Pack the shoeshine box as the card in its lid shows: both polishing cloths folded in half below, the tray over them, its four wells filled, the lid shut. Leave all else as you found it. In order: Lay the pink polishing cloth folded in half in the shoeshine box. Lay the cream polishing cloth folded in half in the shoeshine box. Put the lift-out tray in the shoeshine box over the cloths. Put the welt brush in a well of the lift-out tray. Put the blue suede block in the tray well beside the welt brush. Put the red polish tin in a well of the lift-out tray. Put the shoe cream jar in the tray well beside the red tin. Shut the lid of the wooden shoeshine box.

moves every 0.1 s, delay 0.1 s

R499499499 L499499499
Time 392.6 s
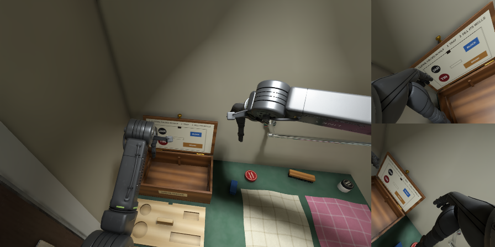C544 R541604352500600500492500600080t513490603i518589604m503590605r489590602l476588586e609552290 L471637361500600500508500400081t513510603i518411604m503411605r489410602l476412586e458620268 E495544

E503509
E511527
E518544
E519545
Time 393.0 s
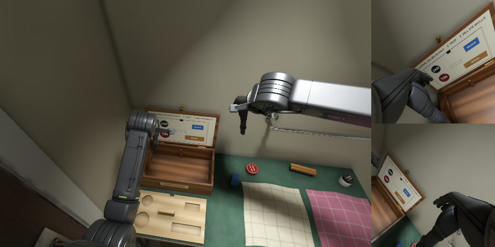C549 R546602352500600500495500600080t513490603i518589604m503590605r489590602l476588586e611551287 L475635363500600500505500400081t513510603i518411604m503411605r489410602l476412586e460618271 E497549

E513531
hold
hold
hold
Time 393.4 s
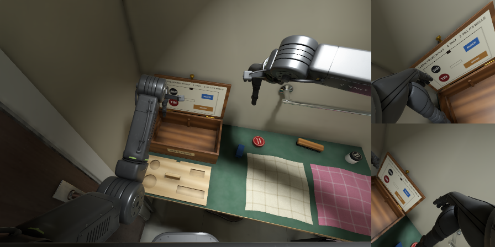C555 R551600351500600500500500600080t513490603i518589604m503590605r489590602l476588586e613548284 L482633365500600500500500400081t513510603i518411604m503411605r489410602l476412586e462616274 E500555

hold
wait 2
B499498499
B497489496
B493475491
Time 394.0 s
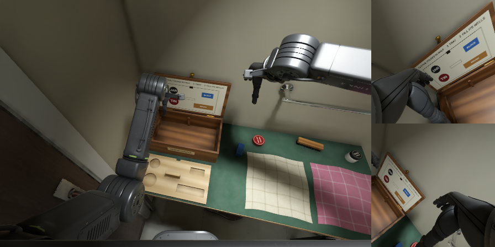C555 R551600351500600500500500600080t513490603i518589604m503590605r489590602l476588586e614548284 L482633365500600500500500400081t513510603i518411604m503411605r489410602l476412586e462616274 E500555

B490462487
B488454484
B487453483
B488458485
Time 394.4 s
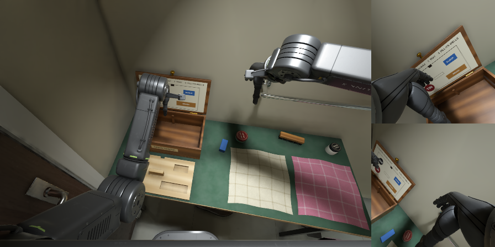C555 R552600350500600500500500600080t513490603i518589604m503590605r489590602l476588586e611548284 L482633365500600500500500400081t513510603i518411604m503411605r489410602l476412586e459616274 E500555

B491469489
B495483494
hold
hold
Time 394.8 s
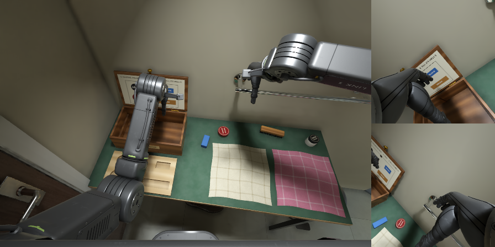C555 R550600351500600500500500600080t513490603i518589604m503590605r489590602l476588586e610548285 L480633366499600500500500400081t513510603i518411604m503411605r489410602l476412586e459616275 E500555

hold
hold
hold
hold
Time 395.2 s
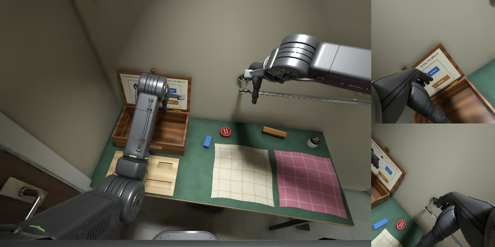C555 R551600351500600500500500600080t513490603i518589604m503590605r489590602l476588586e614548283 L482633365500600500500500400081t513510603i518411604m503411605r489410602l476412586e462616274 E500555

hold
hold
hold
hold
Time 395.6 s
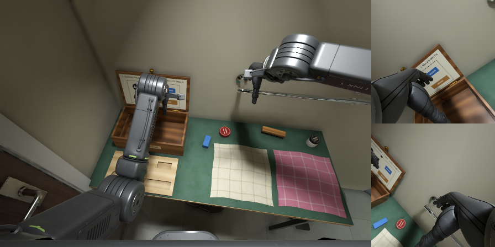C555 R551600351500600500500500600080t513490603i518589604m503590605r489590602l476588586e614548284 L482633365500600500500500400081t513510603i518411604m503411605r489410602l476412586e462616274 E500555

hold
hold
hold
hold
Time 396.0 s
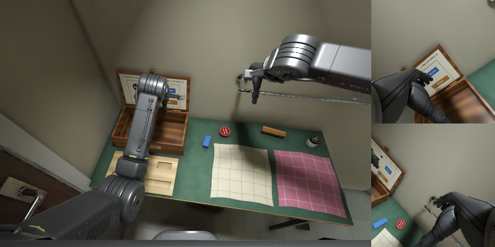C555 R551600351500600500500500600080t513490603i518589604m503590605r489590602l476588586e613548284 L482633365500600500500500400081t513510603i518411604m503411605r489410602l476412586e462616274 E500555

L496503496500499500500
L492510487501498501500
L486520473503495502500e488517471
L481528457505494503500e481525453
L479534440506493504500e475528435
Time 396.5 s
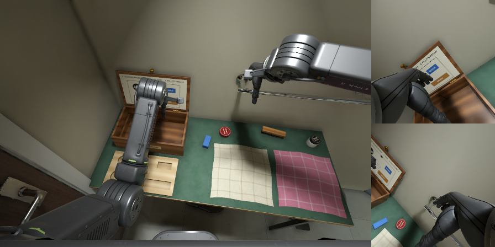C555 R551600351500600500500500600080t513490603i518589604m503590605r489590602l476588586e613548283 L479637361498600501503501400081t513510603i518411604m503411605r489410602l476412586e459620266 E500555

L480534425507494503500e472526421
L485528415507495502500e470520412
L491520411506497500500e470511410
L496511416505498498500e472502417
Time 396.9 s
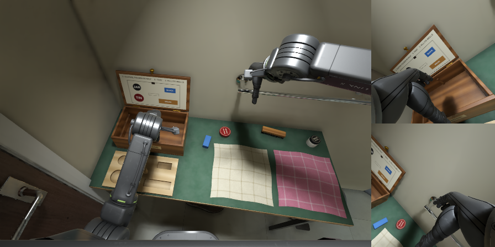C555 R551600351500600500500500600080t513490603i518589604m503590605r489590602l476588586e614548284 L474646342495600508509509401081t513510603i518411604m503411605r489410602l476412586e452627247 E500555

L499504427504499497500e476496430
L501499445502500496500e482494448
L501498466501500497500e489495469
hold
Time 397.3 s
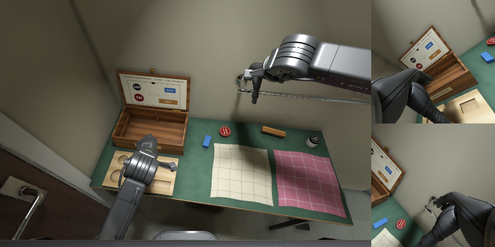C555 R551600351500600500500500600080t513490603i518589604m503590605r489590602l476588586e613548284 L473649317498599514511514402081t513510603i518411604m503411605r489410602l476412586e443626221 E500555

L500499493
hold
hold
hold
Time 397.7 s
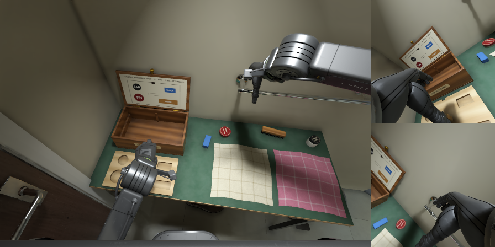C555 R551600351500600500500500600080t513490603i518589604m503590605r489590602l476588586e613548284 L473648314499599514511514402081t513510603i518411604m503411605r489410602l476412586e443626220 E500555

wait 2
L498500499
hold
L498499498
L499499498
hold
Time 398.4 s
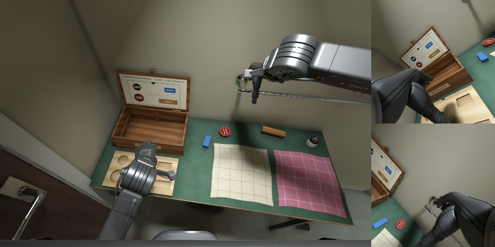C555 R551600351500600500500500600080t513490603i518589604m503590605r489590602l476588586e613548284 L473648314499599514511514402081t513510603i518411604m503411605r489410602l476412586e443626220 E500555

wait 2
R498500498500500501500
R491503496498501506500
R478508492494504515500
R461513486489508527500
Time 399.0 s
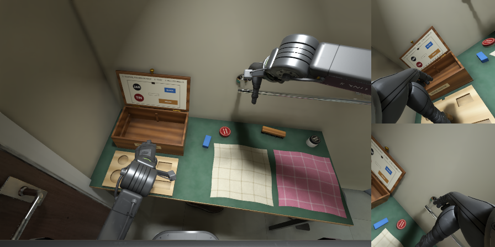C555 R551600351498600499500501600080t513490603i518589604m503590605r489590602l476588586e613549284 L473648314499599514511514402081t513510603i518411604m503411605r489410602l476412586e443626219 E500555

R443516480482513540500
R427514473474519552500
R416507469464527564500
R412494469452535573500
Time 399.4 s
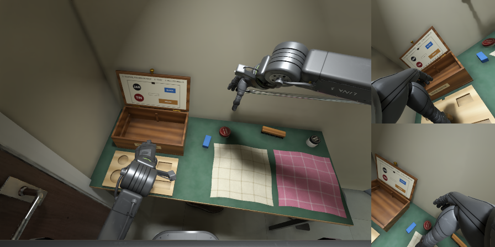C555 R534605345462591486508519598080t513490603i518589604m503590605r489590602l476588586e612554286 L473648314499599514511514402081t513510603i518411604m503411605r489410602l476412586e443626219 E500555

R415480475439543580500
R428468488425550585500
R449463506412555589500e487559490
R474468525400557592500e486564483
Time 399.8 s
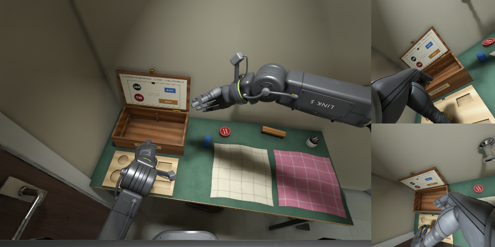C555 R505599337404519482504577564080t513490603i518589604m503590605r489590602l476588586e609568287 L473648314499599514511514402081t513510603i518411604m503411605r489410602l476412586e443626219 E500555

R498482537391555596500
R516503539388553599500
R528529531391551598500e475569464
R533557516396550592500
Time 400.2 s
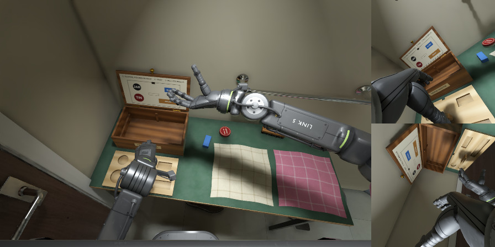C555 R500588348440452564428568484080t513490603i518589604m503590605r489590602l476588586e604587281 L473648314499599514511514402081t513510603i518411604m503411605r489410602l476412586e443626219 E500555

R533581496401549584500
R529596475407549575500
R523600455414547564500e474545450
R515594440422544553500e476536452
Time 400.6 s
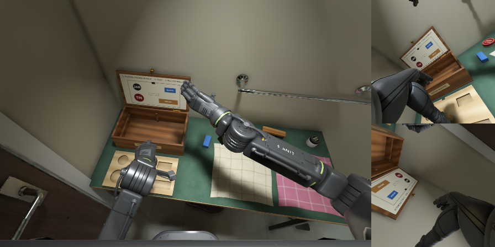C555 R513611353505530595406468515080t513490603i518589604m503590605r489590602l476588586e596607268 L473648314499599514511514402081t513510603i518411604m503411605r489410602l476412586e443626219 E500555

R508581433431539542500
R503564434442533532500
R500547443455525522500
R499531457468517514500
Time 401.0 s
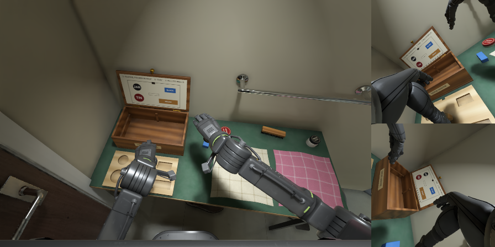C555 R517640333503591541448467579080t513490603i518589604m503590605r489590602l476588586e589617254 L473648314499599514511514402081t513510603i518411604m503411605r489410602l476412586e443626220 E500555

R498517473481510508500
R499508486
hold
hold
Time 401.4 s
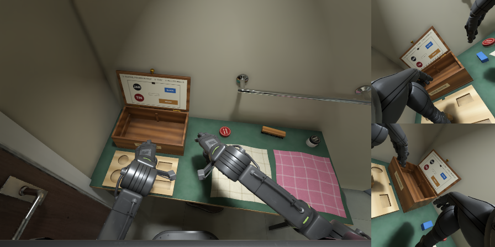C555 R517648321495599514464485592080t513490603i518589604m503590605r489590602l476588586e587619248 L473648314499599514511514402081t513510603i518411604m503411605r489410602l476412586e443626220 E500555

hold
hold
hold
hold
R500499498
hold
hold
R499499499
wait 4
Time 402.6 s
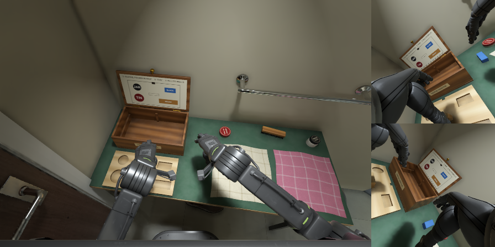C555 R516649321495599513464486592080t513490603i518589604m503590605r489590602l476588586e586620248 L473648314499599514511514402081t513510603i518411604m503411605r489410602l476412586e443626220 E500555

Li499500500m500507500r500502500
Li497500500m500525495r500521501l501508504
Li496500500m501545478r501546487l503534504
Li496500500m502544461r502551465l506553486
Lm501527463r502535454l505545465
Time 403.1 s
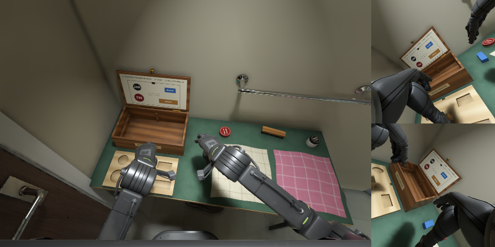C555 R516648321495599513464486592080t513490603i518589604m503590605r489590602l476588586e586620248 L473648314499599514511514402069t513510603i515411604m504446594r490443598l478433592e443626220 E500555

Lm501509478r501513466l503523463
Lm501502492r501502488l500503477
Lr500500498l500500493
Lr500500498
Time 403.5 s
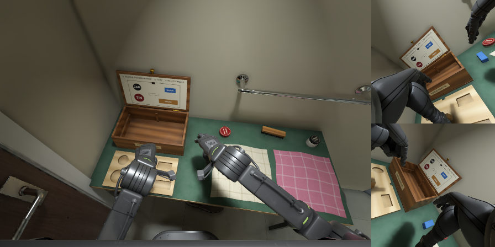C555 R516648321495599513464486592080t513490603i518589604m503590605r489590602l476588586e586620248 L473648314499599514511514402060t513511603i513412604m505463563r492467558l482468553e443626220 E500555

Ri499500500m500493500r500498500 Lr500499497l501500497
Ri497500500m500474495r500479500l501492504 Lr500500498l500499497
Ri496500500m501455478r501453487l503466504 Lr500500499
Ri496500500m502456461r502449465l506447487
Rm501473463r502466457l505455465
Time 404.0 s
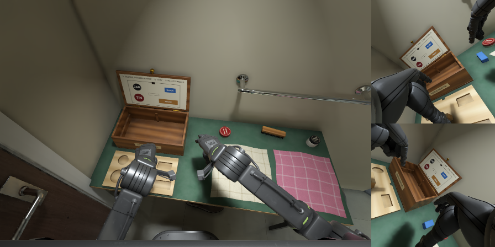C555 R516648321495599513464486592074t513490603i515589604m504564600r490568602l477577590e586620248 L473648314499599514511514402060t513511603i513412604m506463563r492466556l482467550e443626220 E500555

Rm500491478r501487469l503477462
Rm501498492r501498487l500497475
Rl500500493
Rr500501496l500501497
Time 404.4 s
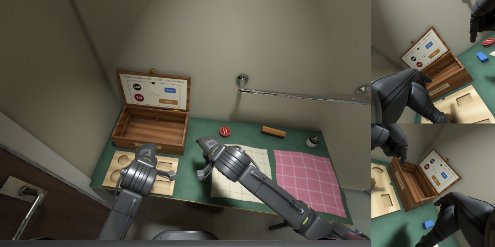C555 R516648321495599513464486592060t513489603i513588604m505537564r491533560l482532554e586620248 L473648314499599514511514402060t513511603i513412604m506463563r492467556l482467550e443626220 E500555

B501495498
B502487495
Rr500500499 B502478492
B503470488
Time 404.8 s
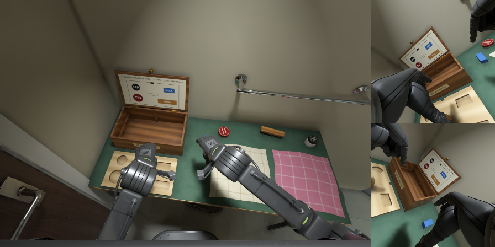C555 R517648321495599513464486592060t513489603i513588604m506536563r492534556l482533551e588620248 L474649315499599514511514402060t513511603i513412604m506463563r492467556l482467550e445626220 E500555

B504461485
B505454483
B506449480
B506444478
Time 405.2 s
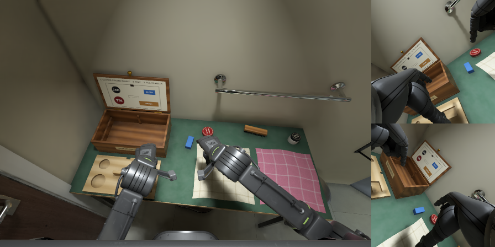C555 R517648321495599513464486592060t513489603i513588604m506536563r492534556l482533551e590620248 L474649314499599514511514402060t513511603i513412604m506463563r492467556l482467550e447626221 E500555

B506439477
B507436476
R502499498 B507434474
B507434474
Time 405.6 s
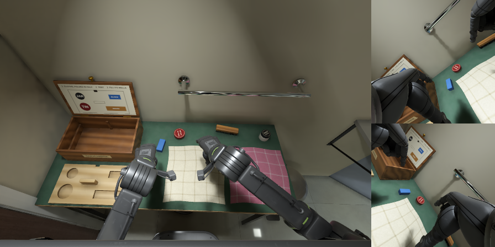C555 R516648321495599513464486592060t513489603i513588604m506536563r492534556l482533551e591620248 L473648314499599514511514402060t513511603i513412604m506463563r492467556l482467550e447626221 E500555

B506434474
B506435475
B506438476
B506442478
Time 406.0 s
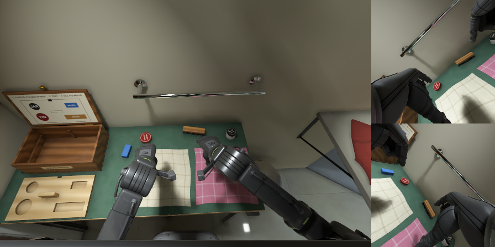C555 R516648320495599513464486592060t513489603i513588604m506536563r492534556l482533551e586619248 L473648314498599514511514402060t513511603i513412604m506463563r492467556l482467550e443626219 E500555

B506447480
B505453482
B504460484
B504468487
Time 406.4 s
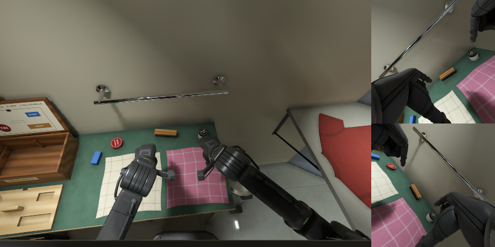C555 R516649320495599513464486592060t513489603i513588604m506536563r492534556l482533551e587620247 L473648314498599514511514402060t513511603i513412604m506463563r492467556l482467550e444626220 E500555

B503476490
B502484494
B501492497
hold
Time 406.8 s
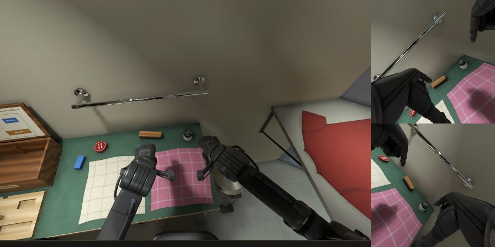C555 R516648320495599513464486592060t513489603i513588604m506536563r492534556l482533551e585620248 L473648314498599514511514402060t513511603i513412604m506463563r492467556l482467550e442626219 E500555

hold
hold
hold
hold
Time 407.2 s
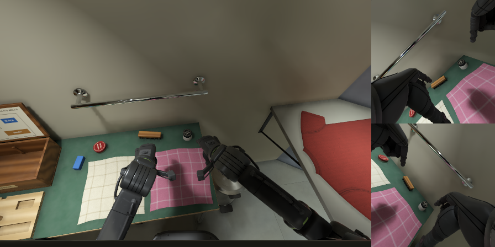C555 R517648321495599513464486592060t513489603i513588604m506536563r492534556l482533551e587620248 L473649314499599514511514402060t513511603i513412604m506463563r492467556l482467550e444626220 E500555

R501501499 L501501499
R500506499e500507500 L500507499e500507500
R499515499e500516500 L499515499e500516500
R499524499e500524500 L499524499e500524499
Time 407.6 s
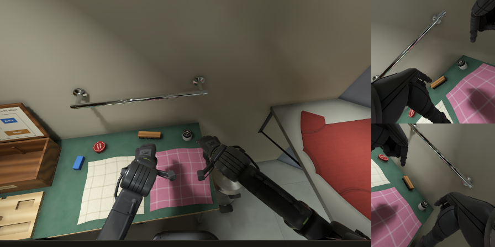C555 R516649321495599513464486592060t513489603i513588604m506536563r492534556l482533551e586620248 L473649314499599514511514402060t513511603i513412604m506463563r492467556l482467550e443626220 E500555

R499530499e500528499 L499530499e500527499
R500531499e500529499 L500531499e499528499
R500528499e500529500 L500528499e500528500
R500520499e500524501 L500519499e500525501
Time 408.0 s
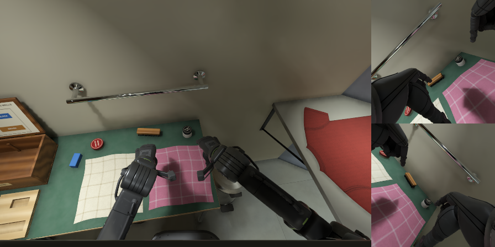C555 R516649321495599513464486592060t513489603i513588604m506536563r492534556l482533551e586620248 L473650314499599514511514402060t513511603i513412604m506463563r492467556l482467550e443626219 E500555

L500510499
hold
hold
hold
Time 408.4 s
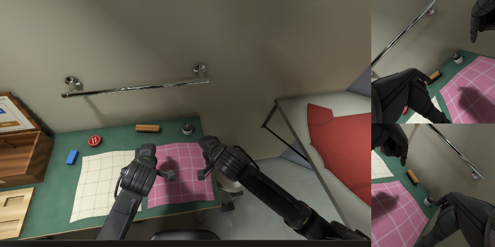C555 R516648321495599513464486592060t513489603i513588604m506536563r492534556l482533551e586620248 L473648314499599514511514402060t513511603i513412604m506463563r492467556l482467550e443626220 E500555

R499513497497501499500t500503501i500497501 L499514499497501500500t500497501i500503501
R498527496494501498500t500508501i500492501 L498528499494502499500t500492501i500508501
R497541495491502497500t500511501i500495501 L497542499491503499500t500489501i500505501e482500511
R497548495491502496500t500506500i500496500 L497548499490503499500t500494500i500504500e473500517
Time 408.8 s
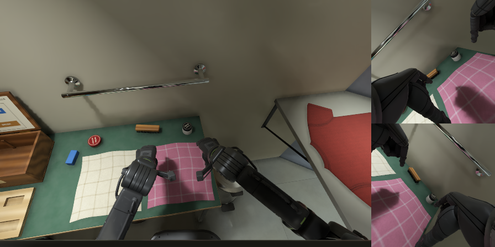C555 R516653320496599510465490593052t513494604i513582606m506536563r492534556l482533551e586620248 L473653314499600510510510401052t513506604i513418606m506463563r492467556l482467550e443626220 E500555

R497548495492502496500t500504500i500501499 L497548499491502499500t500496500i500499499e476500516
R498544496494501497500t500502500i500502499 L497544499t500498500i500498499e484500512
R499537497i500503498 L498537498496501500500i500497498e489499509
R500532498i500504498 L499532498i500496498e492499506
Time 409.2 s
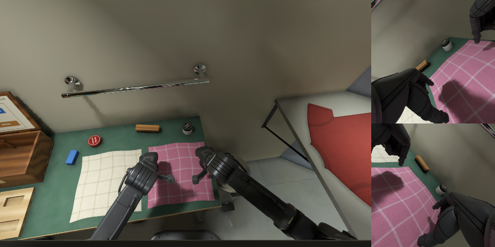C555 R516668319500600501466499594043t513500604i513577607m506536563r492534556l482533551e582622247 L473668314500600501508501400044t513500604i513423607m506463563r492467556l482467550e436626225 E500555

R500528499499500500500i500504498 L500528499i500496498
R500524499t500506500i500502499m500500499r500500499l500500499 L499525499t500494500i500498499m500500499
R500517499t500521499i500487501m500500498r500500498l500500498 L500517499t500479499i500513501m500500498r500500498l501500498
Rt500499500i500504498m499500500r500500499l501500500 L500509499t500501500i500496498m499500500r500499500l501500500
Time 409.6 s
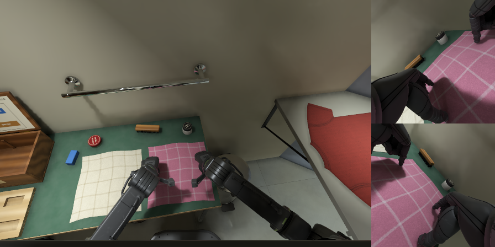C555 R516677318500600500466501594040t513504605i513576607m506536562r492534555l482533550e579623247 L472677314500600500507500400040t513496605i513424607m506463562r492467556l482467550e434626226 E500555

Ri500507498r500500501 Li500494498
Ri500506498m500500501r500500501 Lt500495500i500499500m500500499r500499500l500501500
Rt500498500i500508498 Lt500490499i500504500m500500497r500500497l500500498
Rt500507500i500502500m500500499r500500499l500500499 Lt501488498i501507500
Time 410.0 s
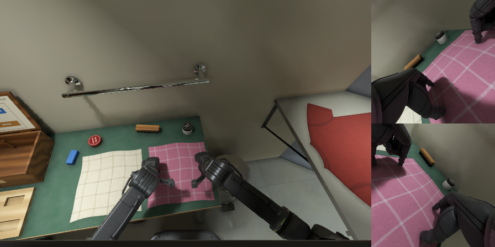C555 R515678319500600500466500594034t513508605i513575607m505536562r492534556l483533550e579623247 L472678314500600500507500400033t513489605i512424607m505463562r492466555l482467550e435626227 E500555

Rt500515498i500493500m500500497r500500497l500500498 Lt500493499i500503500m500500497l501500498
R500502500t501519497i501487501 L499503500t500495500i500502500m500500497r500500498l501500498
Rt501515498i501490501m500500497l500500498 L500502500t500499500i500502499r500500498
Rt501505499i501492499m500500497r500500498l500500498 Lt500501500i500500499m500500498
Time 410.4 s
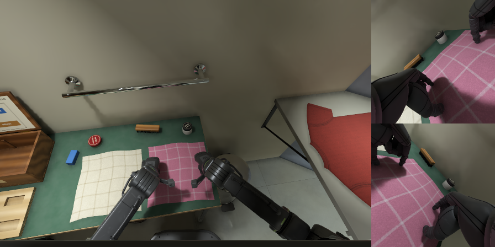C555 R515678319500600500466500594020t513522603i512575607m505536560r492534553l482533548e579623247 L472678314500600500507500400028t513484604i512424607m505463558r492466552l483467547e435626227 E500555

Rt499477502i500504497m500500503r500500502l500500502 Lr500499499l500499499
Rr500500502l500500501 L499501499m500500501r500499500l500499500
Ri500504497 Lm500500502r500500501l500500501
Rt499481499i500502499r500500502l500500501 Lm500500503r500500502l500500502
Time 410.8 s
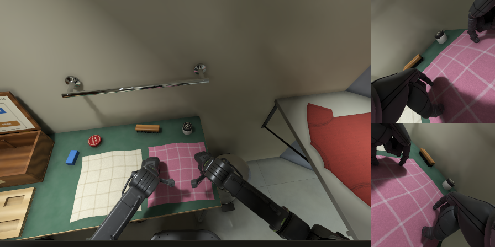C555 R515678319500600500466500594029t513515605i513577605m505536562r492534554l482533549e579623247 L472678314500600500507500400029t513485604i512423606m505463557r492465551l482466546e435626227 E500555

R500500499500500500500t499481499i500500501r500500501 L500500499
Rt499480498 Lm500500502r500500502
Rt499483498 Ll500500501
R500499500
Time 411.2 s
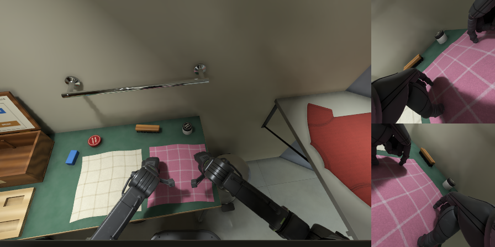C555 R515678319500600500466500594048t512497604i512578605m505536562r492534555l482533550e579623247 L472678314500600500507500400029t513485604i512423606m505463560r492466553l482466548e435626227 E500555

Rt500503500
Rt500508501
Rt500509501 Li500499500
R500501499 L500501499
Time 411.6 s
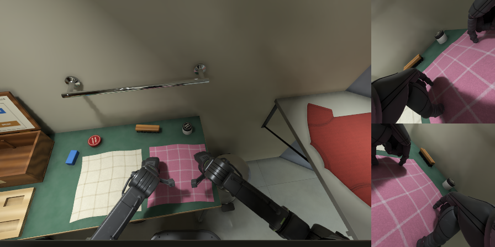C555 R515678319500600500466500594047t512497604i513578606m505536562r492534555l482533550e579623247 L472678314500600500507500400029t513485604i512423606m505463560r492466554l482466548e435626227 E500555

R500502499 Lm500500501
Ll500501501
Lt499501501
hold
hold
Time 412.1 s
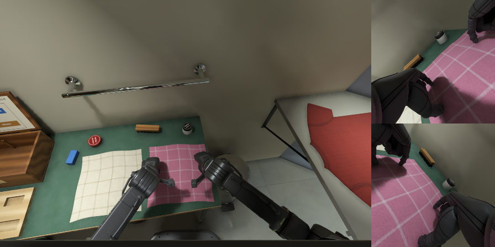C555 R515678319500600500466500594044t512501604i512578605m505536562r492534555l482533550e579623247 L472678314500600500507500400029t513484604i512423606m505463561r492466554l482467549e435626227 E500555

Rt500505501i500497500 Lt500499500i500503500r500500501
R500502500t500506501i500496500 L500502500t501491498i501510500m500500499r500500499l500499499
R500503500 L500503500t501483496i501518499m500500497r500500498l501500498
Ri500495500 Lt502479494i502522498
Rt500505500i500495500 Lt501482495i502522497m500500497r500500498l501500498
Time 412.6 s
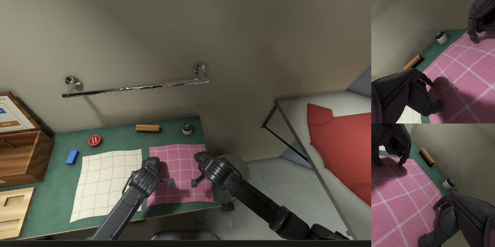C555 R515678319500600500466500594043t512501604i512577605m505536562r492534555l482533550e579623247 L472678315500600500507500400016t513474603i512428606m505463559r492466553l482467548e435626227 E500555

Rt501500500i500494500 Lt501488496i502522496m500500497r500500498l500500498
R501504499 L500503497t498514505i499500500m501500500r499500500l500500499
R500500499i501493500 L500499500500500500500t498512506i499494501m500500505r500500504l500500504
Lt498509505l500500504
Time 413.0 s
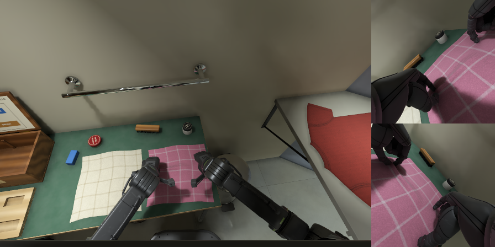C555 R515678319500600500466500594043t512499604i512575605m505536562r492534555l482533550e579623247 L473678314500600500507500400006t513471603i513442604m506464558r492466552l482467547e435626227 E500555

Lt500500501
Ri500494500 Lt500497501
R500500499i500494500 Lt500496500
Ri500494500
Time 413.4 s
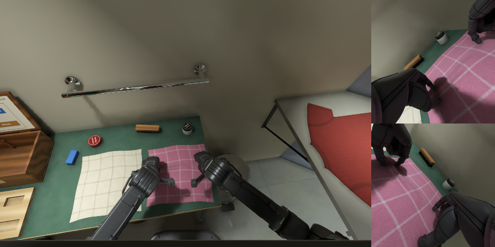C555 R515678319500600500466500594041t512500604i513571605m505536562r492534555l482533550e578623247 L472678315500600500507500400010t513472605i513435605m505463562r492466555l482467550e435626227 E500555

R500502499i500495500 L500502500t499494500
Ri500495500
R500503500i500495500 Lt500495498i500504500
L499503500t501485494i501514498m500500498r499500498l500500499
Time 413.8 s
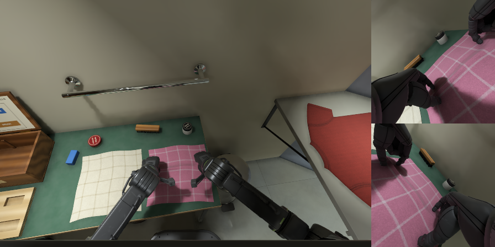C555 R515678319500600500466499594039t512500604i512569605m505536562r492534555l482533550e578623247 L473678315500600500507500400009t513470606i513435605m505463562r492466555l482467550e435626227 E500555

Lt500496499i500503500m500500501r499500500l500500501
Ri500495500 Lt500500499i500504500m500500501l500500501
Lt500507502i500502501l500500501
Ri500495500
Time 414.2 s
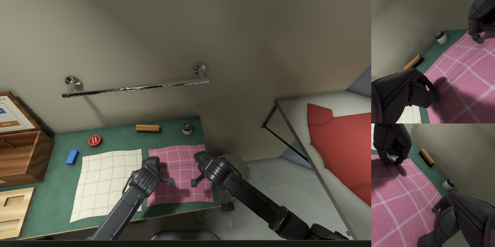C555 R515678319500600501466499594040t512499604i512567605m505536562r492534555l482533550e578623247 L472678315500600501507501400000t513464603i513444605m505464562r491466555l482467550e435626227 E500555

Li500503501
R501502499 Li500504500
L500501499i500505500
R501501499 L500500498i500506500
R501500498t500508501i501494500 L500499498i501507500
R501498498t501516500i502486498m500500498r500500498l500500498 L500498498t500499500i501505499
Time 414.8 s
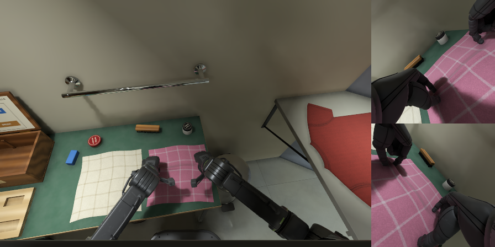C555 R515678319500600501466499594039t513499604i512567605m505536562r492534555l482533550e578623247 L472678315500600501507501400001t513468605i513446606m505464563r491466555l482467551e435626227 E500555

R501495498t501521499i503480496m500500497 L500495498t501489497i502513496m500500499r500500499l500500499
R500490499t501519498i502483496r500500497l501500498 L500490499t502482493i503518492m500500497r500500497l501500498
R500483500t500516497i501487497m500500497l501501498 L500483499t500498500i500503500m501500500r501500500l501500500
R499480500t500512497i500491498m500500497r500500498 L500480499t500499499i500502499m500500501
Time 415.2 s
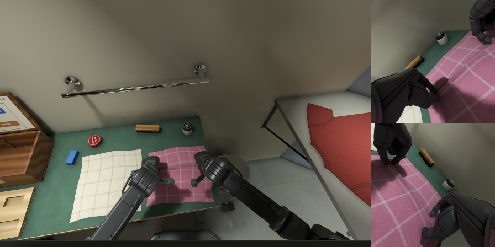C555 R515676319500600500466500594009t514520604i515548602m505536560r492534553l482533548e579623247 L472676315500600500507500400000t514465604i515453605m505463561r491466554l482467549e435626227 E500555

R500485499t499497501i498509504m500500503r500500503l500499503 L500485499t500492497i500508497m500500499r501500500l500500499
Rt499497502i498507504 L499491499t501484493i502515493m500500497r500500497l500500498
R500496499t499498503i499506504l500499503 Lt502484494
Rt500503501i500499501 Lm500500497l501500498
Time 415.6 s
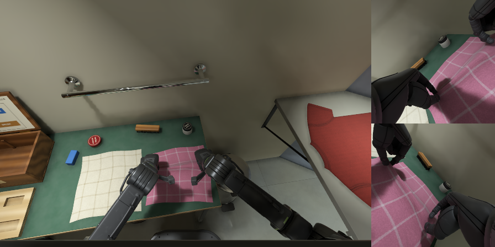C555 R515672319500600500466500594007t513523603i513551604m505536561r492533555l482533549e580622247 L472672315500600500507500400000t513465604i514454605m505463560r492466554l482467549e434626227 E500555

Rt500505500i500496500 Lm500500497r499500498l501500498
Rt500507500i500495500 L500500499r500500498
Ri501495500 Lm500500497r500500498l500500498
Rt500504500i501495500 Lr500500498l500500498
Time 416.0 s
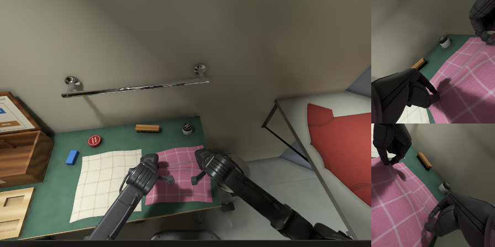C555 R515672319500600500466500594002t513527604i513548605m505536562r492534556l482533550e580622247 L472671315500600500507500400000t513465604i514453605m506463557r492466551l483467546e434626227 E500555

Rt500505500i501495500 L501500499m500500498r500500498
Rt500505500 L501500500m500500498l500499498
Rt500505500 Lr500499498
R500500499t500503499i500496499 Lm500499498
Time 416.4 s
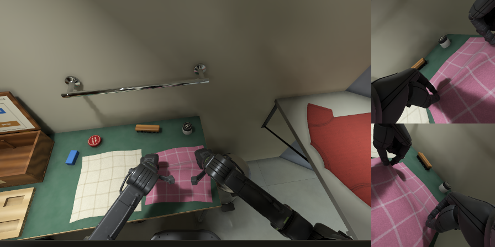C555 R515672319500600500466500594000t513532605i514543606m505536562r492534556l482533550e580622247 L473672315500600500507500400000t513465604i514453605m506463554r492466549l482467544e434626227 E500555

Rt501506498i501494498m500500498r500500498l500500498 Ll500499499
Ri501495498 Lr499499499
Rm500500497r500500497
Rl500500498 Lr499499500l500499500
R501498496t500499500i499502501r500500499l500500499 Lr500499500
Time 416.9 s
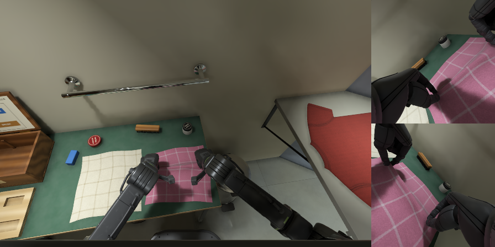C555 R515672319500600500466500594000t513533605i515542605m505537560r492534554l482533548e580622247 L473672315500600500507500400000t513465604i514453605m506462553r491465547l482465543e435626227 E500555

R501495493t500483501i498519502m500500501r500500501l500500501
R502495493t500470500i498532500m500500503r500500502
R501496495t500470499i499531499
Rr500500502l500500501
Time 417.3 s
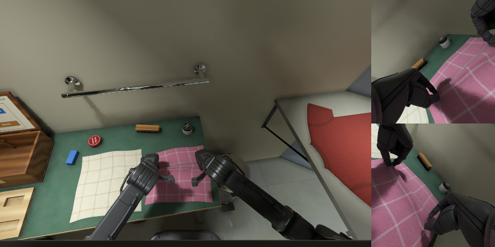C555 R515671318500600500466500594013t513521606i513557607m505536560r492533554l482533548e580622246 L473672315500600500507500400000t513465604i514453605m506462553r492464547l482465543e435626227 E500555

Rt500491499m500500501l500500501
hold
Ri500501500
hold
hold
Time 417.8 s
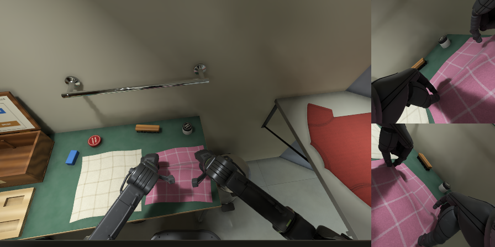C555 R516671317500600500466500594043t513501604i513578605m505536562r492533555l482533550e581622246 L473672315500600500507500400000t513465604i514453605m506462553r492464547l482465543e435626227 E500555

hold
R500505499
R500510499
R500514498499500500500
R500516499
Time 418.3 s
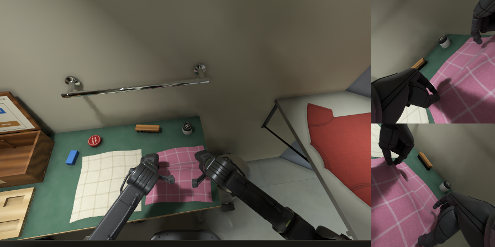C555 R516673317500600500466500594043t513501604i513578605m505536562r492533555l482533550e581622246 L473672315500600500507500400000t513465604i514453605m506462553r492464547l482465543e435626227 E500555

R500516499
R500515499
R500511499500500499500
hold
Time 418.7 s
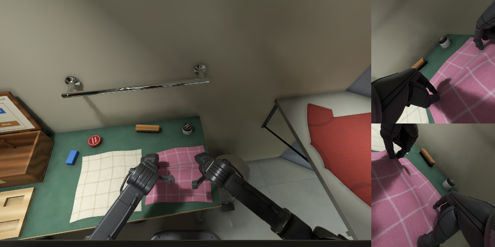C555 R516678317500600499466501594043t513501604i513578605m505536562r492533555l482533550e579623245 L473672315500600500507500400000t513465604i514453605m506462553r492464547l482465543e435626227 E500555

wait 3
Rt500505500i500494500
R500502499
R500503499
Rt500505500i500493500
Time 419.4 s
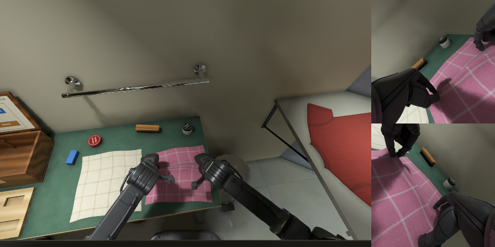C555 R516678317500600500466500594041t512502604i512577605m505536562r492533555l482533550e579623245 L473672315500600500507500400000t513465604i514453605m506462553r492464547l482465543e435626227 E500555

hold
Ri501497500
hold
Rt501506501i501497501
R501503499
Rt500502500i500495501
Rt501510500i501487500m500500499r500500499
Rt501518499i502479499m500500497r500500498l501500498
R501503499t501525498i502473498r500500497
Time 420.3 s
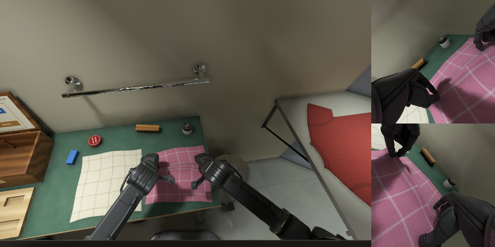C555 R516678317501600500466501594041t512503604i512577605m505536562r492533555l482533550e579623246 L473672315500600500507500400000t513465604i514453605m506462553r492464547l482465543e435626227 E500555

Ri502475497m500500497
Rt501521496i502478496m500500497r500500498l501500498
R501503498t501517496i502481495r500500498
Rt502517495i502488496m500500497r500500498l500500498
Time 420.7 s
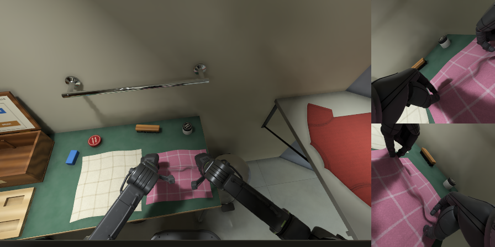C555 R516678317501600499466501594010t513521603i514552603m505536558r492533553l483533548e579623246 L473672315500600500507500400000t513465604i514453605m506462553r492464547l482465543e435626227 E500555

Rt502516495i501491497r500500498l500500498 L500500500
Rt502513496i501493498m500500497r500500498 Lt501485494
Ri501493498r500500498l500501498
Rt502512496i501491497
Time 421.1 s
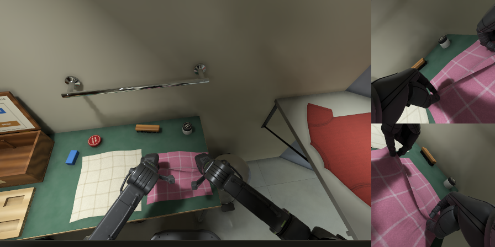C555 R516679317501600499466501594000t513531601i515544601m505536555r492533550l482533545e579623246 L473672315500600500507500400000t513465604i514453605m506462553r492464547l482465543e435626227 E500555

Rt502513496m500501499r500501498
Rt502513496i502490497m500501499l500501499
Rt502514495i502489496
Rt502514495r499501499
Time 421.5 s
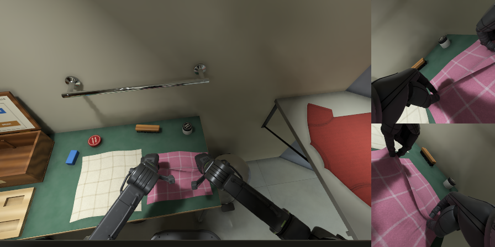C555 R516678317501600499466501594000t513532602i516544602m505537553r492534548l482534543e579623246 L473672315500600500507500400000t513464604i514453605m506462553r492464547l482465543e435626227 E500555

Rt502515495i501487495l500501499
Ri501488495
Rt503514495r500501500
R501501499i502489495
R500500499i502489496r500501500
R500499499t503513496
R500497499i502490496
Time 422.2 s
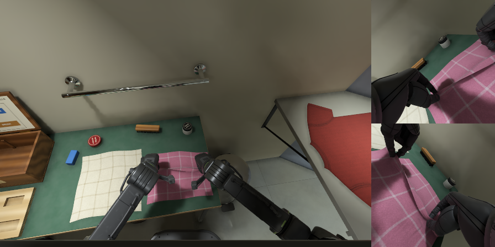C555 R516678317501600499466501594000t512532603i514543603m505537553r492536547l482535542e579623246 L473672315500600500507500400000t513464604i514453605m506462553r492464547l482465543e435626227 E500555

R500494498i502489495
R500488498t502514495
R500481498
R500481499
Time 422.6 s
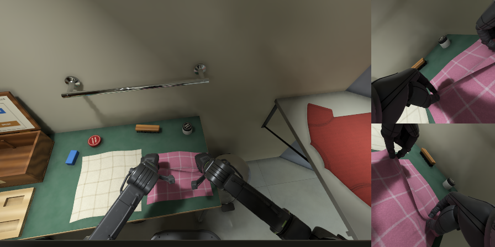C555 R516677317501600499466501594000t513532604i516543604m505537553r492536547l482535542e579623245 L473672315500600500507500400000t513464604i514453605m506462553r492464547l482465543e435626227 E500555

hold
hold
hold
hold
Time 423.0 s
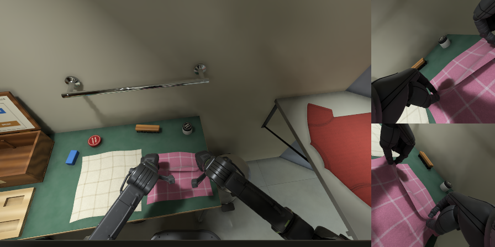C555 R516672317501600499466501594000t513532604i516544604m505537553r492536547l482535542e580623246 L473672315500600500507500400000t513464604i514453605m506462553r492464547l482465543e435626227 E500555

hold
R501485499503500501500 L500486498503500500500
R501471499506500503500 L500472497506500500500
R501456500509500504500 L500457496509500501500
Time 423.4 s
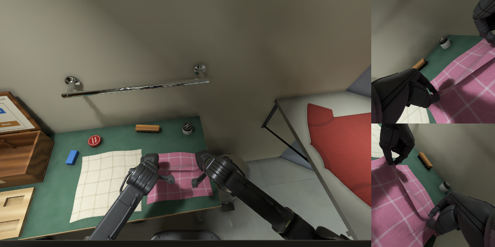C555 R516670317500600500466500594000t513532604i516544604m505537553r492536547l482535542e580623245 L473670315500600502507502400000t513465604i514453605m506462553r492464547l482465543e435626226 E500555

R501447500511500504500 L500448495511500501500
R500441501513501505500 L499442498513500501500e494497493
R500438503514502505500 L499439502514501501500
R498436506515504505500e502499500 L498437508516503501500
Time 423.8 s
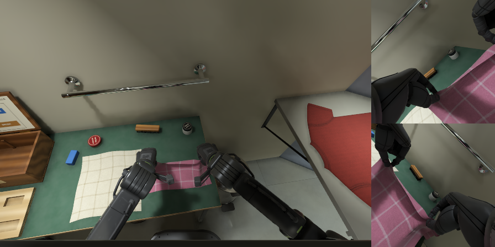C555 R516651318495599514468485593000t513532604i516543604m505537553r492536547l482535542e584621243 L472651315499599516507516401000t513465604i514453605m506462553r492464547l482465543e433625223 E500555

R497435509516506505500e496502503 L498435515517504501500
R495436512517508505500e488504505 L497437521517505500500
R494440514517509505500e483506506 L496440526517506500500
R495450513515509504500e481506507 L496450525515505500500
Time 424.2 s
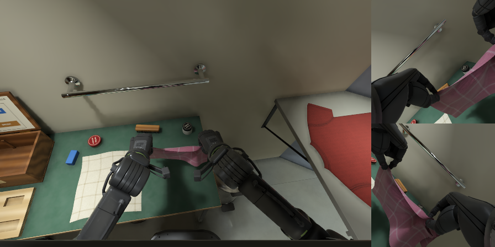C555 R515633322491595530474469592000t513532604i516543604m505537553r492536547l482535542e583622244 L472634320499595531503531405000t513465604i514453605m506462553r492464547l482465543e431625226 E500555

R496461510512507503500e483506507 L497460520513504500500
R497475506508505502500e489504505 L498475512
L500486506505502500500
hold
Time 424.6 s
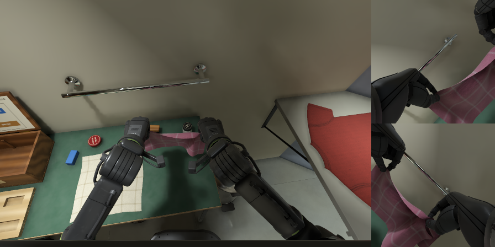C555 R514621325491591542482457589000t512532604i516543604m505537553r492536547l482535542e578623246 L471622327501590543499543410000t513465604i514453605m506462553r492464547l482465543e429625233 E500555

hold
hold
L500500499
hold
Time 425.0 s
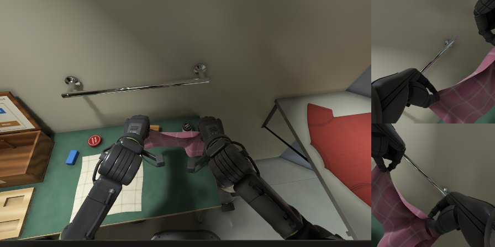C555 R513621325491590543483457588000t512532604i516543604m505537553r492536547l482535542e577623246 L471621327501590544498544410000t513465604i514453605m506462553r492464547l482465543e428625233 E500555

hold
hold
hold
hold
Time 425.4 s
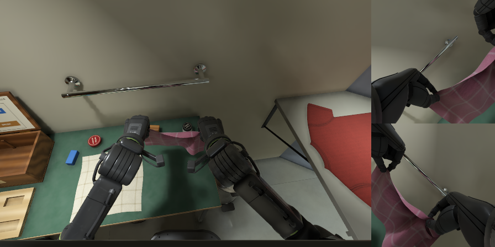C555 R513621325491590543483457588000t512532604i516543604m505537553r492536547l482535542e577623246 L471621327501590544498544410000t513465604i514453605m506462553r492464547l482465543e428625233 E500555

hold
hold
hold
hold
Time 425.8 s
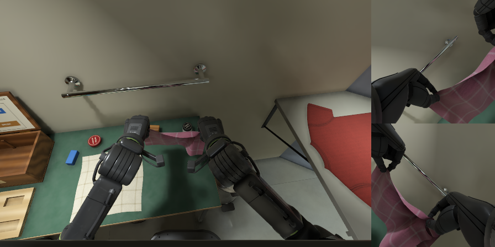C555 R513621325491590543483457588000t512532604i516543604m505537553r492536547l482535542e577623246 L471621327501590544498544410000t513465604i514453605m506462553r492464547l482465543e428625233 E500555

hold
hold
hold
hold
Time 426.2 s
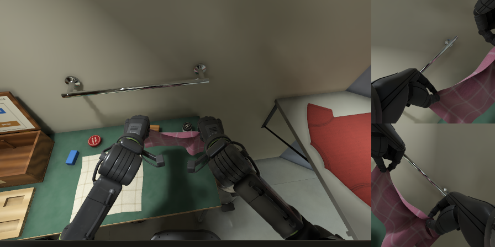C555 R513621325491590543483457588000t512532604i516543604m505537553r492536547l482535542e577623246 L471621327501590544498544410000t513465604i514453605m506462553r492464547l482465543e428625233 E500555

hold
hold
hold
hold
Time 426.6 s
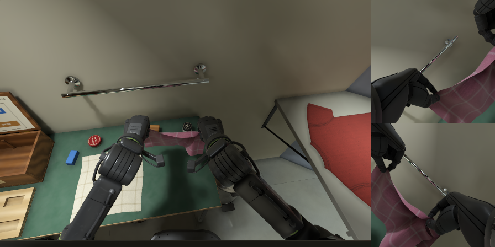C555 R513621325491590543483457588000t512532604i516543604m505537553r492536547l482535542e577623246 L471621327501590544498544410000t513465604i514453605m506462553r492464547l482465543e428625233 E500555

hold
hold
hold
hold
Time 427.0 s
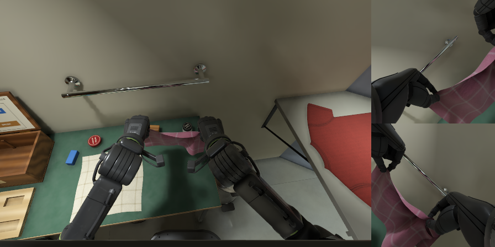C555 R513621325491590543483457588000t512532604i516543604m505537553r492536547l482535542e577623246 L471621327501590544498544410000t513465604i514453605m506462553r492464547l482465543e428625233 E500555

hold
hold
hold
hold
hold
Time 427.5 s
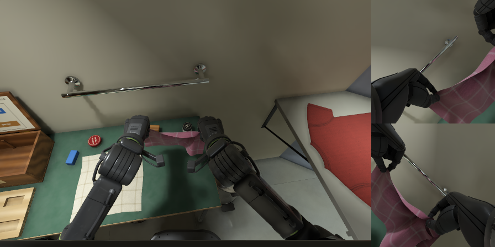C555 R513621325491590543483457588000t512532604i516543604m505537553r492536547l482535542e577623246 L471621327501590544498544410000t513465604i514453605m506462553r492464547l482465543e428625233 E500555

hold
B501504504
B502512512
B503522522
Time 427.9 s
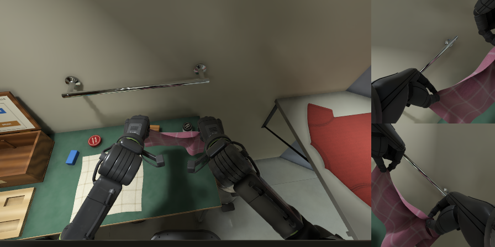C555 R513621325491590543483456588000t512532604i516543604m505537553r492536547l482535542e577623246 L471621327501590544498544410000t513465604i514453605m506462553r492464547l482465543e428625234 E500555

B504533531
B505542540
B505550548
B506556555
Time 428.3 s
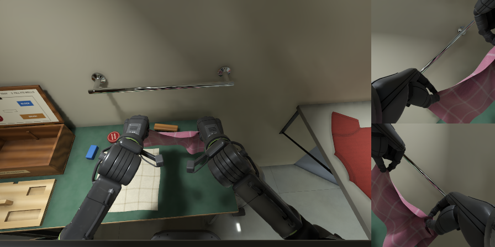C555 R513621325491590543483456588000t512532604i516543604m505537553r492536547l482535542e576624246 L470621327501590544498544410000t513465604i514453605m506462553r492464547l482465543e427625233 E500555

R500499498 B506561560
B506564563
B506566565
B506566565
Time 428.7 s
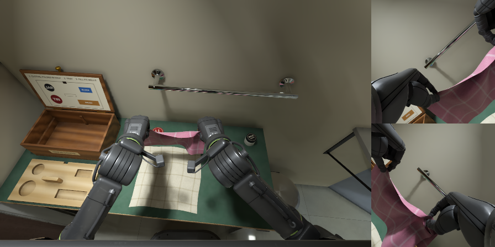C555 R513621325491590542483457588000t512532604i516543604m505537553r492536547l482535542e577623246 L471621327501590544498544410000t513465604i514453605m506462553r492464547l482465543e428625233 E500555

B506565564
B506562560
B506557556
B506551550
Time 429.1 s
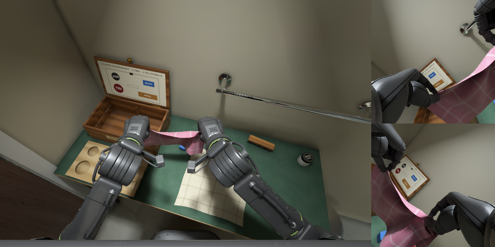C555 R514621325491590543483457588000t512532604i516543604m505537553r492536547l482535542e578623246 L471621327501590544498544410000t513465604i514453605m506462553r492464547l482465543e429625233 E500555

B505544543
B504535535
B503526526
B502516515
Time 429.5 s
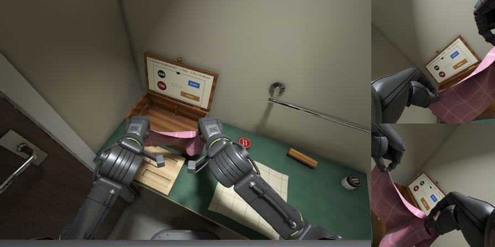C555 R514621325492590543483457588000t512532604i516543604m505537553r492536547l482535542e578623246 L472621327501590544498544410000t513465604i514453605m506462553r492464547l482465543e429625233 E500555

B501506506
hold
hold
hold
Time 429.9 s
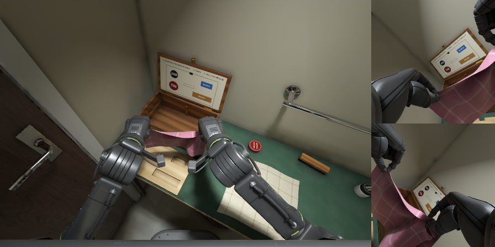C555 R514621325491590543483457588000t512532604i516543604m505537553r492536547l482535542e578623246 L472621327501590544498544410000t513465604i514453605m506462553r492464547l482465543e429625233 E500555

hold
hold
hold
hold
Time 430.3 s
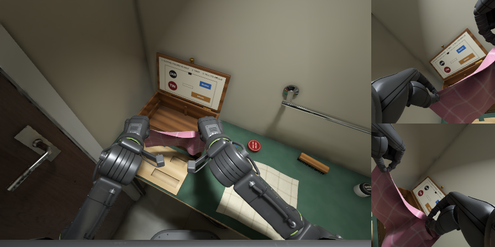C555 R513621325491590543483457588000t512532604i516543604m505537553r492536547l482535542e578623246 L471621327501590544498544410000t513465604i514453605m506462553r492464547l482465543e428625233 E500555

hold
hold
hold
hold
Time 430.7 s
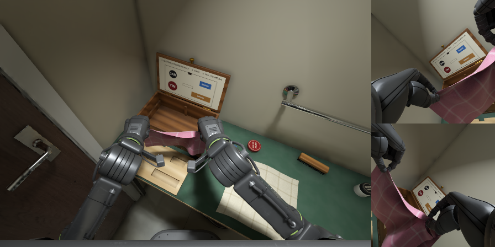C555 R513621325491590543483457588000t512532604i516543604m505537553r492536547l482535542e577623246 L471621327501590544498544410000t513465604i514453605m506462553r492464547l482465543e428625233 E500555

hold
hold
hold
hold
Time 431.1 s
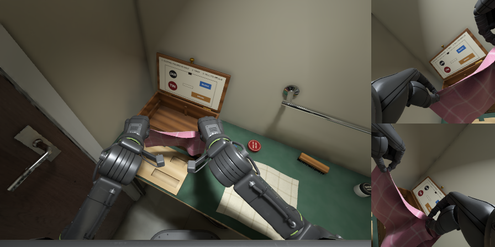C555 R513621325491590543483457588000t512532604i516543604m505537553r492536547l482535542e577623246 L471621327501590544498544410000t513465604i514453605m506462553r492464547l482465543e428625233 E500555

hold
R497500506501504500500 L498500512500502500500
R494501514501508500500e472507502 L497501526501505500500
R490502524501513500500e454510502 L495502544501509500500
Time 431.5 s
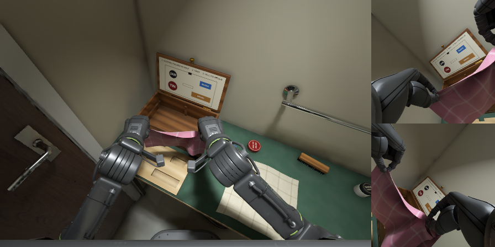C555 R513621326492590543485456589000t512532604i516543604m505537553r492536547l482535542e574624247 L471621329501590544497544410000t513465604i514453605m506462553r492464547l482465543e427625236 E500555

R488502531501517500500 L493502557502511500500
R486503534502520500500 L491502565502512500500
R485504536502522499500 L491503568502513499500
R486509535501521499500 L491508567501513499500
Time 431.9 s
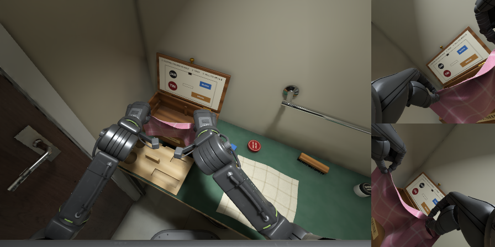C555 R510622336500589545501455589000t512532604i516543604m505537553r492536547l482535542e558626250 L470623346506589544486545412000t513465604i514453605m506462553r492464547l482465543e422621251 E500555

R486517531499519500500e462495524 L491515561499512500500
R490531521496514501500e477495517 L492529543496508501500
R493542511493508502500e488498509 L494541524493505502500
R497550502490504502500e495500500 L497550508490502502500
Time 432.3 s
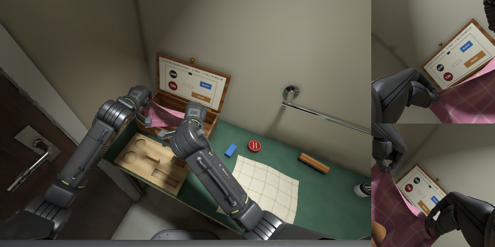C555 R506627345508590543517456588000t512532604i516543604m505537553r492536547l482535542e549625254 L468627363511590542477543413000t513465604i514453605m506462553r492464547l482465543e420617262 E500555

R499554498489502502500e498501498 L499553501489501503500
R502554502489501503500 L502553503489500503500
R506551509490500503500 L505551509490500503500
R510546518492500502500 L510547518492500503500
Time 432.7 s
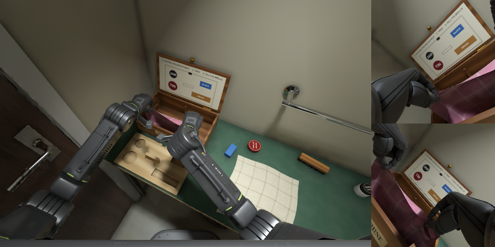C555 R505646346507595531521468592000t512532604i516543604m505537553r492536547l482535542e548625255 L467646366509595530474531409000t513465604i514453605m506462553r492464547l482465543e422616266 E500555

R513542524494500502500 L513542524494500502500
R515539527496500501500e505493523 L515538527
R516537529e507491526 L516536528498500501500
R517535529 L516535528
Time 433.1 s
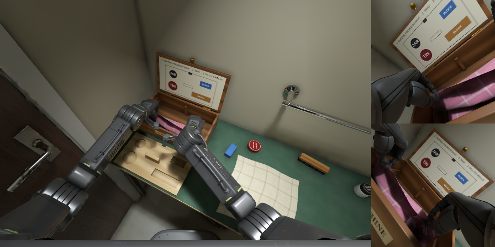C555 R508658352506597525522475594000t512532604i516543604m505537553r492536547l482535542e548624259 L470658372507597524473525407000t513464604i514453605m506462553r492464547l482465543e429615272 E500555

R517533528 L516533528501500500500
R515528526501500500500 L515529526
R513523522 L512523522502500500500
R509515515 L508514514
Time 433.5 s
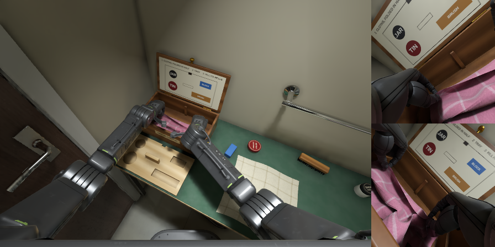C555 R513669361506597524522475594000t512532604i516543604m505537553r492536547l482535542e549621266 L474670381507597523473525407000t513464604i514453605m506462553r492464547l482465543e439611282 E500555

L504506507
hold
R501500499501500500500
hold
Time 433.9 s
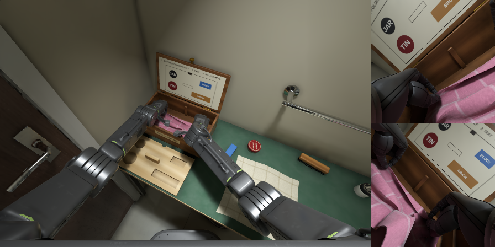C555 R515673365506597525522475594000t512532604i516543604m505537553r492536547l482535542e548619270 L476673385507597525473526407000t513464604i514453605m506462553r492464547l482465543e445607287 E500555

hold
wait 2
R500499499
L500498498
hold
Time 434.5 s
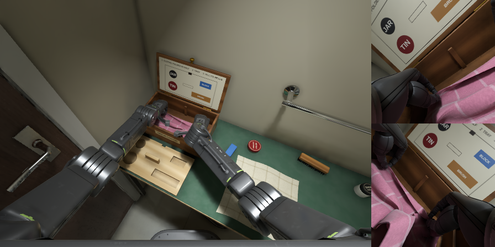C555 R515673365506597525522474594000t512532604i516543604m505537553r492536547l482535542e548619270 L476673385507597525473526407000t513464604i514453605m506462553r492464547l482465543e445607288 E500555

L500498498
hold
hold
hold
R498487494501500500500 L498486493501500500500
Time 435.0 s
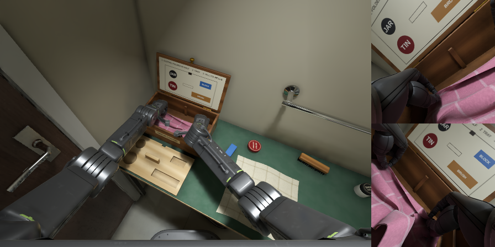C555 R515673365506597525522474594000t512532604i516543604m505537553r492536547l482535542e548619270 L476673385507597525473526407000t513464604i514453605m506462553r492464547l482465543e445607287 E500555

R495475488502499500500 L495474487
R491463480503500500500 L490462480502500500500
R488456475504500499500e511507485 L487455474
R485454469505501499500e513506487 L485453469502501499500
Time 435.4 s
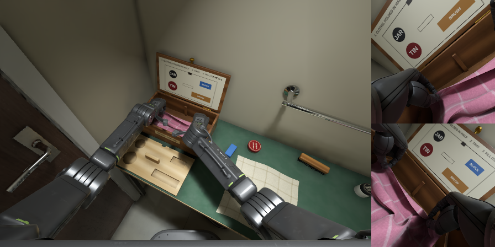C555 R513666361506596527521472594000t512532604i516543604m505537553r492536547l482535542e549621266 L475666381507596526473527408000t513464604i514453605m506462553r492464547l482465543e439611282 E500555

R484454466505501499500e510505487 L484453466501502499500
R482454463505502499500e499507480 L483454464
R482455463505502499500e491507478 L483455463500503500500
R484460466505502499500e488506479 L484460466
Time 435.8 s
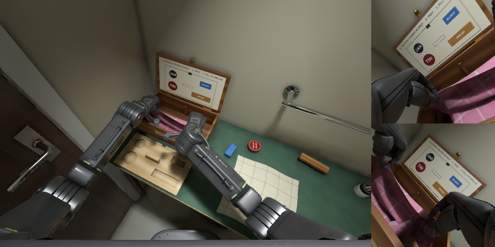C555 R508651351507594533522467592000t512532604i516543604m505537553r492536547l482535542e553623261 L469651371508596527472528408000t513464604i514453605m506462553r492464547l482465543e427615272 E500555

R487468472504502499500e486505481 L487467471499503500500
R492479481e488503487 L492479481499502500500
Re492502493
hold
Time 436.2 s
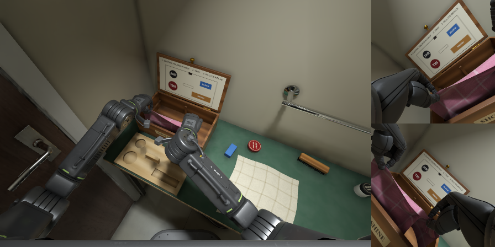C555 R505642344509593536524463590000t512532604i516543604m505537553r492536547l482535542e549625255 L466641363509596527470528409000t513464604i514453605m506462553r492464547l482465543e418615266 E500555

hold
hold
hold
hold
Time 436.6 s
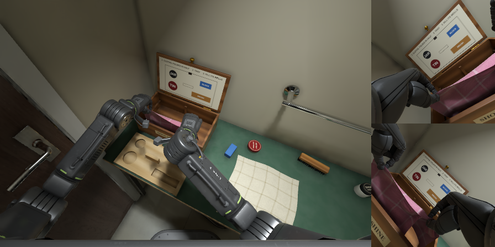C555 R504641343509593536524463590000t512532604i516543604m505537553r492536547l482535542e548625254 L465641362509596526469528409000t513464604i514453605m506462553r492464547l482465543e417614265 E500555

hold
L501499500
hold
hold
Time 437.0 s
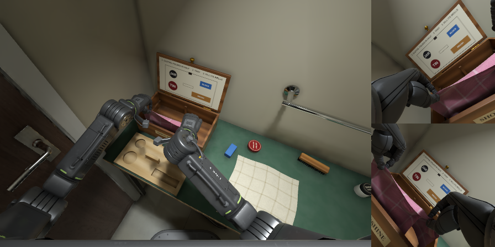C555 R504641343509593536524463590000t512532604i516543604m505537553r492536547l482535542e548625254 L465641363509596526469528409000t513464604i514453605m506462553r492464547l482465543e417614265 E500555

hold
hold
hold
hold
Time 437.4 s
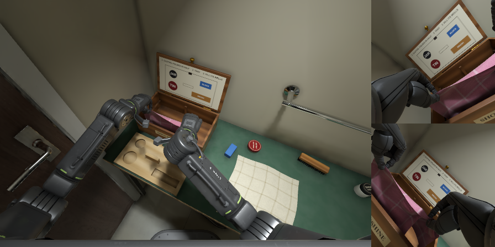C555 R504641343509593536524463590000t512532604i516543604m505537553r492536547l482535542e548625254 L465641363509596526469528409000t513464604i514453605m506462553r492464547l482465543e417614266 E500555

hold
R503497503502502499500 L502497503501499500500
R505494507504505498500 L505494507
R506491511506507498500e498496512 L507491511502498499500
R507490513507508498500e498495515 L508490514502498499500
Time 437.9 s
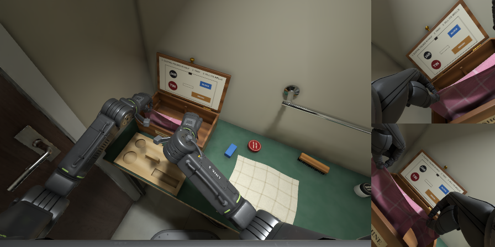C555 R505640345511592538526460588000t512532604i516543604m505537553r492536547l482535542e548625254 L466640364509596527470528409000t513464604i514453605m506462553r492464547l482465543e418614266 E500555

R507491512507508498500e500495516 L507490513503498499500
R506492510506507498500e500495515 L506492511
R504494506 L504494506502499500500
L503496503
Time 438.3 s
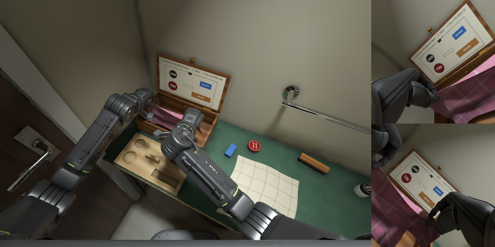C555 R507637349517589543532454583000t512532604i516543604m505537553r492536547l482535542e548624259 L468637368509595529472531409000t513464604i514453605m506462553r492464547l482465543e421614269 E500555

hold
hold
hold
hold
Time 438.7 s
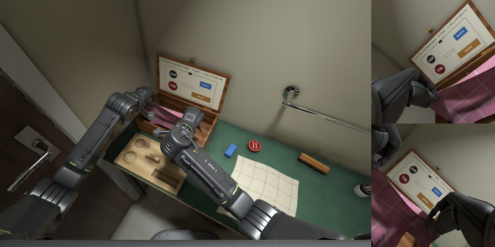C555 R507637349517588544533453582000t512532604i516543604m505537553r492536547l482535542e548624260 L468637369509595530472531409000t513464604i514453605m506462553r492464547l482465543e422614270 E500555

hold
hold
hold
hold
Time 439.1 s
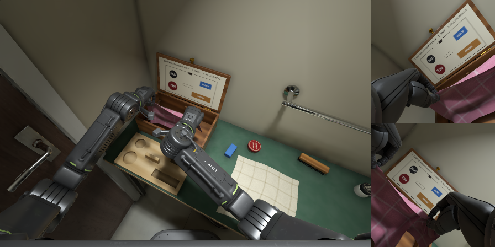C555 R507637349517588544533453582000t512532604i516543604m505537553r492536547l482535542e548623260 L468637369509595530472531409000t513464604i514453605m506462553r492464547l482465543e422614270 E500555

hold
hold
hold
hold
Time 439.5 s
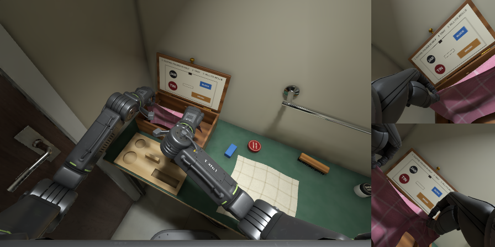C555 R507637349517588544533453582000t512532604i516543604m505537553r492536547l482535542e548624260 L468637369509595530472531409000t513464604i514453605m506462553r492464547l482465543e422614270 E500555

hold
R502507502497500501500 L500493491502498500500
R502514505494500502500 L499486484504496499500
R502518506492500503500e499497508 L498482480505495499500
R502517506492500503500e501497510 L499483480505496499500
R501511504e502497509 L499488486504497499500
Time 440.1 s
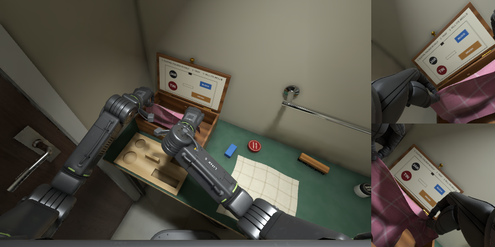C555 R508640350516590539533457584000t512532604i516543604m505537553r492536547l482535542e547623261 L468634366509594533475534409000t513465604i514453605m506462553r492464547l482465543e421616266 E500555

R501506502497500502500
R501502500
hold
hold
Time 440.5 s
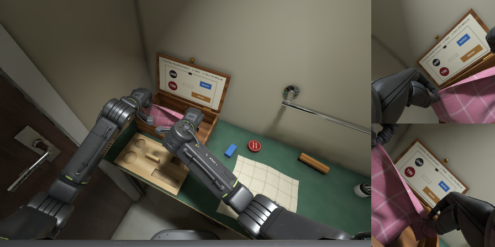C555 R508643352514593535534462586000t512532604i516543604m505537553r492536547l482535542e548622263 L468631363509593536478537410000t513465604i514453605m506462553r492464547l482465543e421617263 E500555

hold
hold
hold
hold
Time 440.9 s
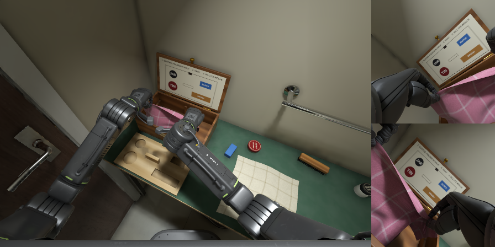C555 R508644352514593535534462586000t512532604i516543604m505537553r492536547l482535542e548622263 L468631363509593536478537410000t513465604i514453605m506462553r492464547l482465543e421617263 E500555

hold
hold
hold
hold
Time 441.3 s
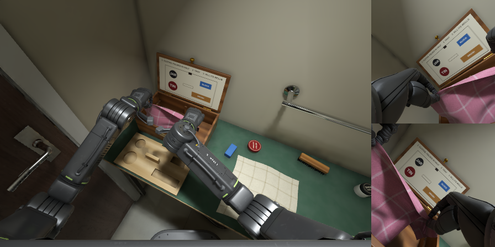C555 R508644352514593535534462586000t512532604i516543604m505537553r492536547l482535542e548622263 L468631363509593536478537410000t513465604i514453605m506462553r492464547l482465543e421617263 E500555

hold
hold
hold
hold
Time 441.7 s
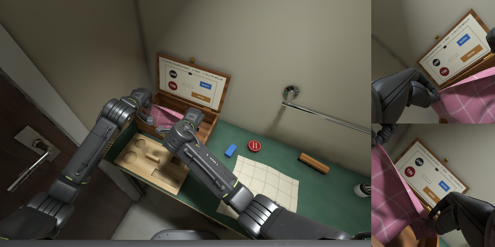C555 R508644352514593535534462586000t512532604i516543604m505537553r492536547l482535542e548622263 L468631363509593536478537410000t513465604i514453605m506462553r492464547l482465543e421617263 E500555

hold
hold
hold
R508504491500498500500e503505486 L510504492499501500500
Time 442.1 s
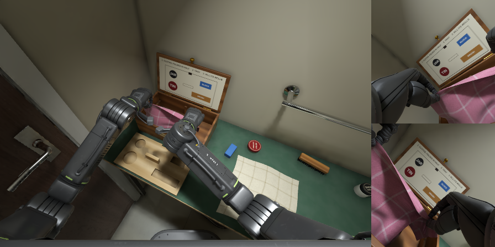C555 R508644352514593535534462586000t512532604i516543604m505537553r492536547l482535542e548622263 L468631363509593536478537410000t513465604i514453605m506462553r492464547l482465543e421617263 E500555

R515510482500495500500e511509474 L519509486498501501500
R522516475499494500500 L526515481497502501500
R524520474499493500500 L529518480497502501500
R520524483497495501500 L523520485497501501500
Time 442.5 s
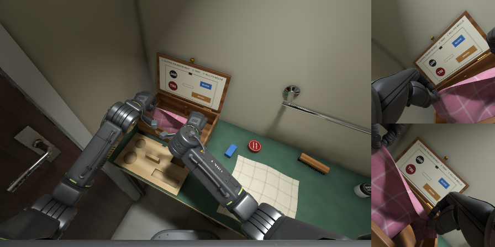C555 R511646348513593535531463587000t512532604i516543604m505537553r492536547l482535542e551625257 L472634359509593535477536409000t513465604i514453605m506462553r492464547l482465543e423618262 E500555

R513526493496497501500 L515521492497501501500
R506525502495499501500e509499505 L505520498497500501500
R500522506495499501500e504498511 L499518502497500500500
R494515508 L493512505498501500500
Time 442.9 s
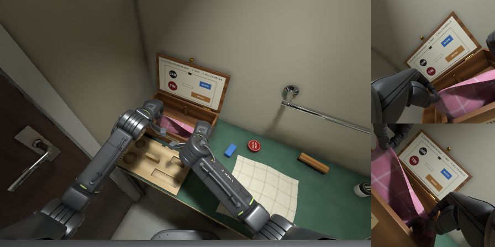C555 R516655345510594532527467590000t512532604i516543604m505537553r492536547l482535542e557626254 L477641356508595531476532408000t513464604i514453605m506462553r492464547l482465543e427620260 E500555

R489508509 L487506507
R485503509 L484502508e486492507
R483501509 L482500508
R483500510 L481500508
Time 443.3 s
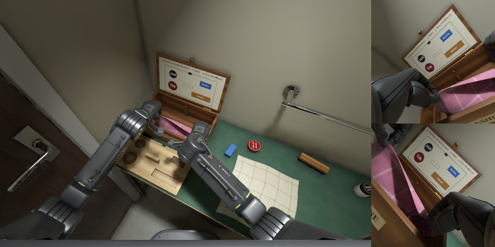C555 R513658347509595529527469591000t512532604i516543604m505537553r492536547l482535542e554625256 L474643358508595530475531408000t513464604i514453605m506462553r492464547l482465543e425619261 E500555

R483500510 L481500508
R483500509 L481500508500501500500
R484499508 L483499508
R489499505 L487499506
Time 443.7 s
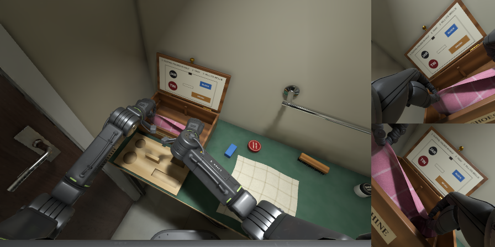C555 R507658351510595529527469591000t512532604i516543604m505537553r492536547l482535542e548623261 L468644361508595530474531408000t513464604i514453605m506462553r492464547l482465543e419616263 E500555

R494499503 L493499503
hold
hold
hold
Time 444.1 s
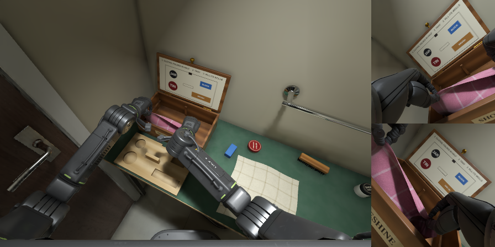C555 R505658352510595529527469591000t512532604i516543604m505537553r492536547l482535542e547623262 L465644363509595529474531408000t513464604i514453605m506462553r492464547l482465543e418616263 E500555

hold
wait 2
R505505506499499501500 L504508505499500501500
R510511512498498501500 L507517512498500501500
R513516517498497502500 L510525519
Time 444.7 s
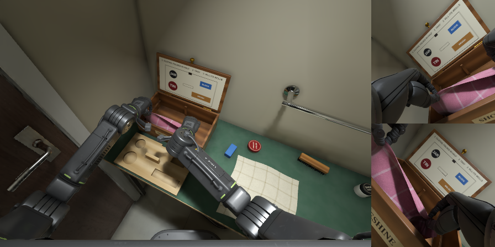C555 R505659353509595529527470591000t512532604i516543604m505537553r492536547l482535542e547622263 L465645364508595529474530408000t513464604i514453605m506462553r492464547l482465543e420616265 E500555

R514517519498497502500 L512527523498500501500
R513516517498498501500 L513528525498500501500
R512516514498498501500 L514528527498500501500
R511515512 L515529527
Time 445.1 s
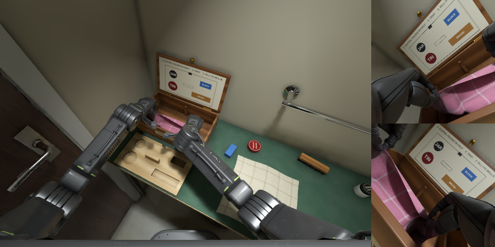C555 R509665358507596527525473593000t512532604i516543604m505537553r492536547l482535542e548621266 L469654371507596526474527408000t513464604i514453605m506462553r492464547l482465543e427615272 E500555

R510515510499498501500 L515530527
R509515508499498500500 L515532526
R508514506 L514533525
R507513505500498500500 L512531521
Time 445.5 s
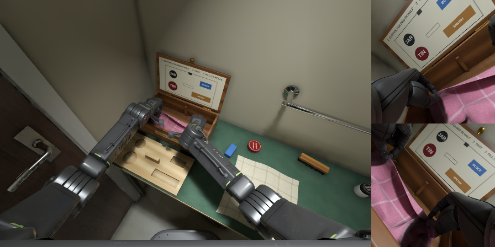C555 R512670362506597525523474594000t512532604i516543604m505537553r492536547l482535542e549620269 L473664380507596525473526407000t513464604i514453605m506462553r492464547l482465543e437612281 E500555

R505511503 L509528516
R503507501 L506518510500499501500
hold
R501501499 L501502501
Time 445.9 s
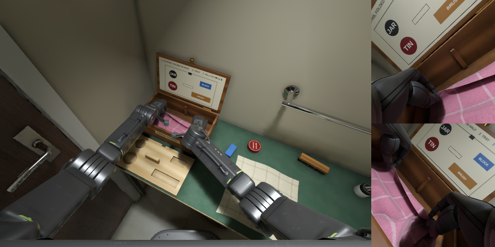C555 R513673363506597525522474594000t512532604i516543604m505537553r492536547l482535542e549620269 L476673385507597525473526407000t513464604i514453605m506462553r492464547l482465543e444607287 E500555

L500500499500500500500
hold
hold
hold
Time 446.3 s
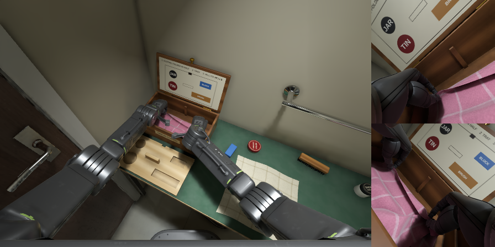C555 R513674363505597525521474594000t512532604i516543604m505537553r492536547l482535542e549620269 L476674386507597525474526407000t513464604i514453605m506462553r492464547l482465543e446606288 E500555

Rt502513495i500489495
R501498500t501506497i499496498m500500502r500500501l500500501
R501498501t501493500i498510501m500498504r500499503l501498504
R502497502t501485501i498519502m500499506r500499505l501497505
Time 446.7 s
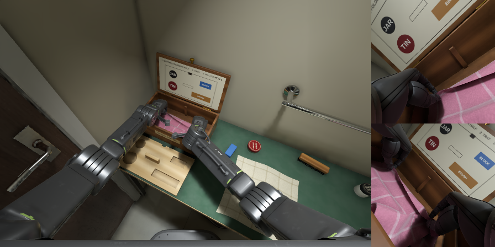C555 R513674363505597525521474594000t511531603i514544603m505537554r492536548l482535543e549620269 L476673386507597525474526407000t513464604i514453605m506462553r492464547l482465543e446606288 E500555

Rt501483502i498520502r500499504l500499504
R502497501i499513501m500500503l500500502
R502494502t500495500m500500502r500500502l500500501
R502490504i500501500m500500503l501499502
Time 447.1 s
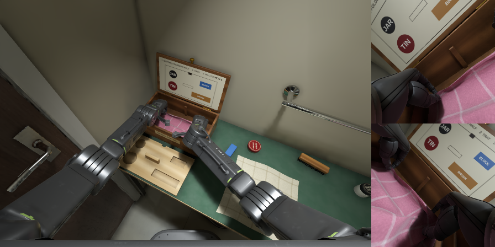C555 R514673364505597525521474594021t512515605i512564605m505536559r492534552l482533547e549619270 L476674386507597525474526407000t513464604i514453605m506462553r492464547l482465543e446606288 E500555

R503482505499500500500r500500502
R504474505r500500502e508497507
R504470503498500500500l500500501
R503471501497500501500
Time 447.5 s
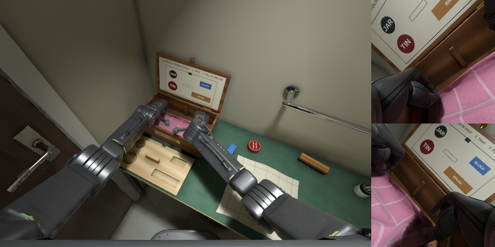C555 R515667366505597525522475594022t512515604i512564605m505536562r492534555l483532549e550619271 L476674386507597525474526407000t513464604i514453605m506462553r492464547l482465543e446606288 E500555

R502479499r500499501
R501487499
hold
hold
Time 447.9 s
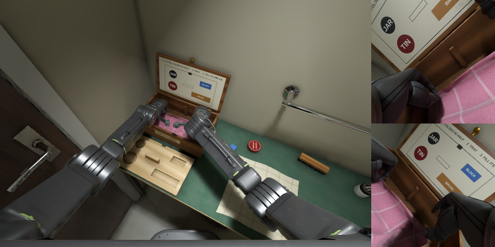C555 R515661366505597522522477595022t512515604i512564605m505536562r492534556l482532550e553619272 L476673386507597525474526407000t513464604i514453605m506462553r492464547l482465543e446606288 E500555

hold
hold
R499498497499496501500t500505500i500494500
R497497496497491502500
R495496493495486503500i500494500
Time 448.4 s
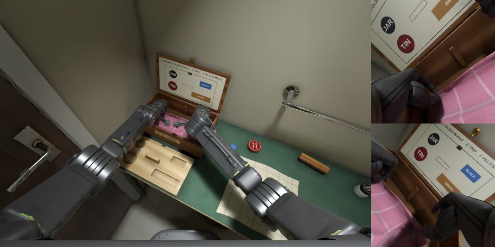C555 R515661366504598522520478595018t512517604i512562606m505536562r492533556l482532550e553619272 L476673386507597525474526407000t513464604i514453605m506462553r492464547l482465543e446606288 E500555

R493496492493482504500t500504500i500494500
R492495491492480505500t500503500i500494500
R491494491491478506500t500504500i501494500
R491494490491478505500t500504500i501494500
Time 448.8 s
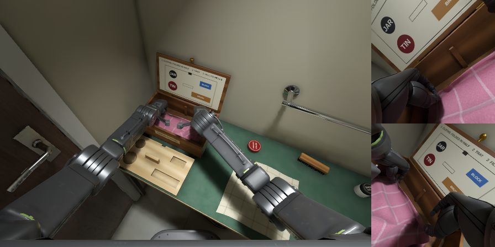C555 R512660363496599514502486599010t513522604i512554606m506536562r492533556l482532550e558618272 L476673386507597525474526407000t513464604i514453605m506462553r492464547l482465543e446606288 E500555

R490493490490477505500t500504500i501494500
R490494490490477504500t500504500i501494500
R490493490489477504500t500504500i501494500
R490494490489477503500t500504500i501494499
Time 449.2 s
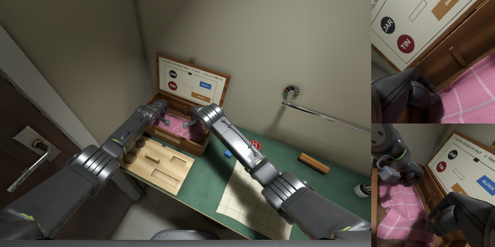C555 R509658360490599502478496598002t513526604i514548606m505536562r492533556l482532550e563616275 L476673386507597525474526407000t513464604i514453605m506462553r492464547l482465543e446606288 E500555

R489494490489477502500t500504500i500495499
R489495490489477501500t500504500
R488495490489478501500t500505500
R488496489489479500500t500505500
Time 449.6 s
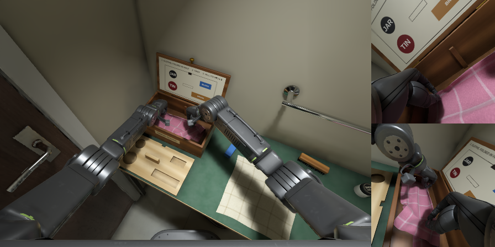C555 R506657357489599487455507589000t513531605i514543605m505536562r492533556l482532550e566612280 L476673386507597525474526407000t513464604i514453605m506462553r492464547l482465543e446606288 E500555

R487500488489480499500t500505500
R486508485489483497500t500503499i500497499
R484517482490487496500t500505498i501494498m500500499r500501498l500501499
R484527481491492496500t500505498m500500498r500500498l500501498
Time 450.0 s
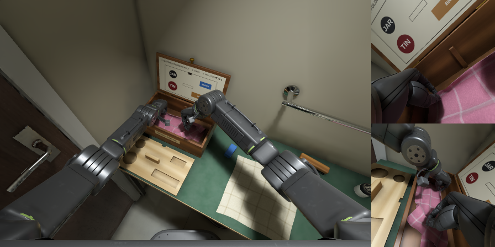C555 R502658352495596474438518576000t513533605i514543605m505536562r492533556l482532550e563608285 L476673386507597525474526407000t513464604i514453605m506462553r492464547l482465543e446606288 E500555

R486533481493496496500m500500497r500500497
R490533486495499497500l500500498
R494530491m500500498r500500498l500500498
R498526496m500501498r500501498
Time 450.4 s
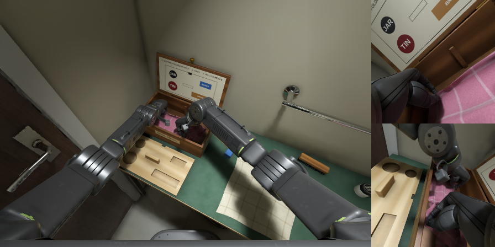C555 R498667347500594466435526571000t512534605i514542605m505536559r492534553l482533548e557608286 L476673386507597525474526407000t513464604i514453605m506462553r492464547l482465543e446607288 E500555

R500523498
R501516499
Rt501507498i501493498
Rt501511496i502488496m500500499r500500499l500501499
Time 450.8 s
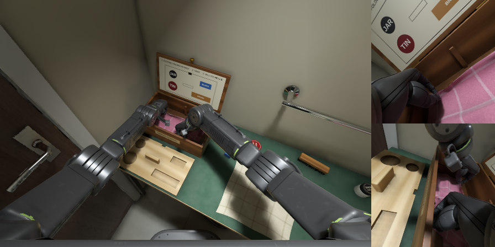C555 R497675347501594465435527571000t512534604i514542605m505537557r492535551l482533546e553609286 L476673386507597525474526407000t513464604i514453605m506462553r492464547l482465543e446606288 E500555

Rt501513496i502487495m500500498r500500498l501501498
Rm500500498
Rt502513495m500500498r500500498l500501498
Rt502514495i498488494m500500498r500501498
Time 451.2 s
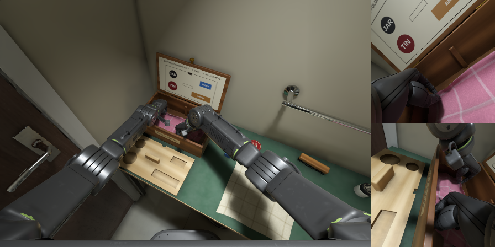C555 R497675347501594466435527571000t511536604i519539604m506537556r492534549l482534545e553609286 L476673386507597525474526407000t513464604i514453605m506462553r492464547l482465543e446606288 E500555

Rm500500498
Rl500500499
Rm500501499r499501499
hold
R500500498
hold
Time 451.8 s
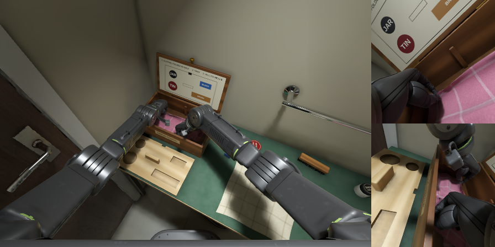C555 R497675347501594466435527571000t508540602i516536603m505538553r491536547l482535543e553609286 L476673386507597525474526407000t513464604i514453605m506462553r492464547l482465543e446606288 E500555

R500501498
R501500499501500499500
R506500499501499498500
R512500500502498496500
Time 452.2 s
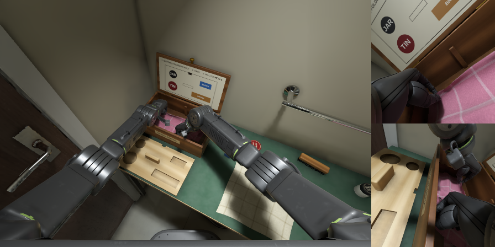C555 R497675346501594466435527571000t508540602i516536603m505538553r491536547l482535543e553609286 L476673386507597525474526407000t513464604i514453605m506462553r492464547l482465543e446606288 E500555

R516500500502497495500
R518500501503496495500
R518500501503496495500
R518500501503496495500
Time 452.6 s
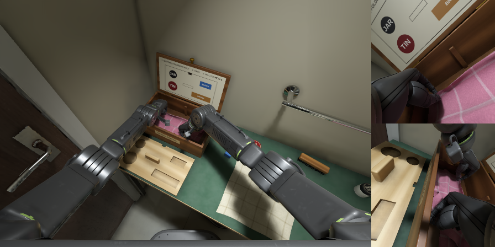C555 R503676347508595469434528570000t508540602i516536603m505538553r491536547l482535543e556609285 L476673386507597525474526407000t513464604i514453605m506462553r492464547l482465543e446606288 E500555

R518499501503496495500
R518499501503496495500
R518500500503496495500
R517500500502497495500t505504499i499498499m500500499r500501499l500501499
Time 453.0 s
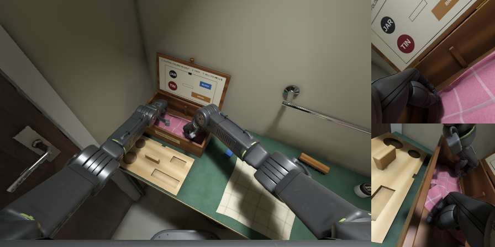C555 R508676348513595472433529568000t508540602i516536603m505538553r491536547l482535543e559609285 L476673386507597525474526407000t513464604i514453605m506462553r492464547l482465543e446606288 E500555

R512501499t505501500i499501500m500499500r500500501l500500501
R506500499t505501500i500501500m500499502r500499502l501499502
Rt505501500i501500500m500499503r500499503
R501499499m500499503r500499502l501499502
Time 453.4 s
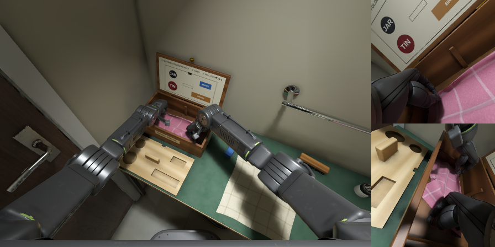C555 R512676348517595474433531567000t507539603i515538604m506537554r491536548l482534544e561609285 L476673386507597525474526407000t513464604i514453605m506462553r492464547l482465543e446606288 E500555

Rm500500502
Rt504501500r500500501l500500501
R500497499t504500500i501500500m500500501r500500501
R498487500500499500500t504496500i501503501m500500502r500500502l500500501
R495478500t503490501i500510502m500500504l500500502
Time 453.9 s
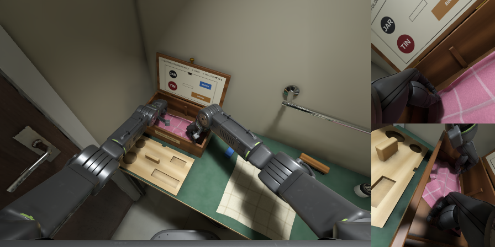C555 R512676348517595474433531567000t508539602i517539604m505537557r491535550l482534546e561609285 L476673386507597525474526407000t513464604i514453605m506462553r492464547l482465543e446606288 E500555

R486475499500497502500t503486501i499514502m500500505l500500503
R476479497499495504500i499514502m500500504r500500502
R468488495499492506500t501493501
R467497494498492506500t501497501i499503500
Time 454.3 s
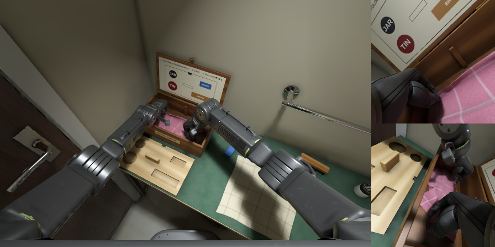C555 R507669348516595474429530564005t511527603i516552606m505537562r491535553l482534548e561608286 L476673386507597525474526407000t513464604i514453605m506462553r492464547l482465543e446606288 E500555

R475506495r500500501
R485513497499496503500i499500500r500500501
R494517498t501501500i499500500l500500501
R498517499i498500500
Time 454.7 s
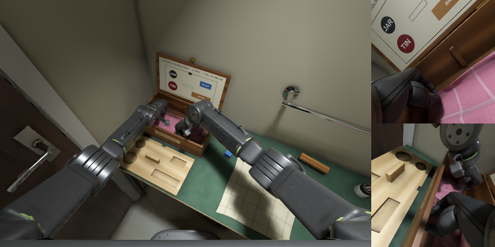C555 R499672347513595473424527559007t512525604i515554606m505537562r491535554l482534549e555608287 L476673386507597525474526407000t513464604i514453605m506462553r492464547l482465543e446606288 E500555

R500513499t501501500i498499499r500499501
Rl501499500
hold
Rl501499500
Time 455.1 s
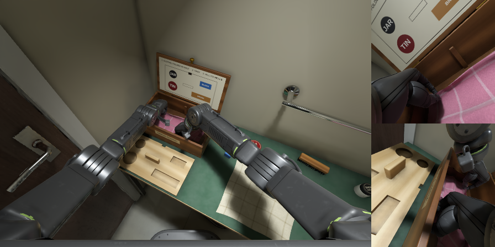C555 R499675347513595473423527559006t512526604i513552605m506537562r491534555l482533550e553608287 L476673386507597525474526407000t513464604i514453605m506462553r492464547l482465543e446606288 E500555

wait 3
Ri499501501
R502500498500501499500
R507501498500502498500
R512501499499503497500i499502500
R516500500499504497500
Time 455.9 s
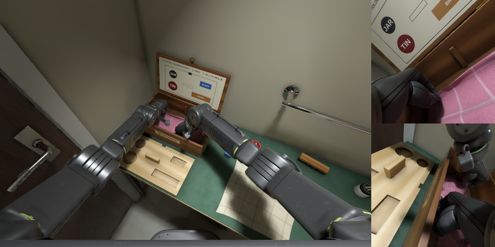C555 R500675347514595473424527559005t512526604i513551605m506537562r491534555l482533550e553608287 L476673386507597525474526407000t513464604i514453605m506462553r492464547l482465543e446606288 E500555

R517500501499504497500
R518499501499504496500i499503501
R518499500499504496500
R518499500499504496500
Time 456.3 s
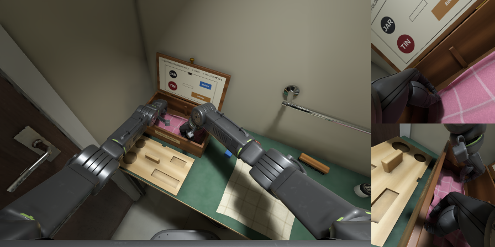C555 R505675347516595472428531562006t512526604i513552605m506537562r491534555l482533550e556608287 L476673386507597525474526407000t513464604i514453605m506462553r492464547l482465543e446606288 E500555

R518500500499504496500
R519500500499504496500
R517499500499504496500
R512499500
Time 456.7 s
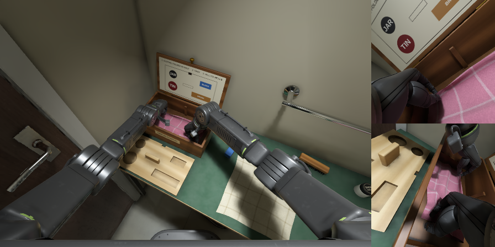C555 R510675348518594470432534565006t512526604i513553606m506537562r491534555l482533550e559608286 L476673386507597525474526407000t513464604i514453605m506462553r492464547l482465543e446606288 E500555

hold
R503500499
hold
Ri500502500
hold
R501497499t500497500i499505499 Lt501486494i502514494
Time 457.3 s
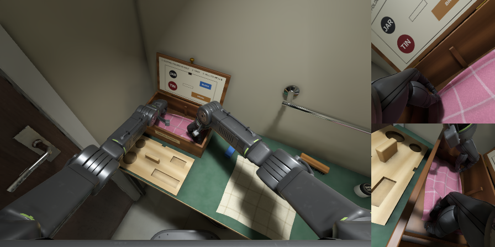C555 R513675348519593469434536566006t512526604i513553606m506537562r491534555l482533550e560608286 L476673386507597525474526407000t513464604i514453605m506462553r492464547l482465543e446606288 E500555

R500486500500501500500t500492500i499511499 L500498499t501495497i501506497m500500502r500500501l500500501
R499474501501502501500t500490500i499515499e512492507 L501497499t500510500i500492500m500501506r500502505l501502504
R498467504504506502500i500508500e519493504 L501496500t500519501i499484501r500501505
R499466506508510504500i500502500 Lt500521501i499482501r500501504l501502505
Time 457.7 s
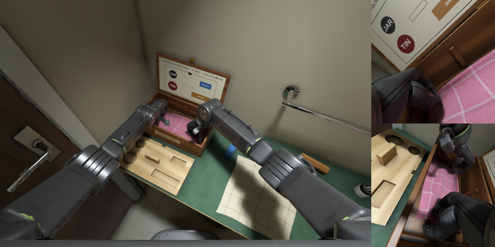C555 R513670348519593469435535567020t512518604i512565605m506537562r491534555l482533550e562608286 L476673386507597525474526407000t513468603i514451604m506463556r492465550l482466545e446606288 E500555

R500469508512514506500i501498501 L501495500t500514501i499488501
R501473509514516507500 L501491499t500506500i500496500m500500504r500500502l500500503
R502477509515518507500 L501482499
R502480509515519506500i500499500 L501473497499500500500r500500502l500500501
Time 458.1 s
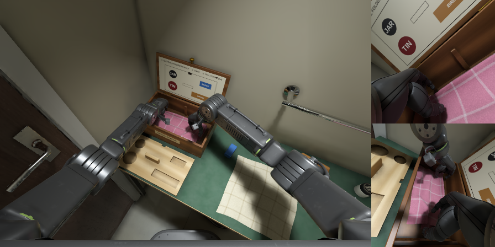C555 R512661351509597479444522580022t512516604i513564606m505537562r491534555l482533550e569607285 L476671386507597525474526407023t513485605i513436606m506463560r492465553l482467549e445606288 E500555

R501483509515520505500 L499463495
R502486509514521504500 L498457492499501500500
R502488509514521504500 L497458491499501500500r500501501
R503490509513522503500 L497465491499502500500
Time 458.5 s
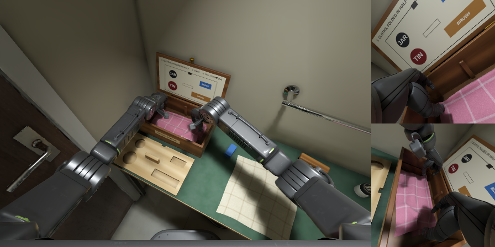C555 R513655356500600496465504594022t512516604i513564605m505537562r491534555l482533550e571611279 L476659385507597524473525407023t513485605i513436605m506463562r492466555l482467550e438609284 E500555

R503491509513522502500 L498477494
R504493509513523501500
R503494508512523501500
R504495508512523500500
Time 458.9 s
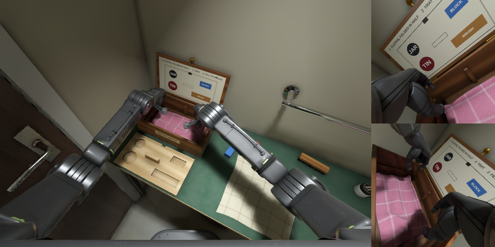C555 R513653359498600508486492599022t512515604i513564605m505537562r491534555l482533550e569614276 L476653383507597523472524407023t513485605i513436605m506463562r492466555l482467550e435609283 E500555

R503496508511522500500
R503497507510521499500
R502497506508518499500
R502497504507514499500
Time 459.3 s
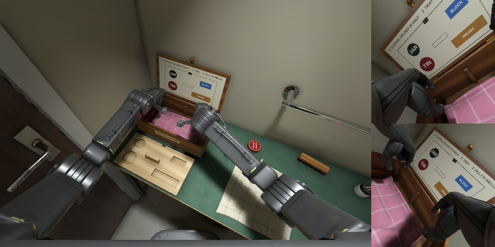C555 R515652362502598519509481598022t512515604i513564605m505537562r491534555l482533550e563617274 L476653383507597523472524407023t513485605i513436605m506463562r492466555l482467550e435609283 E500555

hold
hold
hold
hold
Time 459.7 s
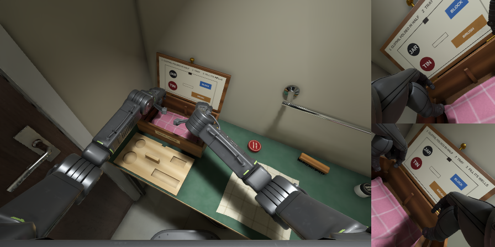C555 R515652363504597523518476595022t512515604i513564605m505537562r491534555l482533550e559618273 L476653383507597523472524407023t513485605i513436605m506463562r492466555l482467550e435609283 E500555

hold
R496513496497504500500t500503500i500496500 L497510495498500501500t500496500i500504500
R492526492495508501500t500508500i500491500 L494522491496500501500t500490500i500509500
R489539489493510501500t500504499i500495499 L491534488494500502500t500495499i500505499
R488544488493511502500t502518496i503482495m500500498r500500499l500500499e474499501 L490540487494500502500t501481495i502518495m500500498r500500498l500500499
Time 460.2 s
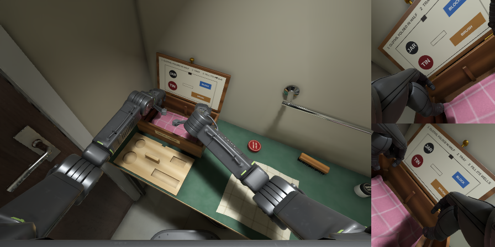C555 R514655362505598521522478595018t512518604i513560606m506537562r491534555l482533550e557618273 L475656383506597522472523407018t513482605i513440606m506463562r492466555l482467550e435609283 E500555

R491542491495508501500t500502500i500496500m500500501r500500501l500500501 L492539489495500502500t500498500i500504500m499500500r500500501l501500500
R495536494497505501500t500501501m500500501 L495535493t500499501r500500501l501500500
R498531497t499497502r500500501l500500501 L498530496t500501501i500499501m500500501r500500501
R500526498t501515496i502486495m500500499r500500499l500500499 L500525498t502480493i503519492m500500499r500500498l500500499
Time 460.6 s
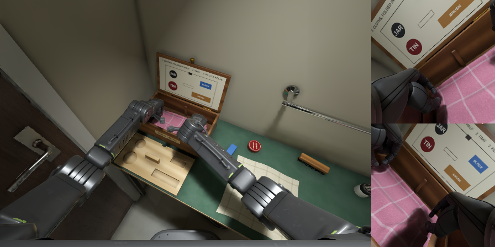C555 R511670359505599514531485594007t513525604i513553605m506537562r492534556l482533550e549618273 L472670379505599516471516406006t513474604i513448605m505463562r492466556l483467550e438610283 E500555

R500518498t500501500i500499500m499500500r500500499l500500499 L500517498t500497499i500503499m500500501r500500499l499500500
Rr501500500 Lt501488496i502511496m500500499r500500498l500500499
Rr500500501 Lt499508502i498491503m500500501r500500501l500500501
Ri499504501
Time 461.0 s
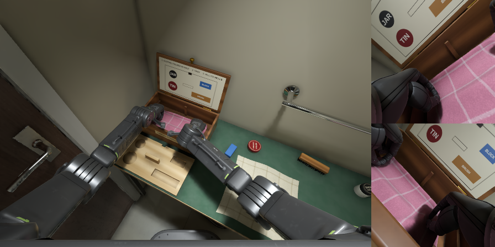C555 R511675359505599514532485594001t513529603i514549604m505537562r492534555l482533550e548618273 L472675379504599516471516406000t513467602i514456603m505463562r492467554l482467549e440610284 E500555

R501500499t500497501
Lt500504501
Rt500497501 Lt500503501
Rt500496501
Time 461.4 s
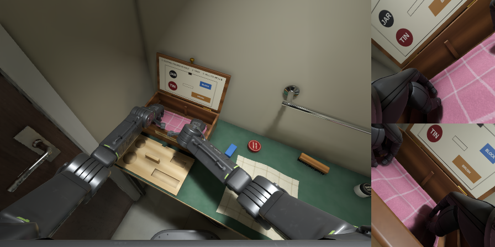C555 R511675359505599514532485594003t513528604i513552605m505537563r492534556l482533550e548618273 L472675379504599516471516406004t513472604i513448605m505463562r492467555l482467550e440609284 E500555

Lt500503501
hold
Rt500496501
Rt500495501 L501500499t500503501
R502500502501500500500 L502501501
R504500505t499495502 L503501504501500499500
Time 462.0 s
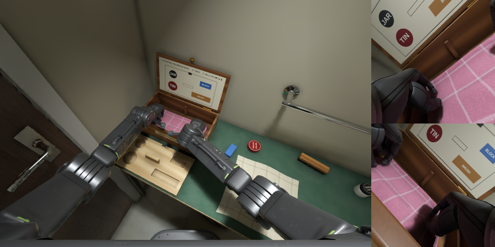C555 R511675359505599514532485594004t513527604i513552605m505537563r492534556l482533550e548618273 L472675379504599516471516406005t513473604i513448605m505463562r492466555l482467550e440609284 E500555

R505501508502500499500 L504501506502500499500
R506501509503500499500 L504501507
R507502511503500499500 L505502508502499499500
R508502511503500499500 L505502509503499499500t501500500
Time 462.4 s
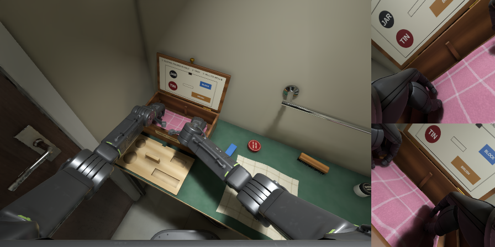C555 R512675363506598516532483593009t512522606i513552605m505537563r492534556l482533550e548617275 L473675382505598517472518406008t512476605i513448605m505463562r492466555l482467550e443608288 E500555

R508503511503500499500t500501499 L506502509
R508503511503500499500t500502499 L506502509503500499500t501499500
R507502511503500499500t500502499 L506502509
R507502511503500499500t500502499 L505502508503500499500
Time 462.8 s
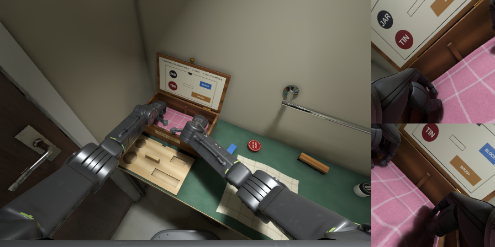C555 R514675366506598519531480593007t513524605i513552605m505537563r492534556l482533550e548616277 L475675385506598520472521406006t512475605i513448605m505463562r492466555l482467550e445606290 E500555

R505501508
R504500504 L502500502
R502492501 L501492500
R501482500 L501483498
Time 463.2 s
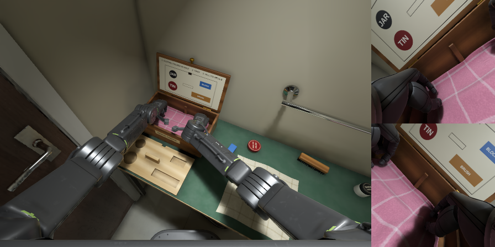C555 R515675368507598520531478592005t513526604i513552605m505537563r492534556l482533550e547615278 L475675387507597521472522407005t513474604i513448605m505463562r492466555l482467550e448603292 E500555

R500472498501499500500 L500472497
R499464495501497500500 L499463494
R499459491502495499500e519504495 L500457493501500500500
R499458490502493499500 L501456492502500500500e477506490
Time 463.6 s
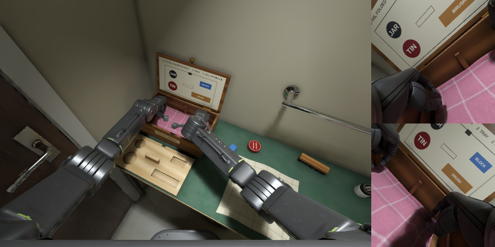C555 R515667367507597521530478593005t513526604i513552605m505537563r492534556l482533550e550616275 L476667385507597522472523407006t513474605i513448605m505463563r492466555l482467550e443607287 E500555

R499462490501493499500 L501462493e481503493
R499469492501494500500 L501469494
R500480495500496500500 L501480496
R500489497
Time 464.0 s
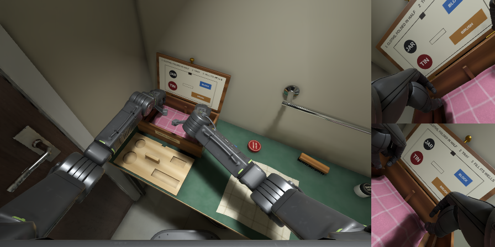C555 R515655364506597523523476594005t513526604i513552605m505537563r492534556l482533550e557617274 L476655384507597523472524407006t513474605i513448605m505463563r492466555l482467550e436609284 E500555

R500496498500499500500
R500498499 L500498499
hold
hold
R496509494496502501500t500494500i500507500 L495508491496502501500t500505500i500493501
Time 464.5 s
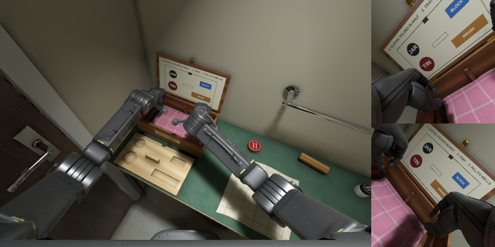C555 R515654364505597523522476595005t513526604i513552605m505537563r492534556l482533550e558617274 L476653384507597523472524407006t513474605i513448605m505463563r492466555l482467550e435609284 E500555

R492519488492504502500t500488500i500512500 L491519484492504502500t500509500i500490501
R487529482487507504500i500512500 L486529476487506504500i500491500
R484534479485508505500 L484534472485507505500
R485533479485508505500 L484533473485507505500
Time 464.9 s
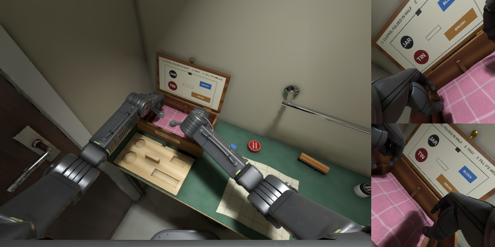C555 R511661360503599512528487595022t513515604i513564605m505537563r492534556l482533550e553618273 L472661377504599512467513406019t513483605i513439605m505463562r492466555l482467550e432609283 E500555

R487528482487506504500 L487528477488506505500
R492518488 L492518484492505503500
R496509493495502501500 L496509491495503502500
hold
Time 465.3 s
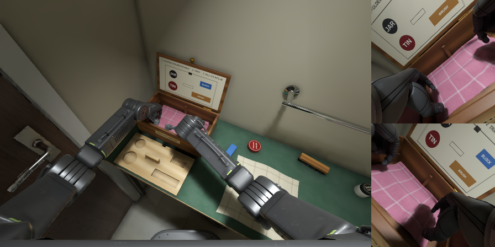C555 R508669355500600501533499594024t513514604i513565605m505537563r492534556l482533550e548618273 L469669371501600501461501408020t513483605i513438605m505463562r492466555l482467550e431609283 E500555

hold
hold
hold
R501504499501500500500 L501504499501499500500
R501509500 L501508500
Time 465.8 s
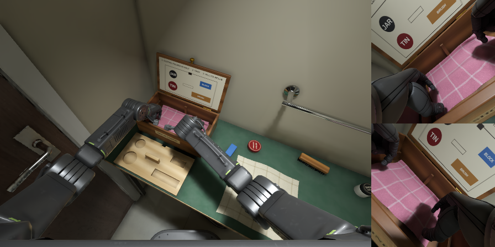C555 R508669355500600500534500594024t513514604i513565605m505537563r492534556l482533550e548618273 L469669371500600500461500408020t513483605i513438605m505463562r492466555l482467550e431608283 E500555

R501514500 L501512500
R501515500501500500500 L501513500501500500500
R501515499502500500500e500498504 L502514499502500500500
R501513499e501497505 L501513499
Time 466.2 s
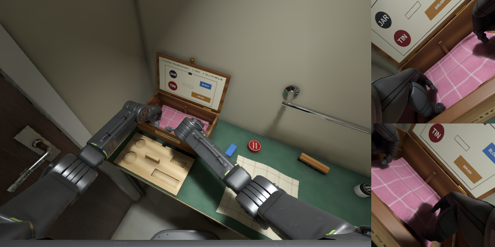C555 R508672355500600501533499594024t513514604i513565605m505537563r492534556l482533550e547618273 L469672372500600501462501408020t513483605i513438605m505463562r492466555l482467550e432609283 E500555

R502509499e502497505 L501509499
R501505499e500498504
hold
hold
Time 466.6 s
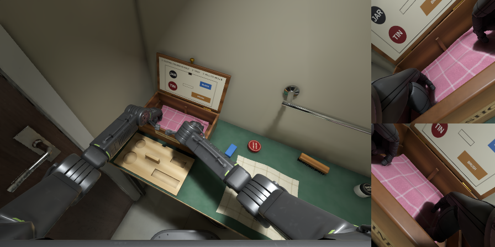C555 R508676355501600502534498594024t513514604i513565605m505537563r492534556l482533550e548617274 L469676372500600502462502408020t513483605i513438605m505463562r492466555l482467550e434609283 E500555

Rt500500501
Ri499500500
hold
L501501499t500499500
R501502500 L501502499
hold
Ri500499500
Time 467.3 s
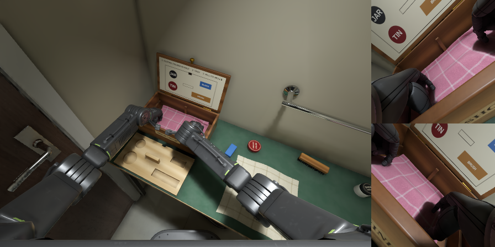C555 R508676355500600502534498594023t512514605i512565605m505537562r492534556l482533550e548617275 L469676372500600502462502408020t512483605i513438605m505463562r492466555l482467550e435609284 E500555

hold
Rt501499500
R501502499 Lt500499499
hold
Rt501503500i500497500m501500500 Lt501496500i500502500
Rt500505500i500495500 L500502499i500504500
R501503499
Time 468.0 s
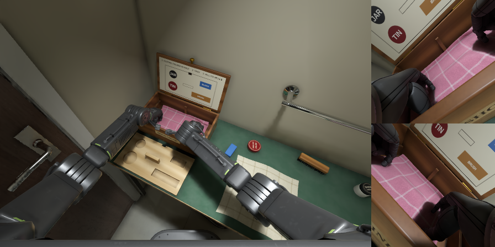C555 R508676356500600502533498594024t512514605i513564605m505537562r492534556l482533550e548617275 L469676372500600502462502408019t512483604i513439605m505463562r492466555l482467550e435609284 E500555

Rt500505500i500495500 L500503499t500496500i500504500
Rt500506500i500495500 Lt500495500i500504500
Ri500495500 Li500504500
Rt500506500i500494500 Lt500495500i500505500
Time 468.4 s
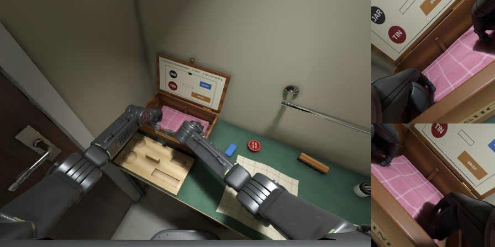C555 R508676356500600502533498594018t512516605i512559605m506537562r492534556l482533550e547617275 L469676372500600502462502408015t512480604i513442605m505463562r492466555l482467550e435609285 E500555

Rt501507500i501494500 L500504499t500495500i500505500
Ri501494500 Li500505500
Rt501507500i501493500 Lt501495500i501506500
Rt500507499i500493499 Lt501495500i501506500
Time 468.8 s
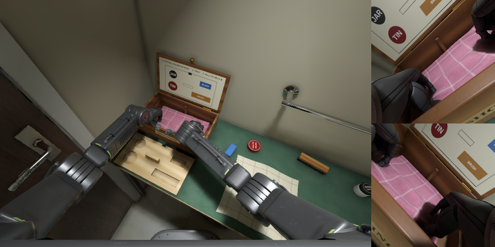C555 R508676356500600502534498594011t512522605i513554606m506537562r492534556l482533550e547617275 L469676373501600502462502408008t512475605i513446606m505463562r492466555l482467550e435609285 E500555

Rt500507499i500493499 Lt501495500i501507500
Rt500507499i501493499 Lt500495500i500507500
L499504498t500495500i501508499
Rt500504500i501495500 Lt500495500i500502499
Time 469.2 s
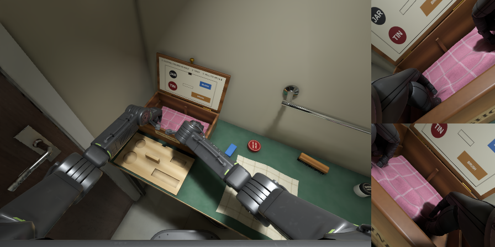C555 R508676356500600503534497594002t512528604i513548606m506537562r492534556l482533550e547617275 L469676373501600503462503408002t513471605i513451607m505463562r492466555l482467550e435609284 E500555

Rt500504500i500498500 Lt500494500
R500504498t500505500i500500499 Lt500493499i500500499
Rt500506500i500500499 Lt500493499
Rt500506500 Lt500493499i500502499
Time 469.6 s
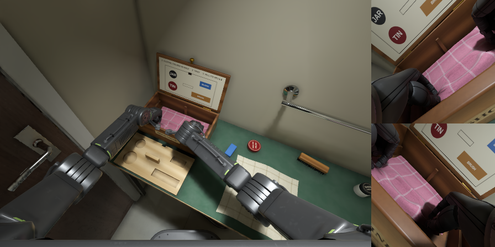C555 R508676356500600503534497594000t512531605i513547606m506537562r492534556l482533550e547617275 L469676373501600503462503408000t513467605i513451606m505463562r492466555l482467550e435609285 E500555

Rt500507500i500499500 Lt501490497i502510497m500500499r500500499l500500499
R501504499 Lt502483492i503519493m500500497r500500498l500500498
Rt502511496i502490497m500500499r500500499 Lt503477489i505524489r500500497l501500498
Rt503521492i504480492m500500497r500500497l501500498 Lt502478489m500500497l501500498
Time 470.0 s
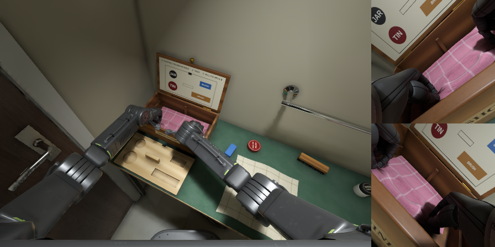C555 R508676356500600503534497594000t512535606i513549606m506537562r492534556l482533550e547617275 L469676373501600503462503408000t513464605i515452606m505463561r492466555l482467549e435609285 E500555

R501503499t503527489i505474489 Lm500500497r500500498l501500498
R501503499i505475489m500500497 Lr500500498
Rm500500497r500500498l501500498 Lm500500497r500500498l500500498
Rt503528488i505475488r500500498 Lr500500498l500500498
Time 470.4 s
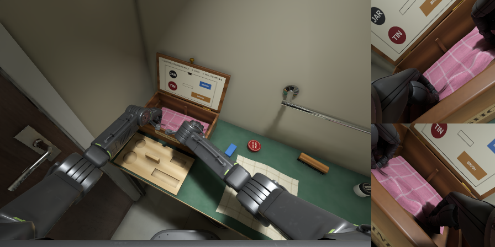C555 R508676356500600503534497594000t512535606i513547606m506537559r492534553l482533548e547617275 L469676373501600503461503408000t512464604i513453605m505463558r492467552l483467547e435609285 E500555

Rm500500497r500500498l500500498 Lm500500498r500500498
Rr500500498l500500498 Lm500500498r500500498l500500498
Rm500500497r500500498 Lm500500498r500499498l500499498
Rr500500498l500501498 Lm500500498
Rt503527489m500500498r500501498 Lt503479490i504521490m500499498
R501502499t503525489i504476489m500500498 L499502499t503480491i504520491r499499499l500499499
R501500499t503525490i504477490l500501499 L499500499t503481491i504519491
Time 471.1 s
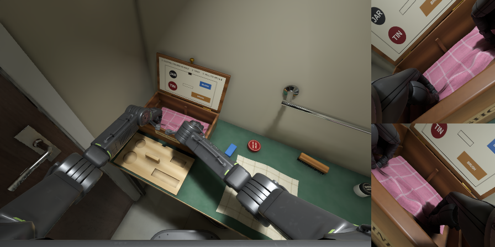C555 R508676356500600503533497594000t512535606i513548606m506538555r492534549l482534544e547617275 L469676373501600503461503408000t512464604i514453605m505462553r492466548l482466543e435609285 E500555

R501496499t503524490m500500498r500501499 L499496499t503481492i503519492
R501491499t502524491i503478491 L499491498t503482492r500499499
R500485499t502523491 L499484498i503518492
R500480498r499501499 L500480498
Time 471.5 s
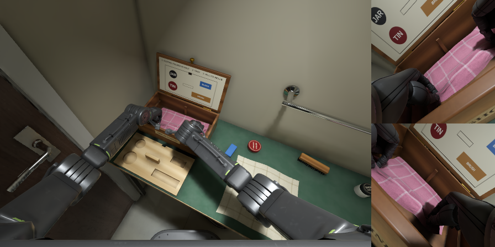C555 R508674355500600502534498594000t513535606i514547606m506538553r492535548l482535543e548617273 L469674372501600502462502408000t513464605i515453606m505462553r491465547l482465543e433609283 E500555

R500483498t502524491l500501500 L500483498r500499500
hold
hold
Lt501482492
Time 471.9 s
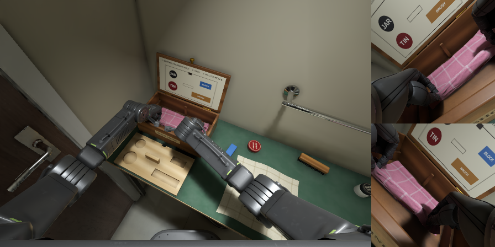C555 R508670355500600502534498594000t512534606i514547606m506538553r491536547l482535543e549617274 L469670372500600502462502408000t513464605i516453606m505462553r492464547l482465543e432609283 E500555

hold
R501499499
R500497498501500500500 L500497498501500499500
R497489492504500498500 L498488494504499498500
R494479485508499497500 L495478488508499496500
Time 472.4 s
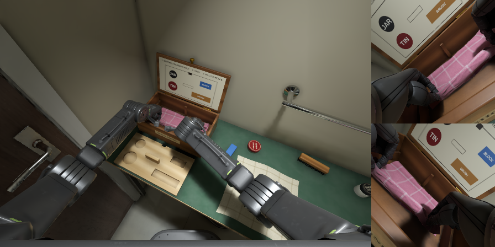C555 R508670355500600502534498594000t512534606i514547606m506538553r491536547l482536543e549617273 L469670372501600502462502408000t513464605i516453606m505462553r492464547l482465543e431609282 E500555

R491470479511499496500 L492469483511498495500
R490465477513498495500 L491465481512498495500
R490464477514498495500 L491464481513497495500t501483493
R490465479515497495500 L492464481513497495500
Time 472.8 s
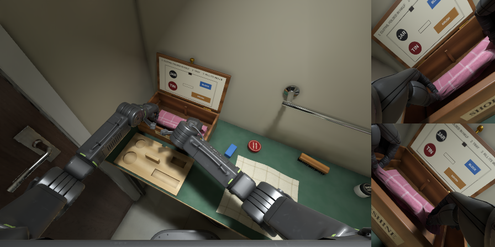C555 R506662350504599512532487594000t512534606i514547606m506538553r491536547l482536543e551620269 L467662368505599512464513408000t513464605i516453606m505462553r492464547l482465543e424612275 E500555

R491466480515497495500e503508483 L492465482513496495500
R492467481515497495500e499508480 L493465482513496495500
R493469481514498496500e496508479 L493468483512496496500
R493473483512498496500e494507479 L494472485511497496500
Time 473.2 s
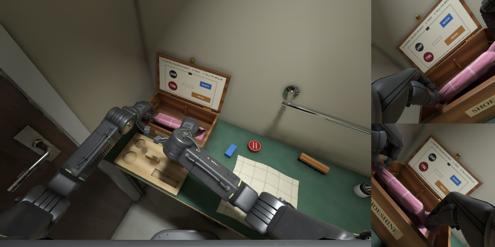C555 R503651345509596528528470591000t512534606i514547606m506538553r491536547l482536543e552623263 L464651363509596526468528409000t513464605i516454606m505462553r492464547l482465543e417615265 E500555

R496481489509499497500e494505485 L496481490
R499490496 L499491496
R504500507500500500500 L505500507500500500500
R510506517496500501500 L510507517496500502500
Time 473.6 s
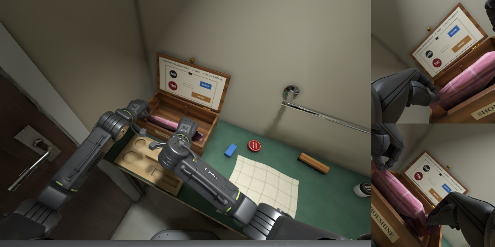C555 R501644342511592539525460588000t512535606i514547606m506538553r491536547l482536543e551624258 L463644360512593535472537412000t513464605i516454606m505462553r492464547l482465543e415616259 E500555

R515511526494501502500 L515512527494501502500
R517515532492501503500 L518514533492501503500
R519516534492501503500 L519515535492501503500
R519515534492501503500 L519514535492501503500
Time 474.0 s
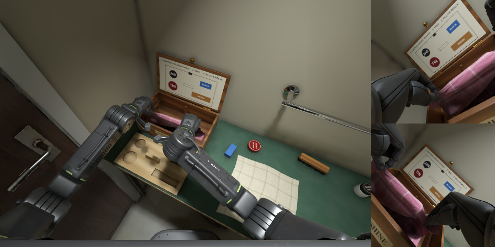C555 R505648350510594532527466590000t512535606i514547606m506538553r491536547l482536543e551622263 L467648369510595529470531410000t513464605i516454606m505462553r492464547l482465543e422614270 E500555

R517513531493501503500 L517513531493501503500
R514511525494501502500 L514510525494500502500
R509507516496500502500 L509506516496500502500
hold
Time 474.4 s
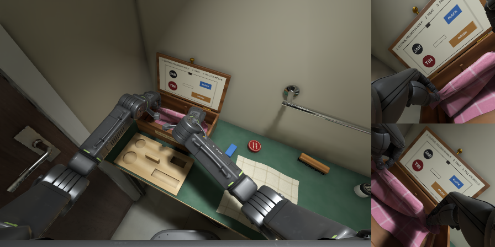C555 R510652359508597525528474592000t512535606i514547606m506538553r491536547l482536543e550620269 L472652378508597521469522408000t513464605i516454606m505462553r492464547l482465543e430610280 E500555

hold
hold
R501499499 L501499499
hold
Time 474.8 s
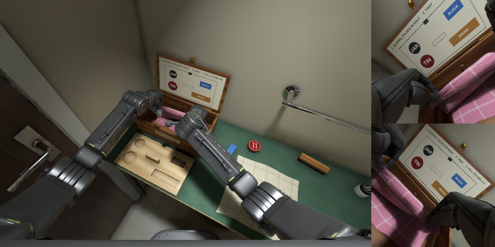C555 R511653360507597524528475593000t512534606i514547606m506538553r491536547l482536543e550620269 L473653379507598520469521407000t513464605i516454606m505462553r492464547l482465543e431610281 E500555

hold
hold
R498489493503500499500 L497488493503500499500
R495477487506499498500e504503495 L494477487506499498500
R491465480510499497500e505504492 L491465480510499497500
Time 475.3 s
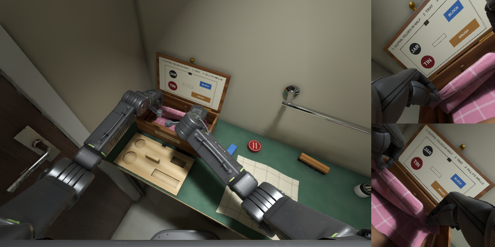C555 R510650359508596526528473592000t512535606i514547606m506538553r491536547l482536543e551620268 L472650378507597522469523408000t513464605i516454606m505462553r492464547l482465543e429610279 E500555

R489458476512498496500e504505489 L490458476512499496500
R488455474513499496500e495507482 L488455475513499496500
R488455474514499496500e486509475 L488455474514499495500
R488456474515499496500e482510472 L488456475514500495500
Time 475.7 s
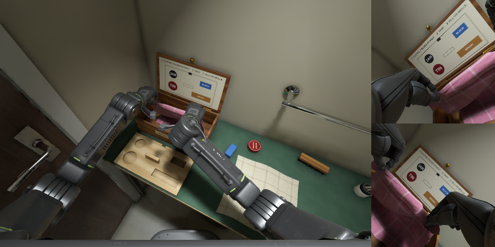C555 R507639353511592537525462589000t512535606i514547606m506538553r491536547l482536543e552622266 L469639372511594533471535411000t513464605i516454606m505462553r492464547l482465543e423613273 E500555

R489457475515500495500e485508476 L488457475514500495500
R491462478514500496500 L489461478512500496500
R493469482512500496500 L492468481510500497500
R496480488 L495479488507500498500
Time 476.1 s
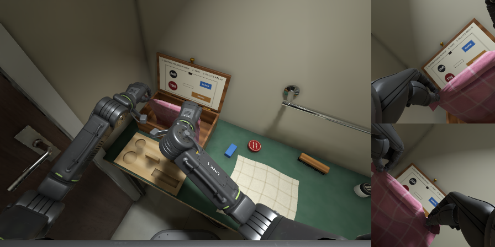C555 R504625346514585551523447582000t512535606i514547607m506538553r491536547l482536543e548624258 L466625366515587546474549417000t513464605i516454606m505462553r492464547l482465543e416614264 E500555

hold
hold
hold
hold
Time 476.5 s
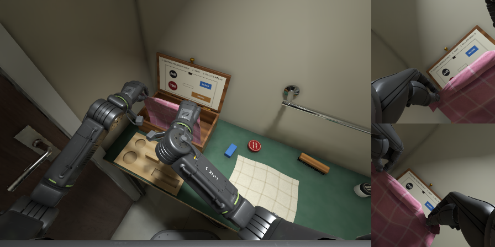C555 R503622344516582555522443579000t512535606i514547607m506538553r491536547l482536543e547625256 L465621364516585550474553419000t513464605i516454606m505462553r492464547l482465543e414615261 E500555

hold
hold
hold
R501499499
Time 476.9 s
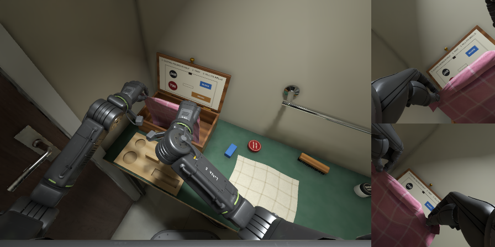C555 R503621344516582555522443579000t512535606i514547607m506538553r491536547l482536543e547625256 L464621364516585550474553419000t513464605i516454606m505462553r492464547l482465543e414615260 E500555

hold
hold
hold
hold
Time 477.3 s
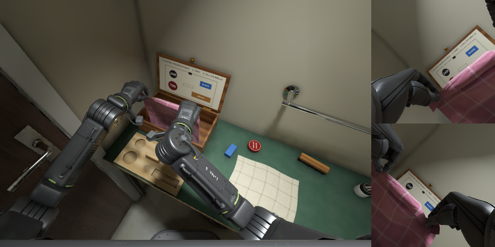C555 R503621344516582555522443579000t512535606i514547607m506538553r491536547l482536543e547625256 L464621364516585550474553419000t513464605i516454606m505462553r492464547l482465543e414615260 E500555

hold
hold
hold
hold
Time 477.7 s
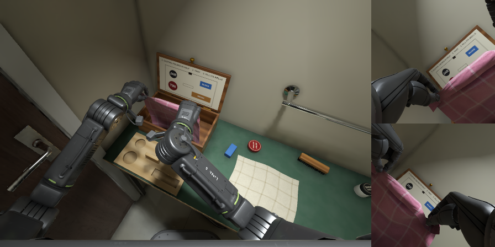C555 R503621344516582555522443579000t512535606i514547607m506538553r491536547l482536543e547625256 L464621364516585550474553419000t513464605i516454606m505462553r492464547l482465543e414615260 E500555

hold
hold
hold
hold
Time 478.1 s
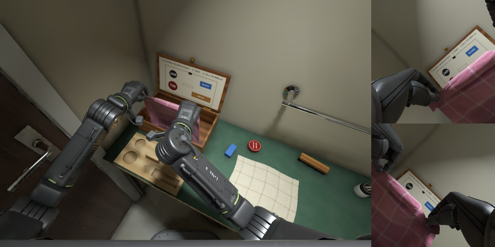C555 R503621344516582555522443579000t512535606i514547607m506538553r491536547l482536543e547625256 L464621364516585550474553419000t513464605i516454606m505462553r492464547l482465543e414615260 E500555

hold
hold
hold
hold
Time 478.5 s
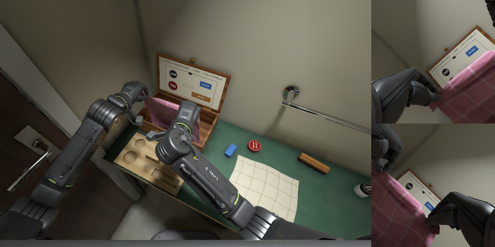C555 R503621344516582555522443579000t512535606i514547607m506538553r491536547l482536543e547625256 L464621364516585550474553419000t513464605i516454606m505462553r492464547l482465543e414615260 E500555

R498504496 L499501497
R496509494499501501500 L497503496499500501500
R494513492498501501500e499500498 L495504495
R493513492497500501500e501500501 L495504495
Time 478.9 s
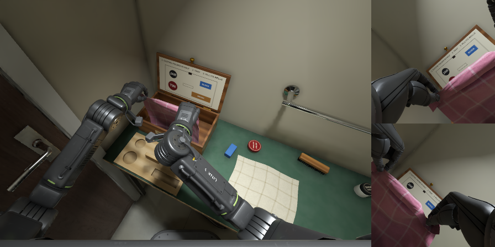C555 R502624343516583554523444580000t512535606i514547607m506538553r491536547l482536543e547625255 L464622363516585550474552419000t513464605i516454606m505462553r492464547l482465543e413614260 E500555

R495509494498500501500e502499502
R498506496 L499503498499500500500
R501510500497500501500 L501509501497500501500
R503517503494500502500 L503517503495500502500
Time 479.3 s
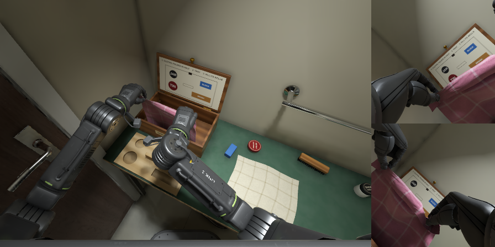C555 R500626342515584553523445580000t512535606i514547607m506538553r491536547l482536543e547625256 L463624362516586549474552418000t513464605i516454606m505462553r492464547l482465543e412614259 E500555

R505524508492500503500 L505523508493500502500
R508527513490500503500 L508527513492500503500
R510528518490500503500 L510527518490500503500
R513528523489500503500 L513528522489500504500
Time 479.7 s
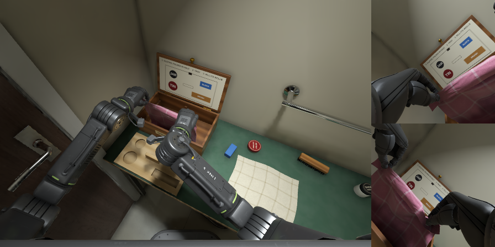C555 R502634345513588545524453585000t512535606i514547607m506538553r491536547l482536543e547625256 L464631365514589542473545415000t513464605i516454606m505462553r492464547l482465543e414614262 E500555

R514527526489500504500 L514527525488500504500
R515527527489501504500 L515526526489501504500
R516526528490501504500 L514526526489501504500
R515526527490501503500e506491526 L514525526490501504500
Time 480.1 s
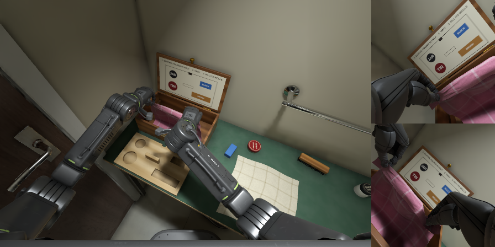C555 R506643353510594534526465590000t512535606i514547607m506538553r491536547l482536543e547623260 L468641373510595531471532410000t513464605i516454606m505462553r492464547l482465543e420613271 E500555

R514523525491501503500e507490526 L513523524491501503500
R513520522493501502500 L512519521493501503500
R509513515495501502500 L508512514
L505506506
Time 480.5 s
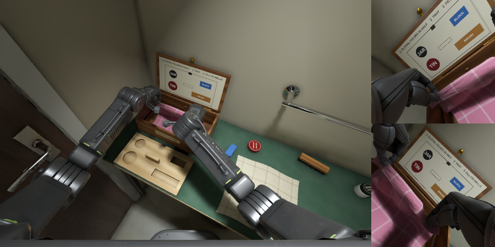C555 R510651360508597525528474592000t512535606i514547607m506538553r491536547l482536543e548620268 L471648380507598521469522408000t513464605i516454606m505462553r492464547l482465543e428609281 E500555

L502502501499500500500
R501499499
hold
hold
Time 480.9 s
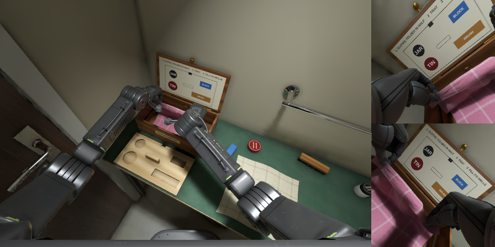C555 R510652362507597523529476593000t512535606i514547607m506538553r491536547l482536543e548619270 L472649381507598520468521407000t513464605i516454606m505462553r492464547l482465543e430608283 E500555

hold
R506507508 L505506507501500500500
R510514516 L510513515502500500500
R515521523500499500500 L514520522
R515524523 L515524522502500500500
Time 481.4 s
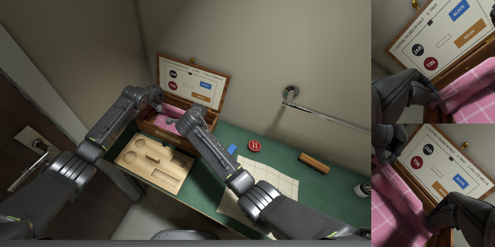C555 R512654364507597523529476593000t512535606i514547606m506538553r491536547l482536543e548619271 L473651384507598520469521408000t513464605i516454606m505462553r492464547l482465543e433607285 E500555

R510524513497500501500 L509525509499501501500
R503522499494501502500e499494509 L500525494496501502500
R496520488492502503500e500496507 L493523481493502503500
R492518482491503503500e499497504 L488522475491502504500
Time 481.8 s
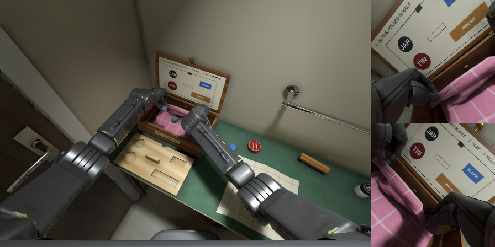C555 R514662368506598520529479593000t512535606i514547606m506538553r491536547l482536543e548617274 L476659388507598519468521408000t513464605i516454606m505462553r492464547l482465543e439604289 E500555

R491517480491503503500e497500501 L487520473489503504500
R491516479491502503500e498500500 L488519473489503504500
R491515479491501503500e501500500 L487517473489503504500
R491513479492501502500e501501499 L488515473489502504500
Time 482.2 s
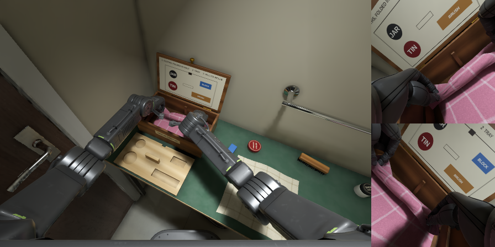C555 R512668363503599511532489594000t512535606i514547606m506538553r491536547l482536543e548617275 L472666380503600509465509407000t513464605i516453606m505462553r492464547l482465543e437606287 E500555

R491511479493501502500e499502497 L488514473489502504500
R492510480494501502500 L489512476490502504500
R494506486 L493508483493502503500
R497503492497501501500 L496504490
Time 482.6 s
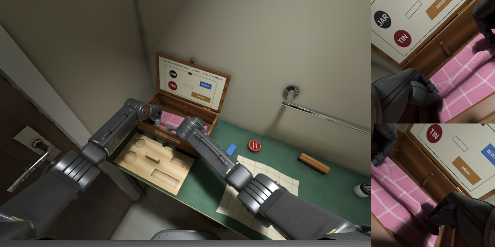C555 R509672356501600502533498594000t512535606i514547606m506538553r491536547l482536543e548618273 L468671371498600496462496408000t513464605i516453606m505462553r492464547l482465543e432608284 E500555

L499501495
hold
hold
hold
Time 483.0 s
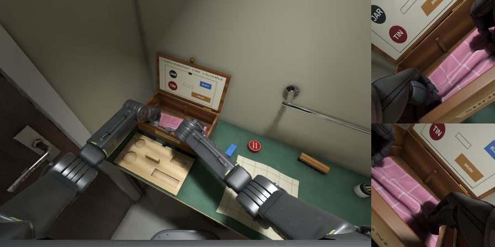C555 R508673354500600500534500594000t512535606i514547606m506538553r491536547l482536543e547618273 L467672369497600494461493408000t513464605i516453606m505462553r492464547l482465543e432608284 E500555

R501502499t502520493i503482493m500500501 L501502499t501486494i500514494m500500501l500500501
R501504500t500503498i500497498m500500502r500500502l501498502 L501505500t500501498i498501498m500501504r500502502l500500502
Rt501485499i500514499m500499505r501498507l501498505 Lt500518500i497486500m500502507r500501504l501502506
Rt501481499i499520499m500499508r500499505l501498506 L500503500499499500500t500524500i497481500m500501506r500501505l500501504
Rt500476498i499521499r500499503 Lt500523500i498480500m500500503r500501504
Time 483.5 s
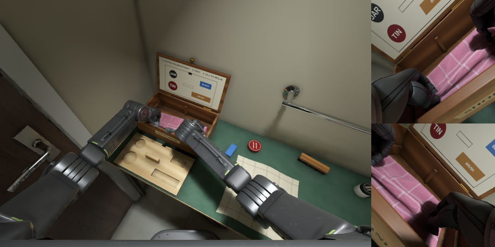C555 R508674355501600500534500594001t513530605i513551606m506537556r492534551l482534546e547617273 L467674369497600494461493408003t513471604i514448605m505463558r492465550l482466546e433608284 E500555

Rt500486499i500511500r500500502l500500503 L501499499t500512500i499490500m500500502r500500502l500500501
Ri500503500m500500502 L501499499500500500500m500500503r500500502l500500501
R501499500t500499500r500500502l500500501 Lr500500502
L501499500l500500501
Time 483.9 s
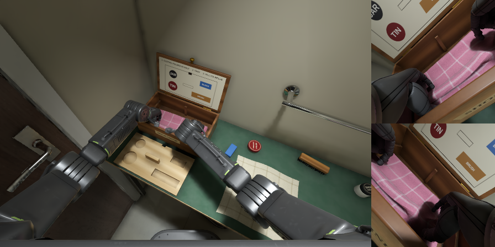C555 R508674355500600500534500594027t513512604i513567605m506537561r492534554l482533550e547617273 L468674369497600493462493408027t512488604i512433605m505464561r492466553l482467548e433608284 E500555

Lr500500502
L501498500r500500501l501500501
R501498500
hold
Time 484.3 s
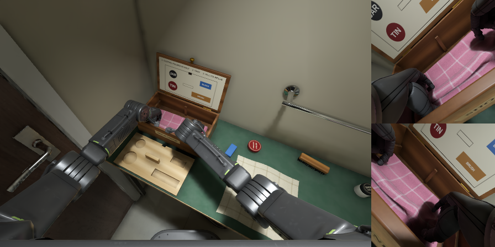C555 R508674355500600500534500594027t513512604i513567605m506536562r492534555l482533550e547617273 L468674370497600493462493408028t512488605i512433606m505463562r492466555l482467549e434608284 E500555

R501497500 L501497500501500500500
R501488500502499500500 L502488501503499499500l500501501
R502478501504498499500 L504477504505498498500
R504467503508497498500 L506466508509497496500
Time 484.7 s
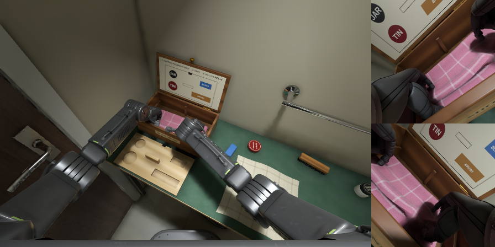C555 R509672355500600501533499594027t513512604i513567605m506536562r492534555l482533550e547617273 L468672370498600495462494408028t512488605i512433606m505463562r492466555l482467550e433608284 E500555

R507460504510496497500 L508460512513496495500
R508457506513494496500 L511457515516495494500
R509458507514494496500 L512457516517494494500
R508463506513494496500 L511463515516494494500
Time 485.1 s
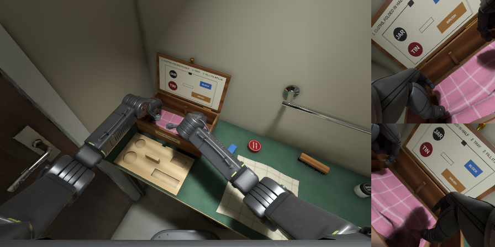C555 R511660358503599512529487595027t513512604i513567605m506536562r492534555l482533550e552618272 L471660375503600508466509406028t512488605i512433606m505463562r492466555l482468550e431609282 E500555

R507471505511495497500e516499502 L509470512514495496500
R505481503 L506481508509497497500
hold
hold
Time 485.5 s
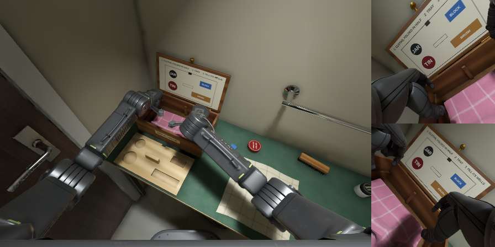C555 R512651360505597523523476594027t513512604i513567605m506536562r492534555l482533550e557619272 L473651379507597522472523407028t512488605i512433606m505463562r492466555l482468550e431610281 E500555

hold
R500499499
hold
L500500498t500497500i500503500
L497507494497501501500t500491500i500505500
L494516490494503503500t500495500i500505500
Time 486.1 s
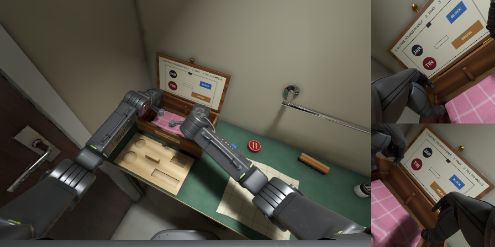C555 R513651360506597524523476594027t513512604i513567605m506536562r492534555l482533550e558618272 L474651379507597523472524407026t513487605i512434606m505463562r492466555l482468550e431610280 E500555

L490525485490504504500t500495500i500506500
L487532483488505505500t500496500i500506500e492494505
L487535483487506505500e495493506
L489535484488505504500t500496499i500506499
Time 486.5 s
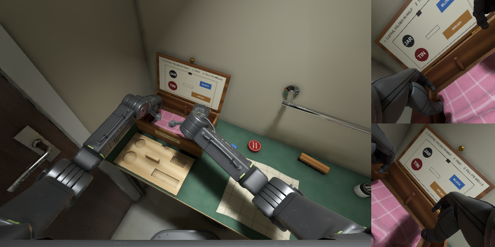C555 R513651360506597524523476594027t513512604i513567605m506536562r492534555l482533550e558618272 L470659375504599512467513406016t513481605i513441606m505463562r492466555l482468550e429610280 E500555

L491533488489504504500t501487497i502514496m500500498r500500498l500499498
L494530491491503503500t500499500i500501500m499500500r500501500l500499500
L496527494493502503500i500497501m500500501r500500501
L498522495495502502500m500500501l500500501
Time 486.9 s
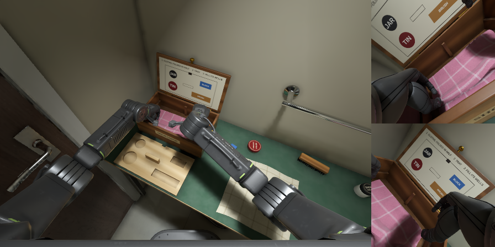C555 R513651360506597524523476594027t513512604i513567605m506536562r492534555l482533550e558618272 L467670371500600500463500407005t513474603i513449604m505463562r492466555l482467549e430609282 E500555

L499514497
hold
hold
hold
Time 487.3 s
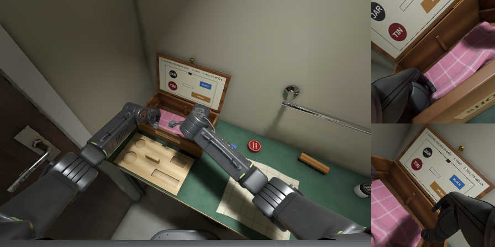C555 R513651360506597524523476594027t513512604i513567605m506536562r492534555l482533550e558618272 L467675370499600497461497408011t513478604i513444606m505463562r492466556l482467550e432608284 E500555

L500500499
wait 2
Lt500497500i500504500
Lt500495500i500506500
Lt500495500
Lt500495500i501506500
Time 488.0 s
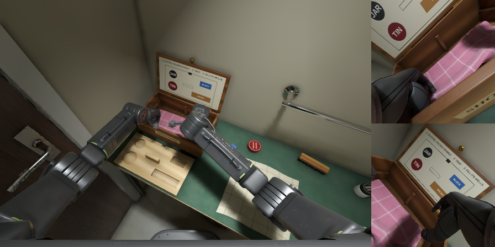C555 R513651360506597524523476594027t513512604i513567605m506536562r492534555l482533550e558618272 L467675370499600497461497408008t513476604i513447606m505463562r492466556l482467550e432608284 E500555

Lt500496500i501506500
Lt500496500i501506500
Lt500495500i501507499
Lt500495500i501507498
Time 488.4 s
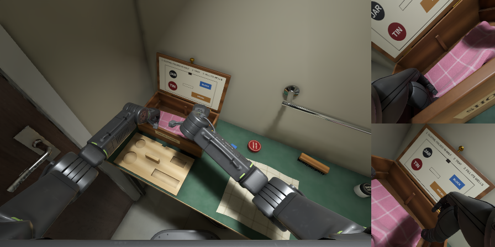C555 R513651360506597524523476594027t513512604i513567605m506536562r492534555l482533550e558618272 L467675370499600497461497408000t513471605i514453606m505463562r492466556l482467550e432608284 E500555

Lt500494500i501507498
Lt500492499
Lt501492498i501507498r500500499
Lt501485494i502515494m500500498r500500498l501500498
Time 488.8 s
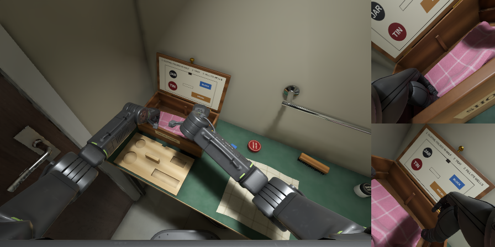C555 R513651360506597524523476594027t513512604i513567605m506536562r492534555l482533550e558618272 L467675370499600497461497408000t513469606i514455606m505463562r492466556l482467550e432608284 E500555

Lt502478491i504522490m500500497
Li504522490r500500497
Lm500500497l500500498
Lm500500497r500500498
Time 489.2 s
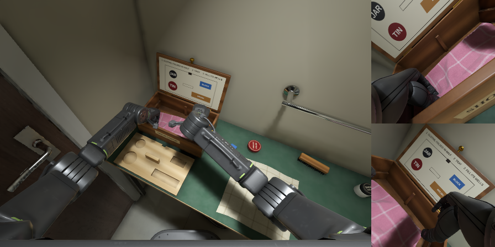C555 R513651360506597524523476594027t513512604i513567605m506536562r492534555l482533550e558618272 L467675370499600497461497408000t512468605i514457606m505463560r492466553l482467548e432608284 E500555

Lr500500498l500500498
Lm500500497r500500498l501500498
Lr500500498
Lm500500498r500500498l500499498
Lm500500498r500500498l500500498
L501499499r500499498l500500498
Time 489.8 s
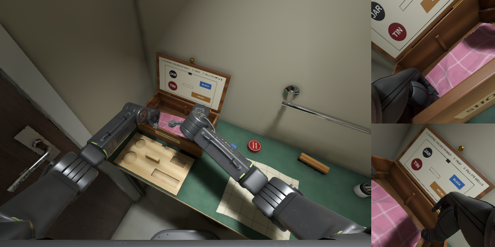C555 R513651360506597524523476594027t513512604i513567605m506536562r492534555l482533550e558618272 L467675370499600497461497408000t512468605i514457605m505463555r492466550l482466545e432608284 E500555

L501496499m500499498l500499499
L501492499l500499499
L501487499r499499499
L502482499
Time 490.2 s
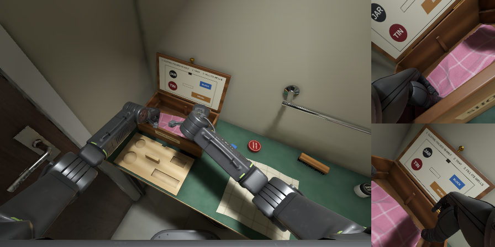C555 R513651360506597524523476594027t513512604i513567605m506536562r492534555l482533550e558618272 L467674370499600497461497408000t512468605i514457605m505462553r492465548l482465543e432608284 E500555

L503479499
L502479499r500499499
L502485499
L501491499
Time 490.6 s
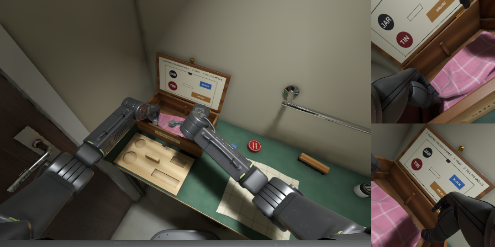C555 R513651360506597524523476594027t513512604i513567605m506536562r492534555l482533550e558618272 L468668370499600497461497408000t512468605i514457605m505462553r491464547l482465543e430608283 E500555

hold
hold
hold
L507491504501499500500
L512483509503498499500
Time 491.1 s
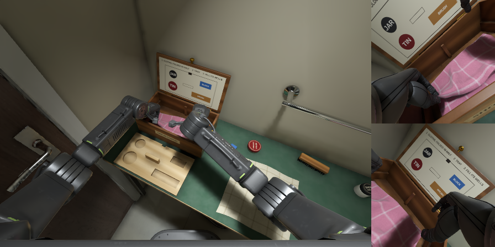C555 R513651360506597524523476594027t513512604i513567605m506536562r492534555l482533550e558618272 L468667370499600497461497408000t512468605i514457605m505462553r492464547l482465543e429608283 E500555

L517477513505497498500
L517477513505497498500
L512483509504498498500
L507490504
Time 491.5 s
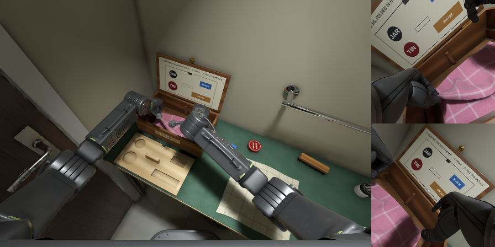C555 R513651360506597524523476594027t513512604i513567605m506536562r492534555l482533550e558618272 L472660375500600501464501407000t512468605i514457605m505462553r492464547l482465543e432607285 E500555

hold
L501498499501500500500
hold
hold
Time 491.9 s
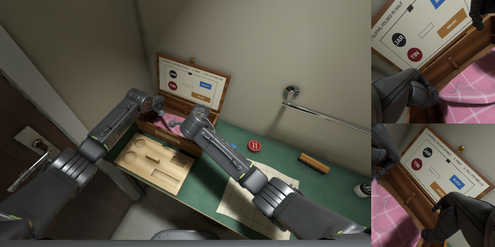C555 R513651360506597524523476594027t513512604i513567605m506536562r492534555l482533550e558618272 L474659375501600503465503407000t512468605i514457605m505462553r492464547l482465543e432607285 E500555

hold
L496502494496500502500
L492505488492501503500
L488507483488501505500
L487509481487502505500
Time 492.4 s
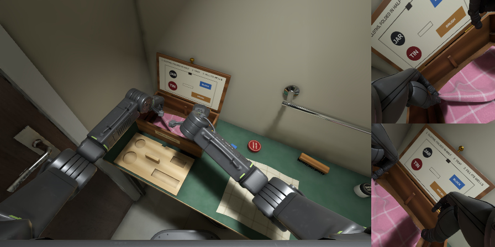C555 R513651360506597524523476594027t513512604i513567605m506536562r492534555l482533550e558618272 L472660374500600500464500407000t512468605i514457605m505462553r492464547l482465543e432606285 E500555

L487513482487502505500
L488517484488502505500
L489520487490501504500
L492519490493501503500
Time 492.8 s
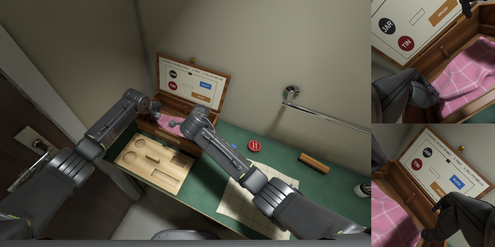C555 R513651360506597524523476594027t513512604i513567605m506536562r492534555l482533550e558618272 L468664368494599486463485408000t512468605i514457605m505462553r492464547l482465543e431606286 E500555

L495514493495501502500
hold
L499502498
hold
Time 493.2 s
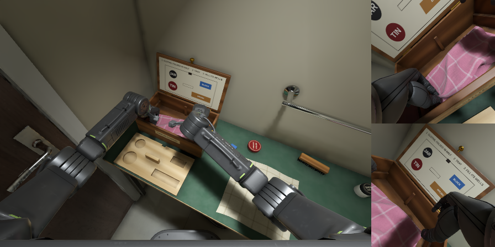C555 R513651360506597524523476594027t513512604i513567605m506536562r492534555l482533550e558618272 L466669366491597479462478410000t512468605i514457606m505462553r492464547l482465543e432605287 E500555

hold
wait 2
L501503501501500500500
L502507502502500500500
L504508505503500499500
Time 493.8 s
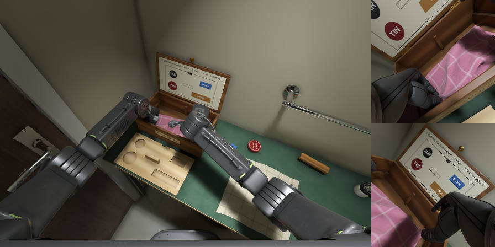C555 R513651360506597524523476594027t513512604i513567605m506536562r492534555l482533550e558618272 L466669366491597479462478410000t512468605i514457606m505462553r492464547l482465543e432605287 E500555

L504506506505500499500
L505504508506500498500
L505503508506500498500
L505503508506500497500
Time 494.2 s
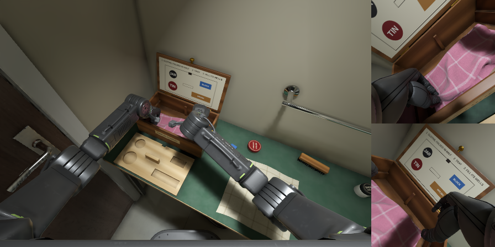C555 R513651360506597524523476594027t513512604i513567605m506536562r492534555l482533550e558618272 L467672368492598483462482409000t512468605i514457606m505462553r492464547l482465543e434606287 E500555

L505502507506500497500
L503501505505500498500
hold
hold
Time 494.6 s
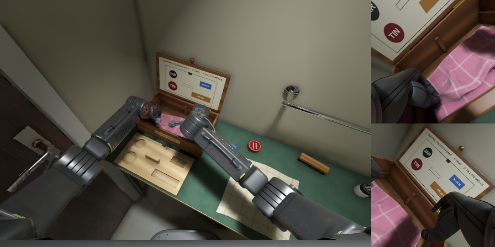C555 R513651360506597524523476594027t513512604i513567605m506536562r492534555l482533550e558618272 L469673371495599489461488408000t512468605i514457605m505462553r492464547l482465543e436606287 E500555

hold
hold
L500500498501500500500t502482493i503517493r500500501
L500501497502500499500t501496497i500502498m500501504r500501503l501501503
L499502496503500498500t501512499i499485500m500502507r500502507l501502506
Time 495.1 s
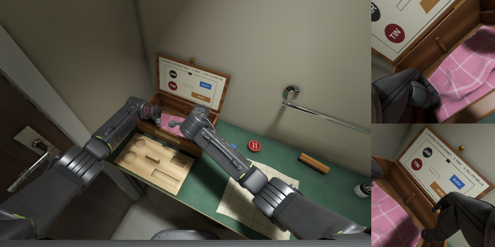C555 R513651360506597524523476594027t513512604i513567605m506536562r492534555l482533550e558618272 L469673371496599491461490408000t512468605i514457605m505462553r492464547l482465543e436606287 E500555

L499503496504500498500t501517499i499478500m500500506r500501505
L499503496504500498500t501518500i499476499m500500505
L500503497504500498500t500510500i499485499m500500502r500500502l500500502
L500501498i499492499m500500503
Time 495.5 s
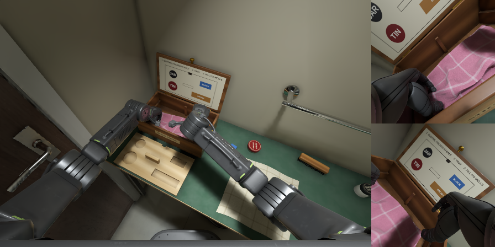C555 R513651360506597524523476594027t513512604i513567605m506536562r492534555l482533550e558618272 L468674370498600495461494408022t513485605i513437605m505463560r492465553l483467549e434608285 E500555

L500501498
Lr500500501l500500501
hold
L501499499i500500501
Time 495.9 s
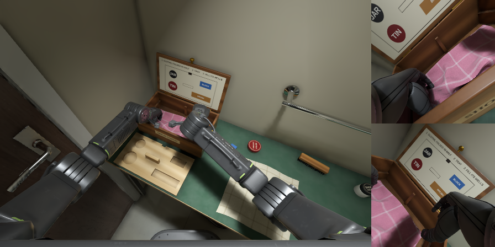C555 R513651360506597524523476594027t513512604i513567605m506536562r492534555l482533550e558618272 L468675370499600497461496408026t513486604i512432604m505463562r492466555l482467550e434608284 E500555

Li500501501
Li501502501
Li501503500
Li500502500
L500497500
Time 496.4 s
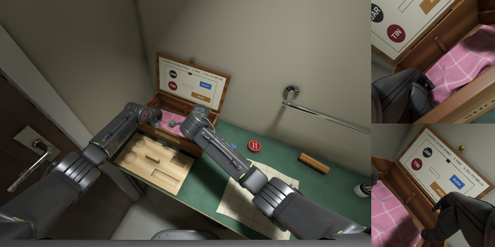C555 R513651360506597524523476594027t513512604i513567605m506536562r492534555l482533550e558618272 L468675370499600497461496408025t513486604i513435605m505463562r492466555l482467550e434608284 E500555

L502488501502499500500
L503476504503498499500
L506465507507497498500
L508458511510496496500
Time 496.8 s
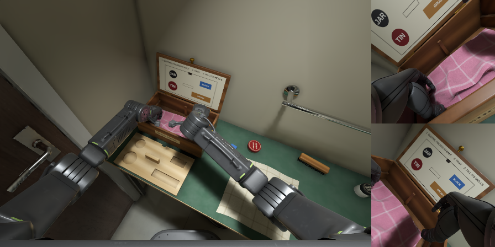C555 R513651360506597524523476594027t513512604i513567605m506536562r492534555l482533550e558618272 L469671371499600499462498407025t513486604i512435605m505463562r492466555l482467550e433608283 E500555

L510455514514495495500
L511456516516494494500
L510462514516494494500
L508470512514495495500
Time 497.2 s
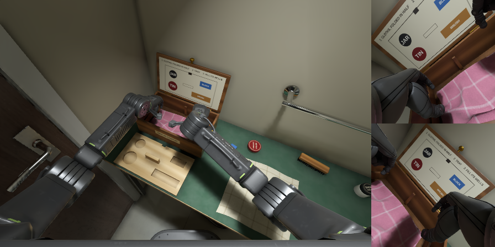C555 R513651360506597524523476594027t513512604i513567605m506536562r492534555l482533550e558618272 L472656377505599515469516406025t513486604i512435605m505463562r492466555l482467550e431610281 E500555

L505481507
L503489503
hold
hold
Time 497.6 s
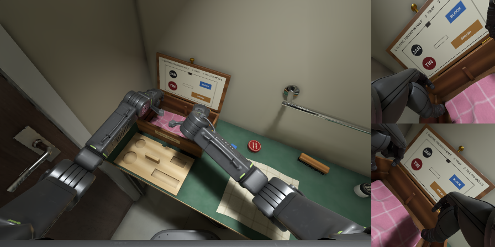C555 R513651360506597524523476594027t513512604i513567605m506536562r492534555l482533550e558618272 L474651379507597523472524407025t513486604i512435605m505463562r492466555l482467550e431610281 E500555

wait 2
R500490493503499499500t500494500i500505500 L500491492503498499500t500506500i500494500e494502494
R500481486505498499500t500489500i500511500 L500482484505497499500t500511500i500489500e490507486
R507477475505495499500 L506478470505495499500t500512500i500488500
R516480465503493499500e527510473 L514479457503495499500
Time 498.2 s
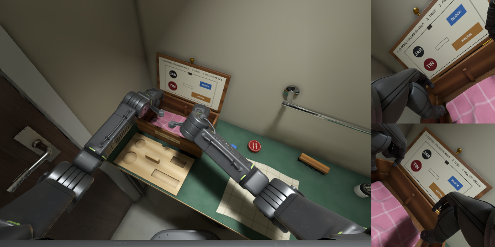C555 R513649358506596526522474594033t512508604i513571606m506536562r492534555l482533550e559619271 L474649378507597525473526407032t513491604i512430606m505463562r492466555l482467550e429611278 E500555

R527486460500491500500e534511464 L523486448501494500500
R535493458498490500500e540508461 L529492444499494500500
R539497458497489500500e547502462 L532497443497495501500
R539499458496489500500e551495465 L533499443496495501500
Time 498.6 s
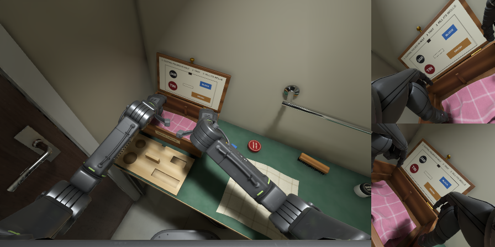C555 R521643346503596528513472595043t513501604i513578605m506536562r492534555l482533550e572622258 L481644362506596528479528406044t513499604i512422605m505463562r492466555l482467550e431619265 E500555

R537499460496489500500 L532499445496495501500
R534499462496490500500 L530499448496495501500
R528499468497492500500 L525499456497496500500
R522500475497494500500 L519500466497497500500
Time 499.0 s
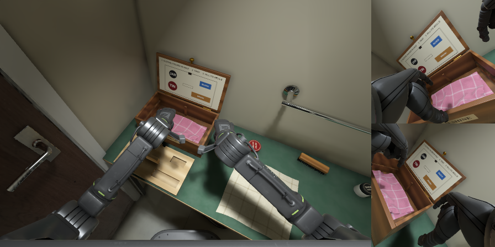C555 R531643335500597525503475597043t513501604i513578605m506536562r492534555l482533550e584620250 L489644347504597524484525404044t513499604i512422605m505463562r492466555l482467550e435623258 E500555

R513500484 L512500479
hold
hold
hold
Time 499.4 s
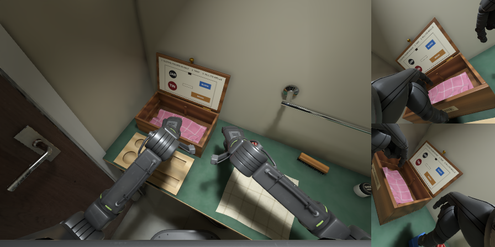C555 R536643329499597522498478597043t513501604i513578605m506536562r492534555l482533550e592617245 L494644339503597522486522404044t513499604i512422605m505463562r492466555l482467550e438625253 E500555

R500499499
hold
B499499499
B495494490
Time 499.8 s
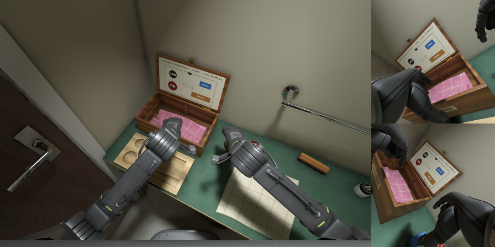C555 R536643329499598522498478598043t513501604i513578605m506536562r492534555l482533550e593617245 L494644338503598522486522403044t513499604i512422605m505463562r492466555l482467550e438625253 E500555

B486485474
B475476457
B467469445
B463465438
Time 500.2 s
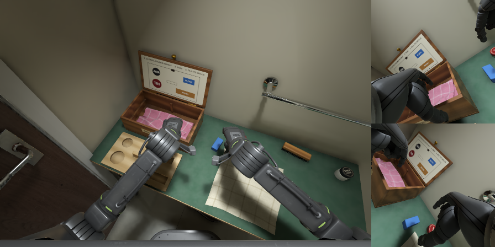C555 R537643328500598522498478598043t513501604i513578605m506536562r492534555l482533550e592616247 L495644337503598522486522403044t513499604i512422605m505463562r492466555l482467550e437625251 E500555

B463464437
B467468443
B474474455
B484484471
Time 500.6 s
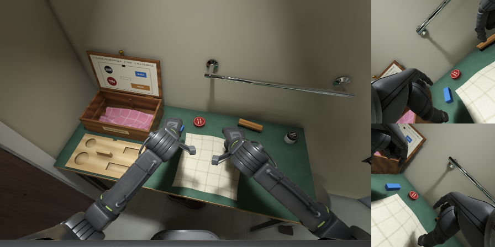C555 R536643329499598522498478597043t513501604i513578605m506536562r492534555l482533550e589617249 L493643339503597522486522404044t513499604i512422605m505463562r492466555l482467550e435625254 E500555

B494494488
hold
hold
hold
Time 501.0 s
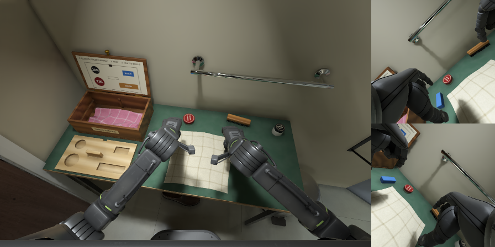C555 R536643329499598522498478598043t513501604i513578605m506536562r492534555l482533550e592617245 L494644338503598522486522403044t513499604i512422605m505463562r492466555l482467550e438625253 E500555

hold
hold
L500499498
hold
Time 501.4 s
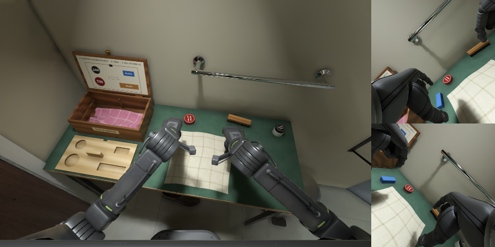C555 R536643329499598522498478598043t513501604i513578605m506536562r492534555l482533550e592617245 L494644338503598522486522403044t513499604i512422605m505463562r492466555l482467550e438625253 E500555

hold
hold
hold
R501511497497500500500 L501511497497499500500
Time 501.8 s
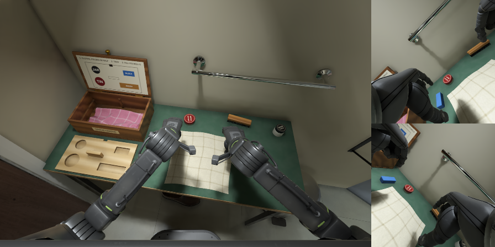C555 R536643329499598522498478598043t513501604i513578605m506536562r492534555l482533550e593617245 L494644338503598522486522403044t513499604i512422605m505463562r492466555l482467550e438625253 E500555

R502524497493500500500 L502524495493499501500
R503538496489500500500 L503537492489498501500
R504545495487501499500 L503544491487498502500
R505548494487501499500 L503548491487498502500
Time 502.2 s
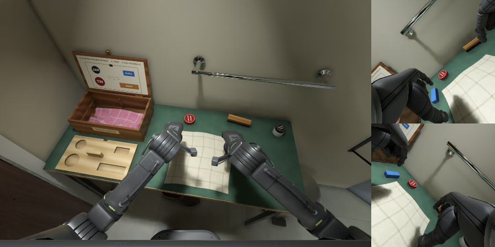C555 R537653328499599513498487599043t513501604i513578605m506536562r492534555l482533550e592617245 L495653336502599512488513402044t513499604i512422605m505463562r492466555l482467550e441626252 E500555

R504548494488500499500 L503547491488498502500
R503543495491500500500 L502543493491499501500
R502538497494500500500 L501537495494499500500e500499506
R501532498 L501532497e494497509
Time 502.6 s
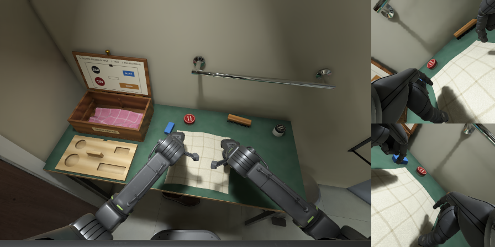C555 R538666326500600502498498600043t513501604i513578605m506536562r492534555l482533550e590618245 L496666334500600502489502401044t513499604i512422605m505463562r492466555l482467550e443626252 E500555

R500527499 L500527498e494497509
R499524499499500500500 L499525499499500500500
R499522499 L499522499
R500515499 L499515499
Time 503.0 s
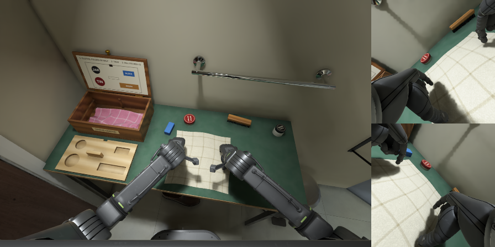C555 R539676326500600500498500600043t513501604i513578605m506536562r492534555l482533550e587620245 L496677333500600500489500401044t513499604i512422605m505463562r492466555l482467550e442625255 E500555

R500508499
hold
hold
hold
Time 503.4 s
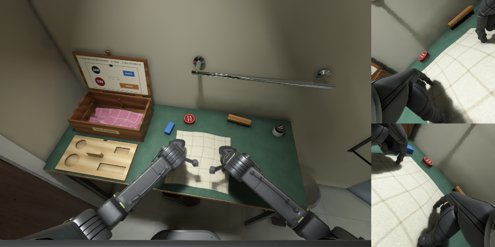C555 R539678326500600500498500600043t513501604i512578605m506536562r492534555l482533550e586620245 L496678334500600500489500401044t513499604i512422605m505463562r492466555l482467550e442625255 E500555

hold
R500502500i500499500 L500502500
Li501501500
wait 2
Rt500504500i500497500 Lt500497500i501503500
R500502499t500506500i500495500 Lt500494500i500506500
L499503499
R500503499t500506500i500494500 Li500507500
Rt500507500i500493500 Lt500493501i500502501
hold
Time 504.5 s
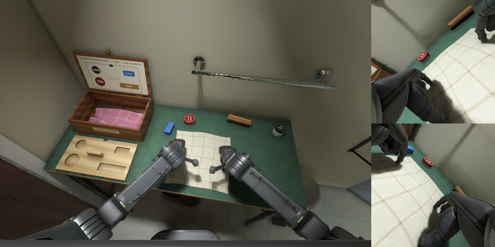C555 R539679326500600500498500600042t512502604i512577605m506536562r492534555l482533550e586620246 L496678334500600500489500401044t512499604i512423605m505463562r492466555l482467550e443625255 E500555

Rt501503501i501497501 L499503499
Rt501511501i501488501m500500499l500500499 Lt500495500i500501500
Rt501520500i502480500m500500497r500500498l500500498 Li501500500
Rt502526498i503474498
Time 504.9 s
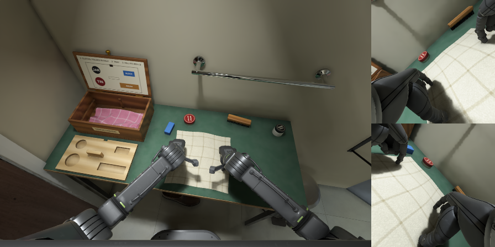C555 R539679327500600500498500600041t512502604i512576605m506536562r492534555l482533550e586620246 L496678334500600500489500401043t512498604i512422605m505463562r492466555l482467550e443625256 E500555

Rm500500497r500500498l501500498
Rt502522496i502479496m500500497r500500498l501501498 Lt500494500
Rt502522495i501485495r500500498
Rt502522494i501489496m500500497r500500498l500500498
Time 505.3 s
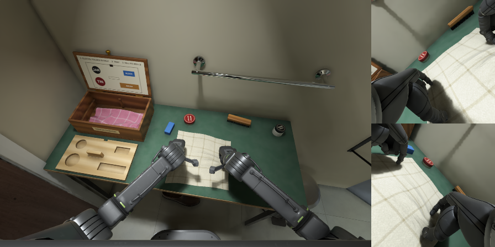C555 R539678326500600499498501600015t512516604i515552603m506537558r492534553l482533547e586620246 L496678334500600500489500401043t512498604i512422605m505463562r492466555l482467550e443625256 E500555

R500502501t502517495i501490497r500500498l500500498
R500501500t501511497i501491498m500500497r500500498 Li501505501
R500502499r500500498l500500498 Lt501486500i501514500m500500498r500500499l500500498
R500503499t501513496i501490496m500501498r500501498 Lt502477499i502522499m500500497r500500498
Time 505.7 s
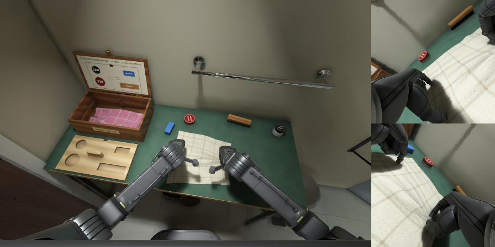C555 R539679326500600500498500600000t514531602i515545602m506537555r492534550l482534545e586620246 L496678334500600500489500401042t512497604i512422605m505463562r492466555l482467550e443625255 E500555

Rt501514495i501489495l500501498 Lt502475498i502524498l501500498
R500504500m500501499r500501498 Lt502477497i502522497m500500497r500500498l501499498
Ri502488495 Lt502479495i502520496m500500497r500500498
Rr500501499 Lt501480495i501515496r500500498l501500498
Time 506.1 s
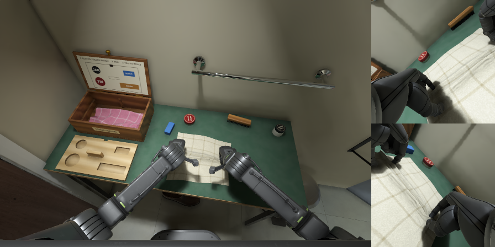C555 R539679326500600500498500600000t513532602i514546602m506538553r492535548l482535543e586620246 L496678334500600500489500401017t513482604i514442604m505463559r492466553l483467548e443625256 E500555

Lt501482495i501510497m500500497r500500498l500500498
Rt501514495i502487495 Lt501486496i501508497r500500498
Rt502515495 Li501508498m500500498r500500498l500500498
Lt501489497i501509498m500500498r500500498
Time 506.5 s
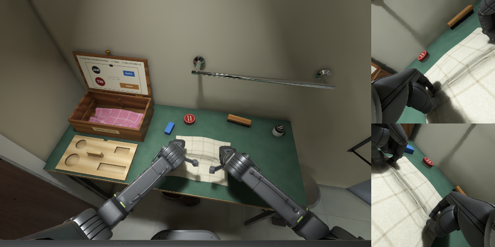C555 R538679326500600500498500600000t513532602i514545603m506538553r492536547l482535543e586620246 L496679334500600500489500401000t514467601i515453602m505463556r492466551l482467546e443625256 E500555

Ri503487494 Li501510497m500500498r500500498l500499498
Rt502516494i503486494 Lt501487496i502511496m500499498r500499498
Lt501486495i502513495
Ll500499499
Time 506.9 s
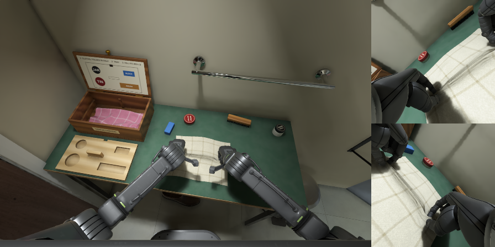C555 R538679327500600500498500600000t514532602i520544603m506538553r492536547l482535543e586620246 L496679334500600500489500401000t514466602i515453603m505463553r492466548l482466544e443625256 E500555

Lr499499499
Rt501515494i496488495
R501503500t501514495i496489495 L499502499t500487495i500512495
R501502500 L499501499t500488495
Ri502489495 Lt500489496i501511496
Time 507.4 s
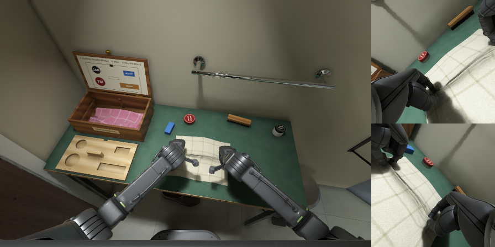C555 R538679327500600500498500600000t511532602i514545603m506538553r492536547l482535543e586620246 L496678334500600500489500401000t514466602i515453603m505462553r491464547l482465543e443625256 E500555

R501501500t503513496 L499500500
R501498500t503512496i502489496 L499497500
R501494500 L499493500
R500487499 L499486500
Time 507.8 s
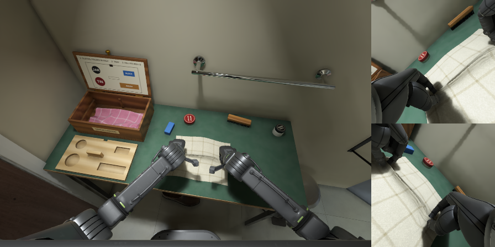C555 R539678326500600500498500600000t511533603i514545604m506538553r492536547l482535543e586620246 L496678334500600500489500401000t514466603i515453604m505462553r491464547l482465543e443625255 E500555

R500480499t503513495 L500480499
R499482498i502489495 L500482498
hold
R500495499
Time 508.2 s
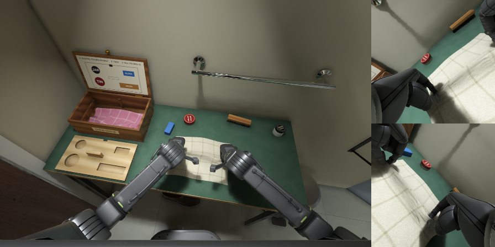C555 R539674326500600500498500600000t511532603i514544604m506538553r492536547l482535543e587619245 L496673333500600500489500401000t514466603i515453604m505462553r491464547l482465543e442625255 E500555

hold
hold
hold
hold
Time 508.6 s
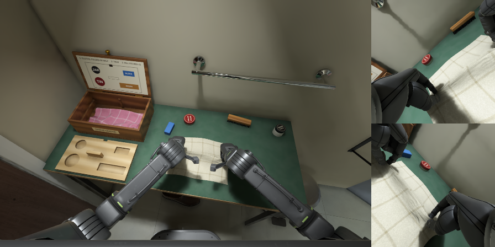C555 R539673326500600500498500600000t511532603i514544604m506538553r492536547l482535543e588619245 L496672333500600500489500401000t514466603i515453604m505462553r491464547l482465543e442625255 E500555

hold
R499500500 L499500499
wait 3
R499486498503500500500 L499486499503500500500
R499472498506500500500 L499473499506500499500
R499458497509500500500 L499458498509500499500
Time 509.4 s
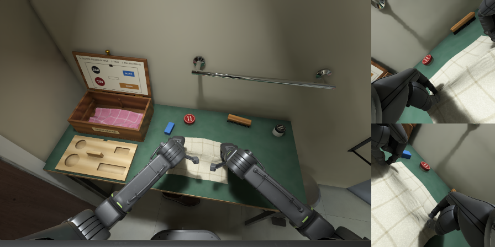C555 R538671326500600501498499600000t511532603i514544604m506538553r492536547l482535543e588619245 L496671333500600501489501401000t514466603i515453604m505462553r491464547l482465543e441625254 E500555

R499449497511500500500 L499449498511500499500
R499443497513501500500 L498444498512500499500
R499440498514501500500e511495497 L498440499513500499500e491499499
R497437499515501500500 L497438500515500498500e490499501
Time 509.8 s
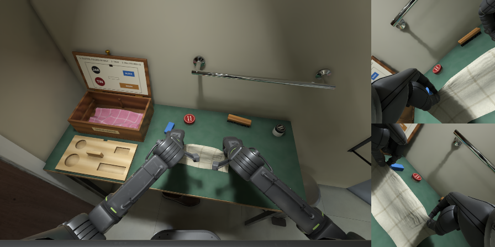C555 R538655326500599513498487599000t511532603i514544604m506538553r492536547l482535543e591618242 L496655334501599513489513401000t514466603i515453604m505462553r491464547l482465543e439625252 E500555

R495436500516501500500 L496436502516500498500e490498503
R494435501517502500500 L494436504517501498500e491498505
R493437501517502500500 L494437505518501498500e492497506
R493446501516502500500 L494446504516501498500e493497507
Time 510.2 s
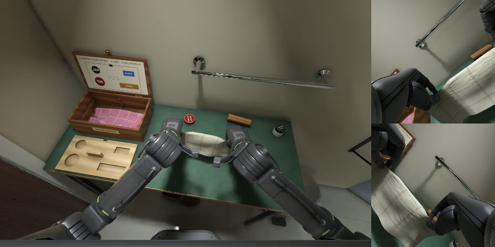C555 R537635327500595530500470595000t511532603i514544604m506538553r492536547l482535543e593617242 L494635335503596529489530405000t514466603i515453604m505462553r491464547l482465543e436625253 E500555

R494457501513502500500e489506501 L495457504513501498500
R496473501e489506499 L496473502508501499500
hold
R499494500502500500500
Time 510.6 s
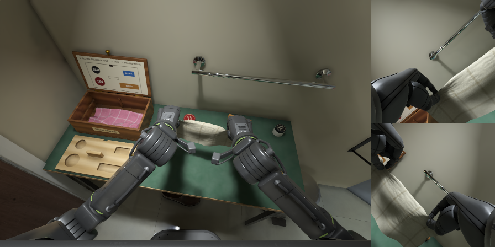C555 R536622328501591542502458591000t511532603i514544604m506538553r492536547l482535543e590618243 L493622337505591542489542410000t514465603i515453604m505462553r491464547l482465543e434624255 E500555

L500498499501500500500
L500499499
hold
hold
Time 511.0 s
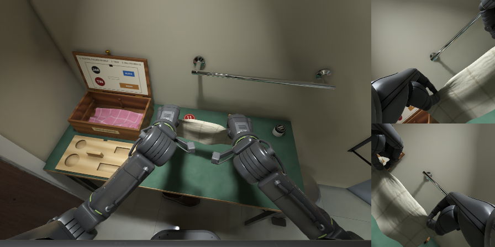C555 R535621328500590543501457590000t511532603i514544604m506538553r492536547l482535543e590619243 L493621337505590543489543410000t514465603i515453604m505462553r491464547l482465543e434624255 E500555

hold
hold
hold
hold
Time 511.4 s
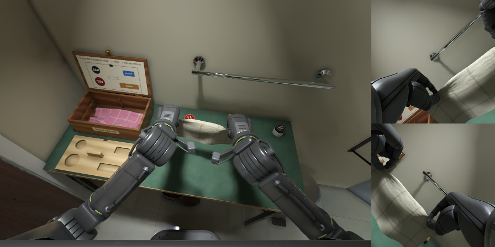C555 R535621328500590543501457590000t511532603i514544604m506538553r492536547l482535543e590619243 L493621337505590543489543410000t514465603i515453604m505462553r491464547l482465543e434624255 E500555

hold
hold
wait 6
B504504508
B511510523
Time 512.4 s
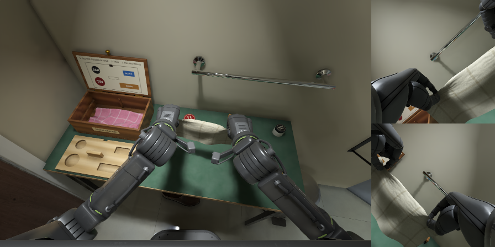C555 R535621328500590543501457590000t511532603i514544604m506538553r492536547l482535543e590619243 L493621337505590543489543410000t514465603i515453604m505462553r491464547l482465543e434624255 E500555

B518518540
B524525554
B528530563
B529531567
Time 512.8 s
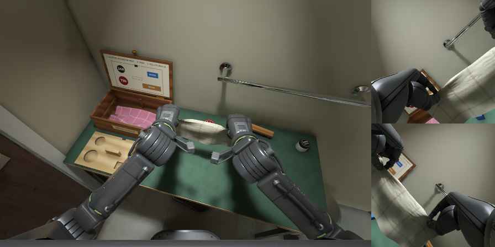C555 R535621328500590543501457590000t511532603i514544604m506538553r492536547l482535543e589619243 L492621337505590543489543410000t514465603i515453604m505462553r491464547l482465543e433624255 E500555

B528530565
B525526558
B520520546
B513513530
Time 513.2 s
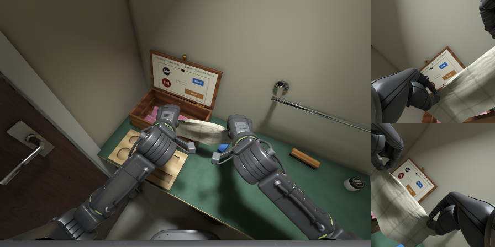C555 R536621327501590543501457590000t511532603i514544604m506538553r492536547l482535543e591619242 L493621336506590542489543410000t514465603i515453604m505462553r491464547l482465543e435624254 E500555

B505506513
hold
hold
hold
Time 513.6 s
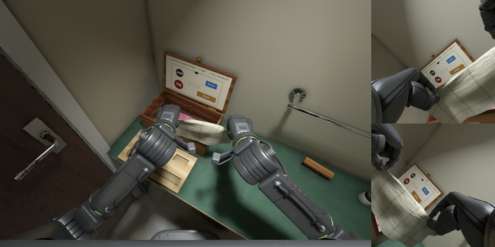C555 R535621328500590543502457590000t511532603i514544604m506538553r492536547l482535543e590619243 L493621337505590543489543410000t514465603i515453604m505462553r491464547l482465543e434624255 E500555

hold
hold
hold
hold
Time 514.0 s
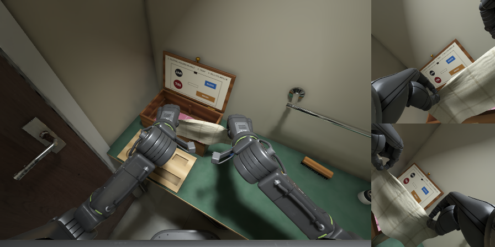C555 R535621328501590543501457590000t511532603i514544604m506538553r492536547l482535543e590619242 L493621337505590542489543410000t514465603i515453604m505462553r491464547l482465543e434624255 E500555

hold
hold
hold
hold
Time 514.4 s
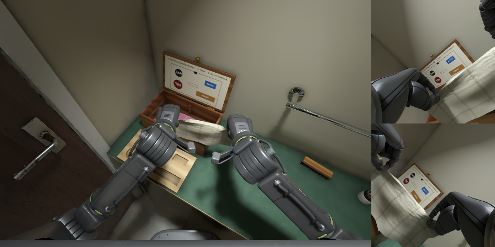C555 R535621328500590543501457590000t511532603i514544604m506538553r492536547l482535543e590619243 L493621337505590543489543410000t514465603i515453604m505462553r491464547l482465543e434624255 E500555

hold
hold
hold
hold
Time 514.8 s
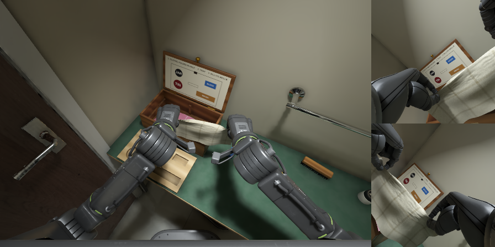C555 R535621328500590543501457590000t511532603i514544604m506538553r492536547l482535543e590619243 L493621337505590543489543410000t514465603i515453604m505462553r491464547l482465543e434624255 E500555

hold
hold
hold
hold
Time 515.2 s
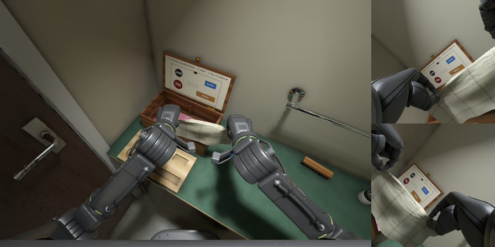C555 R535621328500590543501457590000t511532603i514544604m506538553r492536547l482535543e590619243 L493621337505590543489543410000t514465603i515453604m505462553r491464547l482465543e434624255 E500555

hold
hold
hold
hold
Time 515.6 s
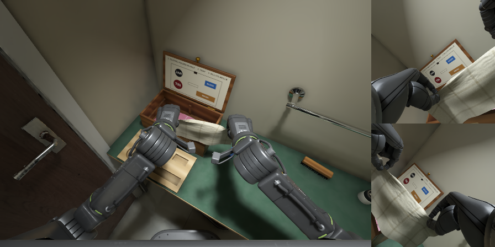C555 R535621328500590543501457590000t511532603i514544604m506538553r492536547l482535543e590619243 L493621337505590543489543410000t514465603i515453604m505462553r491464547l482465543e434624255 E500555

hold
hold
hold
hold
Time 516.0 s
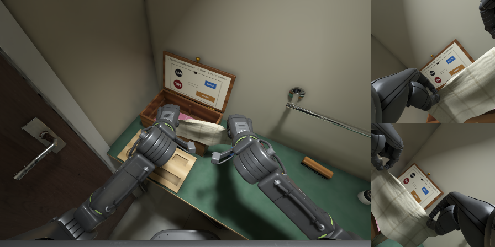C555 R535621328500590543501457590000t511532603i514544604m506538553r492536547l482535543e590619243 L493621337505590543489543410000t514465603i515453604m505462553r491464547l482465543e434624255 E500555

hold
hold
hold
hold
R490501506501503500500e479510503 L492500510501502500500
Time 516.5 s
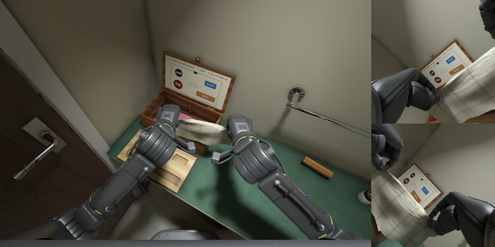C555 R535621328500590543501457590000t511532603i514544604m506538553r492536547l482535543e590619243 L493621337505590543489543410000t514465603i515453604m505462553r491464547l482465543e434624255 E500555

R479502514502506500500e455519505 L483502523501505500500
R466503524502510500500e427525508 L471504539502508500500
R456504531503513499500e417521515 L463505551503510499500
R450505534503515499500 L457505558503511499500
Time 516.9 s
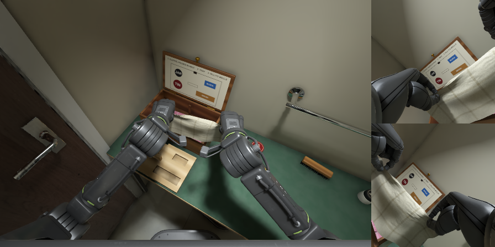C555 R529622333503590544508456589000t511532603i514544604m506538553r492536547l482535543e578623244 L488622345507590543484544412000t514465603i515453604m505462553r491464547l482465543e429622258 E500555

R448506535504515499500e420505525 L456506560504511498500
R451513530502514500500e431499521 L459513553503510499500
R457523523500511500500e451495521 L464522543501508499500
R469534512498507501500e476495516 L473533525499505500500
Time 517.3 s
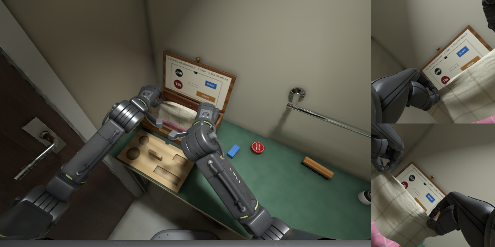C555 R514625344511589545522454586000t511532603i514544604m506538553r492536547l482535543e554626250 L476626363513589544474546415000t514465603i515453604m505462553r491464547l482465543e418614266 E500555

R482541502496504501500e493498508 L483541509498503500500
R491546495495502502500e500500499 L491545498497501501500
R496547493494501502500 L495547493496500502500
R499545497493500503500 L499545497494500502500
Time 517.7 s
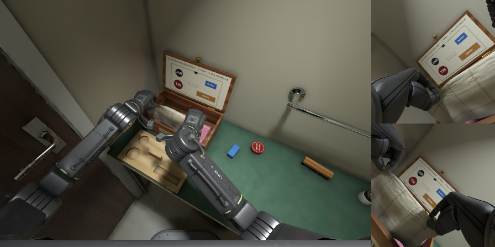C555 R508638345513591540527458587000t511532603i514544604m506538553r492536547l482535543e548625254 L470638366515590542471544415000t514465603i515453604m505462553r491464547l482465543e414612267 E500555

R503542503492500503500 L502542503493500503500
R508535512492500503500 L508535513491500503500
R513529520492500503500 L512528520491500504500
R516524526492500503500 L516523525491500504500
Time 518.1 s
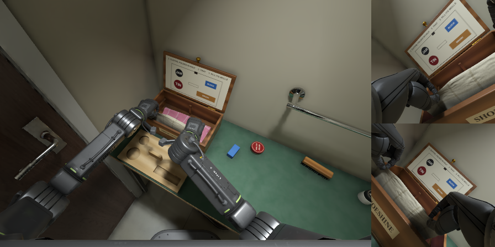C555 R508652347510594533528466590000t511532603i514544604m506538553r492536547l482535543e548625254 L471652368512593534470537412000t514466603i515453604m505462553r491464547l482465543e418613268 E500555

R518522529494500502500 L517521528492500503500
R518522529495500502500 L518521529494500502500
R518523528 L518522529496500502500
R517524527 L517524527
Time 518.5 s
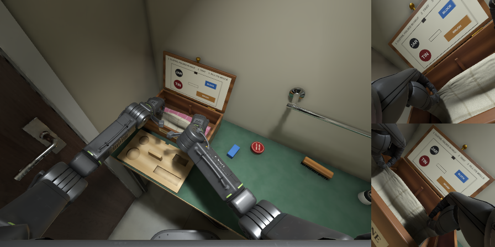C555 R513660355508596526529473592000t511532603i514544604m506538553r492536547l482535543e548624260 L475660377510596526468528409000t514466603i515453604m505462553r491464547l482465543e427610278 E500555

R516525526 L516526526
R514526523 L514526522500500500500
R512524519 L512524518501500500500
R508517512 L507516511
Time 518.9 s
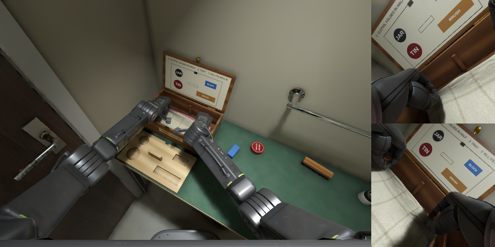C555 R518669364508596525529474592000t511532603i514544604m506538553r492536547l482535543e548620267 L481669386509596525468526409000t514466603i515453604m505462553r491464547l482465543e443604290 E500555

L502507505502499500500
R502502501500500500500 L500501501
hold
hold
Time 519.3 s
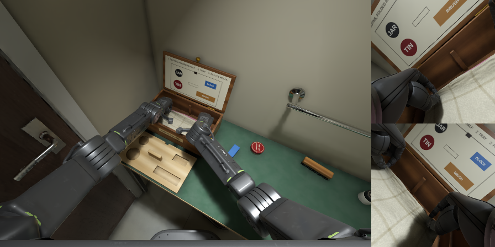C555 R519671366508596525529474592000t511532603i514544604m506538553r492536547l482535543e548620269 L482672388509596526469528409000t514466603i515453604m505462553r491464547l482465543e447602292 E500555

hold
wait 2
L500498497
hold
L501498497
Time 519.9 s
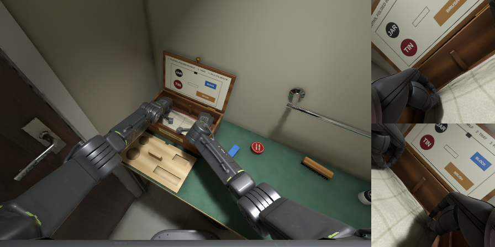C555 R519671366508597525529474592000t511532603i514544604m506538553r492536547l482535543e548620269 L482672388509596526469528409000t514466603i515453604m505462553r491464547l482465543e447602292 E500555

L501498497
hold
hold
hold
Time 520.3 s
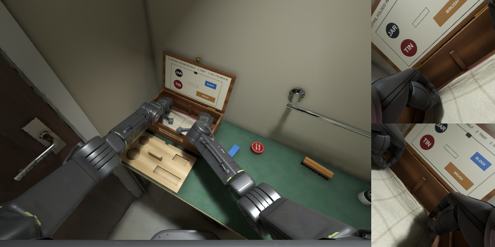C555 R520671366508597525529474592000t511532603i514544604m506538553r492536547l482535543e548620269 L482671387509596526469528409000t514466603i515453604m505462553r491464547l482465543e447603292 E500555

hold
Rt503510496i502491496m500500501 Lt500492497i500509497m500500501l500500501
Rt502500500i500502500m500500502r500499501l500500501 L500498499t499502500i499499500m500501504r500500501l501501503
R500499500t501488501i498514501m500499505r500498506l500499504 L501498499t499514501i498489501m500502506r500501505l501502506
Rt501484501i498518501m500498507r500498507l501498507 Lt499518501i499485501m500501505r500502508l500501504
R501498500t500484501i498516501m500499504r500499506 L501498499i499486501
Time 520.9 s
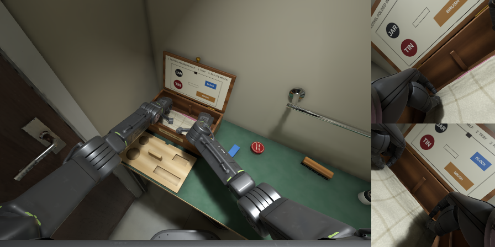C555 R520671366508597525529474592003t513528603i514551604m506537556r492534550l482534545e548620269 L482671387509596526469528409004t513472603i513448604m505464557r491465550l482467546e447602292 E500555

R501498500501499500500t500492501i499508501l500499503 Lt500509501m500500502r500501504l500500501
Rm499501503r500500502l500500501 L501497499501500500500m500500504l500500501
hold
R501497499 L500496498l500500501
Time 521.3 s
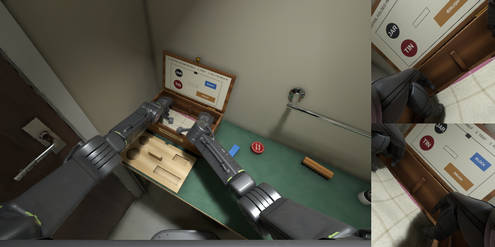C555 R520671366508596526528473592021t513516605i512563606m505536560r492533555l482533550e548620269 L482671388509596527469528409021t512484604i512437605m505464561r491466555l482467548e447602292 E500555

R500494499 L500493498t500499500
R499486497 L499486496l501500501
R497477494e505502497 L498476494499500500500
R495465490502500499500e509503496 L495465489
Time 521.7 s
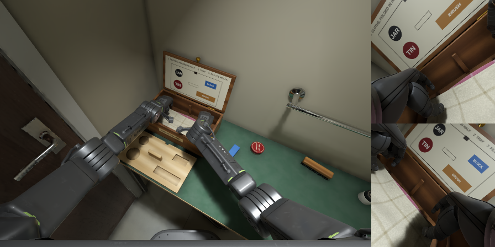C555 R519669366508596526528473592021t513516605i512563606m505537562r492533556l482533550e548620269 L482669387509596527469529409021t513484605i512437605m505464562r491466556l482467549e446603291 E500555

R493456486503500499500e515502497 L492455485500500500500
R490450482504500499500e513503496 L490449481501500500500
R490449480504500499500e509503494 L489447479502500499500
R490455481504500499500 L490453481502500499500
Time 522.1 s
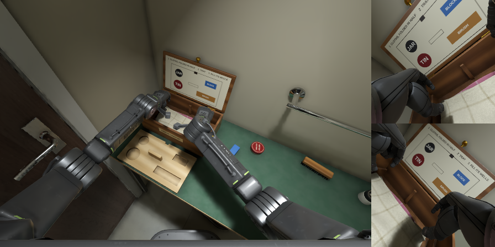C555 R517655362509595529528470591021t513516605i512563606m505537562r492533556l482533550e552621267 L480655383509596527469528409021t513484605i512437605m505464562r491466556l482467549e435607286 E500555

R492463484503500499500e496503492 L492463484502500499500
R495476490502500499500e494502494 L495476490
hold
hold
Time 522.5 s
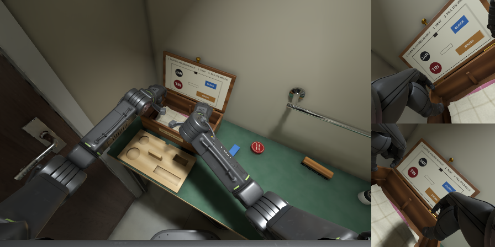C555 R515644358510594532527467590021t513516605i512563606m505537562r492533556l482533550e552622264 L477644379510595529469531410021t513484605i512437605m505464562r491466556l482467549e426608282 E500555

hold
hold
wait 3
L501500500
hold
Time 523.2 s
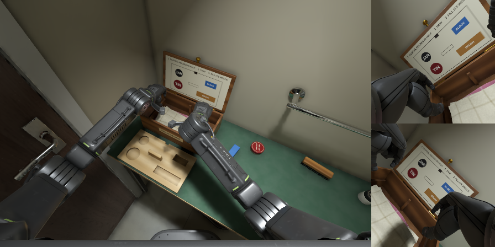C555 R515644358510594532527466590021t513516605i512563606m505537562r492533556l482533550e552622264 L477643379510595529469531410021t513484605i512437605m505464562r491466556l482467549e425608282 E500555

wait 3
Lt500501500i500499500
Lt500507501i501492502m499499510
Lt500516501i504484501m498489528
Lt500523499i506478499m499463540
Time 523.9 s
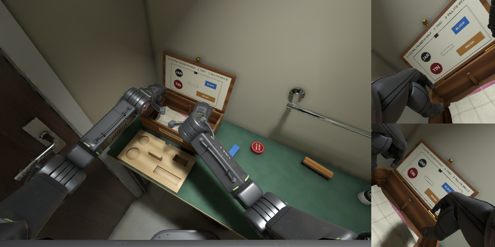C555 R515644358510594532527466590021t513516605i512563606m505537562r492533556l482533550e552622264 L477644379510595529469531410027t513487605i513432606m505464568r491466556l482467549e426607282 E500555

Lt500521498i505482498m500451533
Li504489498m501462516
Lm502476502
Lm501490499
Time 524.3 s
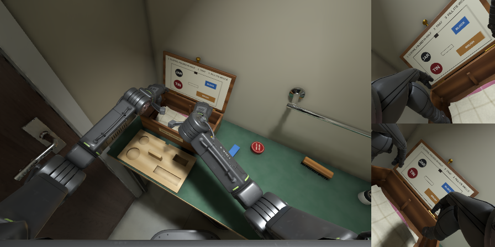C555 R515644358510594532527466590021t513516605i512563606m505537562r492533556l482533550e552622264 L477644379510595529469531410081t512509604i519412605m504420606r491466556l482467549e426607282 E500555

hold
hold
Rt500499500i500501500m500500501
Rt500494501i501507501m500501510
Rt500484501i502515501m499509528
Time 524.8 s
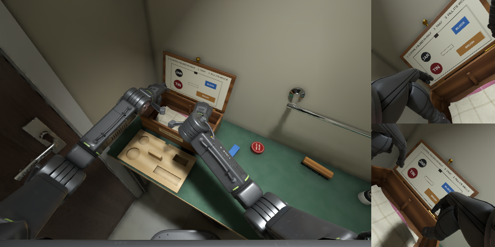C555 R515644358510594532527466590021t513516605i512564606m505537562r492533556l482533550e552622264 L477644379510595529469531410081t512511603i520411604m505411605r491466556l482467549e426607282 E500555

Rt500478499i505520499m499533540
Rt500479498i504517498m500550533
Ri506512498m501541516
Rm502526502
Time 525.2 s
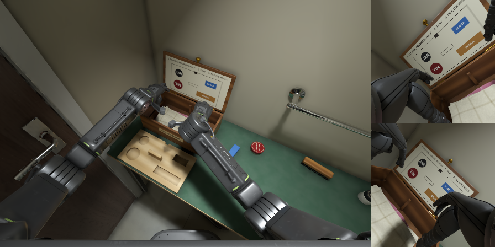C555 R515644358510594532527466590073t512493604i517586605m504573605r492533556l482533550e552622264 L477644379510595529469531410081t512511603i520411604m505411605r491466556l482467549e426607282 E500555

Rm501510499
hold
R506499495501499500500t500507501i500494500m500492500 L500499493500501500500t500490501i500505501m500505500
R516499489501496500500t500513501i500489500m500488500 L499500482499502500500t500484501i500511501m500511500
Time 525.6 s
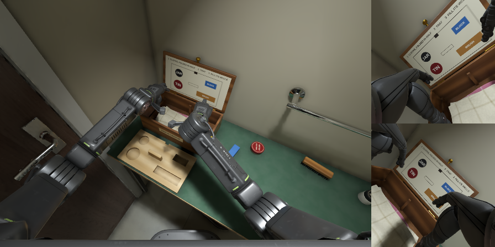C555 R515644358510594532527466590080t512490603i520587605m505589605r492533556l482533550e552622264 L477644379510595529469531410081t512511603i520411604m505411605r491466556l482467549e426607282 E500555

R529498480501492500500t500514501i500488500m500488500 L497501467499504501500t500485501i500512501m500512500
R542498472501488500500t500506500i500496500m500495500 L496501452498505501500t500488500i500511500m500512500e471506473
R551497467501485500500t500502500i500499500 L494502442498506501500t500487500i500511500m500512500
R556497464501483500500t500509500i500495500m500495500r500500499 L494503436498507501500t500493500i500510500m500512500
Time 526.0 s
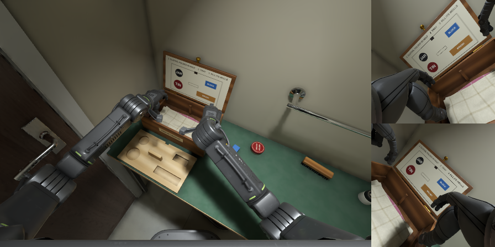C555 R524643352507594534519465592061t513503604i520576605m505577605r492533556l482533550e561624258 L476644369510596527465529411056t513493604i520425606m505425605r491466556l482467549e421609277 E500555

R557497462501482499500t500502500i500498500m500498500r499500500e582482462 L494504433497508501500t500493500i500510500m500511500
R558497461501482499500t500506500i500498500m500497500 L493504432497508501500i500504500m500505500
R558497461501482499500t500498500 L493508434496508502500t500501500i500501500m500501500
R558497461500482500500t500498500 L492516437495507502500t501491499i500505499m500505499r500500499
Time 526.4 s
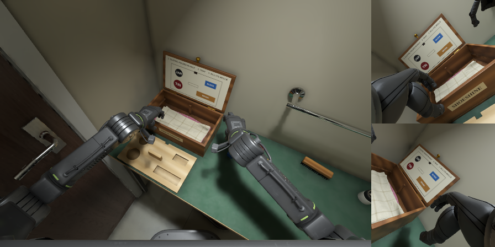C555 R542643341501593536501464593053t513508604i520574605m505574605r491533555l482533550e586620246 L474645349511596524458527413037t513485604i520435606m505436605r491466556l482467549e409610264 E500555

R558496462500482500500 L493527445494506503500t500499500i500502500m500502500r501500500
R558496462500482500500 L493538458493504503500t500493499i500505499m500504499r500500499
R556496463501482500500 L494542471492503504500t500503500i500499500m500499500r500500501
R553497465501483500500 L495539483493501504500t500502500
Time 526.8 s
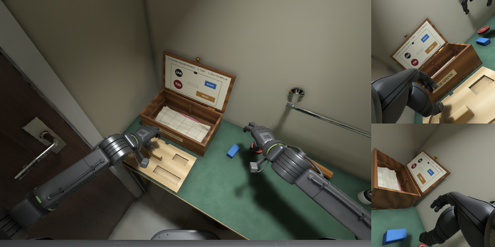C555 R560642329494593536483464592055t512505604i520574605m505573605r491533555l482533550e610603234 L471654333510598518452520415030t513481604i520439605m505439605r492467555l482467549e402610254 E500555

R545497469500485500500 L496529490
R536497475500487500500
R524497482500491500500
R514498490 L499502499499500500500r500500499
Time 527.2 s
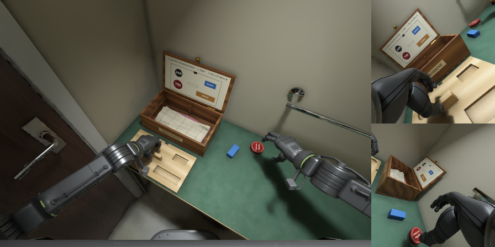C555 R575641319487593535467463587055t512505604i520574605m505573605r491533555l482533550e625579226 L470663329507599513451514414033t513483604i520437605m505438605r492467556l482467550e403611251 E500555

R506499495
hold
hold
R500500499500500500500
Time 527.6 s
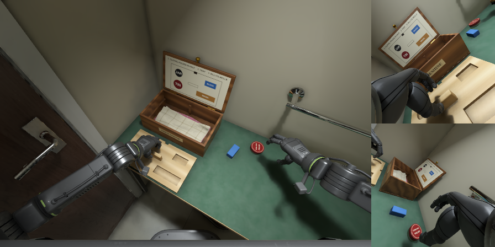C555 R577641318487593535466463586055t512505604i520574605m505573605r491533555l482533550e625577225 L470663329507599512451514414034t513484604i520437605m505438605r492467555l482467550e403611252 E500555

hold
hold
R499499499
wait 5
Le505505494
L499500500e509509490
L499500499e509509490
Le506506493
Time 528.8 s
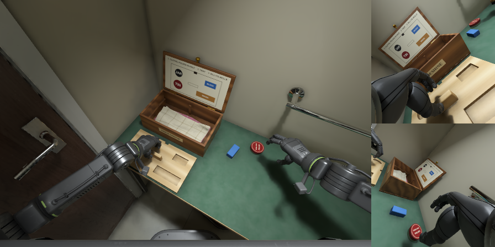C555 R577641318487593535466463586055t512505604i520574605m505573605r491533555l482533550e626577225 L470663329507599512451514414034t513484604i520437605m505438605r492467555l482467550e404612251 E500555

L499499499
hold
hold
L499509499m500501500
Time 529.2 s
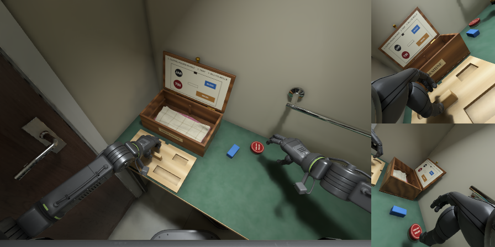C555 R577641318487593535466463586055t512505604i520574605m505573605r491533555l482533550e625577225 L470663329507599512451514414034t513484604i520437605m505438605r492467555l482467550e405613249 E500555

L499519499t500496500i500504500m500504500
L500525499
L500525499t500496500i500504500m500504500
L500518499t500497500i500504500m500504500
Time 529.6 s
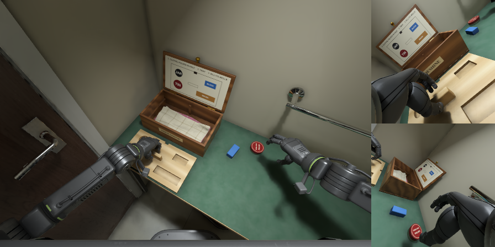C555 R577641318487593535466463586055t512505604i520574605m505573605r491533555l482533550e625577225 L470668329507599512451514414028t513481604i520440605m505441605r492467555l482467550e407614249 E500555

Lt500497500i500504500m500504500
Lt500497500i500504500m500504500
Lt500497500i500504500m500504500
Lt500496500i500504500m500504500
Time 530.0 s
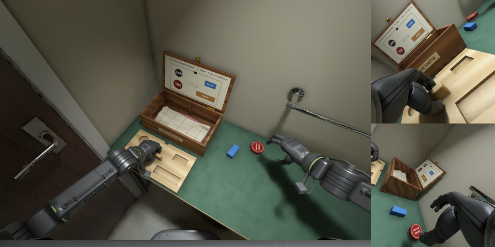C555 R577641318487593535466463586055t512505604i520574605m505573605r491533555l482533550e625577225 L470672329507599512451514414020t513478604i520444605m505445605r492467555l482467550e408615248 E500555

Li500504500m500504500
Lt500496500i500505500m500502500
Lt499496500i500505500m500499500
Li500499500m500499500
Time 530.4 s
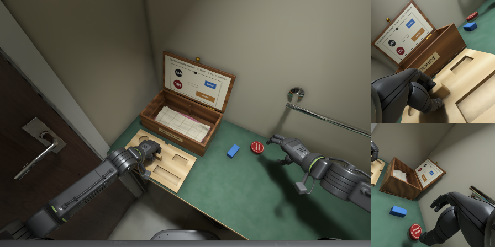C555 R577641318487593535466463586055t512505604i520574605m505573605r491533555l482533550e625577225 L470672329507599512451514414013t513474604i520448606m505448605r492467555l482467550e408615248 E500555

Lt500498499i500502499m500502499
Lt501492497i499506498m500506498r500499499l500500499
Lt502487495i499510497m500509497r500500497l500500498
Lt502486495i498510497
Lm499508497r500500498l501500498
Lr500500498l501500498
Lr500500498
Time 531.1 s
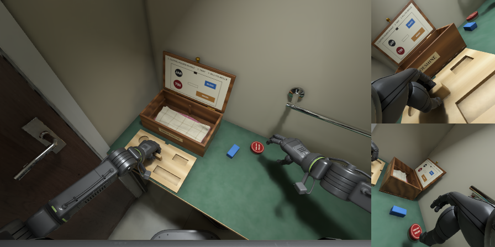C555 R577641318487593535466463586055t512505604i520574605m505573605r491533555l482533550e625577225 L470672329507599512451514414009t513471604i520450606m506449605r492467553l482467548e408615248 E500555

Lt502486495r500500498l500500498
hold
L499495500501500500500r500500498l500500498
L500489500
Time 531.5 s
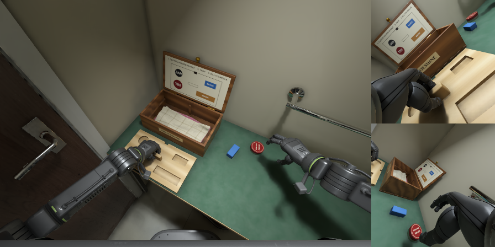C555 R577641318487593535466463586055t512505604i520574605m505573605r491533555l482533550e625577225 L470672329507599512451514414009t513472604i519450605m505450605r492467550l482466545e408615248 E500555

L500478499
L500466499502500499500r500499498l500499499
L499454498
L500446498502500498500
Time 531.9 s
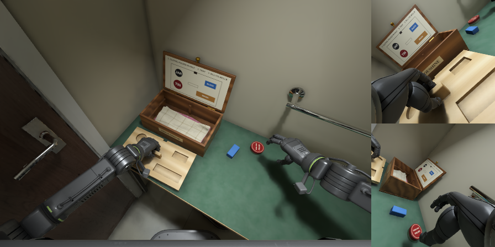C555 R577641318487593535466463586055t512505604i520574605m505573605r491533555l482533550e625577225 L470666329507599513451515414009t513472604i519450606m505450605r492466548l482466544e407614248 E500555

L500442499503500498500
L503443503
L510453517t501485495m500506497r500499499l500499499
L520465533501500499500
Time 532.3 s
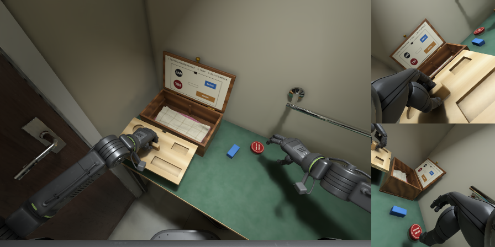C555 R577641318487593535466463586055t512505604i520574605m505573605r491533555l482533550e626577225 L471647331509598516452518414009t513472604i519450606m505450605r492466547l482465543e403611251 E500555

L529479547
L534489556
L536495560
L537497560500501500500
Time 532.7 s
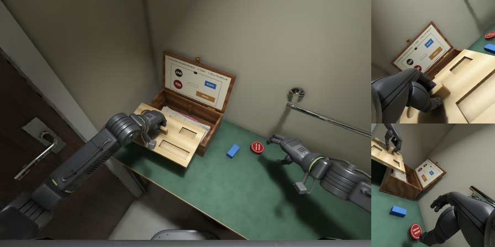C555 R577641318487593535466463586055t512505604i520574605m505573605r491533555l482533550e625577225 L479642345509598516452518414009t513472604i519450606m505450605r492465547l482465542e410612262 E500555

L536498558
L534498555
L528498546
L522498536
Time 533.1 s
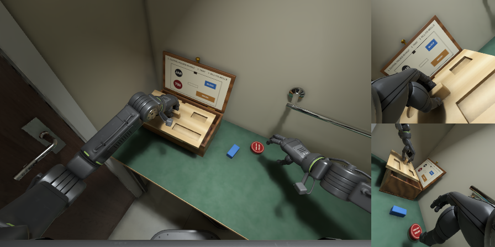C555 R577641318487593535466463586055t512505604i520574605m505573605r491533555l482533550e625577225 L490642363509598515451518415009t513472604i519450606m505450605r492465547l482465542e425611277 E500555

L513498522
hold
hold
L500498500500499500500
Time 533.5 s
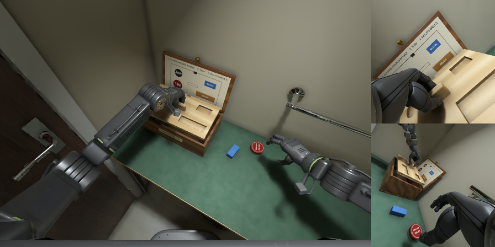C555 R577641317487593535466463586055t512505604i520574605m505573605r491533555l482533550e625577224 L495642371509598515451518415009t513472604i519450606m505450605r492465547l482465542e433608284 E500555

hold
hold
hold
L499502499502502499500
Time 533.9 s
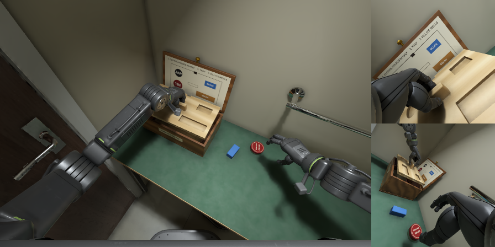C555 R577641318487593535466463586055t512505604i520574605m505573605r491533555l482533550e625577225 L495642371509598515452517414009t513472604i519450606m505450605r492465547l482465542e434608285 E500555

L498505499503503499500
L498508499503503498500
L499509499
L499508497501502499500
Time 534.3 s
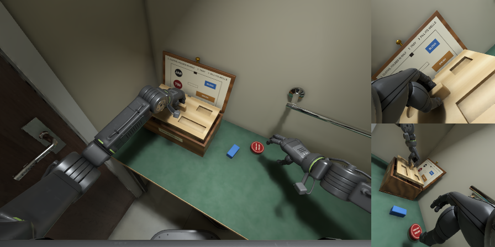C555 R577641318487593535466463586055t512505604i520574605m505573605r491533555l482533550e625577225 L495644371510598517450520416009t513472604i519450605m505450605r492465547l482465542e433608284 E500555

L499507495
L499505494
L499504494
L499505496
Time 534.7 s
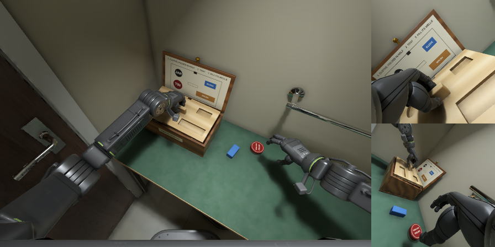C555 R577641318487593535466463586055t512505604i520574605m505573605r491533555l482533550e625577225 L495647370511598518448521417009t513472604i519450605m505450605r492465547l482465542e433609283 E500555

L499507498499500500500
L500509499497500500500
L500509501496500501500
L500508501495500501500
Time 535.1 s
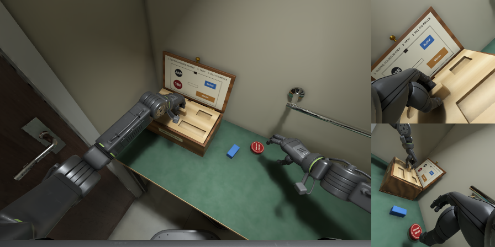C555 R577641318487593535466463586055t512505604i520574605m505573605r491533555l482533550e625577225 L495649370511598516448519417009t513472604i519450606m505450605r492465547l482465542e433610283 E500555

L500507502496500502500
L500505501497500501500
hold
hold
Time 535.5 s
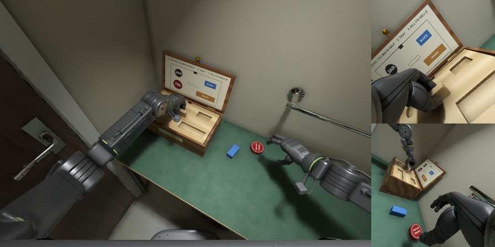C555 R577641318487593535466463586055t512505604i520574605m505573605r491533555l482533550e625577225 L495652370509599512448515416009t513472604i519450605m505450605r492465547l482465542e435609284 E500555

hold
hold
L499505499499499500500
L499512500498499500500t500485495r499499500
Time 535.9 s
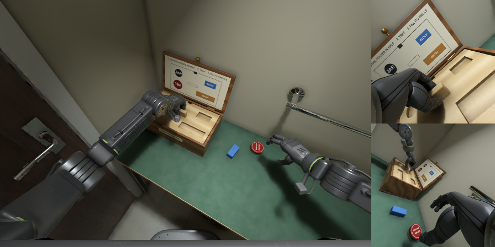C555 R577641318487593535466463586055t512505604i520574605m505573605r491533555l482533550e625577225 L495653370509599511448514416009t513472604i519450605m505450605r492465547l482465542e436608285 E500555

L500517500497499500500
L500518500497500500500
L500516500
L499513499
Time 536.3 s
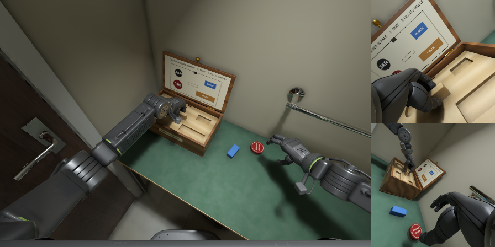C555 R577641318487593535466463586055t512505604i520574605m505573605r491533555l482533550e625577225 L495658371509599508449512415009t512472604i519450606m505450605r491464547l482465542e438608285 E500555

L499510499
L499507499
L499504499
hold
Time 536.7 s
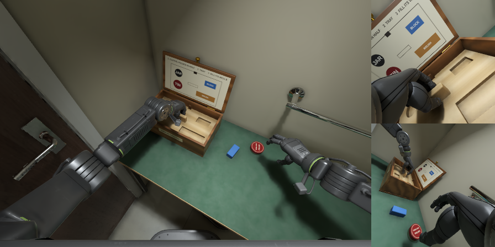C555 R577641318487593535466463586055t512505604i520574605m505573605r491533555l482533550e625577225 L495662371509599508449511415009t512472604i519450605m505450605r491464547l482465542e439609285 E500555

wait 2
Lt501489496i499506497m500504498
L499499499t500496499i500502499m500501499
L499498499t500501500i500499500m500499500
L499495499t500501500i500499500m500499500
L499487499501500499500t500502500i500498500m500498500
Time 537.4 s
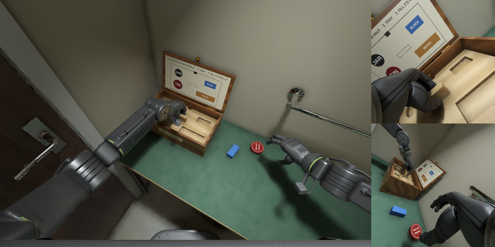C555 R577641318487593535466463586055t512505604i520574605m505573605r491533555l482533550e625577225 L495662371509599508449511415012t512473604i519449605m505449605r491464547l482465542e440609286 E500555

L499477498502500499500t500502500i500498500m500498500
L497465493505499497500t500506500i500494500m500494500r500501501l500501501
L493459485508499495500t500507500i500492500m500492500r500502503l501502502
L484465468512498494500r500501505l500501503
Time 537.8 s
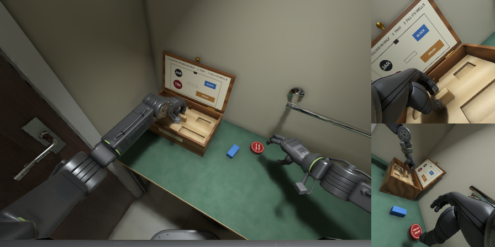C555 R577641318487593535466463586055t512505604i520574605m505573605r491533555l482533550e625577225 L495654370510599511449515415020t512477604i519445605m505445605r491465547l482465543e437609285 E500555

L476476452515498492500r500501504l501502504
L471488439516497492500l500501505e452523432
L469494433517497491500r500500502
L469497431517497491500
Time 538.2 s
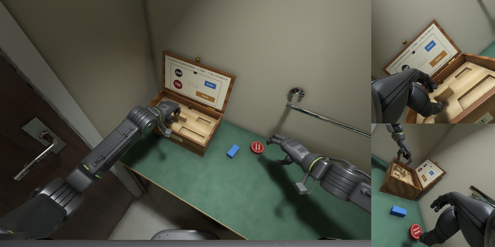C555 R577641318487593535466463586055t512505604i520574605m505573605r491533555l482533550e625577225 L488647357517595526454532417029t512481604i519440605m505440605r491466552l482467548e424615270 E500555

L468497431517497491500r500500502
L468498431517496492500l501500501
L468499431517496493500r500500502
L469500433517496493500
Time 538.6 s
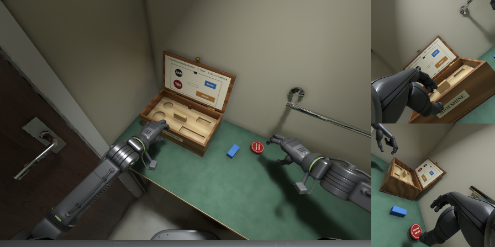C555 R577641318487593535466463586055t512505604i520574605m505573605r491533555l482533550e626577225 L479646336525586544461551423030t512482604i519440605m505440605r491466554l482467550e414619244 E500555

L471500437516497494500
L475500447514497495500
L480500458511497496500
L487501473
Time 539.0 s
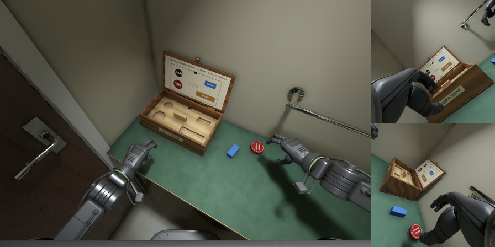C555 R577641318487593535466463586055t512505604i520574605m505573605r491533555l482533550e626577226 L471645318528576559467565432030t512482604i519440605m505440605r491466555l482467550e413616216 E500555

hold
L497501494
hold
hold
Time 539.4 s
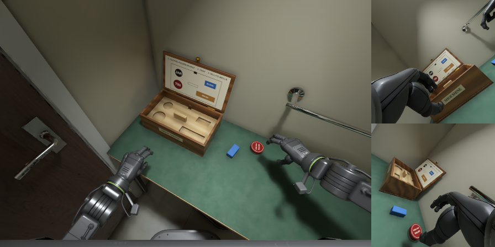C555 R577641318487593535466463586055t512505604i520574605m505573605r491533555l482533550e625577226 L468645314529573562469569434030t512482604i519440605m505440605r491466555l482467550e415614207 E500555

hold
B500504501
B501516503
B502532505
B504545507
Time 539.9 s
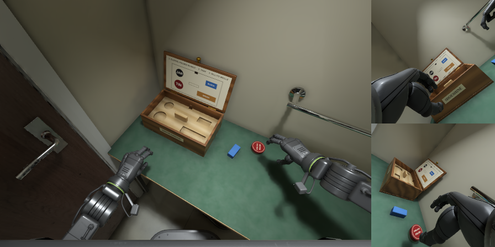C555 R576641318486593535466463586055t512505604i520574605m505573605r491533555l482533550e623577226 L467645313528573562469568434030t512482604i519440605m505440605r491466555l482467550e413614206 E500555

B504552509
B504551509
B503543507
B502529505
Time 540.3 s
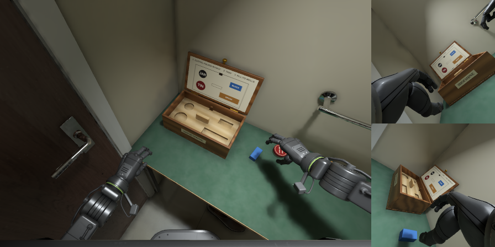C555 R578640318487593535465463586055t512505604i520574605m505573605r491533555l482533550e626577226 L469646313529573562470569434030t512482604i519440605m505440605r491466555l482467550e416614206 E500555

B501513502
hold
hold
hold
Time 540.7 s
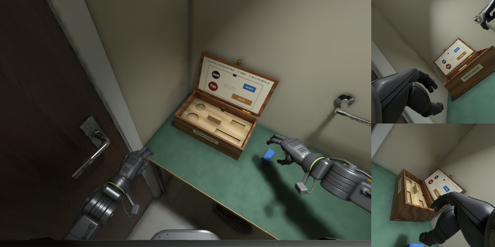C555 R577641318487593535466463586055t512505604i520574605m505573605r491533555l482533550e626577225 L469645313529573562469569434030t512482604i519440605m505440605r491466555l482467550e416614206 E500555

hold
hold
hold
hold
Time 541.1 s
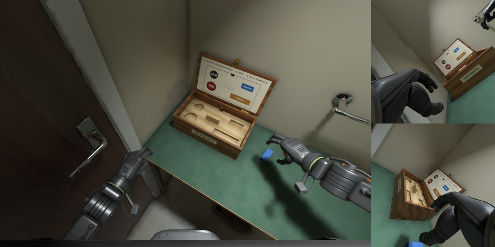C555 R577641318487593535466463586055t512505604i520574605m505573605r491533555l482533550e626577226 L468645313529573562469569434030t512482604i519440605m505440605r491466555l482467550e416614206 E500555

hold
R512502498499505500500t500505500i500495500m500495500
R525503496498509500500t501512499i499494500r501500499
R542506494497515500500t500502500i500498500m500498500r501500500
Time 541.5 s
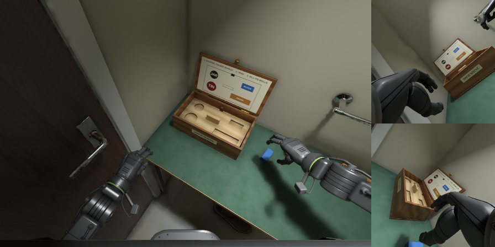C555 R578641318487593535467463587054t513506604i520573605m505572605r491533555l482533550e625577225 L468645313529573562469568434030t512482604i519440605m505440605r491466555l482467550e415614206 E500555

R554508493496520500500t500507500i500496500m500496500
R562510492496523500500t499497500i501500500m500499500
R566510492496525500500
R568510492496525500500t500497500i500501500m500501500
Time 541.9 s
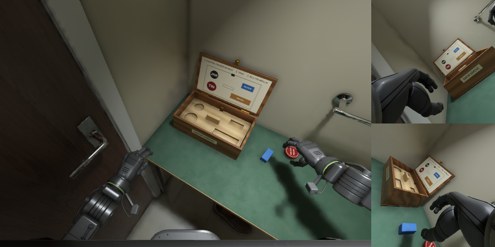C555 R593644316493594533484466593041t513513604i520568605m505568605r492533555l482533550e624576219 L468645313529573562469569434030t512482604i519440605m505440605r491466555l482467550e416614206 E500555

R569510491495525500500
R569510491495526501500
R569511492495526501500
R569511492496526501500e500501501
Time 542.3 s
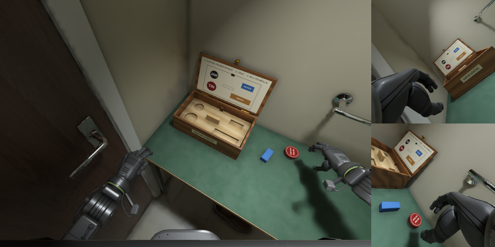C555 R615647314500596529509471595045t513510604i520569605m505568605r492533555l482533550e623576214 L468645313529573562469569434030t512482604i519440605m505440605r491466555l482467550e416614206 E500555

R568510492496525502500e502499505
R568510492496525502500
R568510492496526502500
R569511492496526502500
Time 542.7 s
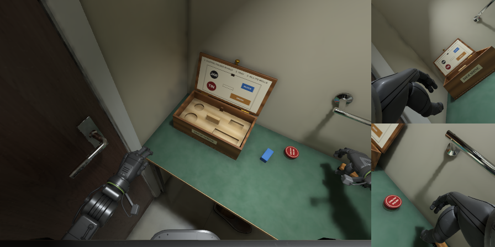C555 R637651311505597524536476590045t513510604i520569605m505568605r492533555l482533550e623576215 L468645313529573562469568434030t512482604i519440605m505440605r491466555l482467550e415614206 E500555

R567513493496525503500
R560524497496522504500
R550533500496518504500
R535536503496512503500
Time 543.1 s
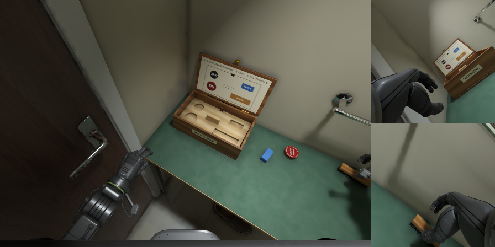C555 R658656309506598518559482579045t513510604i520569605m505568605r492533555l482533550e624577222 L468645313529573562469569434030t512482604i519440605m505440605r491466555l482467550e415614206 E500555

R521532505496506502500
R509521504
R503510503
hold
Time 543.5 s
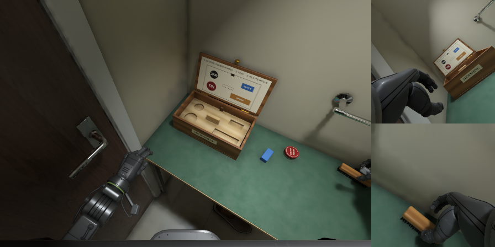C555 R666667309504599513567488573045t513510604i520569605m505568605r492533555l482533550e623582231 L468645313529573562469568434030t512482604i519440605m505440605r491466555l482467550e415614206 E500555

hold
hold
hold
hold
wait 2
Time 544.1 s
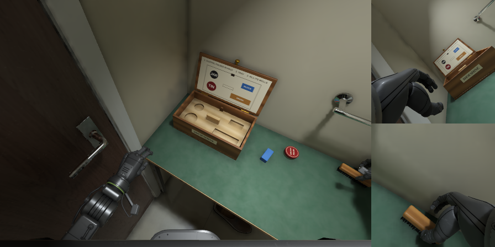C555 R667668310504599512567488573045t513510604i520569605m505568605r492533555l482533550e623583233 L468645313529573562469568434030t512482604i519440605m505440605r491466555l482467550e415614206 E500555

R499498500
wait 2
R499505499t500506500i500495500m500495500
R499512499
R499517498i500495500m500495500
R499516499t500504500i500495500m500495500
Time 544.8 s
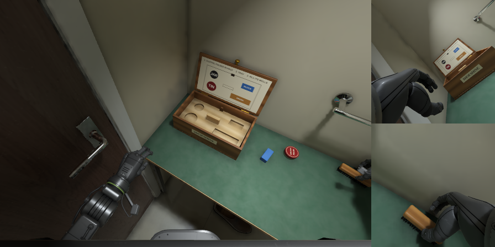C555 R667669310504599513567488573038t513514604i520565605m505565605r492533555l482533550e623584233 L468645313529573562469568434030t512482604i519440605m505440605r491466555l482467550e415614206 E500555

R498511499t500504500i500495500m500495500
Ri500495500m500495500
R499502499t500504500i500495500m500495500
Rt500504500i500495500m500497500
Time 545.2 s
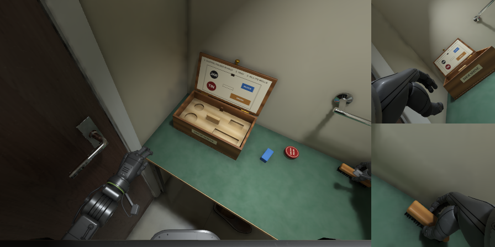C555 R667673310504599512567488573029t513518604i520560605m505560605r492533555l482533550e621588234 L468645313529573562469568434030t512482604i519440605m505440605r491466555l482467550e415614206 E500555

Rt500504499i500498499m500498499
Rt501513497i499494498m500494497r500501498l500500498
Rt502522494i498490497m500490496r500500497
Rt502523493i498489497m500489496l501500498
R499498499t502523493i499488497m499488496r500500498l501500498
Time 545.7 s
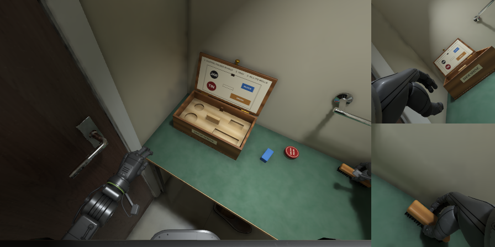C555 R667674310504599512567488573025t513520604i520558605m505558605r492534554l482533548e621588235 L468645313529573562469568434030t512482604i519440605m505440605r491466555l482467550e415614206 E500555

R499493499500501500500i499487497r500500498
R499486499r500500498l500500498
R497474499t502523492i498488497r499500498l500500498
R491464500
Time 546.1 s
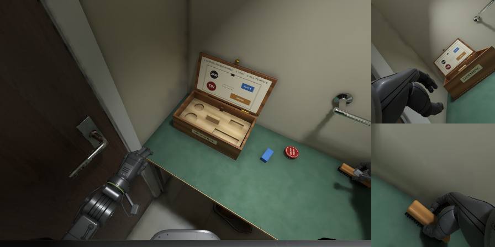C555 R667672310504599512568488573024t513520604i520557605m505557605r492534551l483533546e621587234 L468645313529573562469568434030t512482604i519440605m505440605r491466555l482467550e415614206 E500555

R475462506501498499500m500489496r500500498l500500498e510474482
R458466512
R444473518502497499500
R437477522502497498500r500501499l500501499
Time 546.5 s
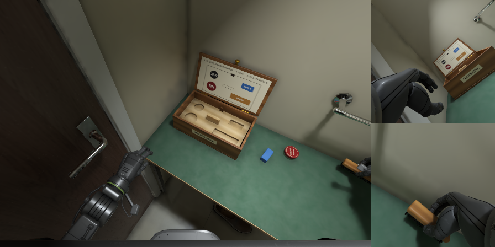C555 R661662311505599513567487573024t513520604i519557605m505557605r492533549l482533544e624580229 L468645313529573562469569434030t512482604i519440605m505440605r491466555l482467550e415614206 E500555

R433480523503496498500
R432481524503496498500e491519499
R431482523503496499500e491520504
R431483524502497499500r499501499l500501499e490522509
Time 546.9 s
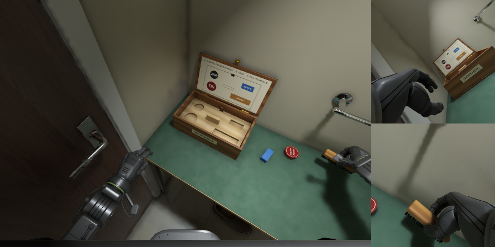C555 R641656318507599515564484575024t513520604i519557605m505557605r492534548l482534543e622584225 L468645313529573562469568434030t512482604i519440605m505440605r491466555l482467550e416614206 E500555

R431483524502497498500e488525513
R432483524502497498500e485527517
R431483524503496498500e482529520
R431483524503496499500
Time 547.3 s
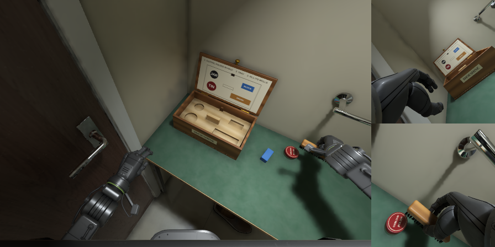C555 R619650326508598517561481577024t513520604i519557605m505557605r491535547l482535543e618592229 L468645313529573562469568434030t512482604i519440605m505440605r491466555l482467550e416614206 E500555

R431483524503496499500
R431483523503496499500
R431485523502496499500
R430488522502496499500
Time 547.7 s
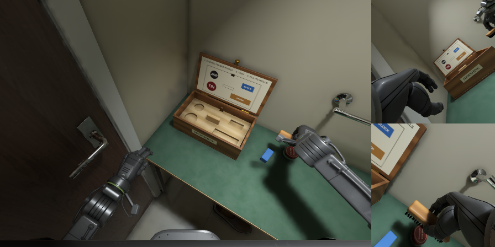C555 R598646334509597521558478578024t513520604i519557605m505557605r491535547l482535543e611602237 L468645313529573562469568434030t512482604i519440605m505440605r491466555l482467550e416614206 E500555

R429493520e461529534
R428497518501497500500e455529532
R428501516500497501500e438536524
R428503515500497501500e423538515
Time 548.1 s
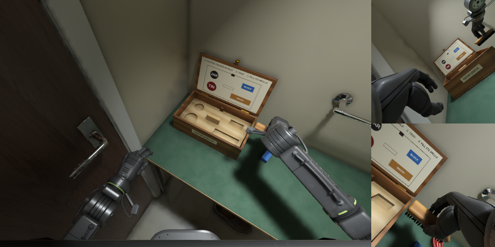C555 R576643340510597522555476580024t513520604i519557605m505557605r491535547l482535543e599613247 L468645313529573562469568434030t512482604i519440605m505440605r491466555l482467550e416614206 E500555

R430505514499497501500e419533511
R434504513e426523511
R444504510500498500500e442514511
R456503507500498500500e458507509
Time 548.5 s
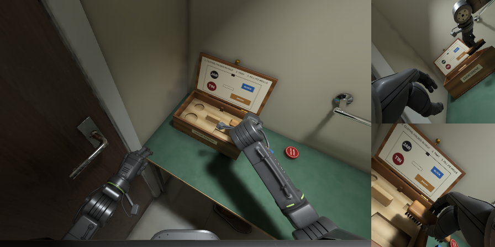C555 R554645345508597522553477582024t513520604i519557605m505557605r491535547l482535543e575623252 L468645313529573562469568434030t512482604i519440605m505440605r491466555l482467550e416614206 E500555

R473501504
R486500502
Rt501523492r500501499
hold
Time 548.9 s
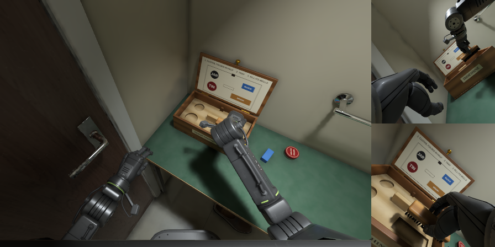C555 R543645347508597522552477582024t513520604i519557605m505557605r491535547l482535543e565625254 L469645313529573562469568434030t512482604i519440605m505440605r491466555l482467550e416614206 E500555

hold
hold
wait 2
R502500498
R503500498
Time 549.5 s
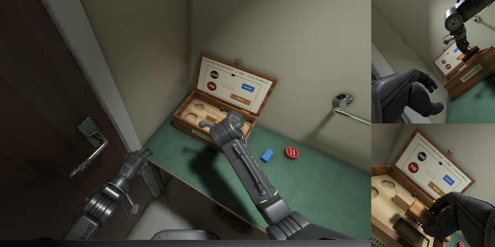C555 R542645348508597522552477583024t512520604i519557605m505557605r491536547l482535542e564625254 L468645313529573562469568434030t512482604i519440605m505440605r491466555l482467550e416614206 E500555

hold
hold
hold
hold
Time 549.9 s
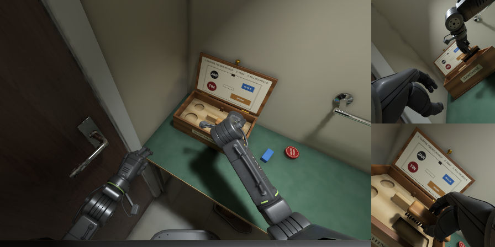C555 R543646347508597522552477583024t512520604i519557605m505557605r491536547l482535542e565625254 L468645313529573562469568434030t512482604i519440605m505440605r491466555l482467550e416614206 E500555

R501506500497500503500
R501513501495500505500
R502521502493500506500
R502526502493500506500
R501527501
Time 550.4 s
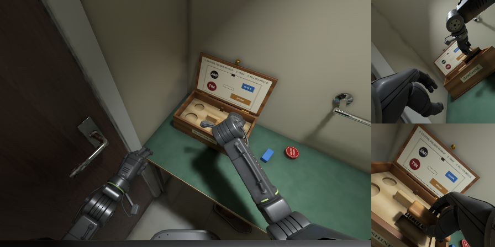C555 R543649348504598518552483583024t512520604i519557605m505557605r491536547l482535542e564625254 L468645313529573562469568434030t512482604i519440605m505440605r491466555l482467550e416614206 E500555

R501525500
R501520499499500501500
R501515498
R500512499
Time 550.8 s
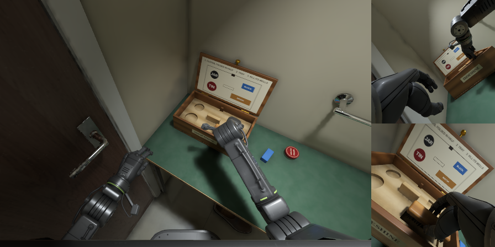C555 R543657348501599513553489584024t512520604i519557605m505557605r491536547l482535542e564625254 L468645313529573562469568434030t512482604i519440605m505440605r491466555l482467550e416614206 E500555

R500509499
R500506499
hold
hold
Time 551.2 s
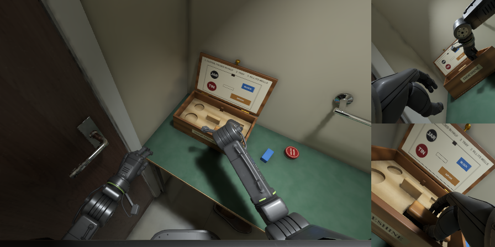C555 R543661348500599513553489584024t512520604i519557605m505557605r491536547l482535542e563625254 L468645313529573562469568434030t512482604i519440605m505440605r491466555l482467550e416614206 E500555

hold
R500499499t501517495i500491497m500492497
R500498500t500506499i500497499m500497499
R501498500t500499500i500501500m500501500
R501497501t500499500i499501500m500501500
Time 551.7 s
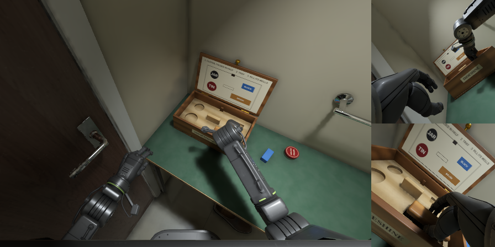C555 R543661348500599513553489584025t512520604i520558605m505558605r491536547l482535542e563625254 L468645313529573562469568434030t512482604i519440605m505440605r491466555l482467550e416614206 E500555

R501493500t500498500i499502500m500502500
R501488500501500499500t500498500i500502500m500502500
R501478500503500498500t500495500i500505500m500505500r500499501l500500501
R501469500504500498500t501494500i500506500m500505500l500499503
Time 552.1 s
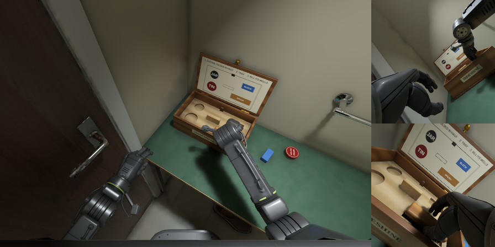C555 R543659349501599513553488584030t512517604i519560605m505561605r491536547l482535542e563625254 L468645313529573562469568434030t512482604i519440605m505440605r491466555l482467550e416614206 E500555

R501465500505500498500t501496500r500500504l500498505e504499503
R501467500504500498500i500502500m500502500r500499503l500499503e504499504
R501477499503500498500r500499506e503499504
Ri501500500l501499502
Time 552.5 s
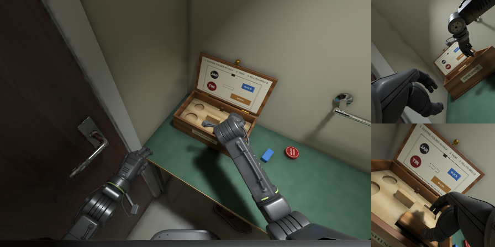C555 R544650349503598518552484584040t513513604i519566605m505565605r491535550l481533546e564625255 L468645313529573562469568434030t512482604i519440605m505440605r491466555l482467550e416614206 E500555

Rl501499503
Rr500500502
hold
Rr500500501l500500501
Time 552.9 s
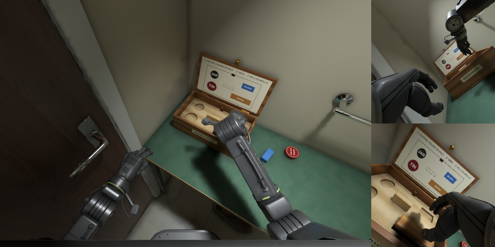C555 R544647349504598519552482583040t513513604i520566605m505565605r492534555l482532549e565625255 L468645313529573562469568434030t512482604i519440605m505440605r491466555l482467550e416614206 E500555

R502499498t500498500i500503500m500503500
R513499493500502499500t500492500i500508500m500509500
R526500486499504498500t500487500i500513500m500514500e508502485
R543500478498506496500t500485500i500514500m500514500e511503475
R555501472498507495500t500490500e512504468
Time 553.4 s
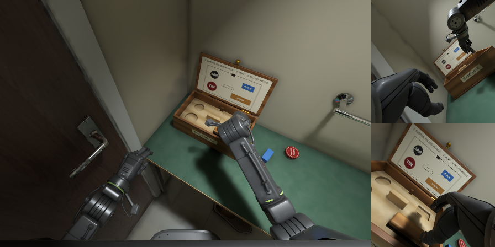C555 R548647347505598518554482582059t513504605i520576606m505576606r492534555l482532550e566625253 L469645313529573562469568434030t512482604i519440605m505440605r491466555l482467550e416614206 E500555

R563501468498509494500e509504463
R566504467497509494500e505503462
R565515470495509496500e501502466
R561528474493509498500e504500474
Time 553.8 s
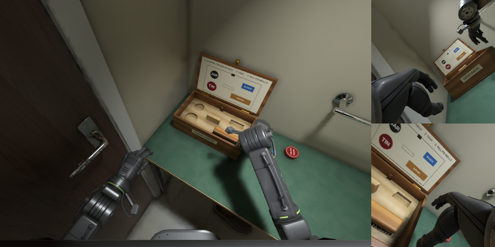C555 R570648336513598514561481577073t512496604i520582605m505582605r492534555l482532550e569626240 L468645313529573562469569434030t512482604i519440605m505440605r491466555l482467550e416614206 E500555

R551543482492508502500
R540552490491507504500
R528550495492505506500
R519542498493504505500
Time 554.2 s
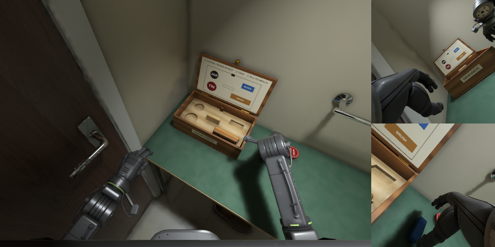C555 R583661332511599505567489574073t512496604i520582605m505582605r492534555l482532550e571626237 L468645313529573562469569434030t512482604i519440605m505440605r491466555l482467550e416614206 E500555

R511527499
hold
hold
hold
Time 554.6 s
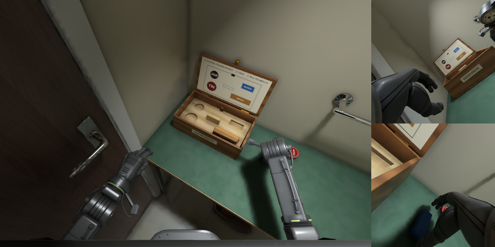C555 R587670331507600500569495572073t512496604i520582605m505582605r492534555l482532550e571626239 L468645313529573562469568434030t512482604i519440605m505440605r491466555l482467550e416614206 E500555

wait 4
R499499500
hold
hold
hold
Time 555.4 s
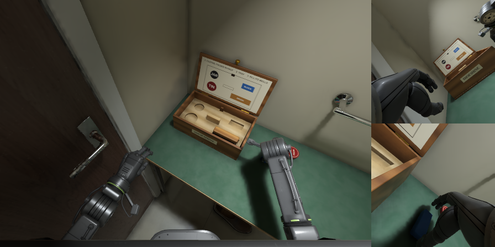C555 R587670332508600500569495572073t512496604i520582605m505582605r492534555l482532550e571626239 L468645313529573562469568434030t512482604i519440605m505440605r491466555l482467550e416614206 E500555

hold
R500506499500500501500t500505500i500496500m500495500
R501513499
R501517499t500505500i500496500
R501517499t500504500i500496500m500495500
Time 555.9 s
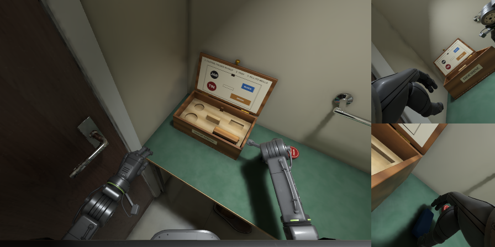C555 R587672332507600500569495572065t513500605i520579606m505578605r492534555l482532550e571626239 L468645313529573562469568434030t512482604i519440605m505440605r491466555l482467550e416614206 E500555

R500512499500499500500t500505500i500496500m500495500
Rt500505500i500496500m500495500
Rt500504500i500496500m500501500
Rt500499500i500496500m500501500
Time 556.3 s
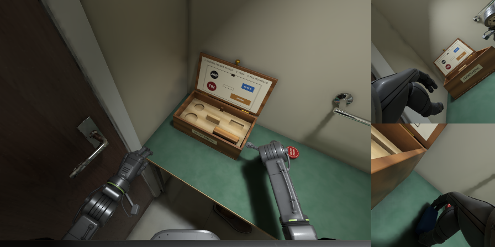C555 R587676332507600500568495573057t513504605i520575605m505574605r492534555l482532550e570626239 L468645313529573562469568434030t512482604i519440605m505440605r491466555l482467550e416614206 E500555

Rt500505500i500498500m500497499
Rt500511500i499496500m500493499r500500498l501501498
Rt501517499i499493500m500491499
Rr500500497
R500499499t501516499i500492500m500492499l500500498
R500494499m500491499r500500498
R500488499r500500498l500500498
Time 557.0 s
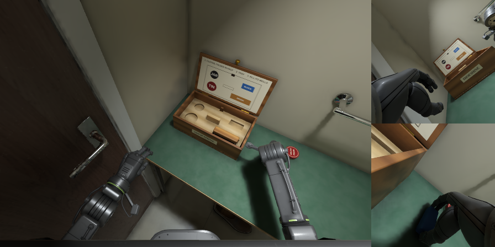C555 R587676332507600500568496573054t513506605i520573605m505573605r492534552l482533547e570626239 L468645313529573562469568434030t512482604i519440605m505440605r491466555l482467550e416614206 E500555

R499475498i499492500r500500498l500500498
R497465497501498499500
R494457497503492498500m500492499r500500498l500501498
R491455497505486496500e518496487
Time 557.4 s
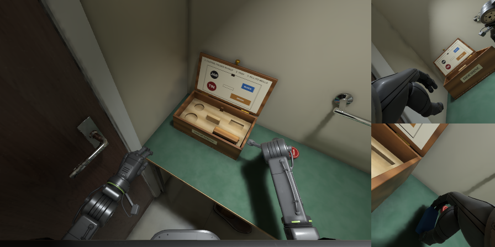C555 R586666331508600501566494574054t513506605i520573605m505573605r492534550l482533545e572626237 L468645313529573562469568434030t512482604i519440605m505440605r491466555l482467550e416614206 E500555

R489457498506481495500
R488461498507478495500r500501498l500501499
R488465500507476496500
R487470502507475497500
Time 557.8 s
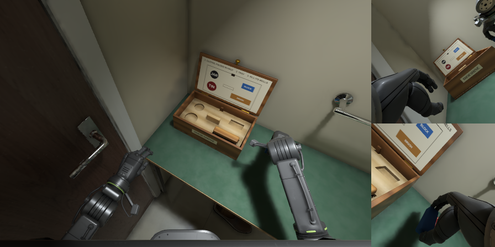C555 R583655331511599509551486585054t513506605i520573605m505573605r492534548l482535543e577624234 L468645313529573562469568434030t512482604i519440605m505440605r491466555l482467550e416614206 E500555

R486475505506474498500
R486479508505474498500
R486484512504473499500
R486489514502473500500
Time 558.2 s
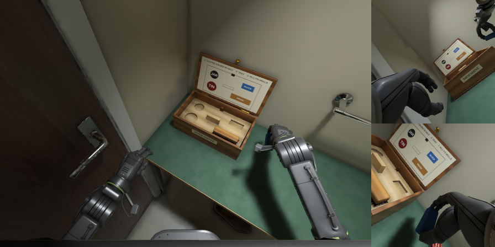C555 R579647333510598518525480595054t513506605i520573605m505573605r492535548l482535543e586621231 L468645313529573562469569434030t512482604i519440605m505440605r491466555l482467550e416614206 E500555

R485493517500473501500
R485497519499474501500
R485499521498474500500
R485501522498474500500
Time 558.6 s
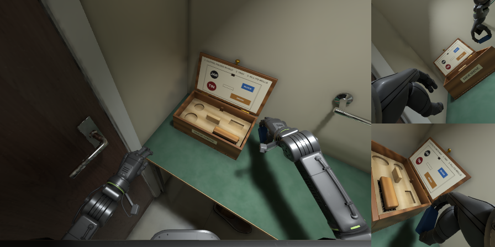C555 R573645340504598521493480598054t513506605i520573605m505573605r492535548l482535543e598614238 L468645313529573562469568434030t512482604i519440605m505440605r491466555l482467550e416614206 E500555

R485501522498473500500
R485502522497474500500
R486501522497474500500
R486501522497474499500
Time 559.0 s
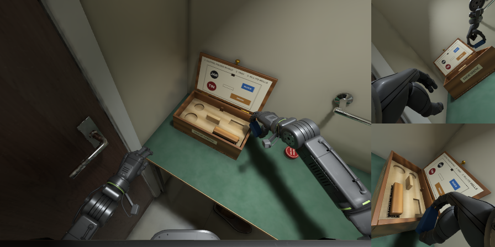C555 R568646346500598518468483593054t513506605i520573605m505573605r492535548l482535543e603609246 L468645313529573562469568434030t512482604i519440605m505440605r491466555l482467550e416614206 E500555

R485500523498474499500
R485501523498474499500
R484501523498474499500
R484501523498474499500
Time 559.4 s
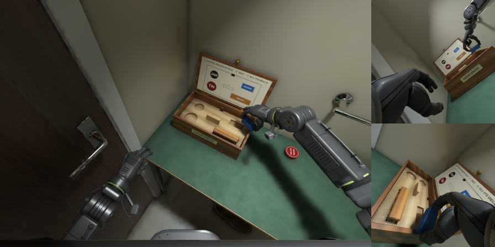C555 R564647353496599515443486581054t513506605i520573605m505573605r492535548l482535543e605604258 L468645313529573562469568434030t512482604i519440605m505440605r491466555l482467550e416614206 E500555

R485501522498474498500
R485500521499475498500
R487500517499479498500
R489499513500484499500
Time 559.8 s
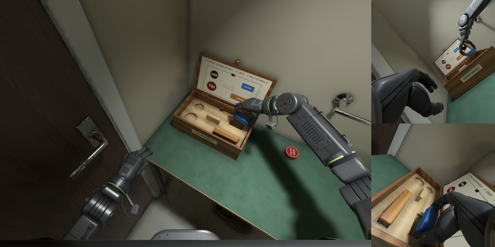C555 R559647360495599511422489562054t513506605i520573605m505573605r492535548l482535543e601601270 L468645313529573562469568434030t512482604i519440605m505440605r491466555l482467550e416614206 E500555

R493499508500490500500t500516499i500493500r500501499
hold
hold
hold
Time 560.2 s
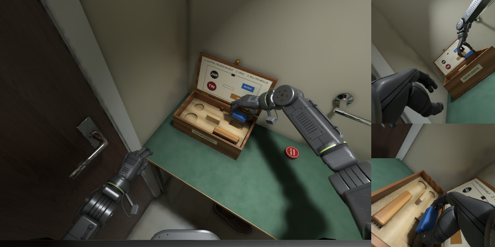C555 R557647363494599510416489553054t512506605i520573605m506573605r492536547l482535543e596600276 L468645313529573562469568434030t512482604i519440605m505440605r491466555l482467550e416614206 E500555

hold
hold
R500509501496500498500
R501520503492499497500
R501529503491499496500
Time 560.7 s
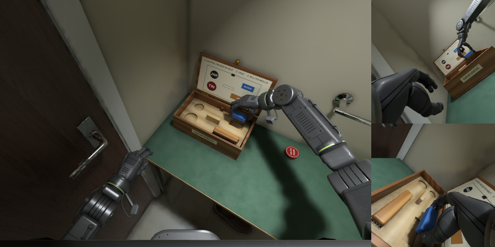C555 R557649363494600508416491553054t512506605i520573605m506573605r492536547l482535543e596600277 L468645313529573562469568434030t512482604i519440605m505440605r491466555l482467550e416614206 E500555

R500532503493500497500
R500529501
R500523500
R500517499
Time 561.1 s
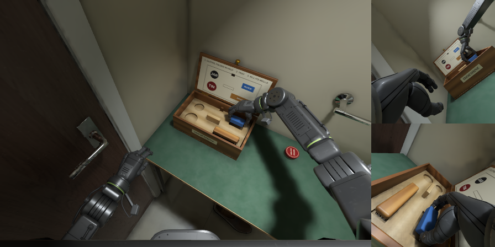C555 R557659364497600500415497553054t512506605i520573605m506573605r492536547l482535543e590601281 L468645313529573562469568434030t512482604i519440605m505440605r491466555l482467550e416614206 E500555

R500513499
R500508499
hold
hold
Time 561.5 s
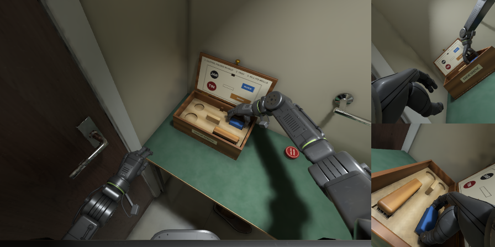C555 R557663364497600500415498553054t512506605i520573605m506573605r492536547l482535543e588602282 L468645313529573562469568434030t512482604i519440605m505440605r491466555l482467550e416614206 E500555

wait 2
R499499499t501508500i500496500m500496500
R498498500t499500500i500499500m500499500
R498497500t500499500i500501500m500501500
R498496500t500499500i500502500m500502500
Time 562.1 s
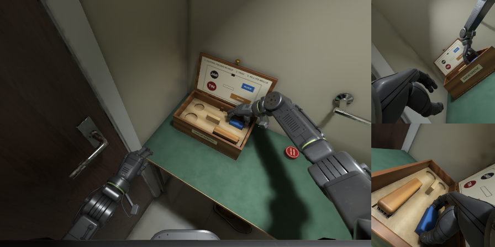C555 R557663364497600500415498553055t512505605i521573605m506573605r492536547l482535543e588602282 L468645313529573562469568434030t512482604i519440605m505440605r491466555l482467550e416614206 E500555

R498495500t500499500i500503500m500503500
R498491500501500501500t500498500i500503500m500503500
R498481500501500502500t500493500i500506500m500506500r500500502l500499502
R500469498502500503500t500493500r500499503l501498503
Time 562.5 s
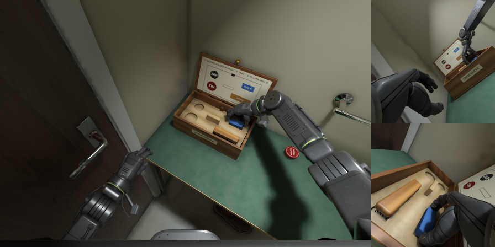C555 R557662364497600500415497553060t512503605i521576605m506576605r492536547l482535543e588602283 L468645313529573562469568434030t512482604i519440605m505440605r491466555l482467550e416614206 E500555

R506460490503503505500m500504500r500499506l501498505
R513458479504508506500t500499500i499502500r500499505l500500503
R525469463505514506500l500500503
R534482450505519506500e552495434
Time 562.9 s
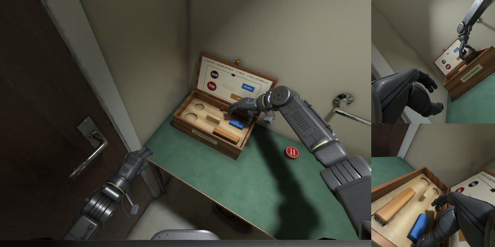C555 R558651362493600504417492556072t512496605i520581605m506581605r492534552l482533547e595601277 L468645313529573562469568434030t512482604i519440605m505440605r491466555l482467550e416614206 E500555

R540493441505522505500r500500502
R542499438505523505500l500500501
R543503440504524503500
R543507446502524502500
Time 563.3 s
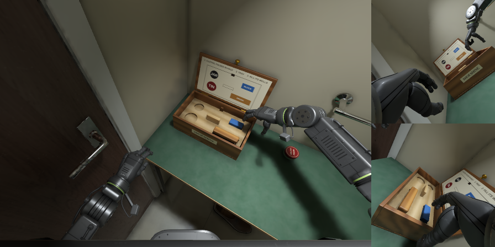C555 R569647347490599512432484572072t512497605i520582605m506581605r492534555l482533549e611599256 L468645313529573562469569434030t512482604i519440605m505440605r491466555l482467550e416614206 E500555

R543512456500525500500
R543516465498525499500
R542521474496525499500
R543524481495525498500
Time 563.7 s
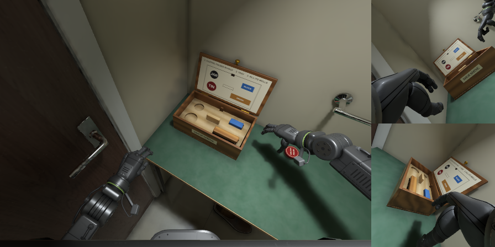C555 R584651332492599515454483587072t512497605i520582605m506581605r492534555l482533549e619591238 L468645313529573562469569434030t512482604i519440605m505440605r491466555l482467550e416614206 E500555

R545528486494525498500
R548530492494524498500
R549532504494520498500
R547532516496515498500
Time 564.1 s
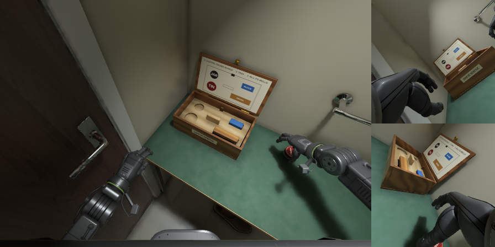C555 R598659327497599511479488597072t512497605i520582605m506581605r492534555l482533549e618593231 L468645313529573562469568434030t512482604i519440605m505440605r491466555l482467550e416614206 E500555

R540528523
R530522524
R519513517499502499500
hold
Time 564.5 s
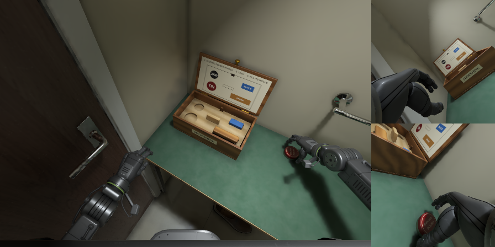C555 R611668332499600508491492599072t512497605i520582605m506581605r492534555l482533549e615598237 L468645313529573562469568434030t512482604i519440605m505440605r491466555l482467550e416614206 E500555

hold
hold
hold
hold
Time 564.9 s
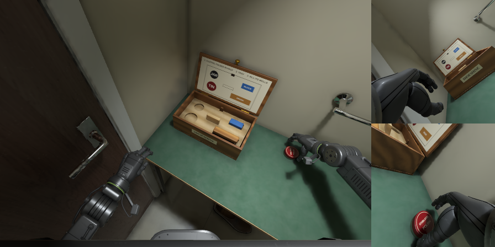C555 R614670335500600507492493599072t512497605i520582605m506581605r492534555l482533549e614598240 L468645313529573562469568434030t512482604i519440605m505440605r491466555l482467550e416614206 E500555

R499506500t500504500i500496500m500495500
R499512500
R500516499t500504500i500496500m500495500
R500516499t500504500i500496500m500495500
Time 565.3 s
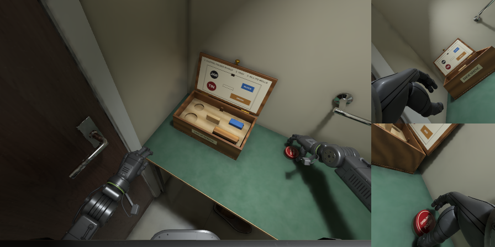C555 R614672335500600507492493599065t512500605i520578606m506577605r492534555l482533549e613599241 L468645313529573562469568434030t512482604i519440605m505440605r491466555l482467550e416614206 E500555

R500511499t500504500i500496500m500495500
R499506499t500504500i500496500m500495500
Rt500504500i500496500m500495500
Rt500504500i500496500m500495500
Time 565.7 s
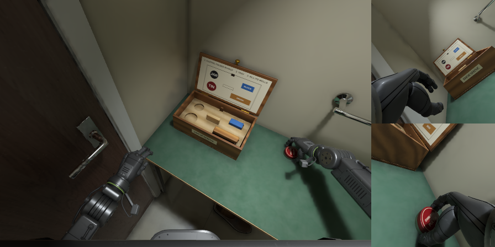C555 R614676335500600507492493599055t512504605i520574605m506572605r492534555l482533549e612601242 L468645313529573562469568434030t512482604i519440605m505440605r491466555l482467550e416614206 E500555

Rt500504500i500496500m500495500
Rt500499500i500496500m499500500
Ri500495500m500501500
Rt500501500i501500500m500499500
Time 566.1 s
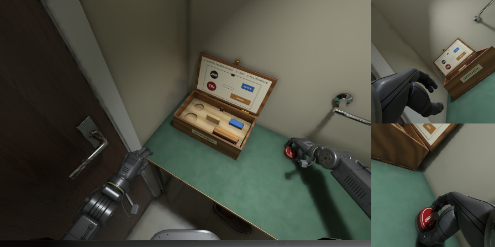C555 R614676335500600507492493599052t513505605i520570606m505570606r492534555l482533549e612601242 L468645313529573562469568434030t512482604i519440605m505440605r491466555l482467550e416614206 E500555

Rt501512500i500497500m500494499r500500499
R499495498t501522498i499493499m500489498r500500498l501500498
R498489496t502526496i499489499m500488497
R494481489501500500500i499488499m500487497r500500498e506494482
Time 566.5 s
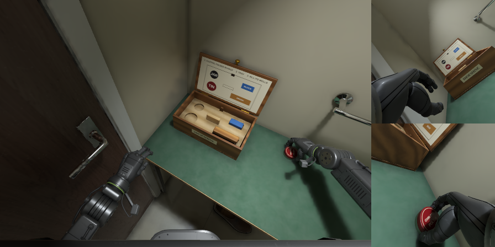C555 R613675334500600507492493599049t513507605i520569605m505569605r492534554l482533549e612601242 L468645313529573562469568434030t512482604i519440605m505440605r491466555l482467550e416614206 E500555

R488473482t501525496i499487499m500486497r500500498l500500498
R478465478502500500500i499487498r500500498
R469460479503499500500r500500498l500500498
R458457487505498500500
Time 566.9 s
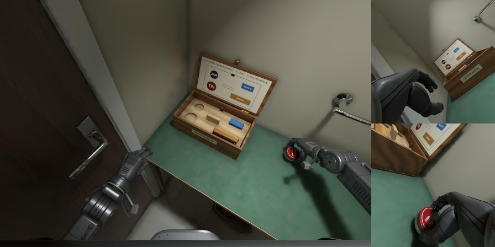C555 R609667329500600508492492599048t513507605i520569605m506568605r492534551l482533546e614599235 L468645313529573562469568434030t512482604i519440605m505440605r491466555l482467550e415614206 E500555

R448456497507497501500r500500498l500501498
R442456505509497501500
R438458510510497501500
R436463515509497501500r500501498l500501498
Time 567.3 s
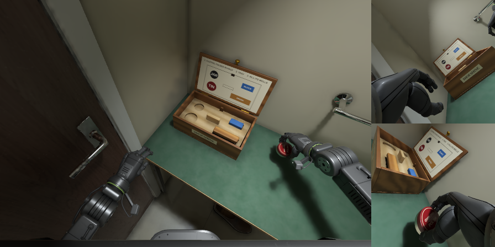C555 R591652329499599517489483598048t513507605i520569605m506568605r492534549l482534544e611602227 L468645313529573562469568434030t512482604i519440605m505440605r491466555l482467550e416614206 E500555

R434470520507497501500
R433481527504497501500
R432490532501497501500
R432497535499497500500r499501499
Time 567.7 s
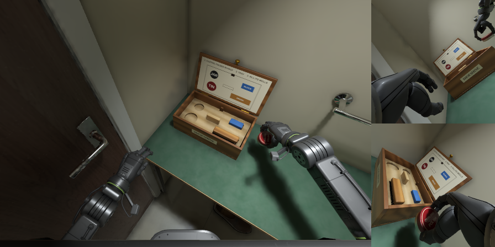C555 R570645337497597522487478597048t513507605i520569605m506568605r492535548l482535543e601612235 L468645313529573562469568434030t512482604i519440605m505440605r491466555l482467550e416614206 E500555

R432500537498497500500
R432501537497497500500
R432501537497496500500
R432501537497496500500
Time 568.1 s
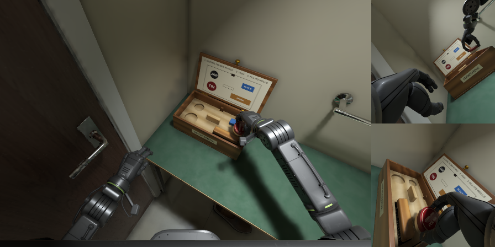C555 R552646347497598520484480597048t513507605i520569605m506568605r491536547l482535543e590618247 L468645313529573562469568434030t512482604i519440605m505440605r491466555l482467550e416614206 E500555

R432501537497497499500
R432501537498497499500
R432501536498497499500e451492548
R434501535498497500500e462483551
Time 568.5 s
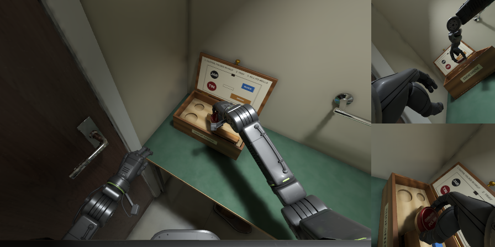C555 R530646359497599516480484597048t513507605i520569605m506568605r491536547l482535543e574620263 L468645313529573562469568434030t512482604i519440605m505440605r491466555l482467550e416614206 E500555

R438502533498497500500e472475553
R449502528498498500500e478474546
R462501522e480478535
R477501513499499500500
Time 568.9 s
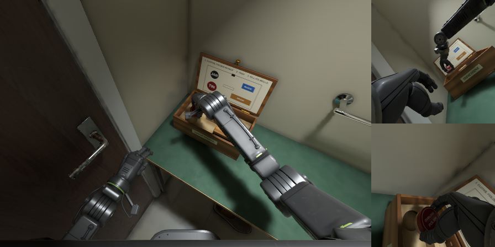C555 R511647369498599513477487596048t513507605i520569605m506568605r491536547l482535543e563614279 L469645313529573562469568434030t512482604i519440605m505440605r491466555l482467550e416614206 E500555

hold
hold
hold
R500499499
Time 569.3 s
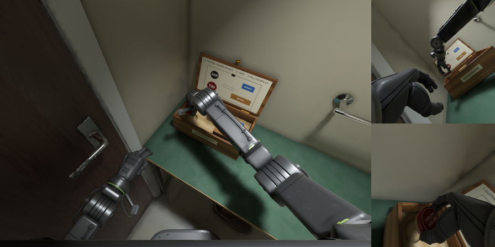C555 R507648372498599513477487596048t513507605i520569605m506568605r491536547l482535543e559611284 L469646313529573562469569434030t512482604i519440605m505440605r491466555l482467550e416614206 E500555

hold
R501501500
R502511502497500500500
R503523505493500500500
R503531505493500500500
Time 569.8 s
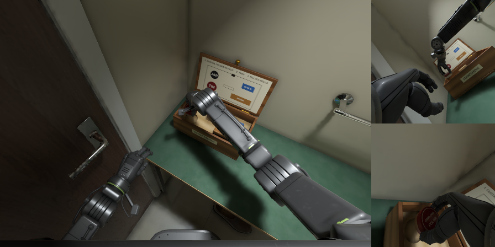C555 R507651373498599510477490597048t513507605i520569605m506568605r491536547l482535543e558610285 L468645313529573562469569434030t512482604i519440605m505440605r491466555l482467550e416614206 E500555

R502533503495501500500t502525496
R502528501
R501521499
R501516499500500500500
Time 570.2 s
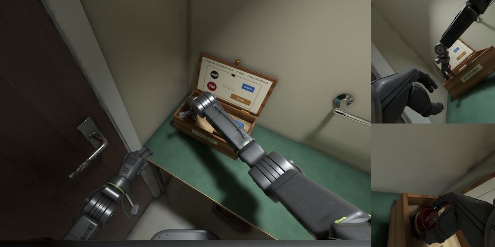C555 R508659373498600505477494597048t513507605i520569605m506568605r491536547l482535543e555609286 L469646313529573562469568434030t512482604i519440605m505440605r491466555l482467550e416614206 E500555

R501512499
R500508499
hold
hold
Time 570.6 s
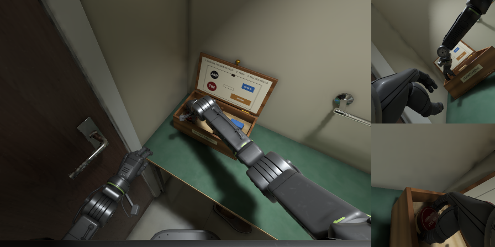C555 R508663373498600505477494597048t513507605i520569605m506568605r491536547l482535543e554609286 L469646313529573562469568434030t512482604i519440605m505440605r491466555l482467550e416614206 E500555

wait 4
R501499499
hold
hold
R501498499t501513499i499494500m500493499
R501497499t500501500i500499500m500499500
R501495499t500499500i500501500m500501500
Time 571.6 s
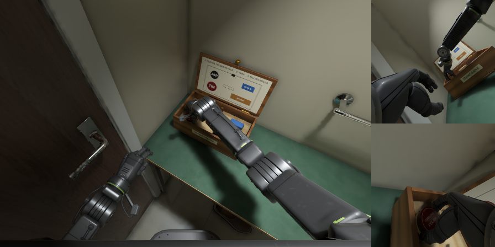C555 R508663373498600505477494597050t513506605i520569605m506569606r491536547l482535543e554610285 L469646313529573562469568434030t512482604i519440605m505440605r491466555l482467550e416614206 E500555

R501492499t500499500i500502500m500502500
R501483499502500500500t500499500i500502500m500502500
R502473498503500501500t500498500i500503500m500503500
R507462495505501501500t500494500i500508500m500509500r500500502l500499503
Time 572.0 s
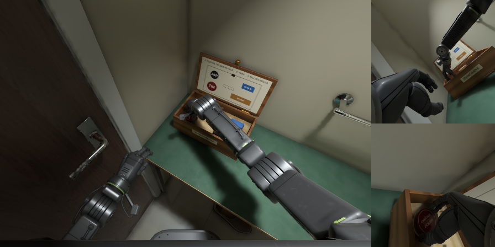C555 R508660373498600506477493597053t513505605i520571605m506570606r491536547l482535543e555610285 L469646313529573562469568434030t512482604i519440605m505440605r491466555l482467550e416614206 E500555

R515456491506503501500t500495500m500508500r500499503
R531463483506506501500r500498506l500498505
R548476474505510501500t499499500l500500503
R560489468504512500500r500500503e547515464
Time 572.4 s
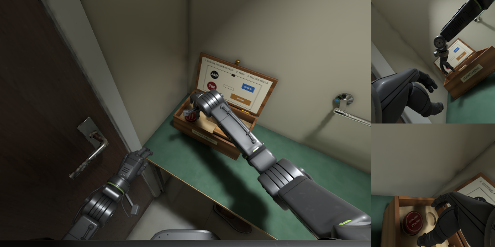C555 R515648369497599513482487598066t513499605i520579605m506579606r491534552l481533547e565613279 L469646313529573562469569434030t512482604i519440605m505440605r491466555l482467550e416614206 E500555

R565496465503514500500r500500502l501500501e548513460
R567499465502514500500r500500502l501500501
R568500465502515500500
R568500465503515499500l500500501
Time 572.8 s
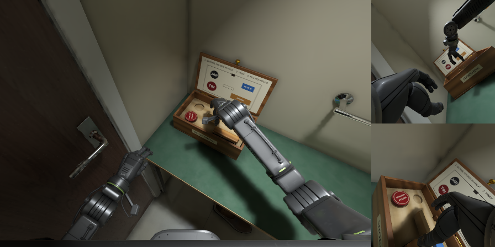C555 R533646361498599516496484599066t512499605i520579605m506579606r491534554l482534548e576616270 L468645313529573562469568434030t512482604i519440605m505440605r491466555l482467550e416614206 E500555

R568501464503515499500r500500501
R568501464503514498500
R568501464502514498500
R568500464502514498500l500500501
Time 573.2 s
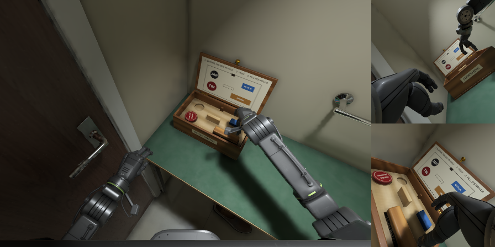C555 R554647350502598520511480597066t512499605i520579605m506579606r491534555l482534549e588617256 L468645313529573562469569434030t512482604i519440605m505440605r491466555l482467550e416614206 E500555

R568501464502515498500e534485455
R568501464502515499500e532482456
R567501465502516499500l501499500e529480457
R567502465501517499500
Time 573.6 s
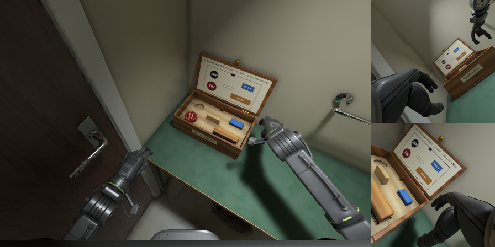C555 R576647339506598521526478594066t512499605i520579605m506579606r491534555l482533550e599613241 L468645313529573562469569434030t512482604i519440605m505440605r491466555l482467550e416614206 E500555

R567503465500518499500
R567504465499518499500
R567504465498519500500
R568504465498519500500
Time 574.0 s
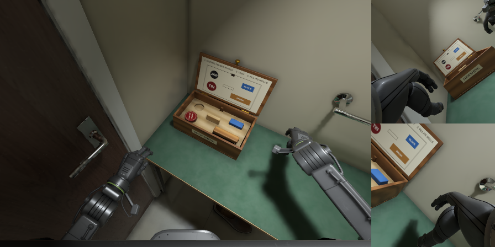C555 R597648328510598520543478588066t512499605i520579605m506579606r491534556l482533550e606607229 L468645313529573562469569434030t512482604i519440605m505440605r491466555l482467550e416614206 E500555

R568505465498519500500e509483471
R568505464499519500500e507484473
R568505464499519500500e505485476
R568504464499520500500e504487479
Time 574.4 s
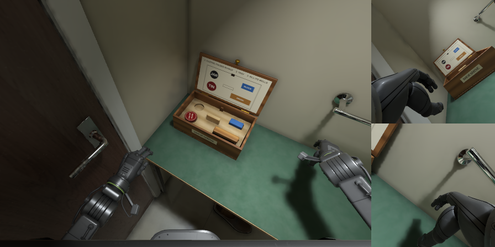C555 R618649318512598516560480578066t512499605i520579605m506579606r491534556l482533550e609601219 L468645313529573562469569434030t512482604i519440605m505440605r491466555l482467550e416614206 E500555

R568504464498520500500
R568505464498520500500
R568505465499519500500
R568505464499519500500e502493492
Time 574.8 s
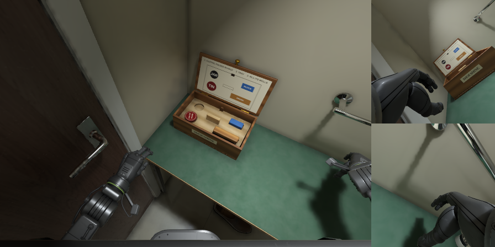C555 R639651307514598512575481564066t512499605i520579605m506579606r491534556l482533550e611597213 L468645313529573562469569434030t512482604i519440605m505440605r491466555l482467550e416614206 E500555

R568505464499519500500e504492496
R568505464499520501500e506492500
R568504464499520501500
R568504464499520501500
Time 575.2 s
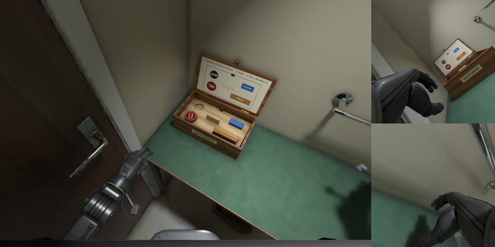C555 R660653296515598508586483548066t512499605i520579605m506579606r491534556l482533550e612595211 L468645313529573562469569434030t512482604i519440605m505440605r491466555l482467550e416614206 E500555

R568504464499520501500
R568504464499519501500
R567506466499519500500e512494523
R563514472499517500500
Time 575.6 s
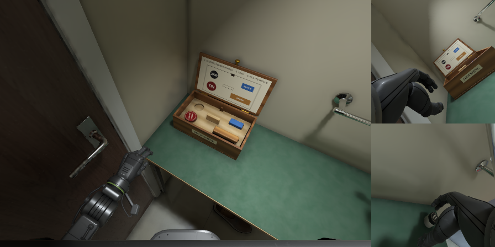C555 R682654285515599504594485529066t512499605i520579605m506579606r491534556l482533550e614593214 L468645313529573562469569434030t512482604i519440605m505440605r491466555l482467550e415614206 E500555

R558522481499514500500
R545527491500510500500
R532526499
R517518501
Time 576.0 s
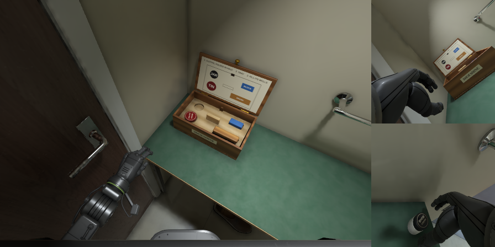C555 R699661280514599502598486516066t512499605i520579605m506579606r491534556l482533550e617593227 L468645313529573562469568434030t512482604i519440605m505440605r491466555l482467550e415614206 E500555

R508509501
hold
hold
hold
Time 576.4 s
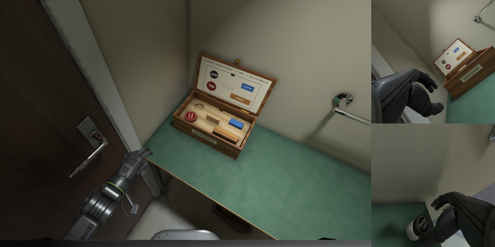C555 R702664280514599501598485514066t512499605i520579605m506579606r491534556l482533550e617594235 L468645313529573562469568434030t512482604i519440605m505440605r491466555l482467550e415614206 E500555

hold
hold
hold
R498499500
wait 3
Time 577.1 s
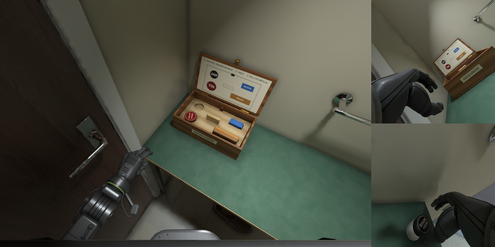C555 R702665280515599501598485514066t512499605i520579605m506579606r491534556l482533550e617594236 L468645313529573562469568434030t512482604i519440605m505440605r491466555l482467550e415614206 E500555

R497507499t500502500i500497500m500498500
R496514499t500504500i500495500m500495500
R496519500
R497519500t500504500i500495500m500495500
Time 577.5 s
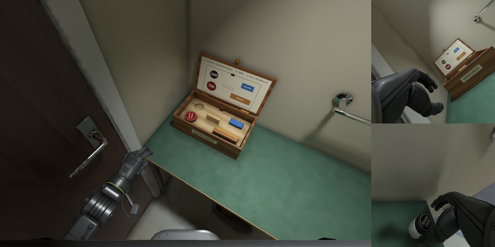C555 R702668280514599501598485514059t513502605i520574605m506575606r491534556l482533550e616596238 L468645313529573562469568434030t512482604i519440605m505440605r491466555l482467550e415614206 E500555

R498513500500499499500t500504500i500495500m500495500
Ri500495500m500495500
Rt500503500i500495500m500495500
Rt500504500i500495500m500495500
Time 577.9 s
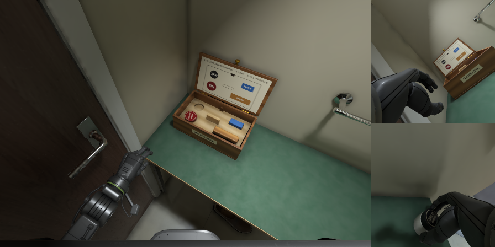C555 R701672280515599501598485515051t513506605i520569605m506570606r491534556l482533550e615597241 L468645313529573562469568434030t512482604i519440605m505440605r491466555l482467550e415614206 E500555

Ri500495500m500495500
Rt500504500i500495500m500494500
Rt500504500i500495500m500494500
Rt500504500i500495500m500494500
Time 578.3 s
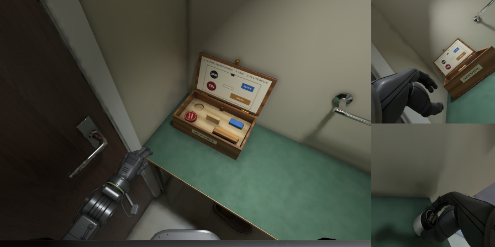C555 R701672280515599501598485515041t513510605i520564605m506564606r491534556l482533550e615597241 L468645313529573562469568434030t512482604i519440605m505440605r491466555l482467550e415614206 E500555

Rt500499500i500497500m500499500
Rt501511499i499495499m499495498r500500499
Rt502523496i499490498m499490496r500500497l500500498
Rt503532491i498486496m499486494
Rl501500498
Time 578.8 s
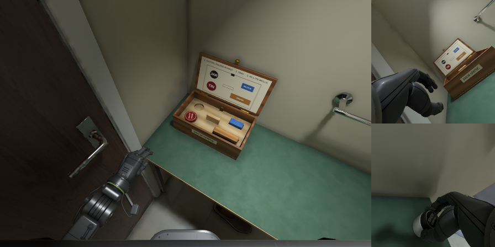C555 R701672280515599501598485515037t513511605i520561605m505561605r491534555l482533549e615597241 L468645313529573562469568434030t512482604i519440605m505440605r491466555l482467550e415614206 E500555

R499494498500501500500t502531491i498484496m500484495r500500498l501501498
R499488497r500500498
R495476493r500500498l500500498
R488467492500499500500r500500498l500500498
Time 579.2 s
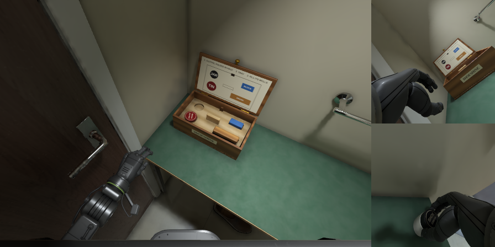C555 R701670280515599501598485514035t513513605i520561605m505561605r492534552l483533546e616596237 L468645313529573562469568434030t512482604i519440605m505440605r491466555l482467550e415614206 E500555

R473464498500496500500
R458467508500491499500r500500498l500500498
R445474519500488499500
R438480526500485498500e492497465
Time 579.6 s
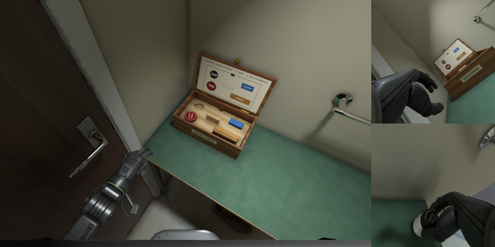C555 R695661279515599502597485517035t513513605i520561605m505561605r492534550l482533545e616594224 L468645314529573562469569434030t512482604i519440605m505440605r491466555l482467550e415614207 E500555

R434485531501484499500r500501499l500501499e491500473
R433487532501483499500e492502480
R432488533501483499500e492504486
R432488533501483499500e493505490
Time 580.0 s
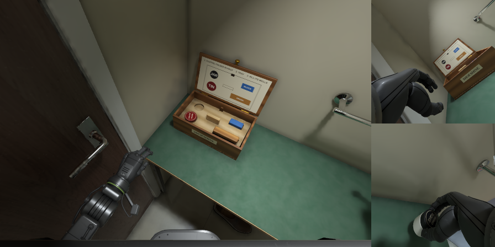C555 R676655288517598504593482533035t513513605i520560605m505561605r492534548l482534543e613594214 L468645313529573562469568434030t512482604i519440605m505440605r491466555l482467550e415614206 E500555

R431489534501483499500t502531491r500501499l500501499e494505495
R432489534501483499500e495506499
R432489534502483499500e496506503
R432488534502483499500e497507506
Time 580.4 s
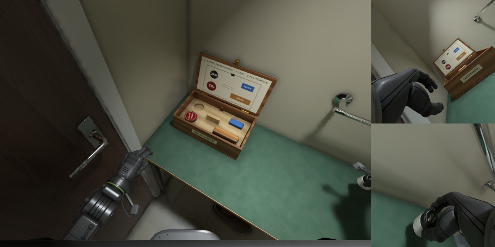C555 R655652299518598508585481549035t512513605i520560605m505561605r492535548l482535543e611595212 L468645313529573562469568434030t512482604i519440605m505440605r491466555l482467550e416614206 E500555

R432488534502483499500e498508510
R432488534502483499500e498509514
R432488534501483499500e498510518
R432488534502483499500e498511522
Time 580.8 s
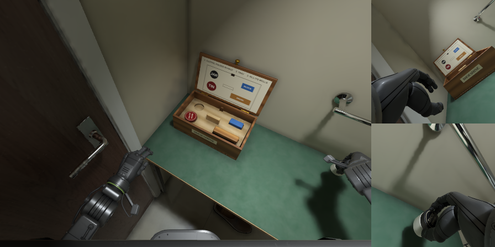C555 R634649310518598513574478563035t512513605i520560605m505561605r492535547l482535542e611598214 L468645313529573562469568434030t512482604i519440605m505440605r491466555l482467550e416614206 E500555

R433488534502483499500
R433488534502483499500
R433488534502483500500
R432488534502483500500
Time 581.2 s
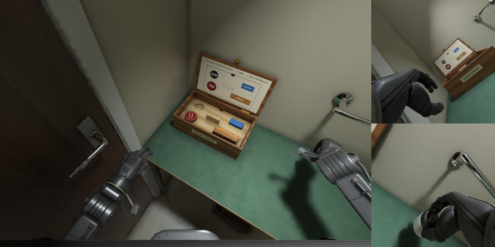C555 R613645320516597517562476575035t512513605i520560605m505561605r492535547l482535542e609602221 L468645313529573562469568434030t512482604i519440605m505440605r491466555l482467550e416614206 E500555

R433488535502483500500
R433489536502483500500e485517539
R434491538501483500500
R435494540501483500500
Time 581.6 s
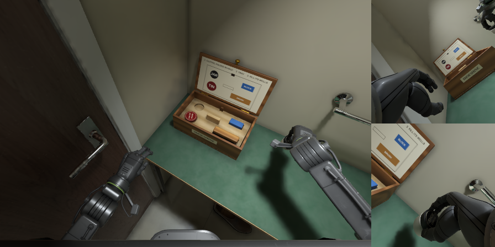C555 R592642331513597522548475584035t512513605i520560605m505561605r492535547l482535542e605608232 L468645313529573562469568434030t512482604i519440605m505440605r491466555l482467550e416614206 E500555

R438497543500484500500
R439499546499485500500
R440500547499486501500
R440501548499486501500
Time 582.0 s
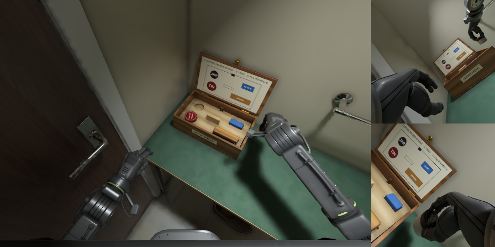C555 R573641344510597523533475591035t512513605i520560605m505561605r492535547l482535542e597614246 L468645313529573562469568434030t512482604i519440605m505440605r491466555l482467550e416614206 E500555

R440501548499486501500
R440501548499486501500
R440501548499486500500
R440501548499487500500e461490551
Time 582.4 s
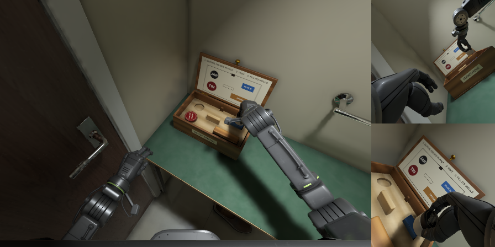C555 R554642359506597522520477595035t512513605i520560605m505561605r492535547l482535542e585616262 L468645313529573562469568434030t512482604i519440605m505440605r491466555l482467550e416614206 E500555

R440500548499487500500
R441500548499487500500
R442500546499487501500
R446500543499487501500
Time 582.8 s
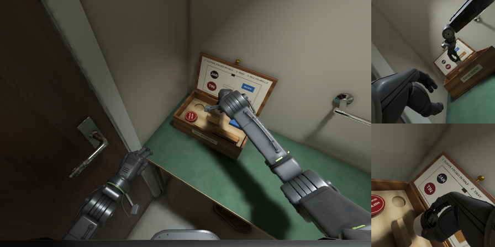C555 R533644376502598520505479598035t512513605i520560605m505561605r492535547l482535542e569611281 L468645313529573562469568434030t512482604i519440605m505440605r491466555l482467550e416614206 E500555

R454500536500489500500
R464499528500491500500
R477498518
hold
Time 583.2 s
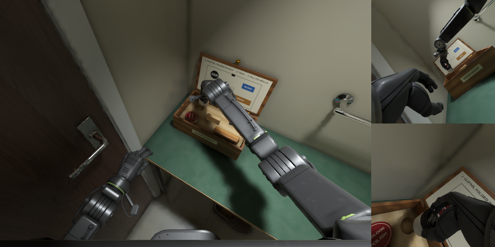C555 R520644386500598519494481598035t512513605i520560605m505561605r492535547l482535542e560606289 L469645313529573562469568434030t512482604i519440605m505440605r491466555l482467550e416614206 E500555

hold
hold
hold
hold
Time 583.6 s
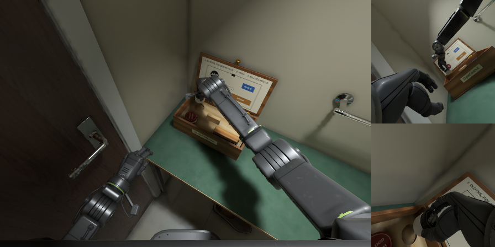C555 R517644388499598520492480598035t512513605i520560605m505561605r492535547l482535542e557604291 L468645313529573562469568434030t512482604i519440605m505440605r491466555l482467550e416614206 E500555

hold
hold
R501499499
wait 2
R502509501497500500500
R502518503494500499500
R502526503493500499500
R501528502494499499500
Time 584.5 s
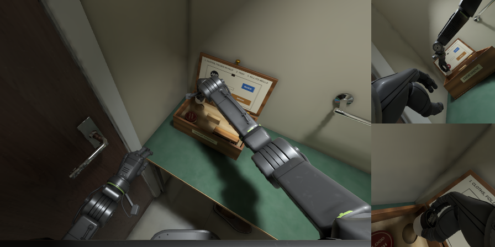C555 R517646389499599517492483598035t512513605i520560605m505561605r492535547l482535542e556603292 L468645313529573562469569434030t512482604i519440605m505440605r491466555l482467550e416614206 E500555

R501526500
R501522499
R501517499
R501513499
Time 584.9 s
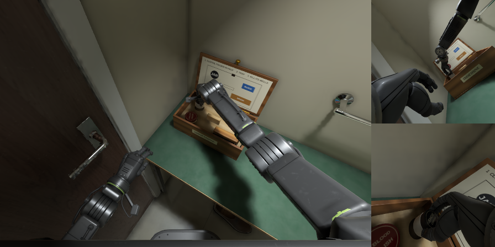C555 R518655389500599512491488599035t512513605i520560605m505561605r492535547l482535542e552601294 L469645313529573562469568434030t512482604i519440605m505440605r491466555l482467550e416614206 E500555

R500510499
R500508499
R500505499
hold
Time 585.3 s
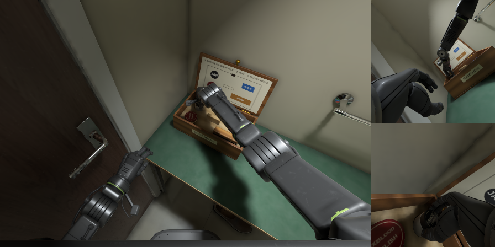C555 R518659389500599512491488599035t512513605i520560605m505561605r492535547l482535542e550600295 L469645313529573562469568434030t512482604i519440605m505440605r491466555l482467550e416614206 E500555

R501500499
hold
hold
Rt501516497i499492498m500492498
R501498498t500501500i500499500m500499500
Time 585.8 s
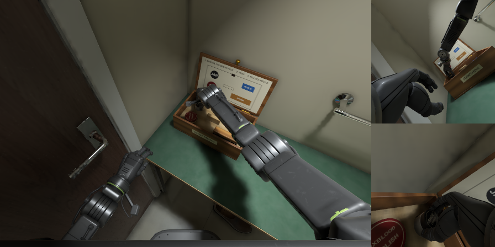C555 R518660389500599512491488599035t512513605i520560605m505561605r492535547l482535542e550600295 L468645313529573562469568434030t512482604i519440605m505440605r491466555l482467550e416614206 E500555

R501497497t500499500i500501500m500501500
R501496497t500499500i500502500m500502500
R501491497t500499500i500503500m500502500
R501484498502500501500t500498500i500503500m500503500
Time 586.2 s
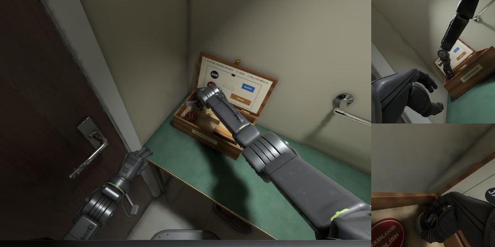C555 R518659389500599512491488599039t512510605i520562605m505563606r492535547l482535542e550600294 L468645313529573562469568434030t512482604i519440605m505440605r491466555l482467550e416614206 E500555

R501473497503500501500t500494500i500508500m500508500r500499503l500499503
R501464497505500501500i500509500m500509500
R501461497505501500500t500497500r500498504l501498505
R501465497504501500500r500499505l500499502
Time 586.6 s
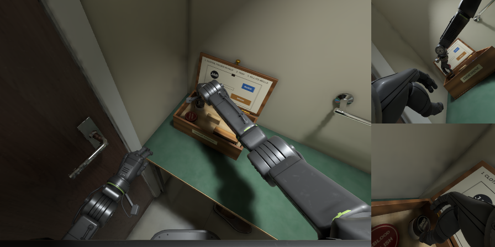C555 R518651389500599515491485598052t512505605i520571606m505570606r492534550l481534545e554603293 L469645313529573562469569434030t512482604i519440605m505440605r491466555l482467550e416614206 E500555

R501476497503500500500t501501500
Rl500500501
hold
Rr500500501
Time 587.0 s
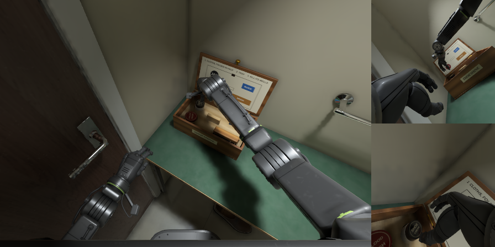C555 R518644388500598519491482598054t513505605i520572605m505572606r492533554l482533547e557604292 L468645313529573562469568434030t512482604i519440605m505440605r491466555l482467550e416614206 E500555

Rl500500501
R500499499l500500501
R501498499t500502500i500497500m500497500l501500502
R505493498504502501500t500508500i500492500m500491500e508503497
R511487496508504501500t500511500i500488500m500489500e514508491
R518481493513507501500t500510500i500495500m500494500l500500501e519514484
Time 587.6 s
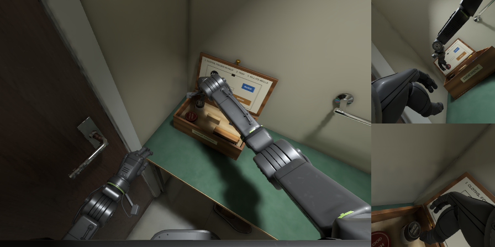C555 R519642388500598520492480598045t513510605i520568605m505567606r492533555l482533549e558604291 L469645313529573562469568434030t512482604i519440605m505440605r491466555l482467550e416614206 E500555

R523476491517509501500t500503500i499495500m500496500
R527472490520510500500t500503500
R528470490522510500500t500505499i499495499m500495499
R528469490523510499500t500502500i500499500m500499500
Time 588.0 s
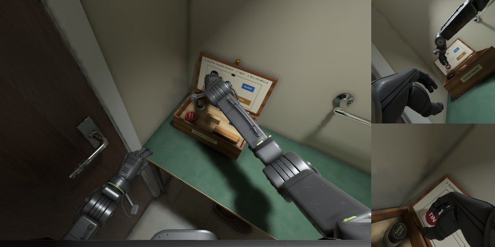C555 R525635387501593538501462593032t513516605i520561605m505561606r492533555l482533550e564609285 L468645313529573562469568434030t512482604i519440605m505440605r491466555l482467550e416614206 E500555

R528469490523511499500
R528469490523511498500m500501500
R529470491522511497500
R528470491522511496500
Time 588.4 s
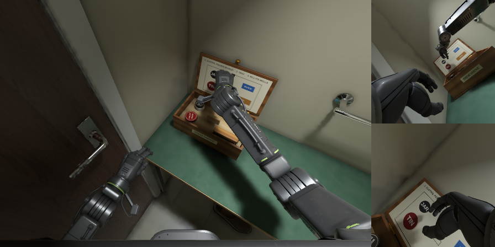C555 R534625385508581558511441580029t513518605i520561605m505560606r492533555l482533550e568614277 L468645313529573562469568434030t512482604i519440605m505440605r491466555l482467550e416614206 E500555

R528470491522511496500
R528470491523511495500e504507485
R528472492522511495500
R527478499519509495500
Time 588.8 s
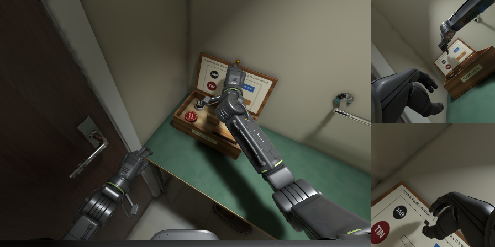C555 R544615383519564574516423562030t513518605i520561605m505560605r492533555l482533550e569617271 L468645313529573562469568434030t512482604i519440605m505440605r491466555l482467550e416614206 E500555

R527486508515507496500
R524497515510505497500
R519506517
R511512513
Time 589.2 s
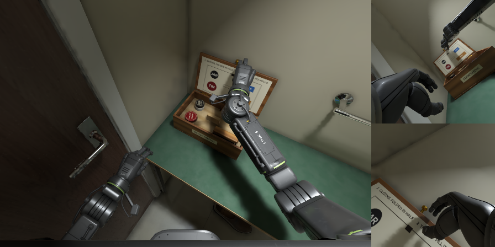C555 R552611386527551581517414548030t513518605i520561605m505560605r492533555l482533550e570617271 L468645313529573562469568434030t512482604i519440605m505440605r491466555l482467550e416614206 E500555

R505514506
R501510501
R500506499
hold
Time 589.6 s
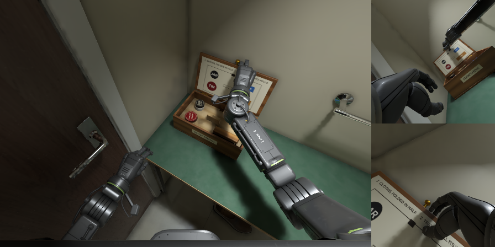C555 R554614388528550582517413547031t513518605i520562606m505561605r492533555l482533550e570617272 L468645313529573562469569434030t512482604i519440605m505440605r491466555l482467550e416614206 E500555

hold
hold
R494501490i500497499
R488501479499499499500i500496499m500497499
R482501469i500495499
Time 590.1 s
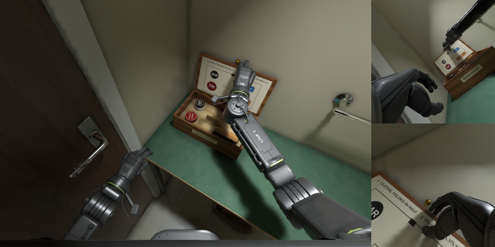C555 R554615388528550582517413547032t513518605i520563606m505563606r492533555l482533550e570617272 L468645313529573562469569434030t512482604i519440605m505440605r491466555l482467550e416614206 E500555

R478501464m500495499
R477502462500500500500i500493499m500494499
R477503463501500499500m500493499e497510475
R479500466503500499500i499493499e498509478
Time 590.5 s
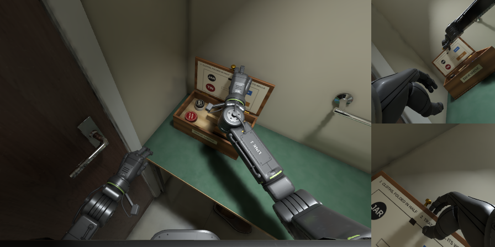C555 R547614378528549582515413547033t513518605i520563605m505564606r492533555l482533550e569621265 L468645314529573562469569434030t512482604i519440605m505440605r491466555l482467550e416614207 E500555

R482498470503500499500i499494499m500494499e498507481
R484502473500500500500e496507482
R483510474497500501500i500501501m500499500e494506483
R476522475492498503500i500504501m500503501
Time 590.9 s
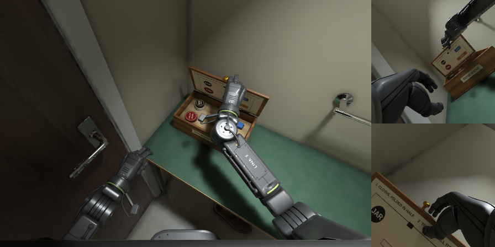C555 R541614368528547583515412545026t513518605i520556604m505557604r492533555l482533550e568623258 L468645313529573562469568434030t512482604i519440605m505440605r491466555l482467550e416614206 E500555

R469532476489495504500m500504501e494504487
R462541475488493504500e496503490
R461547474489493503500e494503490
R465552473490495503500t500502499e491504487
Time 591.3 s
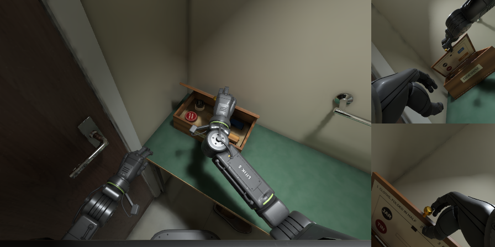C555 R532623360524556579516417554030t513517605i520560605m505560605r492533555l482533550e566625254 L468645313529573562469569434030t512482604i519440605m505440605r491466555l482467550e416614206 E500555

R472554473492497502500
R480549476
R486543480497499501500t500502500
R491535486
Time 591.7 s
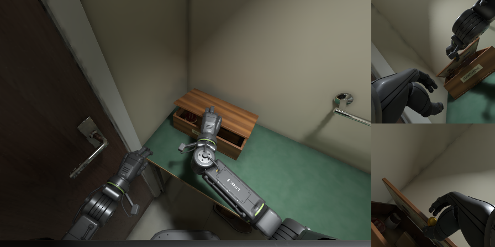C555 R522640352519563575515423562030t512518604i520560605m505560605r492533555l482533550e563626250 L468645313529573562469568434030t512482604i519440605m505440605r491466555l482467550e416614206 E500555

R495528490
R497521493
R499515496
R500510498t500502500
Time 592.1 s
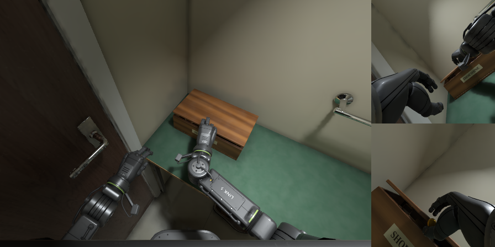C555 R520651348518564574515424563030t512518604i520560605m505560605r492533555l482533550e561627248 L468645313529573562469568434030t512482604i519440605m505440605r491466555l482467550e416614206 E500555

R500506499
R500505499
R501504499
R501503499
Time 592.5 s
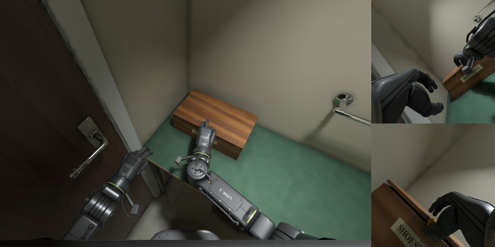C555 R520654348518565574515424563030t512518605i520560605m505560605r492533555l482533550e561627248 L468645313529573562469568434030t512482604i519440605m505440605r491466555l482467550e416614206 E500555

R501503499
R500503499
R500503499
R500503499t500502499
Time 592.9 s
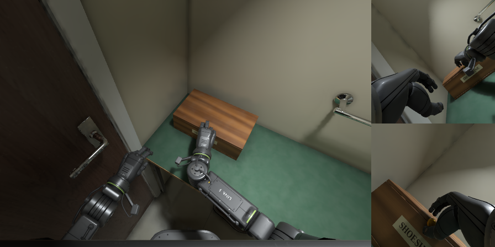C555 R520655348518565574515424563029t512518605i520560605m505560605r492533555l482533550e560627248 L469645313529573562469568434030t512482604i519440605m505440605r491466555l482467550e416614206 E500555

R501503499t500501500
Rt500499500
hold
hold
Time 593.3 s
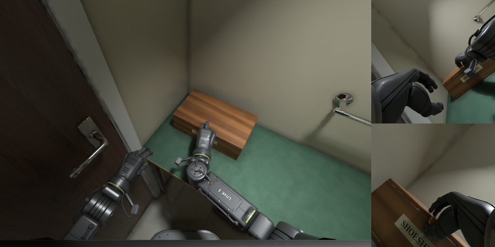C555 R520656348518565574515424563028t513519604i520560605m505560605r492533555l482533550e560627249 L468645313529573562469569434030t512482604i519440605m505440605r491466555l482467550e416614206 E500555

Rt500499500
R500500499
hold
R500500497t500497500i500503500m500503500
R498499487t500492500i500508500m500508500
R495498474t500486500i500514500m500513500
R492494459t500487500i500512500m500512500
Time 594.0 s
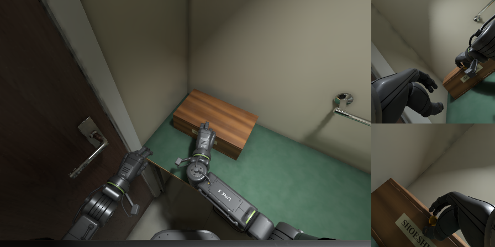C555 R519656346518565574515424563038t512514604i520565605m505565605r492533555l482533550e561627246 L469645313529573562469568434030t512482604i519440605m505440605r491466555l482467550e416614206 E500555

R491488448
R493479445i500503500
R495473447
R497474456e512498469
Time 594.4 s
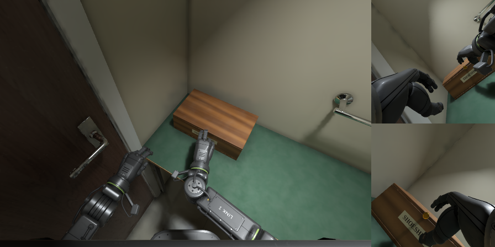C555 R517653333518565574515424563059t512503604i520575605m505575605r492533555l482533550e562627237 L469645313529573562469569434030t512482604i519440605m505440605r491466555l482467550e416614206 E500555

R499478466
R500485479
hold
hold
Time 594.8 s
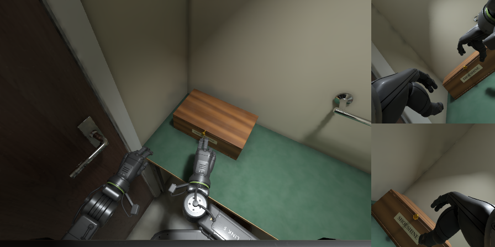C555 R516646321518565574515424563059t512503604i520575605m505575605r492533555l482533550e566627229 L468645313529573562469569434030t512482604i519440605m505440605r491466555l482467550e416614206 E500555

hold
hold
hold
hold
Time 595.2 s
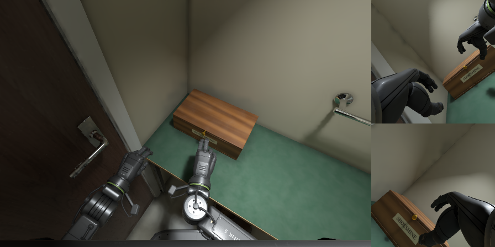C555 R516645320518565574515424563059t512503604i520575605m505575605r492533555l482533550e566627228 L468645313529573562469569434030t512482604i519440605m505440605r491466555l482467550e416614206 E500555

hold
hold
hold
hold
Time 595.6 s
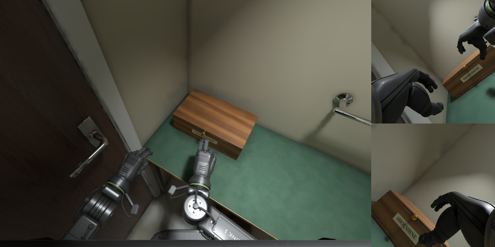C555 R516645320518565574515424563059t512503604i520575605m505575605r492533555l482533550e566627228 L468645313529573562469569434030t512482604i519440605m505440605r491466555l482467550e416614206 E500555

hold
hold
hold
hold
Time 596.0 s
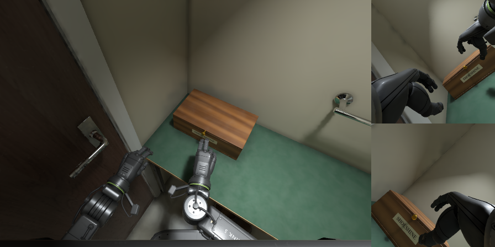C555 R516645320518565574515424563059t512503604i520575605m505575605r492533555l482533550e566627228 L468645313529573562469569434030t512482604i519440605m505440605r491466555l482467550e416614206 E500555

done
